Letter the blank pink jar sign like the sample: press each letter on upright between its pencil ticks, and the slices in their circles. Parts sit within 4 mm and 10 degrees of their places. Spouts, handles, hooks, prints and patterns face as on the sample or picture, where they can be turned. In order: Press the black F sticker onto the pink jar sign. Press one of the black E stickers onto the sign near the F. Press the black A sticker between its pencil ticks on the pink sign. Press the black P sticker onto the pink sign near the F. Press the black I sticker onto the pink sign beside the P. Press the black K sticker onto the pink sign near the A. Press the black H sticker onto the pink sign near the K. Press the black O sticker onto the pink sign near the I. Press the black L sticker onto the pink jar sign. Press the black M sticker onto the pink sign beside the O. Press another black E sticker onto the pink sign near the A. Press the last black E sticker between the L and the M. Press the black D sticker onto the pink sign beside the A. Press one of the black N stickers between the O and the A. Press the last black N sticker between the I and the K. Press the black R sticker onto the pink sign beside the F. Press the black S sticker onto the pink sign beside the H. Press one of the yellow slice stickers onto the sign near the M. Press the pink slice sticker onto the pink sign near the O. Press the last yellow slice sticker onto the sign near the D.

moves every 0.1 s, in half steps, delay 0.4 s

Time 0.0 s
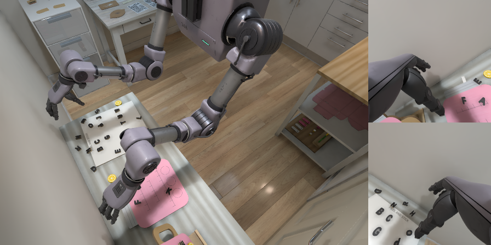C556 R374685392500600500419500441096t515488623i526605624m505606625r484606622l460602603e460667439 L446682299500600500581500559096t515512623i526395624m505394625r484394622l460398603e516669364

hold
Rm500498500
Rm500481499r501490501l500498501
Rm500456485r504458494l505476507
Rm500445462r505437467l511447495
Ri500499500m500460457r503450447l512440467
Rm500483470r501479458l507463454
Rm500496487r500497480l501491466
Ri500501500m500499494r500499493l499502485
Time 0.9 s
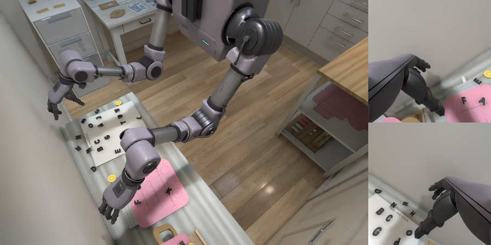C556 R374685392500600500419500441080t515488623i526605624m505560609r488561613l466574609e460667439 L446682299500600500581500559096t515512623i526395624m505394625r484394622l460398603e516669364

Ri500499501m500500495r500500495l500501494
R499502506t500503501i499492501 L502498501
R499506515t500507501i499488501 L504496502
R496520540500504500500t500510501i499488500 L506494505
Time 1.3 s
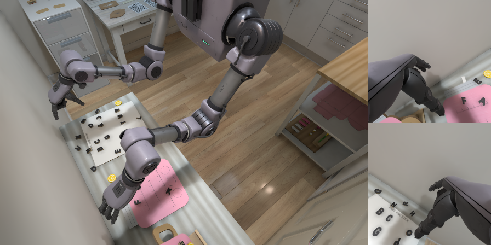C556 R374685392500600500419500441071t515488623i526605624m505543578r489539570l473538563e460667439 L446682299500600500581500559096t515512623i526395624m505394625r484394622l460398603e516669364

R490538573499508502500t500511500i499490495 L510490507
R487556606497510501500t500510498i499490491 L514488512
R486566623497510501500t500510493i499490487 L518486513
R484576635499510502500t500510489i499491489 L519482516
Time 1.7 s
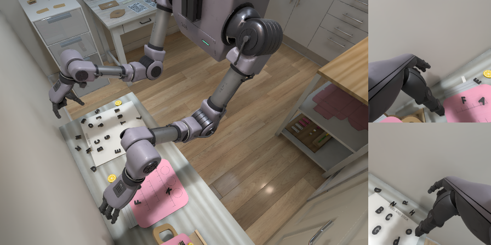C556 R374686394500600500419500441061t515493624i525594626m505544574r489540566l473538560e459668440 L447682299500600500581500559096t515512623i526395624m505394625r484394622l460398603e516669364

R483582637498512504500t500510486i499491493 L519480516
R485586633496512503500t500510490i499491497 L520480514
R487592634496512503500t500510495i499494499 L521480513
R487584619499510502500t500511499i499495500 L516484513
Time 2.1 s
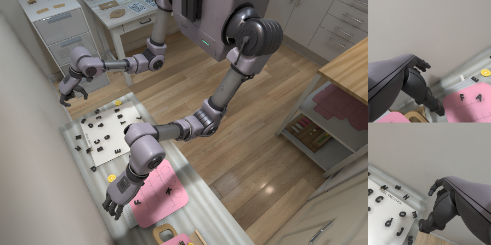C556 R370701421499600499414499448037t515509618i524578612m505544574r489540566l473538560e460675471 L451678302500600500581500559096t515512623i526395624m505394625r484394622l460398603e517670366

R488570595499508502500t500505500i500496500 L513486511
R491544558499506502500t500502500 L510488507
R498524530i500498500 L507492504
R500508509t500502500 L504496500
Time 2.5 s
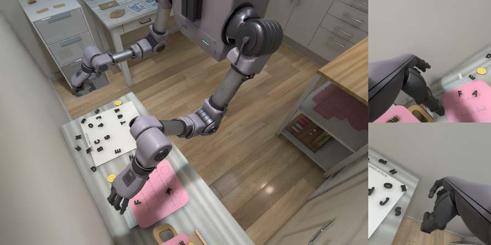C556 R367719449497600497410497456019t515522608i523569609m505544574r489540566l473538560e462671500 L455674305500600500581500559096t515512623i526395624m505394625r484394622l460398603e518671368

Rt500500499
Rt501502499i500496499m500500499r500500499l500500499
R500500500t500501500i500500501m500500501
Rt500501500i500499500m500500501
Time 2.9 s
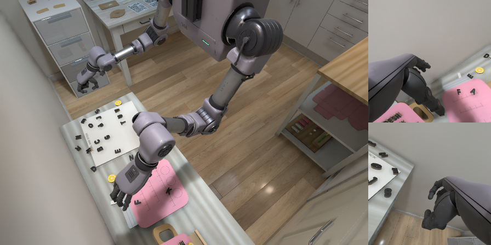C556 R366726458497600497409496458015t515525609i523566609m505544574r489540566l473538560e462669505 L456672306500600500581500559096t515512623i526395624m505394625r484394622l460398603e519671368

Rt499501500i500502500 B500500502
Rr500500501l500500501 B499500508
B498500517
B497500526
B496500534
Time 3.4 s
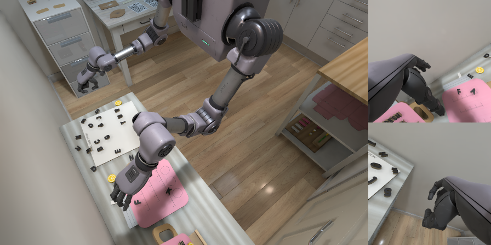C556 R366726457497600497409496458013t516526608i522565610m505544575r489540565l473538559e462669505 L456672306500600500581500559096t515512623i526395624m505394625r484394622l460398603e519671368

B495499541
B494499549
B493499556
B492499562
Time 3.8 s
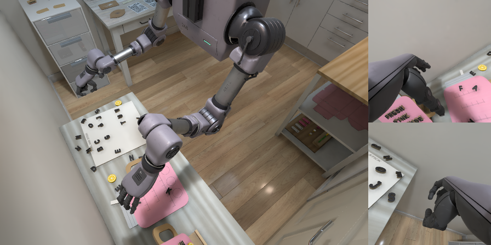C556 R366726451497600497411496454013t515527608i523566609m505544575r489540566l473538560e460669503 L463672303500600500578500562096t515512623i526395624m505394625r484394622l460398603e522671368

B492499567
B492499572
B491499576
B491499579
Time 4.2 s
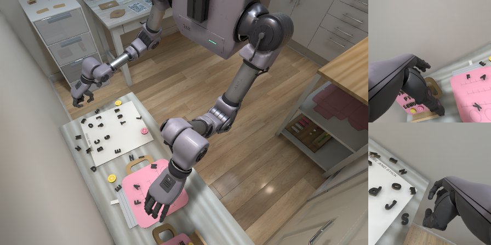C556 R367726430497600497419496442013t515527608i523566609m505544575r489540566l473538560e452669494 L484672298500600500568500573096t515512623i526395624m505394625r484394622l460398603e533671370

B490499580
L498500501 B490499582
B490499582
B490498582
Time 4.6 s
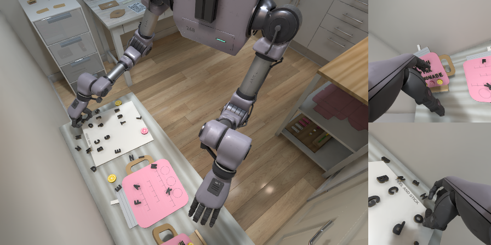C556 R375726394498600496435496424013t515527608i523566609m505544575r489540566l473538560e442669476 L521672295500600500549500587096t515512623i526395624m505394625r484394622l460398603e554671379

B491498580
B491499577
B491499575
B491499572
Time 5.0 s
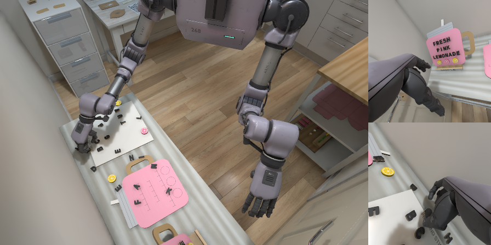C556 R393726362499600496457496410013t515527608i523566609m505544575r489540566l473538560e437669457 L559672302500600500525500597096t515512623i526395624m505394625r484394622l460398603e569671391

B492499567
B493499561
B494499557
B494500548
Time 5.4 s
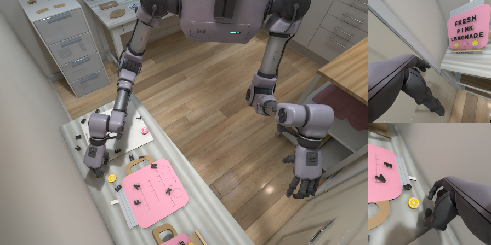C556 R416726336500600496479496402013t515527608i523566609m505544575r489540566l473538560e436669439 L591672316500600500502500600096t515512623i526395624m505394625r484394622l460398603e580671406

B495500541
B496500533
B497499525
B498499517
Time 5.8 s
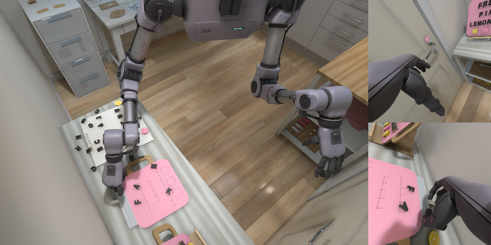C556 R438726320501600496497496400013t515527608i523566609m505544575r489540566l473538560e439669426 L613672333500600500484500599096t515512623i526395624m505394625r484394622l460398603e586671418

B499500509
hold
hold
hold
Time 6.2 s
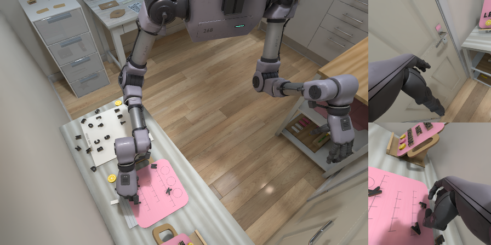C556 R450726314501600496506496400013t515527608i523566609m505544575r489540566l473538560e440669420 L624672342500600500475500597096t515512623i526395624m505394625r484394622l460398603e588671424

hold
hold
R498504498
R495510493
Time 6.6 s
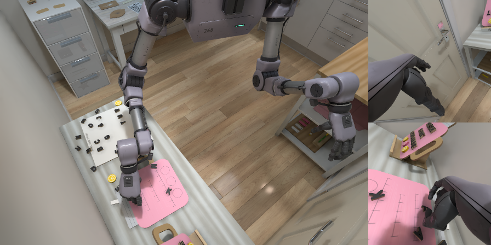C556 R451726313502600496507496400013t515527608i523566609m505544575r489540566l473538560e441669420 L624672343500600500474500597096t515512623i526395624m505394625r484394622l460398603e589671424

R489524487
R484536482500502500500
R482540480
R484538482
R489528489
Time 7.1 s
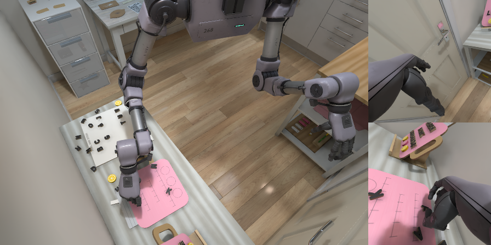C556 R450727312502600496507496400013t515527608i523566609m505544575r489540566l473538560e441669418 L624672343500600500474500597096t515512623i526395624m505394625r484394622l460398603e589671424

R496514496
R500508500
R500506500
R500504498
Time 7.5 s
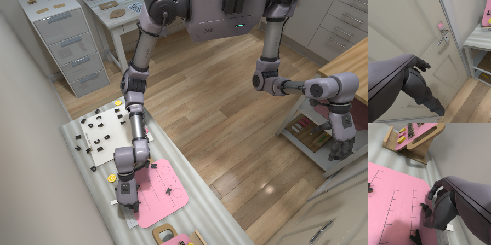C556 R446736309502600496506496400013t515527608i523566609m505544575r489540566l473538560e444670413 L625672343500600500474500597096t515512623i526395624m505394625r484394622l460398603e588671424

R500502498
R500502500
hold
hold
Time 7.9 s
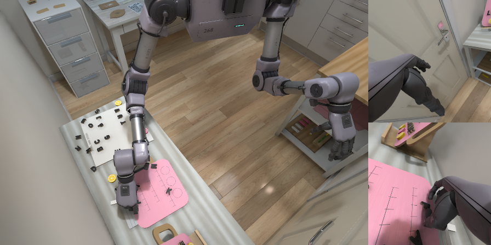C556 R446737308502600496506496400013t515527608i523566609m505544575r489540566l473538560e445670413 L624672343500600500474500597096t515512623i526395624m505394625r484394622l460398603e589671424

hold
R498504502500502502500
R498510504
R500512504
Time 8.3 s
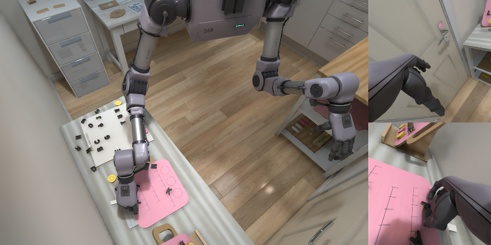C556 R446738308502600496506496400013t515527608i523566609m505544575r489540566l473538560e445670413 L625672343500600500474500597096t515512623i526395624m505394625r484394622l460398603e589671424

R500512500t501502500i500499500
R500508498t501505500i500495500
R500506500
Ri500495500
Rt500502501i500495500
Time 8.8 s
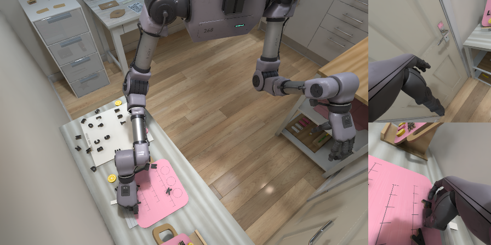C556 R446739309501600496505496400013t515527608i523566609m505544575r489540566l473538560e446670413 L625672344500600500474500597096t515512623i526395624m505394625r484394622l460398603e589671424

Ri500498500
Rt499503501i500501500
R500504500t499504500
hold
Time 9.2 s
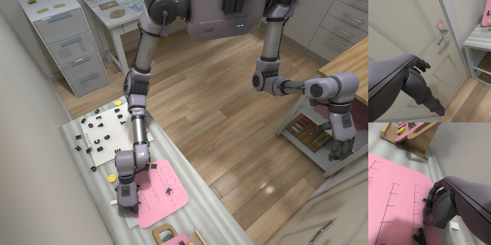C556 R446740309501600496505496400006t516531608i522561609m505544575r489540566l473538560e447670413 L624672344500600500474500597096t515512623i526395624m505394625r484394622l460398603e589671424

Rt500504500
Rt500500499i500498499m500500499
Rt501502499i500496498m500500497r500500498l500500498
R500494498t500502499r500500497
R502484500m500500497r500500497l500500497
R502476498498498500500t500503500m500500497r500500497
R507474495498494500500m500500497r500500497l500500498
R518480484500486500500t501503499m500500497r500500497l500500498
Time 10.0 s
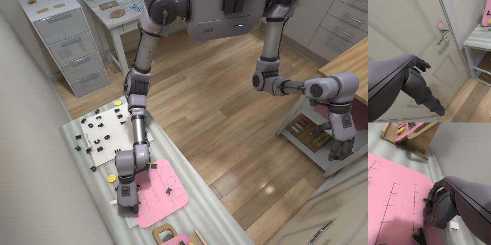C556 R446740309501600496505496400005t516532607i522560609m505544573r489540565l473538559e447670413 L625672343500600500474500597096t515512623i526395624m505394625r484394622l460398603e589671424

R529488473500478500500m500500497r500501498l500500498
R535500469500474498500
R533508473500476500500
R522508482500484500500r500501499l500501499
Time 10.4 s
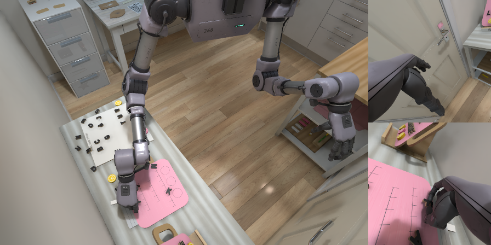C556 R447736308501600495509495400004t515532608i522559609m505544569r489540561l473538556e445670412 L624672344500600500474500597096t515512623i526395624m505394625r484394622l460398603e589671424

R509506491500492500500
R502506498
R500506500
R500506502
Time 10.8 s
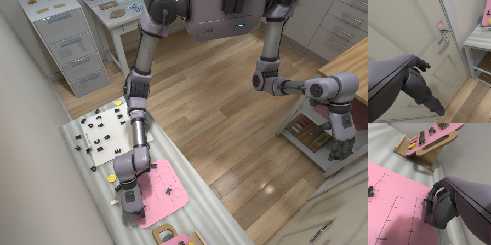C556 R454736302502600495526495403004t516533608i522560609m505544567r488541560l473538555e449669405 L625672343500600500474500597096t515512623i526395624m505394625r484394622l460398603e588671424

R500504500
hold
hold
hold
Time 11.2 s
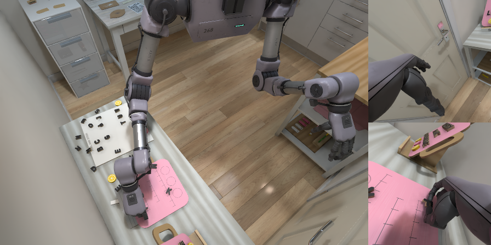C556 R455737301502600495528495404004t516533608i522560609m505544567r488542559l473539554e449669404 L625672343500600500474500597096t515512623i526395624m505394625r484394622l460398603e588671424

R500502500500502500500i500498500
R500506502
R502510502502502500500t500502500m500500501r500500501l500500501
R500512502502502500500t500501500r500499502
R500510500i500498499m500500502
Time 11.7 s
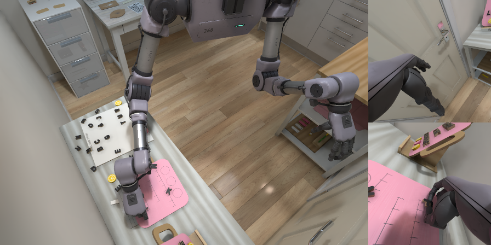C556 R455737301502600495528495404004t516533608i522560609m505544567r488542559l473539554e450669404 L624672343500600500474500597096t515512623i526395624m505394625r484394622l460398603e589671424

R500508500l500500501
Ri500499500
Rt500501500i500499500m500500499r500500499l500500499
Rt500499500i500501500l500500499
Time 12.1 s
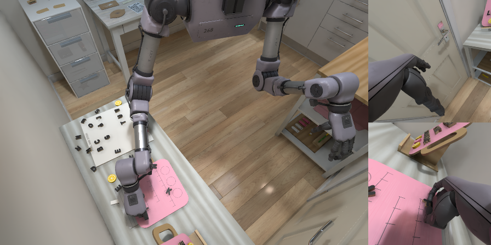C556 R455739301502600496526496404004t515533608i522560610m505544567r488541560l473539554e451670404 L625672343500600500474500597096t515512623i526395624m505394625r484394622l460398603e589671424

hold
R498498500t500498500i500501500
Ri500502500
Rt500497500i500503500
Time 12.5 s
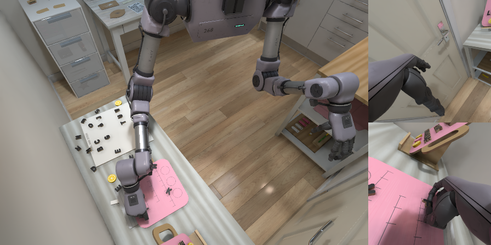C556 R455740301502600496526496404004t515532608i522560610m505544568r489541560l473539555e451670404 L624672343500600500474500597096t515512623i526395624m505394625r484394622l460398603e589671424

Rt500498500m500500502r500500502l500500502
Rm500500504r500500504l500499503
Rm500500505r500499505l500499504
Rm500500504
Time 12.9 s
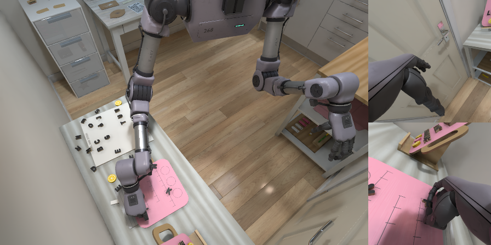C556 R455740301502600496526496404007t515530608i522562610m505544568r489541560l473539554e451670404 L624672343500600500474500597096t515512623i526395624m505394625r484394622l460398603e589671424

R500498500r500500502l500500502
R500494500
R500490502m500500501
R499490506
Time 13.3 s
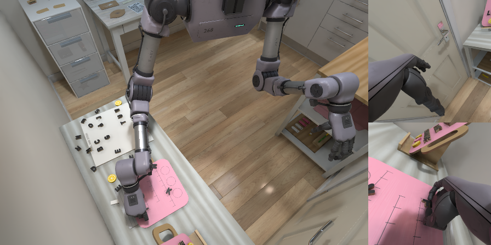C556 R455740301502600496526496404010t515529608i522564610m505543572r489540564l473538558e451670404 L625672343500600500474500597096t515512623i526395624m505394625r484394622l460398603e589671424

R499492510
R501496514
R501500514
R499502510
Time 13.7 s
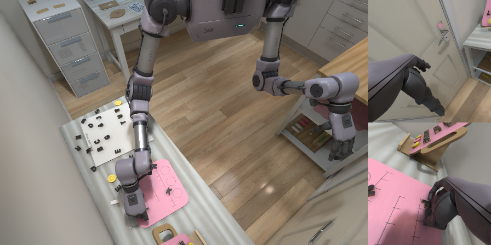C556 R455739302502600496526496404010t515529608i522564610m505543574r489540566l473538559e450670404 L625672343500600500474500597096t515512623i526395624m505394625r484394622l460398603e589671424

R499504506
R500506502
R500508500
hold
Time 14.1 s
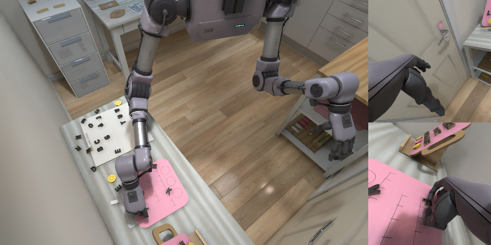C556 R454738304502600496526496404010t515529608i522564610m505543574r489540566l473538559e449670408 L625672344500600500474500597096t515512623i526395624m505394625r484394622l460398603e589671424

R500504500
R500504502500500500500
hold
Ri500502501
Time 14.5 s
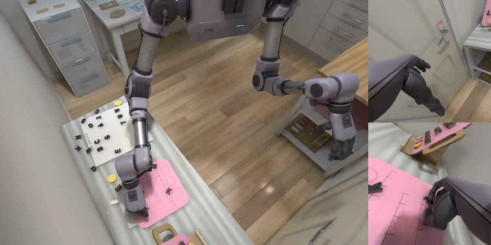C556 R454739305502600496526496404010t515529608i522563609m505543574r489540566l473538559e449670408 L625672343500600500474500597096t515512623i526395624m505394625r484394622l460398603e589671424

hold
R500500502
R500494502
R500486502500502500500t500497500i500505501
R496480502500504500500t501494500i501507500
R485478509500514500500t500493501
R468480521500536500500t500495500
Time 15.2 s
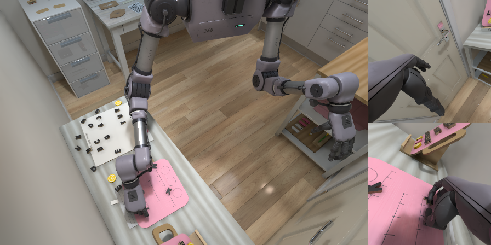C556 R454739305502600496526495404010t515529608i522564609m505543574r489540566l473538559e449670408 L624672343500600500474500597096t515512623i526395624m505394625r484394622l460398603e589671424

R448484535502558500500t500498500
R431490545502576500500
R421498550500586500500
R416506554500590502500
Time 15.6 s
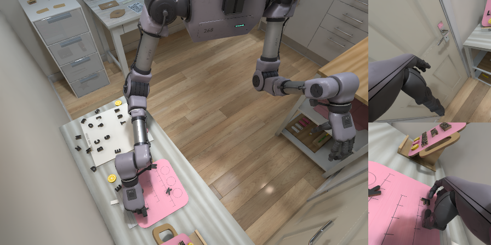C556 R452734306502600496518495402019t515523609i523571610m505543574r489540566l473538559e446670412 L625672343500600500474500597096t515512623i526395624m505394625r484394622l460398603e589671424

R421512550502588502500
R436516542500572500500
R453516529500554500500
R472512517502530502500
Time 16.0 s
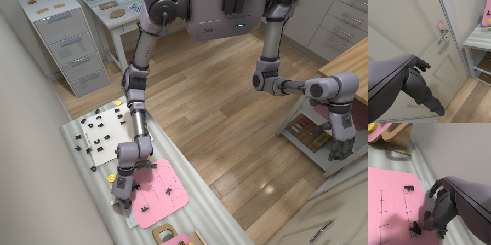C556 R437733316500600496462497408020t515522608i523571610m505543574r489540566l473538559e443670422 L624672343500600500474500597096t515512623i526395624m505394625r484394622l460398603e589671424

R489508505502512502500
R498506500
R500506500
hold
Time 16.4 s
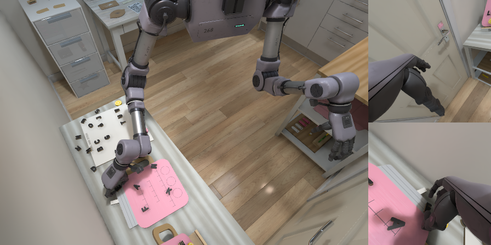C556 R424736324498600497423497436020t515522608i523571610m505543574r489540566l473538559e443670422 L624672344500600500474500597096t515512623i526395624m505394625r484394622l460398603e589671424

R500504500
R500502500
hold
hold
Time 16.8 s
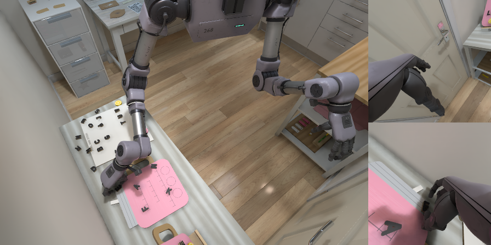C556 R424737325498600497422497438020t515522608i523571610m505543574r489540566l473538559e444670421 L625672343500600500474500597096t515512623i526395624m505394625r484394622l460398603e589671424

R500504502
R500510502500498500500
R502514502
R502512500t500502500i500498500
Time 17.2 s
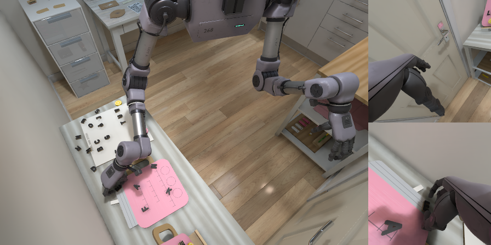C556 R424737325498600497422497438020t515522608i523571610m505543574r489540566l473538559e444671421 L624672343500600500474500597096t515512623i526395624m505394625r484394622l460398603e589671424

R500510500t500505500i500495500
R500506500
Ri500495500
R500502500i499495500
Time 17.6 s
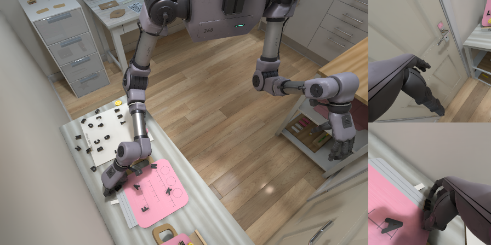C556 R424740325498600497422497437020t515522608i523571610m505543574r489540566l473538559e445671421 L625672343500600500474500597096t515512623i526395624m505394625r484394622l460398603e589671424

Ri500497500
Rt500498500i500499500
Rt501501499i500497498m500500499r500500499l500500499
Rt501502499m500500497r500500497l500500497
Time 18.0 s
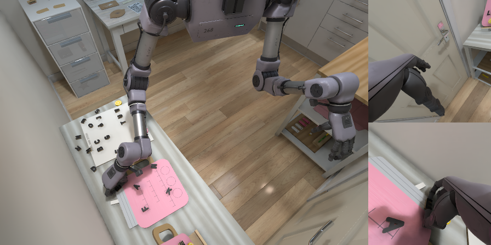C556 R424740325498600497422497437014t515525608i522565610m505543574r489540566l473538559e445671421 L624672343500600500474500597096t515512623i526395624m505394625r484394622l460398603e589671424

Rt501503499i500496498
Rt500503500i500496499m500500497r500500497l500500498
R500500500m500500497r500500497l500500498
R500492500t500502500m500500497
R500482500m500500497r500501498l500501498
R504476498
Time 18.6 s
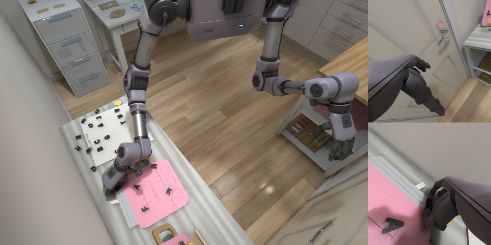C556 R424740325498600497422497437013t516526608i522564609m505544571r489540563l473538556e445671421 L624672343500600500474500597096t515512623i526395624m505394625r484394622l460398603e589671424

R511472495500504500500
R531474487500512500500
R555480477500520500500
R580494468500530500500
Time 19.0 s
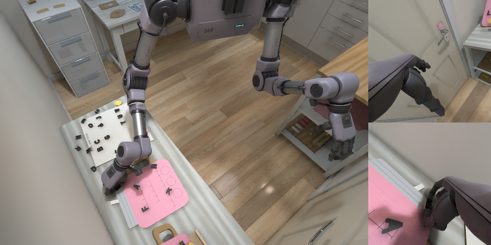C556 R424738325498600497422497437013t515526608i522564610m505544568r488541560l473538554e444671421 L624672344500600500474500597096t515512623i526395624m505394625r484394622l460398603e589671424

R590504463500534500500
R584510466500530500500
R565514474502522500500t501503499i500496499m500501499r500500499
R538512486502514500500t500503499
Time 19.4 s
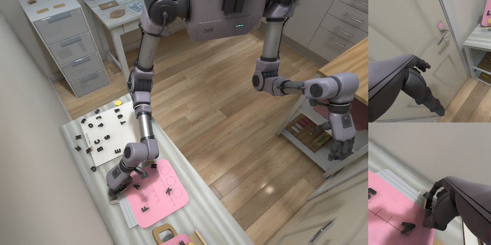C556 R435733320497600498414497450013t515526608i522564610m505544567r488541560l473539554e455674416 L624672344500600500474500597096t515512623i526395624m505394625r484394622l460398603e588671424

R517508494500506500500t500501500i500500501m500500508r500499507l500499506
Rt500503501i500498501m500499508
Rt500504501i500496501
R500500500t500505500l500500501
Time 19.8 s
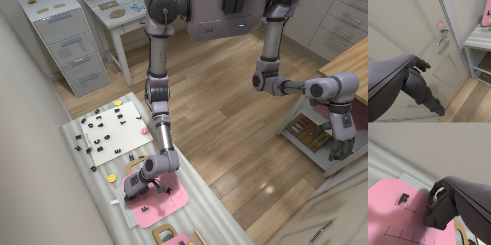C556 R449736315497600499406497465008t516529607i522559608m505544566r488541559l473539554e471674405 L625672343500600500474500597096t515512623i526395624m505394625r484394622l460398603e588671424

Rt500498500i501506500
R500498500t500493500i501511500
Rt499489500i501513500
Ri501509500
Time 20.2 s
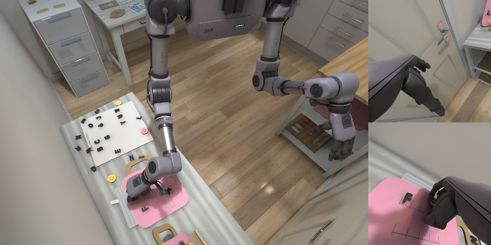C556 R450736315497600498406497466002t516533608i522556610m505543574r489540566l473538560e472674405 L624672343500600500474500597096t515512623i526395624m505394625r484394622l460398603e589671424

Rt500495500
hold
hold
R500498500
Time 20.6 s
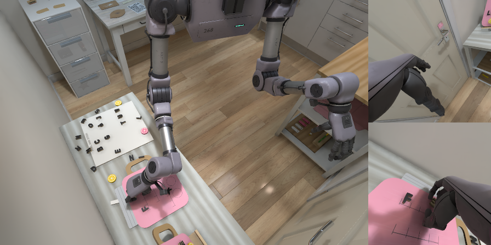C556 R450736315497600498406497466016t515525608i523568610m505543574r489540566l473538560e472674405 L624672343500600500474500597096t515512623i526395624m505394625r484394622l460398603e589671424

R500496500
hold
hold
hold
R500492500
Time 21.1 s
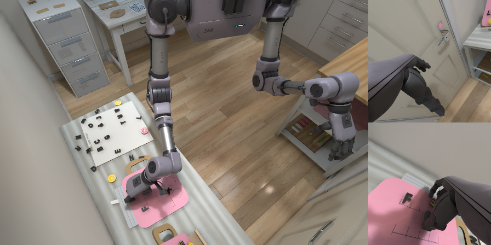C556 R450736315497600498406497466020t515522608i523571609m505543574r489540566l473538560e471674405 L625672343500600500474500597096t515512623i526395624m505394625r484394622l460398603e589671424

R500480500
R500466500
R500454500
R500446500
R500446500
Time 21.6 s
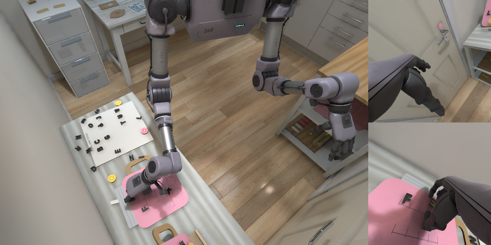C556 R450734315497600498406497466020t516522608i523571609m505543574r489540566l473538560e471675405 L625672343500600500474500597096t515512623i526395624m505394625r484394622l460398603e589671424

R500456500
R500470500
R500482500
R500490498
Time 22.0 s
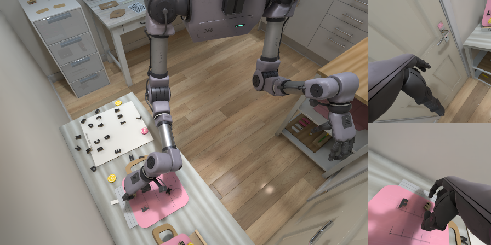C556 R450724315497600498406497466020t516522608i523571609m505543574r489540566l473538560e469675406 L624672343500600500474500597096t515512623i526395624m505394625r484394622l460398603e589671424

hold
R500500500
hold
hold
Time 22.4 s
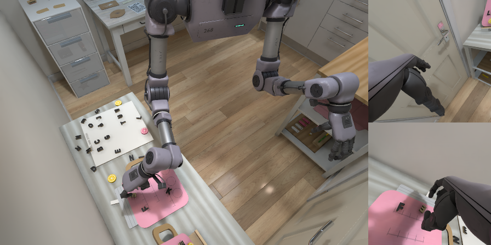C556 R450718315497600498406497466020t516522608i523571609m505543574r489540566l473538560e469675406 L625672343500600500474500597096t515512623i526395624m505394625r484394622l460398603e589671424

hold
R496508502496506498500
R489518505490512495500
R479540510479524492500
R471562513467536489500
R468572515463540488500
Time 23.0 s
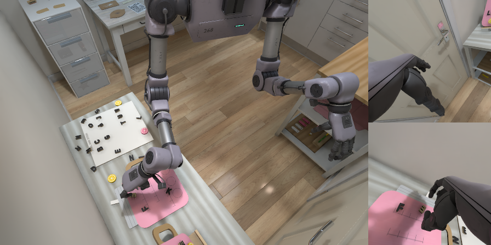C556 R450718315497600498406497466020t516522608i523571609m505543574r489540566l473538560e469674406 L625672343500600500474500597096t515512623i526395624m505394625r484394622l460398603e589671424

R473568513465538490500
R483546508477526494500
R494524503488512497500
R498510500
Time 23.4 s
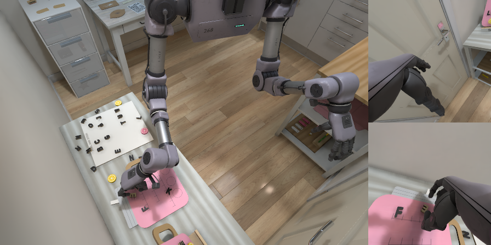C556 R445728316502598480401499487020t516522608i523571609m505543574r489540566l473538560e465675411 L624672344500600500474500597096t515512623i526395624m505394625r484394622l460398603e589671424

R498506500
R500504500
hold
hold
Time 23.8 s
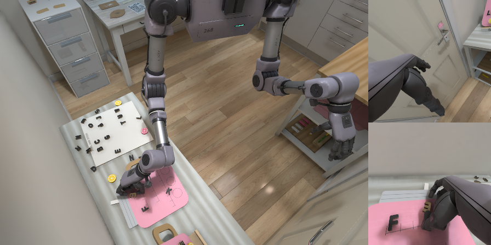C556 R442737317502594465400503503020t516522608i523571609m505543574r489540566l473538560e465676413 L625672343500600500474500597096t515512623i526395624m505394625r484394622l460398603e589671424

R500500500
hold
hold
R500504500
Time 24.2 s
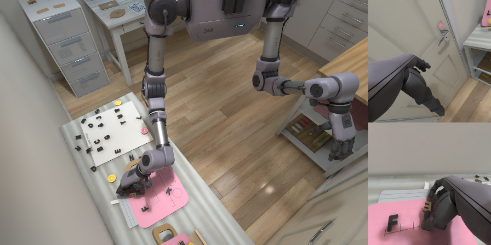C556 R442737317501594466400502502020t516522608i523571609m505543574r489540566l473538560e465676413 L624672343500600500474500597096t515512623i526395624m505394625r484394622l460398603e589671424

R500510498
R500512498
R500512500t500502500i500498500
R500510500t500505500i500495500
R500506500
Ri500495500
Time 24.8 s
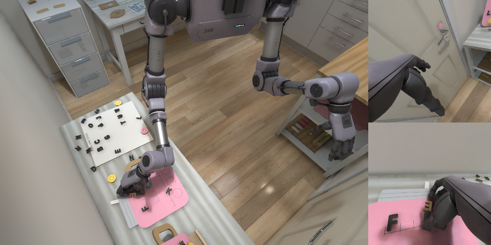C556 R442739317501594466400502502020t516522608i523571609m505543574r489540566l473538560e465675412 L625672343500600500474500597096t515512623i526395624m505394625r484394622l460398603e589671424

R500502500i500495500
Rt500498500i500499500
Rt500500499i500499499m500500499r500500499l500500499
Rt500501499i500498498m500500497r500500497l500500497
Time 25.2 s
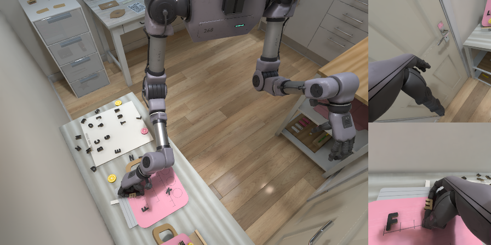C556 R442740317502594466400502502014t516526608i523566610m505543574r489540566l473538560e466675412 L625672343500600500474500597096t515512623i526395624m505394625r484394622l460398603e589671424

Rt500503500i500497499
Rm500500497r500500497l500500497
Rm500500497r500500497l500500498
Ri500496499m500500497l500501498
R500492502m500500497r500501497l500501498
R500484502500498500500t500503500
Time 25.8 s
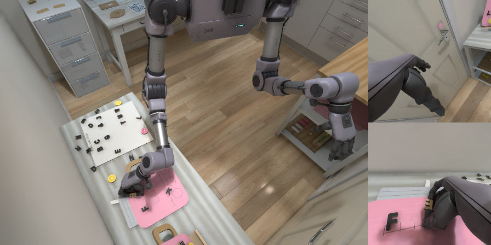C556 R442741317502594466400502502013t516526608i522564609m505543571r489540564l473538557e466675412 L625672343500600500474500597096t515512623i526395624m505394625r484394622l460398603e589671424

R498476500502496500500t500502499i500498499
R494472501506492503500
R485474507512480503500r500500501l500500501
R477480514521466506500i500497499m500500501
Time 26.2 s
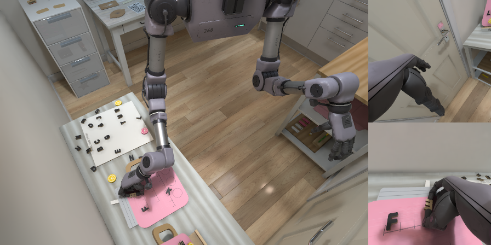C556 R442740317502594466400503502013t515526608i522564609m505544568r489541561l473539554e466676412 L625672343500600500474500597096t515512623i526395624m505394625r484394622l460398603e589671424

R468486519531450511500
R464490522535440516500
R463494524536434520500
R463496526534434525500
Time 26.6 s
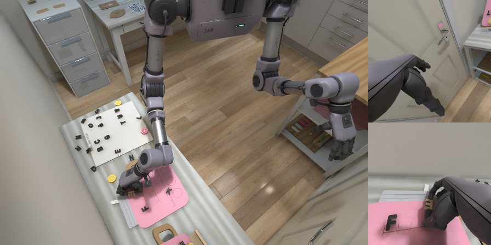C556 R440735318503595470400501494013t515526608i522564609m505544567r488541559l473539554e462675414 L625672343500600500474500597096t515512623i526395624m505394625r484394622l460398603e589671424

R465498529529434529500
R465500531527434533500
R467502531522434536500t501502499
R469502531516434538500t501503499m500500499
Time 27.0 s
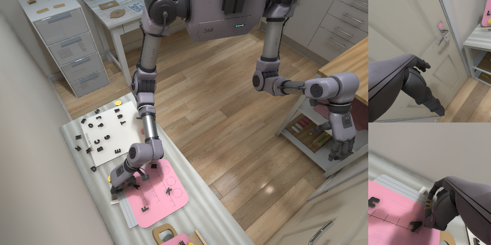C556 R432732324497600498414497448012t515526608i522564609m505544568r488541560l473539555e450673420 L624672344500600500474500597096t515512623i526395624m505394625r484394622l460398603e589671424

R466504535512436539500i500496499r500500499l500500499
R464504537508436541500
R464506535500436542500
R464508535496436540500
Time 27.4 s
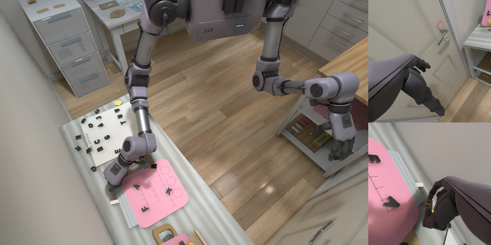C556 R424732331469595509451492413012t515526608i522564609m505544568r488541560l473539555e443670429 L625672343500600500474500597096t515512623i526395624m505394625r484394622l460398603e589671424

R468510535493444533500
R471510529489452527500
R473510525489456525500
R476512524490460521500
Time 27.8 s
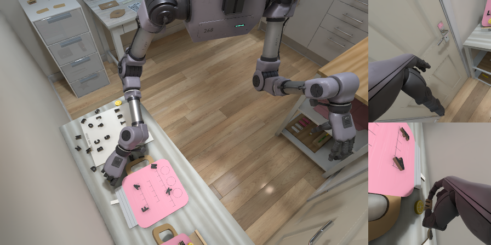C556 R415732338440580490501488401012t515526608i522564610m505544567r488541559l473539554e433663442 L625672343500600500474500597096t515512623i526395624m505394625r484394622l460398603e589671424

R478512522490466515500
R484510515493476509500
R491506505496488504500
R498506500t501502500i500497499
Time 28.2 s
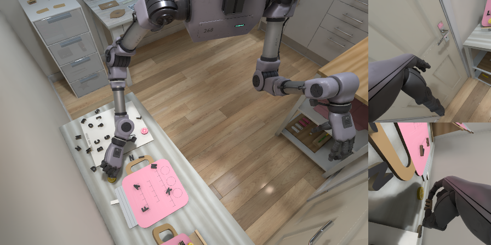C556 R409734343433563462539487409012t515526608i522564610m505544567r488541559l473539554e420654444 L624672343500600500474500597096t515512623i526395624m505394625r484394622l460398603e589671424

R500510498
R500510498r500500501
R500508498t500502499m500500501l500500501
R500504500
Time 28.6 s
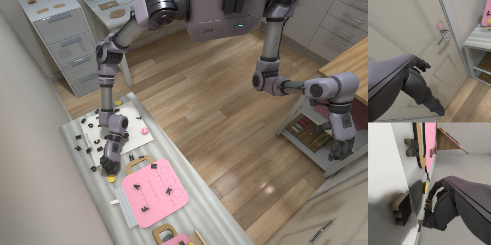C556 R406735345435557449553486417012t515526608i522564610m505544567r488541559l473539554e417651443 L625672343500600500474500597096t515512623i526395624m505394625r484394622l460398603e589671424

hold
hold
hold
R500502500
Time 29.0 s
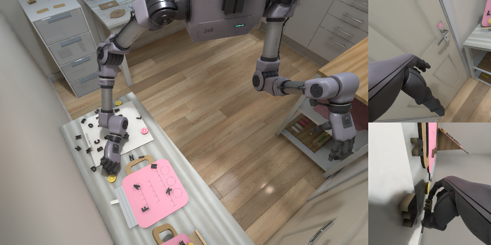C556 R406737345435557449553486417013t516526609i522564610m505543568r488541560l473539554e418652442 L624672343500600500474500597096t515512623i526395624m505394625r484394622l460398603e589671424

R500504500
R500506500
R500506500
R500506498
R500506498
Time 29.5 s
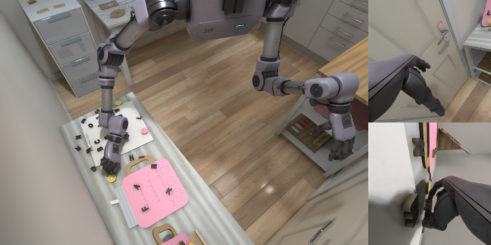C556 R406738345436557449553486416013t515526608i522564610m505544568r488541560l473539555e418652442 L624672343500600500474500597096t515512623i526395624m505394625r484394622l460398603e589671424

R500500500
hold
hold
hold
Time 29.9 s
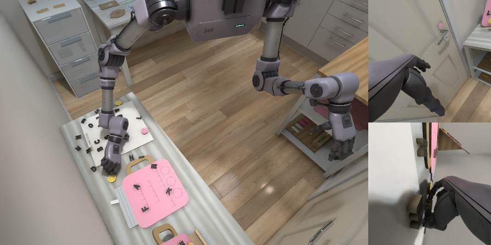C556 R406739345436557449553486417013t515526608i522563609m505544568r488541560l473539555e419653441 L624672343500600500474500597096t515512623i526395624m505394625r484394622l460398603e589671424

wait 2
Ri500498499
Rt500501500i500499500
Rt500499500i500501500
hold
Rt500499500i500501500
R500498500t500499500i500501500
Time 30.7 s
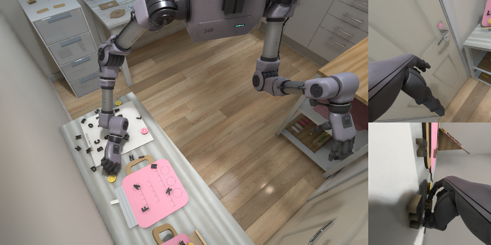C556 R406739345436557449553486416013t515526608i522564610m505544568r488541560l473539555e419653441 L624672343500600500474500597096t515512623i526395624m505394625r484394622l460398603e589671424

R500492500t500496500i500504500
R500484500t500493501i501508500m500500502r500499502l500500501
R500478500t500496500m500500504r500499504l500499503
R500476500m500500505r500499504l500499504
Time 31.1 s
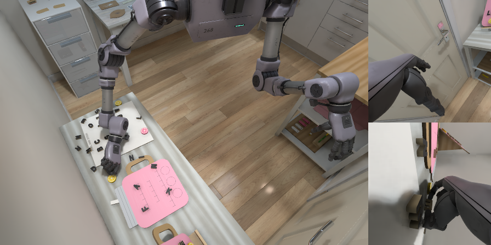C556 R406739345436557449553486416014t515525609i523565610m505544568r488541560l473539555e419653441 L624672343500600500474500597096t515512623i526395624m505394625r484394622l460398603e589671424

R500476500t500501499i500501500r500500503
R500480500m500500502r500500502
R500484500m500500501l500500501
R500486500t501502500i500498500m500500501
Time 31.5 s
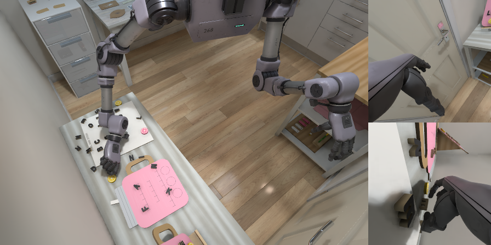C556 R406735345436557449553486416024t515519609i523573610m505543571r489540563l473538557e416650443 L624672343500600500474500597096t515512623i526395624m505394625r484394622l460398603e589671424

R496484498500502500500t501503500i500497499m500500499
R492482495502504500500t500501500i500499500m500500501
R479480488504510498500
R468482481508516499500m500500501
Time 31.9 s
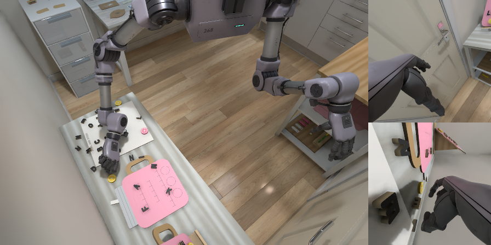C556 R406731345436557449553486416023t515520608i523573610m505543574r489540565l473538559e415648444 L625672343500600500474500597096t515512623i526395624m505394625r484394622l460398603e589671424

R462486478514518497500
R466494480519518496500
R478500484520512496500
R489504487521506494500
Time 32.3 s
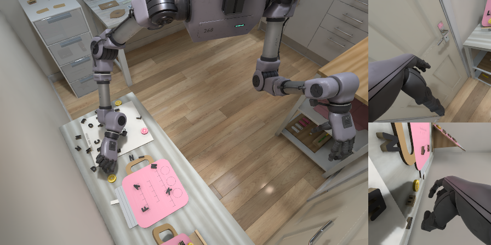C556 R403727343433559455548488413021t515521608i523571610m505543575r489540566l473538559e412645443 L625672344500600500474500597096t515512623i526395624m505394625r484394622l460398603e589671424

R499504488521500492500
R505504486521494488500
R510502485519490488500
R508498485517488488500
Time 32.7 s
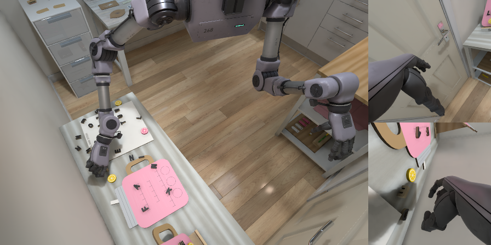C556 R397726340431566469539498408021t515521608i523572610m505543575r489540566l473538559e413646441 L624672343500600500474500597096t515512623i526395624m505394625r484394622l460398603e589671424

R508498483516486483500
R508498485514488481500
R507496489514488481500
R507498493514490479500
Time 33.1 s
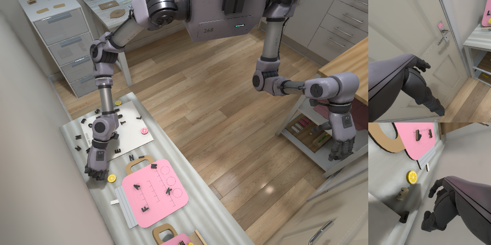C556 R398727338438575477543508410021t515521608i523572610m505543575r489540566l473538559e413647439 L625672343500600500474500597096t515512623i526395624m505394625r484394622l460398603e589671424

R504498496512492477500
R506498501513494475500
R503500506515498475500
R503500510513500473500
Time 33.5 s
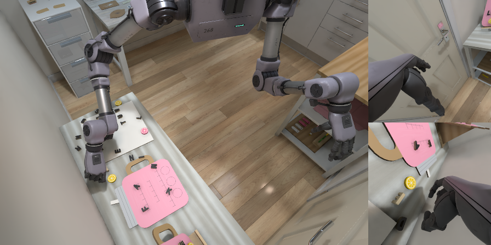C556 R400727334450585480553511416021t515521608i523572610m505543575r489540566l473538559e409643434 L625672343500600500474500597096t515512623i526395624m505394625r484394622l460398603e589671424

R503500514513504471500
R500498518513508471500
R498498520511512471500
R496500520509516473500
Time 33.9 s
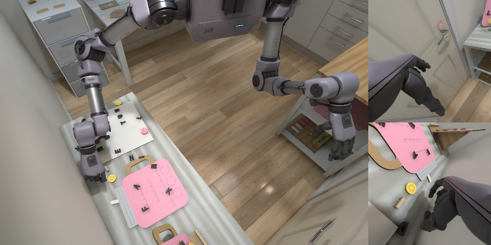C556 R402727335469594488559509420021t515521608i523572610m505543575r489540566l473538559e403633426 L624672343500600500474500597096t515512623i526395624m505394625r484394622l460398603e589671424

R494500518506516477500
R495500514504514482500
R495498508503510490500
R500500504503504494500
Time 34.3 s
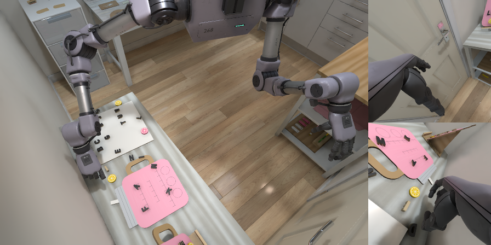C556 R402727339489599497555503416021t515521608i523572610m505543575r489540566l473538559e399625421 L624672343500600500474500597096t515512623i526395624m505394625r484394622l460398603e589671424

R500500502
hold
hold
hold
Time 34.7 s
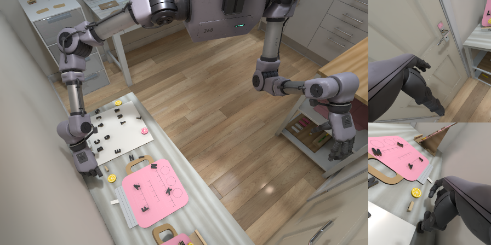C556 R402727342499600500547500412021t515521608i523572610m505543575r489540566l473538559e398622420 L624672344500600500474500597096t515512623i526395624m505394625r484394622l460398603e589671424

R500510502500496500500
R502522502500490500500
R506534505500482500500
R507538507500478500500t500502500i500498500
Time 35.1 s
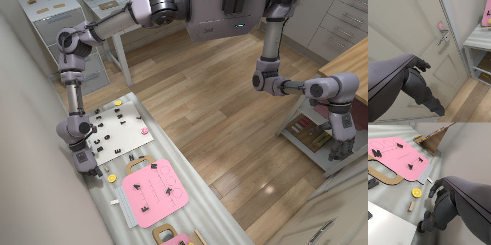C556 R402727342500600500547500412021t515521608i523572610m505543575r489540566l473538559e398622419 L625672343500600500474500597096t515512623i526395624m505394625r484394622l460398603e589671424

R505530507500482500500t500505500i499495500
R502518502500490500500
Ri499495500
Ri499495500
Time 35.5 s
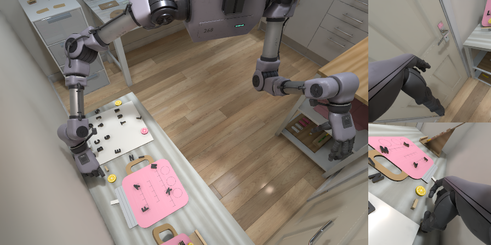C556 R402734343500600500557500418021t515521608i523571610m505543575r489540566l473538559e403632420 L625672343500600500474500597096t515512623i526395624m505394625r484394622l460398603e588671424

Rt500501500i499495500
R500500502t500502500i499495500
Rt500503500i499495500
R500500500t500504500i499495500
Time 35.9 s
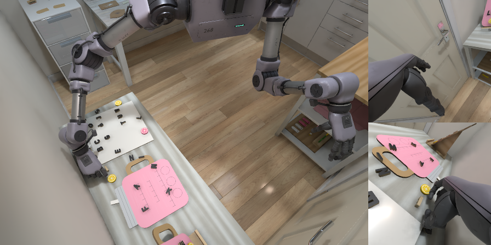C556 R403736343500600500561500421013t515526608i522565610m505543575r489540566l473538559e405636419 L625672343500600500474500597096t515512623i526395624m505394625r484394622l460398603e589671424

Rt500504500i499494500
R500504500t500504500i499494500
R500510500t500504500i499494499
R500512500t500504500
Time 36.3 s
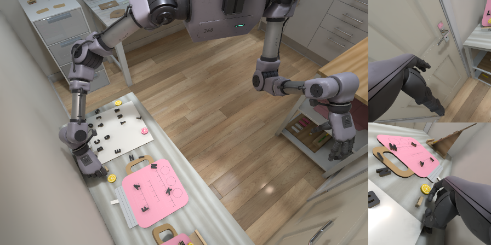C556 R403736343500600500561500421008t515528608i522559610m505543575r489540566l473538559e404635420 L625672344500600500474500597096t515512623i526395624m505394625r484394622l460398603e589671424

R500510500t500504500
R502510502t500505500i500499500
R504510502t500505500
R506510503t500505500
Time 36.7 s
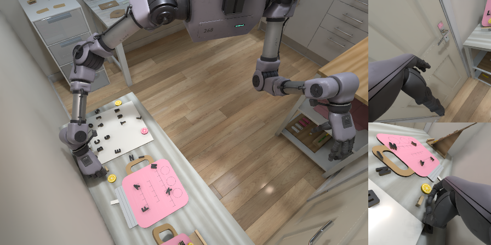C556 R403737343500600500561500421000t515533609i521551610m505543575r489540566l473538559e405637420 L625672344500600500474500597096t515512623i526395624m505394625r484394622l460398603e589671424

R508506505t500505500
R507502507t501502499i500498499m500500499
R507500509t501502498i500496498m500500497r500500498l500500498
R509500507r500500497
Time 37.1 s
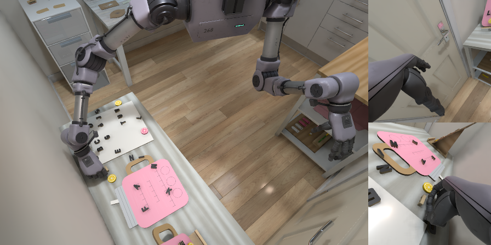C556 R403740344500600500561500421000t515539609i521550610m505543575r489540566l473538559e407640420 L625672343500600500474500597096t515512623i526395624m505394625r484394622l460398603e589671424

R509500507m500500497r500500497l500500497
R509500507m500500497r500500497
R509500507m500500497r500501498l500501498
R509500507i500498499
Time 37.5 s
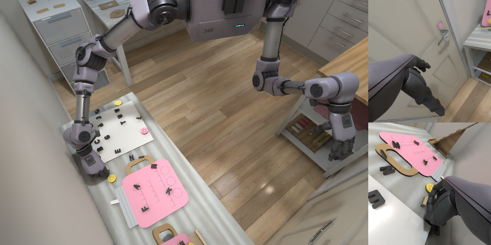C556 R405740345500600500561500421000t516540609i521550609m505543573r489540565l473538558e407639421 L624672343500600500474500597096t515512623i526395624m505394625r484394622l460398603e589671424

R509500507
R508498505
Rt500502499
hold
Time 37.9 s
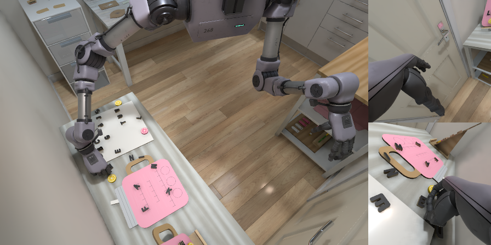C556 R407740347500600500561500421000t515539608i521549609m505543569r489541561l473538556e406638422 L625672343500600500474500597096t515512623i526395624m505394625r484394622l460398603e589671424

hold
R500494500500498500500i500499499
R500488500
R496482498
R496480498
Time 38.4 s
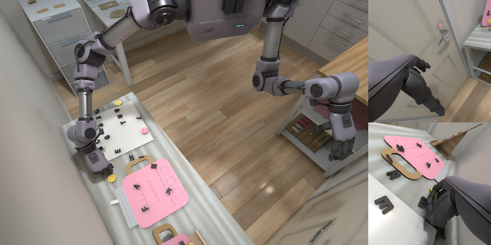C556 R408740347500600500561500421000t515539608i521549609m505543569r488541561l473539555e405637424 L625672343500600500474500597096t515512623i526395624m505394625r484394622l460398603e589671424

R496484498i500498499
R498490498
R498494498
hold
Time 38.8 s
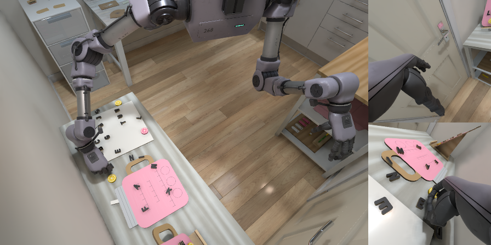C556 R408736347500600500562500421000t515539608i521550609m505543569r488541561l473539555e403633423 L625672343500600500474500597096t515512623i526395624m505394625r484394622l460398603e589671424

hold
hold
R504500498500502500500
R508498497500506500500
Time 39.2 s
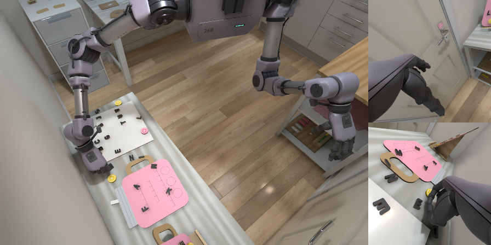C556 R407735347500600500562500421000t515539608i521550609m505543569r488541561l473539555e402632422 L624672343500600500474500597096t515512623i526395624m505394625r484394622l460398603e589671424

R517496494500516500500
R523496488500526500500
R527498487498534500500t500498500i500503500m500500501r500500501l500500501
R527498489498540500500t500491501i501511501m500500504r500499503l500499503
R525498492498544500500t500487500i501516500m500500505r500499505l500499504
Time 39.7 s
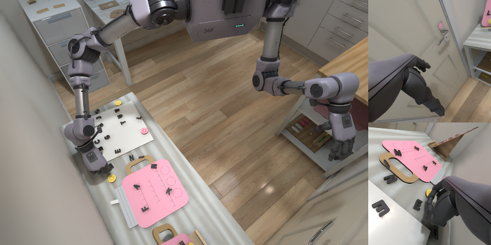C556 R408735346500600500559500419000t515539608i521550609m505543569r488541561l473539555e402631424 L625672343500600500474500597096t515512623i526395624m505394625r484394622l460398603e589671424

R519498494496548500500t500489500i501513500m500500504
R512500497496550500500
R508500503496556500500
R503502506496564500500
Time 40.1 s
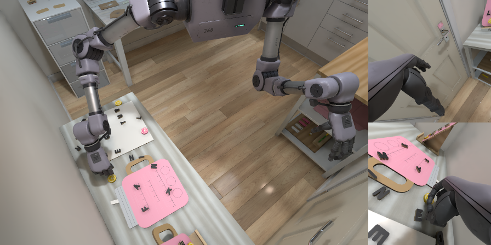C556 R413734344500600500540500408000t515537609i521554609m505543570r489541562l473538557e404636430 L624672343500600500474500597096t515512623i526395624m505394625r484394622l460398603e589671424

R497502512498570500500
R491502513498578500500
R482504518496586502500
R478508522498586502500
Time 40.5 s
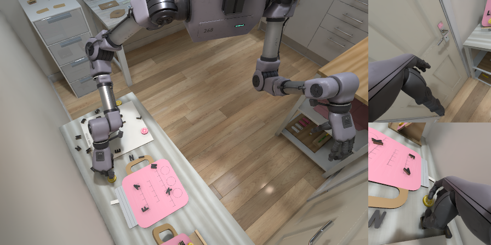C556 R416734344500600498497498400014t515526609i523567609m505543574r489540566l473538559e413646440 L625672343500600500474500597096t515512623i526395624m505394625r484394622l460398603e589671424

R478508522498574502500
R480508518500560502500
R487508513500536502500
R493508505500516500500
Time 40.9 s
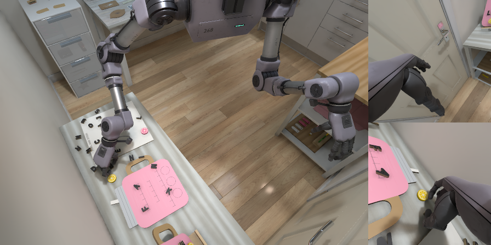C556 R414735347499600496441496419014t515526609i523567609m505543574r489540566l473538559e421655443 L625672344500600500474500597096t515512623i526395624m505394625r484394622l460398603e589671424

R498506504502506500500
R500504500
R500504498
R500504500
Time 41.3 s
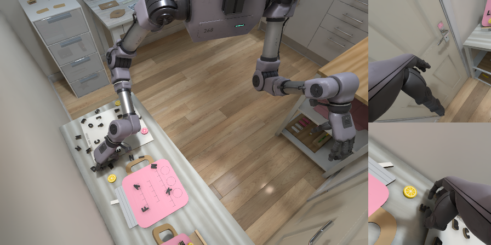C556 R410736350497600496416495445014t515526609i523567609m505543574r489540566l473538559e426659442 L625672343500600500474500597096t515512623i526395624m505394625r484394622l460398603e589671424

hold
hold
hold
R502504502
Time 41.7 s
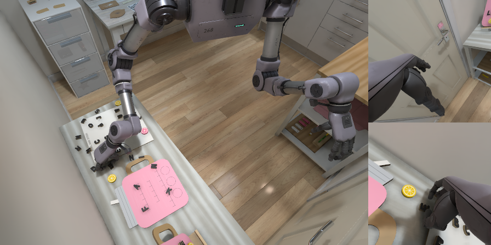C556 R410737351497600497415496448014t515526609i523567609m505543574r489540566l473538559e427660442 L625672343500600500474500597096t515512623i526395624m505394625r484394622l460398603e589671424

R504510502
R502514502
R500514500
R500514500
R500512500t501503500i500498500
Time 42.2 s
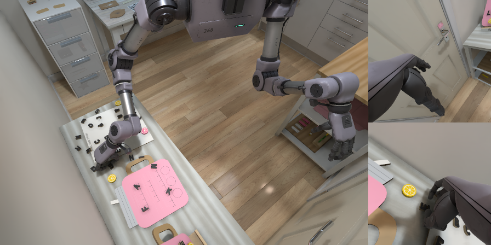C556 R410738351497600497415496447014t515526609i523567609m505543574r489540566l473538559e428660442 L624672343500600500474500597096t515512623i526395624m505394625r484394622l460398603e589671424

R500508500t501506500i500495500
R500506500
Rt500503500i500495500
Ri500495500
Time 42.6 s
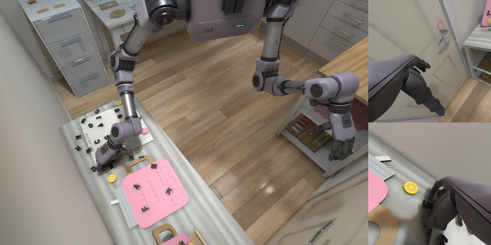C556 R410741351497600497415496447014t515526609i523567609m505543574r489540566l473538559e430662441 L625672343500600500474500597096t515512623i526395624m505394625r484394622l460398603e589671424

Rt500499500i500498500
Ri500499499r500500499
Rt500500499i500498498m500500497r500500497l500500497
Rt501503499i500496498
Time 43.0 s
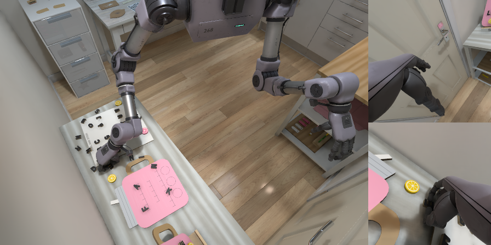C556 R411742351497600497415496447006t515531608i522562610m505543574r489540566l473538559e430662441 L624672343500600500474500597096t515512623i526395624m505394625r484394622l460398603e589671424

Ri500497499m500500497r500500497
Rm500500497r500500497l500500498
Rm500500497l500500498
R500496500t500502500i500497499m500500497r500501498
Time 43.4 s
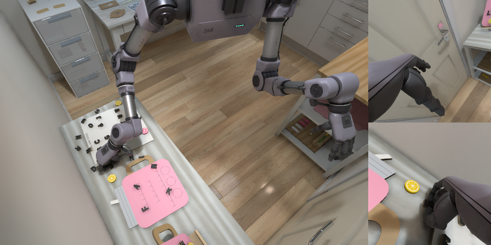C556 R410742351497600497415496447006t515530607i522560609m505543572r489540564l473538558e430662441 L624672343500600500474500597096t515512623i526395624m505394625r484394622l460398603e589671424

R500492500r500501498l500501498
R504494496t500503499m500501498
R511498493500502500500
R519500490
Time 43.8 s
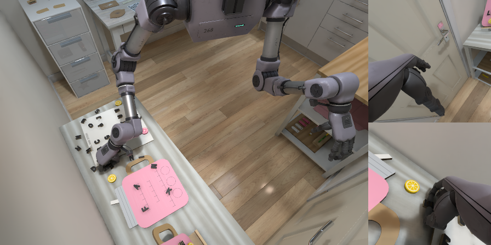C556 R411742351497600497415496447005t516531607i522559609m505543568r489540561l473538555e431662441 L625672343500600500474500597096t515512623i526395624m505394625r484394622l460398603e589671424

R521500490500502500500
R519500492
R515500491
hold
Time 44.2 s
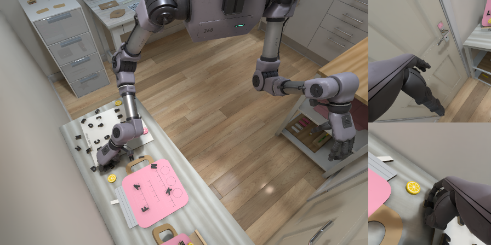C556 R413741350497600497415496448006t515531608i522559609m505544566r488541559l473539553e432663441 L625672343500600500474500597096t515512623i526395624m505394625r484394622l460398603e589671424

hold
hold
R500502500t501503500
R500504500t501502500m500500501
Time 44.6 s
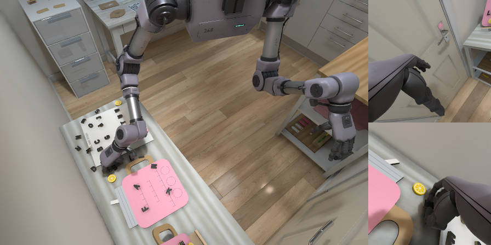C556 R416741348497600497414496449006t515531608i522559609m505544566r488541559l473539553e435665440 L625672343500600500474500597096t515512623i526395624m505394625r484394622l460398603e589671424

R500506500i500498500r500500501l500500501
R500504500498502500500
Rt500501500i500499500
R500500500500500500500t499500500i500500499m500500499r500500499l500500499
Rt500499500i500501499r500500499l500500499
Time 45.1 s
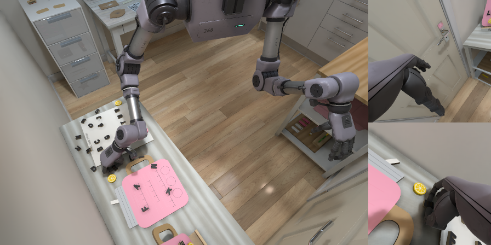C556 R416741349497600497414496449006t515530608i522559609m505544567r488541559l473539553e435665440 L624672343500600500474500597096t515512623i526395624m505394625r484394622l460398603e589671424

hold
Rt500498500i500501500
Rt500496500i500503500
hold
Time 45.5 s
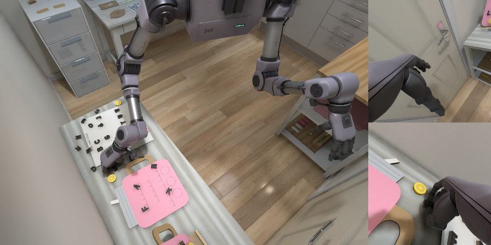C556 R416742349497600497414495449007t515530608i522560610m505544567r488541559l473539554e435665440 L624672343500600500474500597096t515512623i526395624m505394625r484394622l460398603e589671424

Rt500498500
hold
hold
hold
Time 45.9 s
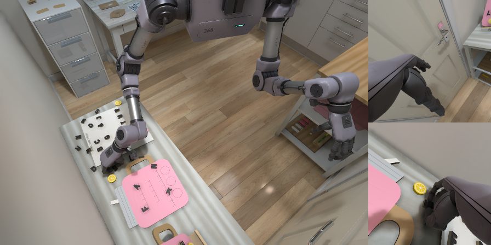C556 R416742349497600497414495449011t515527608i522562609m505544566r488541559l473539553e435665440 L625672343500600500474500597096t515512623i526395624m505394625r484394622l460398603e589671424

hold
R502498500
hold
Rt500501500i500501500m500499503r500499503l500499502
Rt500502500m500499505r500499505l500499504
Rm500500506r500499505l500499505
Rm500500505r500500504
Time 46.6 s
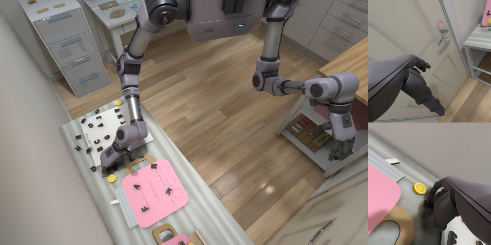C556 R416741348497600497414495449012t515526608i522563609m505544566r488541559l473539553e435665440 L625672343500600500474500597096t515512623i526395624m505394625r484394622l460398603e589671424

R498498500l500500502
R500490500
R500480500t500498500i500502500
R496474504500502500500t500495500i500506500
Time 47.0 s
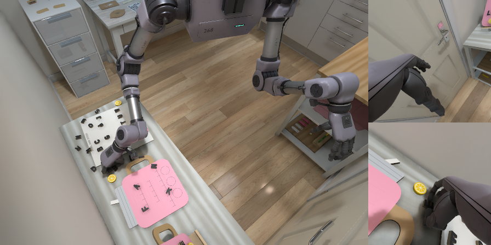C556 R416741349497600497414495449011t515528608i522564609m505544573r489540565l473537558e435665440 L625672343500600500474500597096t515512623i526395624m505394625r484394622l460398603e589671424

R487472507498508498500t500494500i500507500
R464470517494526495500
R441474530489544493500
R415482546483564490500
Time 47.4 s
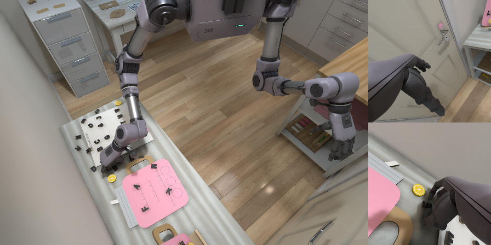C556 R416739349497600497414495449012t515527608i523565609m505543574r489540566l473538559e434665440 L625672343500600500474500597096t515512623i526395624m505394625r484394622l460398603e589671424

R402490555479576492500
R396496558474580495500
R396500558474582499500
R396506558476584502500
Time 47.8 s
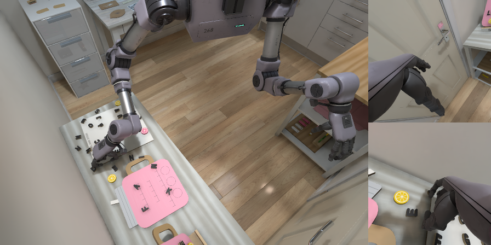C556 R404733355500599489402497479020t515522608i523571609m505543574r489540566l473538559e421655442 L625672343500600500474500597096t515512623i526395624m505394625r484394622l460398603e589671424

R400512554475580506500
R419516546481566508500
R438514534487552507500
R466510519491530505500
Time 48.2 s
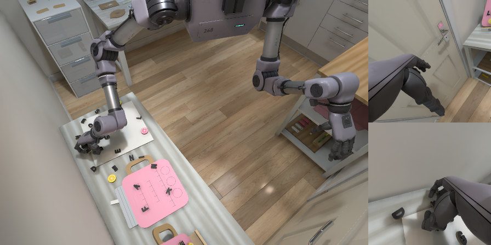C556 R381732367490596473408501539020t515522608i523571609m505543574r489540566l473538559e412645440 L624672344500600500474500597096t515512623i526395624m505394625r484394622l460398603e589671424

R483506508496514504500
R496506504
R500506498
hold
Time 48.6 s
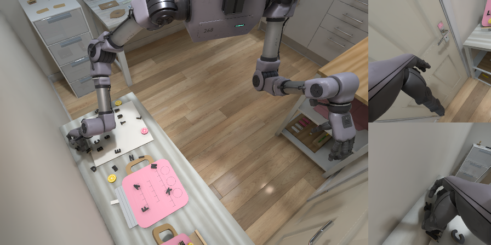C556 R366735374474591469429504571020t515522608i523571609m505543574r489540566l473538559e412646437 L624672343500600500474500597096t515512623i526395624m505394625r484394622l460398603e589671424

R502504500
hold
hold
hold
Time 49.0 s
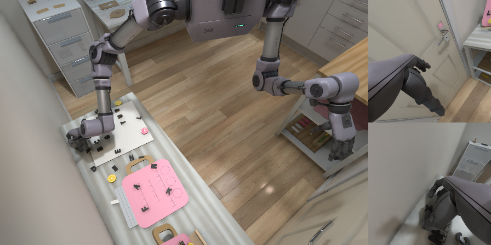C556 R366736374473591469431504572020t515522608i523571609m505543574r489540566l473538559e413647437 L625672343500600500474500597096t515512623i526395624m505394625r484394622l460398603e589671424

R502500500498500496500
R506500501495500491500
R506504503
R504510502496500496500
R504514500
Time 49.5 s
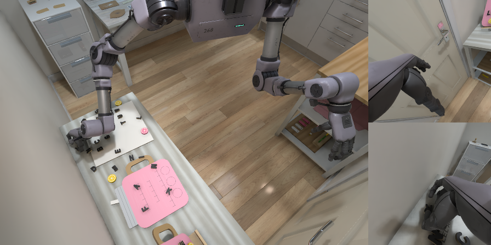C556 R366737374473591469431504572020t515522608i523571609m505543574r489540566l473538559e413647437 L625672343500600500474500597096t515512623i526395624m505394625r484394622l460398603e589671424

R500516500
R500518500
R502516500t501502500i500499500
R500510500t501505500i500495500
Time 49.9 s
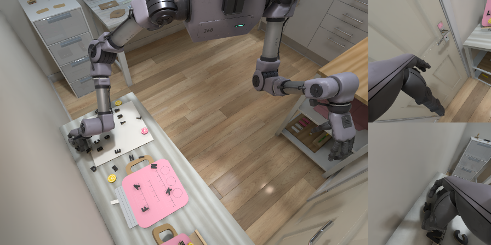C556 R367738375477591466431509572020t515522608i523571609m505543574r489540566l473538559e413647438 L625672344500600500474500597096t515512623i526395624m505394625r484394622l460398603e589671424

R500506500
Rt500503500i500495500
R500502500i500495500
Rt500496500i500500501
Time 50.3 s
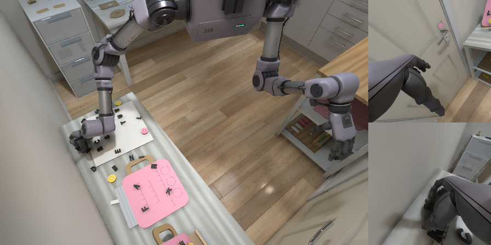C556 R367741375477591466431509572019t515523608i523571609m505543574r489540566l473538559e415650437 L625672343500600500474500597096t515512623i526395624m505394625r484394622l460398603e589671424

Rt500499499i500499499m500500499r500500499l500500499
Rt500501499i500499499m500500497r500500497l500500498
Rt500503499i500497499l500500497
Rt500502500m500500497r500500497
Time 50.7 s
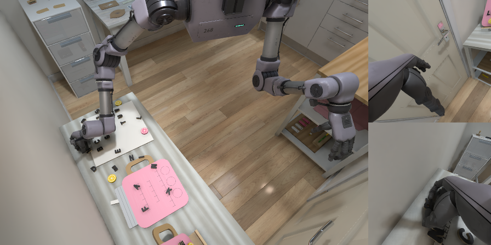C556 R367742375477591466431509572013t516526608i523565609m505543574r489540566l473538559e416650437 L624672343500600500474500597096t515512623i526395624m505394625r484394622l460398603e589671424

Rt500502500m500500497r500500497l500500498
Ri500497499m500500497l500501498
R502496500t500502500m500500497r500501498
R500494500500498500500i500496500m500501498
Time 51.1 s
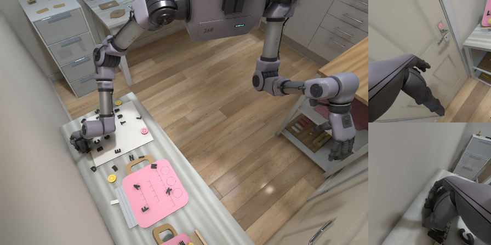C556 R367742375477591466431509572013t516526607i523565609m505543571r489540563l473538557e416650437 L624672344500600500474500597096t515512623i526395624m505394625r484394622l460398603e589671424

R498494504500492500500t500503499r500501499l500501499
R495498510500484500500t500502500i500498500
R494500516500474500500t500503500i500497499m500500501
R492500517500466500500r500500501l500500501
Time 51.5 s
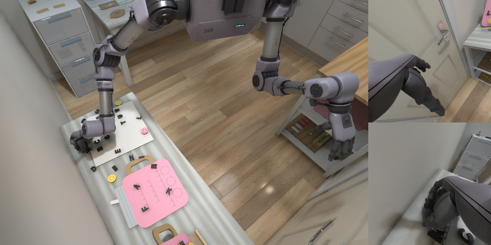C556 R367742375477591466431509572013t516526608i523565609m505543568r489541560l473538554e415650437 L624672344500600500474500597096t515512623i526395624m505394625r484394622l460398603e589671424

R490500521500462500500
R489502525502462500500l500499501
R489504525502468500500
R488502519500478500500t500506497
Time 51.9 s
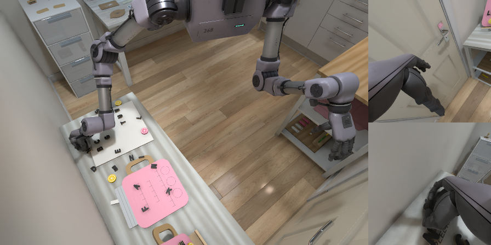C556 R367741376483591463421510560013t516526608i522563609m505544567r488542559l472539554e412645442 L625672343500600500474500597096t515512623i526395624m505394625r484394622l460398603e589671424

R495498506t501504498i500498499r500500499l500500499
Rt500499500i500501501m500499502r500499502l500500501
Rt500502501i500498501m500499507r500498506l500499505
Rt500504501i500497501
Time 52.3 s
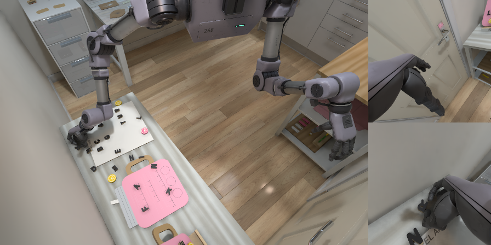C556 R365741380493592460408509539009t515528608i522561609m505544568r488542560l473538555e409640447 L624673344500600500474500597096t515512623i526395624m505394625r484394622l460398603e589671424

Rt499500500i500503500
R500494500t500495500i501508500
R500486500t500490500i501511500
R500478500t500491501i501508500
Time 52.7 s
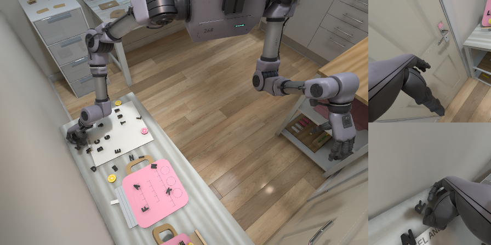C556 R365741381494591460407510536006t516530608i522560609m505543572r489540564l473538558e409639448 L624672343500600500474500597096t515512623i526395624m505394625r484394622l460398603e589671424

R500474500t500495500
R500476498i500502500
R500484500
R500492500
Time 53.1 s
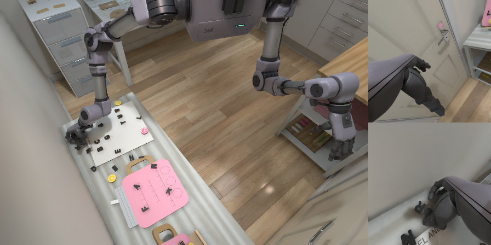C556 R365739381494591460407510536016t516525608i523568609m505543574r489540566l473537559e407636447 L624672343500600500474500597096t515512623i526395624m505394625r484394622l460398603e589671424

hold
R500500500
hold
hold
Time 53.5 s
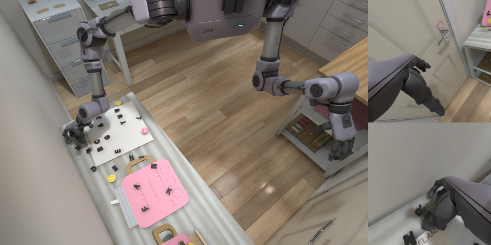C556 R365735381494591460407510536020t516522608i523571609m505543574r489540566l473537559e403630446 L624672343500600500474500597096t515512623i526395624m505394625r484394622l460398603e589671424

hold
R500500498500504500500
R503500494500510502500
R505500486502522504500
R506502480502532504500
R508504479502536504500
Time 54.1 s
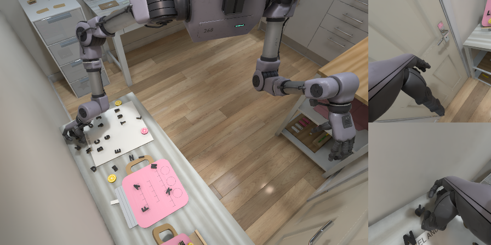C556 R365734381494591460407510536020t516522608i523571609m505543574r489540566l473537559e403630446 L625672343500600500474500597096t515512623i526395624m505394625r484394622l460398603e589671424

R508506483504532504500
R505504488502520502500
R502504496500510502500
R498504500
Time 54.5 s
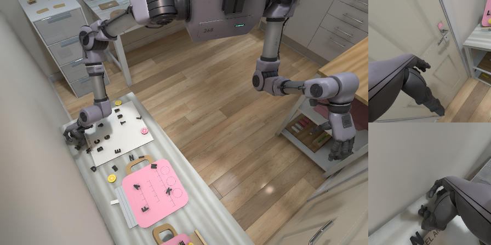C556 R366734378486591462414508550020t516522608i523571609m505543574r489540566l473537559e406636444 L624672343500600500474500597096t515512623i526395624m505394625r484394622l460398603e588671424

R500506500
hold
R500502500
hold
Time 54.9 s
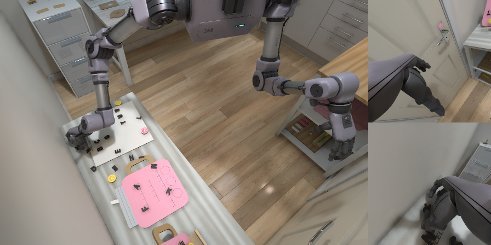C556 R366735376478591466423505564020t516522608i523571609m505543574r489540566l473537559e410643440 L624672343500600500474500597096t515512623i526395624m505394625r484394622l460398603e588671424

hold
hold
R500504498502502502500
R500510498502504502500
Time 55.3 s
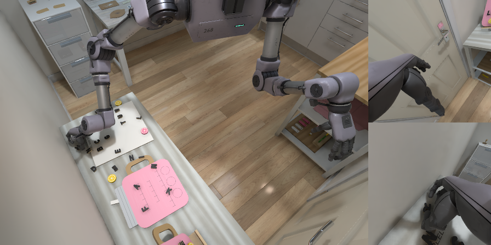C556 R366736376477591466423505564020t516522608i523571609m505543574r489540566l473537559e411644440 L625672343500600500474500597096t515512623i526395624m505394625r484394622l460398603e589671424

R502514498
R500514500
R500514502
R500514500t500502500i500499500
R500510500t500505500i500495500
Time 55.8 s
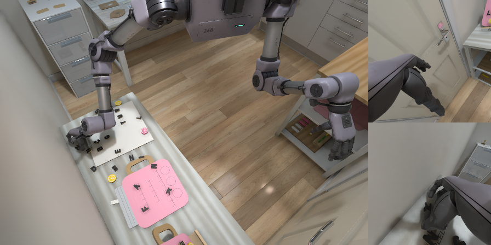C556 R366737375476591467424504565020t516522608i523571609m505543574r489540566l473537559e412646440 L625672343500600500474500597096t515512623i526395624m505394625r484394622l460398603e589671424

R500506500
Ri500495500
Rt500499500i500495500
Rt500496500i500495500
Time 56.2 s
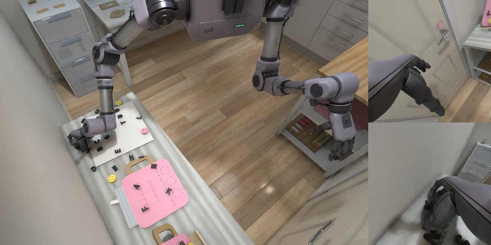C556 R366741376476591467424504565019t516523608i523570609m505543574r489540566l473537559e416650439 L625672343500600500474500597096t515512623i526395624m505394625r484394622l460398603e589671424

Rt500498500i500499500
Rt500501500i500499499m500500498r500501498l500500499
Rm500500497r500500497l500500498
Rt500503499i500498499m500500497r500500497l500500497
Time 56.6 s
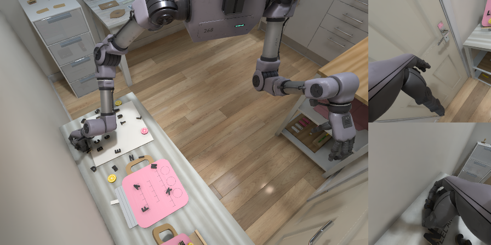C556 R366741376476591467424504565013t516525608i522564610m505543574r489540566l473537559e416650439 L624672343500600500474500597096t515512623i526395624m505394625r484394622l460398603e589671424

Ri500497499m500500497r500500497
Rm500500497r500501498l500501498
R500500502502492500500t500502500r500501498
R499500506502482500500l500501499
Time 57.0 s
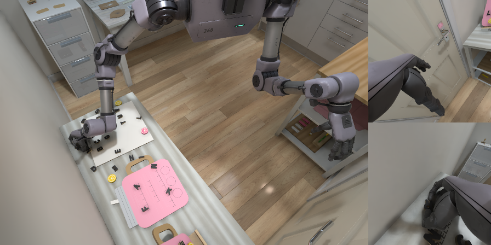C556 R366741376476591467424504565013t516525608i522564609m505543572r489540564l473538558e416650439 L624672343500600500474500597096t515512623i526395624m505394625r484394622l460398603e589671424

R497500510500472500500
R497500514500464500500
R494500516500460500500
R494502518500460500500
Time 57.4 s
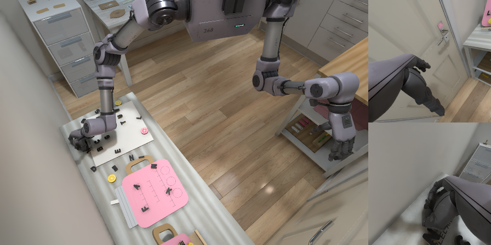C556 R366741376477591467422503562012t516526608i522563609m505543569r489541561l473538556e416650439 L624672343500600500474500597096t515512623i526395624m505394625r484394622l460398603e589671424

R494502518500468500500m500501499l500500499
R495502514500478500500m500500499
R498498504t500499500i500502501m500500502r500500502l500500501
R500498500500496500500t500497500i500505501m500499504r500499504l500499503
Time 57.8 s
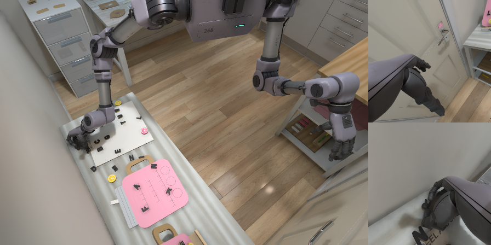C556 R366741377489591461407504536013t516525609i522562609m505543569r488541561l473539555e412643447 L625672343500600500474500597096t515512623i526395624m505394625r484394622l460398603e589671424

Rt500495500i501508501m500500505r500499504l500499504
Rt500497500
Rr500500502l500500502
Rm500500501
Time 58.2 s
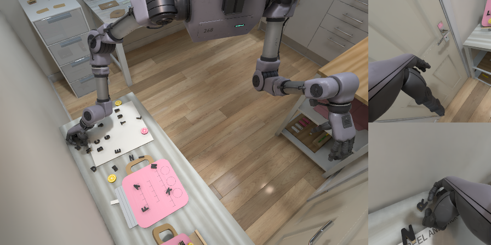C556 R366741379493591460403504526012t516526608i522563609m505543570r489541563l473538556e410641449 L625672343500600500474500597096t515512623i526395624m505394625r484394622l460398603e589671424

hold
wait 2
R500498500
hold
hold
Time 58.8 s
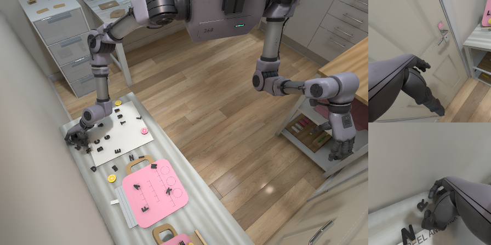C556 R366741379493591460403504526018t516523608i523569610m505543574r489540566l473538559e410641449 L624672343500600500474500597096t515512623i526395624m505394625r484394622l460398603e589671424

hold
R500492500
R500482500t500498500i500502500
R504476498
R515472495504496500500
R541474490510490499500
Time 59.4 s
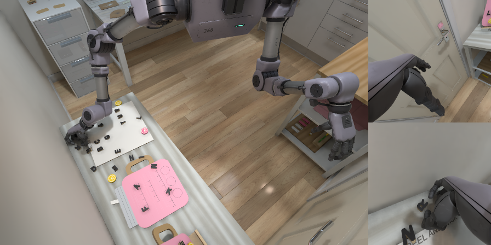C556 R366741379493591460403504526018t516523608i523569610m505543574r489540566l473538559e410641449 L625672343500600500474500597096t515512623i526395624m505394625r484394622l460398603e589671424

R572476483518482500500
R605484478526476501500
R627492473530472501500
R636504471532470501500
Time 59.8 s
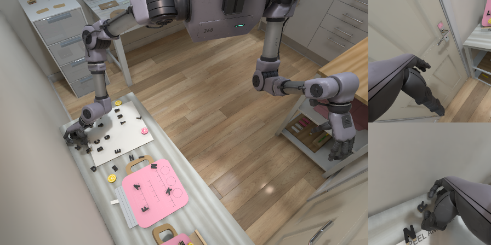C556 R368735379493592462403503524020t516522608i523571610m505543574r489540566l473538559e405633448 L624672344500600500474500597096t515512623i526395624m505394625r484394622l460398603e589671424

R635512473532468503500
R613518477526474505500
R586520480520480504500
R551514489512488503500
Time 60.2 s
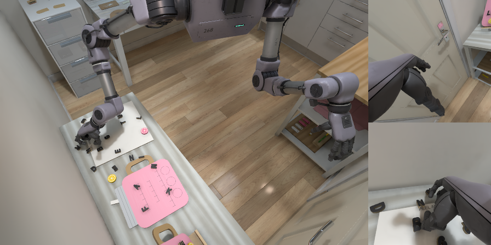C556 R392732374498598480400499506021t516521608i523571610m505543574r489540566l473538559e413643451 L624672343500600500474500597096t515512623i526395624m505394625r484394622l460398603e588671424

R520508496506494503500
R502506500502498500500
R500506500
R500504500
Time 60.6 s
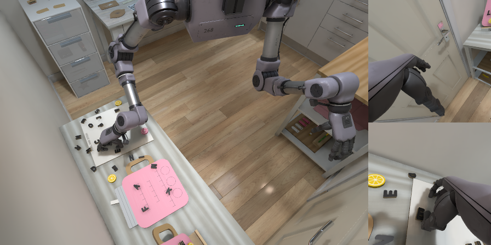C556 R413735371497600497401497489021t516521608i523571610m505543574r489540566l473538559e429658451 L625672343500600500474500597096t515512623i526395624m505394625r484394622l460398603e588671424

R500504500
hold
hold
hold
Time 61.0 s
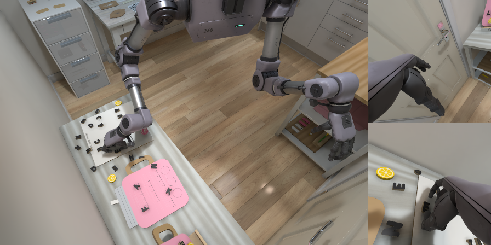C556 R416737370497600499401496486021t516521608i523571610m505543574r489540566l473538559e433661451 L624672343500600500474500597096t515512623i526395624m505394625r484394622l460398603e589671424

R500504502
R502510502
R502512502
R502512500t500502500i500498500
R500510500t500505500i500495500
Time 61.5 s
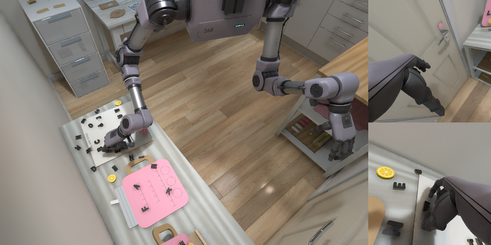C556 R416737370497600499401496486021t516521608i523571610m505543574r489540566l473538559e433662451 L625672343500600500474500597096t515512623i526395624m505394625r484394622l460398603e589671424

R500506500
Ri500495500
Ri500495500
Rt500497500i499495500
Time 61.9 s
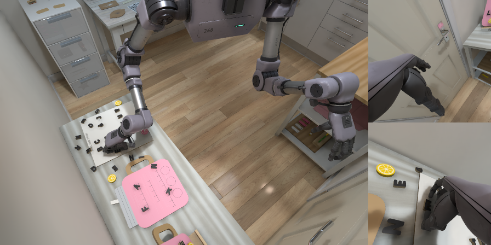C556 R416740371497600499401496486019t516522608i523570610m505543574r489540566l473538559e435663451 L625672343500600500474500597096t515512623i526395624m505394625r484394622l460398603e589671424

Rt500499500i500499499
R500502502t500503499i500498498m500500498r500500498l500500499
Rm500500497r500500497l500500497
Ri500497499m500500497r500500497
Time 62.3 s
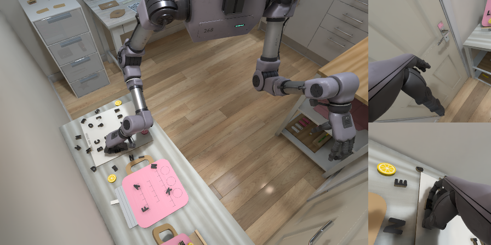C556 R416740371497600499401497486014t515525608i522564610m505543574r489540566l473538559e435663451 L625672343500600500474500597096t515512623i526395624m505394625r484394622l460398603e589671424

Rm500500497r500500497l500500498
Rt500502500i500496499m500500497r500500497l500500498
R500492500m500500497l500500498
R500484500
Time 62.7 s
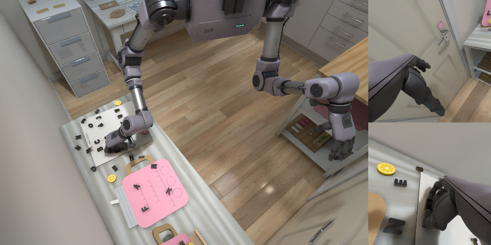C556 R416740371497600499401497486013t515526608i522564609m505543572r489540564l473538557e435663451 L625672343500600500474500597096t515512623i526395624m505394625r484394622l460398603e589671424

R500476496500498500500m500501498r500501499l500501498
R507472487
R522472462500496500500
R539474432500494500500
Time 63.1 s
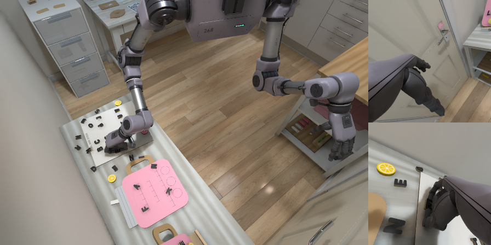C556 R416739371497600499401496487013t515526608i522564609m505543568r489540560l473538555e434662451 L625672343500600500474500597096t515512623i526395624m505394625r484394622l460398603e589671424

R556482405500490500500
R568488386500488500500
R572494381500488500500
R572500379500486500500
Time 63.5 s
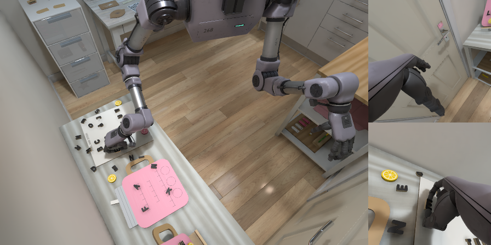C556 R419734365497600499401497484013t515526608i522564609m505544566r488541560l473539553e436665447 L624672344500600500474500597096t515512623i526395624m505394625r484394622l460398603e588671424

R570508380500486500500
R570514384498488500500
R558518405498490500500
R544520426500492500500
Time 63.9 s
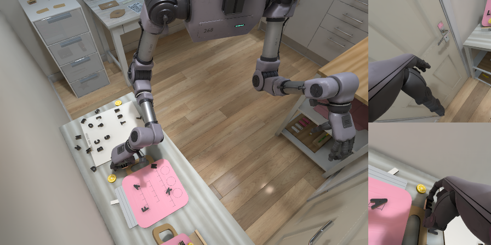C556 R433731341497600499403497476013t515526608i522564609m505544566r488541560l473539553e455675426 L625672343500600500474500597096t515512623i526395624m505394625r484394622l460398603e588671424

R524514458
R510508483498498500500
R502508498
R500508500
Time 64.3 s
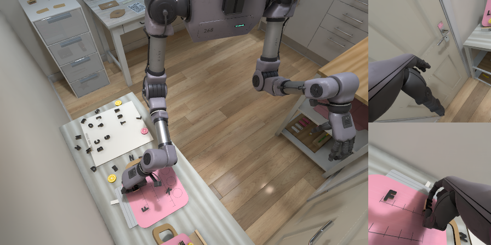C556 R446734320497600499405497468013t515526608i522564609m505544566r488541560l473539553e467675410 L625672343500600500474500597096t515512623i526395624m505394625r484394622l460398603e588671424

hold
hold
hold
R500504502i500497499
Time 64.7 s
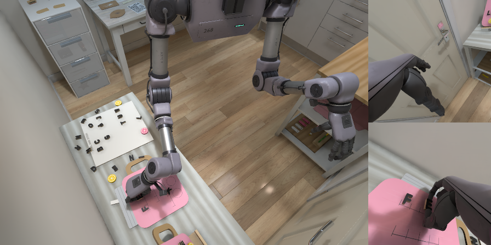C556 R449737314497600499406497466013t515526608i522564609m505544566r488541560l473539553e472674404 L624672344500600500474500597096t515512623i526395624m505394625r484394622l460398603e589671424

R500508502500502500500l500500501
R500512504500504500500t501501499i500498499m500499501
R500510502m500499502r500500501
R500510500l500500501
R500510500
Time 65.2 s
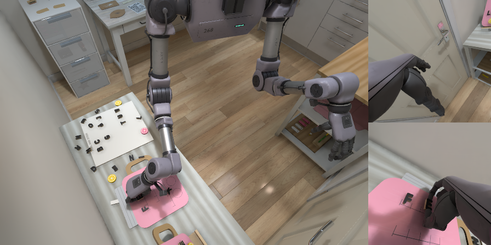C556 R449737314497600498406497466013t515526608i522564610m505544566r488541560l473539553e472674404 L625672343500600500474500597096t515512623i526395624m505394625r484394622l460398603e589671424

R500508500t500501500i500498500m500500501r500500501
Ri500499500
R500500500t500499500i500500499m500500499r500500499l500500499
Ri500501500m500500499r500500499
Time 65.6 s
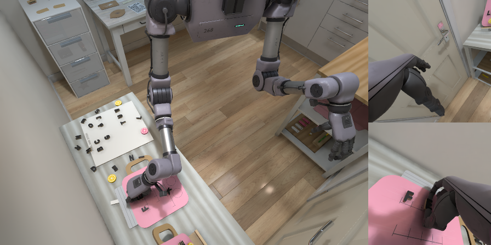C556 R449740315497600498405497468013t516526608i522564610m505543568r488541560l473539555e472674403 L625672343500600500474500597096t515512623i526395624m505394625r484394622l460398603e589671424

Rt500499500i500501500
Rt500498500i500501500
R500498500t500497500i500502500
Rt500497500i500502500
Rt500499500i500503500m500500502r500500502l500500502
Rt500501501m500500504r500499504l500499504
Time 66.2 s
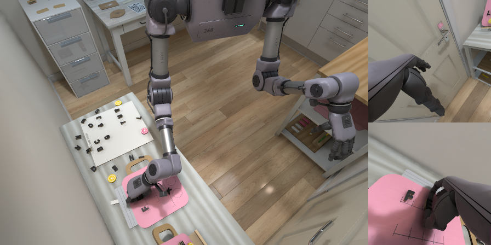C556 R449740315497600498405497468015t516524608i523566610m505543568r488541560l473539554e472674403 L624672343500600500474500597096t515512623i526395624m505394625r484394622l460398603e589671424

Rm500500505r500499504l500499504
Rt500501500r500499503l500499503
R500496500m500500502r500500502
R500490500l500500501
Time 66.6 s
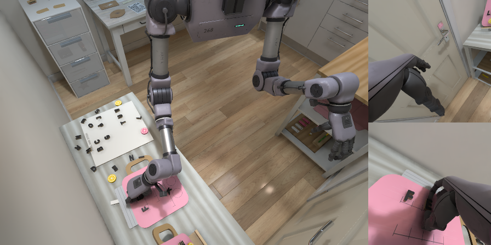C556 R449740315497600498405497468019t515522608i523569610m505543570r489541562l473538556e472674403 L625672343500600500474500597096t515512623i526395624m505394625r484394622l460398603e589671424

R494488497
R489488493
R481492488m500500501
R478496484
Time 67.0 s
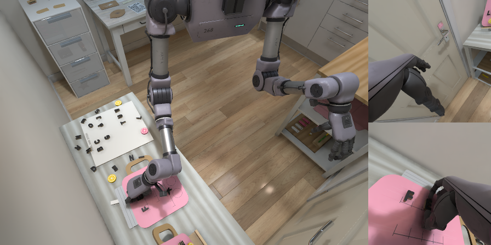C556 R449739315497600498405497468018t516523608i523569610m505543574r489540565l473538559e472674404 L625672343500600500474500597096t515512623i526395624m505394625r484394622l460398603e589671424

R481500488
R491502493
R498506500
R500508500
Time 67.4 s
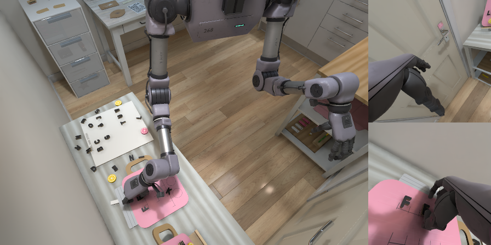C556 R446738313497600499405497468018t516523608i523569610m505543574r489540566l473538559e471674403 L625672343500600500474500597096t515512623i526395624m505394625r484394622l460398603e589671424

hold
R500504500
hold
hold
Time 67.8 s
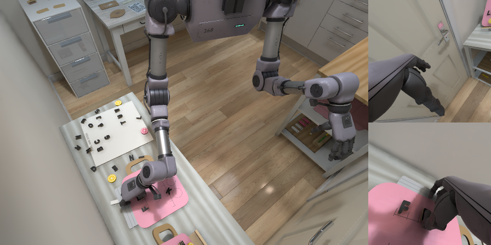C556 R444738312497600498405497468018t516523608i523569610m505543574r489540566l473538559e469673401 L625672343500600500474500597096t515512623i526395624m505394625r484394622l460398603e589671424

R500496500
R500490500t501501501i500498500
R500484502500498500500t500501500i500498499m500500499
R499482506500494500500t500502500m500500498r500500499l500500499
R502484518500480502500t500501500m500501500r500500501l500500501
R503488530500462502500i500499500m500500499r500500499l500500499
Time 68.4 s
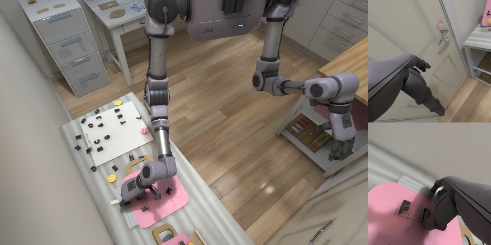C556 R444738311497600498405497468018t515523608i523569610m505543574r489540566l473538559e469673401 L624672344500600500474500597096t515512623i526395624m505394625r484394622l460398603e589671424

R504498545500446500500m500500499
R503504549498440500500i500500501m500500501r500500501l500500501
R504510545498446500500r500500501l500500501
R503512534500456500500
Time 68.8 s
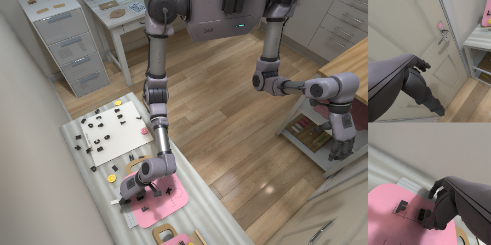C556 R445734314497600498410496457015t516525608i523567609m505544574r489540566l473538559e465675409 L625672343500600500474500597096t515512623i526395624m505394625r484394622l460398603e589671424

R502508516500474500500t500501500
R501506508500488498500
R502506502
R500506500
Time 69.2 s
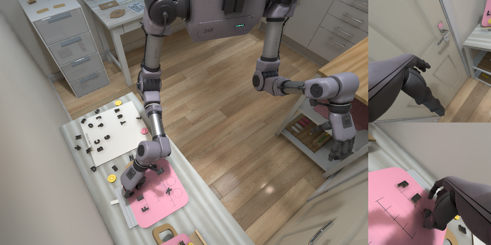C556 R446736324497600497434496425015t516525608i523567610m505544574r489540566l473538559e456675426 L624672344500600500474500597096t515512623i526395624m505394625r484394622l460398603e589671424

R500504500
R500502500
hold
hold
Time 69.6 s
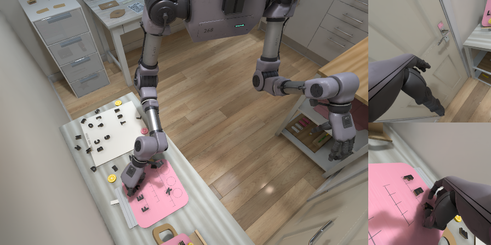C556 R446737325498600496441496419014t516526608i523567610m505544574r489540566l473538559e455675427 L625672343500600500474500597096t515512623i526395624m505394625r484394622l460398603e589671424

R500506498
R498512498
R500514500
R500512500t500501500i500498500
R500508500t500504500i500495500
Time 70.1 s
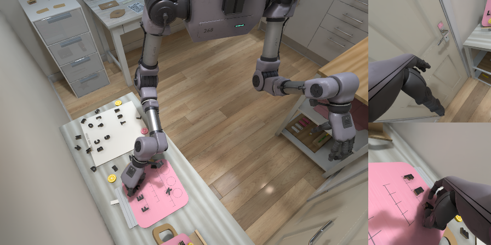C556 R446737325498600496441496420014t516526608i523567610m505544574r489540566l473538559e455675427 L625672343500600500474500597096t515512623i526395624m505394625r484394622l460398603e589671424

R500506500i500495500
Rt500504500i500495500
Ri500495500
Ri500500499
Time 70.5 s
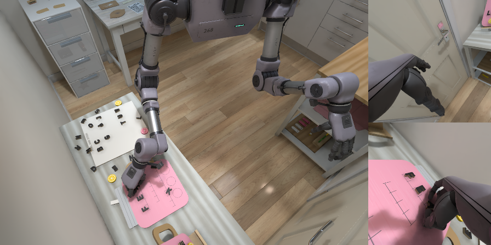C556 R446740325498600497441496420013t516526608i523566610m505544574r489540566l473538559e456675426 L625672344500600500474500597096t515512623i526395624m505394625r484394622l460398603e589671424

Rt500503500i500500499
Rt500500499i500497498m500500499
Rt500501499i499494498m500500497r500500497l500500498
R500502500
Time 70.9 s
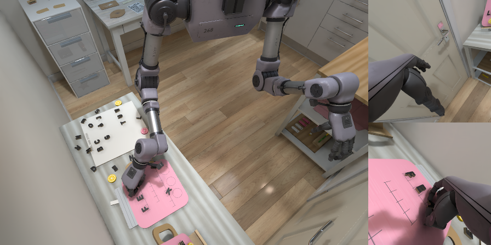C556 R446740325498600496441496420008t516529608i522561610m505544574r489540566l473538559e456675426 L624672343500600500474500597096t515512623i526395624m505394625r484394622l460398603e589671424

Rm500500497r500500497l500500497
Ri500497499m500500497r500500497
R500496500m500500497l500500498
R500488500m500500497r500501498l500501498
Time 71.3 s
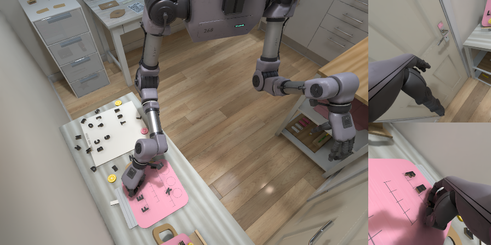C556 R446741325498600496441496420007t515530607i522560609m505544572r489540564l473538558e456675426 L624672343500600500474500597096t515512623i526395624m505394625r484394622l460398603e589671424

R502478500498498502500r500501498
R506474503498494502500i500498500r500501499
R519476510500476500500
R538480518502452500500r500500501
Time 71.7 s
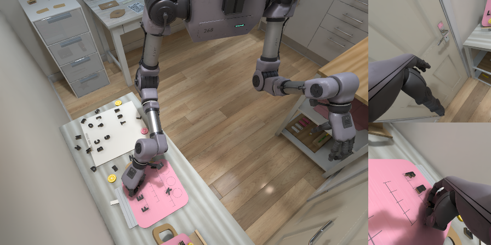C556 R446739325498600496441496420007t515529608i522559609m505544568r489540561l473538555e456675426 L625672344500600500474500597096t515512623i526395624m505394625r484394622l460398603e589671424

R560488526500428500500i500498499m500500501
R575500534500410498500
R575508534500410498500
R562512526500424500500
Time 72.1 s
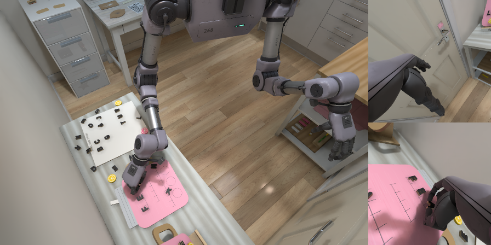C556 R450734327498600496457496410007t515529608i522560610m505544567r488541560l473539554e453674431 L624672343500600500474500597096t515512623i526395624m505394625r484394622l460398603e589671424

R544512519500446498500
R523508508500474498500t501504500i500496499m500500499
R508506503500490498500t501504499i500496498r500500499
R502506500
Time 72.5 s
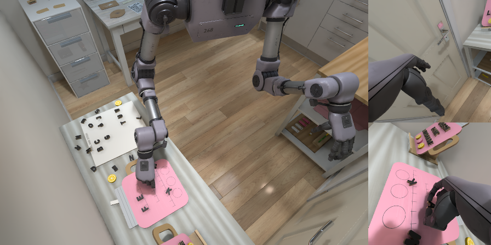C556 R465735334500600496518496402007t515529608i522559610m505544568r488541560l473539554e450673438 L624672343500600500474500597096t515512623i526395624m505394625r484394622l460398603e589671424

R498506500t501503499i500497499
R500504500
Rr500500501
Rm500500501
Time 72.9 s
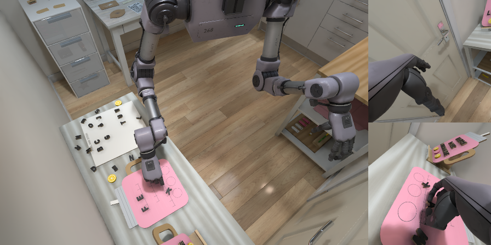C556 R468737335502600496530496405006t515530608i522559610m505544567r488541560l473539554e450672438 L625672343500600500474500597096t515512623i526395624m505394625r484394622l460398603e589671424

hold
hold
R500500500500502500500
R500500498500512500500
R498502498500520500500
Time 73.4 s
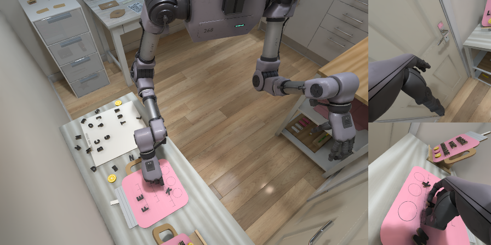C556 R468737335502600496530496405007t515530608i522559610m505544568r488541560l473539554e450673438 L624672343500600500474500597096t515512623i526395624m505394625r484394622l460398603e589671424

R500506498500518500500
R500508498500512500500t501502499l500500501
R500510498500506500500m500500501r500500501
R500512500i500498499
R500510500
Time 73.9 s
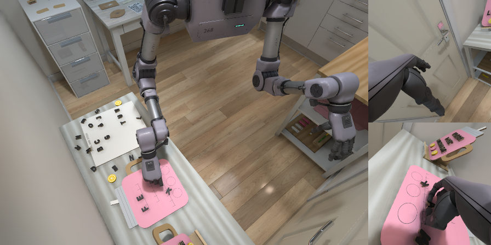C556 R468738334502600496519496402007t515530608i522559610m505544568r488541560l473539554e453673438 L625672344500600500474500597096t515512623i526395624m505394625r484394622l460398603e589671424

R500506500t500502500
Rt500501500i500499500
Rt500499500i500501500
hold
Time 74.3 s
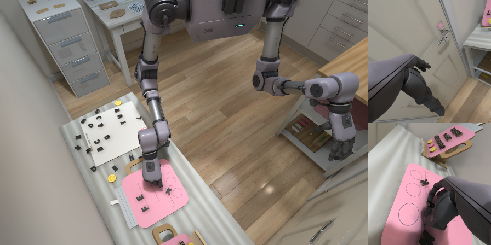C556 R468740334502600496516496401007t516529608i522559610m505544569r488541561l473539555e455674438 L625672344500600500474500597096t515512623i526395624m505394625r484394622l460398603e589671424

Rt500499500i500501500
R500500500t500498500i500501500
Rt500496500i500503500
R500498500t500495500i500505500
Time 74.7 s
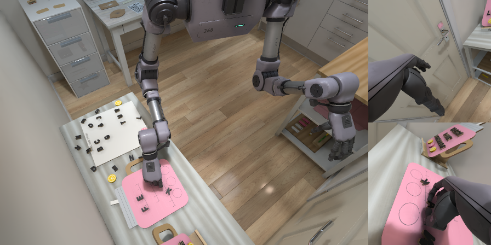C556 R468740334502600496516496401008t516529608i522560610m505544569r488541561l473539555e455674438 L624672343500600500474500597096t515512623i526395624m505394625r484394622l460398603e589671424

Rt500497500i500503500
Rt500500501i500503500m500500501r500499501l500500501
Rt500502501m500500503r500499503l500499503
Rt500503500m500500504r500499503
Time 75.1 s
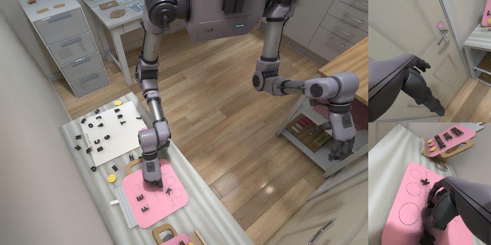C556 R468740334502600496516496401013t516525608i522563610m505544569r488541561l473539555e455674438 L625672343500600500474500597096t515512623i526395624m505394625r484394622l460398603e589671424

R498496500r500500503l500499502
R498490500t500502500m500500502l500500501
R500488496r500500501l500500501
R501488488
R502492482
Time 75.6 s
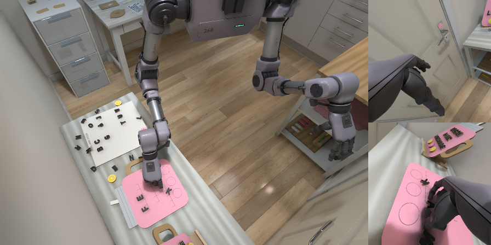C556 R468740334502600496516496401014t516526608i523566610m505544573r489540564l473538558e454674438 L625672343500600500474500597096t515512623i526395624m505394625r484394622l460398603e589671424

R500496480
R499502486
R501504492
R500506498
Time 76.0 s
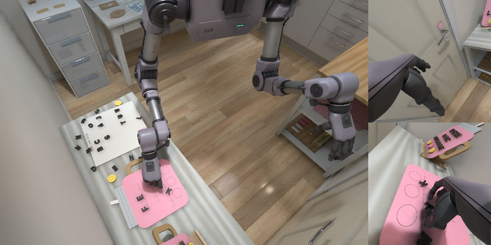C556 R468738333502600496516496401012t516527609i523566610m505544574r489540566l473538559e454674437 L625672344500600500474500597096t515512623i526395624m505394625r484394622l460398603e589671424

R500506500
R500504500
R500504500
hold
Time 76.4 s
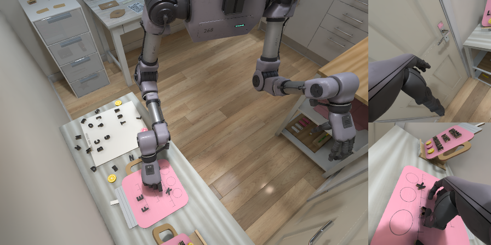C556 R468738330502600496516496401012t516527609i523566610m505544574r489540566l473538559e455674434 L624672343500600500474500597096t515512623i526395624m505394625r484394622l460398603e589671424

R500504500
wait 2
R500498500
R500490500500502500500t499498501i500502499
R496484502500504500500t499494501i500505500
R485480507500510498500t500494500
R458480520500528496500i500503500
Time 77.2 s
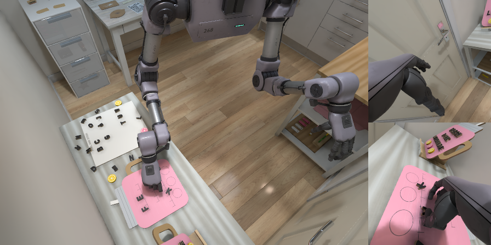C556 R468738330502600496516496401012t516527608i523566610m505544574r489540566l473538559e455674434 L624672343500600500474500597096t515512623i526395624m505394625r484394622l460398603e589671424

R428484533503548492500
R399486546501568488500
R378490552499580486500
R372492558497588486500
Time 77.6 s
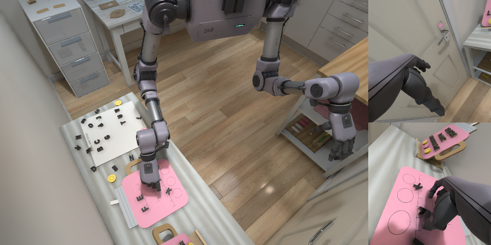C556 R464734332503600496506496400020t515522609i523571610m505544574r489540566l473538559e451673437 L625672343500600500474500597096t515512623i526395624m505394625r484394622l460398603e589671424

R369494559495590485500
R371496560493590487500
R371498560491590489500
R369502561489590489500
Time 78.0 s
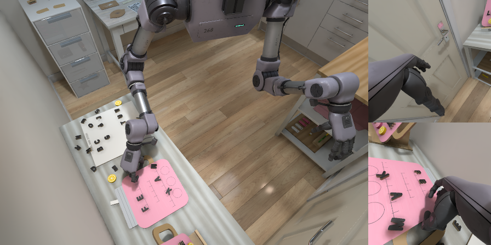C556 R440732343510599493451499413021t515521609i523571610m505544574r489540566l473538559e434663446 L624672344500600500474500597096t515512623i526395624m505394625r484394622l460398603e589671424

R371504561489590491500
R371506561488590495500
R373508560486590497500
R377512560486590499500
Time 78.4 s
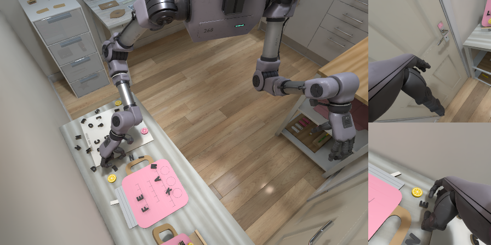C556 R416731353511598481411501454021t515521609i523571610m505544574r489540566l473538559e422653449 L625672343500600500474500597096t515512623i526395624m505394625r484394622l460398603e589671424

R382514557486586501500
R401516548488574503500
R424514537494556503500
R458512522498534502500
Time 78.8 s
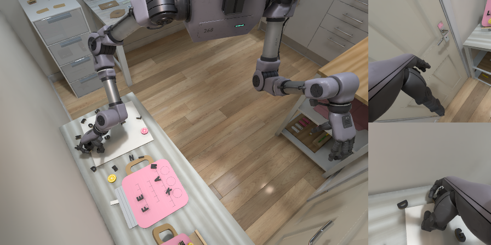C556 R384733367496594466404505527021t515521609i523571610m505544574r489540566l473538559e410641445 L624672343500600500474500597096t515512623i526395624m505394625r484394622l460398603e589671424

R481508510498516502500
R496506504
R498506502
R500506500
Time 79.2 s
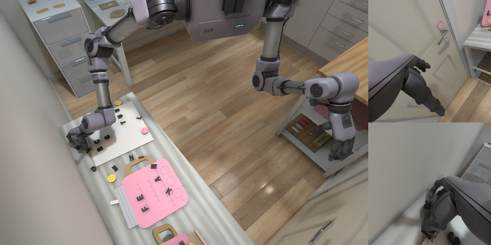C556 R367735375480591465422507562021t515521609i523571610m505544574r489540566l473538559e409641441 L625672344500600500474500597096t515512623i526395624m505394625r484394622l460398603e589671424

hold
hold
hold
R502504498500502496500
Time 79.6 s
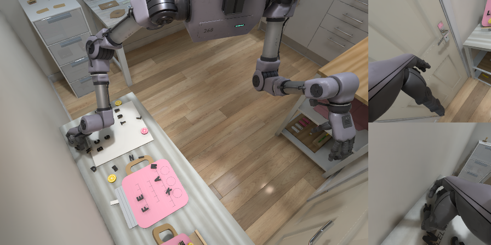C556 R366736376478591465424507565021t515521609i523571610m505544574r489540566l473538559e410643440 L624672343500600500474500597096t515512623i526395624m505394625r484394622l460398603e589671424

R504510498499502494500
R502514498
R500516502
R500514500
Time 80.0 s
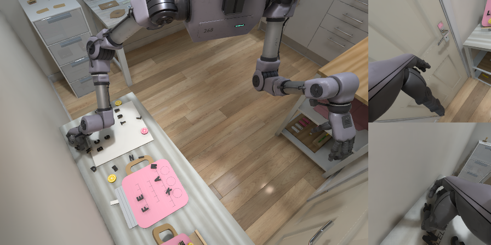C556 R366737376479591465425507565021t515521609i523571610m505544574r489540566l473538559e411644440 L624672344500600500474500597096t515512623i526395624m505394625r484394622l460398603e589671424

R500514500t500502500i500498500
R502510500t500505500i499495500
R500506500t500505500
Ri500495500
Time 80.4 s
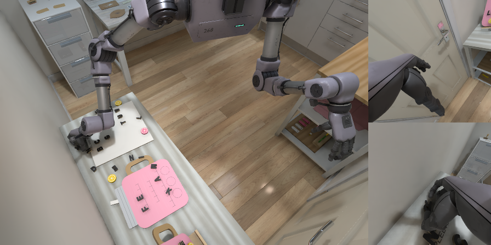C556 R367740376480591465425509565021t515521609i523571610m505544574r489540566l473538559e413646440 L625672344500600500474500597096t515512623i526395624m505394625r484394622l460398603e589671424

Ri500495500
Rt500498500i500499500
Rt500499499i500498498m500500499
Rt501501499i500498498m500500497r500500497l500500498
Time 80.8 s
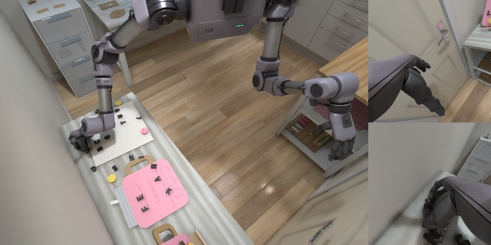C556 R367742375480591465425509565014t515526609i523566610m505544574r489540566l473538559e414648439 L624672344500600500474500597096t515512623i526395624m505394625r484394622l460398603e589671424

Rt501503499i500496498
Rm500500497r500500497l500500497
Ri500496499m500500497r500500497
R502500500500498500500m500500497l500500498
R500500502500492500500t500502500m500500497r500501498l500501498
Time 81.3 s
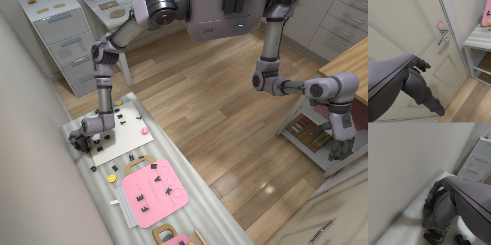C556 R366742376480591465425509565013t516526608i522564609m505544571r489540563l473538558e414648439 L624672344500600500474500597096t515512623i526395624m505394625r484394622l460398603e589671424

R500500504500484500500r500501498
R497500510500474500500
R495500514500466500500l500501499
R494500516500462500500t499502499
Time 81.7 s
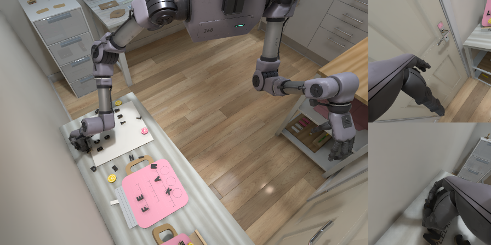C556 R366741376481591464423509563012t516526608i522564609m505544568r489541560l473538555e414648440 L624672343500600500474500597096t515512623i526395624m505394625r484394622l460398603e589671424

R494502518500462500500
R492502517500468500500
R493502513500480500500i500498500
R496498504500490500500t500499501i500502501m500500501r500500501l500500501
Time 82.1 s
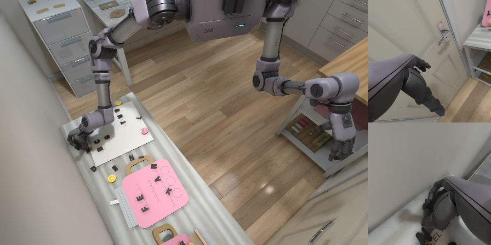C556 R366741377490591460411510544013t517525609i522563609m505544567r488541559l472539554e411643445 L625672343500600500474500597096t515512623i526395624m505394625r484394622l460398603e589671424

R500498500500496500500t501497501i501506501m500500503r500499503l500499502
Rt501495501i501507501m500500504r500499504l500499503
Rt500496500i501506500m500500504r500499504l500499504
Rt499499500m500500504r500500503l500499503
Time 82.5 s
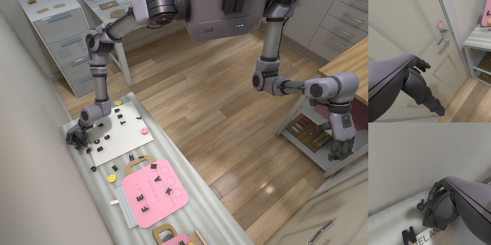C556 R366741379497591459405510529010t516527608i522561609m505544567r488541559l472539554e409640448 L624672344500600500474500597096t515512623i526395624m505394625r484394622l460398603e589671424

Rm500500503r500500503l500499502
Rm500500502
Rl500500501
hold
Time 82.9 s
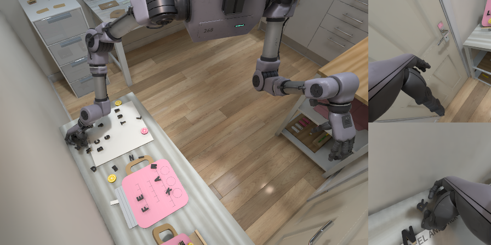C556 R366741379497591460404510528018t516523609i523569609m505544572r489540564l473538558e409639448 L625672343500600500474500597096t515512623i526395624m505394625r484394622l460398603e589671424

R500498500
hold
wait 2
R500490500
R500480500t500502500i500499501
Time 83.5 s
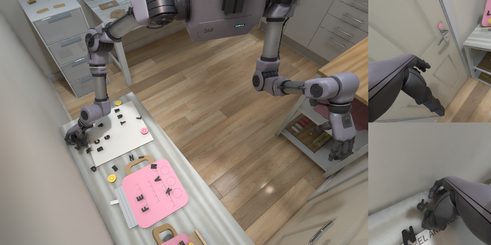C556 R366741379497591459404510528018t515524609i523569609m505544574r489540566l473538559e409639448 L625672343500600500474500597096t515512623i526395624m505394625r484394622l460398603e589671424

R500474502502502500500t500501499i500499500
R507472509506506501500t501503499i500497499m500500498r500500498l500500498
R522472524514514499500t500501500i500498500m500500501r500500501l500500501
R534476540526526497500t500501500i500498500m500499500r500500499l500499500
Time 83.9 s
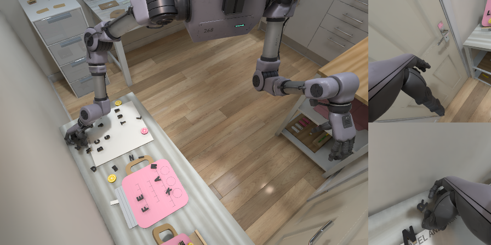C556 R366739379497591459404509528017t515524609i523569609m505544574r489540566l473538559e407636448 L625672343500600500474500597096t515512623i526395624m505394625r484394622l460398603e589671424

R549486557539538494500t500499501i500500501m500500501r500500501l500500501
R559494570547546489500t500500499i500499500
R566504579550548483500t499500500i500501500
R563510577548546481500t500501500
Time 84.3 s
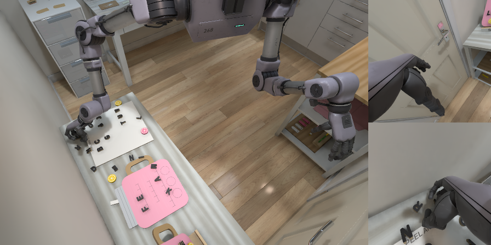C556 R369734383494594467407507536014t516526608i523567609m505543574r489540566l473538559e403630447 L624672344500600500474500597096t515512623i526395624m505394625r484394622l460398603e589671424

R552516563538540480500
R540516546528532483500
R523512528519520488500
R511510513i500499500
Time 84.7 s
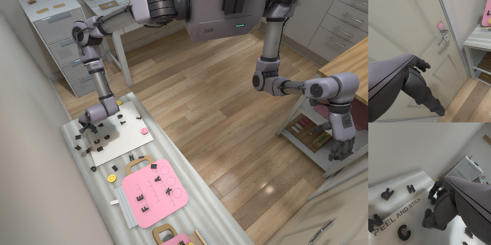C556 R383733402499600505427496568014t515526608i523567610m505543574r489540566l473538559e402630442 L624672343500600500474500597096t515512623i526395624m505394625r484394622l460398603e588671424

R504508504
R500506500502502500500
R500504500
R500504500500500500500
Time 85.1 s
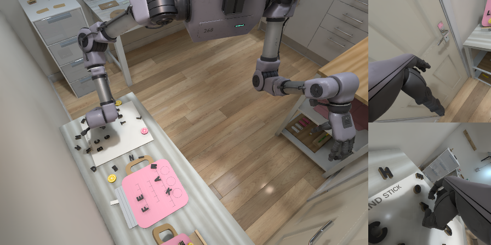C556 R389736409510598518438492578014t516526608i523567610m505543574r489540566l473538559e405635441 L625672343500600500474500597096t515512623i526395624m505394625r484394622l460398603e588671424

hold
hold
hold
R504504500
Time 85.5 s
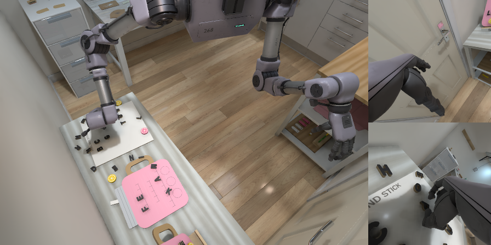C556 R389737409510598519438491578013t516526608i523566609m505543574r489540566l473538559e406637442 L625672343500600500474500597096t515512623i526395624m505394625r484394622l460398603e589671424

R506510501500498500500
R506512501
R504512500t500501500i500498500
R500510500t500504500i500495500
R500506500
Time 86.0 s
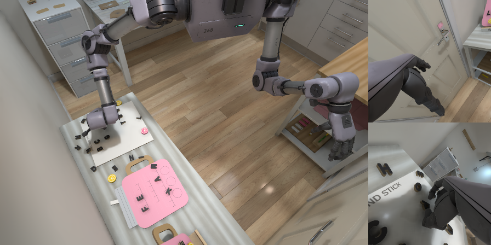C556 R389738410510598519438491578013t516526608i523566609m505543574r489540566l473538559e407638442 L624672343500600500474500597096t515512623i526395624m505394625r484394622l460398603e589671424

R500504502i499495500
Rt501503500i500495500
Ri500501500
Rt501503501i500501500
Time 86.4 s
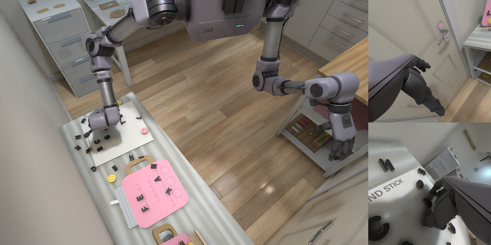C556 R390740409510598519437492578009t515529608i522562610m505543574r489540566l473538559e410642443 L625672343500600500474500597096t515512623i526395624m505394625r484394622l460398603e589671424

Rt500504501
hold
Rt500504500
Rt501500500i500498499
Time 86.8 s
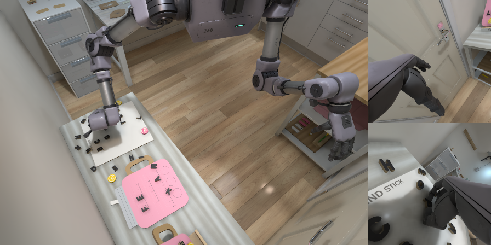C556 R390740409510598518437492578007t515530608i522562610m505543574r489540566l473538559e410642443 L624672343500600500474500597096t515512623i526395624m505394625r484394622l460398603e589671424

R500502504t501502499i499496498m500500498r500500498l500500498
R500494504m500500497r500500497
R500486502t501503499m500500497r500500497l500500497
R502478496500496500500m500500497r500500497
R509474489500490500500m500500497r500500497l500500498
R528474465500472500500t500503499i500498500m500500497l500501498
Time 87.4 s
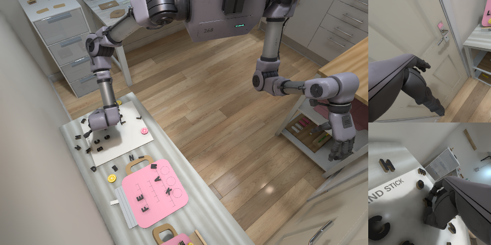C556 R390740409510598519437492578005t515531608i522560609m505544572r489540564l473538558e409641443 L625672343500600500474500597096t515512623i526395624m505394625r484394622l460398603e589671424

R546478438500452500500m500500497r500501498
R565486414500432498500l500501498
R578490399500420500500i500497499r500501499
R585494392500414502500
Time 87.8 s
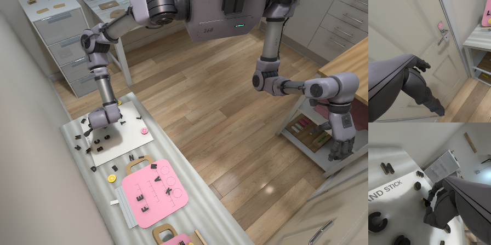C556 R392734406508598519430491571004t515533608i522560609m505544568r489540561l473538555e407638443 L624672344500600500474500597096t515512623i526395624m505394625r484394622l460398603e589671424

R588494388500412502500
R588496386498408502500
R588498388498408500500
R585500392498410500500
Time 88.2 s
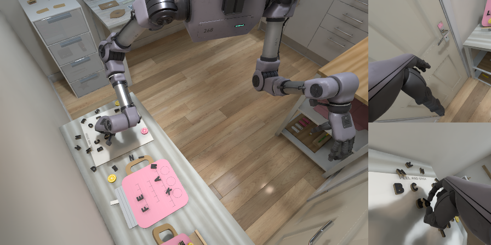C556 R407732386497598521403492523004t515533608i522560610m505544566r488541559l473539553e425657446 L625672344500600500474500597096t515512623i526395624m505394625r484394622l460398603e588671424

R583500390498410500500
R583502390498410500500
R585502390498408500500
R583504392498410500500
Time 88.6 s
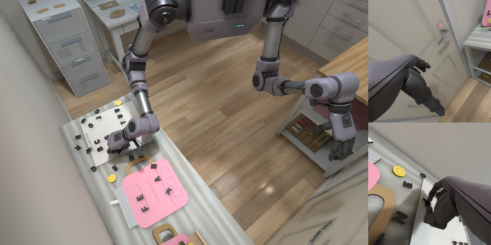C556 R425731361485598515410492457004t515533608i522560610m505544566r488541559l473539553e444669445 L625672344500600500474500597096t515512623i526395624m505394625r484394622l460398603e588671424

R583508390498410500500
R583512390498408498500
R579514393498412498500
R563514412496428498500
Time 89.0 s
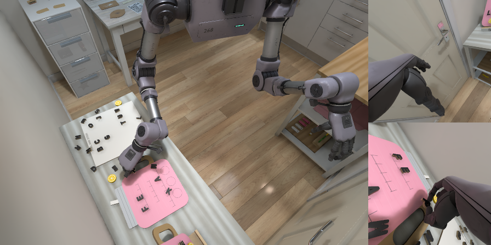C556 R443731338478598503455492411004t515533608i522560610m505544566r488541559l473539553e453673439 L625672344500600500474500597096t515512623i526395624m505394625r484394622l460398603e588671424

R551514431498444498500
R530512461498466498500
R514508483498484498500
R502506496
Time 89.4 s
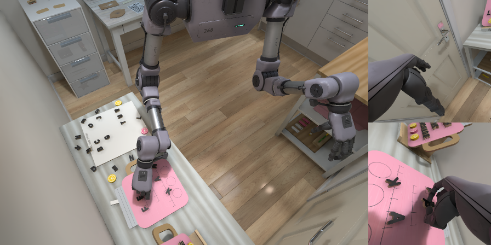C556 R459734315481598489515492401004t515533608i522560610m505544566r488541559l473539553e457675424 L625672343500600500474500597096t515512623i526395624m505394625r484394622l460398603e588671424

R502504498
R500504498
R500504500
R500502500
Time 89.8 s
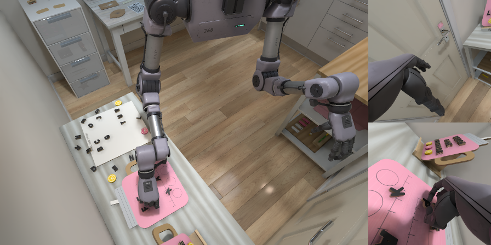C556 R463736310484598486531491405004t515533608i522560610m505544566r488541559l473539553e458675418 L624672344500600500474500597096t515512623i526395624m505394625r484394622l460398603e588671424

hold
hold
R500502500500494500500
R500506498500484500500l500500501
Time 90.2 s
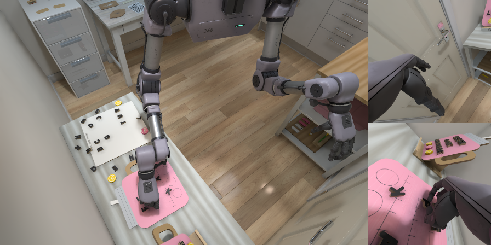C556 R463737310484598486531491405004t515533608i522560610m505544566r488541559l473539553e459675418 L624672343500600500474500597096t515512623i526395624m505394625r484394622l460398603e589671424

R498508498500484500500t500502500i500498499m500500501r500500501
R500508498500490500500
R500506500m500500502r500500502l500500501
R500506500
Rt500501500i500499500r500499500
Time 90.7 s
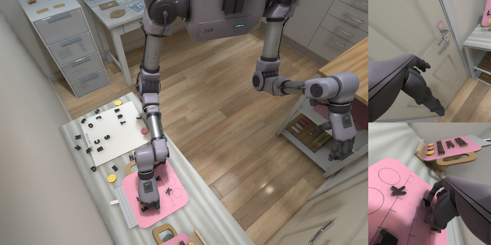C556 R463738310485598485537491408004t515533608i522560610m505544566r488541559l473539554e457675417 L625672344500600500474500597096t515512623i526395624m505394625r484394622l460398603e589671424

R500502502t501500500i500500501m500500499r500500499l500500499
Rt500499500i500501500
Ri500502500
Rt500498500
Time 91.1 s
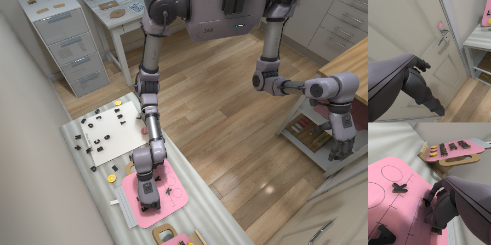C556 R463739309486598484540491409004t515532608i522559609m505544568r488541561l473539555e457674417 L625672343500600500474500597096t515512623i526395624m505394625r484394622l460398603e589671424

Rt500498500i500502500
R500498500t500497500i500504500
hold
Rm500500502r500499502l500499502
R500500500m500500504r500499504l500499504
Rt501499500m500500505r500499504l500499504
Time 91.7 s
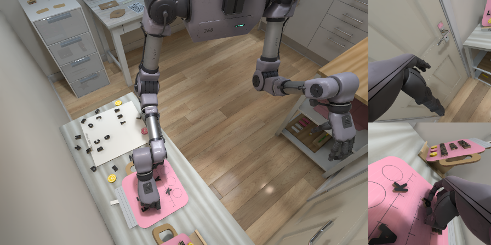C556 R463739310486598484540491409007t515530608i522562609m505544567r488541560l473539554e457674417 L625672343500600500474500597096t515512623i526395624m505394625r484394622l460398603e589671424

Rm500500504r500500503l500500503
Rm500500503r500500502l500500502
R500496502
R499492506r500500501
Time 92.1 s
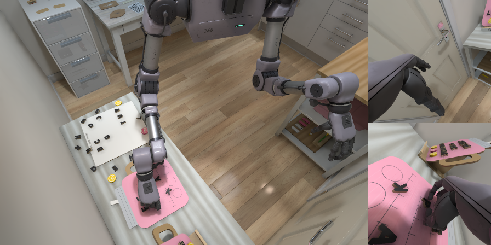C556 R463739310486598484540491409011t515528608i523565609m505543570r489540563l473538557e457674417 L625672343500600500474500597096t515512623i526395624m505394625r484394622l460398603e589671424

R497492510
R497496514
R497500514
R499502508
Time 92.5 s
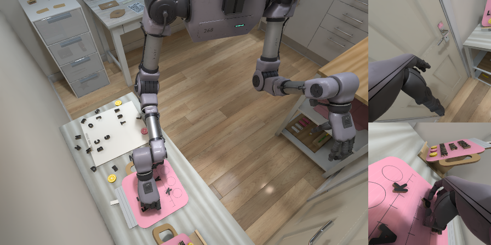C556 R463738310486598484540491409011t516528608i523565609m505543574r489540565l473538559e456674418 L625672343500600500474500597096t515512623i526395624m505394625r484394622l460398603e589671424

R500504502
R500508500
R500508500
hold
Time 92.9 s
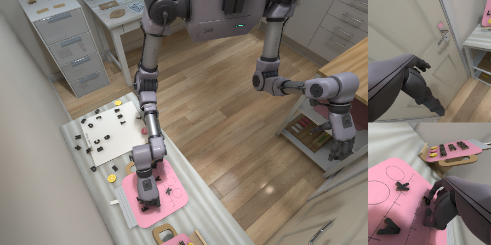C556 R463738312486598484540491409011t516528608i523565609m505543574r489540566l473538559e455674420 L624672344500600500474500597096t515512623i526395624m505394625r484394622l460398603e589671424

hold
Ri500501502
hold
hold
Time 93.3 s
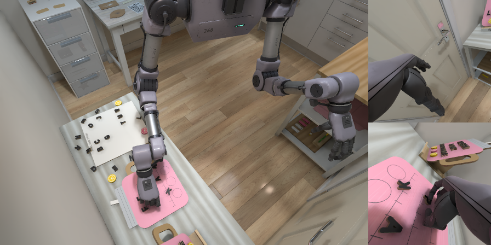C556 R463738312486598484540491409011t516528608i522564609m505543574r489540566l473538559e455674420 L625672343500600500474500597096t515512623i526395624m505394625r484394622l460398603e589671424

R500498502
R500490504t500502500i500500501
R499482506502502500500t500501500
R495478514502504500500t500502499i500498499m500500499r500500499l500500499
R484476541502510496500i500498499m500500498r500500498l500500498
R473480572503516492500t500502500i500497500m500500501r500500501l500500501
R463488605503522486500t500501500i500499500m500500501r500500501l500500501
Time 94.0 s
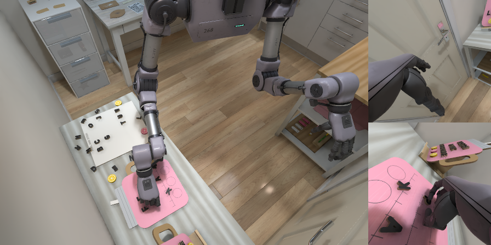C556 R463737313486598484540491409010t516528608i522564610m505543574r489540566l473538559e455674421 L624672344500600500474500597096t515512623i526395624m505394625r484394622l460398603e589671424

R458494622506528484500i500499500m500500499r500500499l500500499
R455504632506530484500t500501500m500500501r500500501l500500501
R455512626504528484500i500498500m500500499r500500499l500500499
R463518611501524486500i500500501m500500501r500500501l500500501
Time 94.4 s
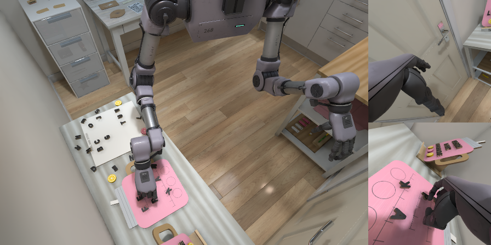C556 R459732324488599487531492405007t516530608i522562609m505543574r489540565l473538559e445671435 L624672343500600500474500597096t515512623i526395624m505394625r484394622l460398603e589671424

R472520582501518488500
R485516549501512492500i500501500
R492510521
R497508506500502500500
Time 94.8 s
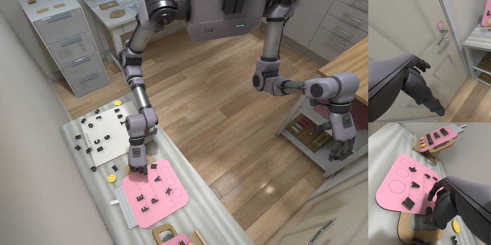C556 R451733349497600492511492401006t516531608i522561609m505543574r489540566l473538559e434662453 L625672343500600500474500597096t515512623i526395624m505394625r484394622l460398603e589671424

R500506500
R500504500
hold
R500502500
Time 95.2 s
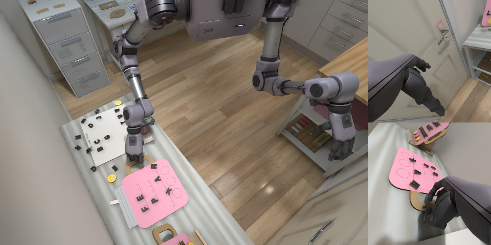C556 R447736361502600492501492400006t516531608i522561610m505543574r489540566l473538559e431656461 L625672343500600500474500597096t515512623i526395624m505394625r484394622l460398603e589671424

hold
hold
hold
R500506500
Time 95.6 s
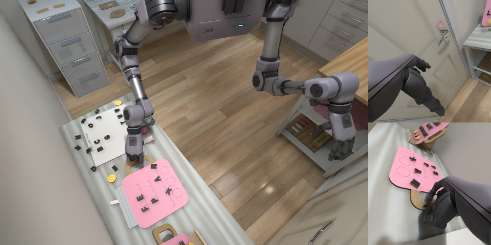C556 R447737361501600492501492400006t516531608i522561610m505543574r489540566l473538559e432656461 L624672343500600500474500597096t515512623i526395624m505394625r484394622l460398603e589671424

R500510500500498500500
R500512500
R498512500t500501500i500498500
R500510500t500505500i500495500
R500506500
Ri500495500
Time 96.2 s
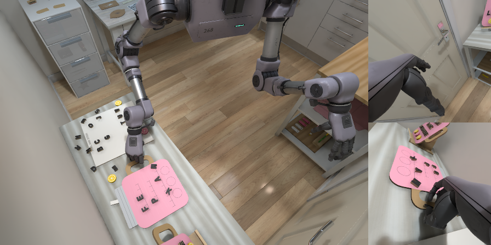C556 R447739361502600492502492400006t516531608i522561610m505543574r489540566l473538559e433657461 L625672343500600500474500597096t515512623i526395624m505394625r484394622l460398603e589671424

Rt500502501i500495500
Rt500502501i500495500
Rt500503500i500500499
R500502500t500500499i500498498
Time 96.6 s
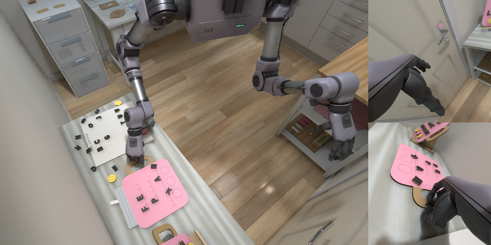C556 R447740361502600492502492400000t516535608i522557610m505543574r489540566l473538559e434658460 L625672343500600500474500597096t515512623i526395624m505394625r484394622l460398603e589671424

Rt500501499i500497498m500500498r500500498l500500498
Rm500500497r500500497
Rm500500497l500500497
R500500500m500500497r500500497
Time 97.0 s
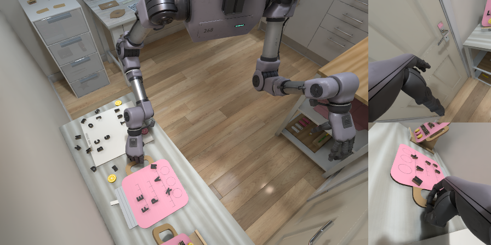C556 R447740361502600492502492400000t516537608i522554610m505543574r489540566l473538559e433658460 L624672343500600500474500597096t515512623i526395624m505394625r484394622l460398603e589671424

R500492500m500500497r500501498l500501498
R500482498
R503472494
R505470486
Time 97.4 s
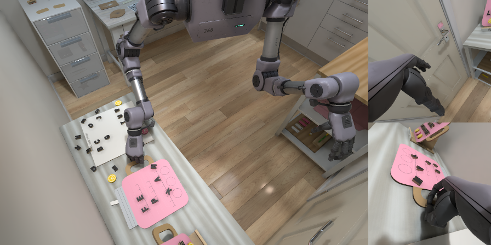C556 R447740361502600492502492400000t515536608i521553609m505543571r489540563l473538557e434658460 L624672343500600500474500597096t515512623i526395624m505394625r484394622l460398603e589671424

R514472463496496498500
R523476434492492497500
R534484405488490497500
R541492388486488497500
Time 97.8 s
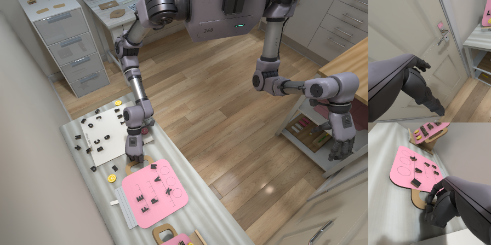C556 R447736360502600492502492400000t515536608i521553609m505543569r488541561l473539555e431656460 L624672343500600500474500597096t515512623i526395624m505394625r484394622l460398603e589671424

R544502378486488497500t501503499r500500499
R542510382486488497500
R536514399488490495500
R528516424490492497500
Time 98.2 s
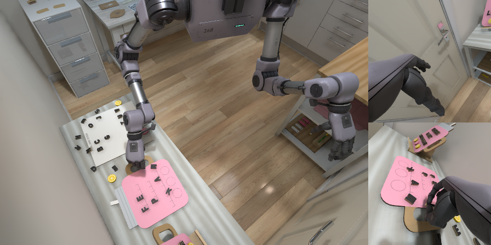C556 R453732344504599486508486401000t515536608i521553609m505543568r488541561l473539555e436664448 L624672344500600500474500597096t515512623i526395624m505394625r484394622l460398603e588671424

R514512457
R508508483498498500500
R500506496
R500506500
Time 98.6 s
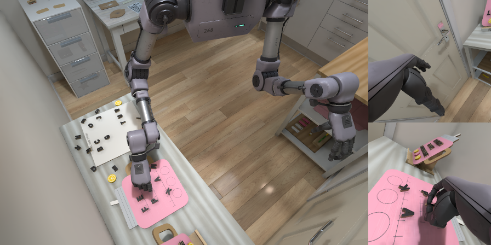C556 R461734322509597478515477404000t516536608i521553609m505543568r488541560l473539555e445671434 L625672343500600500474500597096t515512623i526395624m505394625r484394622l460398603e588671424

R500504500
R500504502
hold
hold
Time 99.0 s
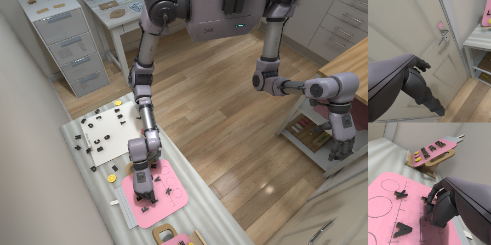C556 R463736316509597476517475405000t516536608i521553609m505543568r488541560l473539555e449673428 L624672344500600500474500597096t515512623i526395624m505394625r484394622l460398603e588671424

hold
hold
R500504500500498500500t501502499
R502508500500496498500r500500501
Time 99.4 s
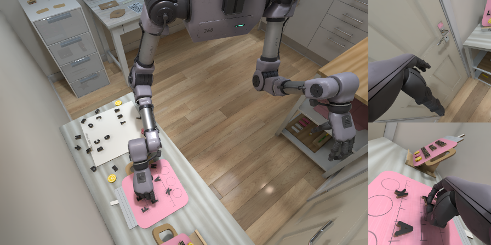C556 R463737316509597476517475405000t516536608i521553609m505543568r488541560l473539555e449673428 L625672343500600500474500597096t515512623i526395624m505394625r484394622l460398603e589671424

R500510498
R500512500i500498500m500500501
R500508500
R500506500t500501500i500499500
hold
Rt500499500i500500499m500500499
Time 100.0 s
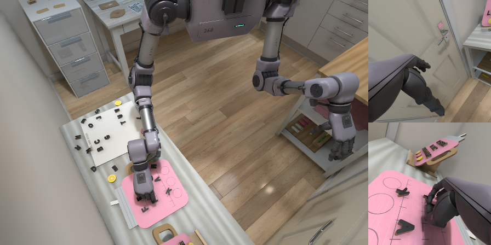C556 R463738316511597477518475405000t516536608i521553609m505543569r488541561l473539555e449673427 L624672343500600500474500597096t515512623i526395624m505394625r484394622l460398603e589671424

R502498500i500501499
Ri500501499
R500498500t500499500i500502500
Rt500497500i500503500
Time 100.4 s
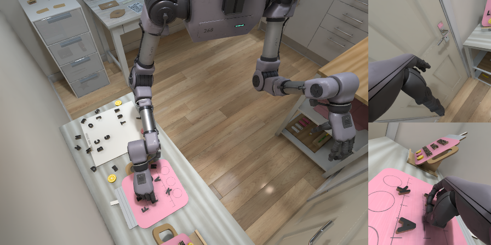C556 R463739316511597477518475405000t516536608i521553610m505543569r488541561l473539555e450673427 L624672343500600500474500597096t515512623i526395624m505394625r484394622l460398603e589671424

Ri500503500
Ri500504500m500500503r500499502l500499502
Rt500501500m500500504r500499503l500499503
Rt500501500m500500504r500499504l500499503
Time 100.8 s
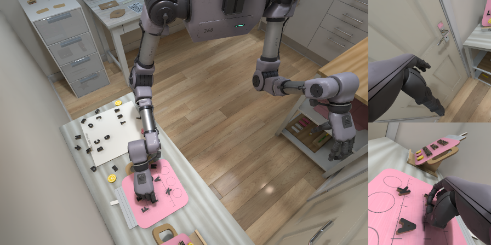C556 R463739316511597477518475405000t516535608i522555609m505543568r488541561l473539555e450673427 L625672343500600500474500597096t515512623i526395624m505394625r484394622l460398603e589671424

Rm500500503l500500502
R500494500
R500484500l500500501
R500472500
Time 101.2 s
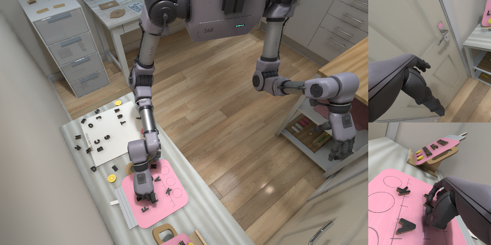C556 R463739316511597477518475405003t516533608i522559610m505543571r489540563l473538557e450673427 L625672343500600500474500597096t515512623i526395624m505394625r484394622l460398603e589671424

R500464500
R500462500
R500464500
R500476500
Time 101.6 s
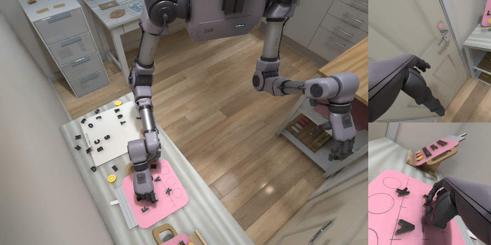C556 R463737316511597477518475405003t516533608i522560610m505543574r489540566l473538559e448673428 L625672343500600500474500597096t515512623i526395624m505394625r484394622l460398603e589671424

R500486500
R500494500
R500498500
hold
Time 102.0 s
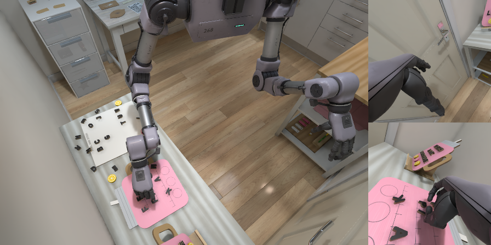C556 R463729316511597476518475405003t516533608i522560610m505543574r489540566l473538560e445671429 L624672343500600500474500597096t515512623i526395624m505394625r484394622l460398603e589671424

hold
Ri500501500
Rt512504503i501509504m500500506r500500502
Rt533521500i503538510m500510531r500499516l500499506
Rt544538489i506561502m500553551r499525547l499507528
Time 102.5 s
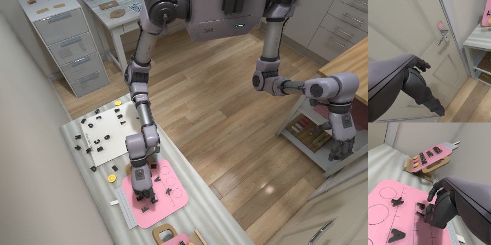C556 R463728316511597477518475405003t516533608i522560610m505543574r489540566l473538560e445671429 L625672343500600500474500597096t515512623i526395624m505394625r484394622l460398603e589671424

Rt534551474i507567483m500597528r494576547l492543543
Rt506552466i505545478m500596494r492597517l484579522
Rt494534476m500557476r493578482l484575495
Rt488517489i500503497m500511492r497527486l492535487
Rt495501500i499490510m500493505r499506495l498508494
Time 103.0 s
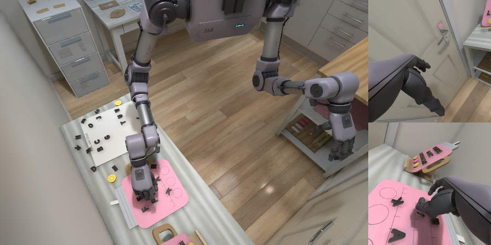C556 R463728316511597477518475405010t549551609i525598620m505556610r489541588l473536570e445671429 L624672343500600500474500597096t515512623i526395624m505394625r484394622l460398603e589671424

Rt496487508i495460526m500454520r503476514l501495504
Rt491472512i493430527m500413500r506432512l508465513
Rt480460508i492422513m500413467r508408478l515429496
Rt469455500m500446454r505431452l514431465
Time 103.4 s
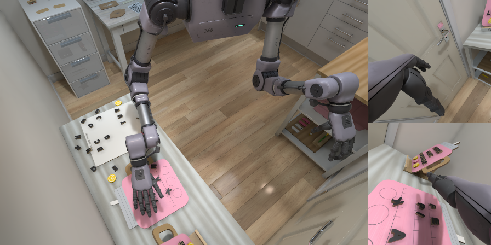C556 R463728316511597477518475405029t559602576i530642599m505649606r481639603l457617591e445671429 L624672343500600500474500597096t515512623i526395624m505394625r484394622l460398603e589671424

Rt475468495i498477497r502472454l507461460
Rt485483494i499493499r500496478
Rt496496497m500499494r500500492l500499493
Rt498498498i500495499m500500495l500500495
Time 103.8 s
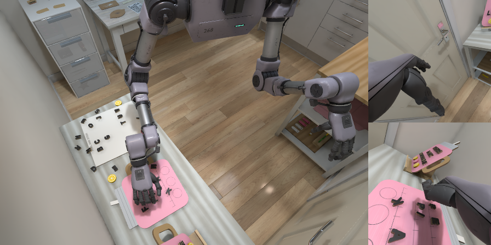C556 R463728316511597477518475405000t542570587i522563628m505551597r488552602l469559598e445671429 L625672343500600500474500597096t515512623i526395624m505394625r484394622l460398603e589671424

R500500500500506502500m500500496
R498500502502516502500
R498502504508534503500
R495502506514554503500
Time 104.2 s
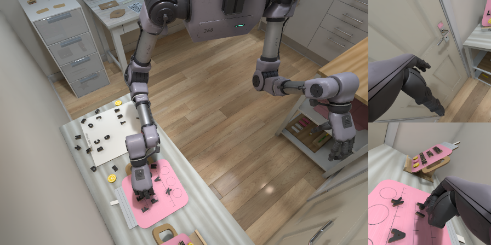C556 R463728316511597477518475405000t522545582i521549625m505544577r489540567l473537563e445671429 L625672343500600500474500597096t515512623i526395624m505394625r484394622l460398603e589671424

R493502505516572502500
R491504505518582500500
R489506505518586498500
R489510505519582496500
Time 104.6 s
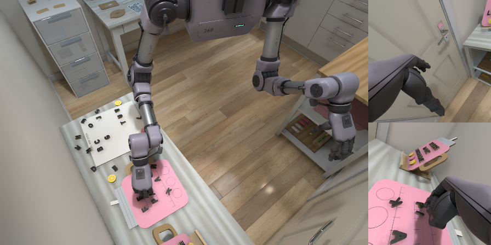C556 R462728317506597478506478403000t521545580i520547624m505544574r489540566l473537560e449673430 L624672344500600500474500597096t515512623i526395624m505394625r484394622l460398603e589671424

R489512505517572496500
R492512503511554495500
R494510503506534497500
R498508502504514500500
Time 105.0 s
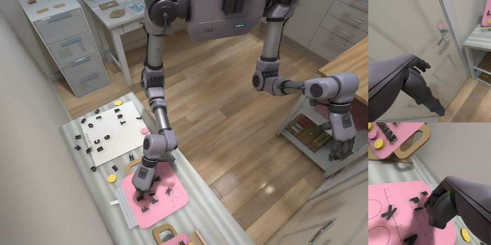C556 R460729319498600492444492417000t521545580i520547624m505544574r489540566l473537560e467677423 L625672343500600500474500597096t515512623i526395624m505394625r484394622l460398603e588671424

R500506502502504500500
R500506500
hold
hold
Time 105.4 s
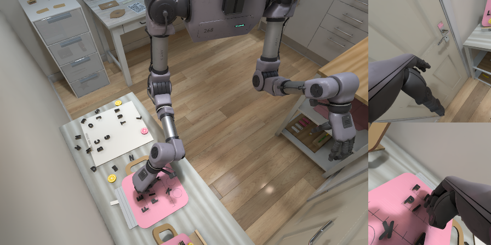C556 R458732320500600499420499441000t521545580i520547624m505544574r489540566l473537560e471677416 L624672343500600500474500597096t515512623i526395624m505394625r484394622l460398603e588671424

hold
R500504500
R498508502
R498510504
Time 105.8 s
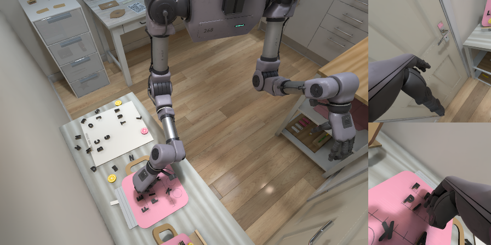C556 R458733320500600500419500441000t521545580i520547624m505544574r489540566l473537560e471677416 L625672343500600500474500597096t515512623i526395624m505394625r484394622l460398603e589671424

R498510502
R500512500
R500510500
R500508500
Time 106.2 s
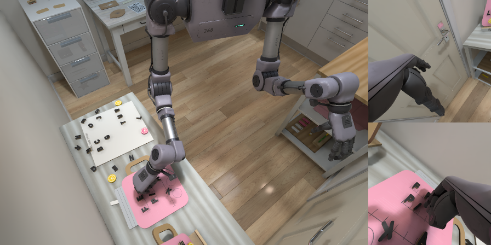C556 R458734320500600500419500441000t521545580i520547624m505544574r489540566l473537560e471677417 L625672343500600500474500597096t515512623i526395624m505394625r484394622l460398603e589671424

R502504498
R507502495
R507500495
R504500496
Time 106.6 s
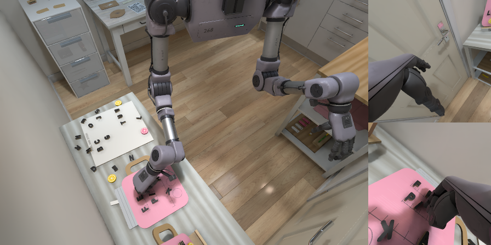C556 R458736320500600500419500441000t521545580i520547624m505544574r489540566l473537560e471677416 L625672344500600500474500597096t515512623i526395624m505394625r484394622l460398603e589671424

hold
hold
hold
hold
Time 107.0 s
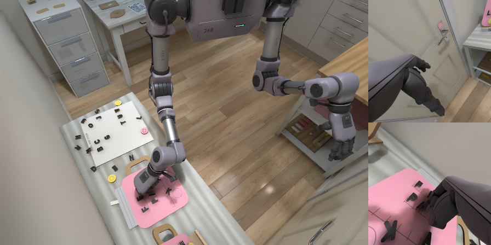C556 R459736319500600500419500441000t521545580i520547624m505544574r489540566l473537560e472677415 L625672343500600500474500597096t515512623i526395624m505394625r484394622l460398603e589671424

R498496502
R498492502
R500490500
R500488500
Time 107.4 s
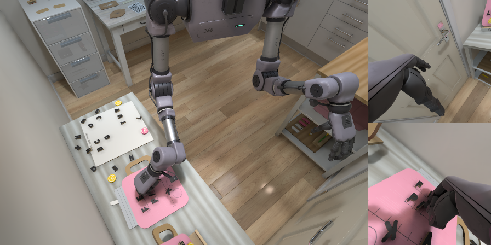C556 R459736319500600500419500441000t521545580i520547624m505544574r489540566l473537560e473677415 L624672343500600500474500597096t515512623i526395624m505394625r484394622l460398603e589671424

R500488500
R500492500
hold
hold
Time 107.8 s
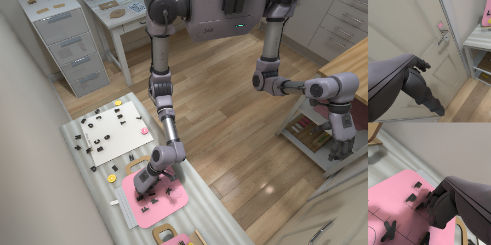C556 R459734320500600500419500441000t521545580i520547624m505544574r489540566l473537560e472677416 L625672343500600500474500597096t515512623i526395624m505394625r484394622l460398603e589671424

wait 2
R498504502
R494506503
R494510503502502500500
R498510502
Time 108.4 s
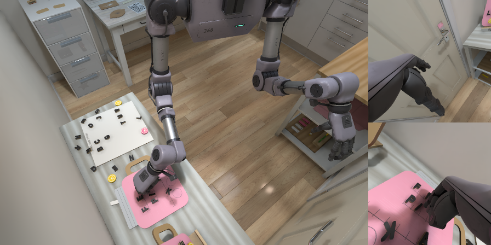C556 R459733320500600500419500441000t521545580i520547624m505544574r489540566l473537560e472677416 L625672343500600500474500597096t515512623i526395624m505394625r484394622l460398603e589671424

R500510500500500500500
R500508500
R500506500
R504502496
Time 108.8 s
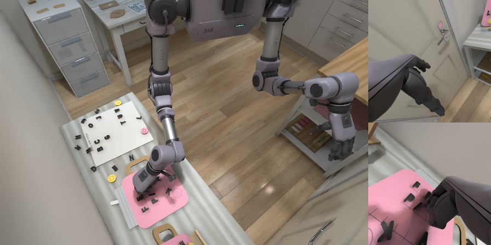C556 R458735320500600500419500442000t521545580i520547624m505544574r489540566l473537560e472677416 L624672343500600500474500597096t515512623i526395624m505394625r484394622l460398603e589671424

R507500495
R505500494
hold
R502500498
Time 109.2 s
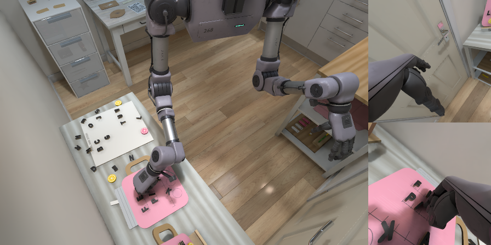C556 R458736320500600500419500442000t521545580i520547624m505544574r489540566l473537560e472677415 L624672343500600500474500597096t515512623i526395624m505394625r484394622l460398603e589671424

hold
R500500500
R498498502
R498494502
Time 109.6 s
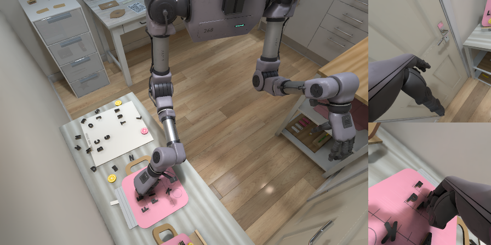C556 R459736319500600500419500442000t521545580i520547624m505544574r489540566l473537560e473677415 L624672343500600500474500597096t515512623i526395624m505394625r484394622l460398603e589671424

R500490502
R500488500
R500488500
R500490500
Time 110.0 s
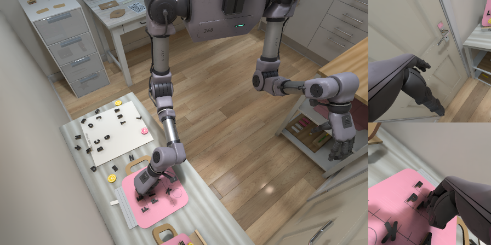C556 R459736319500600500419500442000t521545580i520547624m505544574r489540566l473537560e473677415 L624672344500600500474500597096t515512623i526395624m505394625r484394622l460398603e589671424

hold
R498498500
hold
hold
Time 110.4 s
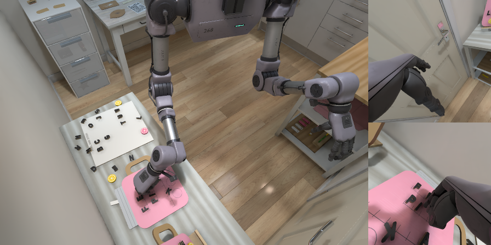C556 R459733319500600500419500441000t521545580i520547624m505544574r489540566l473537560e472677415 L624672343500600500474500597096t515512623i526395624m505394625r484394622l460398603e589671424

hold
R502496500
R500490500
R500488500500496500500
R500486500500490500500
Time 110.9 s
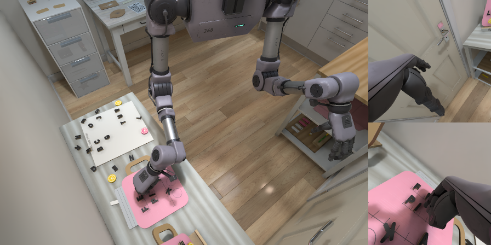C556 R459733319500600500419500442000t521545580i520547624m505544574r489540566l473537560e472677415 L625672343500600500474500597096t515512623i526395624m505394625r484394622l460398603e589671424

R502488498500472500500
R507492495500452500500
R507496495500432500500
R507498495500420498500
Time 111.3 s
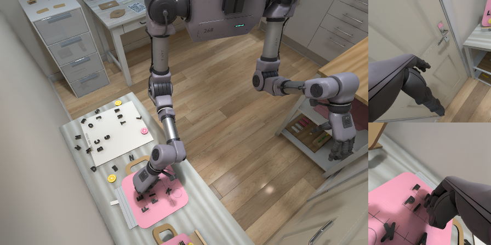C556 R459731319500600500420500441000t521545580i520547624m505544574r489540566l473537560e472677416 L625672343500600500474500597096t515512623i526395624m505394625r484394622l460398603e589671424

R507498493500412498500
R509498491498410498500
R511498491498410498500
R509498493500410500500
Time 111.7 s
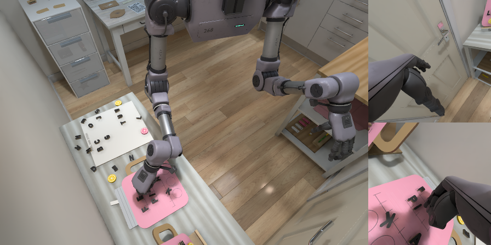C556 R460730318499600501450500414000t521545580i520547624m505544574r489540566l473537560e463676421 L625672343500600500474500597096t515512623i526395624m505394625r484394622l460398603e589671424

R509498493500412498500
R509498491500410498500
R509500491500410498500
R509502491502410498500
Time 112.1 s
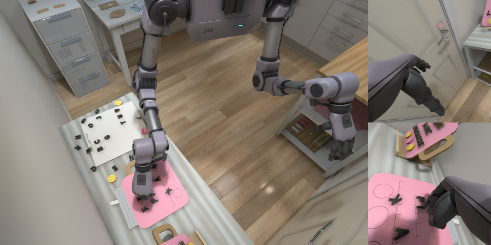C556 R462729317499600500514500401000t521545580i520547624m505544574r489540566l473537560e449672420 L624672344500600500474500597096t515512623i526395624m505394625r484394622l460398603e589671424

R509504493502410498500
R509504491500414498500
R509506493502428498500
R509508495502444498500
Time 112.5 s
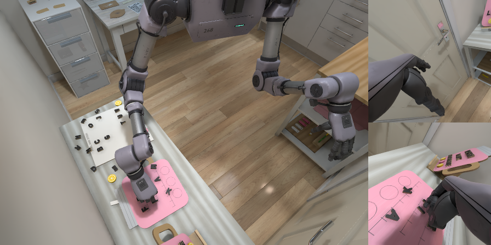C556 R464729315499600500566501425000t521545580i520547624m505544574r489540566l473537560e442668412 L624672344500600500474500597096t515512623i526395624m505394625r484394622l460398603e589671424

R506508499502466500500
R502506500502486500500
R500506502
R500504500
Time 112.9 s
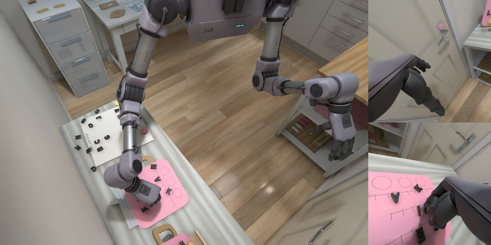C556 R465731313500600500598500482000t521545580i520547624m505544574r489540566l473537560e447663391 L624672343500600500474500597096t515512623i526395624m505394625r484394622l460398603e588671424

R500504500500500500500
hold
hold
hold
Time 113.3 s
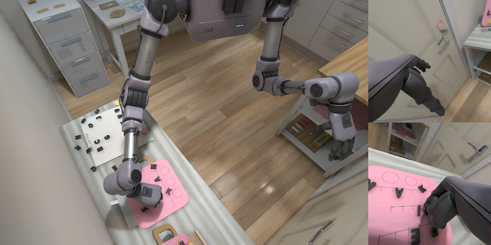C556 R466732313500600500600500493000t521545580i520547624m505544574r489540566l473537560e449663388 L624672343500600500474500597096t515512623i526395624m505394625r484394622l460398603e589671424

R500504500
R502508498
R502510498
R502510498
R500512500
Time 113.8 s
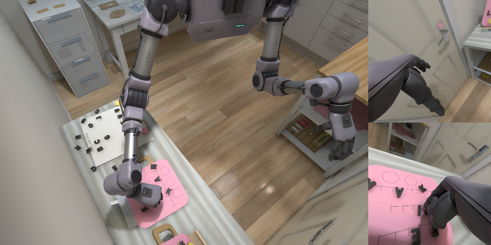C556 R466733313500600500600500493000t521545580i520547624m505544574r489540566l473537560e449662388 L625672343500600500474500597096t515512623i526395624m505394625r484394622l460398603e589671424

R500510500
R500508500
R498504502
hold
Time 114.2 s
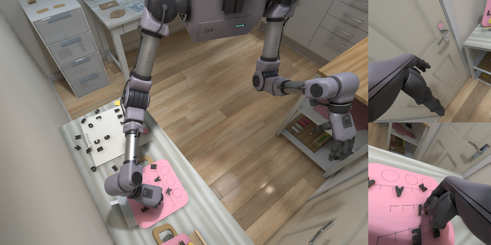C556 R466735313500600500600500493000t521545580i520547624m505544574r489540566l473537560e451662387 L625672343500600500474500597096t515512623i526395624m505394625r484394622l460398603e589671424

R496500504
hold
R498500502
hold
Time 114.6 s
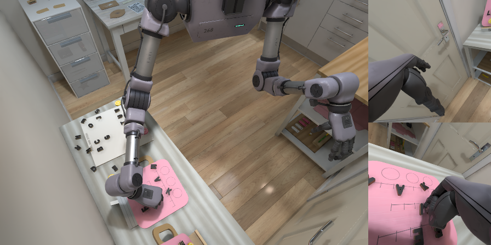C556 R466736313500600500600500493000t521545580i520547624m505544574r489540566l473537560e451662387 L625672343500600500474500597096t515512623i526395624m505394625r484394622l460398603e589671424

hold
R500498500
R500496498
R500492500
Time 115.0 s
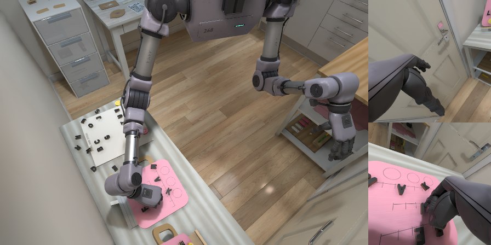C556 R466736314500600500600500493000t521545580i520547624m505544574r489540566l473537560e451662387 L625672343500600500474500597096t515512623i526395624m505394625r484394622l460398603e589671424

R500488500
R500488500
R500490500
R500494500
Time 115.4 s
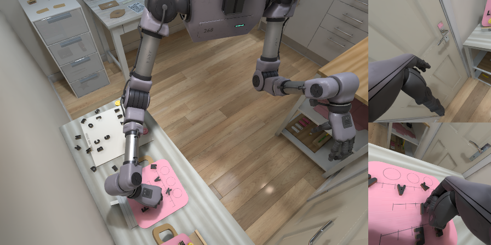C556 R466736314500600500600500493000t521545580i520547624m505544574r489540566l473537560e451662387 L625672344500600500474500597096t515512623i526395624m505394625r484394622l460398603e589671424

hold
R500498500
hold
R500500500
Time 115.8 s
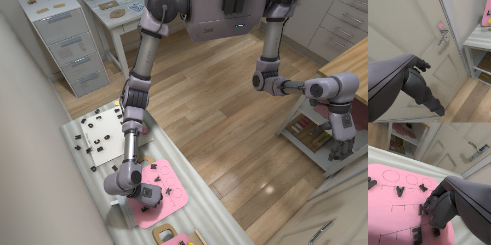C556 R466734314500600500600500493000t521545580i520547624m505544574r489540566l473537560e449663388 L625672343500600500474500597096t515512623i526395624m505394625r484394622l460398603e589671424

hold
hold
hold
R500498500
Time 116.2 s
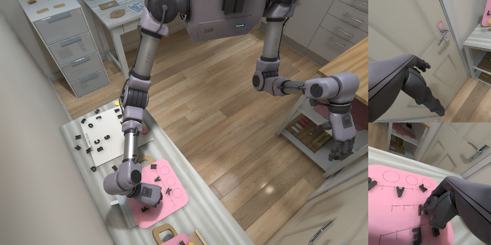C556 R466733314500600500600500493000t521545580i520547624m505544574r489540566l473537560e449663388 L625672343500600500474500597096t515512623i526395624m505394625r484394622l460398603e589671424

R500496500
R500494500
R500494500
R500494500
hold
R500498500
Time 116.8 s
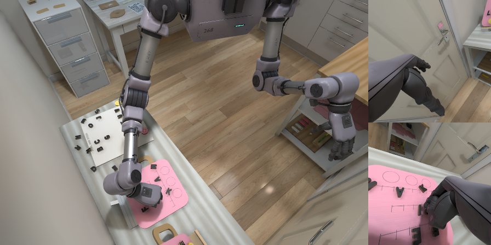C556 R466732314500600500600500493000t521545580i520547624m505544574r489540566l473537560e449663389 L624672343500600500474500597096t515512623i526395624m505394625r484394622l460398603e589671424

hold
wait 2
Rt500500503i500504502
Rt499497520i502519505
Rt496478539i503533504
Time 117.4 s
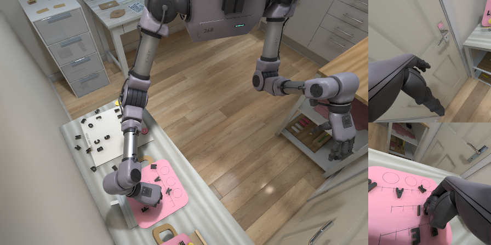C556 R466732314500600500600500493000t521545580i520547624m505544574r489540566l473537560e448662389 L625672343500600500474500597096t515512623i526395624m505394625r484394622l460398603e589671424

Rt495455539i504543501
Rt496452522i504539497
Rt498465504
Rt499483498i501514497
hold
Rt500497499
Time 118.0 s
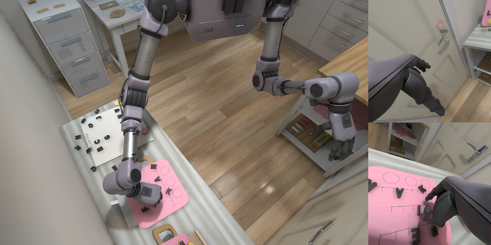C556 R466732314500600500600500493035t516514624i524585629m505544574r489540566l473537560e448662389 L625672343500600500474500597096t515512623i526395624m505394625r484394622l460398603e589671424

Rt500502501i500498501
R500498500
R502496500
R502494502
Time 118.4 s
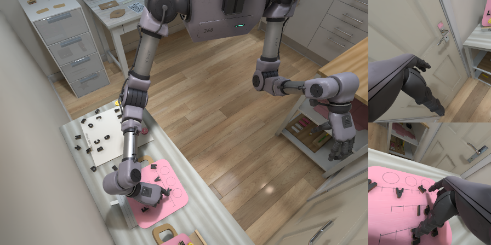C556 R466732314500600500600500493069t515489623i526604625m505544574r489540566l473537560e448662389 L625672343500600500474500597096t515512623i526395624m505394625r484394622l460398603e589671424

R504494502500500498500t500503500i500499500
R504496502t500506500i500496500
R506498503500500498500t500509501i499493500
R506498503500500498500t500510501i499491500
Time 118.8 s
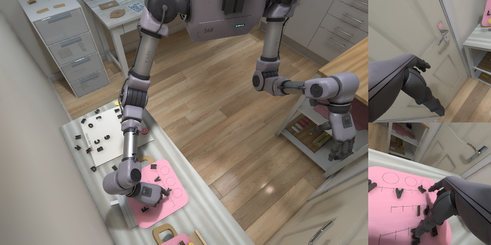C556 R466731314500600500600500493067t515491624i526602626m505544574r489540566l473537560e448663389 L624672343500600500474500597096t515512623i526395624m505394625r484394622l460398603e589671424

R506500503500500498500i499490496
R504500502500500498500t499504497i499490492
R506500503500500498500t500506492i500490488
R506500501500500498500t500508488
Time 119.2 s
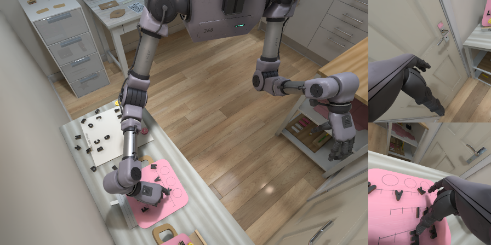C556 R467730314501600500600499493055t515499626i525595626m505544574r489540566l473537560e448663390 L625672343500600500474500597096t515512623i526395624m505394625r484394622l460398603e589671424

R506500501500500498500t501509485i500496493
R506500503500500498500t500503493i500497495
R506500503500500498500t500503496i500499498
R506502503500500496500t500501501i500498499m500500499r500500499l500500499
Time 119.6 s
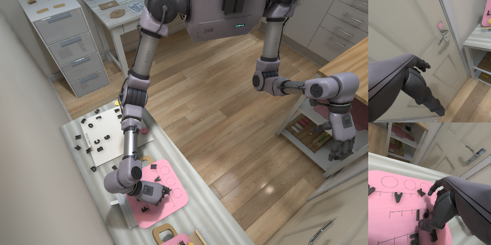C556 R468730315503600500600497493041t515506623i524582618m505544574r489540566l473537560e448663390 L624672343500600500474500597096t515512623i526395624m505394625r484394622l460398603e589671424

R506502501t500502498i500500499m500500499r500501500l500501500
R504508502500500498500t500501500i500498499r500500499l500500499
R504512502t500500498i500501500m500500501r500500501l500500501
R504514502500500498500t500500499
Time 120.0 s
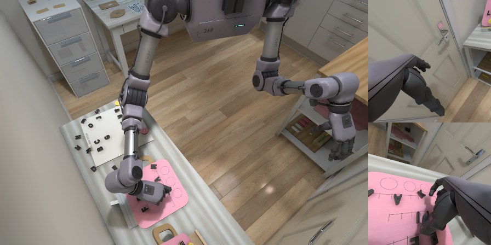C556 R469730315504600500600496493031t516514610i524577610m505544574r489540566l473537560e448663391 L624672344500600500474500597096t515512623i526395624m505394625r484394622l460398603e589671424

R502512500i500501500
R500510500
R500508500
R500508500
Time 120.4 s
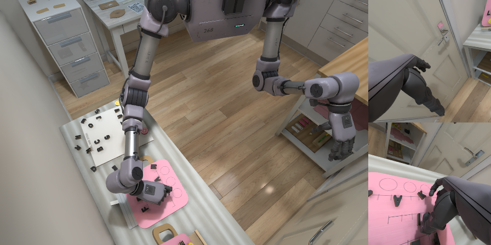C556 R471732316506600501600494493029t516516609i524577610m505544574r489540566l473537560e449664390 L625672344500600500474500597096t515512623i526395624m505394625r484394622l460398603e589671424

R500506500l500500499
R500504500
hold
hold
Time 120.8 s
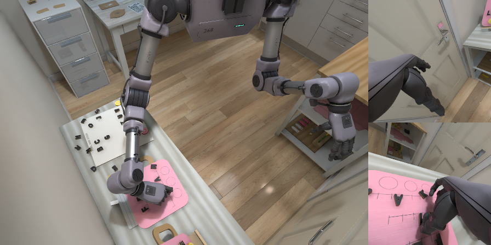C556 R471734316507600501600493493029t516516608i524577609m505544575r489540566l473538560e450664390 L624672343500600500474500597096t515512623i526395624m505394625r484394622l460398603e589671424

R500504500
R500508500
R502510498
R502510498
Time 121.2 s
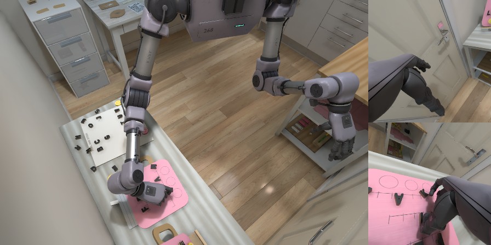C556 R471735316507600501600493493029t516516608i524577609m505544575r489540566l473538559e450664390 L624672343500600500474500597096t515512623i526395624m505394625r484394622l460398603e589671424

hold
R500504500
R500506500
R500508500
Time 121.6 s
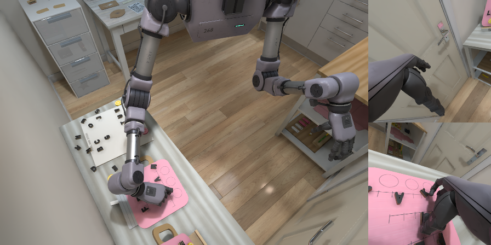C556 R471737315507600501600493493029t516516608i524577609m505544575r489540566l473538559e451663388 L624672343500600500474500597096t515512623i526395624m505394625r484394622l460398603e589671424

hold
hold
hold
R500504500
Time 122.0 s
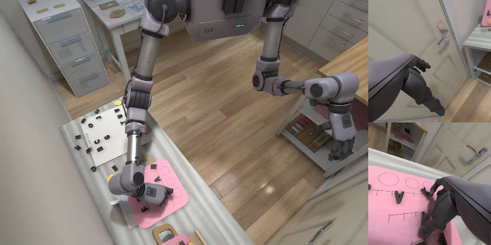C556 R471738315507600501600493493029t516516608i524577609m505544575r489540566l473538559e452663388 L625672343500600500474500597096t515512623i526395624m505394625r484394622l460398603e589671424

hold
Rt499499501
hold
R500504502t498499501
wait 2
Rt498498501
hold
R500498500
R500490500t499500501i500498500
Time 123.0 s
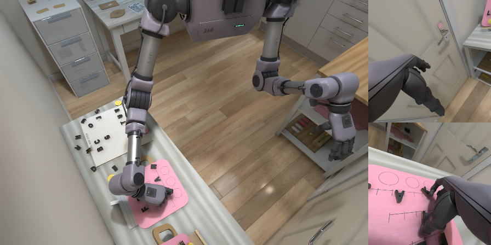C556 R471738315506600501600494493029t516516608i524577609m505544575r489540566l473538559e452663388 L624672343500600500474500597096t515512623i526395624m505394625r484394622l460398603e589671424

R500484500500504498500t500505500i499495500
R502480500500510500500t501509500i499492500
R504484502500530500500i500495500
R506488505500552500500t501503500i500495500
R505494509500572500500t500501500
R507498507498586500500
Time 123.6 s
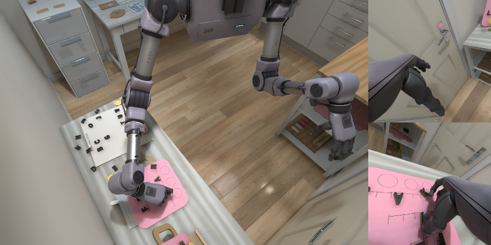C556 R471735315506600500599494489023t515520609i523572609m505544575r489540566l473538559e450664390 L624672343500600500474500597096t515512623i526395624m505394625r484394622l460398603e589671424

R511500507498594500500t500502499
R511500507498596500500t500500499i500498499m500500499r500500499
R512498505498598500500i500498500m500500498r500500498l500500499
R512500505500596500500t500501500i500500501m500499500r500500499l500500501
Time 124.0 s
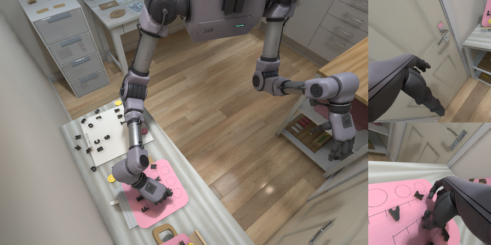C556 R472733316505600498586495450017t516524609i523568609m505544575r489540566l473538559e446667402 L624672343500600500474500597096t515512623i526395624m505394625r484394622l460398603e589671424

R512500505500596502500i500499500m500500499l500500499
R514502505500598502500i500501500m500500501r500500501l500500501
R514502505500596502500
R512500503502596502500
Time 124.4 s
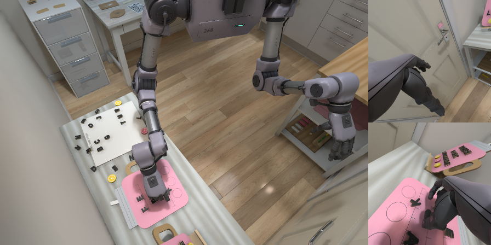C556 R474733318503600495525494403015t515524608i523566609m505543573r489540565l473538559e458675423 L624672344500600500474500597096t515512623i526395624m505394625r484394622l460398603e589671424

R512500503502596502500
R512500503502596502500
R512502503502596502500
R510500503502598502500
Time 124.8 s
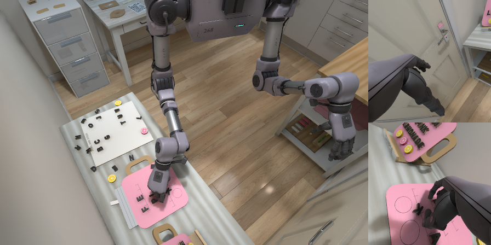C556 R476733319500600495455495411014t516526608i523567609m505543574r489540566l473537560e478678424 L625672344500600500474500597096t515512623i526395624m505394625r484394622l460398603e588671424

R510500503502596502500
R510502505502598500500
R512504505504594500500
R510506505504592500500
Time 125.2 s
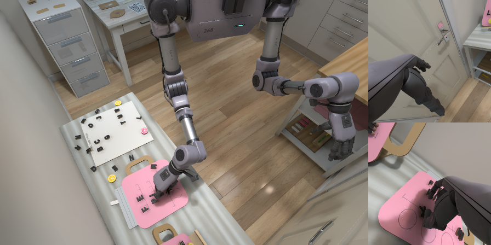C556 R478734320497600496408496462014t516526608i523567609m505543574r489540566l473538560e491675411 L625672343500600500474500597096t515512623i526395624m505394625r484394622l460398603e588671424

R508508503504578500500
R506508505504560500500
R504506504502536500500
R502504502502516498500
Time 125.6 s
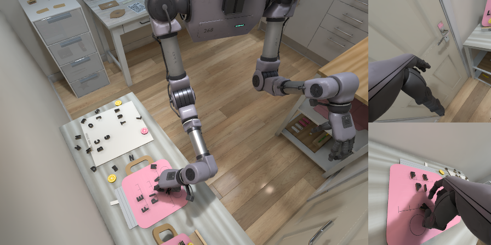C556 R480735321496600499405496531014t516526608i523567609m505543574r489540566l473538560e497668392 L625672343500600500474500597096t515512623i526395624m505394625r484394622l460398603e588671424

R500506500
R500506498
hold
R500502502
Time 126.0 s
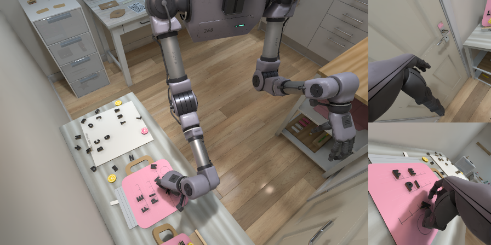C556 R481736322496600501419496558014t516526608i523567609m505543574r489540566l473538560e497662382 L625672344500600500474500597096t515512623i526395624m505394625r484394622l460398603e588671424

hold
hold
hold
R500506502500498500500
R498510504
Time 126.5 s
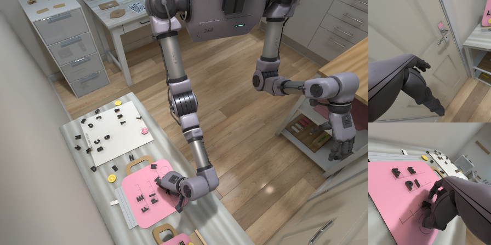C556 R481737321496600502419496558014t516526608i523567609m505543574r489540566l473538560e497661381 L625672343500600500474500597096t515512623i526395624m505394625r484394622l460398603e589671424

R500514502
R500512500t500501500i500498500
R500508498t500505500i500495500
R500506500
Ri500495500
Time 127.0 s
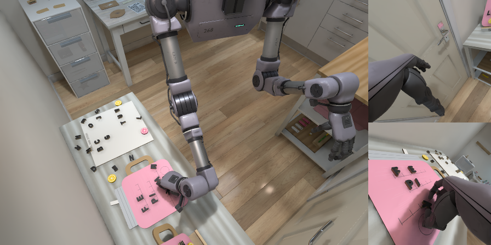C556 R481739322496600502418496557014t516526608i523567609m505543574r489540566l473538560e497661381 L624672344500600500474500597096t515512623i526395624m505394625r484394622l460398603e589671424

Ri500495500
Rt500502500i500498500
Rt500503500i500501500
R500502500t500500499i500498499
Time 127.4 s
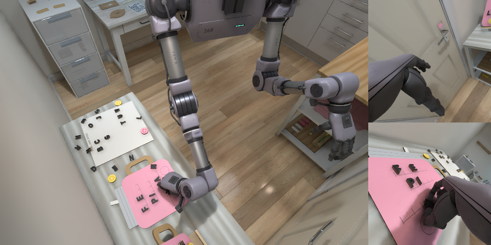C556 R481740322496600502418496557008t515529608i522562609m505543574r489540566l473538560e497661380 L625672343500600500474500597096t515512623i526395624m505394625r484394622l460398603e589671424

Rt501501499i500495498m500500497r500500497l500500498
hold
Rt501502500m500500497r500500497l500500497
R500500500t500503500m500500497r500500497
R500492500m500500497l500500498
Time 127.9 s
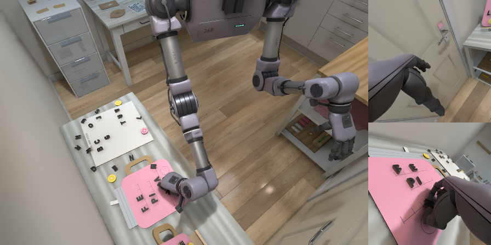C556 R481741322496600502418496557007t515530607i522560610m505543574r489540565l473538559e497661380 L624672343500600500474500597096t515512623i526395624m505394625r484394622l460398603e589671424

R500482502m500500497r500501497l500500498
R500476500500496502500
R498476502500490502500
R490478503500472500500m500501499l500501499
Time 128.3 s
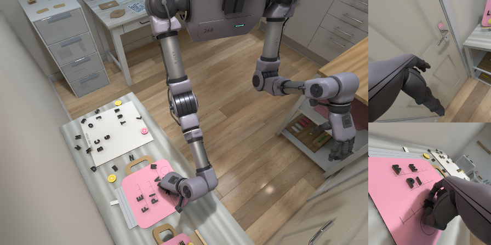C556 R481740322496600502418496557006t515530608i522559609m505543570r489540562l473538557e497661380 L624672343500600500474500597096t515512623i526395624m505394625r484394622l460398603e589671424

R481484504500450500500
R475492506500430500500
R471496507500418500500
R467498509500410502500
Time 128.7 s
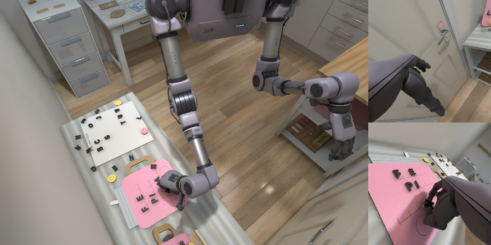C556 R481735322496600501415496552006t515530608i522559609m505544567r488541559l473538555e497663384 L625672343500600500474500597096t515512623i526395624m505394625r484394622l460398603e589671424

R465498507498410502500
R465500507498408500500
R467500507498408500500
R467500507498408500500
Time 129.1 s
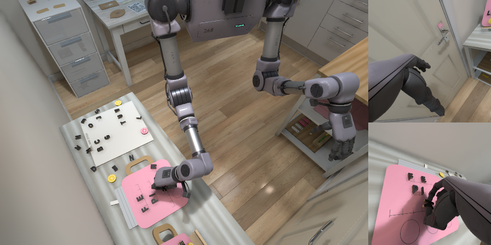C556 R474733323496600499400496493007t515530608i522559609m505544567r488541559l473538554e491674406 L625672344500600500474500597096t515512623i526395624m505394625r484394622l460398603e589671424

R467502507500410500500
R465502505500408500500
R465504505498408498500
R465506507498408498500
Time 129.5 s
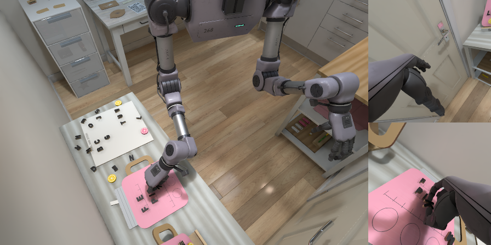C556 R467733325497600497428496431007t515530608i522559609m505544567r488541559l473538554e477678424 L625672344500600500474500597096t515512623i526395624m505394625r484394622l460398603e589671424

R469510505500414498500
R474510503500428498500
R478510502498444498500t501504498i500497499l500501499
R486510503500466498500
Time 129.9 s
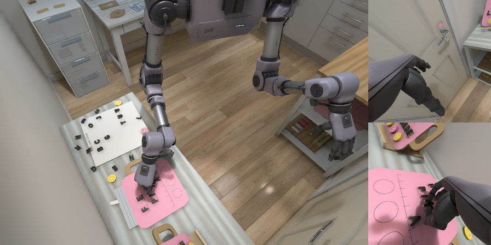C556 R460734326499600496489496401007t515530608i522559609m505544567r488541559l473538554e454674432 L624672344500600500474500597096t515512623i526395624m505394625r484394622l460398603e589671424

R494508501502486498500
R500506500500496498500
R500506500
hold
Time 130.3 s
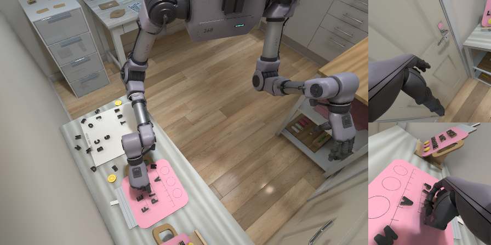C556 R456736327501600495529495404006t515530608i522559609m505544567r488541559l473539554e441669430 L624672343500600500474500597096t515512623i526395624m505394625r484394622l460398603e589671424

R500502498
hold
hold
hold
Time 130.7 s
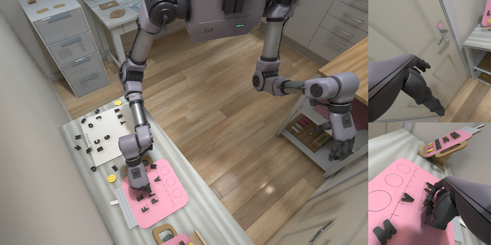C556 R455737327502600496532495405006t515531608i522559610m505544567r488541559l472539553e439668429 L625672344500600500474500597096t515512623i526395624m505394625r484394622l460398603e589671424

R500504500t501502500
R500508500502502500500i500497499l500499501
R500510500m500499501r500500501
R500510498i500498499
R500510498t501502499m500500502r500500502l500500501
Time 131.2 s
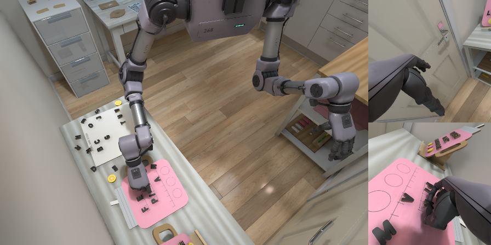C556 R455737327502600496532495405006t515531608i522559610m505544567r488541559l472539553e439669429 L624672343500600500474500597096t515512623i526395624m505394625r484394622l460398603e589671424

R500508500
R500506502t500501500i500499500m500500501
Rm500500499r500500499
R500500500t500499500i500501500l500500499
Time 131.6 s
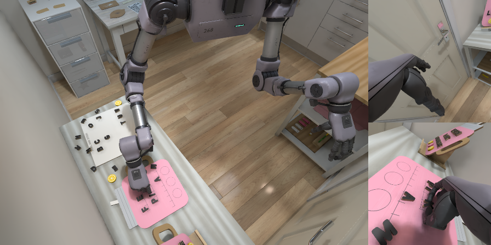C556 R455740326502600496531496405006t516530608i522559610m505544568r488541560l473539554e441669428 L624672343500600500474500597096t515512623i526395624m505394625r484394622l460398603e589671424

hold
R500498500t500498500i500501500
Ri500501500
Rt500496500i500503500
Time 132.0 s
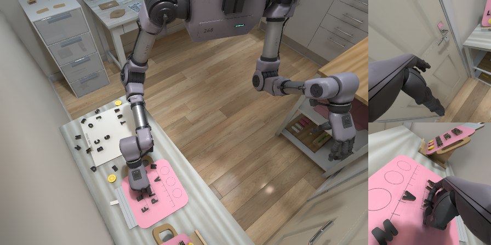C556 R455740326502600496531496405007t516530608i522560610m505544568r488541561l473539555e441669428 L624672343500600500474500597096t515512623i526395624m505394625r484394622l460398603e589671424

Rt500498500i500504499m500499502r500500501l500500502
Rt500500501m500499504r500499503l500499503
Rt500502500i500502500m500500505r500499504l500499504
Rr500499504l500499503
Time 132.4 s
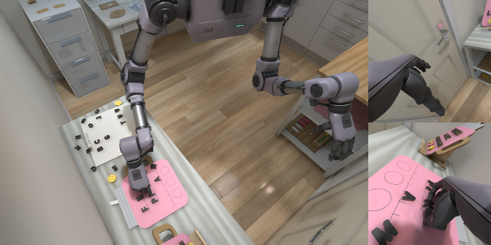C556 R455740327502600496531496405010t516527608i522562610m505544568r488541560l473539554e441669428 L624672343500600500474500597096t515512623i526395624m505394625r484394622l460398603e589671424

R500498500m500500502r500500503l500500502
R500494500m500500502
R500492502l500500501
R497490506
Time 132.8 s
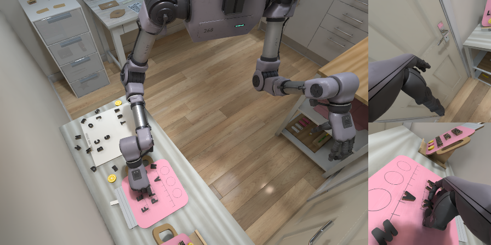C556 R455740327502600496531496405012t516528608i523565610m505543573r489540564l473538558e441669428 L625672343500600500474500597096t515512623i526395624m505394625r484394622l460398603e589671424

R493490511
R490494517
R490500517
R493502511
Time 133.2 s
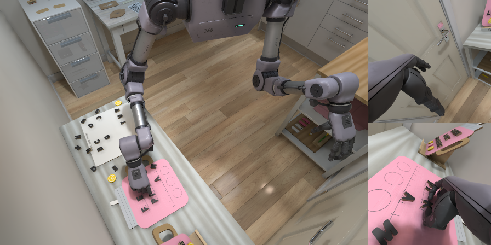C556 R455739327502600496531496405011t516528608i523565610m505543574r489540566l473538559e440669429 L625672343500600500474500597096t515512623i526395624m505394625r484394622l460398603e589671424

R495504506
R498506502
R500508500
hold
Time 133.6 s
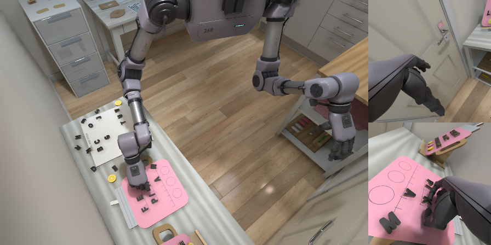C556 R453738330502600496531496405011t516528608i523565610m505543574r489540566l473537559e437667432 L625672344500600500474500597096t515512623i526395624m505394625r484394622l460398603e589671424

R500504502
R500504502
hold
hold
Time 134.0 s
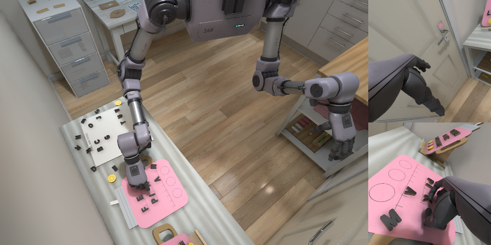C556 R453739330502600496531496405011t516528608i522564609m505543574r489540566l473537559e437667432 L624672343500600500474500597096t515512623i526395624m505394625r484394622l460398603e589671424

R500498502
R500492502i500502502
R500482502i500501501
R500474500
R500474500i500499499
R500482500
R500490500
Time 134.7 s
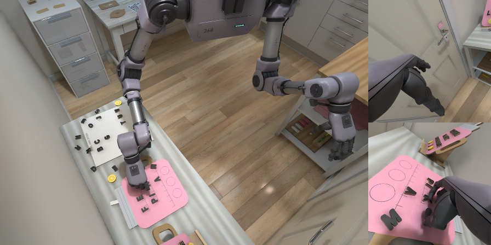C556 R453738331502600496531496405011t516528608i523566610m505543574r489540566l473537559e436667432 L625672344500600500474500597096t515512623i526395624m505394625r484394622l460398603e589671424

hold
hold
hold
B502496500
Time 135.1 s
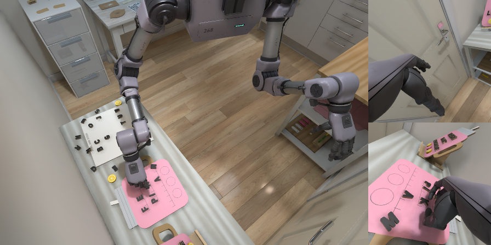C556 R453733331502600496531496405011t516528608i523565610m505543574r489540566l473537559e434665433 L624672343500600500474500597096t515512623i526395624m505394625r484394622l460398603e589671424

B506484500
B511471500
B514465500
R498498498 B512469500
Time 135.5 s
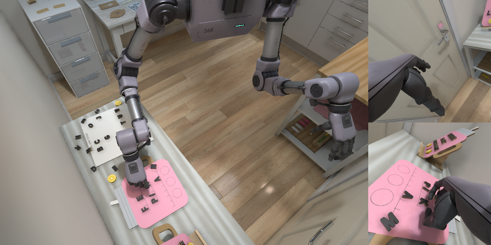C556 R453733331502600496531496405011t516528608i523565609m505543574r489540566l473537559e433665433 L625672343500600500474500597096t515512623i526395624m505394625r484394622l460398603e589671424

B507483500
hold
hold
hold
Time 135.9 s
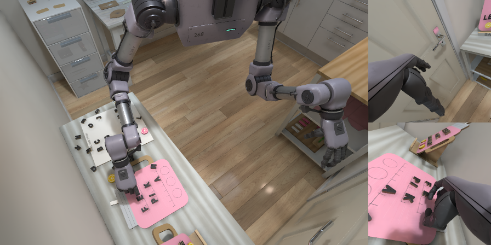C556 R441732321502600496531496405011t516528608i523565609m505543574r489540566l473537559e422665424 L612672334500600500474500597096t515512623i526395624m505394625r484394622l460398603e577671415

hold
hold
hold
B498501501
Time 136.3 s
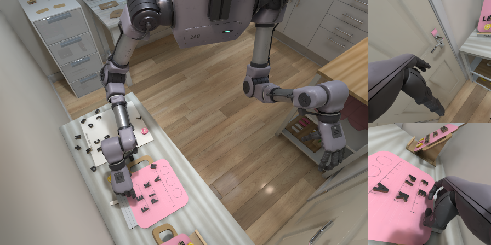C556 R441733321502600496531496405011t516528608i523565609m505543574r489540566l473537559e421665423 L612672334500600500474500597096t515512623i526395624m505394625r484394622l460398603e576671414

B489505505
B475512510
B462517515
B455520519
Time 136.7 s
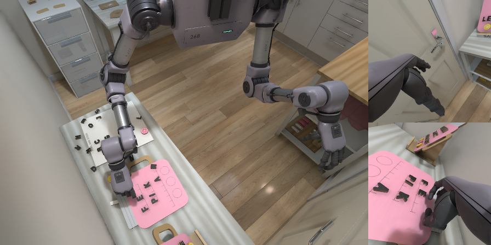C556 R441733321502600496531496405011t516528608i523565609m505543574r489540566l473537559e421665424 L612672334500600500474500597096t515512623i526395624m505394625r484394622l460398603e576671414

B457520518
B466516514
B481509508
hold
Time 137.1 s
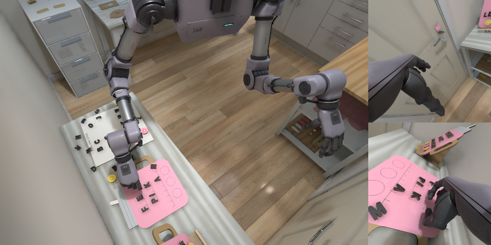C556 R448733334502600497535496406011t516528608i523565609m505543574r489540566l473537559e424665435 L619672354500600500470500595096t515512623i526395624m505394625r484394622l460398603e580671433

hold
hold
hold
hold
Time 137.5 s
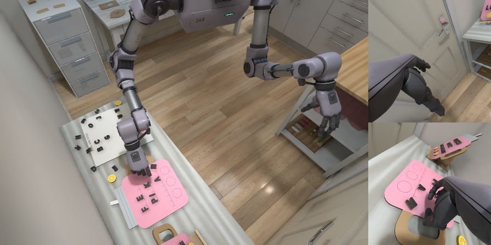C556 R453733343502600497538496407011t516528608i523565609m505543574r489540566l473537559e427665444 L623673368500600500467500594096t515512623i526395624m505394625r484394622l460398603e582671446

hold
B501496500
B505484500
B509471500
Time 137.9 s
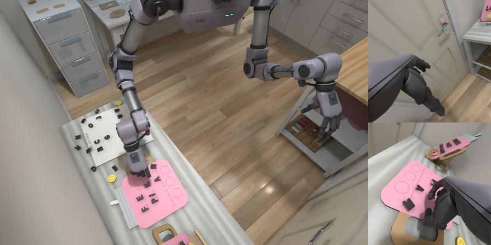C556 R453733342502600497538496407011t516528608i523565609m505543574r489540566l473537559e426665443 L623672367500600500467500594096t515512623i526395624m505394625r484394622l460398603e582671445

B511465500
B510470500
B506484500
hold
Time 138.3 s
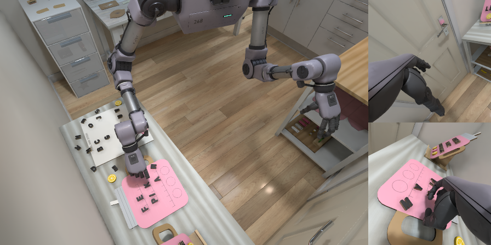C556 R448733339502600497538496407011t516528608i523565609m505543574r489540566l473537559e421665439 L618672363500600500467500594096t515512623i526395624m505394625r484394622l460398603e577671441

hold
hold
hold
hold
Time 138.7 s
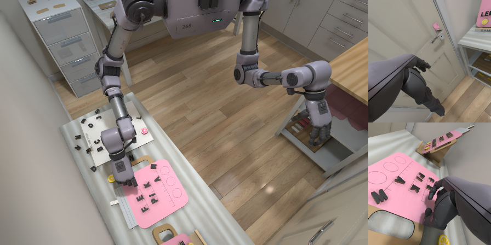C556 R441733333502600497538496407011t516528608i523565609m505543574r489540566l473537559e414665433 L611672357500600500467500594096t515512623i526395624m505394625r484394622l460398603e569671435

hold
B500501498
B500505488
B500511473
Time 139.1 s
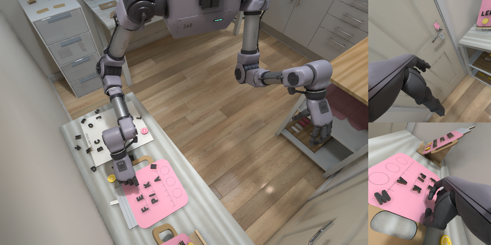C556 R441733333502600497538496407011t516528608i523565609m505543574r489540566l473537559e415665434 L612672358500600500467500594096t515512623i526395624m505394625r484394622l460398603e570671436

B501517458
B502523446
B502527437
B502530430
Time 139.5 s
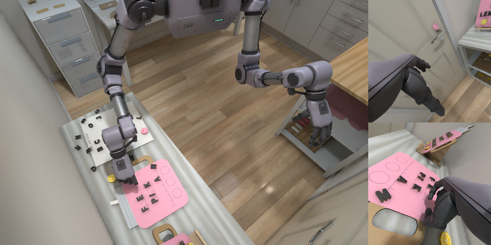C556 R439733337502600496534496406011t516528608i523565609m505543574r489540566l473537559e416665438 L610672355500600500471500596096t515512623i526395624m505394625r484394622l460398603e571671434

B502530428
B502529431
B502527436
B501523447
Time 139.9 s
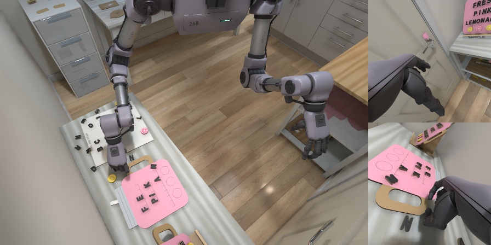C556 R430733351502600496519496402011t516528608i523565609m505543574r489540566l473537559e421665452 L601672343500600500486500599096t515512623i526395624m505394625r484394622l460398603e575671428

B501518458
B501511473
B501504488
hold
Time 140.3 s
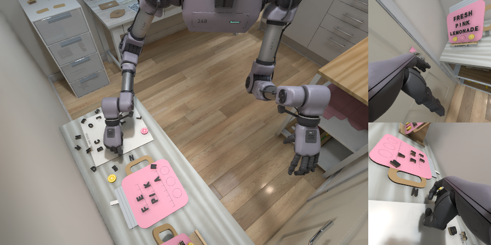C556 R422733372501600496499496400011t516528608i523565609m505543574r489540566l473537559e434665473 L588672330500600500506500600096t515512623i526395624m505394625r484394622l460398603e579671418

hold
hold
hold
hold
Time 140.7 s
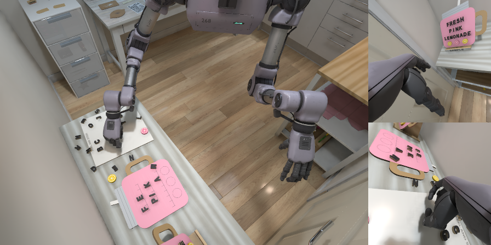C556 R420733379501600496492496400011t516528608i523565609m505543574r489540566l473537559e441665482 L583672325500600500513500599096t515512623i526395624m505394625r484394622l460398603e580671413

R492498500
R480498504499498502500
R450494509498496509500
R423492515499494511500t500498500i500502500
R399492518498492513500
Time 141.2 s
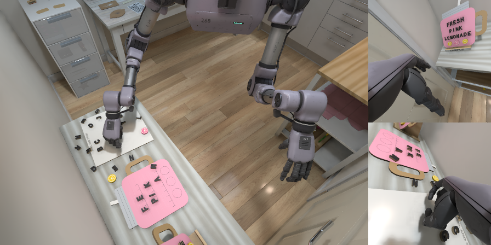C556 R419733379501600496492496400011t516528608i523565609m505543574r489540566l473537559e440665481 L583672325500600500513500599096t515512623i526395624m505394625r484394622l460398603e580671413

R385494520497492518500
R383498521497492518500
R379504522497490518500
R381510519497490518500
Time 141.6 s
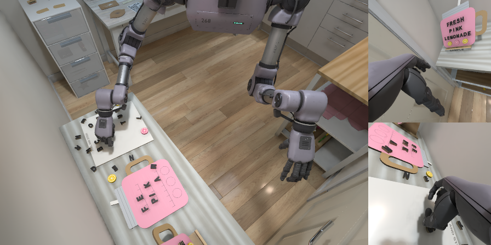C556 R407731381495600495496495400012t516527608i523566609m505543574r489540566l473537559e433661482 L583672325500600500513500599096t515512623i526395624m505394625r484394622l460398603e580671413

R387516520496492516500
R407520518496494514500
R427518514497494511500
R459514508498496507500
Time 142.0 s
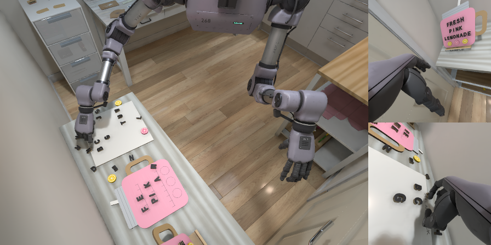C556 R377732386481598491505492400014t516526608i523567609m505543574r489540566l473537559e419650478 L583672325500600500513500599096t515512623i526395624m505394625r484394622l460398603e580671413

R480508502499498504500
R496508501
R500508500
hold
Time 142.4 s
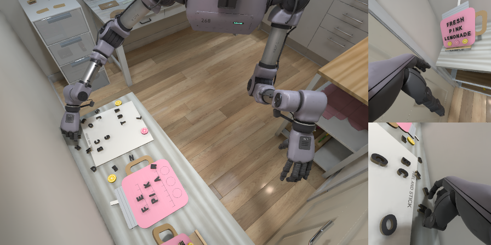C556 R361735389474596488510490401014t516526608i523567609m505543574r489540566l473537559e416648471 L583672325500600500513500599096t515512623i526395624m505394625r484394622l460398603e580671413

R500502500
R502502499
hold
hold
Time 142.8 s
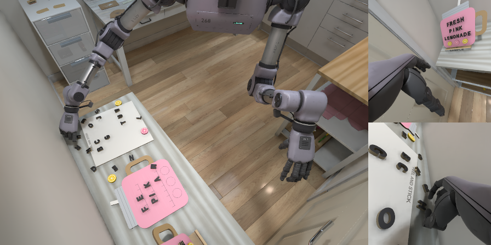C556 R360737389473596488510490401014t516526608i523567609m505543574r489540566l473537559e416649468 L583672325500600500513500599096t515512623i526395624m505394625r484394622l460398603e580671413

hold
R502504501
R507510502
R506514500
R502514499
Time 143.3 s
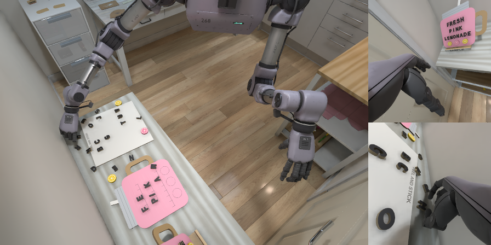C556 R360737389473596488510490401014t516526608i523567609m505543574r489540566l473537559e416649468 L583672325500600500513500599096t515512623i526395624m505394625r484394622l460398603e580671413

R498512501
R500512500t500502500i500498500
R500510500t500505500i500495500
R500508500
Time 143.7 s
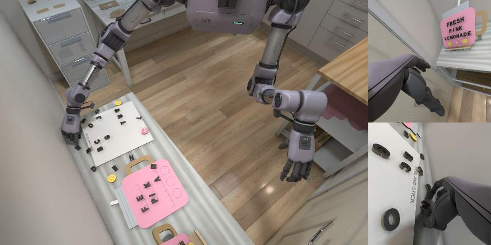C556 R361739389473596488510490401014t516526608i523567609m505543574r489540566l473537559e417650467 L583672325500600500513500599096t515512623i526395624m505394625r484394622l460398603e580671413

Ri500495500
Ri500495500
Rt500497501i500499500
Rt501499500i500498499m500500498r500500499l500500499
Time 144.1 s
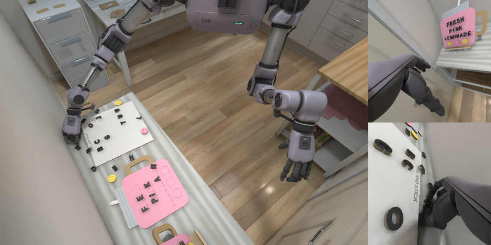C556 R361741389473596488510490401008t515530608i522563610m505543574r489540566l473537559e418651465 L583672325500600500513500599096t515512623i526395624m505394625r484394622l460398603e580671413

Rt501501499m500500497r500500497l500500497
Rt501503500i500497499m500500497
Rm500500497r500500497l500500497
Ri500497499m500500497r500500497
R500500500i500497499m500500497l500501498
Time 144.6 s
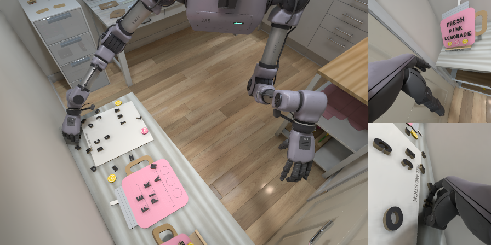C556 R361741389473596488510490401007t515530607i522560609m505544573r489540565l473537559e418651464 L583672325500600500513500599096t515512623i526395624m505394625r484394622l460398603e580671413

R500492500m500500497r500501498
R502480499
R503470497
R510468493t500503499
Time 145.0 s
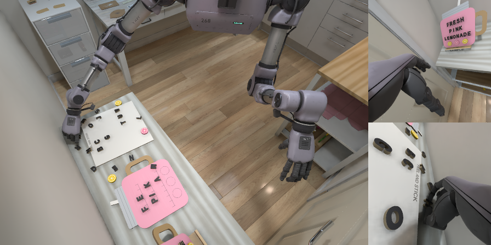C556 R361741389473596488510490401006t515530608i522560609m505544569r489540561l473538555e418651465 L583672325500600500513500599096t515512623i526395624m505394625r484394622l460398603e580671413

R532470474500498500500m500500501
R557474453500496500500
R581482436498494499500
R596488423498492499500
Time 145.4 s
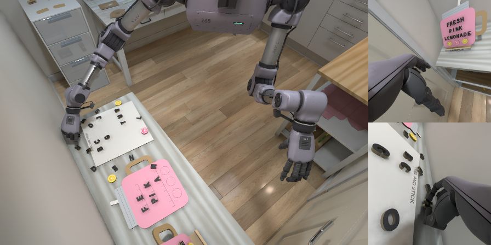C556 R361738389473596488510490401006t516530608i522560609m505544567r488541560l473538554e417650468 L583672325500600500513500599096t515512623i526395624m505394625r484394622l460398603e580671413

R604492416498492501500
R602492417498492501500
R604496416498492501500
R602498417498492499500
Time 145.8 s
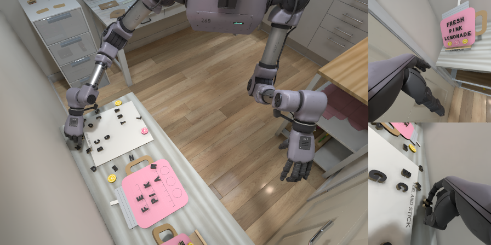C556 R372732380474596487513490401006t515530608i522560609m505544568r488541560l473538554e420652471 L583672325500600500513500599096t515512623i526395624m505394625r484394622l460398603e580671413

R604500414499492498500
R600502417500494500500
R602504417498494501500
R604508416498492501500
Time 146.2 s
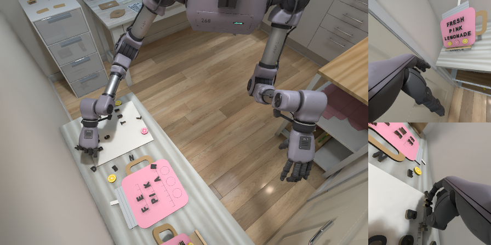C556 R394731362474595484519489402006t515530608i522560609m505544568r488541560l473538554e433664463 L583672325500600500513500599096t515512623i526395624m505394625r484394622l460398603e580671413

R599512420499492498500
R597514420499492498500
R584516433498494501500
R562516450498496501500
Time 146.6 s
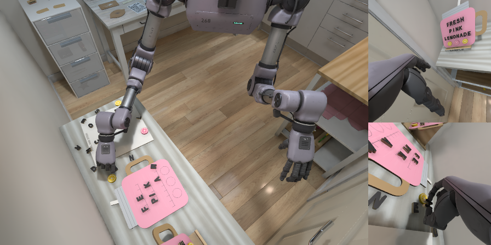C556 R420731342476595482524488404006t515530608i522560609m505544568r488541560l473538554e455673445 L583672325500600500513500599096t515512623i526395624m505394625r484394622l460398603e580671413

R536514473
R513508488
R504506499
R500504500
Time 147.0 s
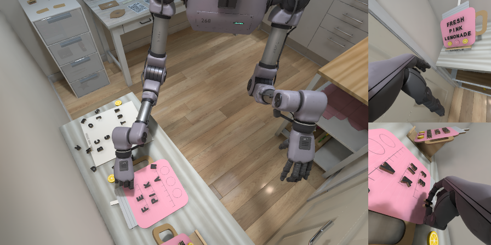C556 R439734326477595480529487405006t515530608i522560609m505544568r488541560l473538554e468672430 L583672325500600500513500599096t515512623i526395624m505394625r484394622l460398603e580671413

R500504500
hold
hold
Ri500498500r500500501
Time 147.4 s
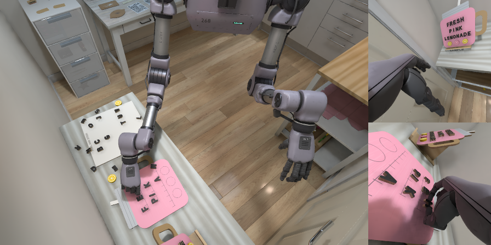C556 R442736323477595480529487405006t515530608i522560609m505544568r488541560l473538554e470671428 L583672325500600500513500599096t515512623i526395624m505394625r484394622l460398603e580671413

hold
hold
R498504501
R500508500500502500500
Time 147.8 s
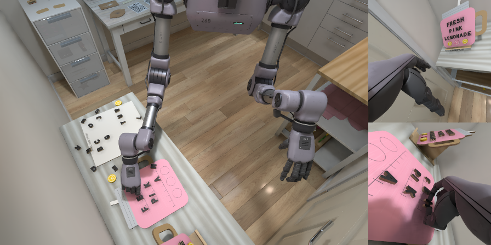C556 R442737323477595480529487405006t515530608i522560609m505544568r488541560l473538554e470671428 L583672325500600500513500599096t515512623i526395624m505394625r484394622l460398603e580671413

R500510500500504500500
R500512500t501502499l500500501
R500510500i500498499m500500501
R500508500r500500501
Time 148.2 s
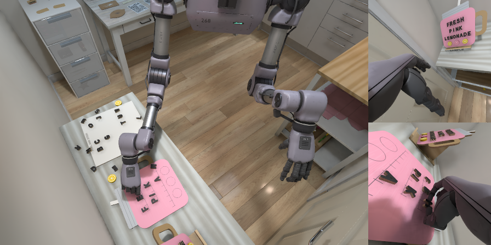C556 R442737323478595480529487405006t515530608i522560610m505544568r488541561l473538554e470671428 L583672325500600500513500599096t515512623i526395624m505394625r484394622l460398603e580671413

Rt500501500i500499500
Rt499500500i500499500m500500499r500500499l500500499
Ri500501500r500500499
R501500502t500499500
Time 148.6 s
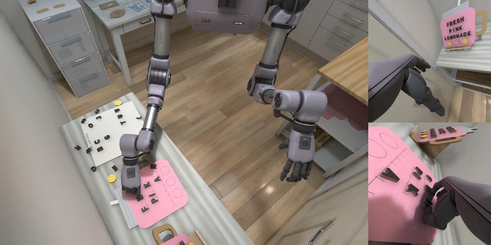C556 R442740323477595480528487405006t515530608i522560610m505544568r488541561l473538555e470671427 L583672325500600500513500599096t515512623i526395624m505394625r484394622l460398603e580671413

Rt500498500i500501500
Ri500501500
Rt500496501i500504500
R500498500t500496500
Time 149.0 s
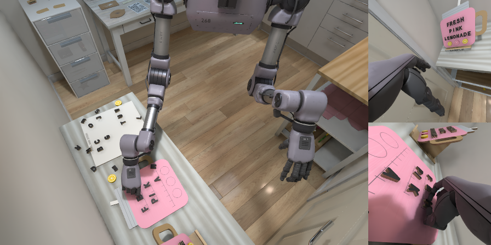C556 R442740323477595480528487405007t515530608i522561611m505544568r488541560l473538554e470671427 L583672325500600500513500599096t515512623i526395624m505394625r484394622l460398603e580671413

Rt501497500
R500500500m500500502r500500501l500500501
Rt500502500i500501499m500500504r500499503l500499503
Ri500500499m500500504r500499504l500499504
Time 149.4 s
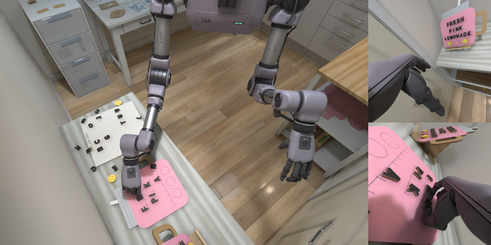C556 R442740323477595480528487405010t515528608i522563611m505544568r488541560l473538554e470671427 L583672325500600500513500599096t515512623i526395624m505394625r484394622l460398603e580671413

R500496500m500500503
R499492502t500501500m500500502r500500502
R496490507m500500502l500500501
R491492513r500500501
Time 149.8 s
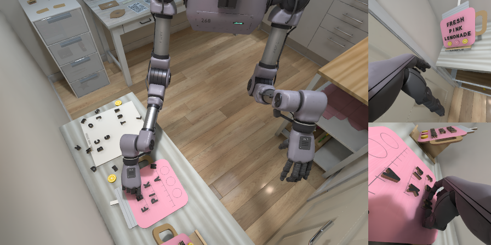C556 R442740323477595480528487405013t515526608i523565610m505543571r489541562l473538556e470671427 L583672325500600500513500599096t515512623i526395624m505394625r484394622l460398603e580671413

R489496518r500500501l500500501
R489500518
R493502511
R497504503
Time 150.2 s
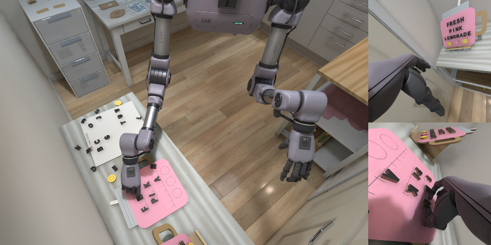C556 R442738324477595480528487405012t515527608i523565610m505543573r489540565l473537559e470672429 L583672325500600500513500599096t515512623i526395624m505394625r484394622l460398603e580671413

R501508502
R501508502
hold
R501506502
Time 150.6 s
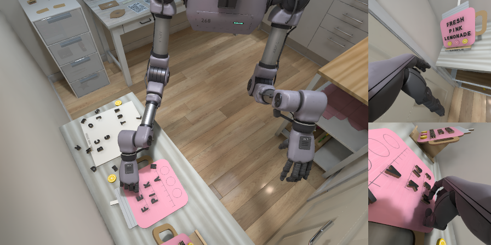C556 R440738327477595480528487405011t515528608i523565610m505543574r489540566l473537559e468673432 L583672325500600500513500599096t515512623i526395624m505394625r484394622l460398603e580671413

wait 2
R501498504
R501490504t500498501i500503502
R497482505t500497500i500504501
R490478509502504499500i500502500
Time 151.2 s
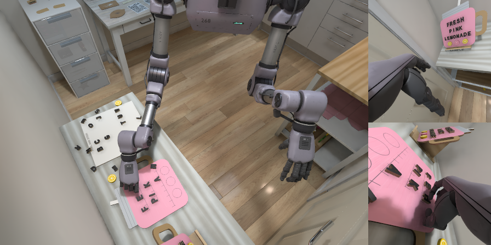C556 R440738327477595480528486405011t515528608i523565609m505543574r489540566l473537559e468672432 L583672325500600500513500599096t515512623i526395624m505394625r484394622l460398603e580671413

R473476529501512498500
R454480554503522495500
R432486579504530493500
R423488590503536491500
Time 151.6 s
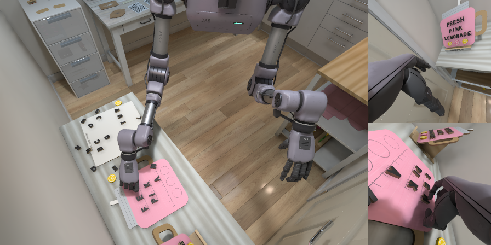C556 R439736328477595480527487405015t515526608i523568610m505543574r489540566l473537559e468673434 L583672325500600500513500599096t515512623i526395624m505394625r484394622l460398603e580671413

R417492598503538489500
R416494601503538489500
R415496599503538491500
R416498596503538491500
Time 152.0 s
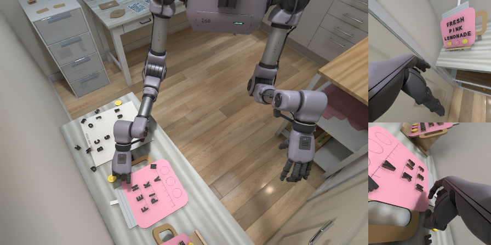C556 R428732341479597486509488401015t515525608i523568610m505543574r489540566l473537559e460675449 L583672325500600500513500599096t515512623i526395624m505394625r484394622l460398603e580671413

R415500599501540489500
R414502601501540489500
R414506601499540490500
R416508601499540490500
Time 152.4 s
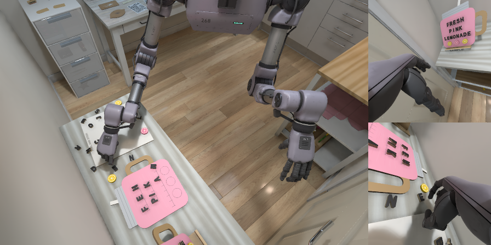C556 R410731363484598494480491402015t515525608i523568610m505543574r489540566l473537559e446671467 L583672325500600500513500599096t515512623i526395624m505394625r484394622l460398603e580671413

R417514598497538489500
R421518593497536490500
R434518580498532492500
R448518564498526494500
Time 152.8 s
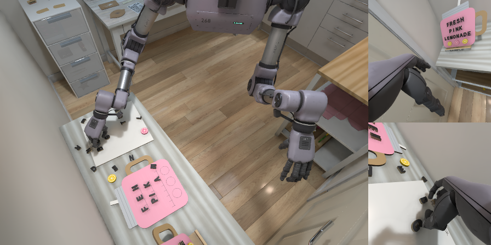C556 R394731382490599498455493411015t515525608i523568610m505543574r489540566l473537559e435662480 L583672325500600500513500599096t515512623i526395624m505394625r484394622l460398603e581671413

R469514536497514497500
R488510514498506499500
R497508503
R502506499
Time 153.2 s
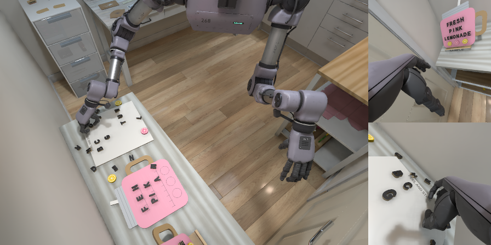C556 R376735404497600497431496428015t515525608i523568610m505543574r489540566l473537559e424650490 L583672326500600500513500599096t515512623i526395624m505394625r484394622l460398603e580671413

R502504499
R500504500
hold
hold
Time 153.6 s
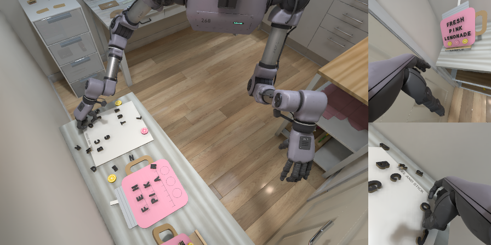C556 R374737407498600496428496431015t515525608i523568610m505543574r489540566l473537559e424650490 L583672325500600500513500599096t515512623i526395624m505394625r484394622l460398603e580671413

hold
R500504500
R501510502
R501512502
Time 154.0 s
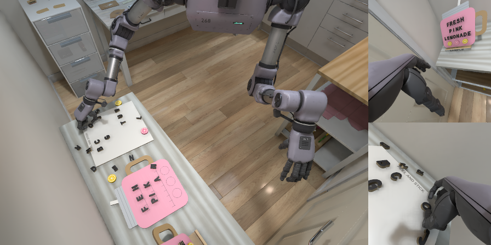C556 R374737407498600496428496431015t515525608i523568610m505543574r489540566l473537559e425651490 L583672325500600500513500599096t515512623i526395624m505394625r484394622l460398603e580671413

R501510502t501501501i500498500
R500508500502498501500t500505501i499495500
R500508500t500505500i499495500
R500504500500500500500i500495500
Ri499495500
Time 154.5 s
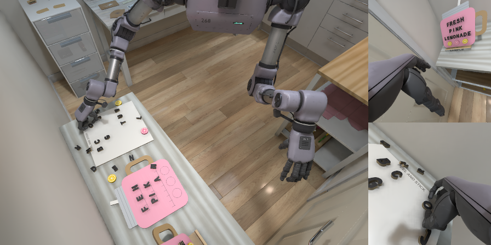C556 R374739408498600496428496431015t515525608i523568610m505543574r489540566l473537559e426652489 L583672325500600500513500599096t515512623i526395624m505394625r484394622l460398603e580671413

Ri499495499
Rt500498500i500499499
Rt501501499i500498498m500500499r500500499l500500499
Rt501502499i500497498m500500497r500500497l500500497
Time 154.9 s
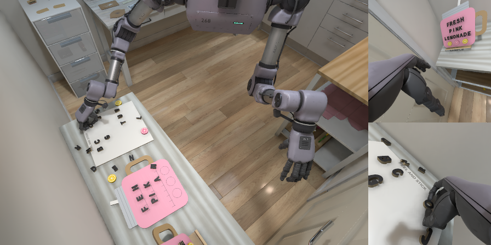C556 R374740408498600497428496430009t515528608i522562610m505543574r489540566l473537559e427653488 L583672325500600500513500599096t515512623i526395624m505394625r484394622l460398603e580671413

Ri500496499
Rt500503500m500500497r500500497l500500497
Rm500500497r500500497
R500492500m500500497l500501498
R502484499m500500497r500501498
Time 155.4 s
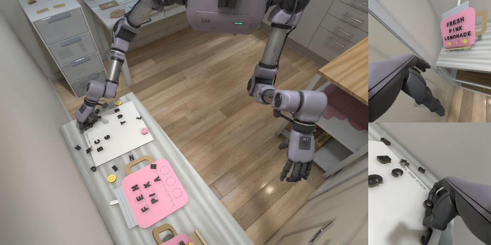C556 R374740408498600497428496431008t516528607i522560609m505543572r489540564l473538557e427653488 L583672325500600500513500599096t515512623i526395624m505394625r484394622l460398603e580671413

R503476497
R510474491500496500500
R529474472500488500500
R553480455501482498500
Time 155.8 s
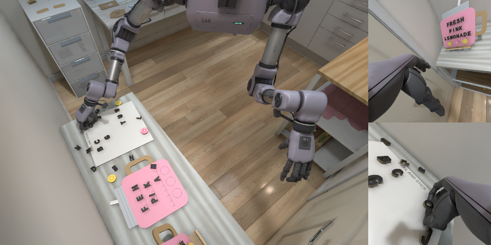C556 R374740408498600497428496431008t515529608i522560610m505544569r489540561l473538555e427653489 L583672325500600500513500599096t515512623i526395624m505394625r484394622l460398603e580671413

R576486433501476498500
R589490421502470499500
R597490414502466499500
R598492416502466499500
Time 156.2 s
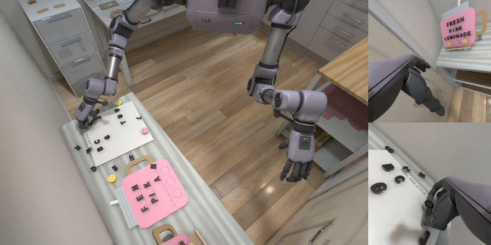C556 R378734404498600497432496426008t515529608i522560610m505544567r488541560l473538554e425651490 L583672326500600500513500599096t515512623i526395624m505394625r484394622l460398603e580671413

R598494416504468499500
R599496414503466497500
R597498412501466498500
R595498415502466499500
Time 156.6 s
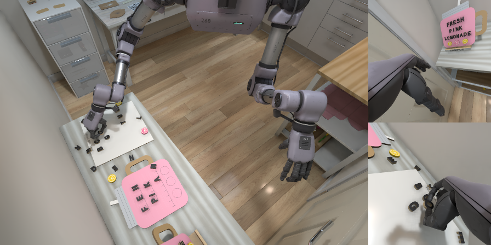C556 R395732389499600498448498415008t515529608i522560610m505544567r488541560l473538554e432659485 L583672325500600500513500599096t515512623i526395624m505394625r484394622l460398603e580671413

R596500417502468499500
R596500417502468499500
R598502416502466501500
R599502414502466501500
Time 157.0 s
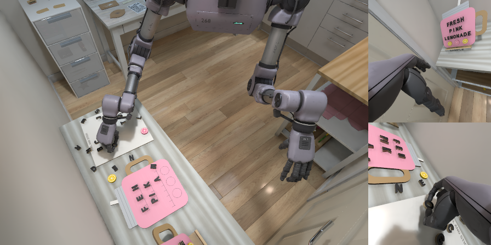C556 R419731368500600500473500404008t515529608i522560610m505544567r488541560l473538554e450672466 L583672325500600500513500599096t515512623i526395624m505394625r484394622l460398603e580671413

R596506417502468499500
R596508417502468499500
R597510414502466499500
R591512420502468501500
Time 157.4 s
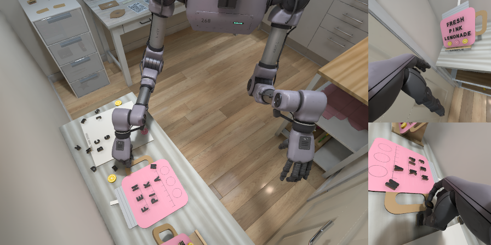C556 R440731350499600502498502400008t515529608i522560610m505544567r488541560l473538554e466676447 L583672325500600500513500599096t515512623i526395624m505394625r484394622l460398603e580671413

R576514433502474501500
R558514451500480500500
R535510471500488500500
R515508487
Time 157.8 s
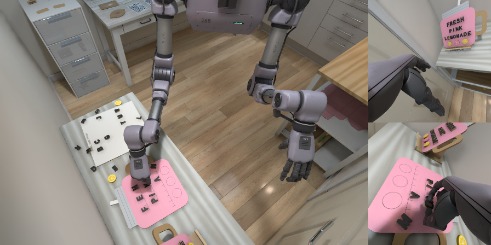C556 R461734331499600503523504403008t515529608i522560610m505544567r488541560l473538554e478671426 L583672325500600500513500599096t515512623i526395624m505394625r484394622l460398603e580671413

R503506497
R500506500
hold
R498502501
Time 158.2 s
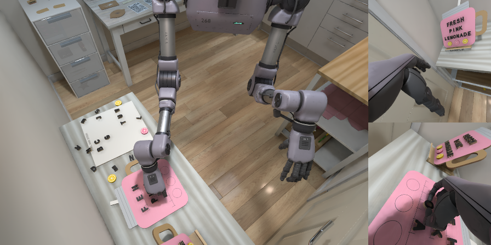C556 R472736322498600504535505406008t515529608i522560610m505544567r488541560l473538554e482667418 L583672325500600500513500599096t515512623i526395624m505394625r484394622l460398603e580671413

hold
hold
hold
hold
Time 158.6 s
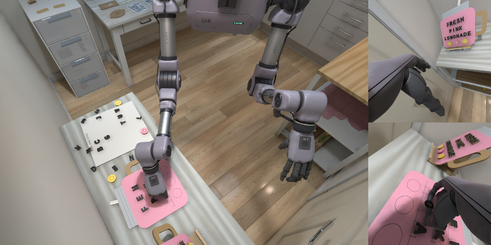C556 R472737322498600504535505406008t515529608i522560610m505544567r488541560l473538554e482666417 L583672325500600500513500599096t515512623i526395624m505394625r484394622l460398603e580671413

R501504502500496500500t501502499i500498499
R501510502500494500500
R501512502m500500501r500500501
R500510500m500500502l500500501
R500508500
R500506500t500501500i500499500
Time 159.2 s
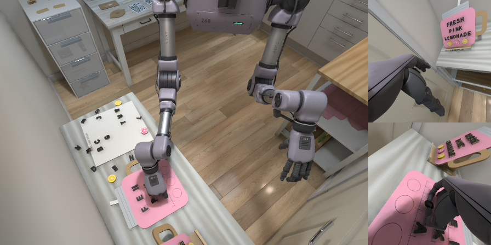C556 R472738322498600504536505407008t515529608i522560610m505544567r488541560l473538554e482666417 L583672325500600500513500599096t515512623i526395624m505394625r484394622l460398603e580671413

Rm500500499
Rt500499500i500500499l500500499
Ri500501500
Rt500499500i500501500
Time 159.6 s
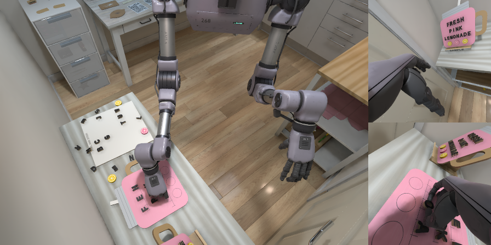C556 R472740322498600504537505407008t515528608i522560610m505543569r488541561l473538555e481666416 L583672325500600500513500599096t515512623i526395624m505394625r484394622l460398603e580671413

Rt500499500i500501500
Rt500497500i500503500
Rt500497500i500504500
Rt500499500i500504500m500500502r500499501l500500502
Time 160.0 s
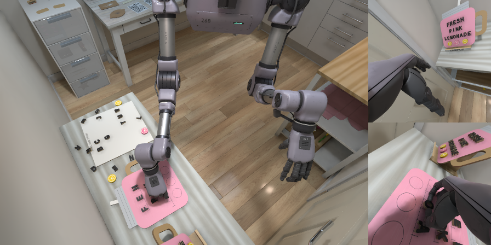C556 R472740322498600504537505407010t515527608i522561610m505543568r488541561l473538554e481666416 L583672325500600500513500599096t515512623i526395624m505394625r484394622l460398603e580671413

Rt500501500
Rr500500501
Ri500501500
Rt500501500
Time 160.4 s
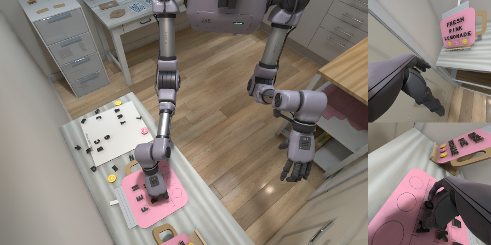C556 R472740322498600504537505407014t515524608i522564610m505543568r488541561l473538554e481666416 L583672325500600500513500599096t515512623i526395624m505394625r484394622l460398603e580671413

R500498500
hold
Rm500500502r500499502l500499501
Rm500500503r500499503l500499502
Rt500501500m500500504l500499502
Rr500500502l500500502
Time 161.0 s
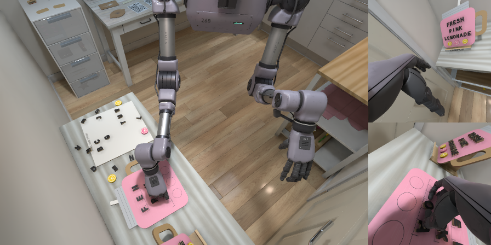C556 R472740322498600504537505407014t515526608i523566610m505543569r489541562l473538556e481666416 L583672325500600500513500599096t515512623i526395624m505394625r484394622l460398603e580671413

hold
R500496500r500500501
R500494500
R501492498
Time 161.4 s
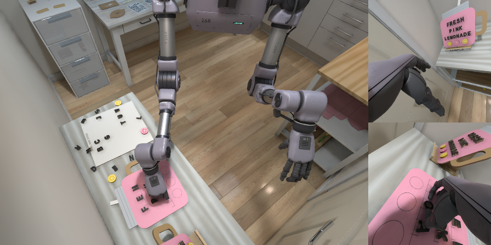C556 R472740322498600504537505407013t515526608i523566610m505543573r489540565l473537558e481666416 L583672325500600500513500599096t515512623i526395624m505394625r484394622l460398603e580671413

R505490494
R505492490
R505498490
R504502493
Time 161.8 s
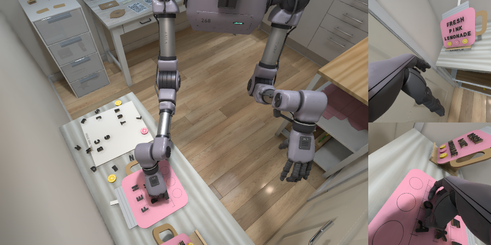C556 R472739322498600504537505407013t515527608i523566610m505543574r489540566l473538559e481666416 L583672325500600500513500599096t515512623i526395624m505394625r484394622l460398603e580671413

R503502495
R501504498
R500506500
R500506500
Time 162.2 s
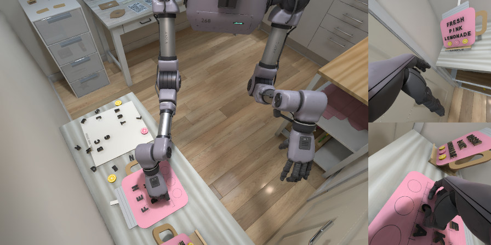C556 R473738321498600504537505407013t515527608i523566610m505543574r489540566l473538559e482665414 L583672325500600500513500599096t515512623i526395624m505394625r484394622l460398603e580671413

R500504500
hold
Rt500500501
hold
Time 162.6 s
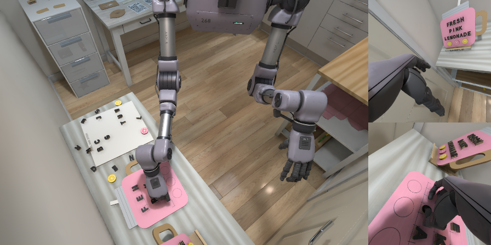C556 R474739320498600504537505407013t515527608i523566610m505543574r489540566l473538559e482665414 L583672325500600500513500599096t515512623i526395624m505394625r484394622l460398603e580671413

hold
R501496502
R501488502
R499482504
R495480512498502501500
R485480540498508499500
R475482570499514498500
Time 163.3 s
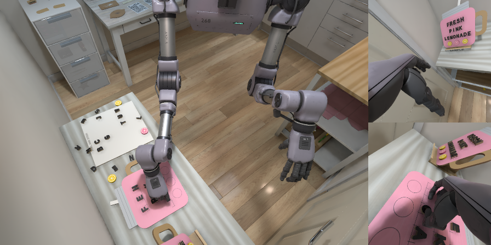C556 R474738320498600504537505407013t515527609i523566610m505543574r489540566l473538559e482665414 L583672325500600500513500599096t515512623i526395624m505394625r484394622l460398603e580671413

R463488599499520498500
R456490618498526499500
R455494627498526499500
R453496629498526499500
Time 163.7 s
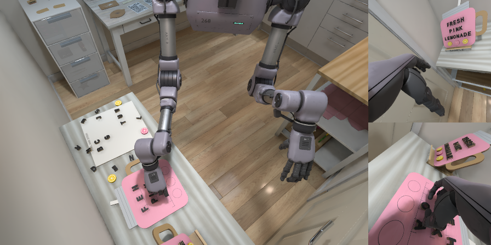C556 R471733328498600503532504405013t515527609i523566610m505543574r489540566l473538559e482671425 L583672325500600500513500599096t515512623i526395624m505394625r484394622l460398603e580671413

R451498628498528499500
R451500628498528499500
R453502627498526499500
R453502629498528499500
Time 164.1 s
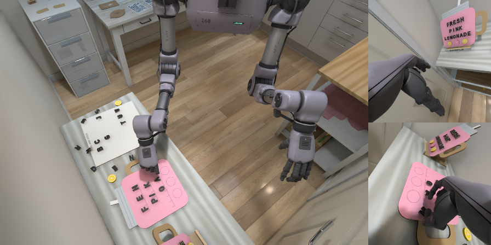C556 R461731354499600501514501401013t515527609i523566610m505543574r489540566l473538559e480678454 L583672325500600500513500599096t515512623i526395624m505394625r484394622l460398603e580671413

R453506627498528499500
R454510625496526501500
R454514625496526501500
R457518622498526501500
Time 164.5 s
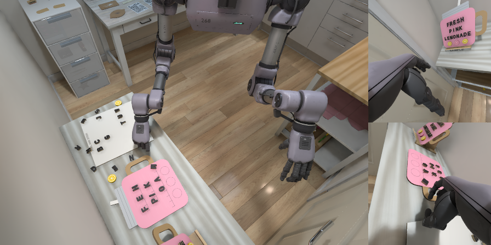C556 R451731382501600499492499400013t515527609i523566610m505543574r489540566l473538559e472674484 L583672325500600500513500599096t515512623i526395624m505394625r484394622l460398603e581671413

R464518601498522501500
R473518577498516501500
R484514544498510501500
R493510519
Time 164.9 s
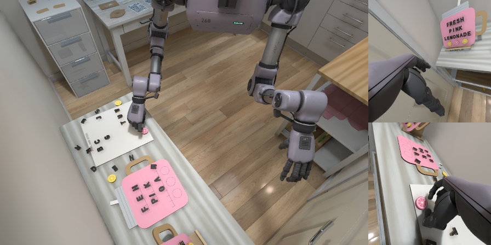C556 R441734409500600496473496404013t515527609i523566610m505543574r489540566l473538559e463660509 L583672326500600500513500599096t515512623i526395624m505394625r484394622l460398603e580671413

R497506505
R498506501
hold
R501502498
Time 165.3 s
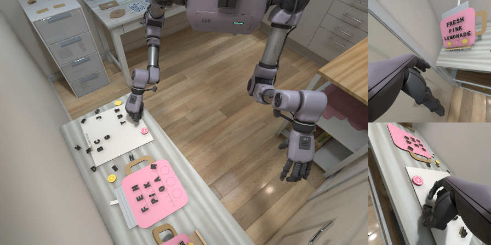C556 R437737420499600495465495406013t515527609i523566610m505543574r489540566l473538559e460654516 L583672325500600500513500599096t515512623i526395624m505394625r484394622l460398603e580671413

hold
R500502500
hold
R500500500
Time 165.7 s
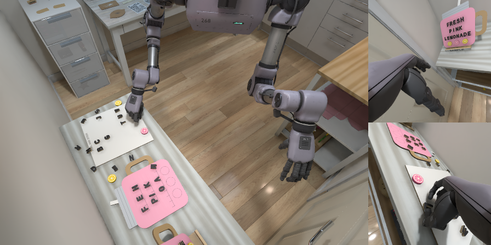C556 R437737420499600495465495406013t515527609i523566610m505543574r489540566l473538559e460654516 L583672325500600500513500599096t515512623i526395624m505394625r484394622l460398603e580671413

hold
R502504501
R505508503502500499500
R504512501
R502512499t500502500i500498500
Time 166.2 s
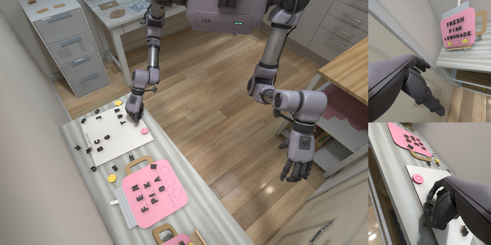C556 R437738420499600495465495406013t515527609i523566610m505543574r489540566l473538559e460654516 L583672325500600500513500599096t515512623i526395624m505394625r484394622l460398603e580671413

R500508500t500505500i500495500
R501504502i500495500
R500502500i500495500
R500502500t500502500i500495500
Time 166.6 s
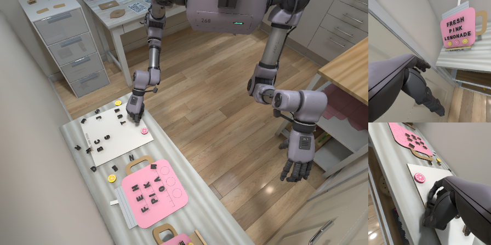C556 R438740420499600496465496406013t515527609i523566610m505543574r489540566l473538559e462655515 L583672325500600500513500599096t515512623i526395624m505394625r484394622l460398603e580671413

Ri499495500
Rt500499499i500498498
Rt501501498i500498497m500500497r500500497l500500498
Ri500498498
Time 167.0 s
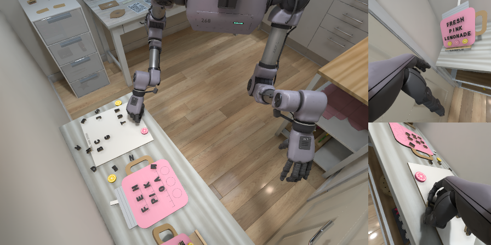C556 R438740420499600496465496406005t515531609i522560610m505543574r489540566l473538559e462655515 L583672325500600500513500599096t515512623i526395624m505394625r484394622l460398603e580671413

Rt501504499i500496499m500500497r500500497l500500497
Rt500503500i500497500m500500497r500500497
Rm500500497r500501498l500501498
R500494500
R500486500
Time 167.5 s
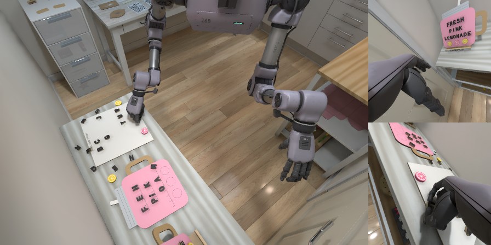C556 R438741420499600496465496406005t516530607i522559609m505543571r489540563l473538557e462656515 L583672325500600500513500599096t515512623i526395624m505394625r484394622l460398603e580671413

R500476500
R500470500
R500472500
R500478500
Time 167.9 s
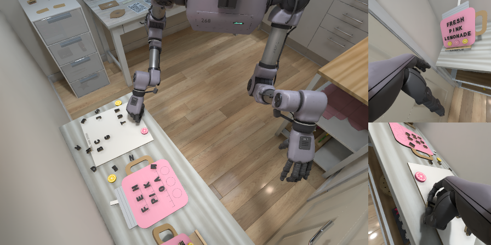C556 R438740420499600496465496406005t515531608i522558610m505543568r489541561l473539555e462655515 L583672325500600500513500599096t515512623i526395624m505394625r484394622l460398603e580671413

R500488500
hold
hold
R500500500 B500499501
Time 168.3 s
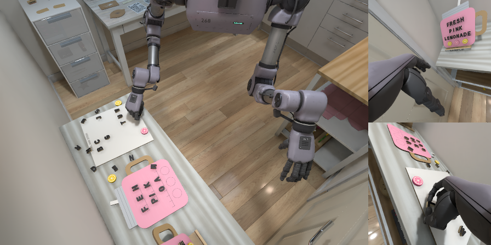C556 R438734420499600496465496406005t515531608i522558610m505543568r489541561l473539555e459652518 L583672325500600500513500599096t515512623i526395624m505394625r484394622l460398603e580671413

B499497508
B497492522
B495487538
B494482551
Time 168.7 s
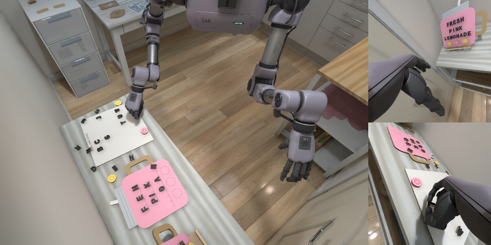C556 R438733420499600496466496406005t515531608i522558610m505543568r489541561l473539555e459652518 L583672326500600500513500599096t515512623i526395624m505394625r484394622l460398603e580671413

B493478561
B492475569
B491475571
B491475570
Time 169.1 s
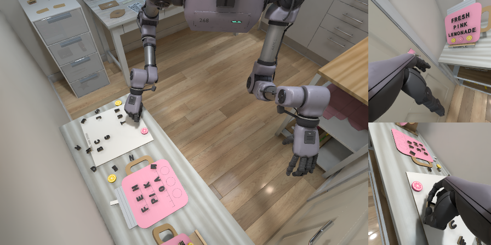C556 R438733413500600496475496403005t515531608i522558610m505543568r489541561l473539555e449652512 L592672333500600500503500600096t515512623i526395624m505394625r484394622l460398603e580671420

B492477563
B494480555
B495485543
B497491528
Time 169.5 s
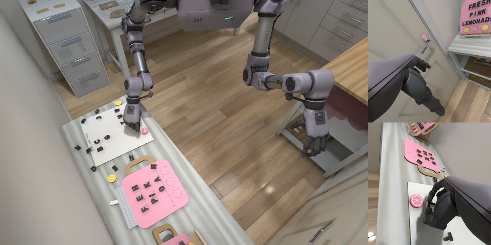C556 R440733398501600496496496400005t515531608i522558610m505543568r489541561l473539555e430652497 L607672352500600500482500598096t515512623i526395624m505394625r484394622l460398603e578671435

B499496512
hold
hold
hold
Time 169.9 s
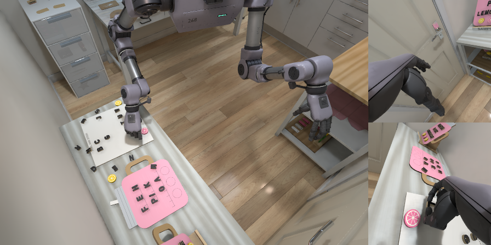C556 R443733388501600496509496401005t515531608i522558610m505543568r489541561l473539555e420652485 L614672365500600500469500595096t515512623i526395624m505394625r484394622l460398603e574671444

hold
hold
R503498492
R511498479500498500500
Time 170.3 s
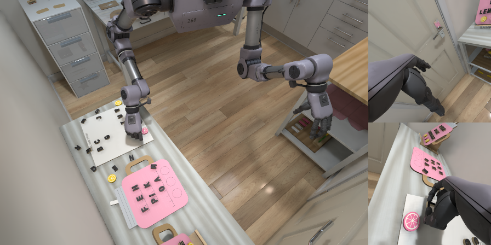C556 R443733388501600496510496401005t515531608i522558610m505543568r489541561l473539555e419652485 L615672366500600500469500595096t515512623i526395624m505394625r484394622l460398603e574671444

R524494451500496500500
R538492425500496500500
R550490403500494500500
R556492389500492500500
R556492385500492500500
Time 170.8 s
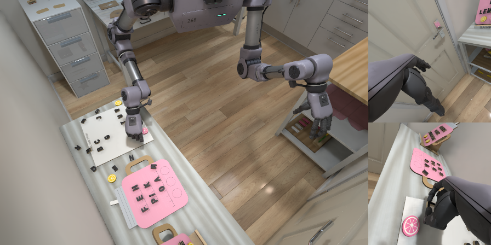C556 R445733385501600496510496401005t515531608i522558610m505543568r489541561l473539555e420653484 L614672366500600500469500595096t515512623i526395624m505394625r484394622l460398603e574671444

R559494384500492500500
R558498386500492500500
R558500386498492500500t500503499
R556504387498492500500t500504499i500496498r500500499l500500499
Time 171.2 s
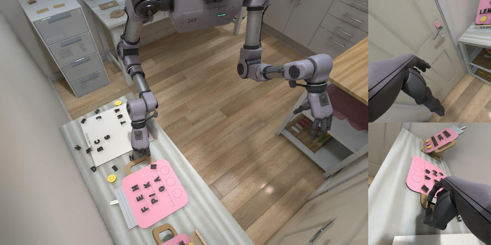C556 R457731360502600496516496401005t515531608i522558610m505543568r489541561l473539555e434670464 L614672366500600500469500595096t515512623i526395624m505394625r484394622l460398603e574671444

R557508383500492500500m500501499
R556512387500492502500
R556516389498492500500m500500499r500501499
R547518408498494500500i500498500
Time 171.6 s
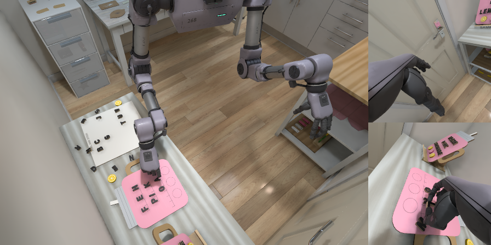C556 R468731338502600496521495402005t515531608i522558610m505543568r489541561l473539555e446676447 L614672366500600500469500595096t515512623i526395624m505394625r484394622l460398603e574671444

R533516432498496500500t501502500i500498500m500500499l500501499
R520514461
R508508485t500501501i500499501m500500508r500498507l500499506
R500504498500500502500t500504501i500497502
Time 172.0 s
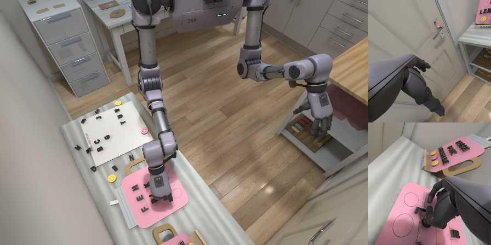C556 R480734314503600496527496404000t515534607i522554608m505544567r488542560l473539554e460675421 L615672366500600500469500595096t515512623i526395624m505394625r484394622l460398603e574671444

Ri500497501
Rt500505500
R500500500t499501500i500503500
Rt500497500i501506500
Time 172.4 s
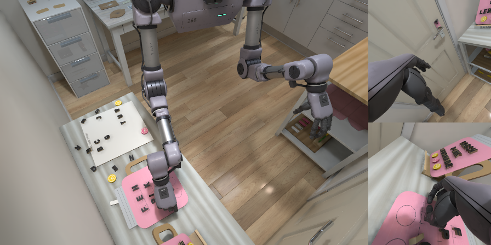C556 R484736307503600496529495404000t516536608i521553609m505544571r489540563l473538557e466672410 L615672366500600500469500595096t515512623i526395624m505394625r484394622l460398603e574671444

R500498500t500493501i501509500
R500496500t500490500i501510500
Rt500491500i501509500
R500498500
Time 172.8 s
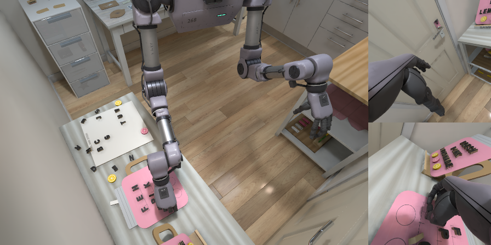C556 R484736307502600496529495404000t515539608i521553610m505544574r489540566l473538560e466672410 L615672366500600500469500595096t515512623i526395624m505394625r484394622l460398603e574671444

R500498500t500497500
hold
hold
R500492500
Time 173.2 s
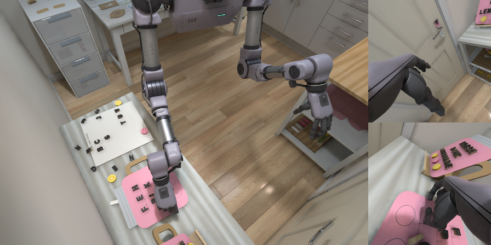C556 R484736307502600496529495404011t516528609i523565610m505544574r489540566l473538560e466672410 L615672366500600500469500595096t515512623i526395624m505394625r484394622l460398603e574671444

R500482500
R500466500
R500452500
R500446500
R500446500
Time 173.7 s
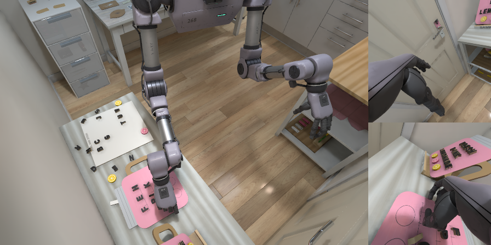C556 R484735307502600496529495404012t515527609i523566610m505544574r489540566l473538560e466672410 L615672366500600500469500595096t515512623i526395624m505394625r484394622l460398603e574671444

R500456500
R500468500
R500482500
R500492500
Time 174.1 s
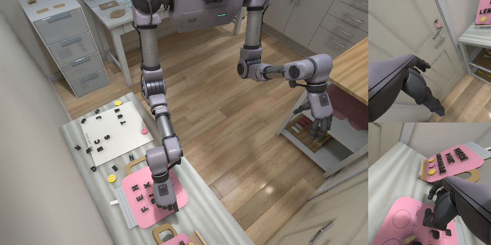C556 R484726307502600496529495404012t515527609i523566610m505544574r489540566l473538560e465672412 L615672366500600500469500595096t515512623i526395624m505394625r484394622l460398603e574671444

hold
hold
hold
R497502504500506500500
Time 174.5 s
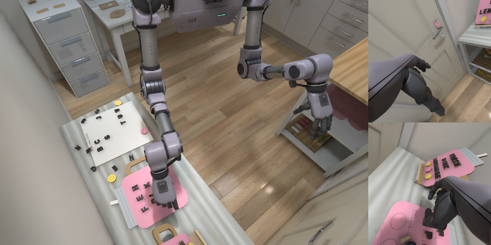C556 R484718307502600496529495404012t515527609i523566610m505544574r489540566l473538560e464672412 L615672366500600500469500595096t515512623i526395624m505394625r484394622l460398603e574671444

R494506513502516500500
R487516532502538500500
R480526550504560501500t500503500i500498500
R475542567504578501500t500507500i500495500
R472554573504588501500t500506500
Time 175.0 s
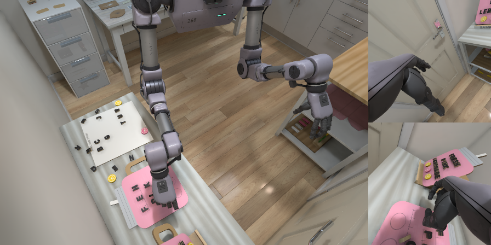C556 R483718307502600496526496403012t515527609i523566610m505544574r489540566l473538560e465673413 L615672366500600500469500595096t515512623i526395624m505394625r484394622l460398603e574671444

R476554563504576501500t500503500i499495500
R480548548504560503500t500501500i500495500
R487534528502538502500i500495500
R496520514500516500500t500502500i500495500
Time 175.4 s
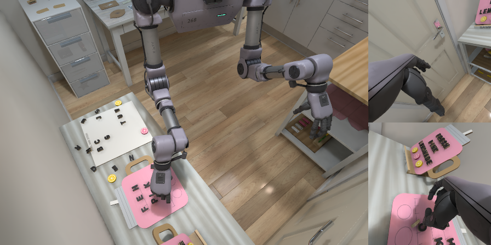C556 R479725319501600498478499402006t515532609i522562610m505544574r489540566l473538560e471676425 L615672366500600500469500595096t515512623i526395624m505394625r484394622l460398603e574671444

Rt500504500i500495500
Ri500495500
R500500500t500504500i500496500
Rt500504500
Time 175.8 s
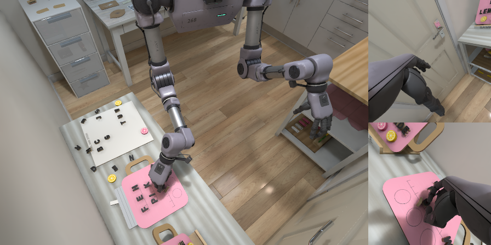C556 R475734328500600500443500418001t516534609i522556610m505544574r489540566l473538560e474676428 L615672366500600500469500595096t515512623i526395624m505394625r484394622l460398603e574671444

Rt500504500
R500506500t500502499i500499499
R500510500t501503498i500496498m500500499r500500499l500500499
R500510500m500500497r500500497l500500497
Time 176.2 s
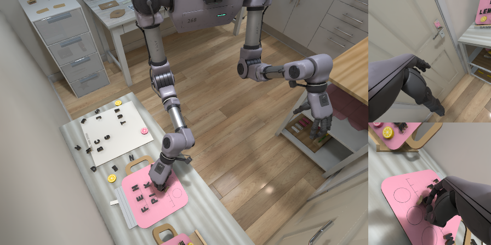C556 R475735328500600500443500418000t516538609i521551610m505544574r489540566l473538560e474676429 L615672366500600500469500595096t515512623i526395624m505394625r484394622l460398603e574671444

R500510498
R502512498m500500497r500500497l500500498
R502510498500502500500m500500497r500501498l500501498
R505508497m500500497r500501498
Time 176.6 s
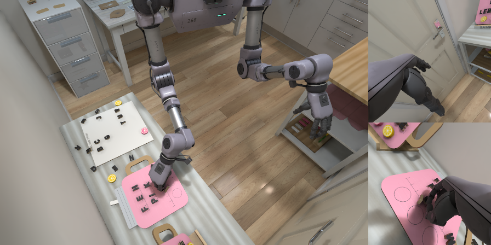C556 R475736328500600500443500418000t515540609i521550610m505544574r489540566l473538560e474676428 L615672366500600500469500595096t515512623i526395624m505394625r484394622l460398603e574671444

R507504495
R509500493t500502498i500498498r500500499l500500499
R511500494
R511500494t500502499
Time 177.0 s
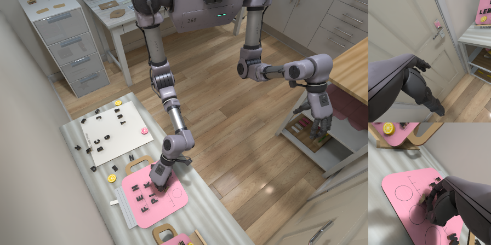C556 R475738328500600500442500418000t515540608i521550610m505544570r489540562l473538556e474676428 L615672366500600500469500595096t515512623i526395624m505394625r484394622l460398603e574671444

R509500493
R509500493
R509500493
R509500493t501502499i500499499
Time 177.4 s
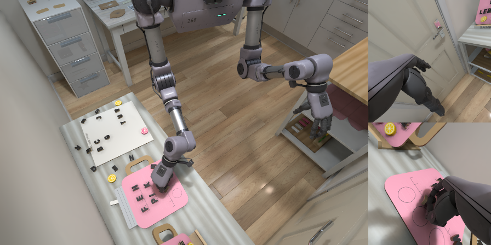C556 R478739327500600500442500418000t515540608i521550609m505544568r489541561l473539555e476675426 L615672366500600500469500595096t515512623i526395624m505394625r484394622l460398603e574671444

R509500493
R507500495
hold
Ri500497499m500500499
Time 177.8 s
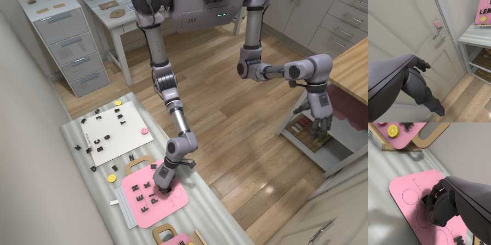C556 R480739325500600500442500418000t515540608i521550609m505544568r489541561l473539555e477675424 L615672366500600500469500595096t515512623i526395624m505394625r484394622l460398603e574671444

Rt501503499r500501499l500500499
Rm500500498
R500498500r500500499
R500492500r500500499
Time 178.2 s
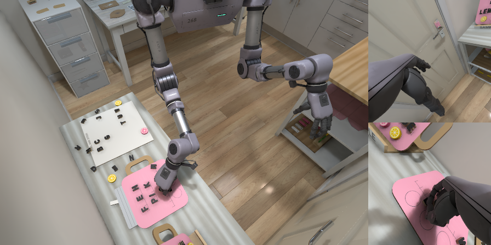C556 R481739325500600500442500418000t515540608i521550609m505544568r489541561l473539555e478675423 L615672366500600500469500595096t515512623i526395624m505394625r484394622l460398603e574671444

R500486500m500500501
R498482502m500500501
R495482503i500497498
R495486503
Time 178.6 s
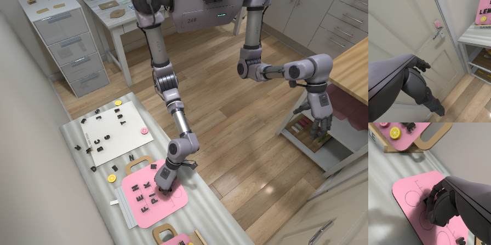C556 R481738325500600500442500418000t515540608i521550609m505544566r488541560l473539554e478675423 L615672366500600500469500595096t515512623i526395624m505394625r484394622l460398603e574671444

R498490502m500500499
hold
Ri500498499
Rm500500501r500500501
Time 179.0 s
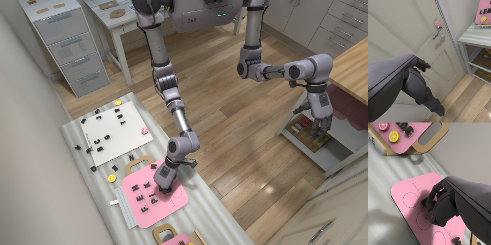C556 R480735325500600500442500418000t515540608i521550609m505544567r488542559l473539554e478675425 L615672366500600500469500595096t515512623i526395624m505394625r484394622l460398603e574671444

Rl500500501
Rt500502499
hold
R498496500
R498490500
R500478500t501501499
R502462500i500499499
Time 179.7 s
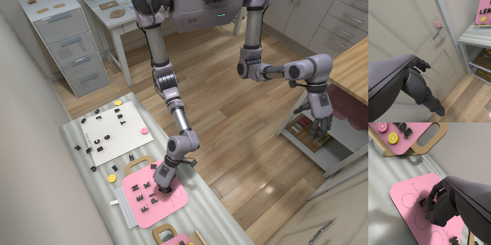C556 R480734325500600500442500418000t515540608i521550609m505544567r488542560l473539555e478675425 L615672366500600500469500595096t515512623i526395624m505394625r484394622l460398603e574671444

R500452500
R500446500
R500448500
R500458500i500498499
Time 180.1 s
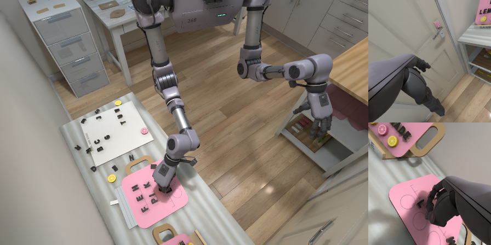C556 R480729325500600500442500418000t515539608i521550609m505544567r488542560l473539555e478675425 L615672366500600500469500595096t515512623i526395624m505394625r484394622l460398603e574671444

R500472500
R500486498
R500494498
hold
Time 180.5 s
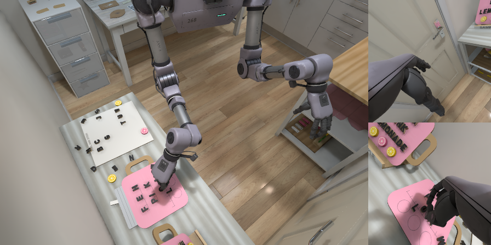C556 R480719325500600500442500418000t515539608i521550609m505544567r488542560l473539555e479675426 L615672366500600500469500595096t515512623i526395624m505394625r484394622l460398603e574671444

hold
hold
R500504500500494500500
R500510498500484500500
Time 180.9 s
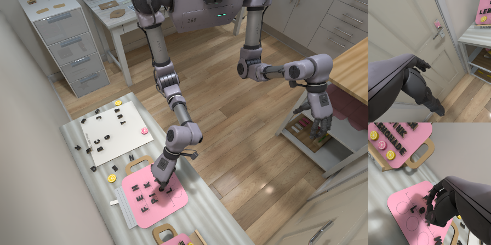C556 R480716325500600500442500418000t515539608i521550609m505544567r488542560l473539555e479675425 L615672366500600500469500595096t515512623i526395624m505394625r484394622l460398603e574671444

R503526496498462502500
R503542492496442501500i500499499m500500501
R505560493496426499500t500498500i500503500m500500502r500499502l500500501
R505566491496416499500t500492501i501511501m500499504r500499504l500499503
R504560490496426499500t500488501i501515501m500500505r500499505l500499504
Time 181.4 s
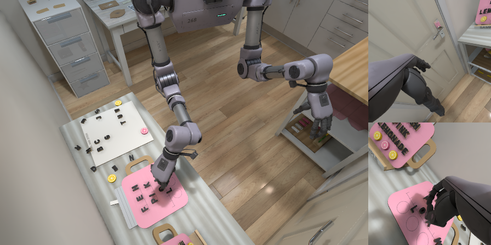C556 R480718324500600500450500413000t515539608i521550609m505544567r488542560l473539555e477676427 L615672366500600500469500595096t515512623i526395624m505394625r484394622l460398603e574671444

R501550492496442497500i501513500m500500505r500499504l500499504
R501534494496464497500i500506500m500500503
R500518498498484498500i500502500l500500501
R502508500
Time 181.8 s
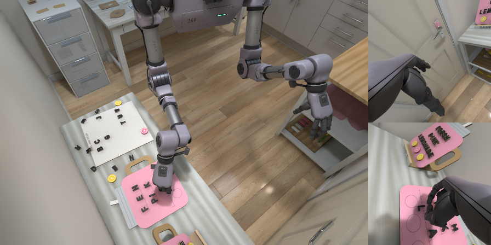C556 R481730323500600498502498400000t515535608i522557609m505543571r489541563l473538557e466677427 L615672366500600500469500595096t515512623i526395624m505394625r484394622l460398603e574671444

R502506500500498500500
R500504500
R500504500
hold
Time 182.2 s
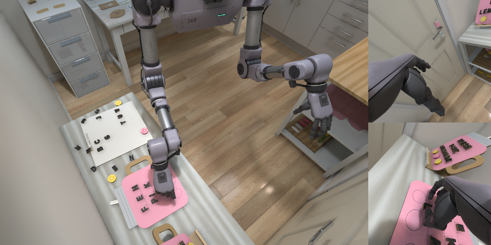C556 R481736322502600496524496403012t515527609i523566610m505543574r489540566l473537560e463676426 L615672366500600500469500595096t515512623i526395624m505394625r484394622l460398603e574671444

hold
hold
R502504500
R502510500500502500500
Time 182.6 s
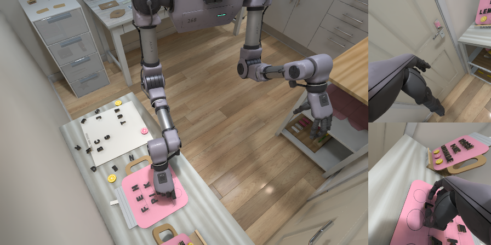C556 R481738322502600496525496403012t515527609i523566610m505543575r489540566l473538560e463676425 L615672366500600500469500595096t515512623i526395624m505394625r484394622l460398603e574671444

R502512500
R500512500t500503500i500498500
R500510500t500506500i499495500
R500506500
Ri499495500
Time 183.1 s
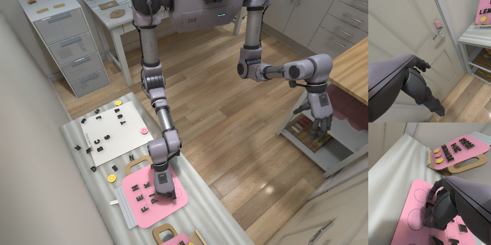C556 R482739322502600496524496403012t515527609i523566610m505543575r489540566l473538560e464676425 L615672366500600500469500595096t515512623i526395624m505394625r484394622l460398603e574671444

Ri499495500
Ri499495500
Rt500498499i500499499
Rt501501498i500498498m500500498r500500499l500500498
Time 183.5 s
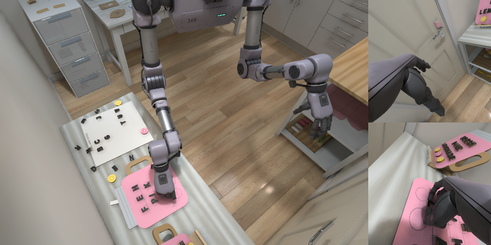C556 R482740322502600496524496403005t515532609i522561610m505543575r489540566l473538560e464676425 L615672366500600500469500595096t515512623i526395624m505394625r484394622l460398603e574671444

Rm500500497r500500497
R500502500t501504499i500497499m500500497l500500497
Rt500502500i500498500m500500497r500500497
Rm500500497r500501498l500500498
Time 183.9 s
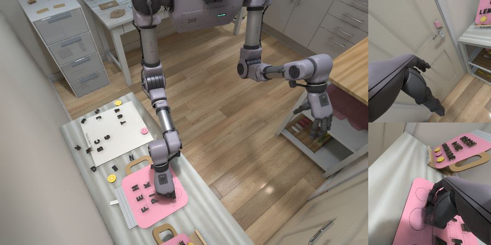C556 R482740322502600496524496403004t515531608i522558610m505543574r489540566l473538560e464676425 L615672366500600500469500595096t515512623i526395624m505394625r484394622l460398603e574671444

Rt500502500i500498499m500500497r500501498l500501498
R500502500498500498500i500498499
hold
R500502500500500500500
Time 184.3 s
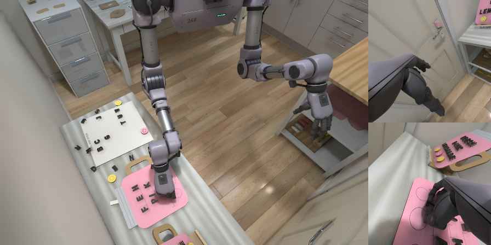C556 R482741322502600496524496403003t516532607i522557609m505543570r489540562l473538557e464676425 L615672366500600500469500595096t515512623i526395624m505394625r484394622l460398603e574671444

hold
hold
Ri500498499
Rt500502500i500497499r500500499
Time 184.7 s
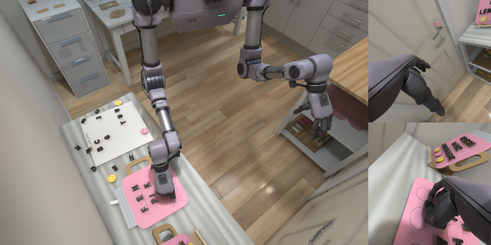C556 R482741321503600495524495403002t515533607i522556609m505543568r489541561l473539555e464676425 L615672366500600500469500595096t515512623i526395624m505394625r484394622l460398603e574671444

R500500502m500500499r500501499l500500499
R500490502r500501499
R500480500t501503500i500497499m500501499r500501499
R501470494t501502500
R500468486500498500500i500498499
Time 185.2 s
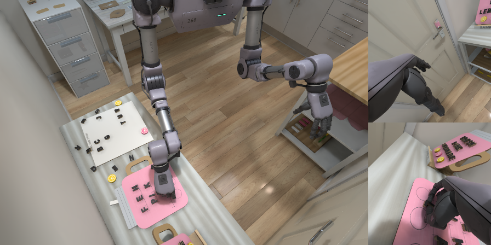C556 R482741321502600496524495403001t515533607i522556609m505543568r489541560l473539555e464676425 L615672366500600500469500595096t515512623i526395624m505394625r484394622l460398603e574671444

R501474466500494500500m500500501r500499501l500500501
R502484446500490500500t500503499
R504496436500490500500
R503506440500490500500
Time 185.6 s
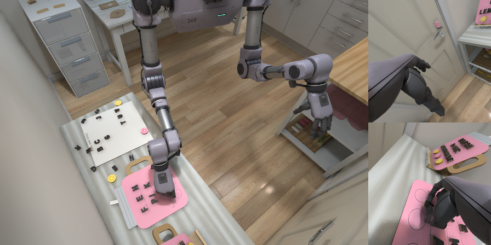C556 R482737321502600496524495403002t515533608i522556609m505544567r488542559l473539554e463676425 L615672366500600500469500595096t515512623i526395624m505394625r484394622l460398603e574671444

R502510462
R501506482
R501508496
R500506500
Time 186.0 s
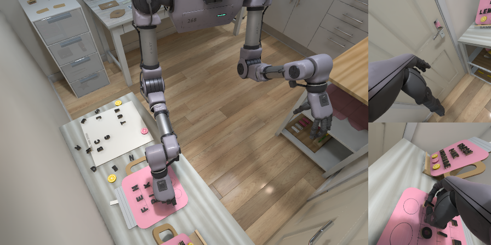C556 R483734310503600496531496405002t515533608i522556609m505544568r488541560l473539555e464672411 L615672366500600500469500595096t515512623i526395624m505394625r484394622l460398603e574671444

R500504500
R500502500500498500500
hold
hold
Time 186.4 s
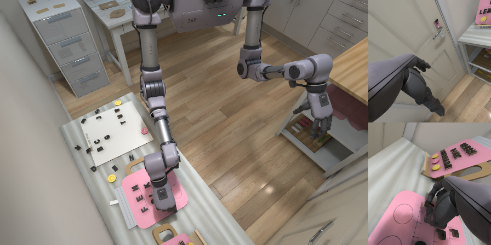C556 R483736306503600496532496405002t515533608i522556609m505544568r488541560l473539555e465671409 L615672366500600500469500595096t515512623i526395624m505394625r484394622l460398603e574671444

hold
Rt501502499i500498499
Rt500501500i500499500
Rt500499500i500501500
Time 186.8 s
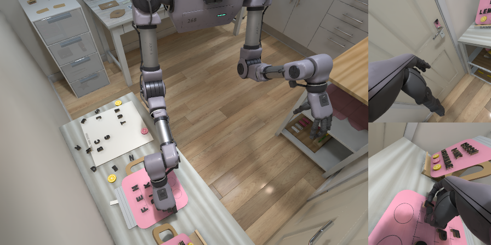C556 R483736306503600496533495406002t515533608i522556609m505544568r488541560l473539555e465671408 L615672366500600500469500595096t515512623i526395624m505394625r484394622l460398603e574671444

hold
Rt500499500i500501500
Rt500499500i500501500
Rt500497500i500503500
Rt501493500i501508500m500500502r500500502l500500501
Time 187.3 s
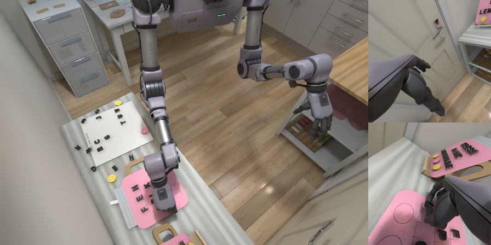C556 R483736306503600496533495406003t515533608i522557610m505544568r488541560l473539555e465671408 L615672366500600500469500595096t515512623i526395624m505394625r484394622l460398603e574671444

Rt501495500m500499504r500499504l500499503
Rt501498500m500499505r500499504l500499504
Rr500499503
Rm500500502r500500502
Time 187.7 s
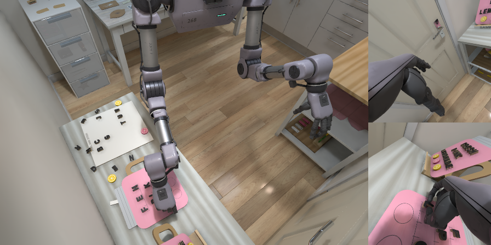C556 R483736306503600496533495406006t514530608i522559610m505544568r488541560l473539555e465671408 L615672366500600500469500595096t515512623i526395624m505394625r484394622l460398603e574671444

hold
Rm500500501
hold
R500498500
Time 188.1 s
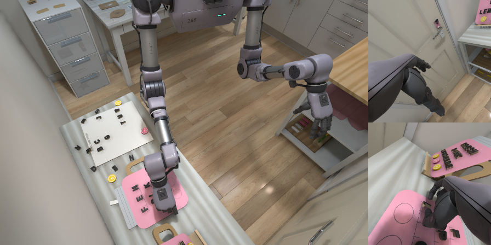C556 R483736306503600496533495406012t516527608i523566610m505543573r489540565l473538559e465671408 L615672366500600500469500595096t515512623i526395624m505394625r484394622l460398603e574671444

hold
hold
hold
R500492500
R500482500
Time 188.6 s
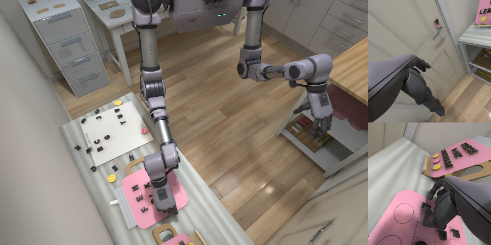C556 R483736306503600496533495406012t516527608i523566610m505543574r489540566l473538559e465671408 L615672366500600500469500595096t515512623i526395624m505394625r484394622l460398603e574671444

R498466500
R498454500
R500446500
R502446500
R500456500
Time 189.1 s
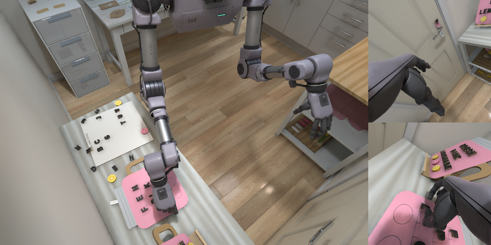C556 R483733306503600496533495406012t516527608i523566610m505543574r489540566l473538559e464671409 L615672366500600500469500595096t515512623i526395624m505394625r484394622l460398603e574671444

R500468500
R500482500
R500492500
hold
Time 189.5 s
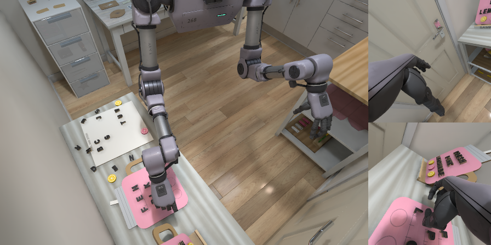C556 R483722306503600496533495406012t516527608i523566610m505543574r489540566l473538559e463672410 L615672366500600500469500595096t515512623i526395624m505394625r484394622l460398603e574671444

R500498500
hold
hold
hold
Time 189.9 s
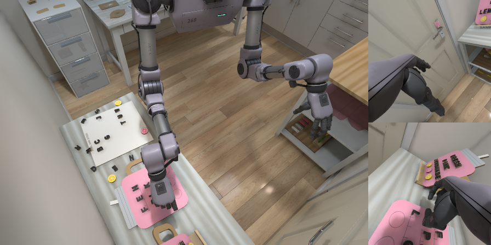C556 R483718306503600496533495406012t516527608i523566610m505543574r489540566l473538559e462672410 L615672366500600500469500595096t515512623i526395624m505394625r484394622l460398603e574671444

R500508500500502500500
R502520500500506500500
R506542501500512500500
R508564501500518500500
R508570501498520500500
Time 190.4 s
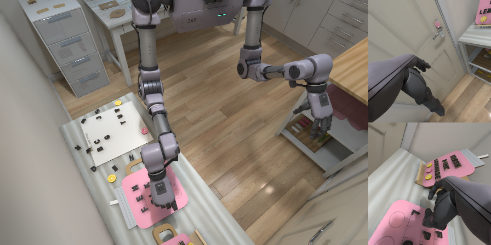C556 R483719306503600496533495406012t516527608i523566610m505543574r489540566l473538559e462672410 L615672366500600500469500595096t515512623i526395624m505394625r484394622l460398603e574671444

R506564501498518502500
R504542501500512502500
R502522500500506500500
R500510500
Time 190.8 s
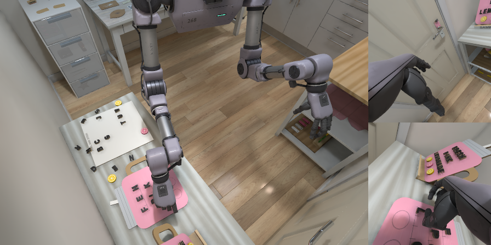C556 R484730306502600496521495402012t516527608i523566610m505543574r489540566l473538559e467672411 L615672366500600500469500595096t515512623i526395624m505394625r484394622l460398603e574671444

R498506500
R500504500
R500504500
hold
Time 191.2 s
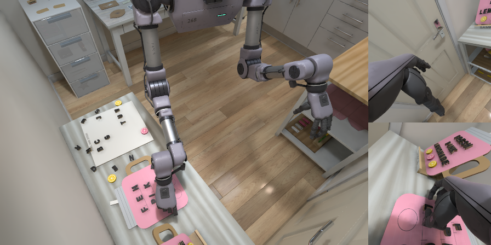C556 R484737306502600496516495401012t516527608i523566610m505543574r489540566l473538559e469672410 L615672366500600500469500595096t515512623i526395624m505394625r484394622l460398603e574671444

hold
hold
R500504502500498500500
R499510504
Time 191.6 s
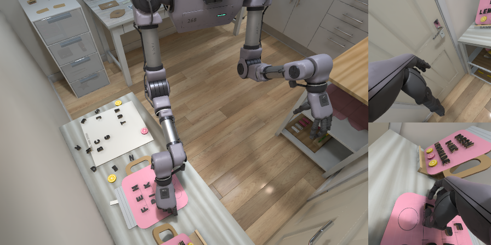C556 R484738306502600495516495401012t516527608i523566610m505543574r489540566l473538559e469672410 L615672366500600500469500595096t515512623i526395624m505394625r484394622l460398603e574671444

R500512502500498500500
R500512500t500502500i500498500
R500508500t500505500i500495500
R500506500
Ri500495500
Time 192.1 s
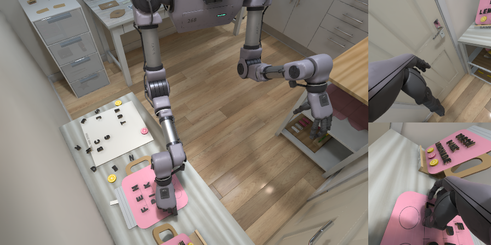C556 R484739307502600496517495402012t516527608i523566610m505543574r489540566l473538559e469672410 L615672366500600500469500595096t515512623i526395624m505394625r484394622l460398603e574671444

Rt500502500i500495500
R500502500i500495500
Rt500500499i500498498
Rt500501499i500498498m500500497r500500497l500500498
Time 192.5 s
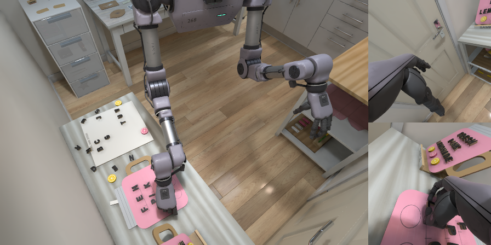C556 R484740307502600495517495402006t516530608i522561610m505543574r489540566l473538559e469671410 L615672366500600500469500595096t515512623i526395624m505394625r484394622l460398603e574671444

hold
Rt501504499i500496499m500500497r500500497l500500497
Rm500500497r500500497
R500500500m500500497l500500498
R500492500t500503500m500500497r500501498l500501498
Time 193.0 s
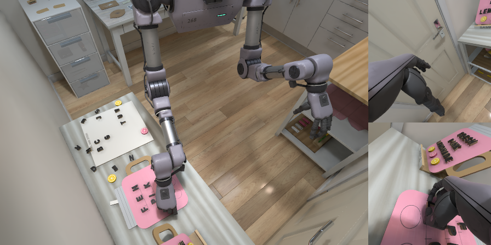C556 R484740306502600495517495402005t515530608i522558609m505543572r489540564l473538558e469671409 L615672366500600500469500595096t515512623i526395624m505394625r484394622l460398603e574671444

R500484500
R500476500
R500476500500498500500t501504498m500501499r500501499l500501499
R498482500500494500500
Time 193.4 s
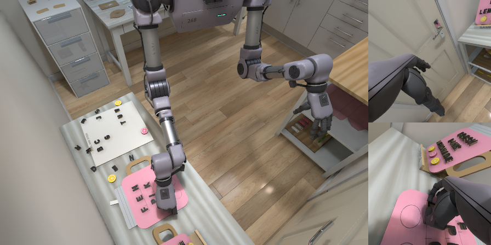C556 R484740307502600496517495402005t516531608i522558610m505543569r489540561l473538555e469671410 L615672366500600500469500595096t515512623i526395624m505394625r484394622l460398603e574671444

R498492500500490500500
R498500500500488500500
R498504500500488500500
R498506500t501503500
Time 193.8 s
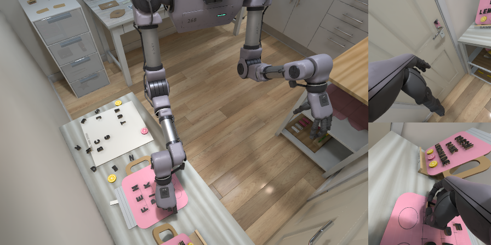C556 R484736307502600495518495402005t515531608i522558610m505543567r488541560l473539554e469672411 L615672366500600500469500595096t515512623i526395624m505394625r484394622l460398603e574671444

R498506500t501502500i500497499l500500501
R500506500500498500500m500500501r500499501
R500506500t500503499l500499501
R500504500500500500500
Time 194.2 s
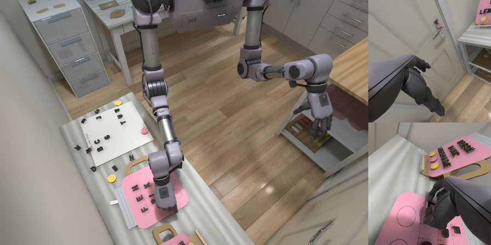C556 R484736307502600495526495403005t515531608i522558610m505544567r488542559l472539553e467672410 L615672366500600500469500595096t515512623i526395624m505394625r484394622l460398603e574671444

hold
R500502500
hold
hold
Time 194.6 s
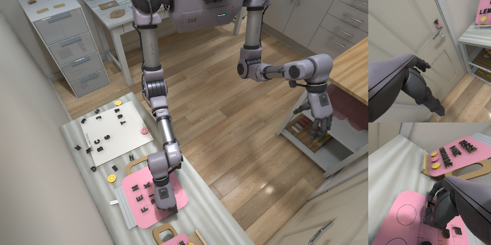C556 R484737306502600495527495404005t515531608i522558610m505544567r488541560l473539554e467672410 L615672366500600500469500595096t515512623i526395624m505394625r484394622l460398603e574671444

hold
R500502498
R501506496
R501508496500502500500
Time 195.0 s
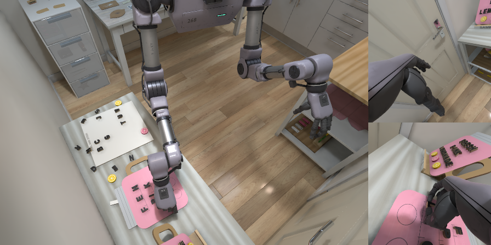C556 R484737306502600495527495404005t515531608i522558610m505544567r488541560l473538554e467672410 L615672366500600500469500595096t515512623i526395624m505394625r484394622l460398603e574671444

R500510498t501502499i500498498m500500501r500500501l500500501
R500512500
R500510500
R500506498m500500501
Rt500501500i500499500m500499500
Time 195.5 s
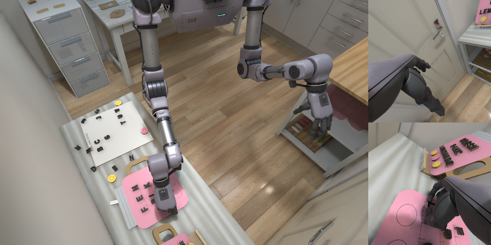C556 R484739306502600496526495404005t515531608i522558610m505544567r488541560l473538554e467671409 L615672366500600500469500595096t515512623i526395624m505394625r484394622l460398603e574671444

R500500500t500500501i500500501m500500499
Rt500499500i500501500m500500499
R500500502t500499500
Rt500498500i500501500
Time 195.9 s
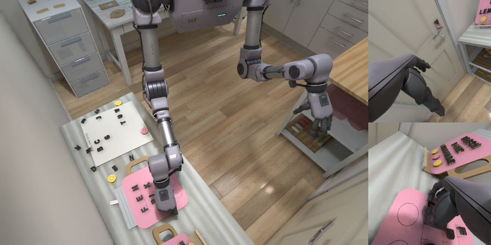C556 R484740306502600495526495404006t515530608i522558609m505544569r489541561l473538555e468671408 L615672366500600500469500595096t515512623i526395624m505394625r484394622l460398603e574671444

R500498500t500497500i500503500
Rt500496500
Rt500498500i500504500m500500502r500500501l500500501
R500500500t500501500m500500504r500499503l500499502
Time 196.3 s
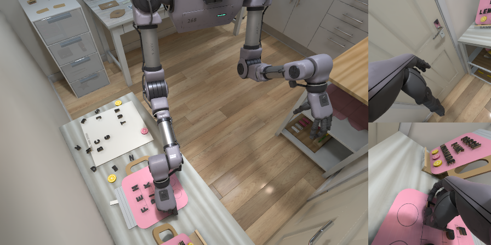C556 R484740306502600496526495404007t515529608i522559610m505544568r489541561l473538555e468671408 L615672366500600500469500595096t515512623i526395624m505394625r484394622l460398603e574671444

Rt500503500m500500505r500499504l500499503
hold
R500496500m500500502r500500502l500500502
R500492500m500500501
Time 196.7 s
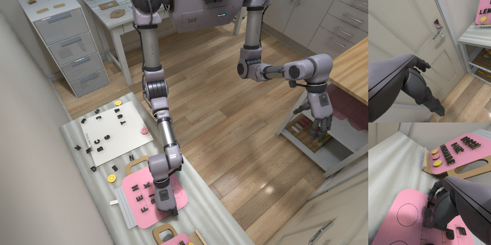C556 R484740306502600496526495404012t515526608i522563610m505544569r489541562l473538556e468671408 L615672366500600500469500595096t515512623i526395624m505394625r484394622l460398603e574671444

R495490503
R493490507m500500501
R488494510
R488498512
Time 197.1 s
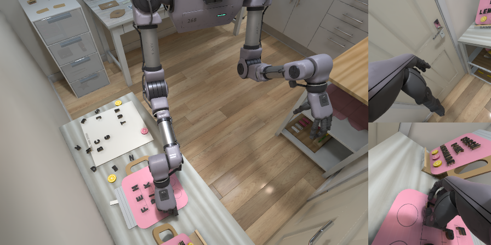C556 R484739306502600495526495404010t515529608i522564610m505544573r489540566l473538559e467671408 L615672366500600500469500595096t515512623i526395624m505394625r484394622l460398603e574671444

R491502509
R495504503
R498506500
R500506500
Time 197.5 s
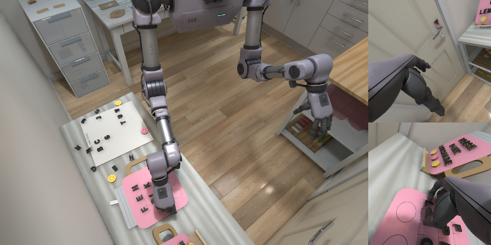C556 R482738307502600495526495404010t515529608i522564610m505544574r489540566l473538559e466672410 L615672366500600500469500595096t515512623i526395624m505394625r484394622l460398603e574671444

R500506500
hold
hold
R499498504
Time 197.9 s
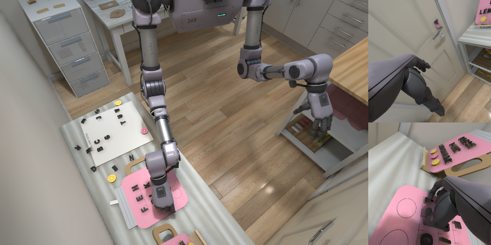C556 R481739308502600495526495404010t515529608i522564610m505544574r489540566l473538559e465672411 L615672366500600500469500595096t515512623i526395624m505394625r484394622l460398603e574671444

R499490504t500498500i500503501
R497482506500496500500t500494500i500506500
R495478509500490500500t500493501i501507500
R483478534502472500500t500495500
R471482558502452500500
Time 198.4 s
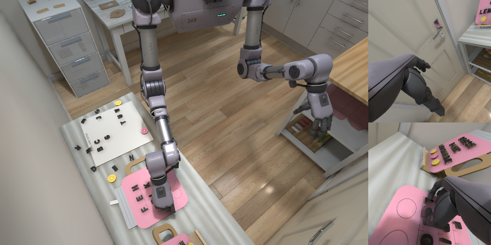C556 R481739308502600495526495404010t515529608i522564610m505544574r489540566l473538559e465672411 L615672366500600500469500595096t515512623i526395624m505394625r484394622l460398603e574671444

R456488584502432500500
R452494600500418500500t500499500
R449502607500412500500
R451510608502412500500
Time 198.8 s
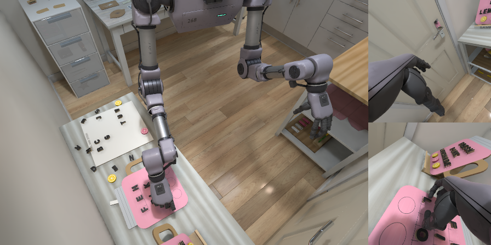C556 R479734314502600496540496409020t515522609i523571610m505544574r489540566l473538559e456674417 L615672366500600500469500595096t515512623i526395624m505394625r484394622l460398603e574671444

R457514591502424498500
R469516568502444498500
R479514541502466498500
R491508519502484498500
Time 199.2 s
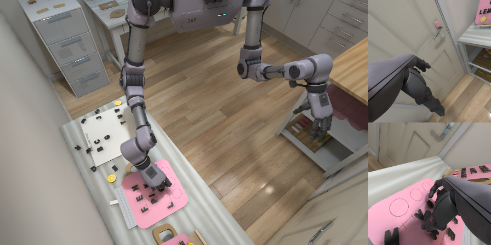C556 R468733335502600498585497447021t515521608i523571610m505544574r489540566l473538559e432670426 L614672366500600500469500595096t515512623i526395624m505394625r484394622l460398603e574671444

R497506504
R500506500
hold
R500502500
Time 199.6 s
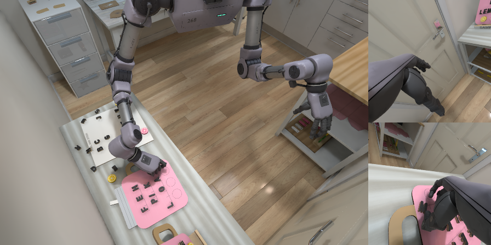C556 R462736348503600499598496480021t515521608i523571610m505544574r489540566l473538559e426668427 L615672366500600500469500595096t515512623i526395624m505394625r484394622l460398603e574671444

R500502500
hold
hold
R500504500
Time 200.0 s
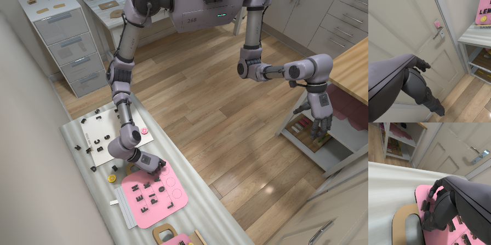C556 R462737348504600500598496481021t515521608i523571610m505544574r489540566l473538559e427668426 L615672366500600500469500595096t515512623i526395624m505394625r484394622l460398603e574671444

R500510500
R500512500
R500512500t500502500i500498500
R500510500t500505500i499495500
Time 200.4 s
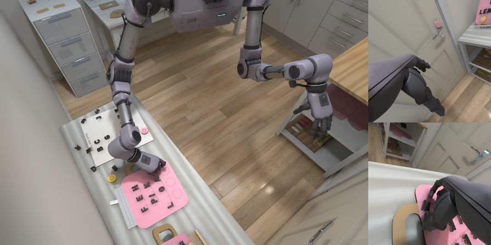C556 R462737348504600500598496481021t515521608i523571610m505544574r489540566l473538559e427668426 L615672366500600500469500595096t515512623i526395624m505394625r484394622l460398603e574671444

R500506498i499495500
Ri499495500
R502502500i499495500
Ri500500499
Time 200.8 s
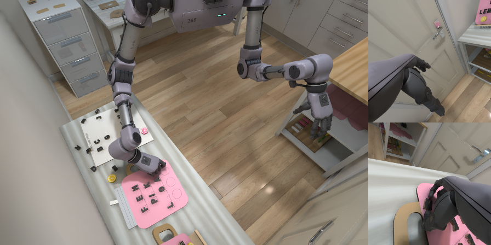C556 R462740348504600500598496481018t515523608i523569610m505544574r489540566l473538559e428668426 L615672366500600500469500595096t515512623i526395624m505394625r484394622l460398603e574671444

Rt500503500
Rt501500500i500497499
Rt501502499i500494498m500500497r500500498l500500498
Rr500500497
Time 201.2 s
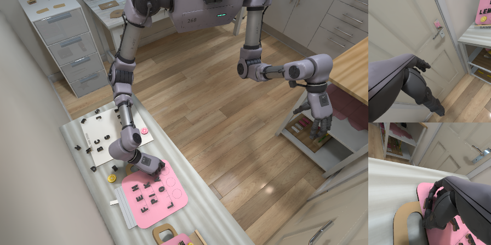C556 R462740348503600500598497481014t515525608i523566610m505544574r489540566l473538559e428669426 L614672366500600500469500595096t515512623i526395624m505394625r484394622l460398603e574671444

Rt500503499m500500497l500500497
Ri500496499m500500497r500500497
R500492500t500502500m500500497r500500497l500500498
R500484500500502500500m500500497l500501498
R500476498500504500500
R501474496500510500500m500500498r500501499
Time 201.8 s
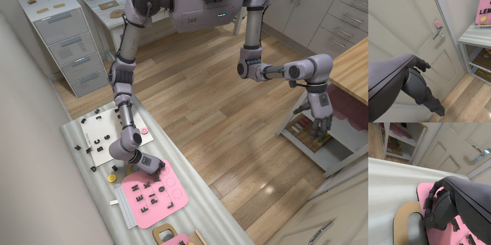C556 R463740348504600500598497481013t515526608i522564609m505544571r489540563l473538557e428669426 L615672366500600500469500595096t515512623i526395624m505394625r484394622l460398603e574671444

R504476488500530500500
R509482481500552500500
R514490474500572500500
R515494466498586498500
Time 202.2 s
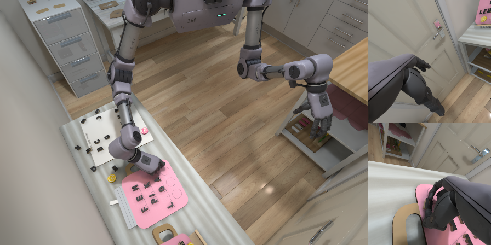C556 R463737348503600500598497479013t515526608i522564610m505544568r489540560l473539554e426668427 L615672366500600500469500595096t515512623i526395624m505394625r484394622l460398603e574671444

R518496464498592498500
R518498464498594500500
R518498462498598502500
R518498462498596502500
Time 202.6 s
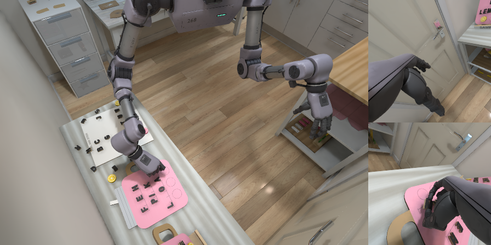C556 R464733343503600499580497440013t515526608i522564610m505544567r488541559l473539554e430671435 L614672366500600500469500595096t515512623i526395624m505394625r484394622l460398603e574671444

R518500460496594501500
R520502461498594502500
R520504463498594502500
R520504461497598504500
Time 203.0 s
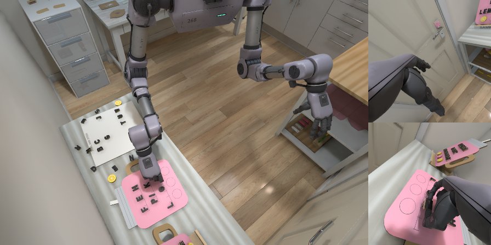C556 R468733335502600497522496402013t515526608i522564610m505544567r488541559l473539554e451677439 L615672366500600500469500595096t515512623i526395624m505394625r484394622l460398603e574671444

R520506461499596504500
R518508462500592502500
R515510468500578502500
R512510476499560504500
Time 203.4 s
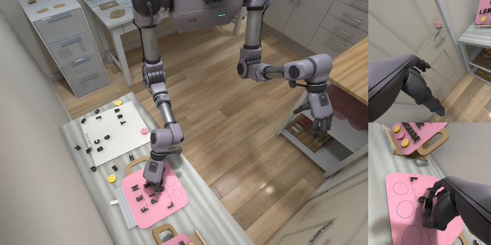C556 R471733328500600495462495408013t515526608i522564610m505544567r488541559l473539554e466677433 L615672366500600500469500595096t515512623i526395624m505394625r484394622l460398603e574671444

R506508487502534502500
R503506496502514500500
R500506500500504500500
R500506500
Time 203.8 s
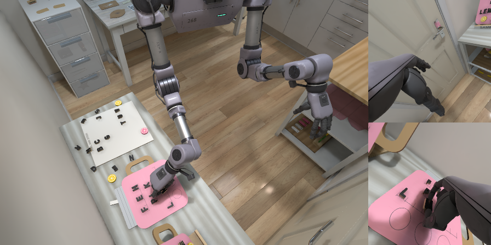C556 R475735319495600495411494455013t515526608i522564610m505544567r488541559l473539554e483669408 L615672366500600500469500595096t515512623i526395624m505394625r484394622l460398603e574671444

R500504500500500500500
hold
R500502500
hold
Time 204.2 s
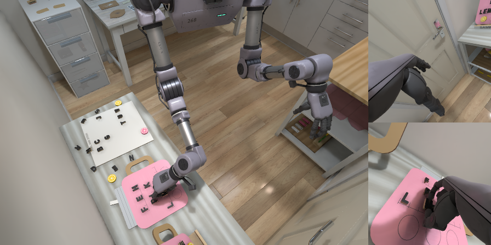C556 R475737318494600496406493466013t515526608i522564610m505544567r488541559l473539554e484667405 L615672366500600500469500595096t515512623i526395624m505394625r484394622l460398603e574671444

hold
hold
R500502500500502502500i500497499l500500499
R500506500497504504500t500501499
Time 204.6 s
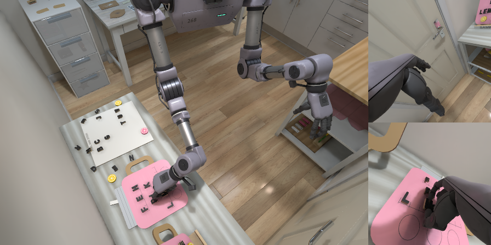C556 R475737318494600496406493466013t515526608i522564610m505544567r488541559l473539554e484667405 L615672366500600500469500595096t515512623i526395624m505394625r484394622l460398603e574671444

R500508498497504504500i500498499m500500501l500500501
R500512498r500500501
R500510498m500500502
R500508500r500500502
Ri500499500r500500501
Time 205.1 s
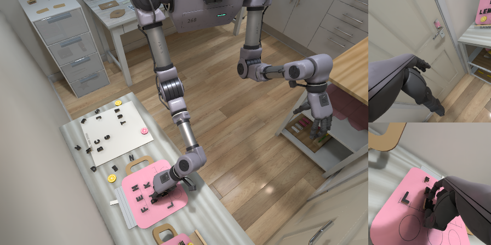C556 R475738318492600495406491467013t515526608i522564610m505544567r488541559l473539554e485666403 L615672366500600500469500595096t515512623i526395624m505394625r484394622l460398603e574671444

R500500500t500500501i500499500m500500499r500500499
Rt500499500i500501500
R500498500
Rt500498500i500501500
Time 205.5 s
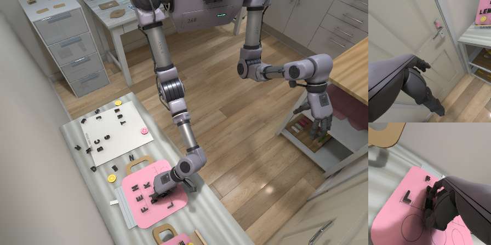C556 R475740318492600495406491468013t515526608i522564610m505544568r488541561l473539555e485665402 L615672366500600500469500595096t515512623i526395624m505394625r484394622l460398603e574671444

Rt500498500i500501500
Rt500497500i500503500
Rt500499500i500504500m500500502r500500502l500500501
Rm500500504r500499504l500499503
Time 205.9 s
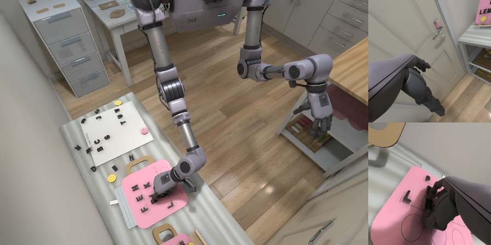C556 R475740318492600495406491468014t515525608i523565610m505544567r488541560l473539555e485665402 L615672366500600500469500595096t515512623i526395624m505394625r484394622l460398603e574671444

Rt501501500m500500505r500499505l500499503
Rm500500504l500499503
R500496500r500500502
R500490500m500500502
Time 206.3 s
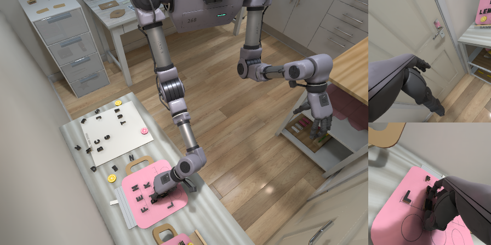C556 R475740318492600495406491468019t515522608i523569610m505544569r489541561l473539556e485665402 L615672366500600500469500595096t515512623i526395624m505394625r484394622l460398603e574671444

R498488500m500500501r500500501
R492490497
R485492494
R481496489
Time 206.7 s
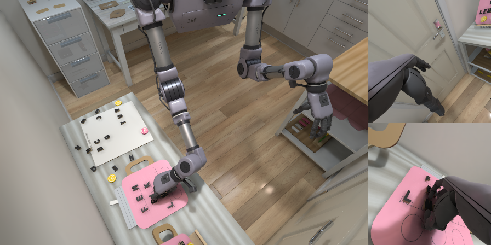C556 R475739318492600495406491468018t515523608i523570610m505544573r489540565l473537559e485665403 L615672366500600500469500595096t515512623i526395624m505394625r484394622l460398603e574671444

R483500491
R491502495
R496504497
R498506500
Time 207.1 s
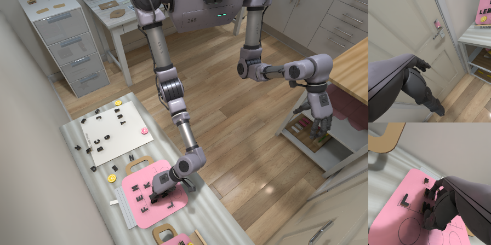C556 R474737317492600495406491468018t516523608i523570610m505544574r489540566l473537559e484666403 L615672366500600500469500595096t515512623i526395624m505394625r484394622l460398603e574671444

R500506500
hold
hold
Rt500500501
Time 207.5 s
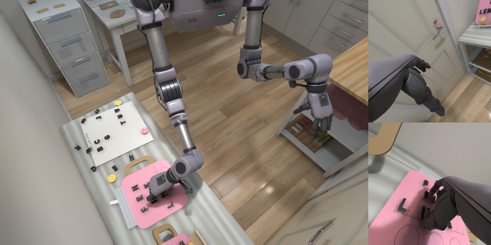C556 R471738316492600496406491468018t516523608i523570610m505544574r489540566l473537559e483666402 L615672366500600500469500595096t515512623i526395624m505394625r484394622l460398603e574671444

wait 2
R500496500
R500490502t501501501i500498500
R495484503t500501500i500498499
R488482510500502500500t500501499i500498499m500500498r500500498l500500499
R469482530500508500500t500502500i500498500m500500501r500500501l500500501
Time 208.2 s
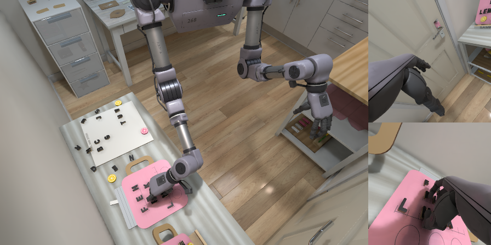C556 R471738316492600495406491468018t515524608i523570610m505544574r489540566l473537559e483666402 L615672366500600500469500595096t515512623i526395624m505394625r484394622l460398603e574671444

R448484549500512500500t500501500i500498500m500500499r500500499l500501500
R424488569502516500500m500500499r500500499l500501499
R408492583502518500500t500499500m500500501r500500501l500500501
R403494588500520500500t500501500i500501500m500500501r500500501l500499501
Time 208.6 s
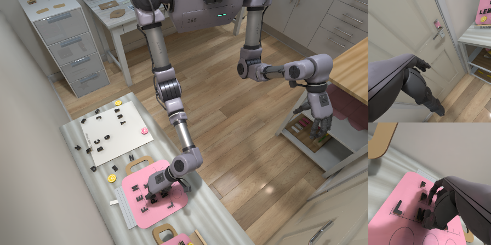C556 R468734319492600495405491470015t516525608i523567609m505544573r489540565l473537559e480668406 L615672366500600500469500595096t515512623i526395624m505394625r484394622l460398603e574671444

R403494590500520498500t500501500
R403494590502520498500
R403496588502522500500
R403498588500522500500
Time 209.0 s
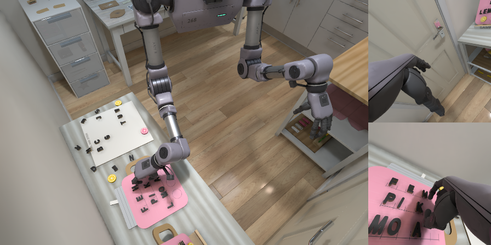C556 R450732335492600497402491483014t516525609i523566609m505544574r489540566l473538560e467675422 L615672366500600500469500595096t515512623i526395624m505394625r484394622l460398603e574671444

R403498588500520500500
R403498588502520498500
R403500588502520498500
R403500588500520500500
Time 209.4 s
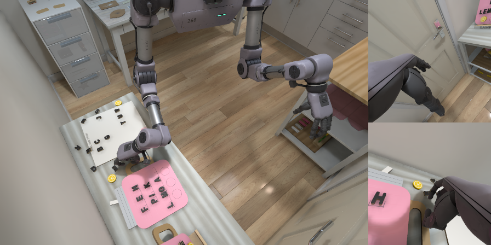C556 R431731353492600498400492497014t516526609i523567609m505544574r489540566l473537560e453677434 L615672366500600500469500595096t515512623i526395624m505394625r484394622l460398603e574671444

R403502590500520500500
R403502588502520498500
R401504590502522498500
R404504586500520498500
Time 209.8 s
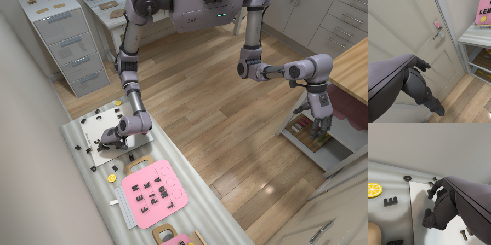C556 R408731375493600499401493513014t516526609i523567609m505544574r489540566l473537560e424668451 L615672366500600500469500595096t515512623i526395624m505394625r484394622l460398603e574671444

R403506588500520498500
R403510588500520500500
R408514585500520500500
R424514571500516498500
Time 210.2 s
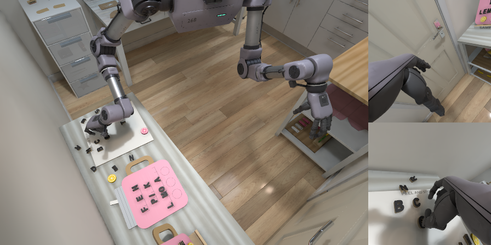C556 R389732391494600500404494526014t516526609i523567609m505544574r489540566l473537560e406654458 L615672366500600500469500595096t515512623i526395624m505394625r484394622l460398603e574671444

R439514555500512498500
R467510531500508500500
R488508512
R497506504
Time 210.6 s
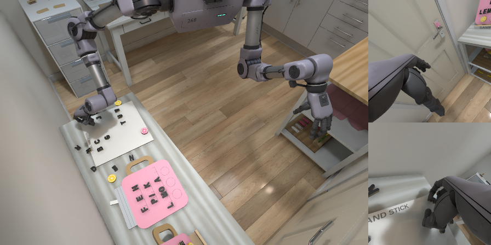C556 R367734412495600501409495541014t516526609i523567609m505544574r489540566l473537560e388630459 L615672366500600500469500595096t515512623i526395624m505394625r484394622l460398603e574671444

R498506500502500500500
R500504500
hold
hold
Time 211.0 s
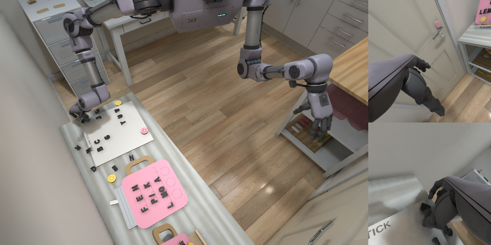C556 R363736416495600500411496545014t516526609i523567609m505544574r489540566l473537560e388628459 L615672366500600500469500595096t515512623i526395624m505394625r484394622l460398603e574671444

R500502500
hold
R500500500
R500500500
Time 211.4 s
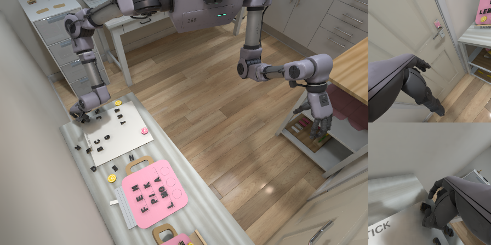C556 R363737416495600501411495545014t516526609i523567609m505544574r489540566l473537560e389630460 L615672366500600500469500595096t515512623i526395624m505394625r484394622l460398603e574671444

R504504499
R506510499
R504514499
R502512500t500501500i500498500
R500508500t500505500i500495500
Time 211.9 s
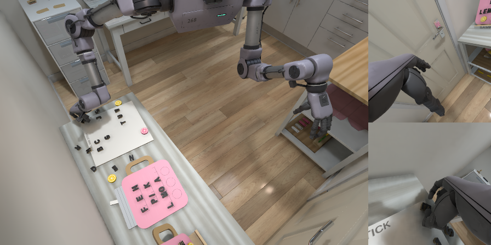C556 R363737416495600501411495545014t516526609i523567609m505544574r489540566l473537560e389631460 L614672366500600500469500595096t515512623i526395624m505394625r484394622l460398603e574671444

R500506500
R500504500i500495500
Ri500495500
Rt500501500i500495500
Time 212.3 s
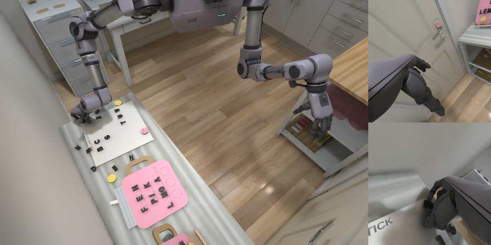C556 R364740416495600501411495545013t516527609i523566609m505544574r489540566l473537560e392635461 L615672366500600500469500595096t515512623i526395624m505394625r484394622l460398603e574671444

Rt500502500i500501500
Rt500500499i500499499
Rt501502499i500496498m500500498r500500498l500500498
Rt500501499m500500497r500500497l500500497
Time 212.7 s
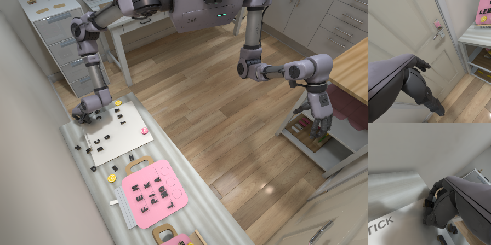C556 R364740416495600501411495545007t516530608i522561610m505544574r489540566l473537560e392635462 L615672366500600500469500595096t515512623i526395624m505394625r484394622l460398603e574671444

Rt500503499m500500497r500500497
Rm500500497r500500497l500500497
R500502500m500500497r500500497
Rm500500497
R502502500m500500497r500501498l500501499
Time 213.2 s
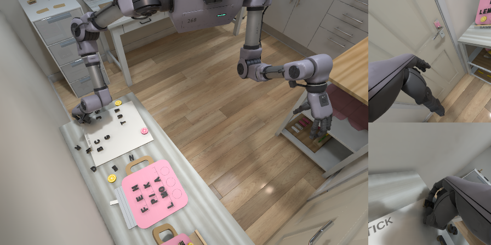C556 R363740416495600501411495545006t516531608i522559609m505544571r489540563l473537557e392635462 L614672366500600500469500595096t515512623i526395624m505394625r484394622l460398603e574671444

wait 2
R500494500i500496499r500501499l500501499
R502484500
R505476497500496500500
R511472492500492500500
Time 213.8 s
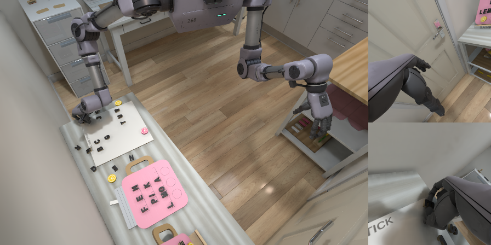C556 R364740416495600501411495545005t515531607i522559609m505544567r488541560l473538555e392636462 L614672366500600500469500595096t515512623i526395624m505394625r484394622l460398603e574671444

R532474475500478500500
R557478456500460500500
R584486440500442498500
R600490429500430500500
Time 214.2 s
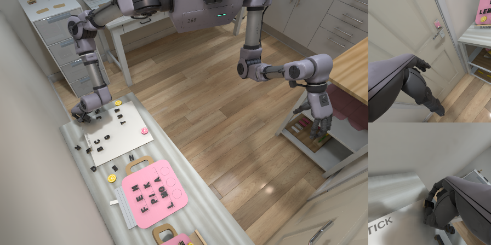C556 R364737415495600501410495543005t515531608i522559610m505544567r488542559l473539554e389630460 L615672366500600500469500595096t515512623i526395624m505394625r484394622l460398603e574671444

R607492422500426500500
R610494420498426500500
R608496420498426500500
R610498420498424500500
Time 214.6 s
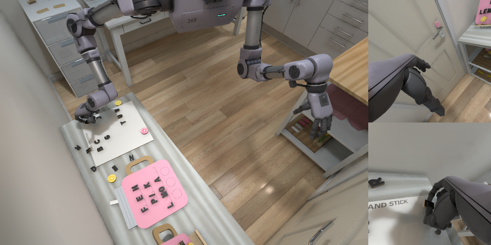C556 R378732405496600500401496511005t515531608i522559610m505544566r488542559l473539554e393636466 L614672366500600500469500595096t515512623i526395624m505394625r484394622l460398603e574671444

R607500422498424500500
R608502418498422498500
R608502418500424498500
R610504418500424498500
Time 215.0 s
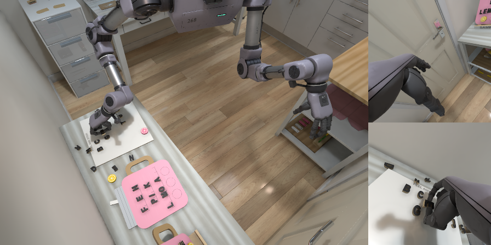C556 R399731390496600498407495463005t515531608i522559610m505544566r488542559l473539554e404647470 L614672366500600500469500595096t515512623i526395624m505394625r484394622l460398603e574671444

R607506422498424498500
R610508420498422498500
R606512419498426498500
R603514421498428498500
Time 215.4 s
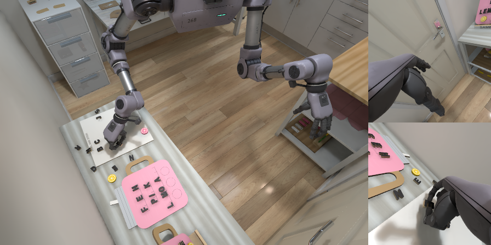C556 R425731370498600497447496415005t515531608i522559610m505544566r488542559l473539554e419661468 L615672366500600500469500595096t515512623i526395624m505394625r484394622l460398603e574671444

R589516433500438498500
R569514448500452498500
R539512472500472498500
R516508488500488498500
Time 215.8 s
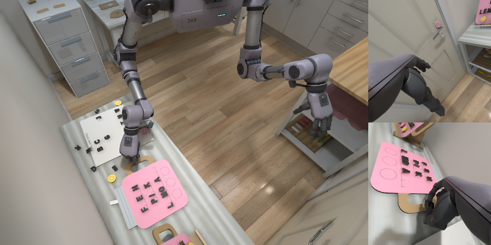C556 R447733354500600496499496400005t515531608i522559610m505544566r488542559l473539554e432671456 L615672366500600500469500595096t515512623i526395624m505394625r484394622l460398603e574671444

R505508497
R502506498
R500504500
hold
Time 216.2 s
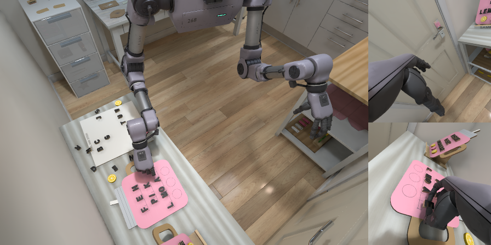C556 R460736344502600496529496404005t515531608i522559610m505544566r488542559l473539554e438674447 L615672366500600500469500595096t515512623i526395624m505394625r484394622l460398603e574671444

R500502500
hold
hold
hold
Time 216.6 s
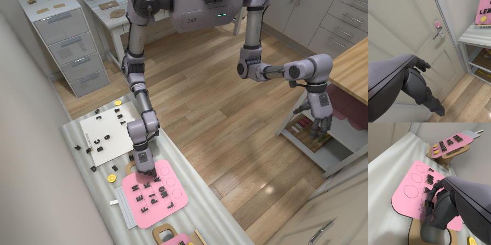C556 R460737344502600496530496405005t515531608i522559610m505544566r488542559l473539554e438674447 L615672366500600500469500595096t515512623i526395624m505394625r484394622l460398603e574671444

Rt501502500i500497498
R500504498500502500500r500500501
R500508498500504500500t501501500m500500501
R500512498i500498499l500500501
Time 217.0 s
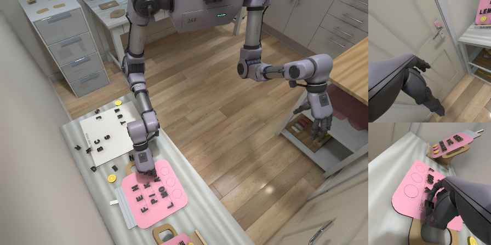C556 R460737344502600496530496405005t515531608i522559610m505544566r488542559l473539554e438674447 L615672366500600500469500595096t515512623i526395624m505394625r484394622l460398603e574671444

R500512498m500500502r500499501
R500510498r500499502
R500506500l500499501
R500504500t500501500i500499500r500501500
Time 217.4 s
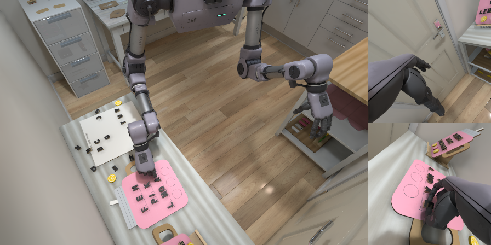C556 R460738344502600496528496404006t515530609i522558609m505544567r488542559l473539554e439674447 L615672366500600500469500595096t515512623i526395624m505394625r484394622l460398603e574671444

Rt500501500i500499500m500500499r500501499l500500499
R500500500t500499500i500501500l500501499
hold
Rt500498500i500501499
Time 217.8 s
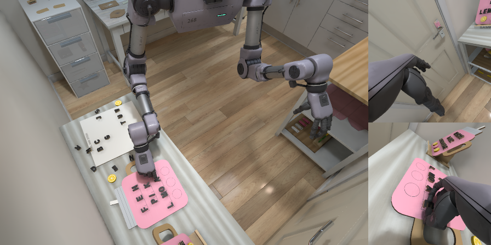C556 R460740344502600496528496404006t515530608i522558609m505544569r488541561l473538555e440674446 L615672366500600500469500595096t515512623i526395624m505394625r484394622l460398603e574671444

R500498500t500498500i500501499
Rt500496500i500503500
Rt500498500i500504500m500500501r500499501l500500501
Rt500501500m500500504r500499503l500499503
Ri500502500m500500505r500499504l500499504
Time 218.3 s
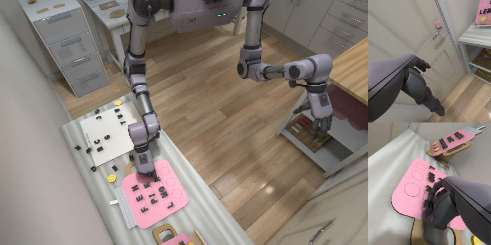C556 R460740344502600496528496404009t515528608i522560609m505544568r488542560l473539554e440674446 L615672366500600500469500595096t515512623i526395624m505394625r484394622l460398603e574671444

Rm500500504r500499504
R500498500m500500503l500499502
R500494500
R499490504r500500501l500500501
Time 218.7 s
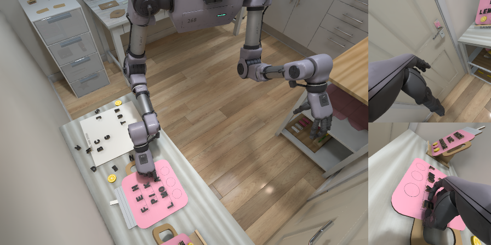C556 R460740344502600496528496404011t515527608i522564609m505544571r489541563l473538557e440674446 L615672366500600500469500595096t515512623i526395624m505394625r484394622l460398603e574671444

R496490510
R492492513
R489498517
R492500515
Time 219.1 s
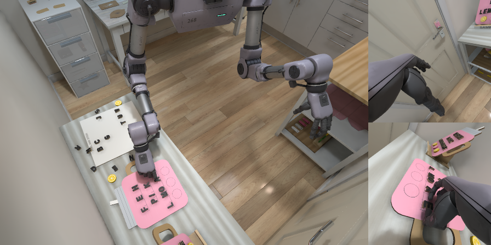C556 R460739344502600496528496404011t515528608i522564609m505544574r489540565l473537559e440674446 L615672366500600500469500595096t515512623i526395624m505394625r484394622l460398603e574671444

R495502509
R497504506
R500508502
R500508500
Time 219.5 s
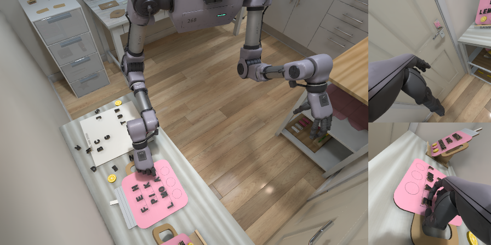C556 R459738347502600496528496404011t515528608i522564609m505544574r489540566l473538559e437673450 L615672366500600500469500595096t515512623i526395624m505394625r484394622l460398603e574671444

hold
R500504500i500501501
Ri500502502
hold
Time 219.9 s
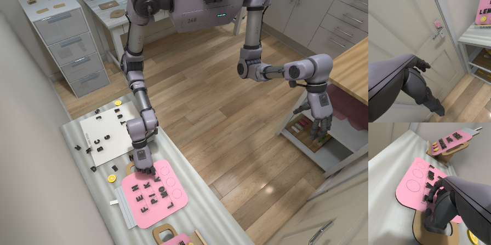C556 R458739347502600496528496404011t515528608i522564608m505544574r489540566l473538559e437673450 L615672366500600500469500595096t515512623i526395624m505394625r484394622l460398603e574671444

hold
R500496502
R498488502t500498500i500505503
R496482499t500495500i501508501
R488478498500498500500t500494501
R464478498500492500500t500495500i500503499
R435482500500488502500t500498500
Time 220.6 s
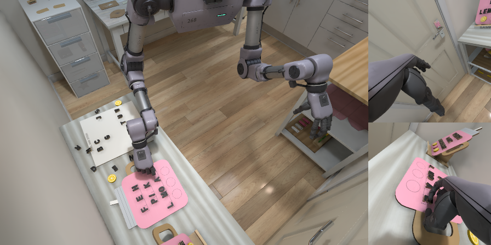C556 R458738348502600496528496404011t515528608i522565610m505544574r489540566l473538559e436673450 L615672366500600500469500595096t515512623i526395624m505394625r484394622l460398603e574671444

R407486498500482502500
R391494497500478500500
R381502496500476500500
R387510496502476500500
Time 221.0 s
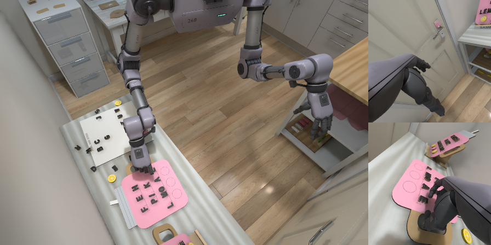C556 R453734347502600496532496405020t515522609i523571610m505544574r489540566l473538559e425668449 L615672366500600500469500595096t515512623i526395624m505394625r484394622l460398603e574671444

R405516497502480500500
R430514497500486500500
R460512500500492500500
R482508501
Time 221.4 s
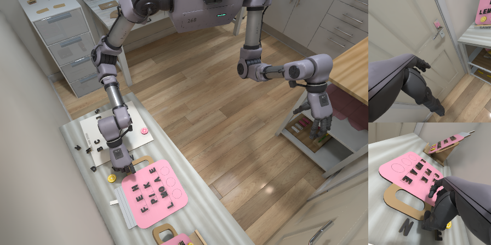C556 R432733347502600496545496411020t515522609i523571610m505544574r489540566l473538559e406656444 L614672366500600500469500595096t515512623i526395624m505394625r484394622l460398603e574671444

R496506501
R500506500
hold
R500504502
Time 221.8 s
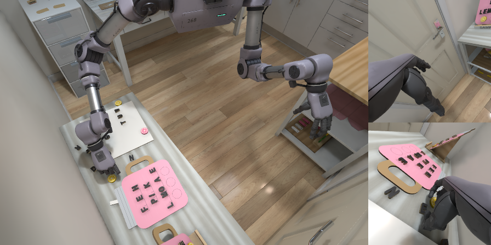C556 R416736346502600497555496416020t515522609i523571610m505544574r489540566l473538559e398647437 L614672366500600500469500595096t515512623i526395624m505394625r484394622l460398603e574671444

R500502502
hold
hold
R502504500
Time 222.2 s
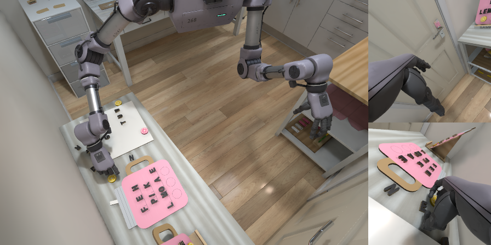C556 R415737346502600497555496416020t515522609i523571610m505544574r489540566l473538559e398647436 L615672366500600500469500595096t515512623i526395624m505394625r484394622l460398603e574671444

R504510501500498498500
R504514501
R502514500
R500514502
R500512500t500502500i500498500
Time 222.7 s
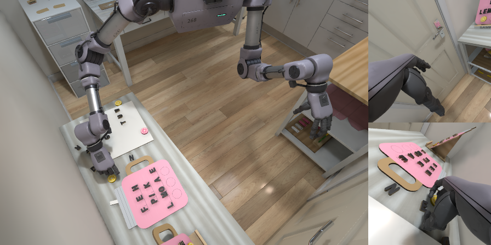C556 R416738347502600497555496416020t515522609i523571610m505544574r489540566l473538559e399648437 L614672366500600500469500595096t515512623i526395624m505394625r484394622l460398603e574671444

R500508498t500505500i499495500
R500506500i499495500
Ri499495500
Ri499495500
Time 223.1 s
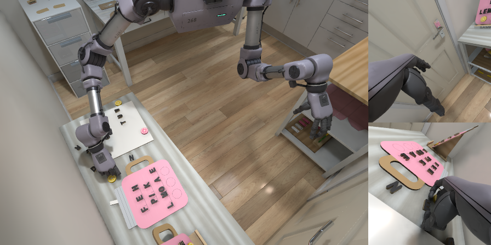C556 R416741347503600497556496417020t515522609i523571610m505544574r489540566l473538559e401651436 L615672366500600500469500595096t515512623i526395624m505394625r484394622l460398603e574671444

Rt500497500i500499499
Rt501500499i500497498m500500498r500500498l500500499
R500502500i500498498m500500497r500500497l500500497
R500502500t501503499i500497499m500500497r500500497
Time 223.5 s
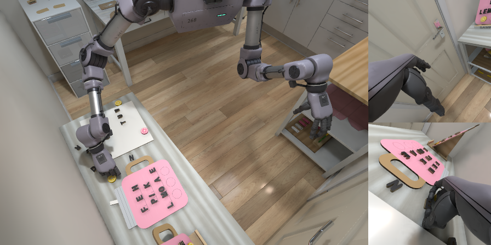C556 R416742347503600497555496417013t515526608i523566610m505544574r489540566l473538559e402651436 L614672366500600500469500595096t515512623i526395624m505394625r484394622l460398603e574671444

Rt500503500m500500497r500500497l500500498
Ri500497499m500500497r500500497l500500498
R502500500i500496499m500500497l500500498
R500490500m500500497r500501498
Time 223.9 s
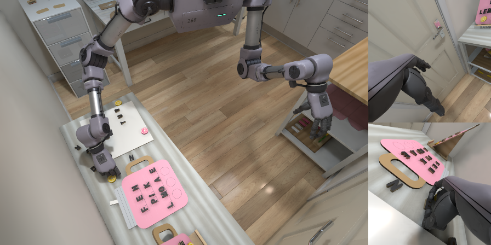C556 R416742347503600497555496417013t516525608i522564609m505544572r489540564l473538557e402651436 L614672366500600500469500595096t515512623i526395624m505394625r484394622l460398603e574671444

R500480500
R505470497500504500500t500503499r500501499l500501499
R511468494500510500500
R533472485502526500500
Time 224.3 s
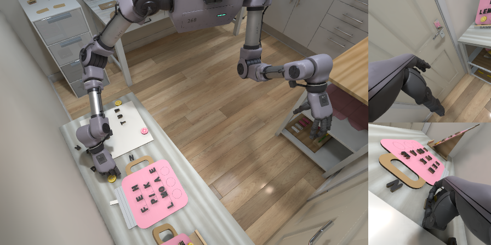C556 R416742347503600497555496417013t515526608i522564609m505544568r489540560l473538555e401651436 L615672366500600500469500595096t515512623i526395624m505394625r484394622l460398603e574671444

R553476472502542500500
R573482463500556500500
R578488457498564502500
R587492451498572502500
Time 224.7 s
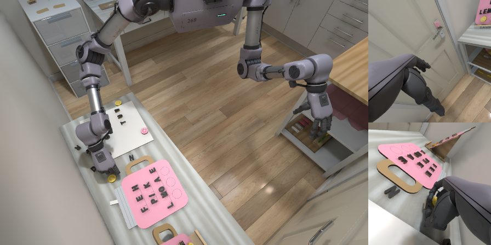C556 R417736346503600497552496415013t515526608i522564610m505544567r488541559l473539554e399648437 L615672366500600500469500595096t515512623i526395624m505394625r484394622l460398603e574671444

R600496445498582500500
R609498438500590500500
R613502439500592502500
R615504437500592502500
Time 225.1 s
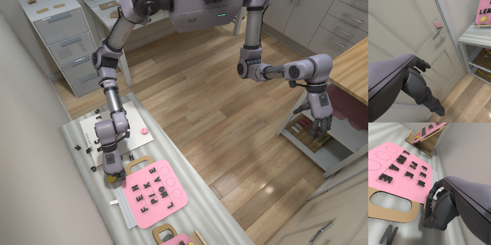C556 R430732339501600497517497402012t515526608i522564610m505544567r488541559l473539554e413662441 L614672366500600500469500595096t515512623i526395624m505394625r484394622l460398603e574671444

R613510441500588500500
R606514444502584500500
R588516453502570502500
R569514462500554502500
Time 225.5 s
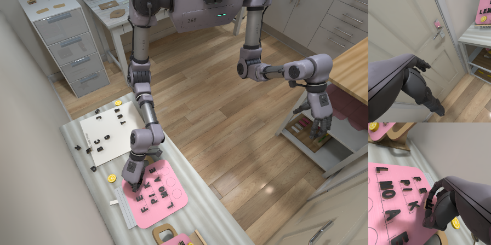C556 R455732325499600497447497415012t515526608i522564610m505544567r488541559l473539554e461676426 L615672366500600500469500595096t515512623i526395624m505394625r484394622l460398603e574671444

R538512480500532500500
R515508494500514500500
R502508502
R500506500
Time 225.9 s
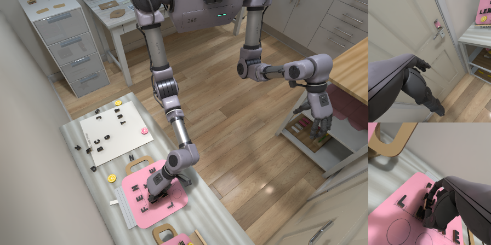C556 R473735315498600498412497453012t515526608i522564610m505544567r488541559l473539554e481668406 L615672366500600500469500595096t515512623i526395624m505394625r484394622l460398603e574671444

R500506500
hold
hold
hold
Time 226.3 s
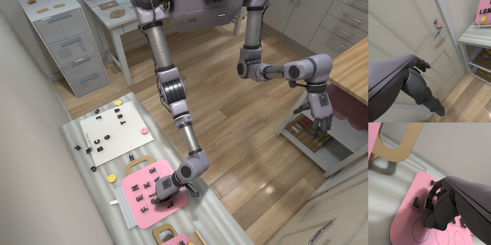C556 R479736312497600498406496467012t515526608i522564610m505544567r488541559l473539554e486661397 L615672366500600500469500595096t515512623i526395624m505394625r484394622l460398603e574671444

R498502500
R498506500500504500500t501502499i500497499
R498508502500506500500t501501499i500498499m500500501
R500510502500504500500r500500501l500500501
R500510500i500498500m500500502
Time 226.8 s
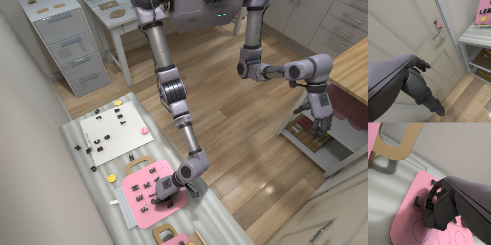C556 R479737312497600498406496467012t515526608i522564610m505544567r488541559l473539554e486661396 L615672366500600500469500595096t515512623i526395624m505394625r484394622l460398603e574671444

R500508498r500500502
R500506498l500500501
Ri500499499r500499500
Rt500499500i500500499m500500499r500500499l500500499
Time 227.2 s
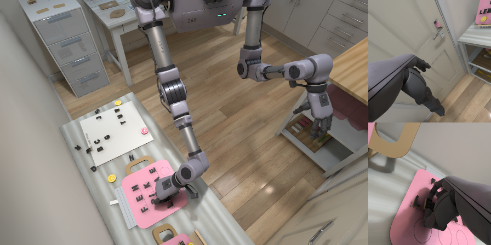C556 R478739313497600498405496469013t515526608i522564610m505544567r488541560l473539554e487660394 L615672366500600500469500595096t515512623i526395624m505394625r484394622l460398603e574671444

Rl500500499
Rt500499500i500501500
R500498500t500499500i500501500
Rt500498500i500502500
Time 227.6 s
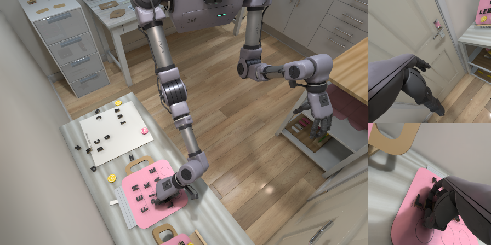C556 R478740312497600498405496469013t515526608i523565610m505544568r489541561l473539555e487659393 L615672366500600500469500595096t515512623i526395624m505394625r484394622l460398603e574671444

Rt500497500i500503500
Rt500498500i500503500m500500502r500500501l500500501
Rt500501500m500500504r500499503l500499503
Rm500500505r500499504l500499504
Rm500500504r500499504
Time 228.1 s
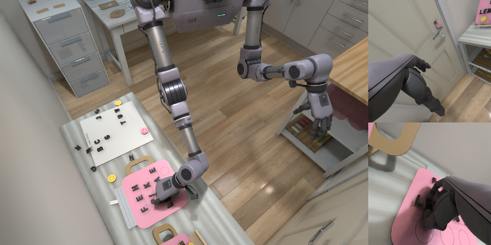C556 R478740312497600498405496469016t515524608i523567610m505544568r488541560l473539554e487659394 L615672366500600500469500595096t515512623i526395624m505394625r484394622l460398603e574671444

R500496500l500500502
R500490500r500500502
R494488497m500500501
R487490494
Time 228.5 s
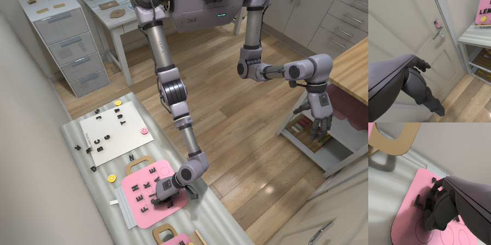C556 R478740312497600498405496469018t515524608i523569610m505543572r489540564l473538558e487659394 L615672366500600500469500595096t515512623i526395624m505394625r484394622l460398603e574671444

R480492489
R478496484
R484500487
R491502493
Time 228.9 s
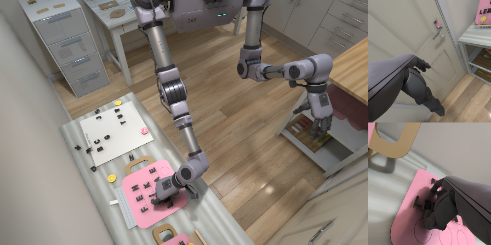C556 R478738312497600498405496469017t515524608i523569610m505543574r489540566l473538559e486660394 L615672366500600500469500595096t515512623i526395624m505394625r484394622l460398603e574671444

R496504497
R498506498
R500506500
hold
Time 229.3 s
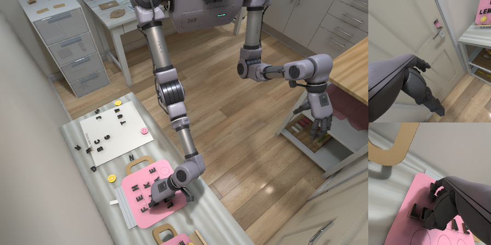C556 R474738310497600498405496469017t515524608i523569610m505543574r489540566l473538559e485659392 L615672366500600500469500595096t515512623i526395624m505394625r484394622l460398603e574671444

R500502502t500499501
hold
hold
R500496502
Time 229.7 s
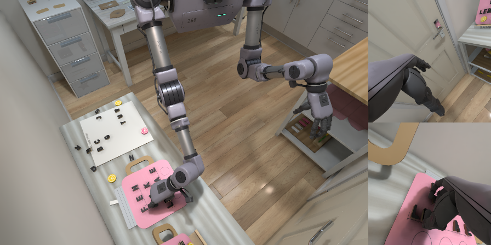C556 R473738309497600498405496469017t515524608i523569610m505543574r489540566l473538559e485658391 L615672366500600500469500595096t515512623i526395624m505394625r484394622l460398603e574671444

R500490502t500497501i500502500
R496484501500502500500
R487480504498506500500
R461480518496516497500
R434482532494526497500
R404486544492536497500
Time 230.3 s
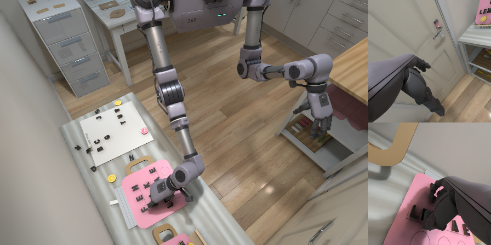C556 R473737310497600498405496470019t515522609i523570610m505543574r489540566l473538559e484659392 L615672366500600500469500595096t515512623i526395624m505394625r484394622l460398603e574671444

R389488549490544498500
R380492554488548498500
R378494556488548498500
R380498556488548500500
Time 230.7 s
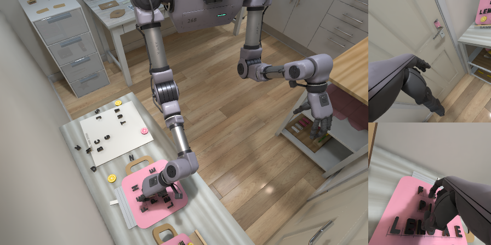C556 R460733315498600494401498488021t515521609i523571610m505543574r489540566l473538559e476666400 L615672366500600500469500595096t515512623i526395624m505394625r484394622l460398603e574671444

R380500556490548502500
R382504554490548502500
R380508554489548504500
R382512554489548504500
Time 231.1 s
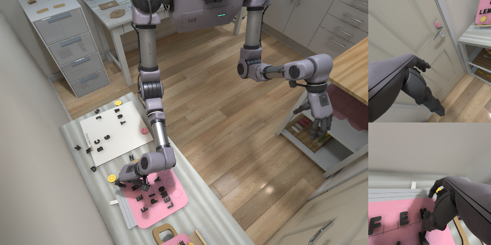C556 R437731326497599486402499519021t515521609i523571610m505543574r489540566l473538559e463671407 L615672366500600500469500595096t515512623i526395624m505394625r484394622l460398603e574671444

R386516553491546505500
R406518544493538505500
R430518532495528505500
R461514518497516504500
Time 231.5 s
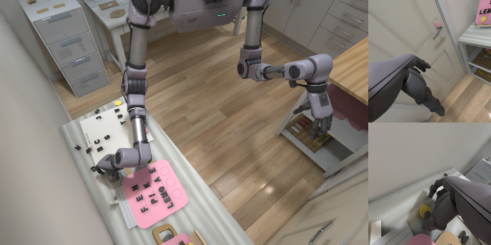C556 R408733339487597480418501557021t515521609i523571610m505543574r489540566l473538559e440670414 L615672366500600500469500595096t515512623i526395624m505394625r484394622l460398603e574671444

R481508507498508502500
R496504501
R500504500
R502504500
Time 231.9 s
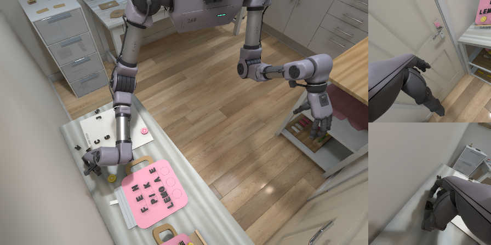C556 R392736346480596479431501573021t515521609i523571610m505543574r489540566l473538559e433667414 L615672366500600500469500595096t515512623i526395624m505394625r484394622l460398603e574671444

R502504500
hold
hold
hold
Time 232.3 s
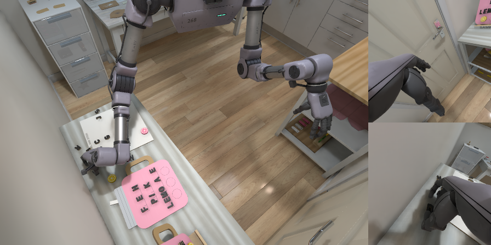C556 R391737346479596479433502574021t515521609i523571610m505543574r489540566l473538559e432667414 L615672366500600500469500595096t515512623i526395624m505394625r484394622l460398603e574671444

R502500502
R506500503500502500500
R506504503
R506508503
R502512502
R500516502
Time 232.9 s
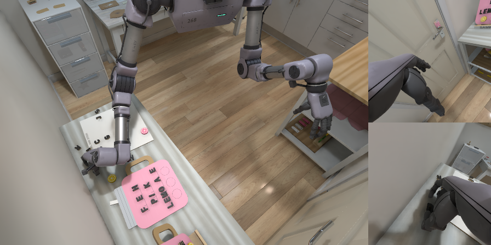C556 R391738347479596479433502574021t515521609i523571610m505543574r489540566l473538559e432667414 L615672366500600500469500595096t515512623i526395624m505394625r484394622l460398603e574671444

R500514500
R500512500t500503500i500498500
R500510500t500506500i499495500
R500506500i499495500
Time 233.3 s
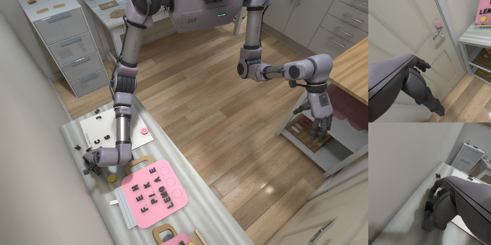C556 R392740347479596479433502575021t515521609i523571610m505543574r489540566l473538559e434667414 L615672366500600500469500595096t515512623i526395624m505394625r484394622l460398603e574671444

Rt500503500i499495500
Ri500494500
Rt500498500i500499500
R500504502t500499499i500498498m500500499r500500499
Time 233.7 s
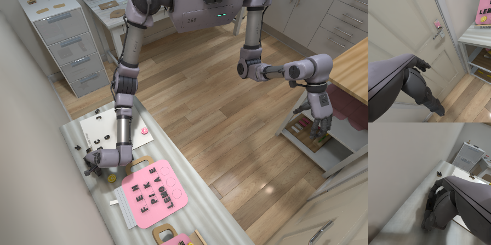C556 R392742347479595479433502575016t515525609i523568610m505543574r489540566l473538559e435667413 L615672366500600500469500595096t515512623i526395624m505394625r484394622l460398603e574671444

Rt500501499i500498498m500500497r500500497l500500497
Rt500503500i500496499
Rm500500497r500500497
Rm500500497r500500497l500500498
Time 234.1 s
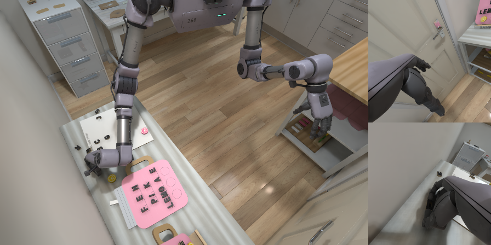C556 R392742347479595479434502575014t516525608i522564610m505543574r489540566l473538559e435667413 L614672366500600500469500595096t515512623i526395624m505394625r484394622l460398603e574671444

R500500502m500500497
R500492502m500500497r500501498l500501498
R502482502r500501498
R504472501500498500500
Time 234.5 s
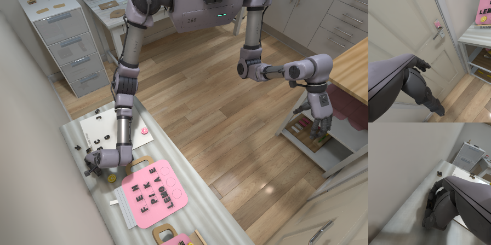C556 R392742347479595479434502575013t516526608i522563610m505544571r489540563l473538556e435667412 L615672366500600500469500595096t515512623i526395624m505394625r484394622l460398603e574671444

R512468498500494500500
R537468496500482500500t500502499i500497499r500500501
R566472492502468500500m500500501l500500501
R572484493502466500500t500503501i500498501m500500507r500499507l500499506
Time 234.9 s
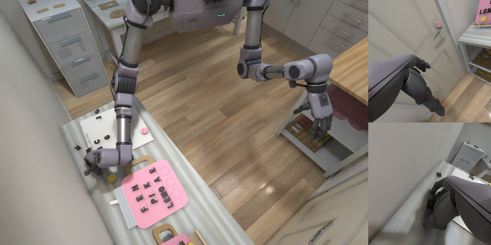C556 R392739347479595479433502575012t515526608i522562610m505544567r488541560l473539554e433668415 L615672366500600500469500595096t515512623i526395624m505394625r484394622l460398603e574671444

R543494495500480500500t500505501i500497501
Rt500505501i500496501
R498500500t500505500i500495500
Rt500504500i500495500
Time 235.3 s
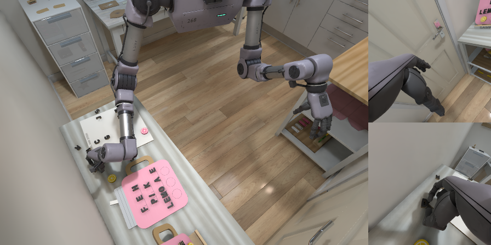C556 R402733346483596477422501562007t516529607i522559608m505543568r488541560l473539555e436671422 L615672366500600500469500595096t515512623i526395624m505394625r484394622l460398603e574671444

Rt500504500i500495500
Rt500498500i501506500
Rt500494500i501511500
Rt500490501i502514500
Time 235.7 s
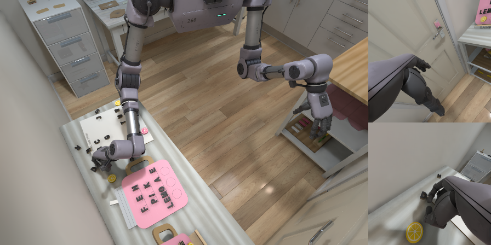C556 R405733346484596475419501558000t516534609i522555610m505544574r489540566l473538560e436671422 L614672366500600500469500595096t515512623i526395624m505394625r484394622l460398603e574671444

Rt500489501i501512500
Rt500491500i501509500
hold
hold
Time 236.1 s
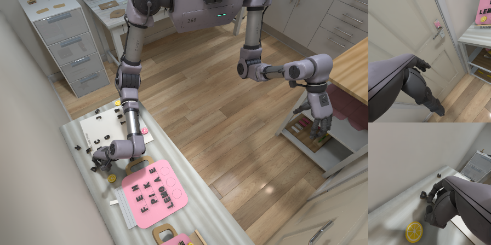C556 R405733346484596475419501558004t516532609i522560609m505544574r489540566l473538560e436671422 L615672366500600500469500595096t515512623i526395624m505394625r484394622l460398603e574671444

hold
hold
hold
hold
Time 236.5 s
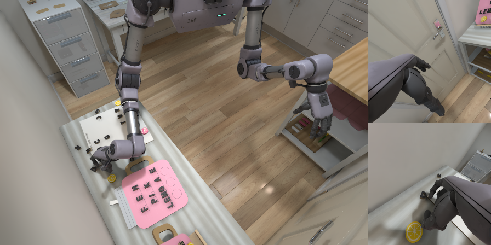C556 R405733346484596475419501558020t516522609i523571610m505544574r489540566l473538560e436671422 L615672366500600500469500595096t515512623i526395624m505394625r484394622l460398603e574671444

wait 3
R486502500500502500500
R471508502500504500500
R449512504500508500500
R436516506500510500500
R449514504
R473510502500504500500
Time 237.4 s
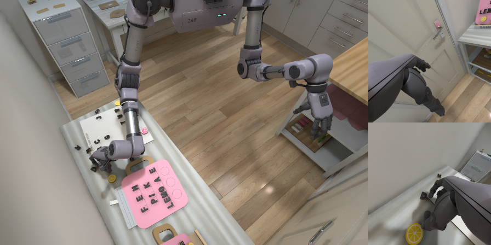C556 R403733346484596476419501559020t516522609i523571610m505544574r489540566l473538560e436671422 L615672366500600500469500595096t515512623i526395624m505394625r484394622l460398603e574671444

R492508501
R498506500
R502504500
R502504500
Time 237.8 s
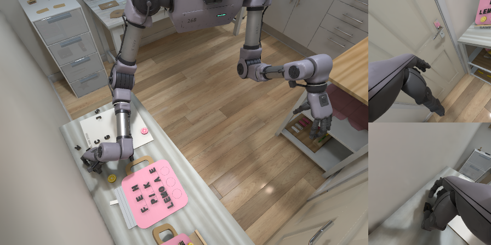C556 R392736347482596477423501563020t516522609i523571610m505544574r489540566l473538560e431668420 L614672366500600500469500595096t515512623i526395624m505394625r484394622l460398603e574671444

hold
hold
hold
R502504500500498500500
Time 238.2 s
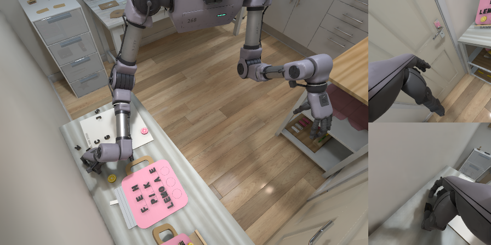C556 R392738347482596477423501564020t516522609i523571610m505544574r489540566l473538560e431668419 L615672366500600500469500595096t515512623i526395624m505394625r484394622l460398603e574671444

R502508500500496500500
R502512500500496500500
R500514500
R500514498
R500512500t500502499i500498500
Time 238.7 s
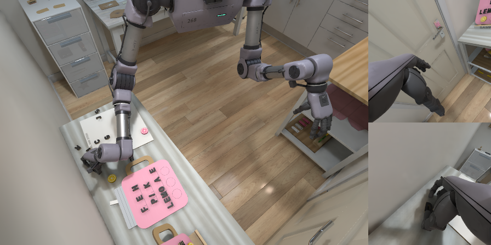C556 R392738347482596476423501563020t516522609i523571610m505544574r489540566l473538560e431668419 L615672366500600500469500595096t515512623i526395624m505394625r484394622l460398603e574671444

R500510500t500506499i500495500
Rt500505500
R500504500i500495500
Ri500495500
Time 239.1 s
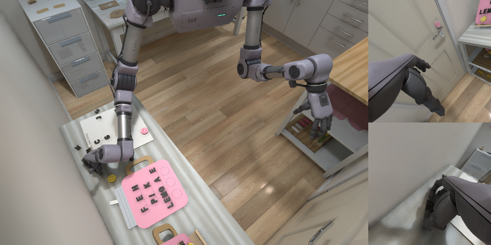C556 R392741346483596476422501562020t516522609i523571610m505544574r489540566l473538560e433669418 L615672366500600500469500595096t515512623i526395624m505394625r484394622l460398603e574671444

Rt500497500i500499500
Rt500499500i500498499m500500499r500500498l500500498
Rm500500497r500500497
Rt500503500i500497499r500500497l500500497
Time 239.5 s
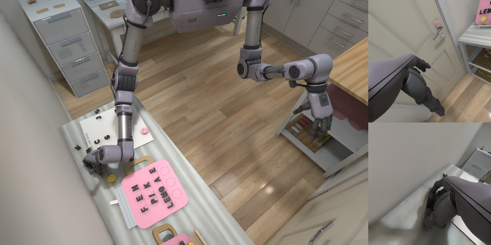C556 R392742346483596476422501562013t516526608i523565610m505544574r489540566l473538560e433669418 L615672366500600500469500595096t515512623i526395624m505394625r484394622l460398603e574671444

Rm500500497r500500497
Ri500497499m500500497r500500497l500500498
R500500500i500496499m500500497r500500497l500500498
R500492500m500500497r500501498l500500498
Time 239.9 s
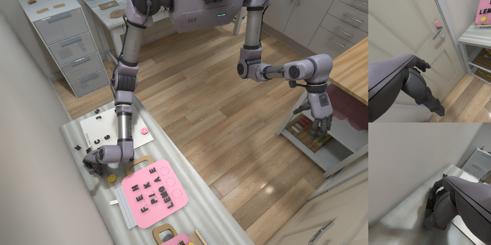C556 R392742347483596476422501562013t516526608i522564609m505544572r489540564l473538558e433669418 L615672366500600500469500595096t515512623i526395624m505394625r484394622l460398603e574671444

R502480500i500497499l500501498
R504472501500498500500
R512468500500494500500l500501500
R537468496500484500500m500500501
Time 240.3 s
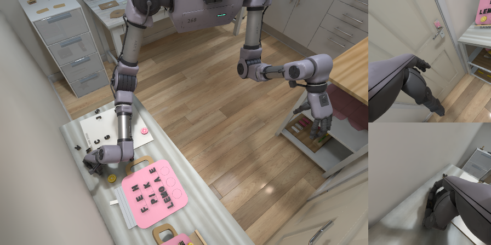C556 R392742347483596476422501562013t516526608i522564610m505544568r489540560l473538555e433669418 L615672366500600500469500595096t515512623i526395624m505394625r484394622l460398603e574671444

R566474492500474500500r500500501
R595482491500462500500
R615488490500452500500
R619494488500450500500
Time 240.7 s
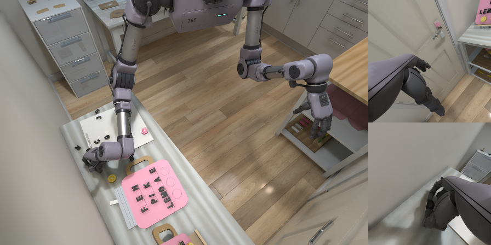C556 R396735346484596475418502557012t515526608i522564610m505544567r488541560l473539554e431669422 L614672366500600500469500595096t515512623i526395624m505394625r484394622l460398603e574671444

R624496487500450500500
R626500485500448500500t501503499
R624506487498448500500i500497499m500500499r500500499
R619512488498450500500l500500499
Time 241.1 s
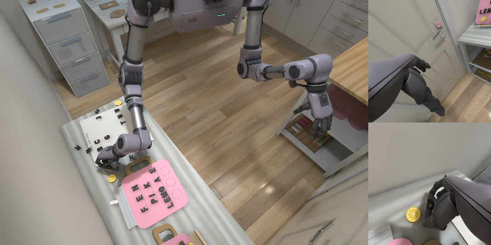C556 R419732344493596472404501528013t515526608i522564610m505544568r488541561l473539554e442674431 L615672366500600500469500595096t515512623i526395624m505394625r484394622l460398603e574671444

R615516488500452498500
R599520487500458498500r500500499
R573520489498468500500
R543514495498482500500
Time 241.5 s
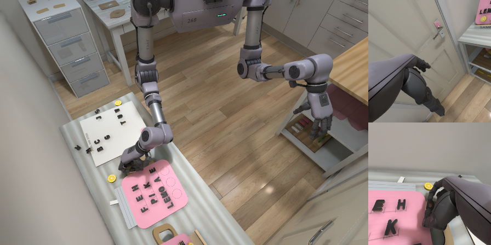C556 R446733341503596471400501491012t516526608i522564610m505544567r488541560l473539554e459678438 L615672366500600500469500595096t515512623i526395624m505394625r484394622l460398603e574671444

R520510499500492498500
R504506499t500502499i500498499
R500506500r500500501l500500501
Rm500500501
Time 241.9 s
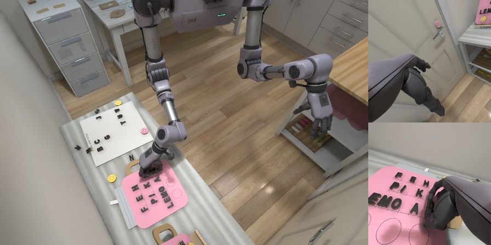C556 R463736339510596473405501467012t516526608i522564610m505544567r488541559l473539553e468678440 L615672366500600500469500595096t515512623i526395624m505394625r484394622l460398603e574671444

R498502500
R498502500
hold
hold
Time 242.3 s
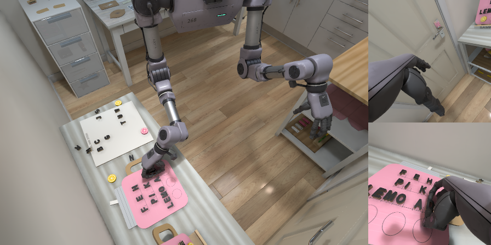C556 R464737339511596473406502466012t515526608i522564610m505544567r488541559l473539554e469678440 L615672366500600500469500595096t515512623i526395624m505394625r484394622l460398603e574671444

hold
R500504498500502500500
R500510498500504500500
R500512498r500500501
R500510500m500500501l500499501
R498510500
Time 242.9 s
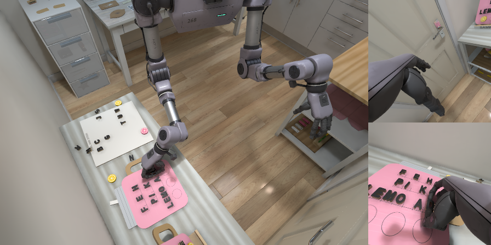C556 R464738339511596473406502466012t515526608i522564610m505544568r488541560l473539554e469678440 L615672366500600500469500595096t515512623i526395624m505394625r484394622l460398603e574671444

R500508500t500501500
R500504500i500499500
Rt500500501i500499500m500500499l500501499
R500500502t500499500i500501500
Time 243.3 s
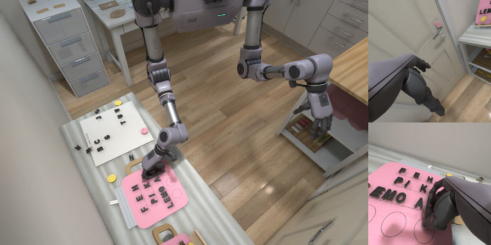C556 R464740339511596473405502468012t515526608i522564610m505544568r488541561l473539555e469678439 L615672366500600500469500595096t515512623i526395624m505394625r484394622l460398603e574671444

hold
Rt500498500i500501500
R500500500t500498500i500502500
Rt500496500i500504499
Ri500503500
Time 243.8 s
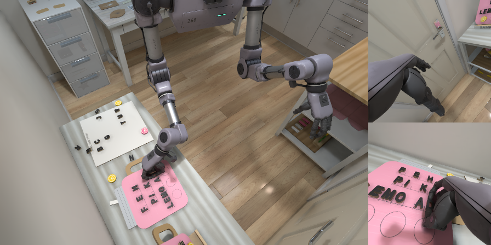C556 R464740339511596473405502468014t515525608i523565610m505544568r488541561l473539554e469678439 L615672366500600500469500595096t515512623i526395624m505394625r484394622l460398603e574671444

Ri500501500
Rt500501500i500501500m500500503r500499502l500499502
Rm500500504r500499504l500499504
R500496500t500502500m500500505r500499504
R500490500l500499503
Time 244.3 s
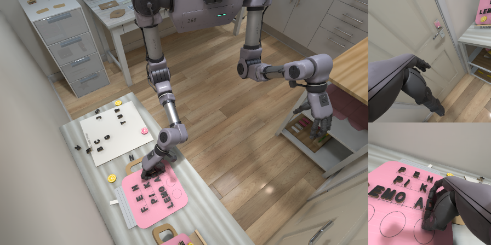C556 R464740339511596473405502468020t515521608i523569610m505544568r488541561l473539554e469678439 L615672366500600500469500595096t515512623i526395624m505394625r484394622l460398603e574671444

R498488498m500500502
R495488495r500500501
R489492492m500500501
R487496492
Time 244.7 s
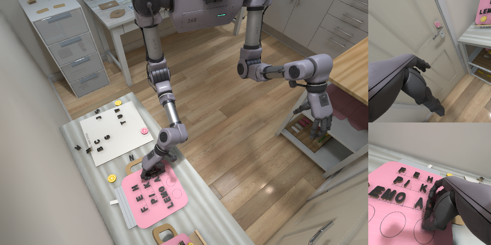C556 R464739339511596473405502468018t515523608i523570610m505544573r489540565l473538558e469678439 L615672366500600500469500595096t515512623i526395624m505394625r484394622l460398603e574671444

R489500494
R494502497
R498504498
R498506498
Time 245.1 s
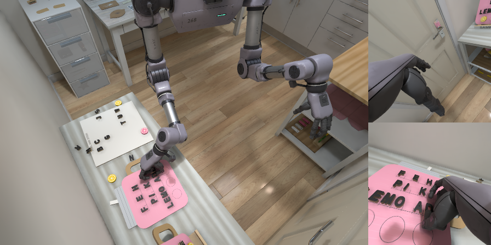C556 R462738337511596473405502468018t515524608i523570610m505543574r489540566l473537559e467678438 L615672366500600500469500595096t515512623i526395624m505394625r484394622l460398603e574671444

R498506500
hold
R500504502t500500501
hold
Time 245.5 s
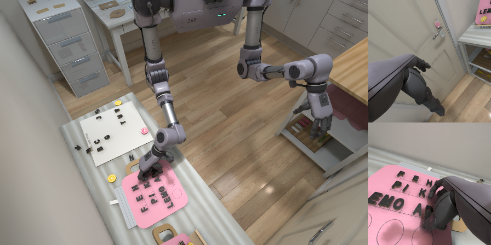C556 R461739337511596473405502468018t515524608i523570610m505544574r489540566l473537559e467678437 L615672366500600500469500595096t515512623i526395624m505394625r484394622l460398603e574671444

hold
R500498502
R500490502t500501501i500498500
R497482504t500501500
R490478511502502502500m500500498r500500498l500501499
R467480531509506505500i500499500m500500501r500500501l500501500
R441482554517510509500i500499500m500499500r500500501
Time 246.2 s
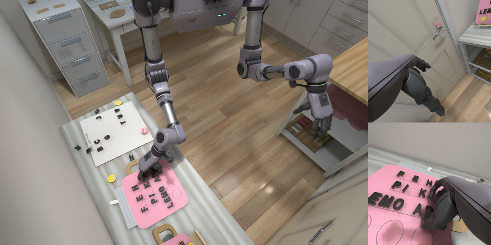C556 R461738337511596473405502468018t515523608i523570610m505544574r489540566l473537559e467678437 L615672366500600500469500595096t515512623i526395624m505394625r484394622l460398603e574671444

R418494574522514512500t500501500i500498500m500500499r500500499l500500499
R407504587526516512500t500499500i500499500m500501500r500501500l500499501
R415512580524516512500t500501500i500501500m500500501r500500501
R434516560521512509500i500501500m500500501r500500501l500500501
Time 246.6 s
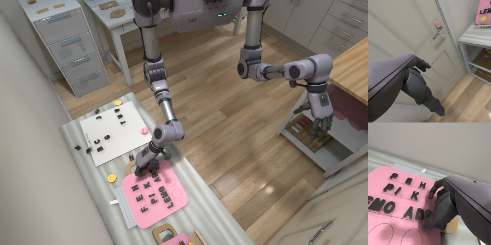C556 R456734342508597477404501471016t515524608i523567609m505543574r489540566l473538559e465678440 L615672366500600500469500595096t515512623i526395624m505394625r484394622l460398603e574671444

R460514536513508506500
R481508517
R495506505
R500506500502500500500
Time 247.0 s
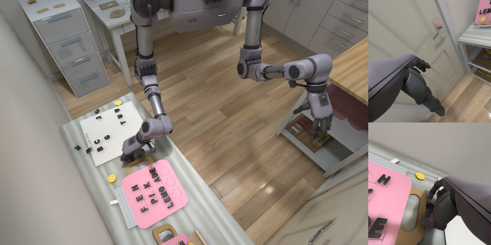C556 R437735359498600494402497481015t515525608i523567609m505543574r489540566l473537560e453677447 L614672366500600500469500595096t515512623i526395624m505394625r484394622l460398603e574671444

hold
R500502498
R500502500
hold
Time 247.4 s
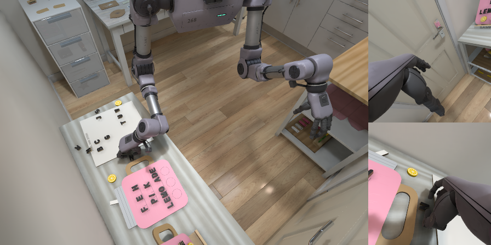C556 R433737363496600498401496483015t516526608i523567610m505543574r489540566l473538560e449676448 L615672366500600500469500595096t515512623i526395624m505394625r484394622l460398603e574671444

hold
R500504500
R500510500
R500512500
R500514500
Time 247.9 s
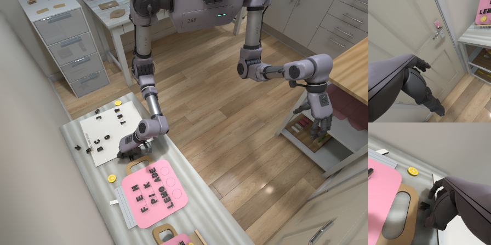C556 R433737363496600499401496483015t516526608i523567610m505543574r489540566l473538560e449676448 L615672366500600500469500595096t515512623i526395624m505394625r484394622l460398603e574671444

R500514498
R500512498t500501500i500498500
R500508500t500505500i500495500
R500506500
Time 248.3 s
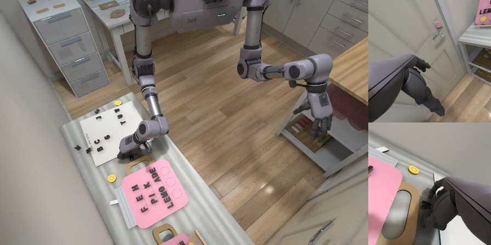C556 R433740363496600499401496483015t516526608i523567610m505543574r489540566l473538560e450677447 L615672366500600500469500595096t515512623i526395624m505394625r484394622l460398603e574671444

R500504500i500495500
Ri500495500
Ri499495500
Rt500499500i500499499
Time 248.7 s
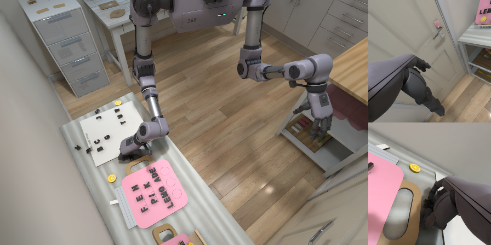C556 R434742363496600499401496483009t515529608i522563610m505543574r489540566l473538560e450677447 L615672366500600500469500595096t515512623i526395624m505394625r484394622l460398603e574671444

Rt501501499i500498498m500500497r500500497l500500498
Ri500499498
Rt501504500i500496499m500500497r500500497l500500497
Rt500503500m500500497r500500497
Rm500500497r500500497l500500498
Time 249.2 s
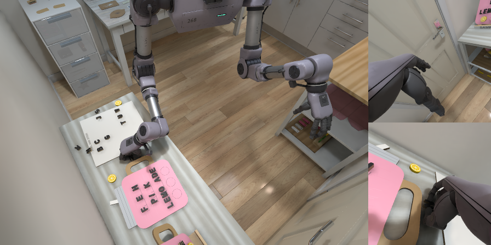C556 R433742362496600498401496483007t515529608i522560610m505543574r489540566l473538560e450677447 L614672366500600500469500595096t515512623i526395624m505394625r484394622l460398603e574671444

R500492502m500500497l500500498
R500480502m500500497r500501498
R498470500500504500500
R493468495500510500500l500501499
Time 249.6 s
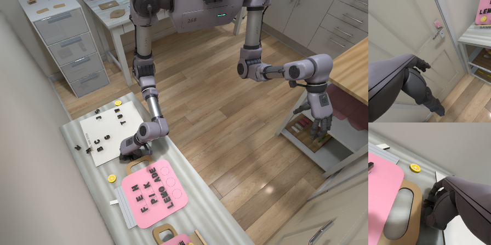C556 R433742362496600498401496483006t516530608i522559609m505544570r489540562l473538557e450677447 L615672366500600500469500595096t515512623i526395624m505394625r484394622l460398603e574671444

R482472487500528500500
R469478479500550500500
R456490471500570500500
R446502467500580500500
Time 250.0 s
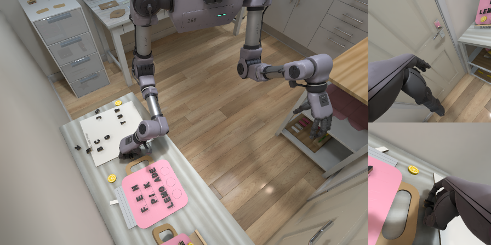C556 R433737363496600499401496485006t515530608i522559610m505544567r488541559l473538555e449676447 L615672366500600500469500595096t515512623i526395624m505394625r484394622l460398603e574671444

R450508470502576500500
R461510478502560500500
R480510489500534500500
R490508496500514500500
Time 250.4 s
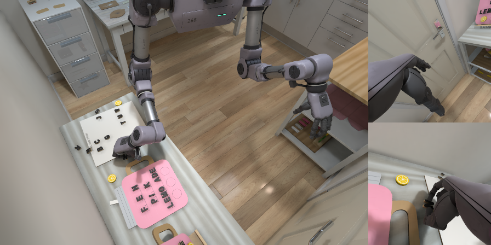C556 R426734358496600500403496526006t515530608i522559610m505544566r488541559l473539554e445675429 L615672366500600500469500595096t515512623i526395624m505394625r484394622l460398603e574671444

R498506500
R500504498
R502504500500500500500
hold
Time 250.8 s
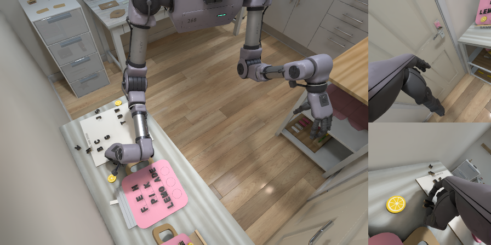C556 R419736354496600501420496559006t515530608i522559610m505544566r488541559l473539554e444672418 L614672366500600500469500595096t515512623i526395624m505394625r484394622l460398603e574671444

R500502500
hold
hold
hold
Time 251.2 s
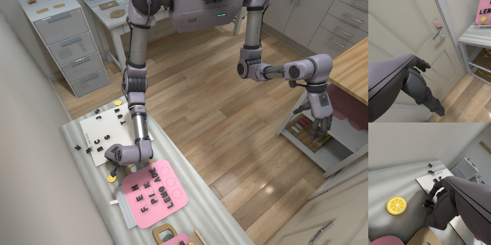C556 R418737354496600502420496560006t515530608i522559610m505544566r488541559l473539554e444672417 L615672366500600500469500595096t515512623i526395624m505394625r484394622l460398603e574671444

R500502500i500498499
R500506500500502500500t501502499m500500501
R500510500r500500501
R500512500l500500501
R500512500t500501500m500500501
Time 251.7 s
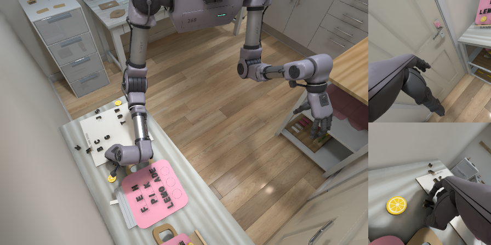C556 R418737354496600502420496560006t515530608i522559610m505544566r488541559l473539554e444672417 L615672366500600500469500595096t515512623i526395624m505394625r484394622l460398603e574671444

R500510500m500500502r500500501
R500510500l500500501
R500510500r500500501
R500508500i500499499
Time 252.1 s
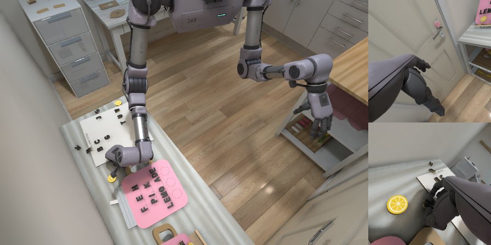C556 R418740354496600502421496561007t515530608i522559610m505544567r488541560l473539555e445672416 L615672366500600500469500595096t515512623i526395624m505394625r484394622l460398603e574671444

Rt500501500i500499500
Rt500500501i500500501
R498500500t500499500i500501500
Rt500498500
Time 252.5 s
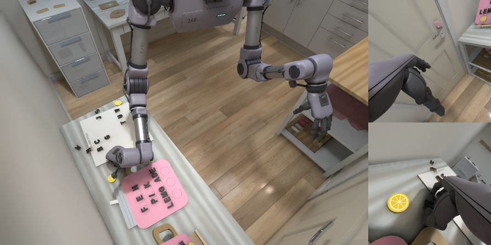C556 R419742354496600502421496561007t515529608i522559610m505544569r488541561l473539556e446672416 L615672366500600500469500595096t515512623i526395624m505394625r484394622l460398603e574671444

R500500500i500501499
Rt500498501i500502500
Rt500496500i500503500
Ri500503500
Rt501498500
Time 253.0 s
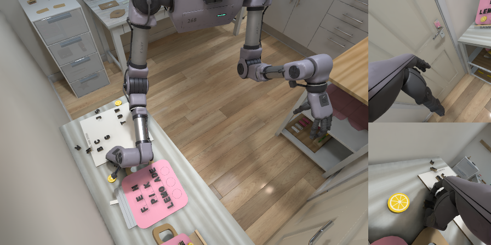C556 R418742354496600502421496561009t515528608i522561609m505544569r488541561l473539556e446672416 L615672366500600500469500595096t515512623i526395624m505394625r484394622l460398603e574671444

Rt501501500i500502500m500500502r500499502l500499501
hold
R500494500
R500484500t500501500m500500501r500500501l500500501
R498476500500498500500t500497500i501505500m500500502r500500502l500500502
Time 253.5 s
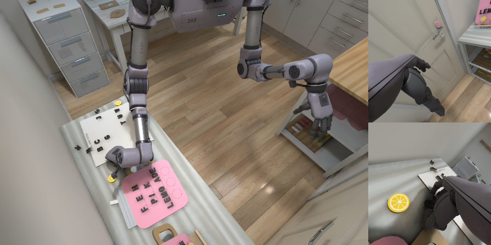C556 R418742354496600502421496561014t515525608i522564610m505543570r489541562l473538556e446672416 L615672366500600500469500595096t515512623i526395624m505394625r484394622l460398603e574671444

R498472500500496500500t500495500i501506500m500500503r500500502l500500502
R500474502500484500500t500496500r500500502l500500502
R500480500500466500500
R500488500500446500500
R500494500500430500500
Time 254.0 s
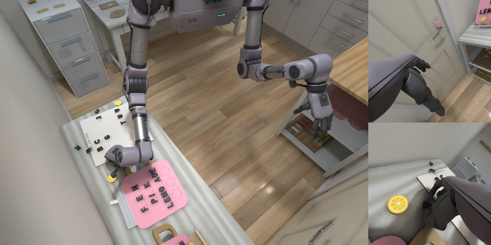C556 R418738354496600501420496560016t515524608i523568610m505543572r489540564l473538558e444672417 L615672366500600500469500595096t515512623i526395624m505394625r484394622l460398603e574671444

R498500502500422500500
R496500499500418500500
R496500499500418500500
R498500498498418500500
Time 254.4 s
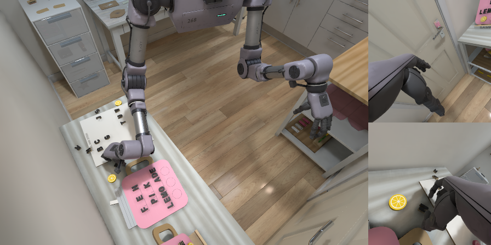C556 R418734353496600501408496539020t515522608i523571610m505544574r489540566l473538559e442673424 L615672366500600500469500595096t515512623i526395624m505394625r484394622l460398603e574671444

R498504500498416500500
R496506499500418498500
R496508499500426498500
R498508498498440498500
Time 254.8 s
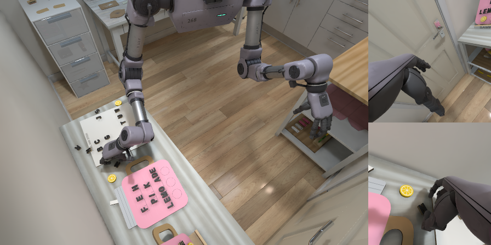C556 R418734353496600499404496473020t515522608i523571610m505544574r489540566l473538559e433672443 L615672366500600500469500595096t515512623i526395624m505394625r484394622l460398603e574671444

R500508500498458498500
R498506498498478500500
R498506500
R500506500
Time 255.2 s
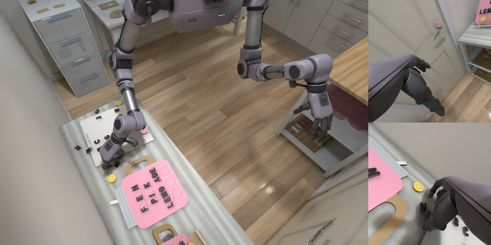C556 R417735353497600498434497425020t515522608i523571610m505544574r489540566l473538559e421666452 L614672366500600500469500595096t515512623i526395624m505394625r484394622l460398603e574671444

R500506500500500498500
hold
hold
R500502500
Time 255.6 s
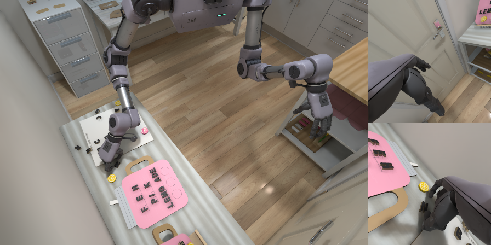C556 R417737353498600497445496416020t515522608i523571610m505544574r489540566l473538559e419664453 L615672366500600500469500595096t515512623i526395624m505394625r484394622l460398603e574671444

hold
R500500500
hold
R500502500
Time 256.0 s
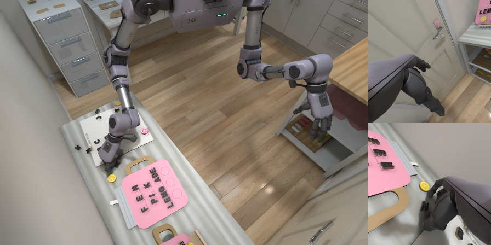C556 R417737353499600497445497416020t515522608i523571610m505544574r489540566l473538559e419665452 L615672366500600500469500595096t515512623i526395624m505394625r484394622l460398603e574671444

R500506500
R500512500
R500514500
R500514500
R500514500
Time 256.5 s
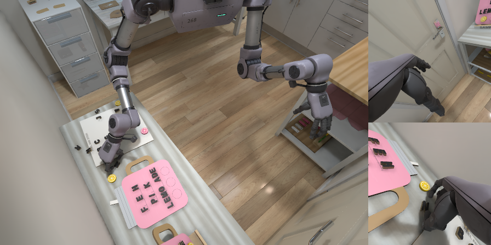C556 R417738353499600497445497416020t515522608i523571610m505544574r489540566l473538559e419665452 L615672366500600500469500595096t515512623i526395624m505394625r484394622l460398603e574671444

R500512500t500503500i500497500
R500508500t500505500i500495500
hold
R500502500i499495500
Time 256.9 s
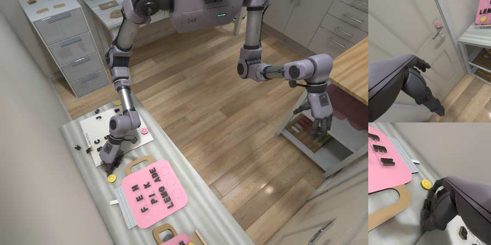C556 R417741353499600497445497416020t515522608i523571610m505544574r489540566l473538559e421666452 L615672366500600500469500595096t515512623i526395624m505394625r484394622l460398603e574671444

Ri499495500
Rt500497500i500498500
Rt500499500i500498499m500500499
Rt501501499i500498498m500500497r500500497l500500497
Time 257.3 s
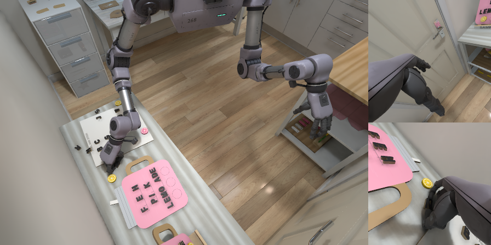C556 R417742353499600497445497416014t515526608i523566610m505544574r489540566l473538559e422666452 L615672366500600500469500595096t515512623i526395624m505394625r484394622l460398603e574671444

Rt501503500i500497499
Rm500500497r500500497
Rt500502500i500496499m500500497r500500497l500500498
R500496500t500502500m500500497l500500498
R502486500m500500497r500501497
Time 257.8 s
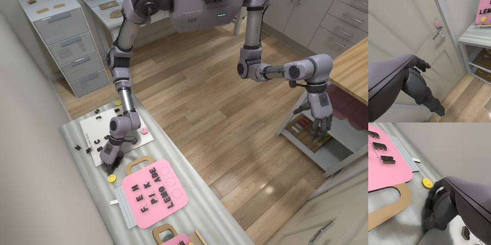C556 R417742353499600497445497416013t516525607i522564609m505544572r489540564l473538557e422666451 L615672366500600500469500595096t515512623i526395624m505394625r484394622l460398603e574671444

R504474499500502500500l500501498
R505468497
R520468489500508500500
R546472479500518500500
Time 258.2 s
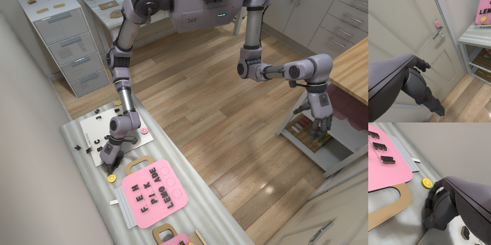C556 R417741353499600497445497416013t516526608i522564610m505544568r489540561l473538555e422666452 L615672366500600500469500595096t515512623i526395624m505394625r484394622l460398603e574671444

R576478465500526500500
R598486455500534500500
R607492450500538500500
R611498449500540502500
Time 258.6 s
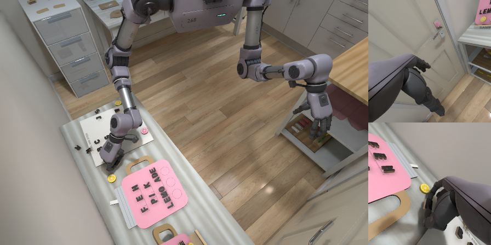C556 R420735351499600497441497419013t515526608i522564610m505544567r488541559l473539553e421666452 L614673366500600500469500595096t515512623i526395624m505394625r484394622l460398603e574671444

R611504449502540502500
R609512448502538500500
R599516453500536500500
R581516464500530500500
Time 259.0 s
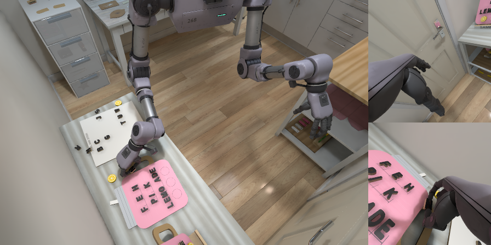C556 R444732340498600497420496440013t515526608i522564610m505544567r488541559l473539553e453677437 L615672366500600500469500595096t515512623i526395624m505394625r484394622l460398603e574671444

R552514478500518500500
R524512488500508500500
R509510497
R502506498
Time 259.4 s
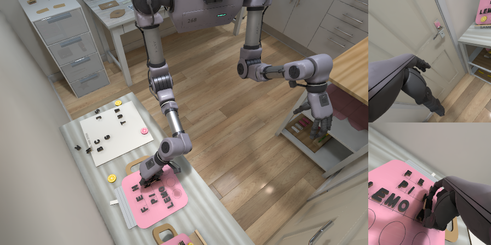C556 R464735331497600498408496461013t515526608i522564610m505544567r488541559l473539553e472676423 L615672366500600500469500595096t515512623i526395624m505394625r484394622l460398603e574671444

R500504500
R498504500
hold
hold
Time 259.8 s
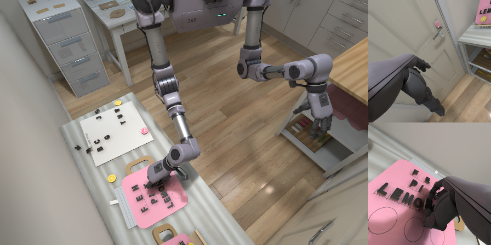C556 R469737329497600499406496467013t515526608i522564610m505544567r488541559l473539553e479673416 L615672366500600500469500595096t515512623i526395624m505394625r484394622l460398603e574671444

hold
R500502502500502500500t500502499i500497499
R498506502500504500500l500500501
R500510502t500501499i500498499m500500501r500500501
R500512500
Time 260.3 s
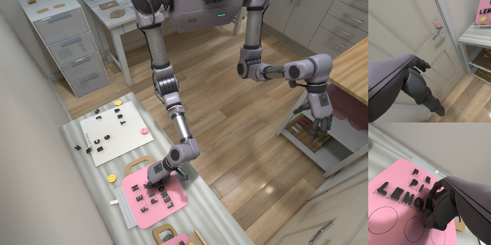C556 R469737329497600499406496467013t515526608i522564610m505544567r488541559l473539553e479673416 L615672366500600500469500595096t515512623i526395624m505394625r484394622l460398603e574671444

R500510500m500500502r500500502l500500501
R500508500
R500504500i500499500
Rm500500499r500500499
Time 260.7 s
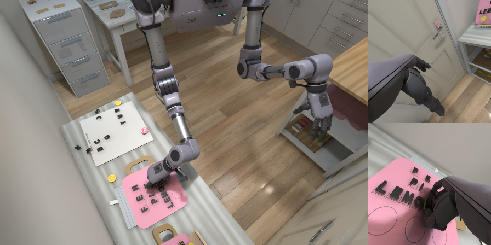C556 R469740329497600499405496469013t515526608i522564610m505544568r488541560l473539554e479672416 L615672366500600500469500595096t515512623i526395624m505394625r484394622l460398603e574671444

R500500500t500499500i500501500l500500499
hold
R500498500t500498500i500501500
Rt500498500i500501500
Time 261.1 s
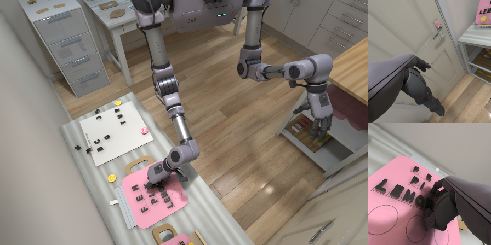C556 R469740329497600499405496469013t515526608i522565610m505544568r488541560l473539555e479672415 L615672366500600500469500595096t515512623i526395624m505394625r484394622l460398603e574671444

Rt500497500i500503500
Ri500504500m500500501r500500501l500500501
Rt500500501m500500504r500499503l500499503
Rm500500505r500499504l500499504
Rm500500504r500499504l500499504
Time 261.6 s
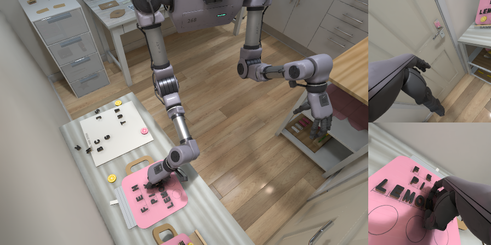C556 R469740329497600499405496469017t515523608i523567610m505544568r488541560l473539554e479672415 L615672366500600500469500595096t515512623i526395624m505394625r484394622l460398603e574671444

R500498500
R500492500m500500501
R498488500m500500501r500500501
R492488499
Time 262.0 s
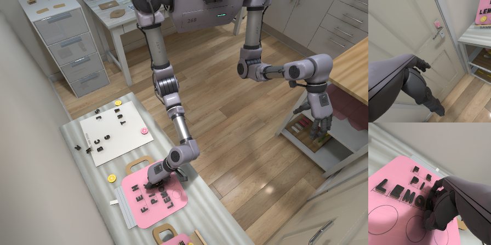C556 R469740329497600499405496469018t515523609i523570610m505543573r489540564l473538558e479672415 L615672366500600500469500595096t515512623i526395624m505394625r484394622l460398603e574671444

R485492496
R479496495
R481498495
R486502496
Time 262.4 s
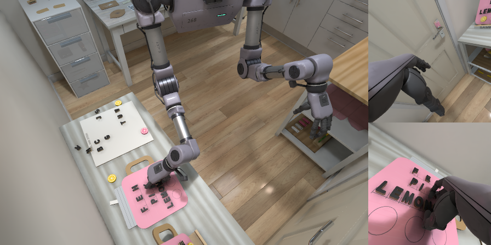C556 R468738329497600499405496469018t515523609i523570610m505543574r489540566l473538559e478673416 L615672366500600500469500595096t515512623i526395624m505394625r484394622l460398603e574671444

R494504497
R498506500
R500506500
R500504500
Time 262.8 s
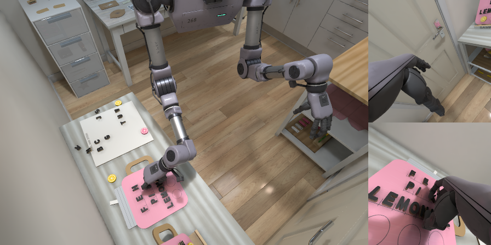C556 R464738328497600499405496469018t515523609i523570610m505543574r489540566l473538559e476673415 L615672366500600500469500595096t515512623i526395624m505394625r484394622l460398603e574671444

Rt501500500
R500504502
hold
R500504500500502500500t501501501
hold
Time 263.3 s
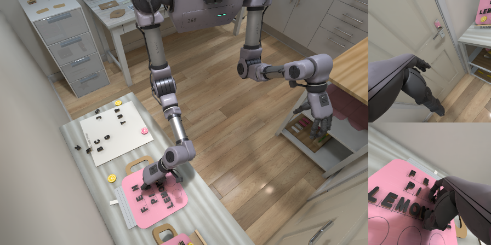C556 R464738328497600499405497468018t515523608i523570610m505543574r489540566l473538559e476673415 L615672366500600500469500595096t515512623i526395624m505394625r484394622l460398603e574671444

R500504500500500500500
R500502502
R500496502
R500490502t501500501
R500480500
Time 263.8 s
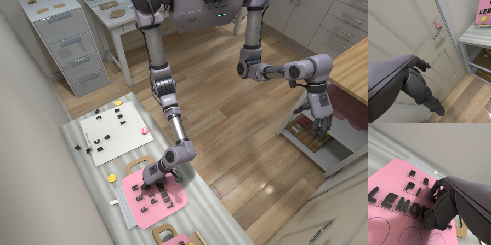C556 R464738328497600498405497469018t515524608i523570610m505543574r489540566l473538559e476673415 L615672366500600500469500595096t515512623i526395624m505394625r484394622l460398603e574671444

R500476500
R500478500t499500500
R500486500
R500494500
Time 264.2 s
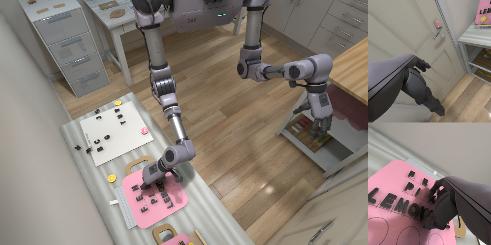C556 R464737328497600499405497469017t516524609i523570610m505543574r489540566l473538559e476673415 L615672366500600500469500595096t515512623i526395624m505394625r484394622l460398603e574671444

hold
hold
hold
B504503492
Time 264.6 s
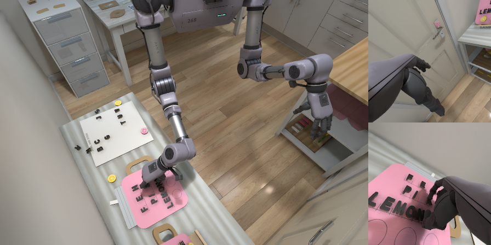C556 R464733328497600498405497469017t515524609i523570610m505543574r489540566l473538559e475673416 L615672366500600500469500595096t515512623i526395624m505394625r484394622l460398603e574671444

B512510476
R503498496 B520518459
B527523446
B530525441
B527523446
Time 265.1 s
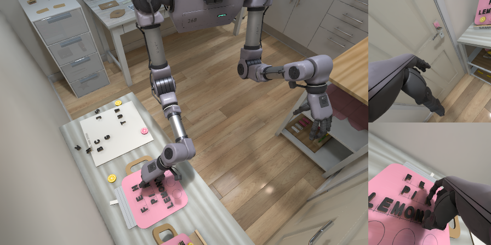C556 R462733328497600499404497472017t515524609i523570610m505543574r489540566l473538559e476673416 L613673362500600500471500596096t515512623i526395624m505394625r484394622l460398603e576671441

B521518457
B512510474
hold
hold
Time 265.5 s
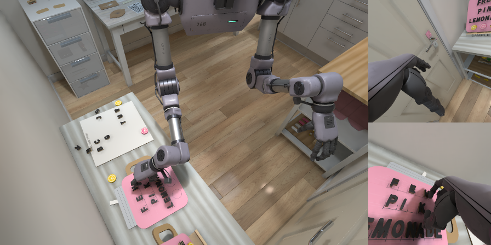C556 R453733329497600499401497488017t515524609i523570610m505543574r489540566l473538559e481673414 L608672338500600500488500599096t515512623i526395624m505394625r484394622l460398603e583671422

hold
hold
hold
hold
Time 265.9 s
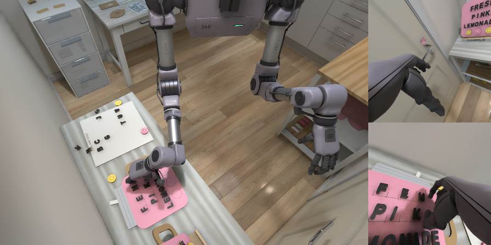C556 R450733331497600499400497492017t515524609i523570610m505543574r489540566l473538559e482673414 L605672332500600500492500600096t515512623i526395624m505394625r484394622l460398603e584671417

R494498504500492500500
R485498509500478500500
R464498521502452500500
R442494531502424502500t500501499i500498499
R423492543500408502500
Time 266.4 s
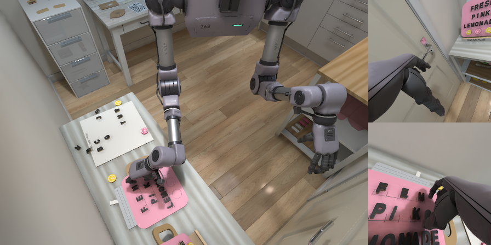C556 R450733331497600499400497492017t515524609i523570610m505543574r489540566l473538559e482673414 L605672332500600500492500600096t515512623i526395624m505394625r484394622l460398603e584671417

R414492547500398502500i500498499m500500498r500500498l500500499
R410492550500400502500i500500501m500500501r500500501l500500501
R414492547498410502500i500499500m500500499r500500499l500500499
R414496549498418502500t500501500m500500499
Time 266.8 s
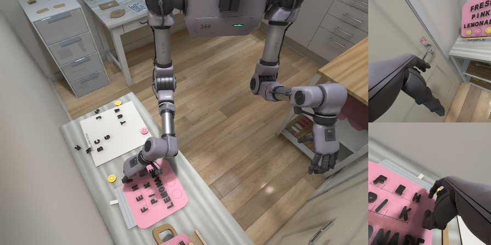C556 R443732335497600500409497459017t515524609i523569610m505543574r489540566l473538559e474677426 L605672332500600500492500600096t515512623i526395624m505394625r484394622l460398603e584671417

R410498550500424502500t500500501m500500501r500500501l500500501
R412500548500436502500l500500501
R412502548498446500500m500500501r500500501
R419504545498458500500t500501500
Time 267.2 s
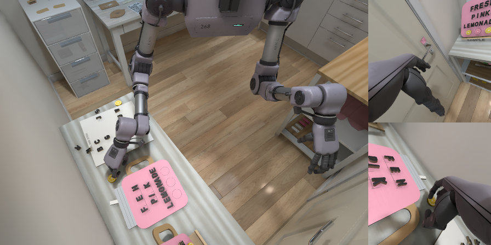C556 R422731346496600497466496406015t515525608i523568610m505543573r489540565l473538559e435666452 L605672332500600500492500600096t515512623i526395624m505394625r484394622l460398603e585671417

R421504541498466502500
R429508538500474502500
R429512540500480502500
R433512540500484500500
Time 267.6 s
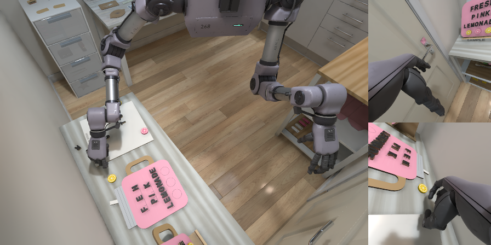C556 R406731355496600495507495400015t515525609i523567609m505543574r489540566l473538559e415651455 L605672332500600500492500600096t515512623i526395624m505394625r484394622l460398603e584671417

R441512535498490500500
R454510524498494500500
R473510516
R491504507
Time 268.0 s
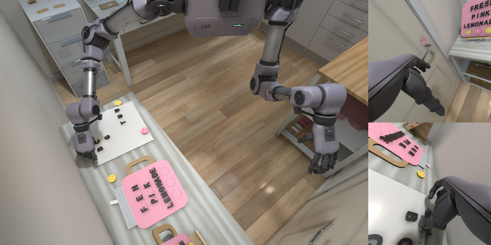C556 R390733364495600493527495404014t515526609i523567609m505543574r489540566l473538559e404637452 L605672332500600500492500600096t515512623i526395624m505394625r484394622l460398603e584671417

R498504502
R500506500
hold
R500504500
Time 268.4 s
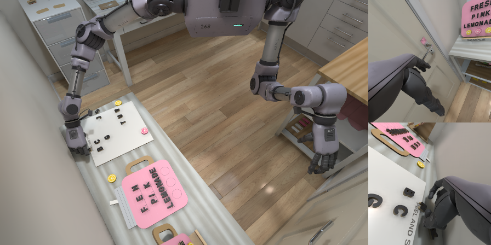C556 R380735370495600491532493406014t515526609i523567609m505543574r489540566l473538559e402634448 L605672332500600500492500600096t515512623i526395624m505394625r484394622l460398603e584671417

R500502500
hold
hold
R500500500
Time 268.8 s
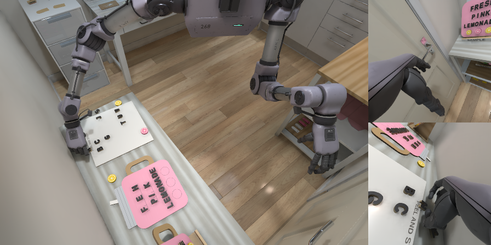C556 R379736370495600492532494406014t515526609i523567609m505543574r489540566l473538559e402635447 L605672332500600500492500600096t515512623i526395624m505394625r484394622l460398603e584671417

R502504498498500502500
R504510496
R504514498498500502500
R502516498
R500516500
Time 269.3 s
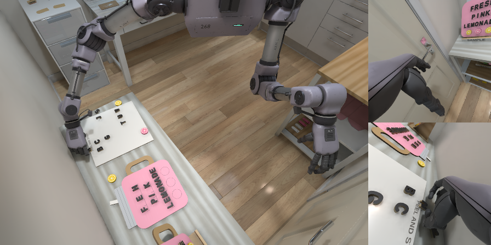C556 R379736370495599491532494406014t515526609i523567609m505543574r489540566l473538559e403636447 L605672332500600500492500600096t515512623i526395624m505394625r484394622l460398603e584671417

R500512500t500501500i500499501
R500510500t500504500i499496501
R500508502i499495500
Rt500504500i499494500
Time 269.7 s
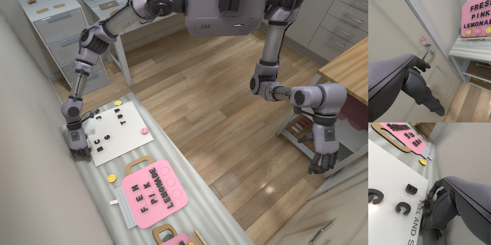C556 R380740369494599491532493406014t515526609i523567609m505543574r489540566l473538559e405639447 L605672332500600500492500600096t515512623i526395624m505394625r484394622l460398603e584671417

Ri499495500
Ri499495500
Rt501499499i500498499
Rt501501498i500498498m500500497r500500497l500500498
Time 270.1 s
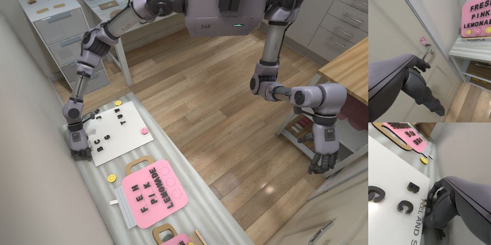C556 R380741369494599491532493406009t515529609i522563610m505543574r489540566l473538559e406641446 L605672332500600500492500600096t515512623i526395624m505394625r484394622l460398603e584671417

hold
Rt500505499i500496499m500500497r500500497l500500497
Rm500500497r500500497
Ri500496499m500500497l500500498
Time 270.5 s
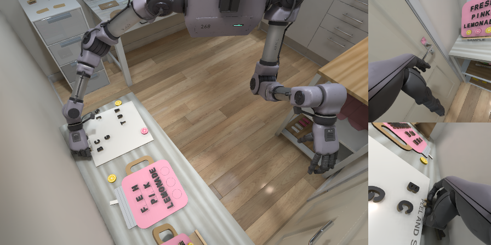C556 R380741369494599491532493406007t515529609i522559610m505543574r489540566l473538559e406641446 L605672332500600500492500600096t515512623i526395624m505394625r484394622l460398603e584671417

R500502498m500500497r500501498l500501498
Rm500500497r500501498
Rt501503499l500501498
hold
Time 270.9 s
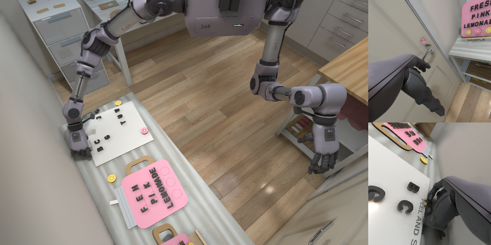C556 R380741369494599491532493406006t515530608i522559610m505544570r489540562l473538556e406641446 L605672332500600500492500600096t515512623i526395624m505394625r484394622l460398603e584671417

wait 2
R500502502
hold
R500502500
hold
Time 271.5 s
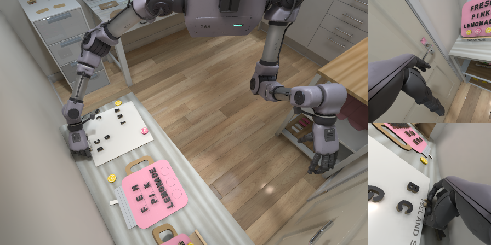C556 R380741369494599491532493406006t515530609i522559610m505544566r488541559l473539553e406641446 L605672332500600500492500600096t515512623i526395624m505394625r484394622l460398603e584671417

hold
R500492502
R500482502502500500500
R500472500504502500500
R506470498506504499500
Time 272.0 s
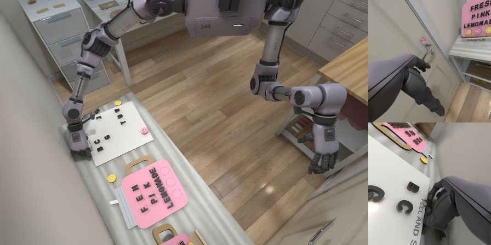C556 R380741369494599491532493406006t515530608i522559610m505544566r488541559l473539553e406641446 L605672332500600500492500600096t515512623i526395624m505394625r484394622l460398603e584671417

R518470498514508499500
R532472499522512498500
R544476498524516502500
R550484500521520506500
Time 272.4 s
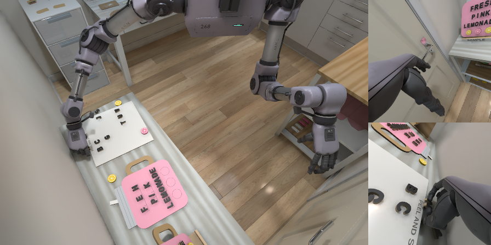C556 R380737369494600493531495405006t515530609i522559610m505543566r488541559l473539553e403636448 L605672332500600500492500600096t515512623i526395624m505394625r484394622l460398603e584671417

R552492502515522511500
R556496503508522519500
R560502503498522526500
R561510505485522531500
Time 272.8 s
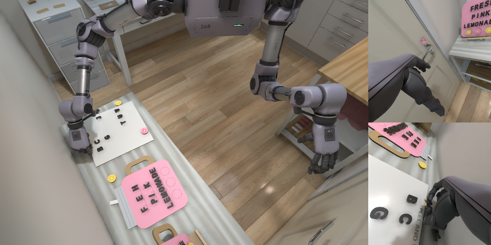C556 R387731370493599509522510403006t515530609i522559610m505543566r488541559l473539553e402634453 L605672332500600500492500600096t515512623i526395624m505394625r484394622l460398603e584671417

R557516505475520534500
R551518508471520535500
R543520506468518531500
R535520505474512524500
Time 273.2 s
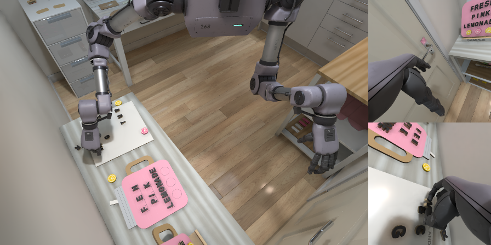C556 R399731371480597514504515401006t515530609i522559610m505544566r488541559l473539553e414647463 L605672332500600500492500600096t515512623i526395624m505394625r484394622l460398603e584671417

R520516504485504513500
R506510501493500507500
R500506500
R500506500500500500500
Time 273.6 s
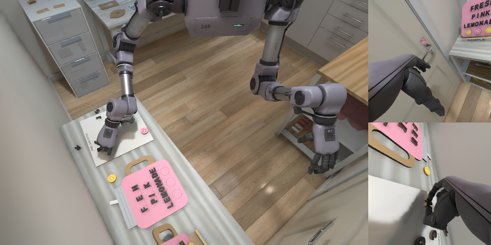C556 R409734372459591498489493401006t515530609i522559610m505544566r488541559l473539553e434661471 L605672332500600500492500600096t515512623i526395624m505394625r484394622l460398603e584671417

hold
R498502500
hold
hold
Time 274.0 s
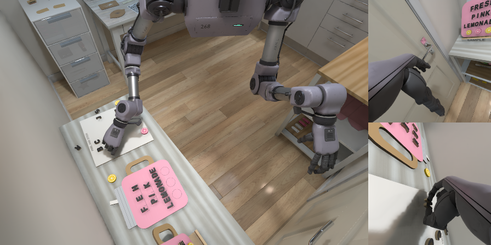C556 R410736372455589494488487402006t515530609i522559610m505544566r488541559l473539553e437662472 L605672332500600500492500600096t515512623i526395624m505394625r484394622l460398603e584671417

hold
R500502500
R500508498500498500500t501502499i500497498m500500501l500500501
R500510498r500500501
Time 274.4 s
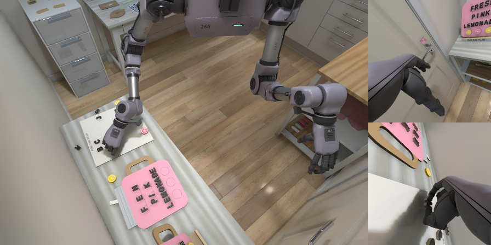C556 R410737372455589494488487402006t515530609i522559610m505544566r488541559l473539553e437662472 L605672332500600500492500600096t515512623i526395624m505394625r484394622l460398603e584671417

R500512500500498500500m500500502
R500510500l500500501
R500508500t500502500i500498499m500500502r500500501
R500504500t500501500i500499500m500500501
Rt501500500i500499500m500500499r500500499l500500499
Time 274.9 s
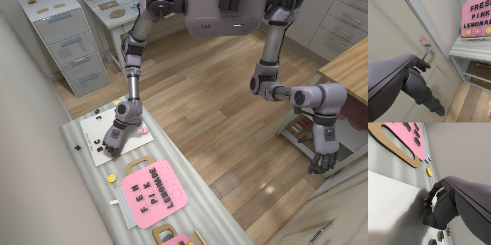C556 R410739371455589493489487401007t515529609i522558609m505543567r488541560l473539554e437663471 L605672332500600500492500600096t515512623i526395624m505394625r484394622l460398603e584671417

Rt501499500i500501500r500500499
R500500500
Rt500498501i500501500
Ri500501500
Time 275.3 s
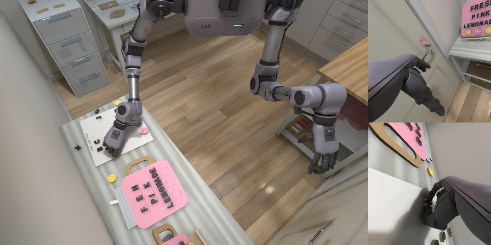C556 R410739371455589493490487401007t515529608i522559610m505543569r488541561l473539555e438663471 L605672332500600500492500600096t515512623i526395624m505394625r484394622l460398603e584671417

Rt500495500i500504499
Ri500503500
Rt501495500
hold
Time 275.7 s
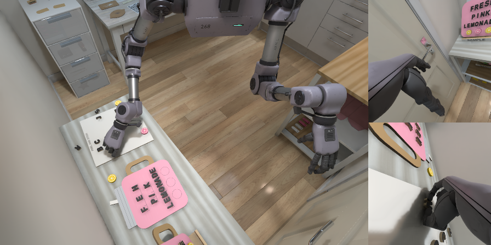C556 R410739371455589493490487401009t515528608i522560610m505543567r488541560l473539554e438663470 L605672332500600500492500600096t515512623i526395624m505394625r484394622l460398603e584671417

hold
R500494502t501499500
R500488502t501496501i501505500m500500502r500500502l500500502
R500482500500502500500t500496501i501508500m500500504r500499504l500499504
R500480498500508498500t500498500m500500505r500499505l500499504
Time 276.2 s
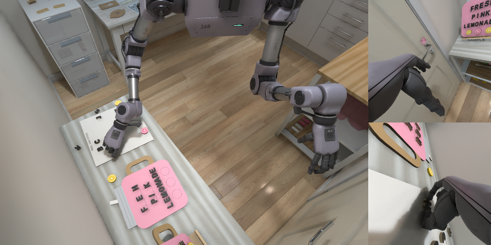C556 R410739371455589493490487401015t515523608i522563610m505543567r488541560l473539554e438663470 L605672332500600500492500600096t515512623i526395624m505394625r484394622l460398603e584671417

R500482498499524492500t499501500m500500504l500499503
R500486498499542488500r500500502
R502492498496558482500t500501500l500500501
R502498500494570478500m500500501r500500501l500500501
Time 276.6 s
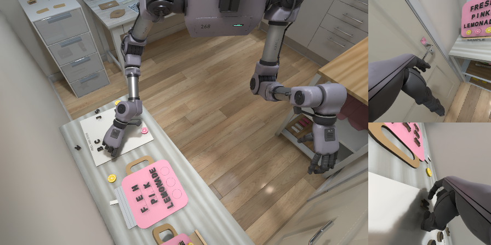C556 R410737371455589494489487401020t516520609i523568610m505543569r489541562l473538556e437662471 L605672332500600500492500600096t515512623i526395624m505394625r484394622l460398603e584671417

R500498500492576479500
R500498502490578481500
R500500502487576483500
R500502504485576485500
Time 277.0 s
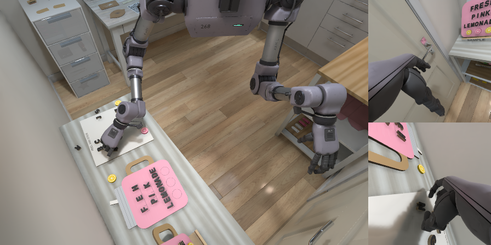C556 R411734372466594506455489412021t515521608i523571610m505543573r489540565l473538559e441666467 L605672332500600500492500600096t515512623i526395624m505394625r484394622l460398603e584671417

R500502504483576487500
R500504504481572490500
R501508506483562493500
R500508504488546497500
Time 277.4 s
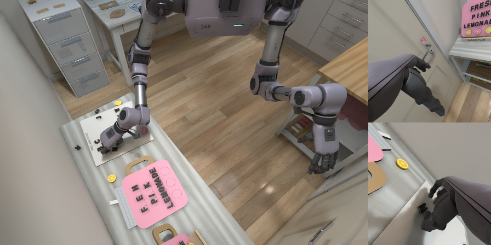C556 R411734373486598511413492452021t516521608i523571610m505543574r489540566l473537559e446671458 L605672332500600500492500600096t515512623i526395624m505394625r484394622l460398603e584671417

R502506502492528499500
R500506500496512500500
R500506500500504500500
R500504500
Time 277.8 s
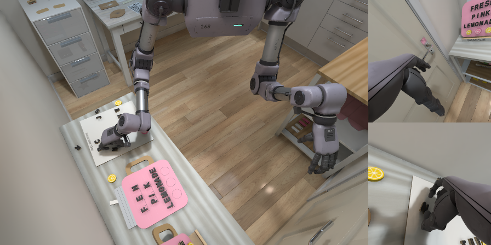C556 R412735373496600503400496496021t516521608i523571610m505543574r489540566l473537559e448672453 L605672332500600500492500600096t515512623i526395624m505394625r484394622l460398603e584671417

R500504500
hold
hold
hold
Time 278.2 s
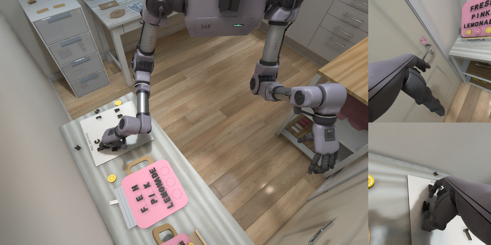C556 R412737373496600500401496510021t516521608i523571610m505543574r489540566l473537559e449673451 L605672332500600500492500600096t515512623i526395624m505394625r484394622l460398603e584671417

R502506500
R502510502500498500500
R502512502
R500512502t500502500i500498500
R500510500t500505500i500495500
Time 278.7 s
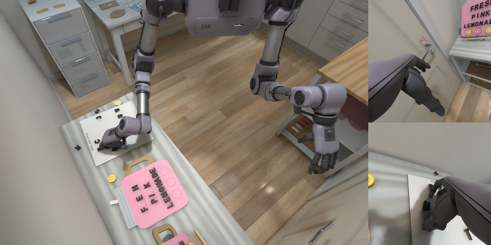C556 R412737373496600500401496510021t516521608i523571610m505543574r489540566l473537559e449673451 L605672332500600500492500600096t515512623i526395624m505394625r484394622l460398603e584671417

R500506498
R500504500i500495500
Ri499495500
Rt500502500i499495500
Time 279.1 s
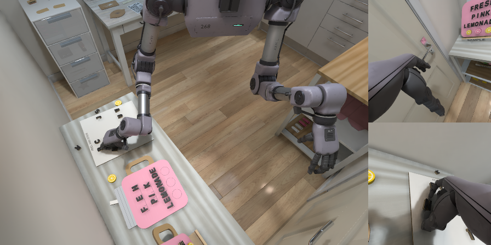C556 R412740374496600500400496509021t516521608i523571610m505543574r489540566l473537559e450673451 L605672332500600500492500600096t515512623i526395624m505394625r484394622l460398603e584671417

Rt500498500i500499499
Rt501501499i500498498m500500498r500500498l500500498
Rm500500497r500500497
Rt501503500i500497499m500500497r500500497l500500497
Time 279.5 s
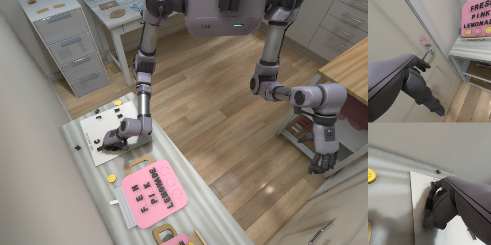C556 R413740373497600500400497509013t515525608i522564610m505543574r489540566l473537559e451673450 L605672332500600500492500600096t515512623i526395624m505394625r484394622l460398603e584671417

Rt500502500m500500497r500500497
Ri500496499m500500497r500500497l500500498
R500500500m500500497l500501498
R500494500m500500497r500501498
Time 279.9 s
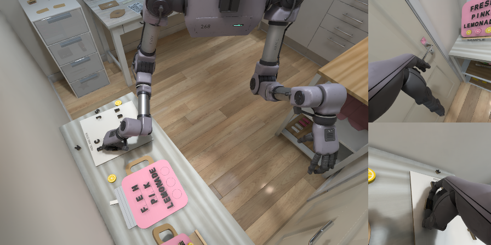C556 R413741373497600500400497509013t516525607i522564609m505543572r489540564l473538558e451673450 L605672332500600500492500600096t515512623i526395624m505394625r484394622l460398603e584671417

R500486500
R504478496
R511476487500496500500
R533476463500492498500
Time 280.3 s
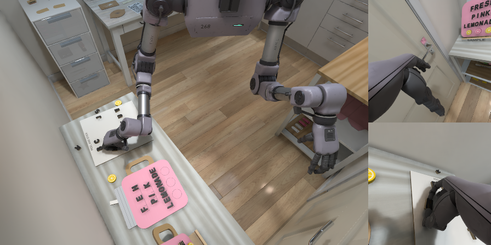C556 R413740373497600500400497509012t516526608i522564610m505543568r489540561l473538555e451673450 L605672332500600500492500600096t515512623i526395624m505394625r484394622l460398603e584671417

R555478439500486496500
R577482413500480496500m500501500r500501499l500501499
R590490400502478496500
R595496394501476494500
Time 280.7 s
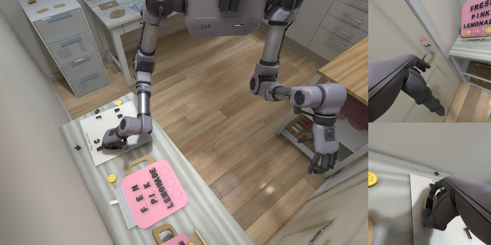C556 R414736371497600500400497507012t516526608i522564610m505543567r488541559l473538555e452674449 L605672332500600500492500600096t515512623i526395624m505394625r484394622l460398603e584671417

R599500389501474494500
R597506391501474494500
R594512396500476496500
R575514417500480496500
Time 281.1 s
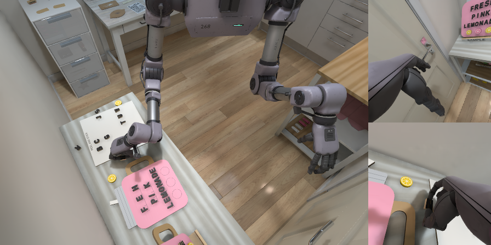C556 R429733356499600500400499495013t516526608i522564610m505544566r488542559l473539554e463677438 L605672332500600500492500600096t515512623i526395624m505394625r484394622l460398603e584671417

R557514439500484496500
R531510465500492498500
R511506487
R502506498
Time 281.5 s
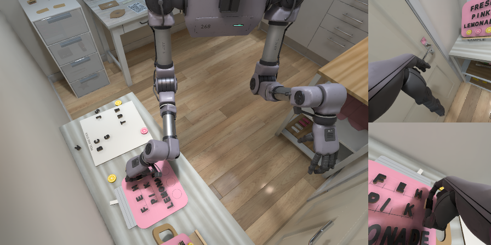C556 R450734332503600502403503476013t516526608i522564610m505544567r488542559l472539554e479675418 L605672332500600500492500600096t515512623i526395624m505394625r484394622l460398603e584671417

R500506500
R500506500
hold
hold
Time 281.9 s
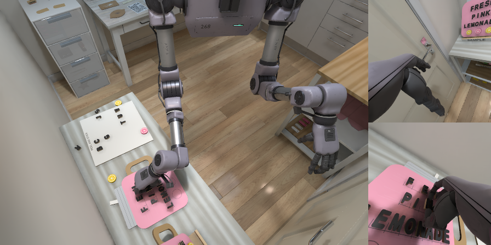C556 R458736323504600503405505469013t516526608i522564610m505544567r488542559l472539554e484671410 L605672332500600500492500600096t515512623i526395624m505394625r484394622l460398603e584671417

hold
R498502502t500501500i500497499
R498508502t499500500r500499501
R498512502m500500501l500499501
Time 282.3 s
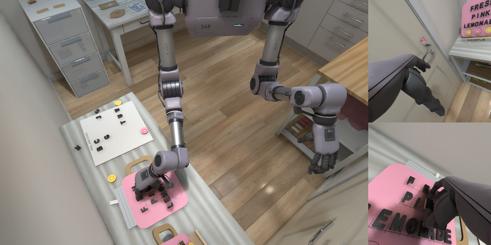C556 R458737323505600502405505469013t516526608i522564610m505544567r488542559l472539554e484671410 L605672332500600500492500600096t515512623i526395624m505394625r484394622l460398603e584671417

R500512500r500499502
R500508500i500498499m500499502
R500506500l500500501
Ri500499500m500500501
Rt500499500i500499500m500501499r500500499l500500499
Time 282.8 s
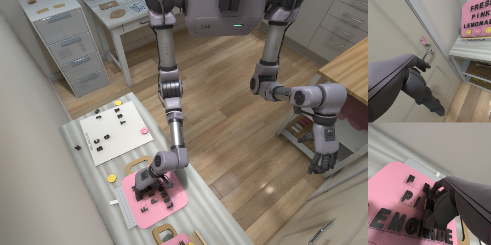C556 R458739323505600503405505469013t514525608i522564610m505544567r488541560l473539554e484671410 L605672332500600500492500600096t515512623i526395624m505394625r484394622l460398603e584671417

Ri500501500l500500499
Rt500499500
Rt500499500i500501500
Rt500498500i500502500
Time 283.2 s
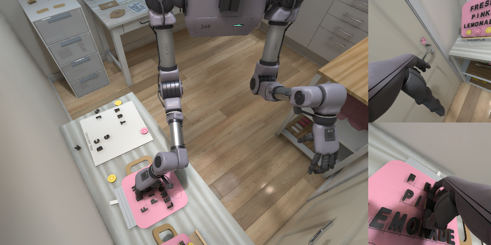C556 R458740323505600502405505469013t514525608i522564610m505544569r489541561l473539555e484671409 L605672332500600500492500600096t515512623i526395624m505394625r484394622l460398603e584671417

Rt500496500i500503500
hold
Rt500497500
hold
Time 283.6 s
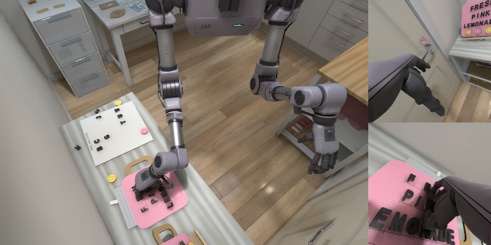C556 R458740323505600502405505469016t514524608i523565610m505544568r488541560l473539554e484671409 L605672332500600500492500600096t515512623i526395624m505394625r484394622l460398603e584671417

hold
hold
R500500500t501499501
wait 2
R502498500
R500494500
R494492499t500501500i500501500m500500501r500500501l500500501
R488492497t500503500m500499504r500500503l500499503
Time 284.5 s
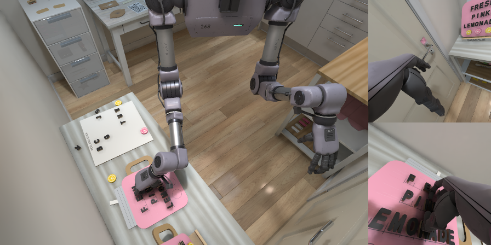C556 R458740323505600503405505469021t515520608i523568610m505544568r488541560l473539554e484671409 L605672332500600500492500600096t515512623i526395624m505394625r484394622l460398603e584671417

R481494494m500499505r500499505l500499504
R479498494m500499504
R486500495m500500503r500500503l500500502
R494502499
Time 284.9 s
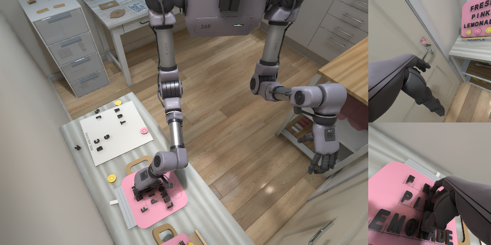C556 R457739323505600503405505469021t515521609i523568610m505544568r489541560l473538555e484671410 L605672332500600500492500600096t515512623i526395624m505394625r484394622l460398603e584671417

R498506500r500500501l500500501
R500508500
R500506500
Rt501501500
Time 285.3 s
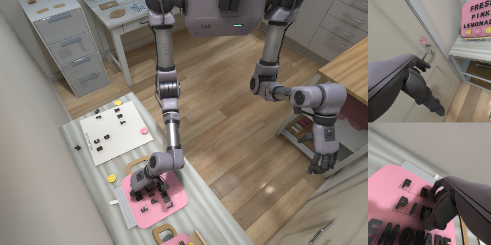C556 R454738322505600502405505469018t515523609i523569610m505543574r489540565l473538559e481671408 L605672332500600500492500600096t515512623i526395624m505394625r484394622l460398603e584671417

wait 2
R500498502
R498492502t501499501i500502499
R496484502500502500500t500498501i500502500
R487482507498504500500i500502500
R464482521496512498500t500499500
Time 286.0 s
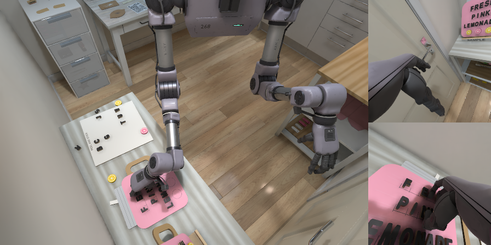C556 R454739322505600502405505469018t515523608i523569610m505543574r489540566l473538559e481671408 L605672332500600500492500600096t515512623i526395624m505394625r484394622l460398603e584671417

R439484539494520499500
R412486556492528499500
R397490565490536499500
R391492567488538501500
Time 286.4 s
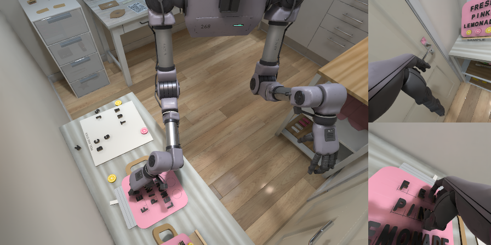C556 R452736323505600501404505471020t516522609i523571610m505543574r489540566l473538559e479672411 L605672332500600500492500600096t515512623i526395624m505394625r484394622l460398603e584671417

R391494567488538501500
R388496572488538503500
R387498570488536503500
R389500570488538503500
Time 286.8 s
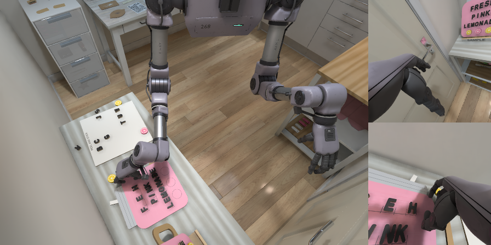C556 R432733335505600493400505494020t516522608i523571610m505543574r489540566l473538559e464675422 L605672332500600500492500600096t515512623i526395624m505394625r484394622l460398603e584671417

R389502568490538505500
R391504569491538507500
R389508570491538507500
R391512569491538507500
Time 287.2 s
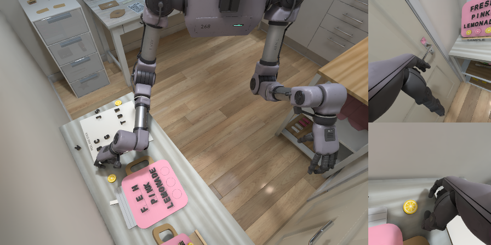C556 R408732350500598482402504521020t516522608i523571610m505543574r489540566l473538559e445672434 L605672332500600500492500600096t515512623i526395624m505394625r484394622l460398603e584671417

R397514565491536507500
R412514556493530507500
R435512540495522506500
R460510523498514504500
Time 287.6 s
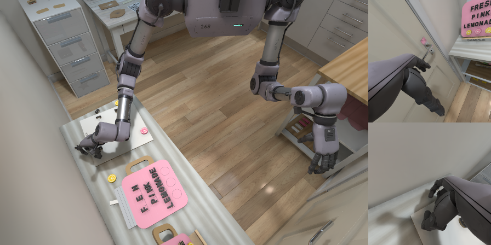C556 R384733364490597476412503548020t516522608i523571610m505543574r489540566l473538559e431665441 L605672332500600500492500600096t515512623i526395624m505394625r484394622l460398603e584671417

R485506509500506502500
R496506502
R500506502
R502504500
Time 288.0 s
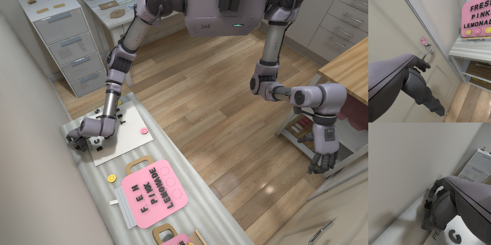C556 R366736375481595474424502565020t516522608i523571610m505543574r489540566l473538559e425661441 L605672332500600500492500600096t515512623i526395624m505394625r484394622l460398603e584671417

hold
R500502500
hold
hold
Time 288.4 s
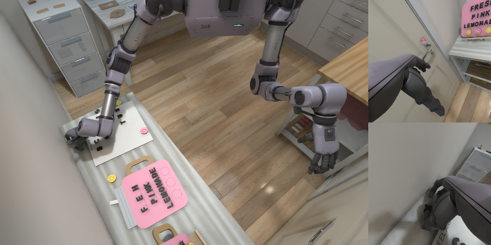C556 R365737376480595474425502566020t516522608i523571610m505543574r489540566l473538559e426661441 L605672332500600500492500600096t515512623i526395624m505394625r484394622l460398603e584671417

hold
R504500500
R508500499
R508504501
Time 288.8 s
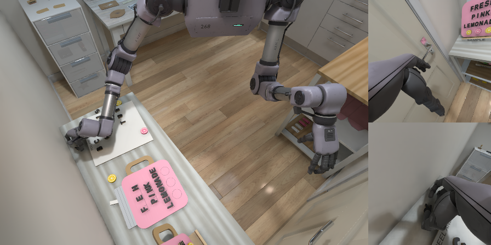C556 R365738376480595474425502566020t516522608i523571610m505543574r489540566l473538559e426662440 L605672332500600500492500600096t515512623i526395624m505394625r484394622l460398603e584671417

R506508501
R504512500
R502514498
R500514500
R500512500t500502500i500498500
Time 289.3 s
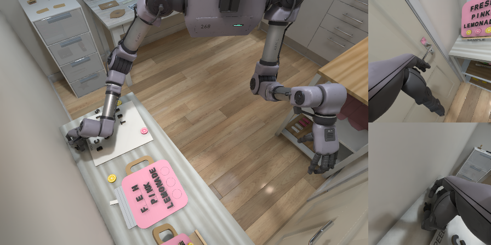C556 R366738376480595474425502566020t516522608i523571610m505543574r489540566l473538559e427662441 L605672332500600500492500600096t515512623i526395624m505394625r484394622l460398603e584671417

R500510500t500505500i500495500
R500506500
Ri500495500
Ri500495500
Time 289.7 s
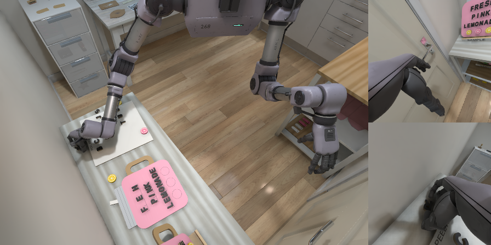C556 R366741376480595474425502566020t516522608i523571610m505543574r489540566l473538559e429663439 L605672332500600500492500600096t515512623i526395624m505394625r484394622l460398603e584671417

Ri500499500
R500504502t500499500i500498499
Rt500501499i500497498m500500497r500500498l500500498
Rr500500497
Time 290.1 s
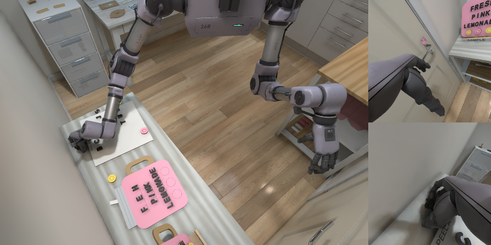C556 R366742376480594474424502566014t516526608i523566610m505543574r489540566l473538559e429664438 L605672332500600500492500600096t515512623i526395624m505394625r484394622l460398603e584671417

Rt500503500i500496499m500500497r500500497l500500497
Rm500500497r500500497
R500500502m500500497r500500497l500500498
R500494502m500500497l500501498
R502484502
R504474500t500502499i500497499r500501499
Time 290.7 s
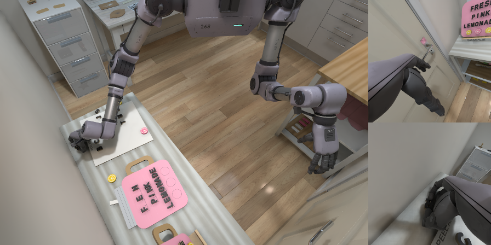C556 R366742376480594474425502566013t516526608i522564609m505544571r489540563l473538557e429664438 L605672332500600500492500600096t515512623i526395624m505394625r484394622l460398603e584671417

R512472499500502500500
R538472497500506500500r500501500
R568476496500508500500
R598486492500510500500
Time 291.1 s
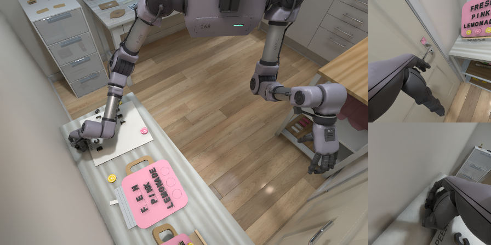C556 R367740376480595474425502566013t516526608i522564610m505544567r489540560l473538554e427662441 L605672332500600500492500600096t515512623i526395624m505394625r484394622l460398603e584671417

R614496492500512500500
R622502490500514500500
R622508492500514498500
R602514491500510498500
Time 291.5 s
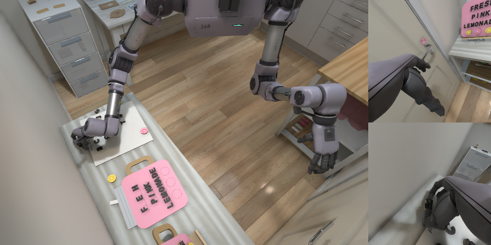C556 R377734375479594475428502569013t516526608i522564610m505544567r488541560l473539554e431665444 L605672332500600500492500600096t515512623i526395624m505394625r484394622l460398603e584671417

R578514493500508500500
R546510496
R518506498500502500500
R504506500
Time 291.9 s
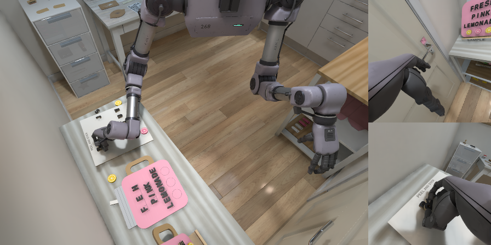C556 R400734374477594477434502575013t516526608i522564610m505544567r488541560l473539554e444671443 L605672332500600500492500600096t515512623i526395624m505394625r484394622l460398603e584671417

R500506500m500500501
R500504500
R498502500
hold
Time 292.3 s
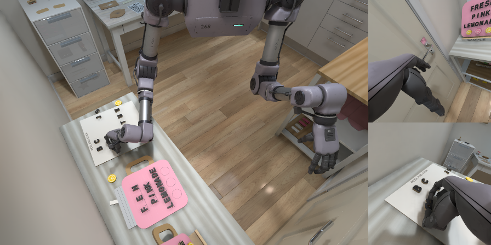C556 R411737373476594478437502578013t516526608i522564610m505544567r488541560l473539554e454675442 L605672332500600500492500600096t515512623i526395624m505394625r484394622l460398603e584671417

hold
R500500500
hold
R500502500
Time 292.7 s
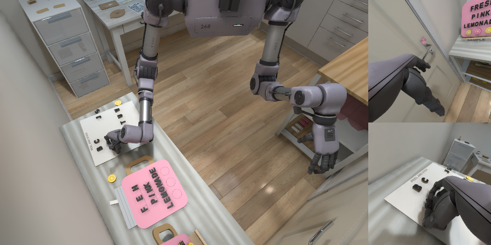C556 R411737373476594478437502578013t516526608i522564610m505544568r488541560l473539554e454675441 L605672332500600500492500600096t515512623i526395624m505394625r484394622l460398603e584671417

R500506500500502500500
R500510500
R500510498t500501500i500498499r500500501l500500501
R500510500
R500510500m500500501
R500508500t500500499
Ri500499500
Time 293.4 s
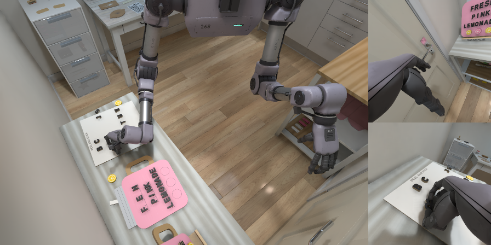C556 R411739373476594478438502578013t516526608i522564610m505544568r488541560l473539554e454675441 L605672332500600500492500600096t515512623i526395624m505394625r484394622l460398603e584671417

Rt500500501i500500501m500500499
Rt500499501i500501500
R500500502
Rt500498501i500502500
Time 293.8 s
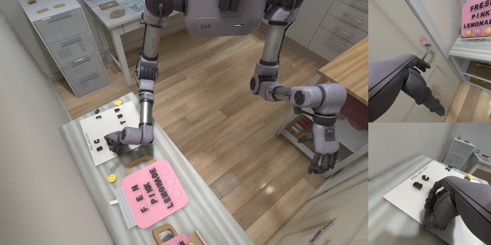C556 R411740373476594478438502578013t515526608i522564610m505544569r488541561l473539555e455675440 L605672332500600500492500600096t515512623i526395624m505394625r484394622l460398603e584671417

R500500500t500497500i500502500
Rt499496500i500503500
Rt500496500
Rt500498500
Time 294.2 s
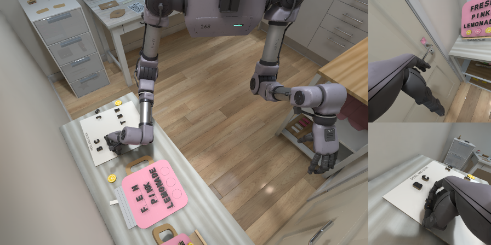C556 R411740373476594478438502578014t516525608i523566610m505544568r488541561l473539555e455675440 L605672332500600500492500600096t515512623i526395624m505394625r484394622l460398603e584671417

hold
hold
R500496500t500501500
R500488500t500499500i500501500
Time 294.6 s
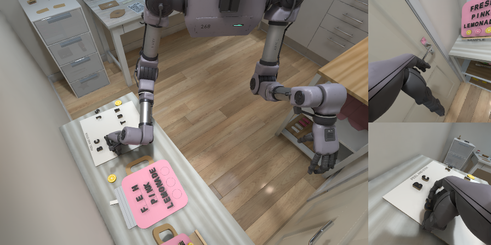C556 R411740373476594478438502578020t515521608i523569610m505544568r488541561l473539555e455675440 L605672332500600500492500600096t515512623i526395624m505394625r484394622l460398603e584671417

R500482500502498500500t500500501i500503500m500500503r500499502l500499502
R500480500502492500500m500500505r500499504l500499503
R498482500502474498500t500501500l500499503
R496486502502450498500m500500503r500500503l500500502
R494492502504426498500
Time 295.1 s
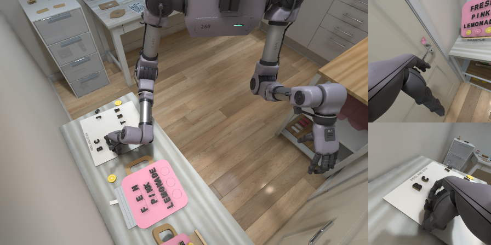C556 R411738373476595478437502578021t515521608i523570610m505543569r489541561l473538556e454675441 L605672332500600500492500600096t515512623i526395624m505394625r484394622l460398603e584671417

R496498502506408498500m500500501l500500501
R496500498506404499500
R496500498506402499500
R496498498506402501500
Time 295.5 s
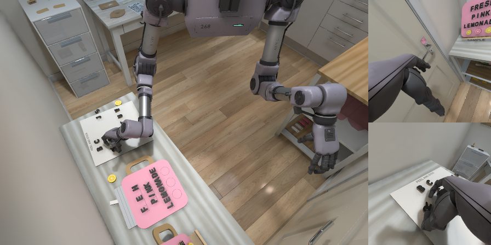C556 R411735373486595474414502551021t515522608i523572610m505543573r489540566l473538559e450673452 L605672332500600500492500600096t515512623i526395624m505394625r484394622l460398603e584671417

R496498498506406501500
R498500496506410503500
R498500496506412503500
R498500498504418504500
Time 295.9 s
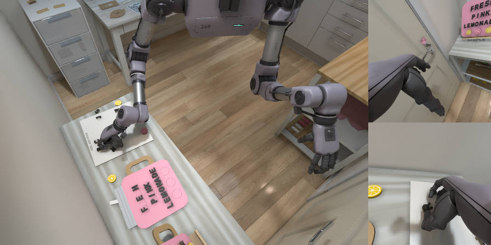C556 R411735373503597475400501491021t515522608i523572610m505543574r489540566l473537559e442668464 L605672332500600500492500600096t515512623i526395624m505394625r484394622l460398603e584671417

R498498496502420506500
R498500496502424506500
R500498496501428506500
R500498498501432508500
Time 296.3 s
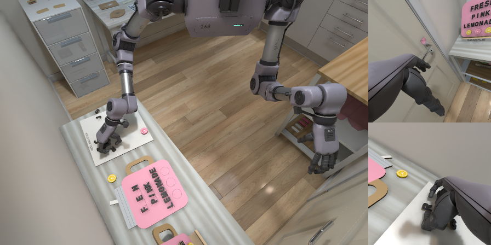C556 R411735372514598487432500427021t515522608i523572610m505543574r489540566l473537559e425654471 L605672332500600500492500600096t515512623i526395624m505394625r484394622l460398603e584671417

R500500498501434508500
R500500496499436508500
R500498498499440508500
R500500500499444508500
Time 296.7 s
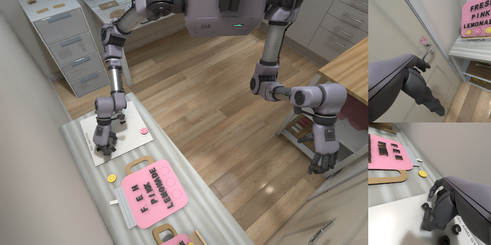C556 R411735372513599496479499402021t515522608i523572610m505543574r489540566l473537559e415646468 L605672332500600500492500600096t515512623i526395624m505394625r484394622l460398603e584671417

R502500500499448506500
R502502500499452506500
R502504500496454504500
R502504500496462504500
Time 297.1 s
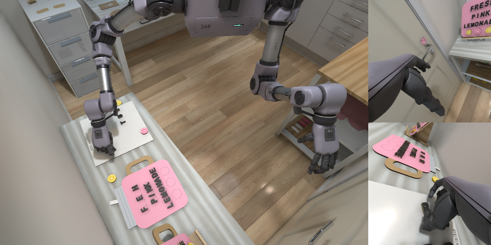C556 R410735372507600499524498403021t515522608i523572610m505543574r489540566l473537559e407639460 L605672332500600500492500600096t515512623i526395624m505394625r484394622l460398603e584671417

R500502498496472502500
R500504500498484502500
R500504500500492502500
R502504502
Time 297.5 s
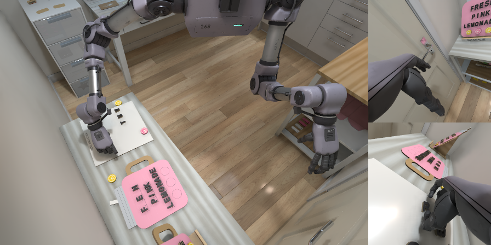C556 R410736371503600498554497416021t515522608i523572610m505543574r489540566l473537559e405638454 L605672332500600500492500600096t515512623i526395624m505394625r484394622l460398603e584671417

R500504500
R500504500
R500504500
hold
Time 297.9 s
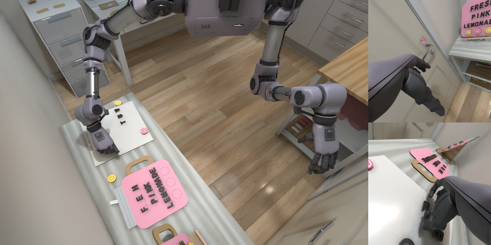C556 R410737372502600498561497421021t515522608i523572610m505543574r489540566l473537559e405639453 L605672332500600500492500600096t515512623i526395624m505394625r484394622l460398603e584671417

hold
R500506500
R500510500
R500514500
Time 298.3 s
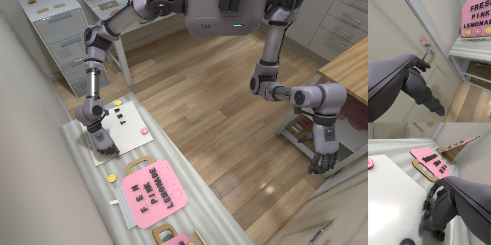C556 R410737372502600498561497421021t515522608i523572610m505543574r489540566l473537559e406640452 L605672332500600500492500600096t515512623i526395624m505394625r484394622l460398603e584671417

R500512500t500501500i500498499
R500510500t500504500i500494499
R500506500t500504500
Ri500495500
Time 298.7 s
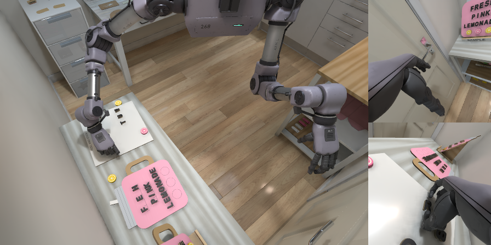C556 R410739372502600498561497421021t515522608i523572610m505543574r489540566l473537559e407642452 L605672332500600500492500600096t515512623i526395624m505394625r484394622l460398603e584671417

Ri500496500
Rt500502500i500496500
Rt500499500i500499500
Rt500501500i500498499m500500498r500500498l500500498
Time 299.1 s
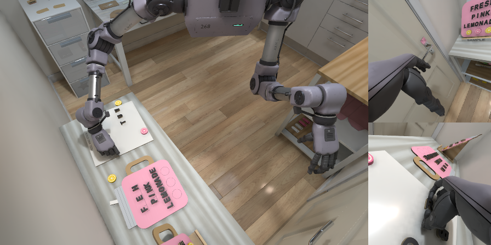C556 R410740372502600498561497421015t516524608i523566609m505543574r489540566l473537559e408643452 L605672332500600500492500600096t515512623i526395624m505394625r484394622l460398603e584671417

Rm500500497r500500497
Rt500503500i500497499m500500497l500500497
Ri500496499m500500497r500500497
Rt500503500m500500497r500500497l500500498
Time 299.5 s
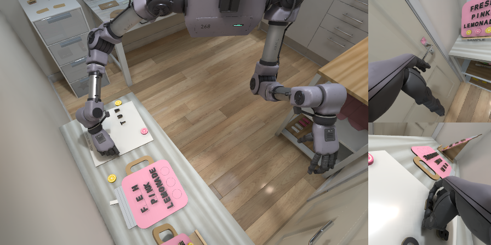C556 R410740371502600498561497421014t516524608i522564610m505543573r489540565l473537559e408643452 L605672332500600500492500600096t515512623i526395624m505394625r484394622l460398603e584671417

Rm500500497l500501498
R500494500m500500497r500501498
R500486500
R499480494500502500500
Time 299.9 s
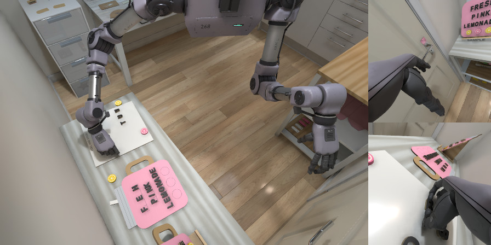C556 R410740371502600498561497421013t516526608i522564610m505544570r489540562l473537556e408643452 L605672332500600500492500600096t515512623i526395624m505394625r484394622l460398603e584671417

R501476484500510500500
R508476455502530500500
R514480429502550502500
R525484412502562502500
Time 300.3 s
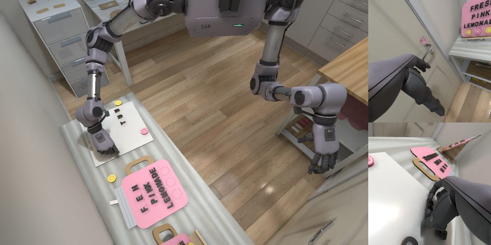C556 R410738371502600498561497421013t515526609i522564610m505544566r488541559l473538555e407641452 L605672332500600500492500600096t515512623i526395624m505394625r484394622l460398603e584671417

R528488409502566502500
R532492405502570502500
R543494396502582504500m500501500r500500499l500501499
R559496389504592504500
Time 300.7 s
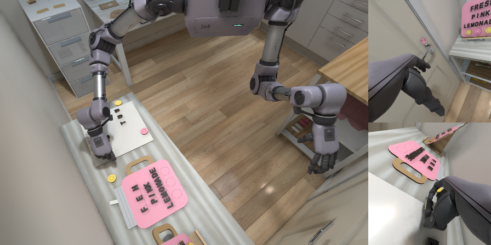C556 R413734358501600500533499405013t515526609i522564610m505544566r488541559l473538555e413649452 L605672332500600500492500600096t515512623i526395624m505394625r484394622l460398603e584671417

R575500387504598502500
R583504393504598500500
R594510402504598500500
R603512409506594499500
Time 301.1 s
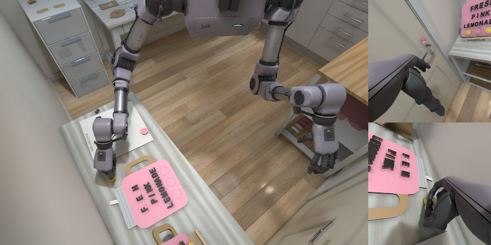C556 R422732337501600502474503403013t515526609i522564610m505544566r488541559l473539554e438669439 L605672332500600500492500600096t515512623i526395624m505394625r484394622l460398603e584671417

R594512428504578500500
R580510447502560500500
R548510474502536500500
R521506490502516500500
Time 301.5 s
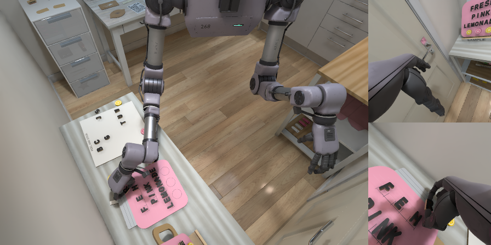C556 R441734316506600504417507444013t515526609i522564610m505544566r488541559l472539554e470671408 L605672332500600500492500600096t515512623i526395624m505394625r484394622l460398603e584671417

R504504498
R502504500
R502504500500500500500
R500504500
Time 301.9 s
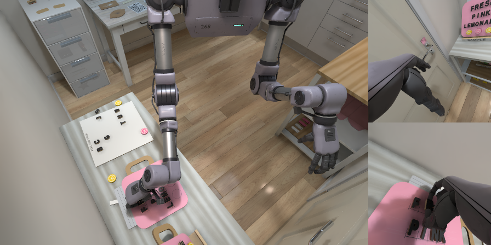C556 R452736308507600503405507471013t515526609i522564610m505544566r488541559l472539554e480663393 L605672332500600500492500600096t515512623i526395624m505394625r484394622l460398603e584671417

hold
hold
hold
hold
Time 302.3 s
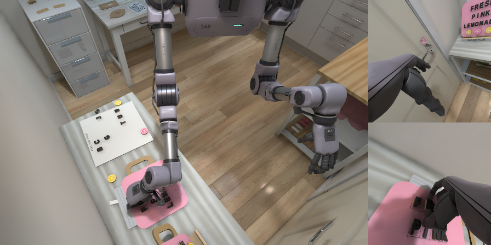C556 R452737308507600503404507472013t515526609i522564610m505544566r488541559l472539554e480662391 L605672332500600500492500600096t515512623i526395624m505394625r484394622l460398603e584671417

R500506500t501502499i500497499r500500501
R502510500500502500500m500499501
R502510500r500500502l500499501
R500510500i500498499m500500502
R500508500t500501499l500499502
R500506500m500500501l500500501
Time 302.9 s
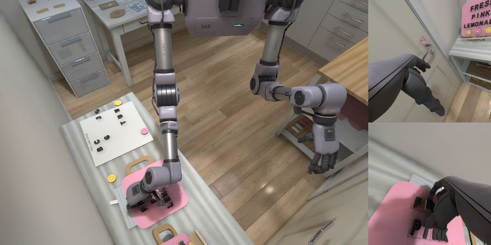C556 R452738308507600503404507472013t516526609i522564610m505544566r488541559l472539554e480661391 L605672332500600500492500600096t515512623i526395624m505394625r484394622l460398603e584671417

Rt500501500i500499500
Rt500499500i500499500m500500499l500500499
Ri500501500m500500499
Rt500499500l500500499
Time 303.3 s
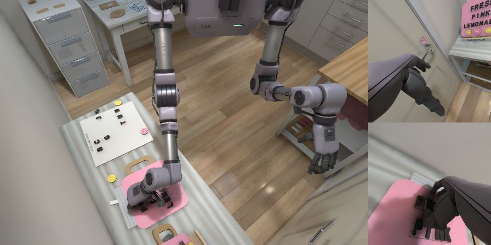C556 R452740308507600503404507473013t516526608i522564610m505544568r488541561l473538555e480661390 L605672332500600500492500600096t515512623i526395624m505394625r484394622l460398603e584671417

Rt500499500i500502500
Rt500497500i500503500
Rt500497500i500504500
hold
Rt500501500
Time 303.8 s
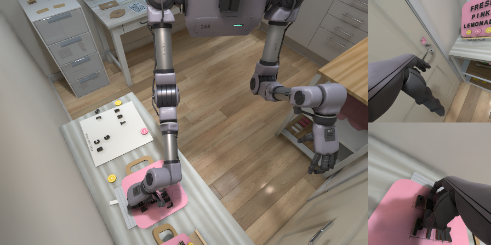C556 R452740308507600503404507473015t516524608i523565610m505544568r488541561l473538554e480660390 L605672332500600500492500600096t515512623i526395624m505394625r484394622l460398603e584671417

Ri500502500
Ri500501500
hold
R500498498
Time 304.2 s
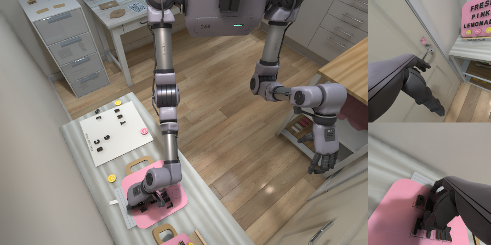C556 R452740308507600503404507473020t515521609i523569610m505544568r488541561l473538554e480660390 L605672332500600500492500600096t515512623i526395624m505394625r484394622l460398603e584671417

hold
R500498500m500500502r500500501l500500501
Rm500500504r500499503l500499503
Rm500500505r500499504l500499504
Rm500500504r500499504
Rl500500502
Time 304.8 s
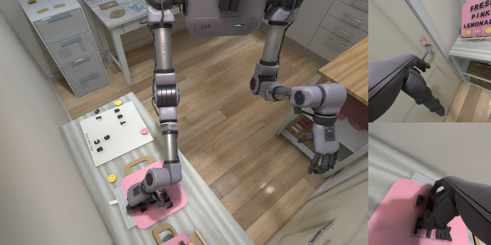C556 R452740308507600503404507473019t516523608i523570610m505544568r488541561l473538554e480660389 L605672332500600500492500600096t515512623i526395624m505394625r484394622l460398603e584671417

R500498500
R498496500m500500501l500500501
R494494499
R486492495
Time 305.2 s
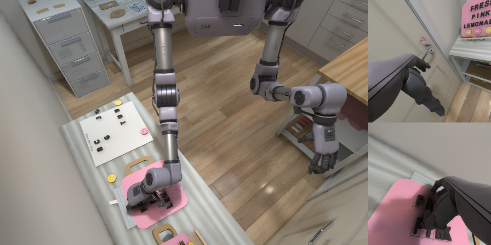C556 R452740308507600503404507473018t516523608i523570610m505544573r489540565l473537558e480660390 L605672332500600500492500600096t515512623i526395624m505394625r484394622l460398603e584671417

R479494492
R475496490
R481500494
R492504497
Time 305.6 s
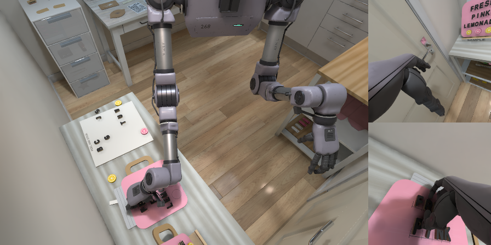C556 R452739308507600503404507473018t516523608i523570610m505544574r489540566l473537559e480661390 L605672332500600500492500600096t515512623i526395624m505394625r484394622l460398603e584671417

R498506500
R498506500
hold
R500504500t500501500
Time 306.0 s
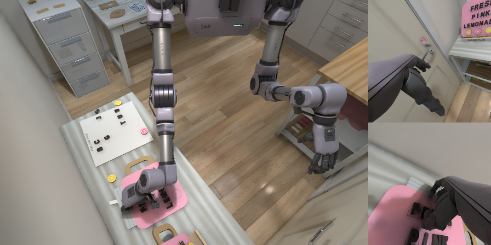C556 R447738306507600503404507473018t516523608i523570610m505544574r489540566l473537559e478659387 L605672332500600500492500600096t515512623i526395624m505394625r484394622l460398603e584671417

hold
R500504502
hold
hold
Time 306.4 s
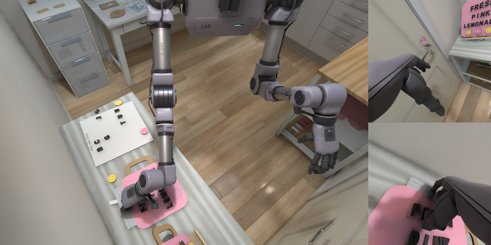C556 R447739306507600503404507473019t515523608i523570610m505544574r489540566l473537559e478658387 L605672332500600500492500600096t515512623i526395624m505394625r484394622l460398603e584671417

R500498502t501501501
R500490504t501499501i500502500
R496484504500496502500
R491482509500490502500
R470482531504472504500
R450482552506454505500
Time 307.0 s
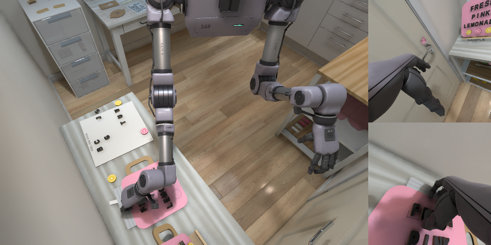C556 R447738307507600503404507473018t516523609i523570610m505544574r489540566l473537559e478659388 L605672332500600500492500600096t515512623i526395624m505394625r484394622l460398603e584671417

R432486576508434505500
R421488589510420503500
R416490599510412501500
R418490601510410499500
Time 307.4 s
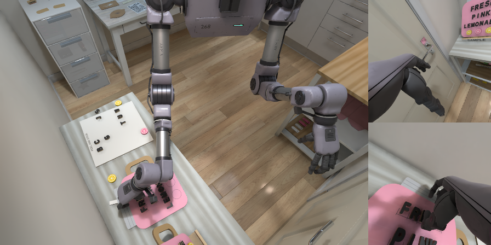C556 R442735311504600506409506459020t516522609i523571610m505544574r489540566l473537559e475664395 L605672332500600500492500600096t515512623i526395624m505394625r484394622l460398603e584671417

R424490601510412497500
R428492600509412493500
R429494604507410491500
R431496608507412489500
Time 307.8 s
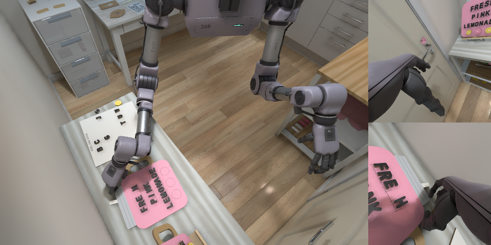C556 R423732334494599514455510411020t516522609i523571610m505544574r489540566l473537559e449672429 L605672332500600500492500600096t515512623i526395624m505394625r484394622l460398603e585671417

R437498606507418487500
R442498597507424487500
R446500593505428488500
R448500593505430486500
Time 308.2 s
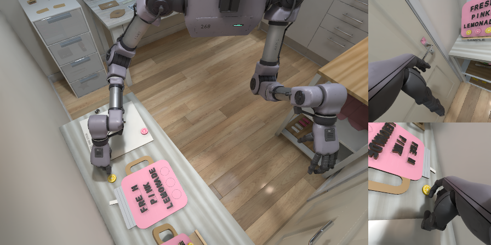C556 R408731357489598515520517403020t516522609i523571610m505544574r489540566l473537559e417653449 L605672332500600500492500600096t515512623i526395624m505394625r484394622l460398603e585671417

R446500599505426486500
R447502605503422484500
R449504613501416484500
R450506621500412482500
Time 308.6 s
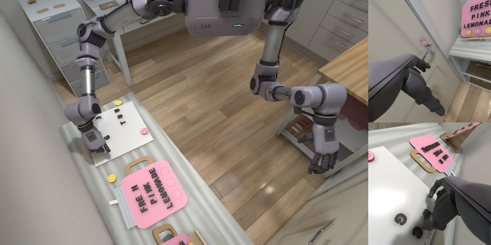C556 R397731378490599513570516430020t516522609i523571610m505544574r489540566l473537559e400630449 L605672332500600500492500600096t515512623i526395624m505394625r484394622l460398603e584671417

R452510624501412484500
R457516628499412486500
R464518617497420488500
R470516597497434490500
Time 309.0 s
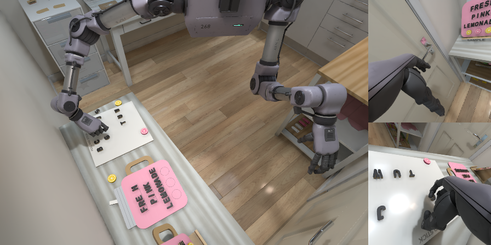C556 R387732402494600507599507484020t516522609i523571610m505544574r489540566l473537559e399628447 L605672332500600500492500600096t515512623i526395624m505394625r484394622l460398603e584671417

R478514574499450494500
R488510543500472498500
R495506516500490500500
R497506506
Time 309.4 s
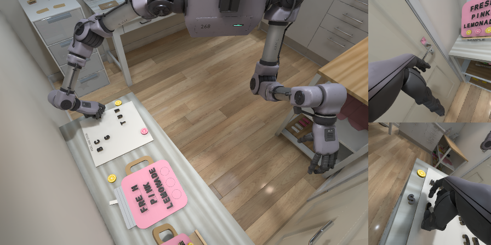C556 R380735424501600502593499538020t516522609i523571610m505544574r489540566l473537559e401632449 L605672332500600500492500600096t515512623i526395624m505394625r484394622l460398603e584671417

R498506502502500500500
R500504500
R500502498
hold
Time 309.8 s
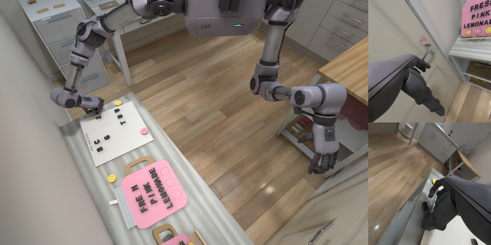C556 R378737432502600502584497554020t516522609i523571610m505544574r489540566l473537559e402634451 L605672332500600500492500600096t515512623i526395624m505394625r484394622l460398603e584671417

hold
R504506500
R508510497
R506514498
R502514500
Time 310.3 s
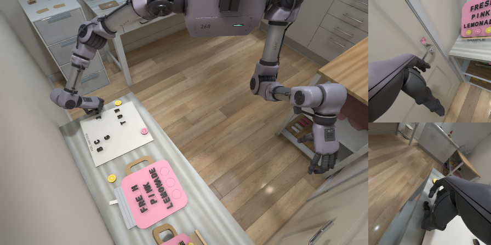C556 R378737432503600502584497554020t516522609i523571610m505544574r489540566l473537559e403635451 L605672332500600500492500600096t515512623i526395624m505394625r484394622l460398603e584671417

R500514500
R500512500t500502500i500498500
R500510500t500506500i500495500
R500506500t500505500
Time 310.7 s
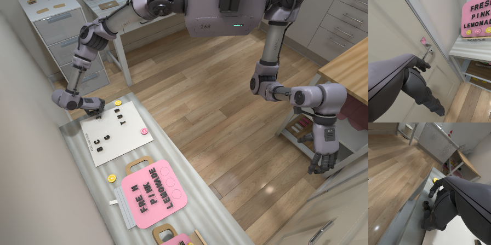C556 R379739431503600502584497554020t516522609i523571610m505544574r489540566l473537559e404637450 L605672332500600500492500600096t515512623i526395624m505394625r484394622l460398603e584671417

Ri499495500
R502504502i500495500
Rt500498500i500499500
Rt500499500i500498499m500500499r500500499l500500499
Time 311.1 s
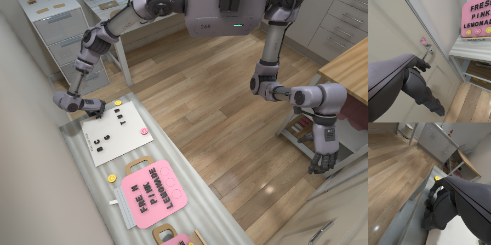C556 R378742431502600502584497554015t516525608i523568610m505544574r489540566l473537559e406641449 L605672332500600500492500600096t515512623i526395624m505394625r484394622l460398603e584671417

Ri500498498m500500497r500500497l500500498
Rt500502500i500496499l500500497
Rm500500497r500500497
Rm500500497r500500497l500500498
R502500500t500502500m500500497l500501498
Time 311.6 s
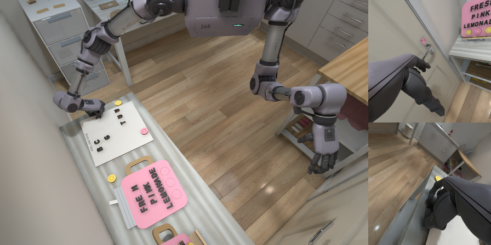C556 R378742431502600502584497554013t516526608i523565609m505544574r489540565l473538559e406641449 L605672332500600500492500600096t515512623i526395624m505394625r484394622l460398603e584671417

R500492500m500500497r500501498
R500482500m500500497l500501498
R502474498500502500500
R505470492500504500500
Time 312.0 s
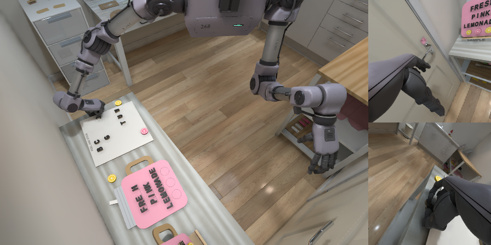C556 R378742431502600502584497554013t516526608i522564610m505544570r489540562l473538556e406641449 L605672332500600500492500600096t515512623i526395624m505394625r484394622l460398603e584671417

R516474475500512500500
R527478458498522500500
R535484443498532500500
R542490430498540500500
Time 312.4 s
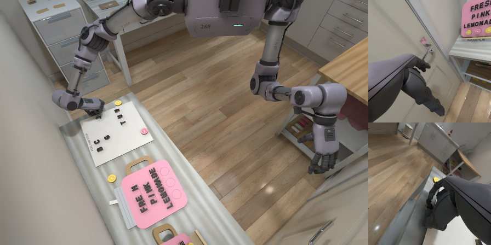C556 R379738431502600502585497553013t515526608i522564610m505544566r488541560l473539554e402634451 L605672332500600500492500600096t515512623i526395624m505394625r484394622l460398603e584671417

R546494422498546500500
R548494424500550502500
R548496424500552502500
R546496424498554500500
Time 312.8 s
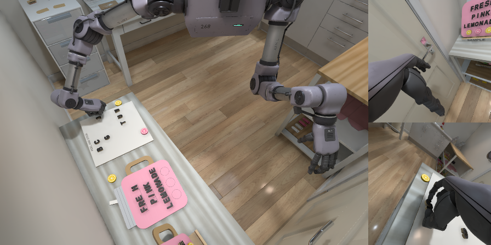C556 R384734423502600501592498540013t515526608i522564610m505544566r488541560l473539553e400629451 L605672332500600500492500600096t515512623i526395624m505394625r484394622l460398603e584671417

R548496422498558500500
R546496424498560502500
R548498422498564502500
R546500422498566502500
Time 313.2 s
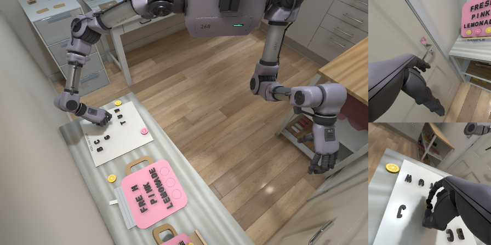C556 R394733406500600501600500505013t515526608i522564610m505544566r488541560l473539553e399628449 L605672332500600500492500600096t515512623i526395624m505394625r484394622l460398603e584671417

R544502426500568502500
R546502428500570502500
R544500430498566502500
R542500432498564502500
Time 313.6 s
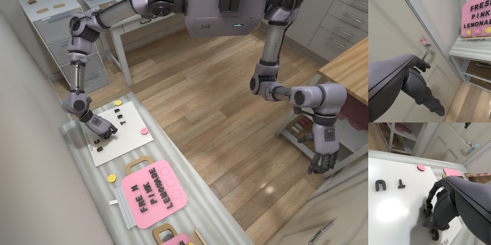C556 R404732389499600501592501461013t515526608i522564610m505544566r488541560l473539553e398626449 L605672332500600500492500600096t515512623i526395624m505394625r484394622l460398603e584671417

R540500432498566504500
R540502430498572504500
R544502426498578504500
R546504424500584502500
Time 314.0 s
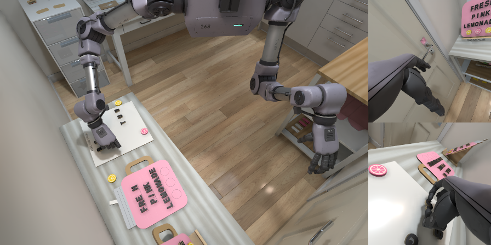C556 R415732372499600503557503418013t515526608i522564610m505544566r488541560l473539553e406638456 L605672332500600500492500600096t515512623i526395624m505394625r484394622l460398603e584671417

R545504420502590502500
R547506420502596504500
R548506422502596504500
R548506422502598502500
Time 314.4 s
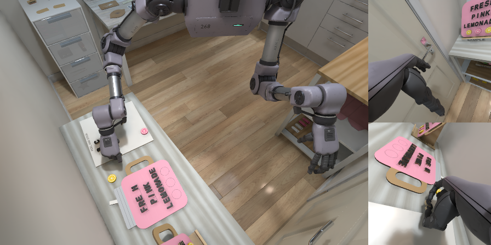C556 R424732357500600504506504400013t515526608i522564610m505544566r488541560l473539553e428661456 L605672332500600500492500600096t515512623i526395624m505394625r484394622l460398603e584671417

R546506422502600502500
R550508422502604502500
R546510428504598502500
R537508441502582502500
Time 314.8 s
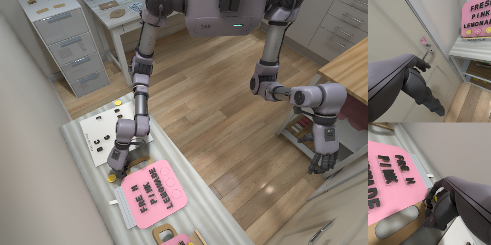C556 R432733342503600505447506415013t515526608i522564610m505544566r488541560l473539553e451674442 L605672332500600500492500600096t515512623i526395624m505394625r484394622l460398603e584671417

R527506458502558502500
R514506481502532500500
R505504494500512500500
R502504500500504500500
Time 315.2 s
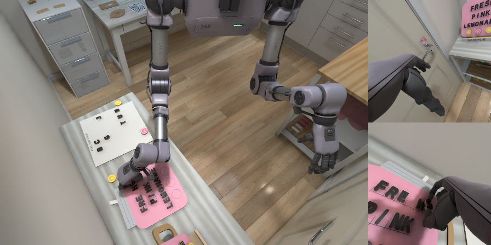C556 R442735326507600502404507473013t515526608i522564610m505544566r488541560l473539553e473673412 L605672332500600500492500600096t515512623i526395624m505394625r484394622l460398603e584671417

R500506500
hold
R500502500
hold
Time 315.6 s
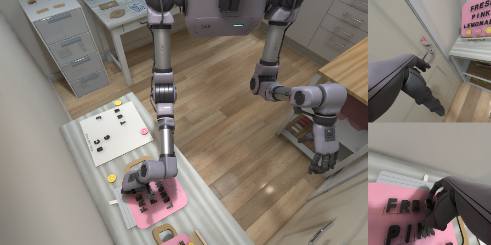C556 R446736320507600501400507502013t515526608i522564610m505544566r488541560l473539553e478666398 L605672332500600500492500600096t515512623i526395624m505394625r484394622l460398603e584671417

hold
hold
R500502500
R500506500t501501500i500498499m500500501
R500510500500502500500l500500501
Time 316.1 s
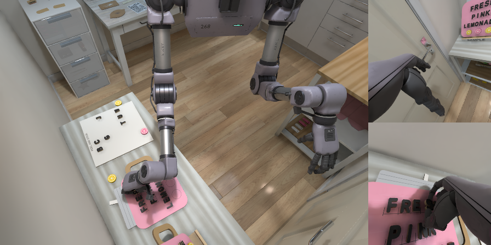C556 R446737320507600501400507502013t515526608i522564610m505544566r488541560l473539553e478666398 L605672332500600500492500600096t515512623i526395624m505394625r484394622l460398603e584671417

R500512500m500500502r500500501
R502510500
R500508500m500500502l500500501
R500504498t500501500i500499500m500500501
Rt500501500m500500499
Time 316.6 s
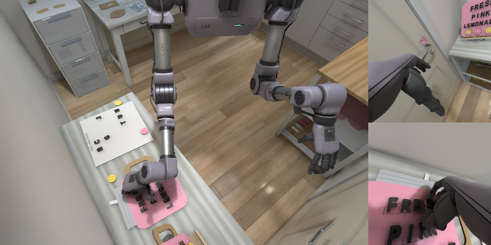C556 R446738320507600501400507503013t516526609i522564610m505544567r488541560l473539554e478666397 L605672332500600500492500600096t515512623i526395624m505394625r484394622l460398603e584671417

Rt500499500i500501500l500500499
hold
Rt500499500i500501500
Rt500498500i500501500
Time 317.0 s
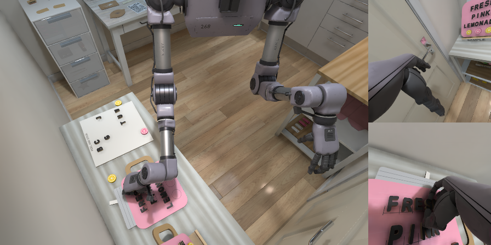C556 R446740320507600501400507503013t516525609i522564610m505544569r488541561l473539555e478665396 L605672332500600500492500600096t515512623i526395624m505394625r484394622l460398603e584671417

Rt500497500i500503500
Ri500504500m500500501l500500501
Rt500500499m500500504r500499503l500499503
Rt500501500m500500505r500499504l500499504
hold
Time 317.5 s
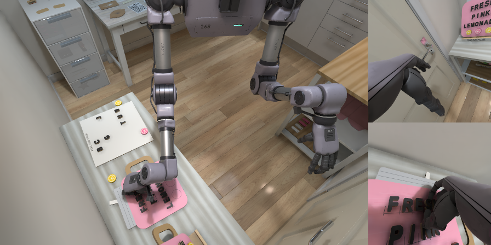C556 R446740320507600501400507503016t516523609i523566610m505544567r488541561l473539554e478665396 L605672332500600500492500600096t515512623i526395624m505394625r484394622l460398603e584671417

Rt500501500
hold
R500498500
hold
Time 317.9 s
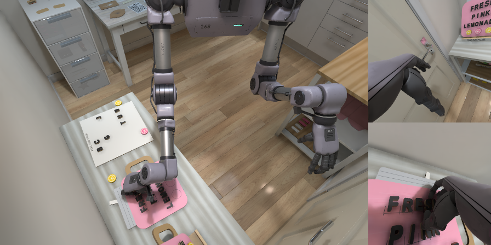C556 R446740320507600501400507503019t516522609i523569610m505544572r489540564l473538557e478665396 L605672332500600500492500600096t515512623i526395624m505394625r484394622l460398603e584671417

Rm500500501r500500501l500500501
hold
Rm500500501r500500501
Rm500500501
hold
R500498500
R498496500
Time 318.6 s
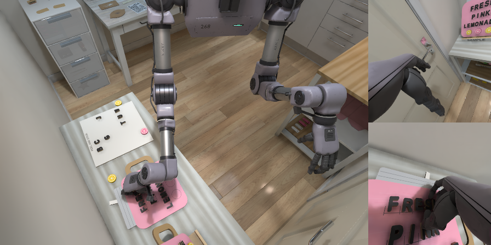C556 R446740320507600501400507503018t516523608i523569610m505544574r489540566l473538559e478665396 L605672332500600500492500600096t515512623i526395624m505394625r484394622l460398603e584671417

R490492499
R484490497
R478494496
R476500498
R482502500
R492502499
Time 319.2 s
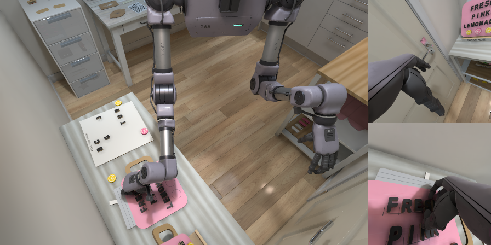C556 R445739320507600501400507503018t516523608i523569610m505544574r489540566l473538559e477665397 L605672332500600500492500600096t515512623i526395624m505394625r484394622l460398603e584671417

R498506498
R500506500
R500504502
R500504502
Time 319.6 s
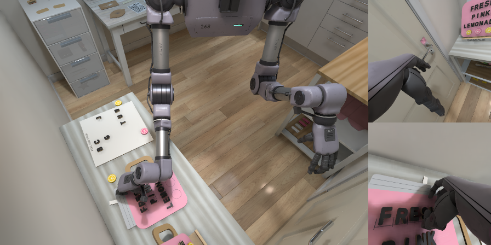C556 R441738319507600501400507503018t516523608i523569610m505544574r489540566l473538559e475665396 L605672332500600500492500600096t515512623i526395624m505394625r484394622l460398603e584671417

hold
R500504502t499500501
hold
hold
R500498502
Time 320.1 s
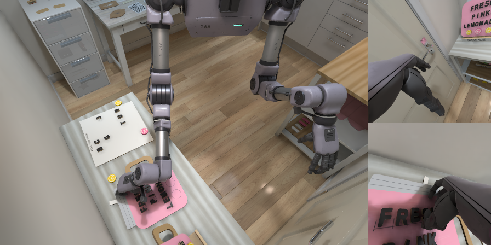C556 R440739319507600500400507503018t515523608i523569610m505544574r489540566l473538559e475664395 L605672332500600500492500600096t515512623i526395624m505394625r484394622l460398603e584671417

R500490504t500498501i500502500
R496484504500498502500t500494501i501505500
R489480507500494502500t500493500i500507500
R468482521500484504500
R443486539499472506500
R420494555499462508500
R409502562497456508500
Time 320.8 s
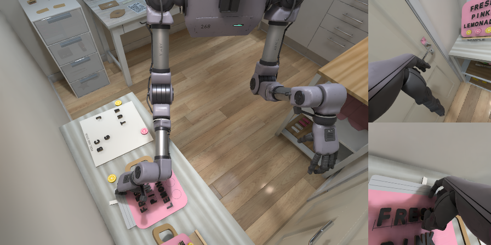C556 R440737320506600501400506502023t515520609i523573610m505544574r489540566l473538559e474666398 L605672332500600500492500600096t515512623i526395624m505394625r484394622l460398603e584671417

R418508553497460508500
R437510543497468506500
R462510525496482502500
R483508511498492500500
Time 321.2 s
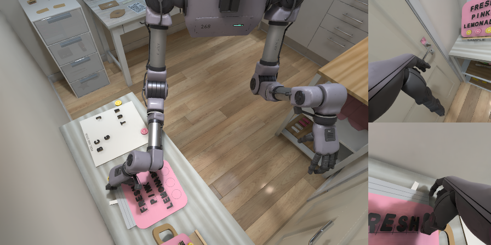C556 R426734329501600501402501479029t515516609i524577610m505544574r489540566l473538559e461673417 L605672332500600500492500600096t515512623i526395624m505394625r484394622l460398603e584671417

R496506500
R500504500
R500504500
hold
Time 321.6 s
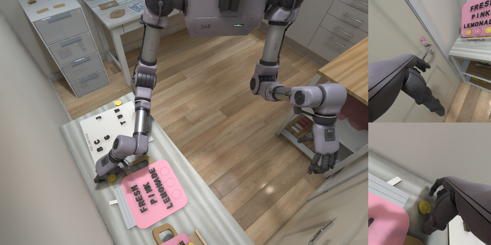C556 R414736337498600499408498460029t515516609i524577610m505544574r489540566l473538559e453673427 L605672332500600500492500600096t515512623i526395624m505394625r484394622l460398603e584671417

hold
hold
R502506502
R502510502500502502500
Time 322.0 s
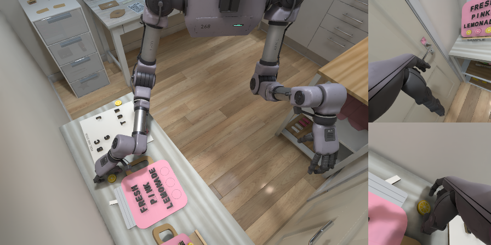C556 R414737337498600499409498459029t515516609i524577610m505544574r489540566l473538559e453673427 L605672332500600500492500600096t515512623i526395624m505394625r484394622l460398603e584671417

R502514502
R502514500500500500500
R500514500
R500512500t501504500i500498500
R500508498t500507500i499495500
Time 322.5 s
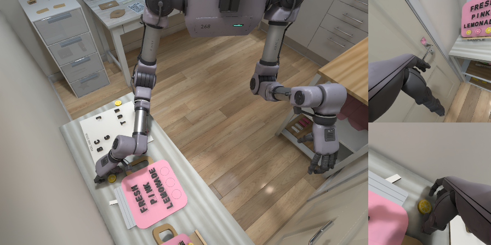C556 R414739337497600499408497460029t515516609i524577610m505544574r489540566l473538559e454673426 L605672332500600500492500600096t515512623i526395624m505394625r484394622l460398603e584671417

R500506500
Rt500503500i499495500
Rt501498500i500495500
R498502500i499495500
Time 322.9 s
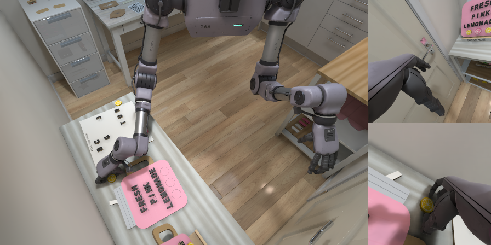C556 R414742337497600499408497460026t515518609i524576610m505544574r489540566l473538559e454673425 L605672332500600500492500600096t515512623i526395624m505394625r484394622l460398603e584671417

Rt501500500i500499499
Rt500504499i500498498m500500498r500500498l500500499
Rm500500497r500500497l500500497
Rt500504500i500497499m500500497
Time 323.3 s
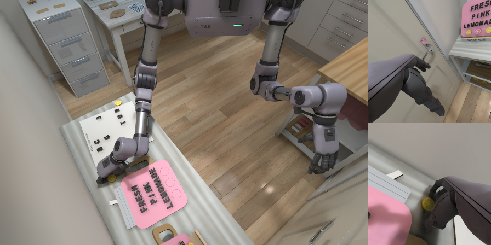C556 R414742337498600499408497460022t515520608i523569610m505544574r489540566l473538559e454673425 L605672332500600500492500600096t515512623i526395624m505394625r484394622l460398603e584671417

Rm500500497r500500497l500500498
R500500500m500500497r500500497l500501498
R500492500i500496499m500500497
R502482500
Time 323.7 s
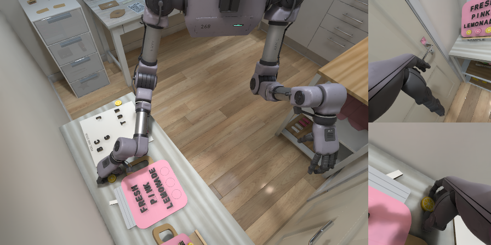C556 R414742337498600499408497460020t515521608i523569609m505544572r489540564l473538558e455673425 L605672332500600500492500600096t515512623i526395624m505394625r484394622l460398603e584671417

R504472498500498500500m500500498r500501499l500500499
R514470497500492500500
R539472491500476500500
R571476482500460500500
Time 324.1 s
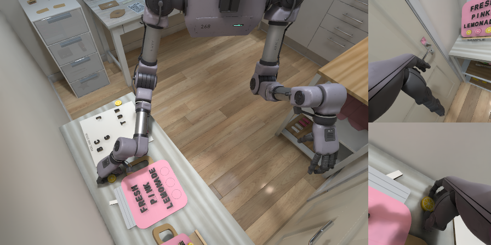C556 R414741337498600499408497460020t515521608i523569609m505544568r489540560l473539555e454673425 L605672332500600500492500600096t515512623i526395624m505394625r484394622l460398603e584671417

R598482474500444500500
R618486468500430500500
R626492467500426498500
R628496465500424498500
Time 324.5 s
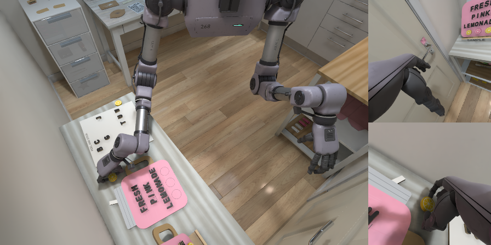C556 R418735336498600499412497452020t515521609i523569609m505544567r488541559l473539554e455674429 L605672332500600500492500600096t515512623i526395624m505394625r484394622l460398603e584671417

R628500465500424500500
R632504465500422498500
R632510465500422498500
R622514466500428498500
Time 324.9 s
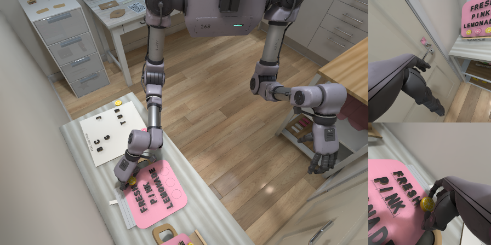C556 R446732329499600498450498413020t515521609i523569609m505544567r488541559l473539554e468677432 L605672332500600500492500600096t515512623i526395624m505394625r484394622l460398603e584671417

R606516471500438498500
R580514477500452498500
R547510488500472498500
R520506494500486498500
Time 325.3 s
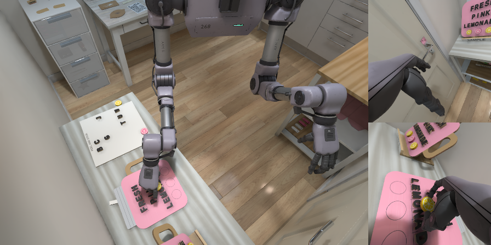C556 R473733321499600498505498400020t515521609i523569609m505544567r488541559l473539554e479676425 L605672332500600500492500600096t515512623i526395624m505394625r484394622l460398603e584671417

R506506499
R500506500
hold
R500502500
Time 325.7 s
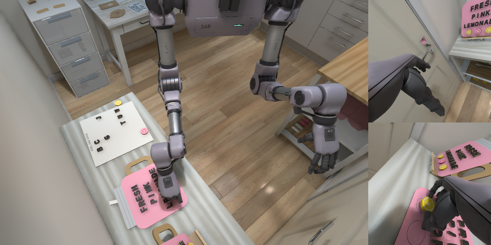C556 R488736317500600498533498406020t515521609i523569609m505544567r488541559l473539554e483675420 L605672332500600500492500600096t515512623i526395624m505394625r484394622l460398603e584671417

hold
hold
R500502498t500503499i500497500
R498506498500502500500i500498500
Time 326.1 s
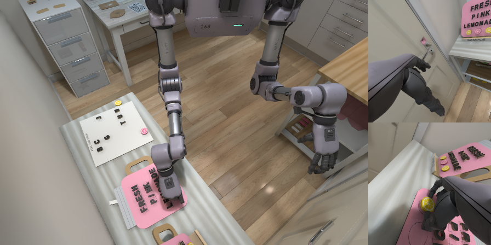C556 R488737317501600498535498406020t515521609i523569609m505544567r488541559l473539554e483675419 L605672332500600500492500600096t515512623i526395624m505394625r484394622l460398603e584671417

R498508498500504500500t500502499m500500501
R498510498500504500500r500500501l500500501
R500510498m500500502
R498510500
R498510500r500500501l500500501
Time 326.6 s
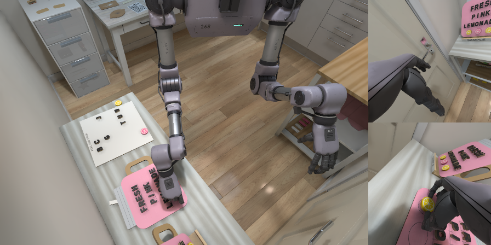C556 R488738317501600498534498406020t515522608i523570610m505544567r488541559l473539554e483675419 L605672332500600500492500600096t515512623i526395624m505394625r484394622l460398603e584671417

R500508500t500501500i500498500
R502502500t500501500i500499500
R500500502t500499500i500501500r500500499l500500499
R500500502
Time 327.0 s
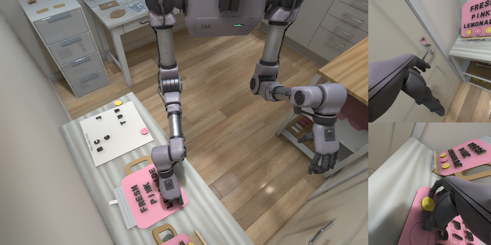C556 R488740317501600498533498406020t515522608i523570610m505544568r488541560l473539555e483674418 L605672332500600500492500600096t515512623i526395624m505394625r484394622l460398603e584671417

Rt500499500i500501500
Rt500498500i500501500
Rt500496501i500504500
Rt500496500
Ri500502500
R500500500
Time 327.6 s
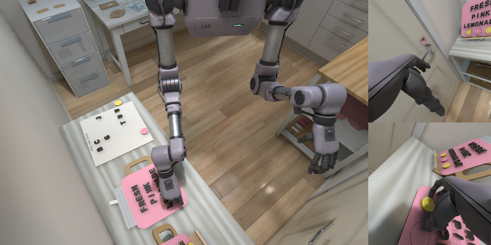C556 R488740317501600498533498406022t515520608i523571610m505544569r488541560l473539554e483674418 L605672332500600500492500600096t515512623i526395624m505394625r484394622l460398603e584671417

hold
R500498500t500501500r500500501l500500501
R500492500t501502500i500501500m500500502r500499503l500499503
R502488498i500500499m500500504r500499504l500499504
R505488492m500500504r500499504
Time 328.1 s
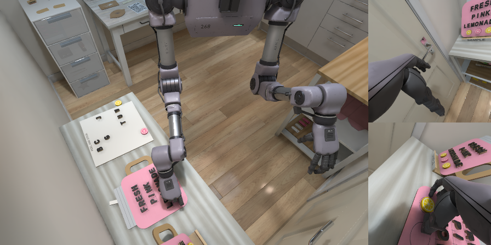C556 R488740317501600498533498406028t515516608i523574610m505544569r488541560l473539554e483674418 L605672332500600500492500600096t515512623i526395624m505394625r484394622l460398603e584671417

R510490481m500500503r500500503l500500502
R514494475m500500502
R516498473
R510502481
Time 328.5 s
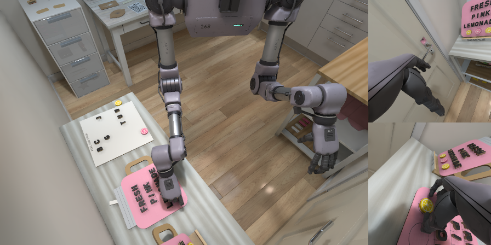C556 R488738316501600498533497406026t515518608i523574610m505544572r489540564l473538558e484674418 L605672332500600500492500600096t515512623i526395624m505394625r484394622l460398603e584671417

R505502490
R502506498
R502508500
hold
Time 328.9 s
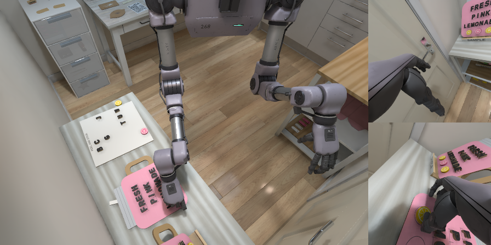C556 R491738311501600498533498406025t515518608i523574609m505544574r489540566l473538559e485673414 L605672332500600500492500600096t515512623i526395624m505394625r484394622l460398603e584671417

hold
hold
R500498500
R500492500t500499501i500502500
R496488504500498500500
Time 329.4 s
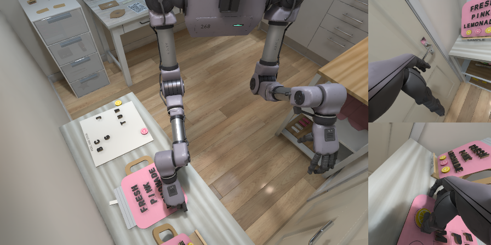C556 R491739311501600498533498406026t515518608i523574609m505544574r489540566l473538559e486672412 L605672332500600500492500600096t515512623i526395624m505394625r484394622l460398603e584671417

R491484515500496500500t500498500
R477484540500486500500
R462486569500476500500
R444488597500466500500
R436490616500460498500
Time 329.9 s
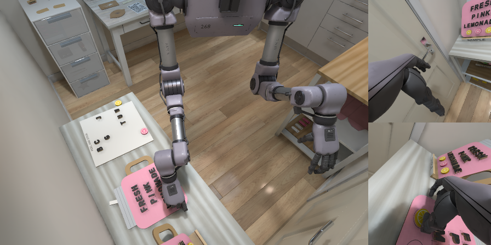C556 R491736312501600498534498406028t515517609i524576609m505544574r489540566l473538559e485673414 L605672332500600500492500600096t515512623i526395624m505394625r484394622l460398603e584671417

R432492624502456498500
R432494626502454500500
R431496628502454500500
R429500630502454498500
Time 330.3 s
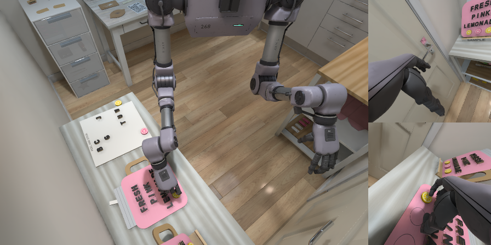C556 R480733331501600497555497417029t515516608i524576609m505544574r489540566l473538559e471677431 L605672332500600500492500600096t515512623i526395624m505394625r484394622l460398603e584671417

R430504626502454498500
R430508624502454498500
R430512626502456498500
R432514622500458500500
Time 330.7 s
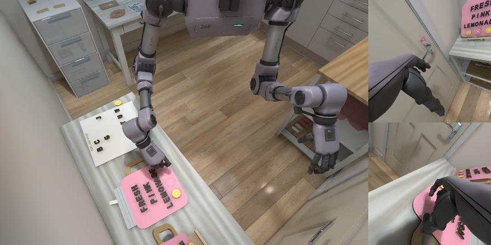C556 R465732359502600498580498440029t515516608i524576609m505544574r489540566l473538559e444671452 L605672332500600500492500600096t515512623i526395624m505394625r484394622l460398603e584671417

R442514603500464500500
R456514576502472498500
R474510544502484500500
R488506521502492500500
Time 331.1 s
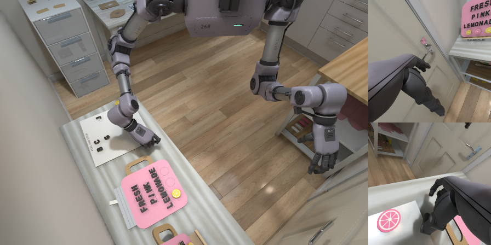C556 R451734386502600499595498469029t515516608i524576609m505544574r489540566l473538559e419652463 L605672332500600500492500600096t515512623i526395624m505394625r484394622l460398603e584671417

R497506506
R498506500
R500504500
R500504500
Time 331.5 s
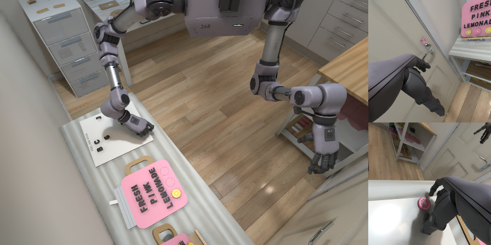C556 R445736397502600499598498482029t515516608i524576609m505544574r489540566l473538559e412644465 L605672332500600500492500600096t515512623i526395624m505394625r484394622l460398603e584671417

hold
hold
hold
R506500499
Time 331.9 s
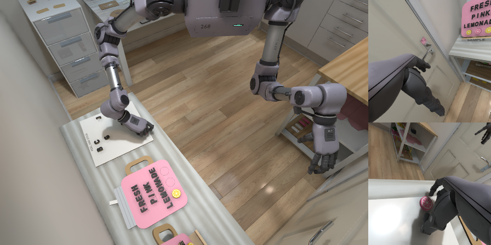C556 R445737397503600500599497483029t515516608i524576609m505544574r489540566l473538559e412644465 L605672332500600500492500600096t515512623i526395624m505394625r484394622l460398603e584671417

R512500497
R514504497
R510508499
R504512502
R500512500t500504500i500498500
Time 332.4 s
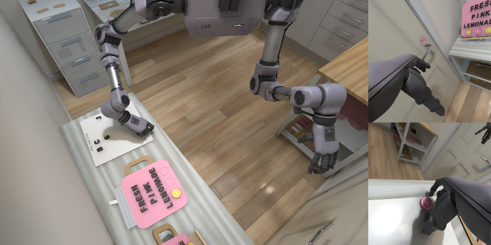C556 R446737397503600500599497483029t515516608i524576609m505544574r489540566l473538559e414646465 L605672332500600500492500600096t515512623i526395624m505394625r484394622l460398603e584671417

R500510500t500507500i499495500
R500506500
Rt500501500i499495500
Rt500498500i499495500
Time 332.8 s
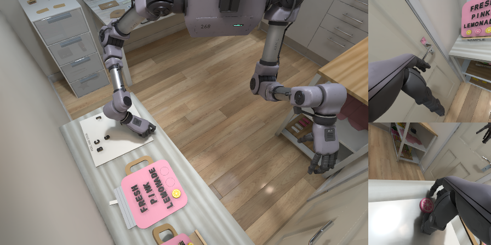C556 R447740397503600500599497483028t515517608i524576609m505544574r489540566l473538559e417649466 L605672332500600500492500600096t515512623i526395624m505394625r484394622l460398603e584671417

R502502500i499495500
Rt500501500i500499500
Rt501504500i500500499m500500497r500500497l500500498
hold
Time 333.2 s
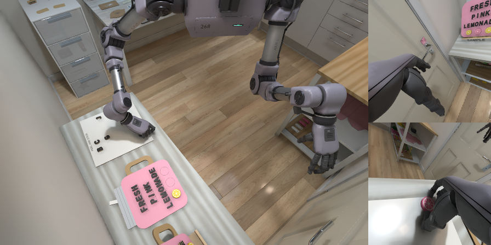C556 R447740397503600500599497483021t515520608i523570610m505544574r489540566l473538559e417649466 L605672332500600500492500600096t515512623i526395624m505394625r484394622l460398603e584671417

Rt501505500i500496499m500500497r500500497l500500497
Rt500504500m500500497r500500497
Rm500500497l500500498
R500500500m500500497r500501498l500501498
R500494500m500500497r500501498
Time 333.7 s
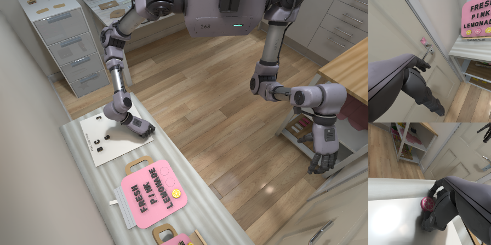C556 R447740397503600500599497483020t515521608i523570609m505544571r489540563l473538557e417649466 L605672332500600500492500600096t515512623i526395624m505394625r484394622l460398603e584671417

R502486500
R502480496
R505476488500502500500
R519476464500506500500
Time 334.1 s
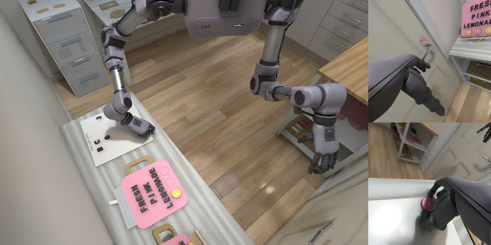C556 R447740397503600500599497483020t515521608i523569610m505544568r489541560l473538555e417649466 L605672332500600500492500600096t515512623i526395624m505394625r484394622l460398603e584671417

R533478437500512500500
R549482410500518500500
R555486393500522500500
R560492383498524500500
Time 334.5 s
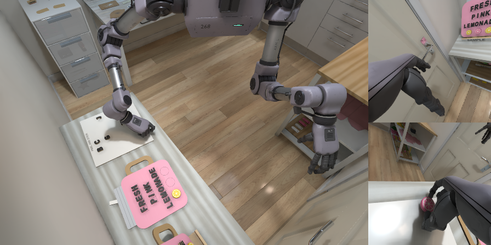C556 R448736395502600500598498482020t515521609i523569610m505544566r488541559l473539554e415648464 L605672332500600500492500600096t515512623i526395624m505394625r484394622l460398603e584671417

R562496382498524500500
R560500384500524500500
R558504385500524500500
R558508385498524502500
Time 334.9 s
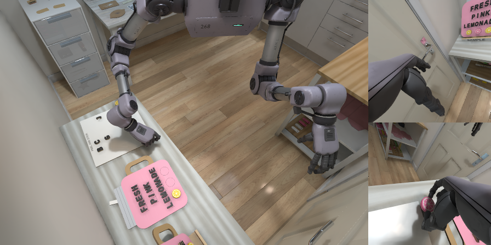C556 R458732375503600500595497468020t515521609i523569610m505544566r488541559l473539554e431664455 L605672332500600500492500600096t515512623i526395624m505394625r484394622l460398603e584671417

R557512391498522502500
R549514410500518500500
R538514427500514500500
R521512458498510502500
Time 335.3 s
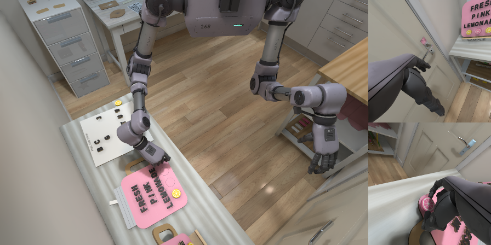C556 R471733349503600499587497452020t515521609i523569610m505544566r488541559l473539554e454675435 L605672332500600500492500600096t515512623i526395624m505394625r484394622l460398603e584671417

R509508483
R500508498
hold
R498504500
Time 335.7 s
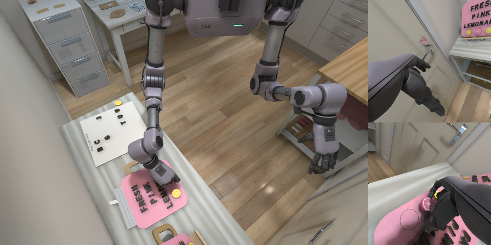C556 R481735330503600500581497441020t515521609i523569610m505544566r488541559l473539554e466675421 L605672332500600500492500600096t515512623i526395624m505394625r484394622l460398603e584671417

hold
R500502500
hold
hold
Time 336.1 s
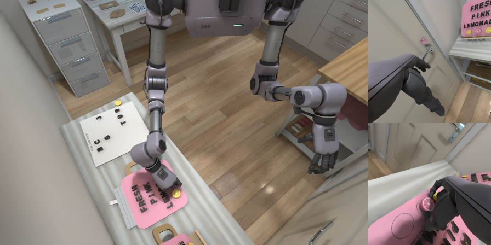C556 R482737329502600499580498440020t515521609i523569610m505544566r488541559l473539554e467675421 L605672332500600500492500600096t515512623i526395624m505394625r484394622l460398603e584671417

hold
R500502502t501503499i500497499
R500506502500502500500m500500501r500500501
R500510502t501502499i500498499
R500512502m500500502l500500501
R500510502r500500501
R500508500m500500502r500500502
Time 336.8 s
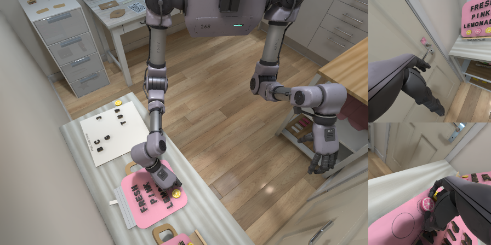C556 R482737330502600499580498440020t515521609i523569610m505544566r488541559l473539554e467675421 L605672332500600500492500600096t515512623i526395624m505394625r484394622l460398603e584671417

R500506500t500501500m500500501r500500501
Ri500499500m500500499r500500499
R500498500t500499500i500501500
hold
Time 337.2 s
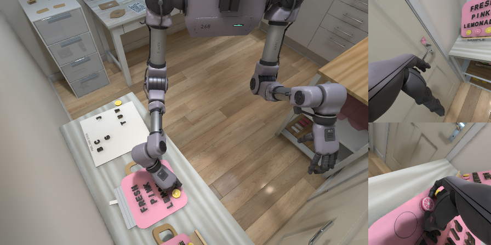C556 R481740330502600499580498439020t515522608i523570610m505544568r488541560l473539555e467675421 L605672332500600500492500600096t515512623i526395624m505394625r484394622l460398603e584671417

Rt500499500i500501500
Rt500498500i500501500
Rt500496500i500503500
Rt500497500m500500501
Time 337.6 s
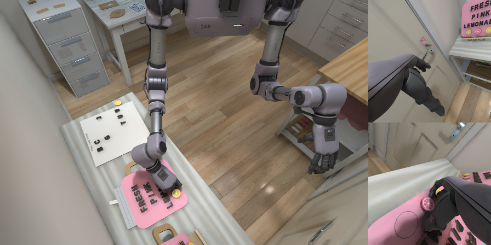C556 R482740330502600499580498439021t515521609i523570610m505544568r488541560l473539555e467675421 L605672332500600500492500600096t515512623i526395624m505394625r484394622l460398603e584671417

Rt500499500m500500503r500499503l500499502
Rt500501500m500500505r500499505l500499503
Rm500500505l500499503
R500498500r500500503l500500502
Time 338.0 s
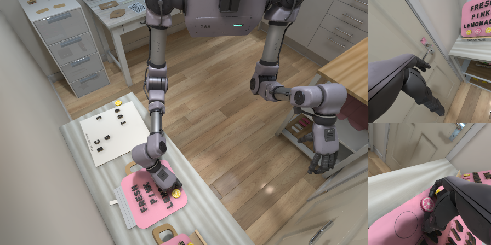C556 R482740330502600499580498439024t515519608i523572610m505544567r488541560l473539555e467675421 L605672332500600500492500600096t515512623i526395624m505394625r484394622l460398603e584671417

R500494500
R502490500m500500501r500500501l500500501
R510488495r500500501
R519490490
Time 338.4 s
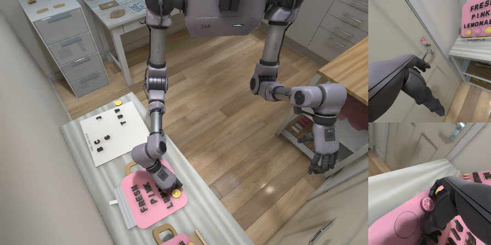C556 R481740330502600499580498439026t515518608i523574610m505543573r489540564l473538558e467675421 L605672332500600500492500600096t515512623i526395624m505394625r484394622l460398603e584671417

R529494486
R529498486
R521500488
R510504495
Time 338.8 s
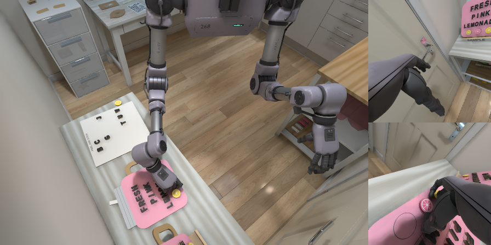C556 R483738329502600499580498439025t515518608i523574610m505543574r489540566l473538559e469675420 L605672332500600500492500600096t515512623i526395624m505394625r484394622l460398603e584671417

R502506498
R500506500
R500504500
hold
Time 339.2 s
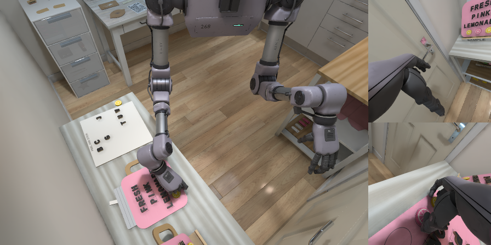C556 R488738327502600499580497439025t515518608i523574610m505543574r489540566l473538559e473675418 L605672332500600500492500600096t515512623i526395624m505394625r484394622l460398603e584671417

hold
R500498500
R500492502t500499500i500501499
R498486504t500498500i500502499
R491484513500496500500i500502500
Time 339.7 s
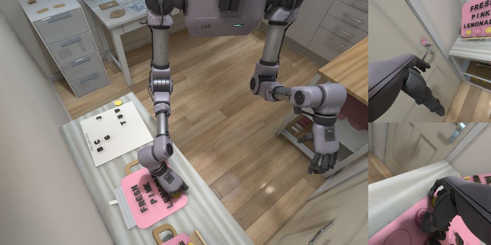C556 R488738326502600499580498439025t515518608i523574610m505543574r489540566l473538559e473674418 L605672332500600500492500600096t515512623i526395624m505394625r484394622l460398603e584671417

R477486534500490500500
R459488558500484500500
R441490581500476498500
R430492598500472498500
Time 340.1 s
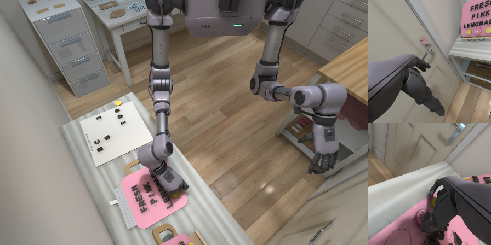C556 R488736327502600499580498440027t515517608i524575609m505543574r489540566l473538559e473675419 L605672332500600500492500600096t515512623i526395624m505394625r484394622l460398603e584671417

R425494607502470500500
R427494607502468500500
R425494607500468500500
R423496607500468498500
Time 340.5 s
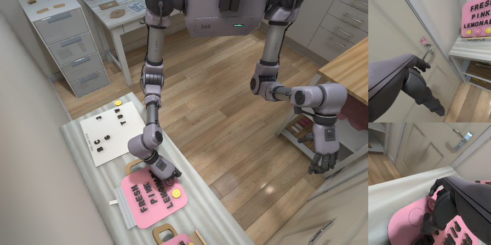C556 R476733344502600498589497454028t515517608i524576610m505543574r489540566l473538559e457675433 L605672332500600500492500600096t515512623i526395624m505394625r484394622l460398603e584671417

R423500607502470498500
R425500605502470500500
R423500609502468500500
R423500609502468500500
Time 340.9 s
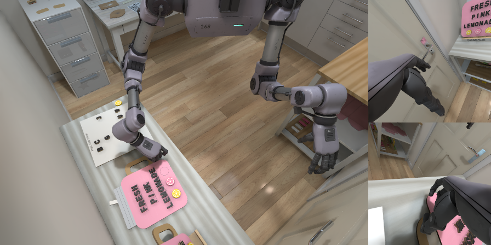C556 R462732365502600499596498474028t515517608i524576610m505543574r489540566l473538559e439669445 L605672332500600500492500600096t515512623i526395624m505394625r484394622l460398603e584671417

R423500607500470500500
R425502607500470500500
R427504607502470500500
R425504607502468500500
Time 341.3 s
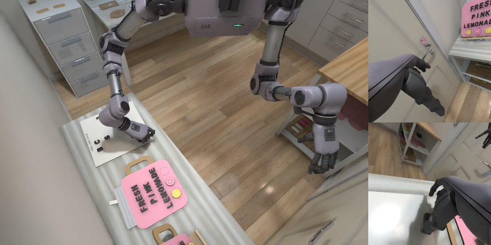C556 R443732391502600500600498500028t515516608i524576610m505543574r489540566l473538559e412646458 L605672332500600500492500600096t515512623i526395624m505394625r484394622l460398603e584671417

R425506605502468500500
R427506605502468500500
R427510609500470500500
R428512602500470500500
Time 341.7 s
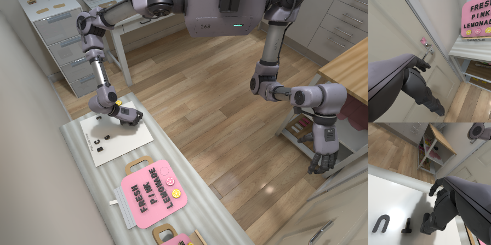C556 R427733414502600500597498522028t515516608i524576610m505543574r489540566l473538559e399625458 L605672332500600500492500600096t515512623i526395624m505394625r484394622l460398603e584671417

R439512585502474500500
R457510562502482500500
R475508538500488500500
R489504517
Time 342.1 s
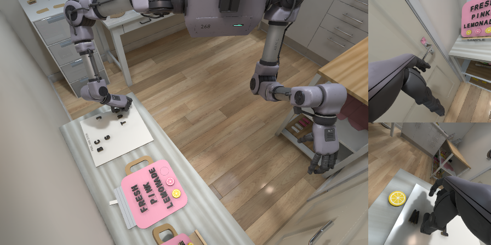C556 R411735437502600501590498544028t515516608i524576610m505543574r489540566l473538559e395615458 L605672332500600500492500600096t515512623i526395624m505394625r484394622l460398603e584671417

R496504504
R500506500
hold
hold
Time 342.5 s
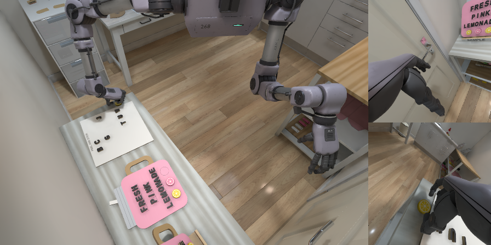C556 R405736446503600501585497552028t515516608i524576610m505543574r489540566l473538559e396615460 L605672332500600500492500600096t515512623i526395624m505394625r484394622l460398603e584671417

R500502498
hold
hold
hold
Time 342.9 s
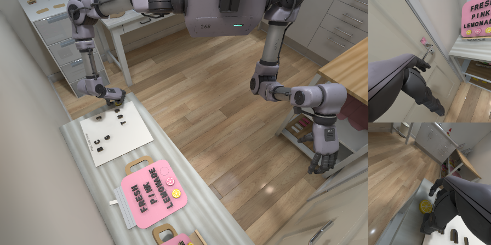C556 R404737447502600501585497552028t515516608i524576610m505543574r489540566l473538559e397617462 L605672332500600500492500600096t515512623i526395624m505394625r484394622l460398603e584671417

R504504500
R508508497
R506512498
R502514500
R500514502
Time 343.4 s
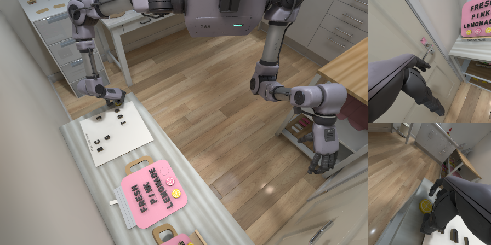C556 R404738446502600501585497552028t515516608i524576610m505543574r489540566l473538559e397618462 L605672332500600500492500600096t515512623i526395624m505394625r484394622l460398603e584671417

R500512500t500503500i500498500
R500510498t500507500i499495500
R500506500
Ri499495500
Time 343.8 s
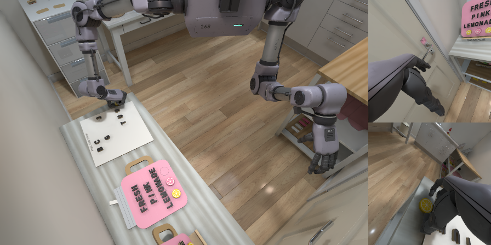C556 R406740446502600501585497552028t515516608i524576610m505543574r489540566l473538559e399622465 L605672332500600500492500600096t515512623i526395624m505394625r484394622l460398603e584671417

Ri499495500
R502502500502500500500t501499500i500498499r500500499
Rt501501499i500498498m500500497r500500497l500500498
R500502500
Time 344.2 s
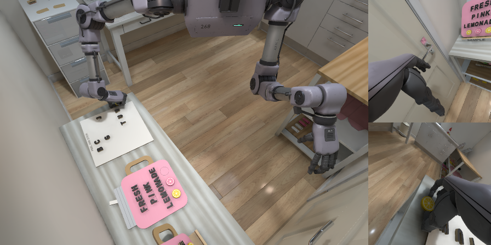C556 R405742446502600501585497552021t515522608i523572610m505543574r489540566l473538559e401624466 L605672332500600500492500600096t515512623i526395624m505394625r484394622l460398603e584671417

Rt500503500i500496499m500500497r500500497l500500497
R500500502500500500500m500500497r500500497
Rm500500497l500500498
Rm500500497r500501498l500501498
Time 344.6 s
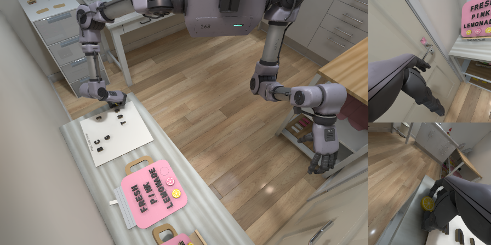C556 R406742446502600502585497552020t516521608i523570609m505544573r489540565l473538559e401625466 L605672332500600500492500600096t515512623i526395624m505394625r484394622l460398603e584671417

R500500500
R500492500
R500482498
R501474494500502500500i500498500m500500499r500500499l500501499
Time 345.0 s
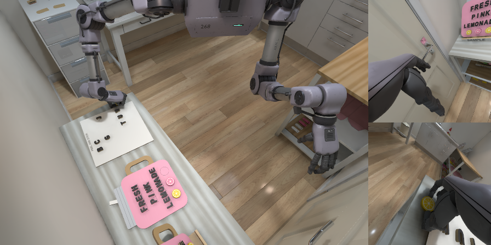C556 R406742446502600502585497552020t515522608i523570609m505544569r489540561l473538556e401625466 L605672332500600500492500600096t515512623i526395624m505394625r484394622l460398603e584671417

R509472487500508500500
R525474466500522500500m500501500
R541478438500538500500m500500501r500500501l500499501
R557484413500552500500
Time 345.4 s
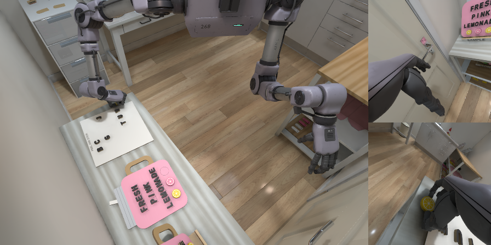C556 R406739446502600502585497552020t515522608i523570609m505544567r488541560l473539554e398619463 L605672332500600500492500600096t515512623i526395624m505394625r484394622l460398603e584671417

R568490398500562498500
R575492389498568498500
R577494387498570500500
R577496385500572500500i500496499
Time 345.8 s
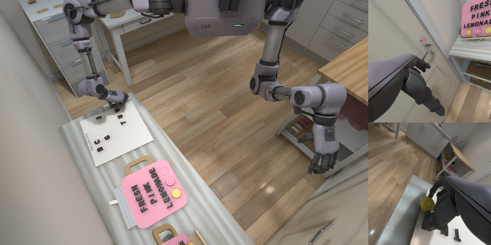C556 R412734436502600502594498534020t515522608i523570610m505544567r488541560l473539554e394613456 L605672332500600500492500600096t515512623i526395624m505394625r484394622l460398603e584671417

R579498385498572498500t501504499r500500499
R579500385496570498500m500500499l500501499
R578500383498570500500
R578502383498572500500
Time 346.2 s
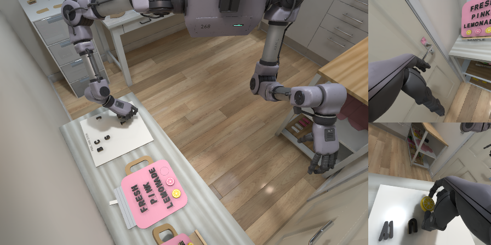C556 R428732413502600501599498484020t515522608i523570610m505544568r488541560l473538555e396618457 L605672332500600500492500600096t515512623i526395624m505394625r484394622l460398603e584671417

R578502383496572502500
R577506385496570502500
R578508383498572502500
R577510385500572502500
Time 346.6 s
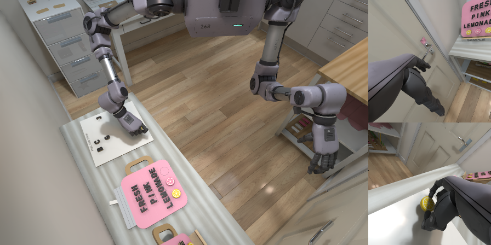C556 R442732391503600501581498442019t515522608i523570610m505544567r488541559l473539554e408637468 L605672332500600500492500600096t515512623i526395624m505394625r484394622l460398603e584671417

R575512387500568502500
R564512406500556504500
R550510430500544504500
R533508459498528502500
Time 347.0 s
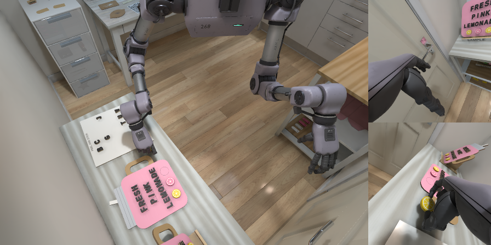C556 R460734364503600498535497406019t515522608i523570610m505544567r488541559l472539554e455672464 L605672332500600500492500600096t515512623i526395624m505394625r484394622l460398603e584671417

R516506481498512502500
R504506496t500503500
R500506500i500497499
R500504500m500500501r500500501l500499501
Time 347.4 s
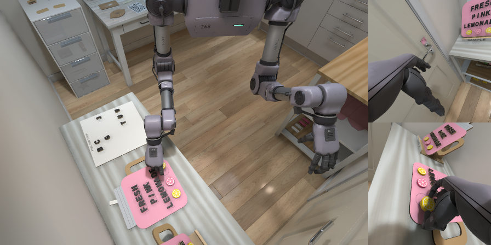C556 R472736345501600498497498400019t515522608i523570610m505544567r488541559l472539554e479677450 L605672332500600500492500600096t515512623i526395624m505394625r484394622l460398603e584671417

R500504500
hold
hold
hold
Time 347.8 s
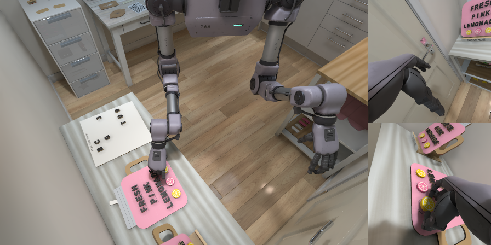C556 R473737344500600497495497400020t515522608i523570610m505544567r488541559l473539554e480677449 L605672332500600500492500600096t515512623i526395624m505394625r484394622l460398603e584671417

R500502500
R500506500
R500510500t501502499
R500512500t500502499m500500501r500500501
R500512500i500498499l500500501
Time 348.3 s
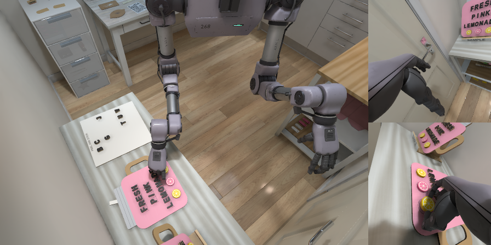C556 R473738344500600497495497400020t515522609i523570610m505544568r488541560l473538555e480678449 L605672332500600500492500600096t515512623i526395624m505394625r484394622l460398603e584671417

R500508498m500500501
Rt500501500i500499500
Rt501500500i500499500l500500499
Rt500499500i500501500m500500499
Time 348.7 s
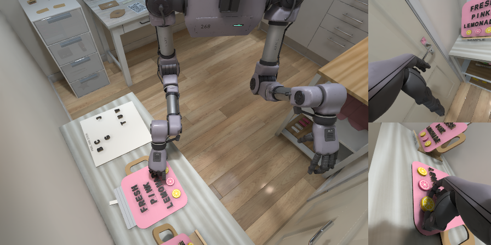C556 R473740344500600497495497400020t515522608i523570610m505544568r488541561l473538555e480678449 L605672332500600500492500600096t515512623i526395624m505394625r484394622l460398603e584671417

R500500502
Rt500498500i500501500
R500498500t500498500i500501500
Rt500496501i500503500
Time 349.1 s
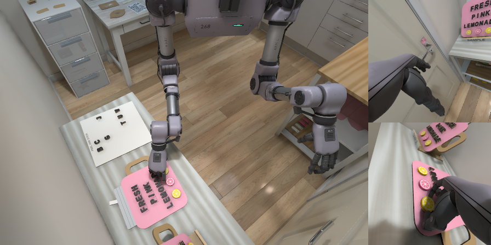C556 R473740344500600497495497400020t515522608i523571610m505544569r488541561l473538555e480678448 L605672332500600500492500600096t515512623i526395624m505394625r484394622l460398603e584671417

Rt500498500m500500502r500500501l500500501
Rm500500504r500499503l500499503
Rm500500505r500499504l500499504
Rt501501500
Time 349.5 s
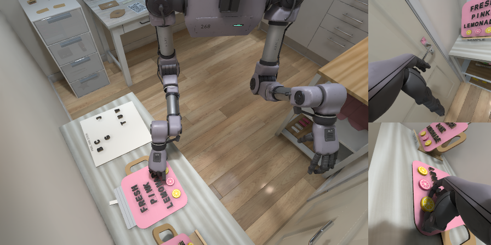C556 R473740344500600497495497400024t515519608i523573610m505544568r488541561l473538554e480678449 L605672332500600500492500600096t515512623i526395624m505394625r484394622l460398603e584671417

R500498500m500500502r500500502l500500502
R500494500
R498490504m500500501
R499488514
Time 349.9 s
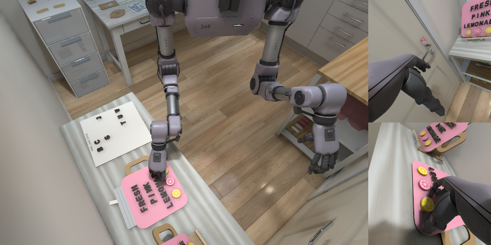C556 R473740344500600497495497400026t515518608i523574610m505543572r489540565l473537558e480678449 L605672332500600500492500600096t515512623i526395624m505394625r484394622l460398603e584671417

R498492524
R499498532
R499500530
R500502520
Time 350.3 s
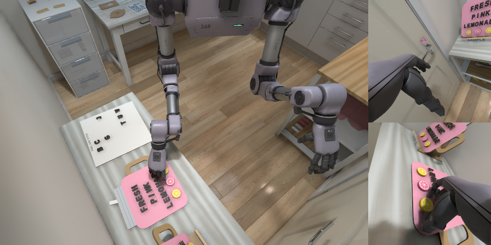C556 R473738345500600497495497400025t516519608i523574610m505543574r489540566l473537559e480677450 L605672332500600500492500600096t515512623i526395624m505394625r484394622l460398603e584671417

R499504510
R500506504
R500506500
R500506500
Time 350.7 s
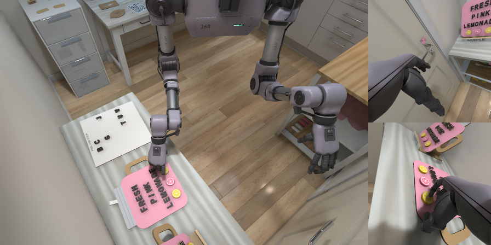C556 R473738351500600497495497400025t516519608i523574610m505543574r489540566l473537559e480677456 L605672332500600500492500600096t515512623i526395624m505394625r484394622l460398603e584671417

Ri500501500
hold
hold
R500470500t500497500i500504501
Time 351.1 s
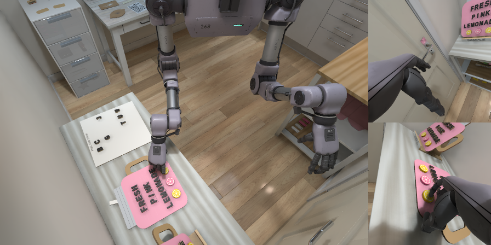C556 R473739351500600497495497400025t516519608i523573609m505543574r489540566l473537559e480677456 L605672332500600500492500600096t515512623i526395624m505394625r484394622l460398603e584671417

R500436502
R498412500
R496406504502502500500
R489420515i500499500
R482440526502500500500
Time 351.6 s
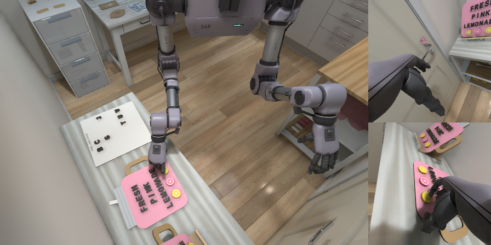C556 R473734352500600497495497400027t516517608i524576610m505543574r489540566l473537559e480677456 L605672332500600500492500600096t515512623i526395624m505394625r484394622l460398603e584671417

R473468536
R469490541504500500500
R471502539
R476504530
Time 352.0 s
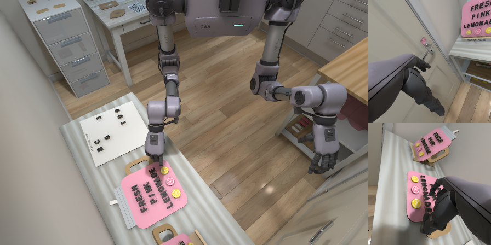C556 R471716354500600498494498400029t516516608i524577610m505543574r489540566l473537559e481676458 L605672332500600500492500600096t515512623i526395624m505394625r484394622l460398603e584671417

R487502517
R495502506
hold
hold
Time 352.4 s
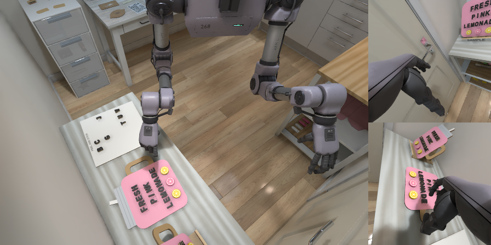C556 R465714363500600500494500400029t516516608i524577610m505543574r489540566l473537559e470674467 L605672332500600500492500600096t515512623i526395624m505394625r484394622l460398603e584671417

R500500500
hold
hold
hold
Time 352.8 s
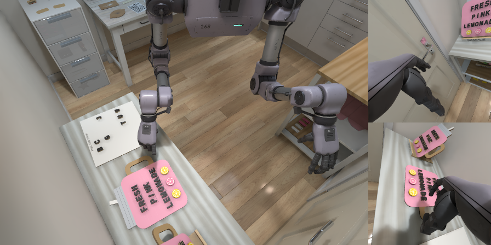C556 R464714364500600500494500400029t516516608i524577610m505543574r489540566l473537559e468673468 L605672332500600500492500600096t515512623i526395624m505394625r484394622l460398603e584671417

hold
hold
hold
hold
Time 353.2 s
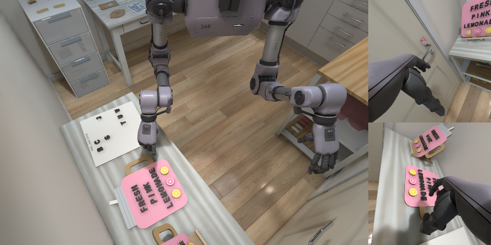C556 R464714364500600500494500400029t516516608i524577610m505543574r489540566l473537559e468673468 L605672332500600500492500600096t515512623i526395624m505394625r484394622l460398603e584671417

hold
hold
hold
hold
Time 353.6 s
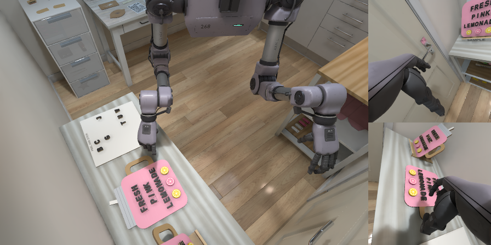C556 R464714364500600500494500400029t516516608i524577610m505543574r489540566l473537559e468673468 L605672332500600500492500600096t515512623i526395624m505394625r484394622l460398603e584671417

done
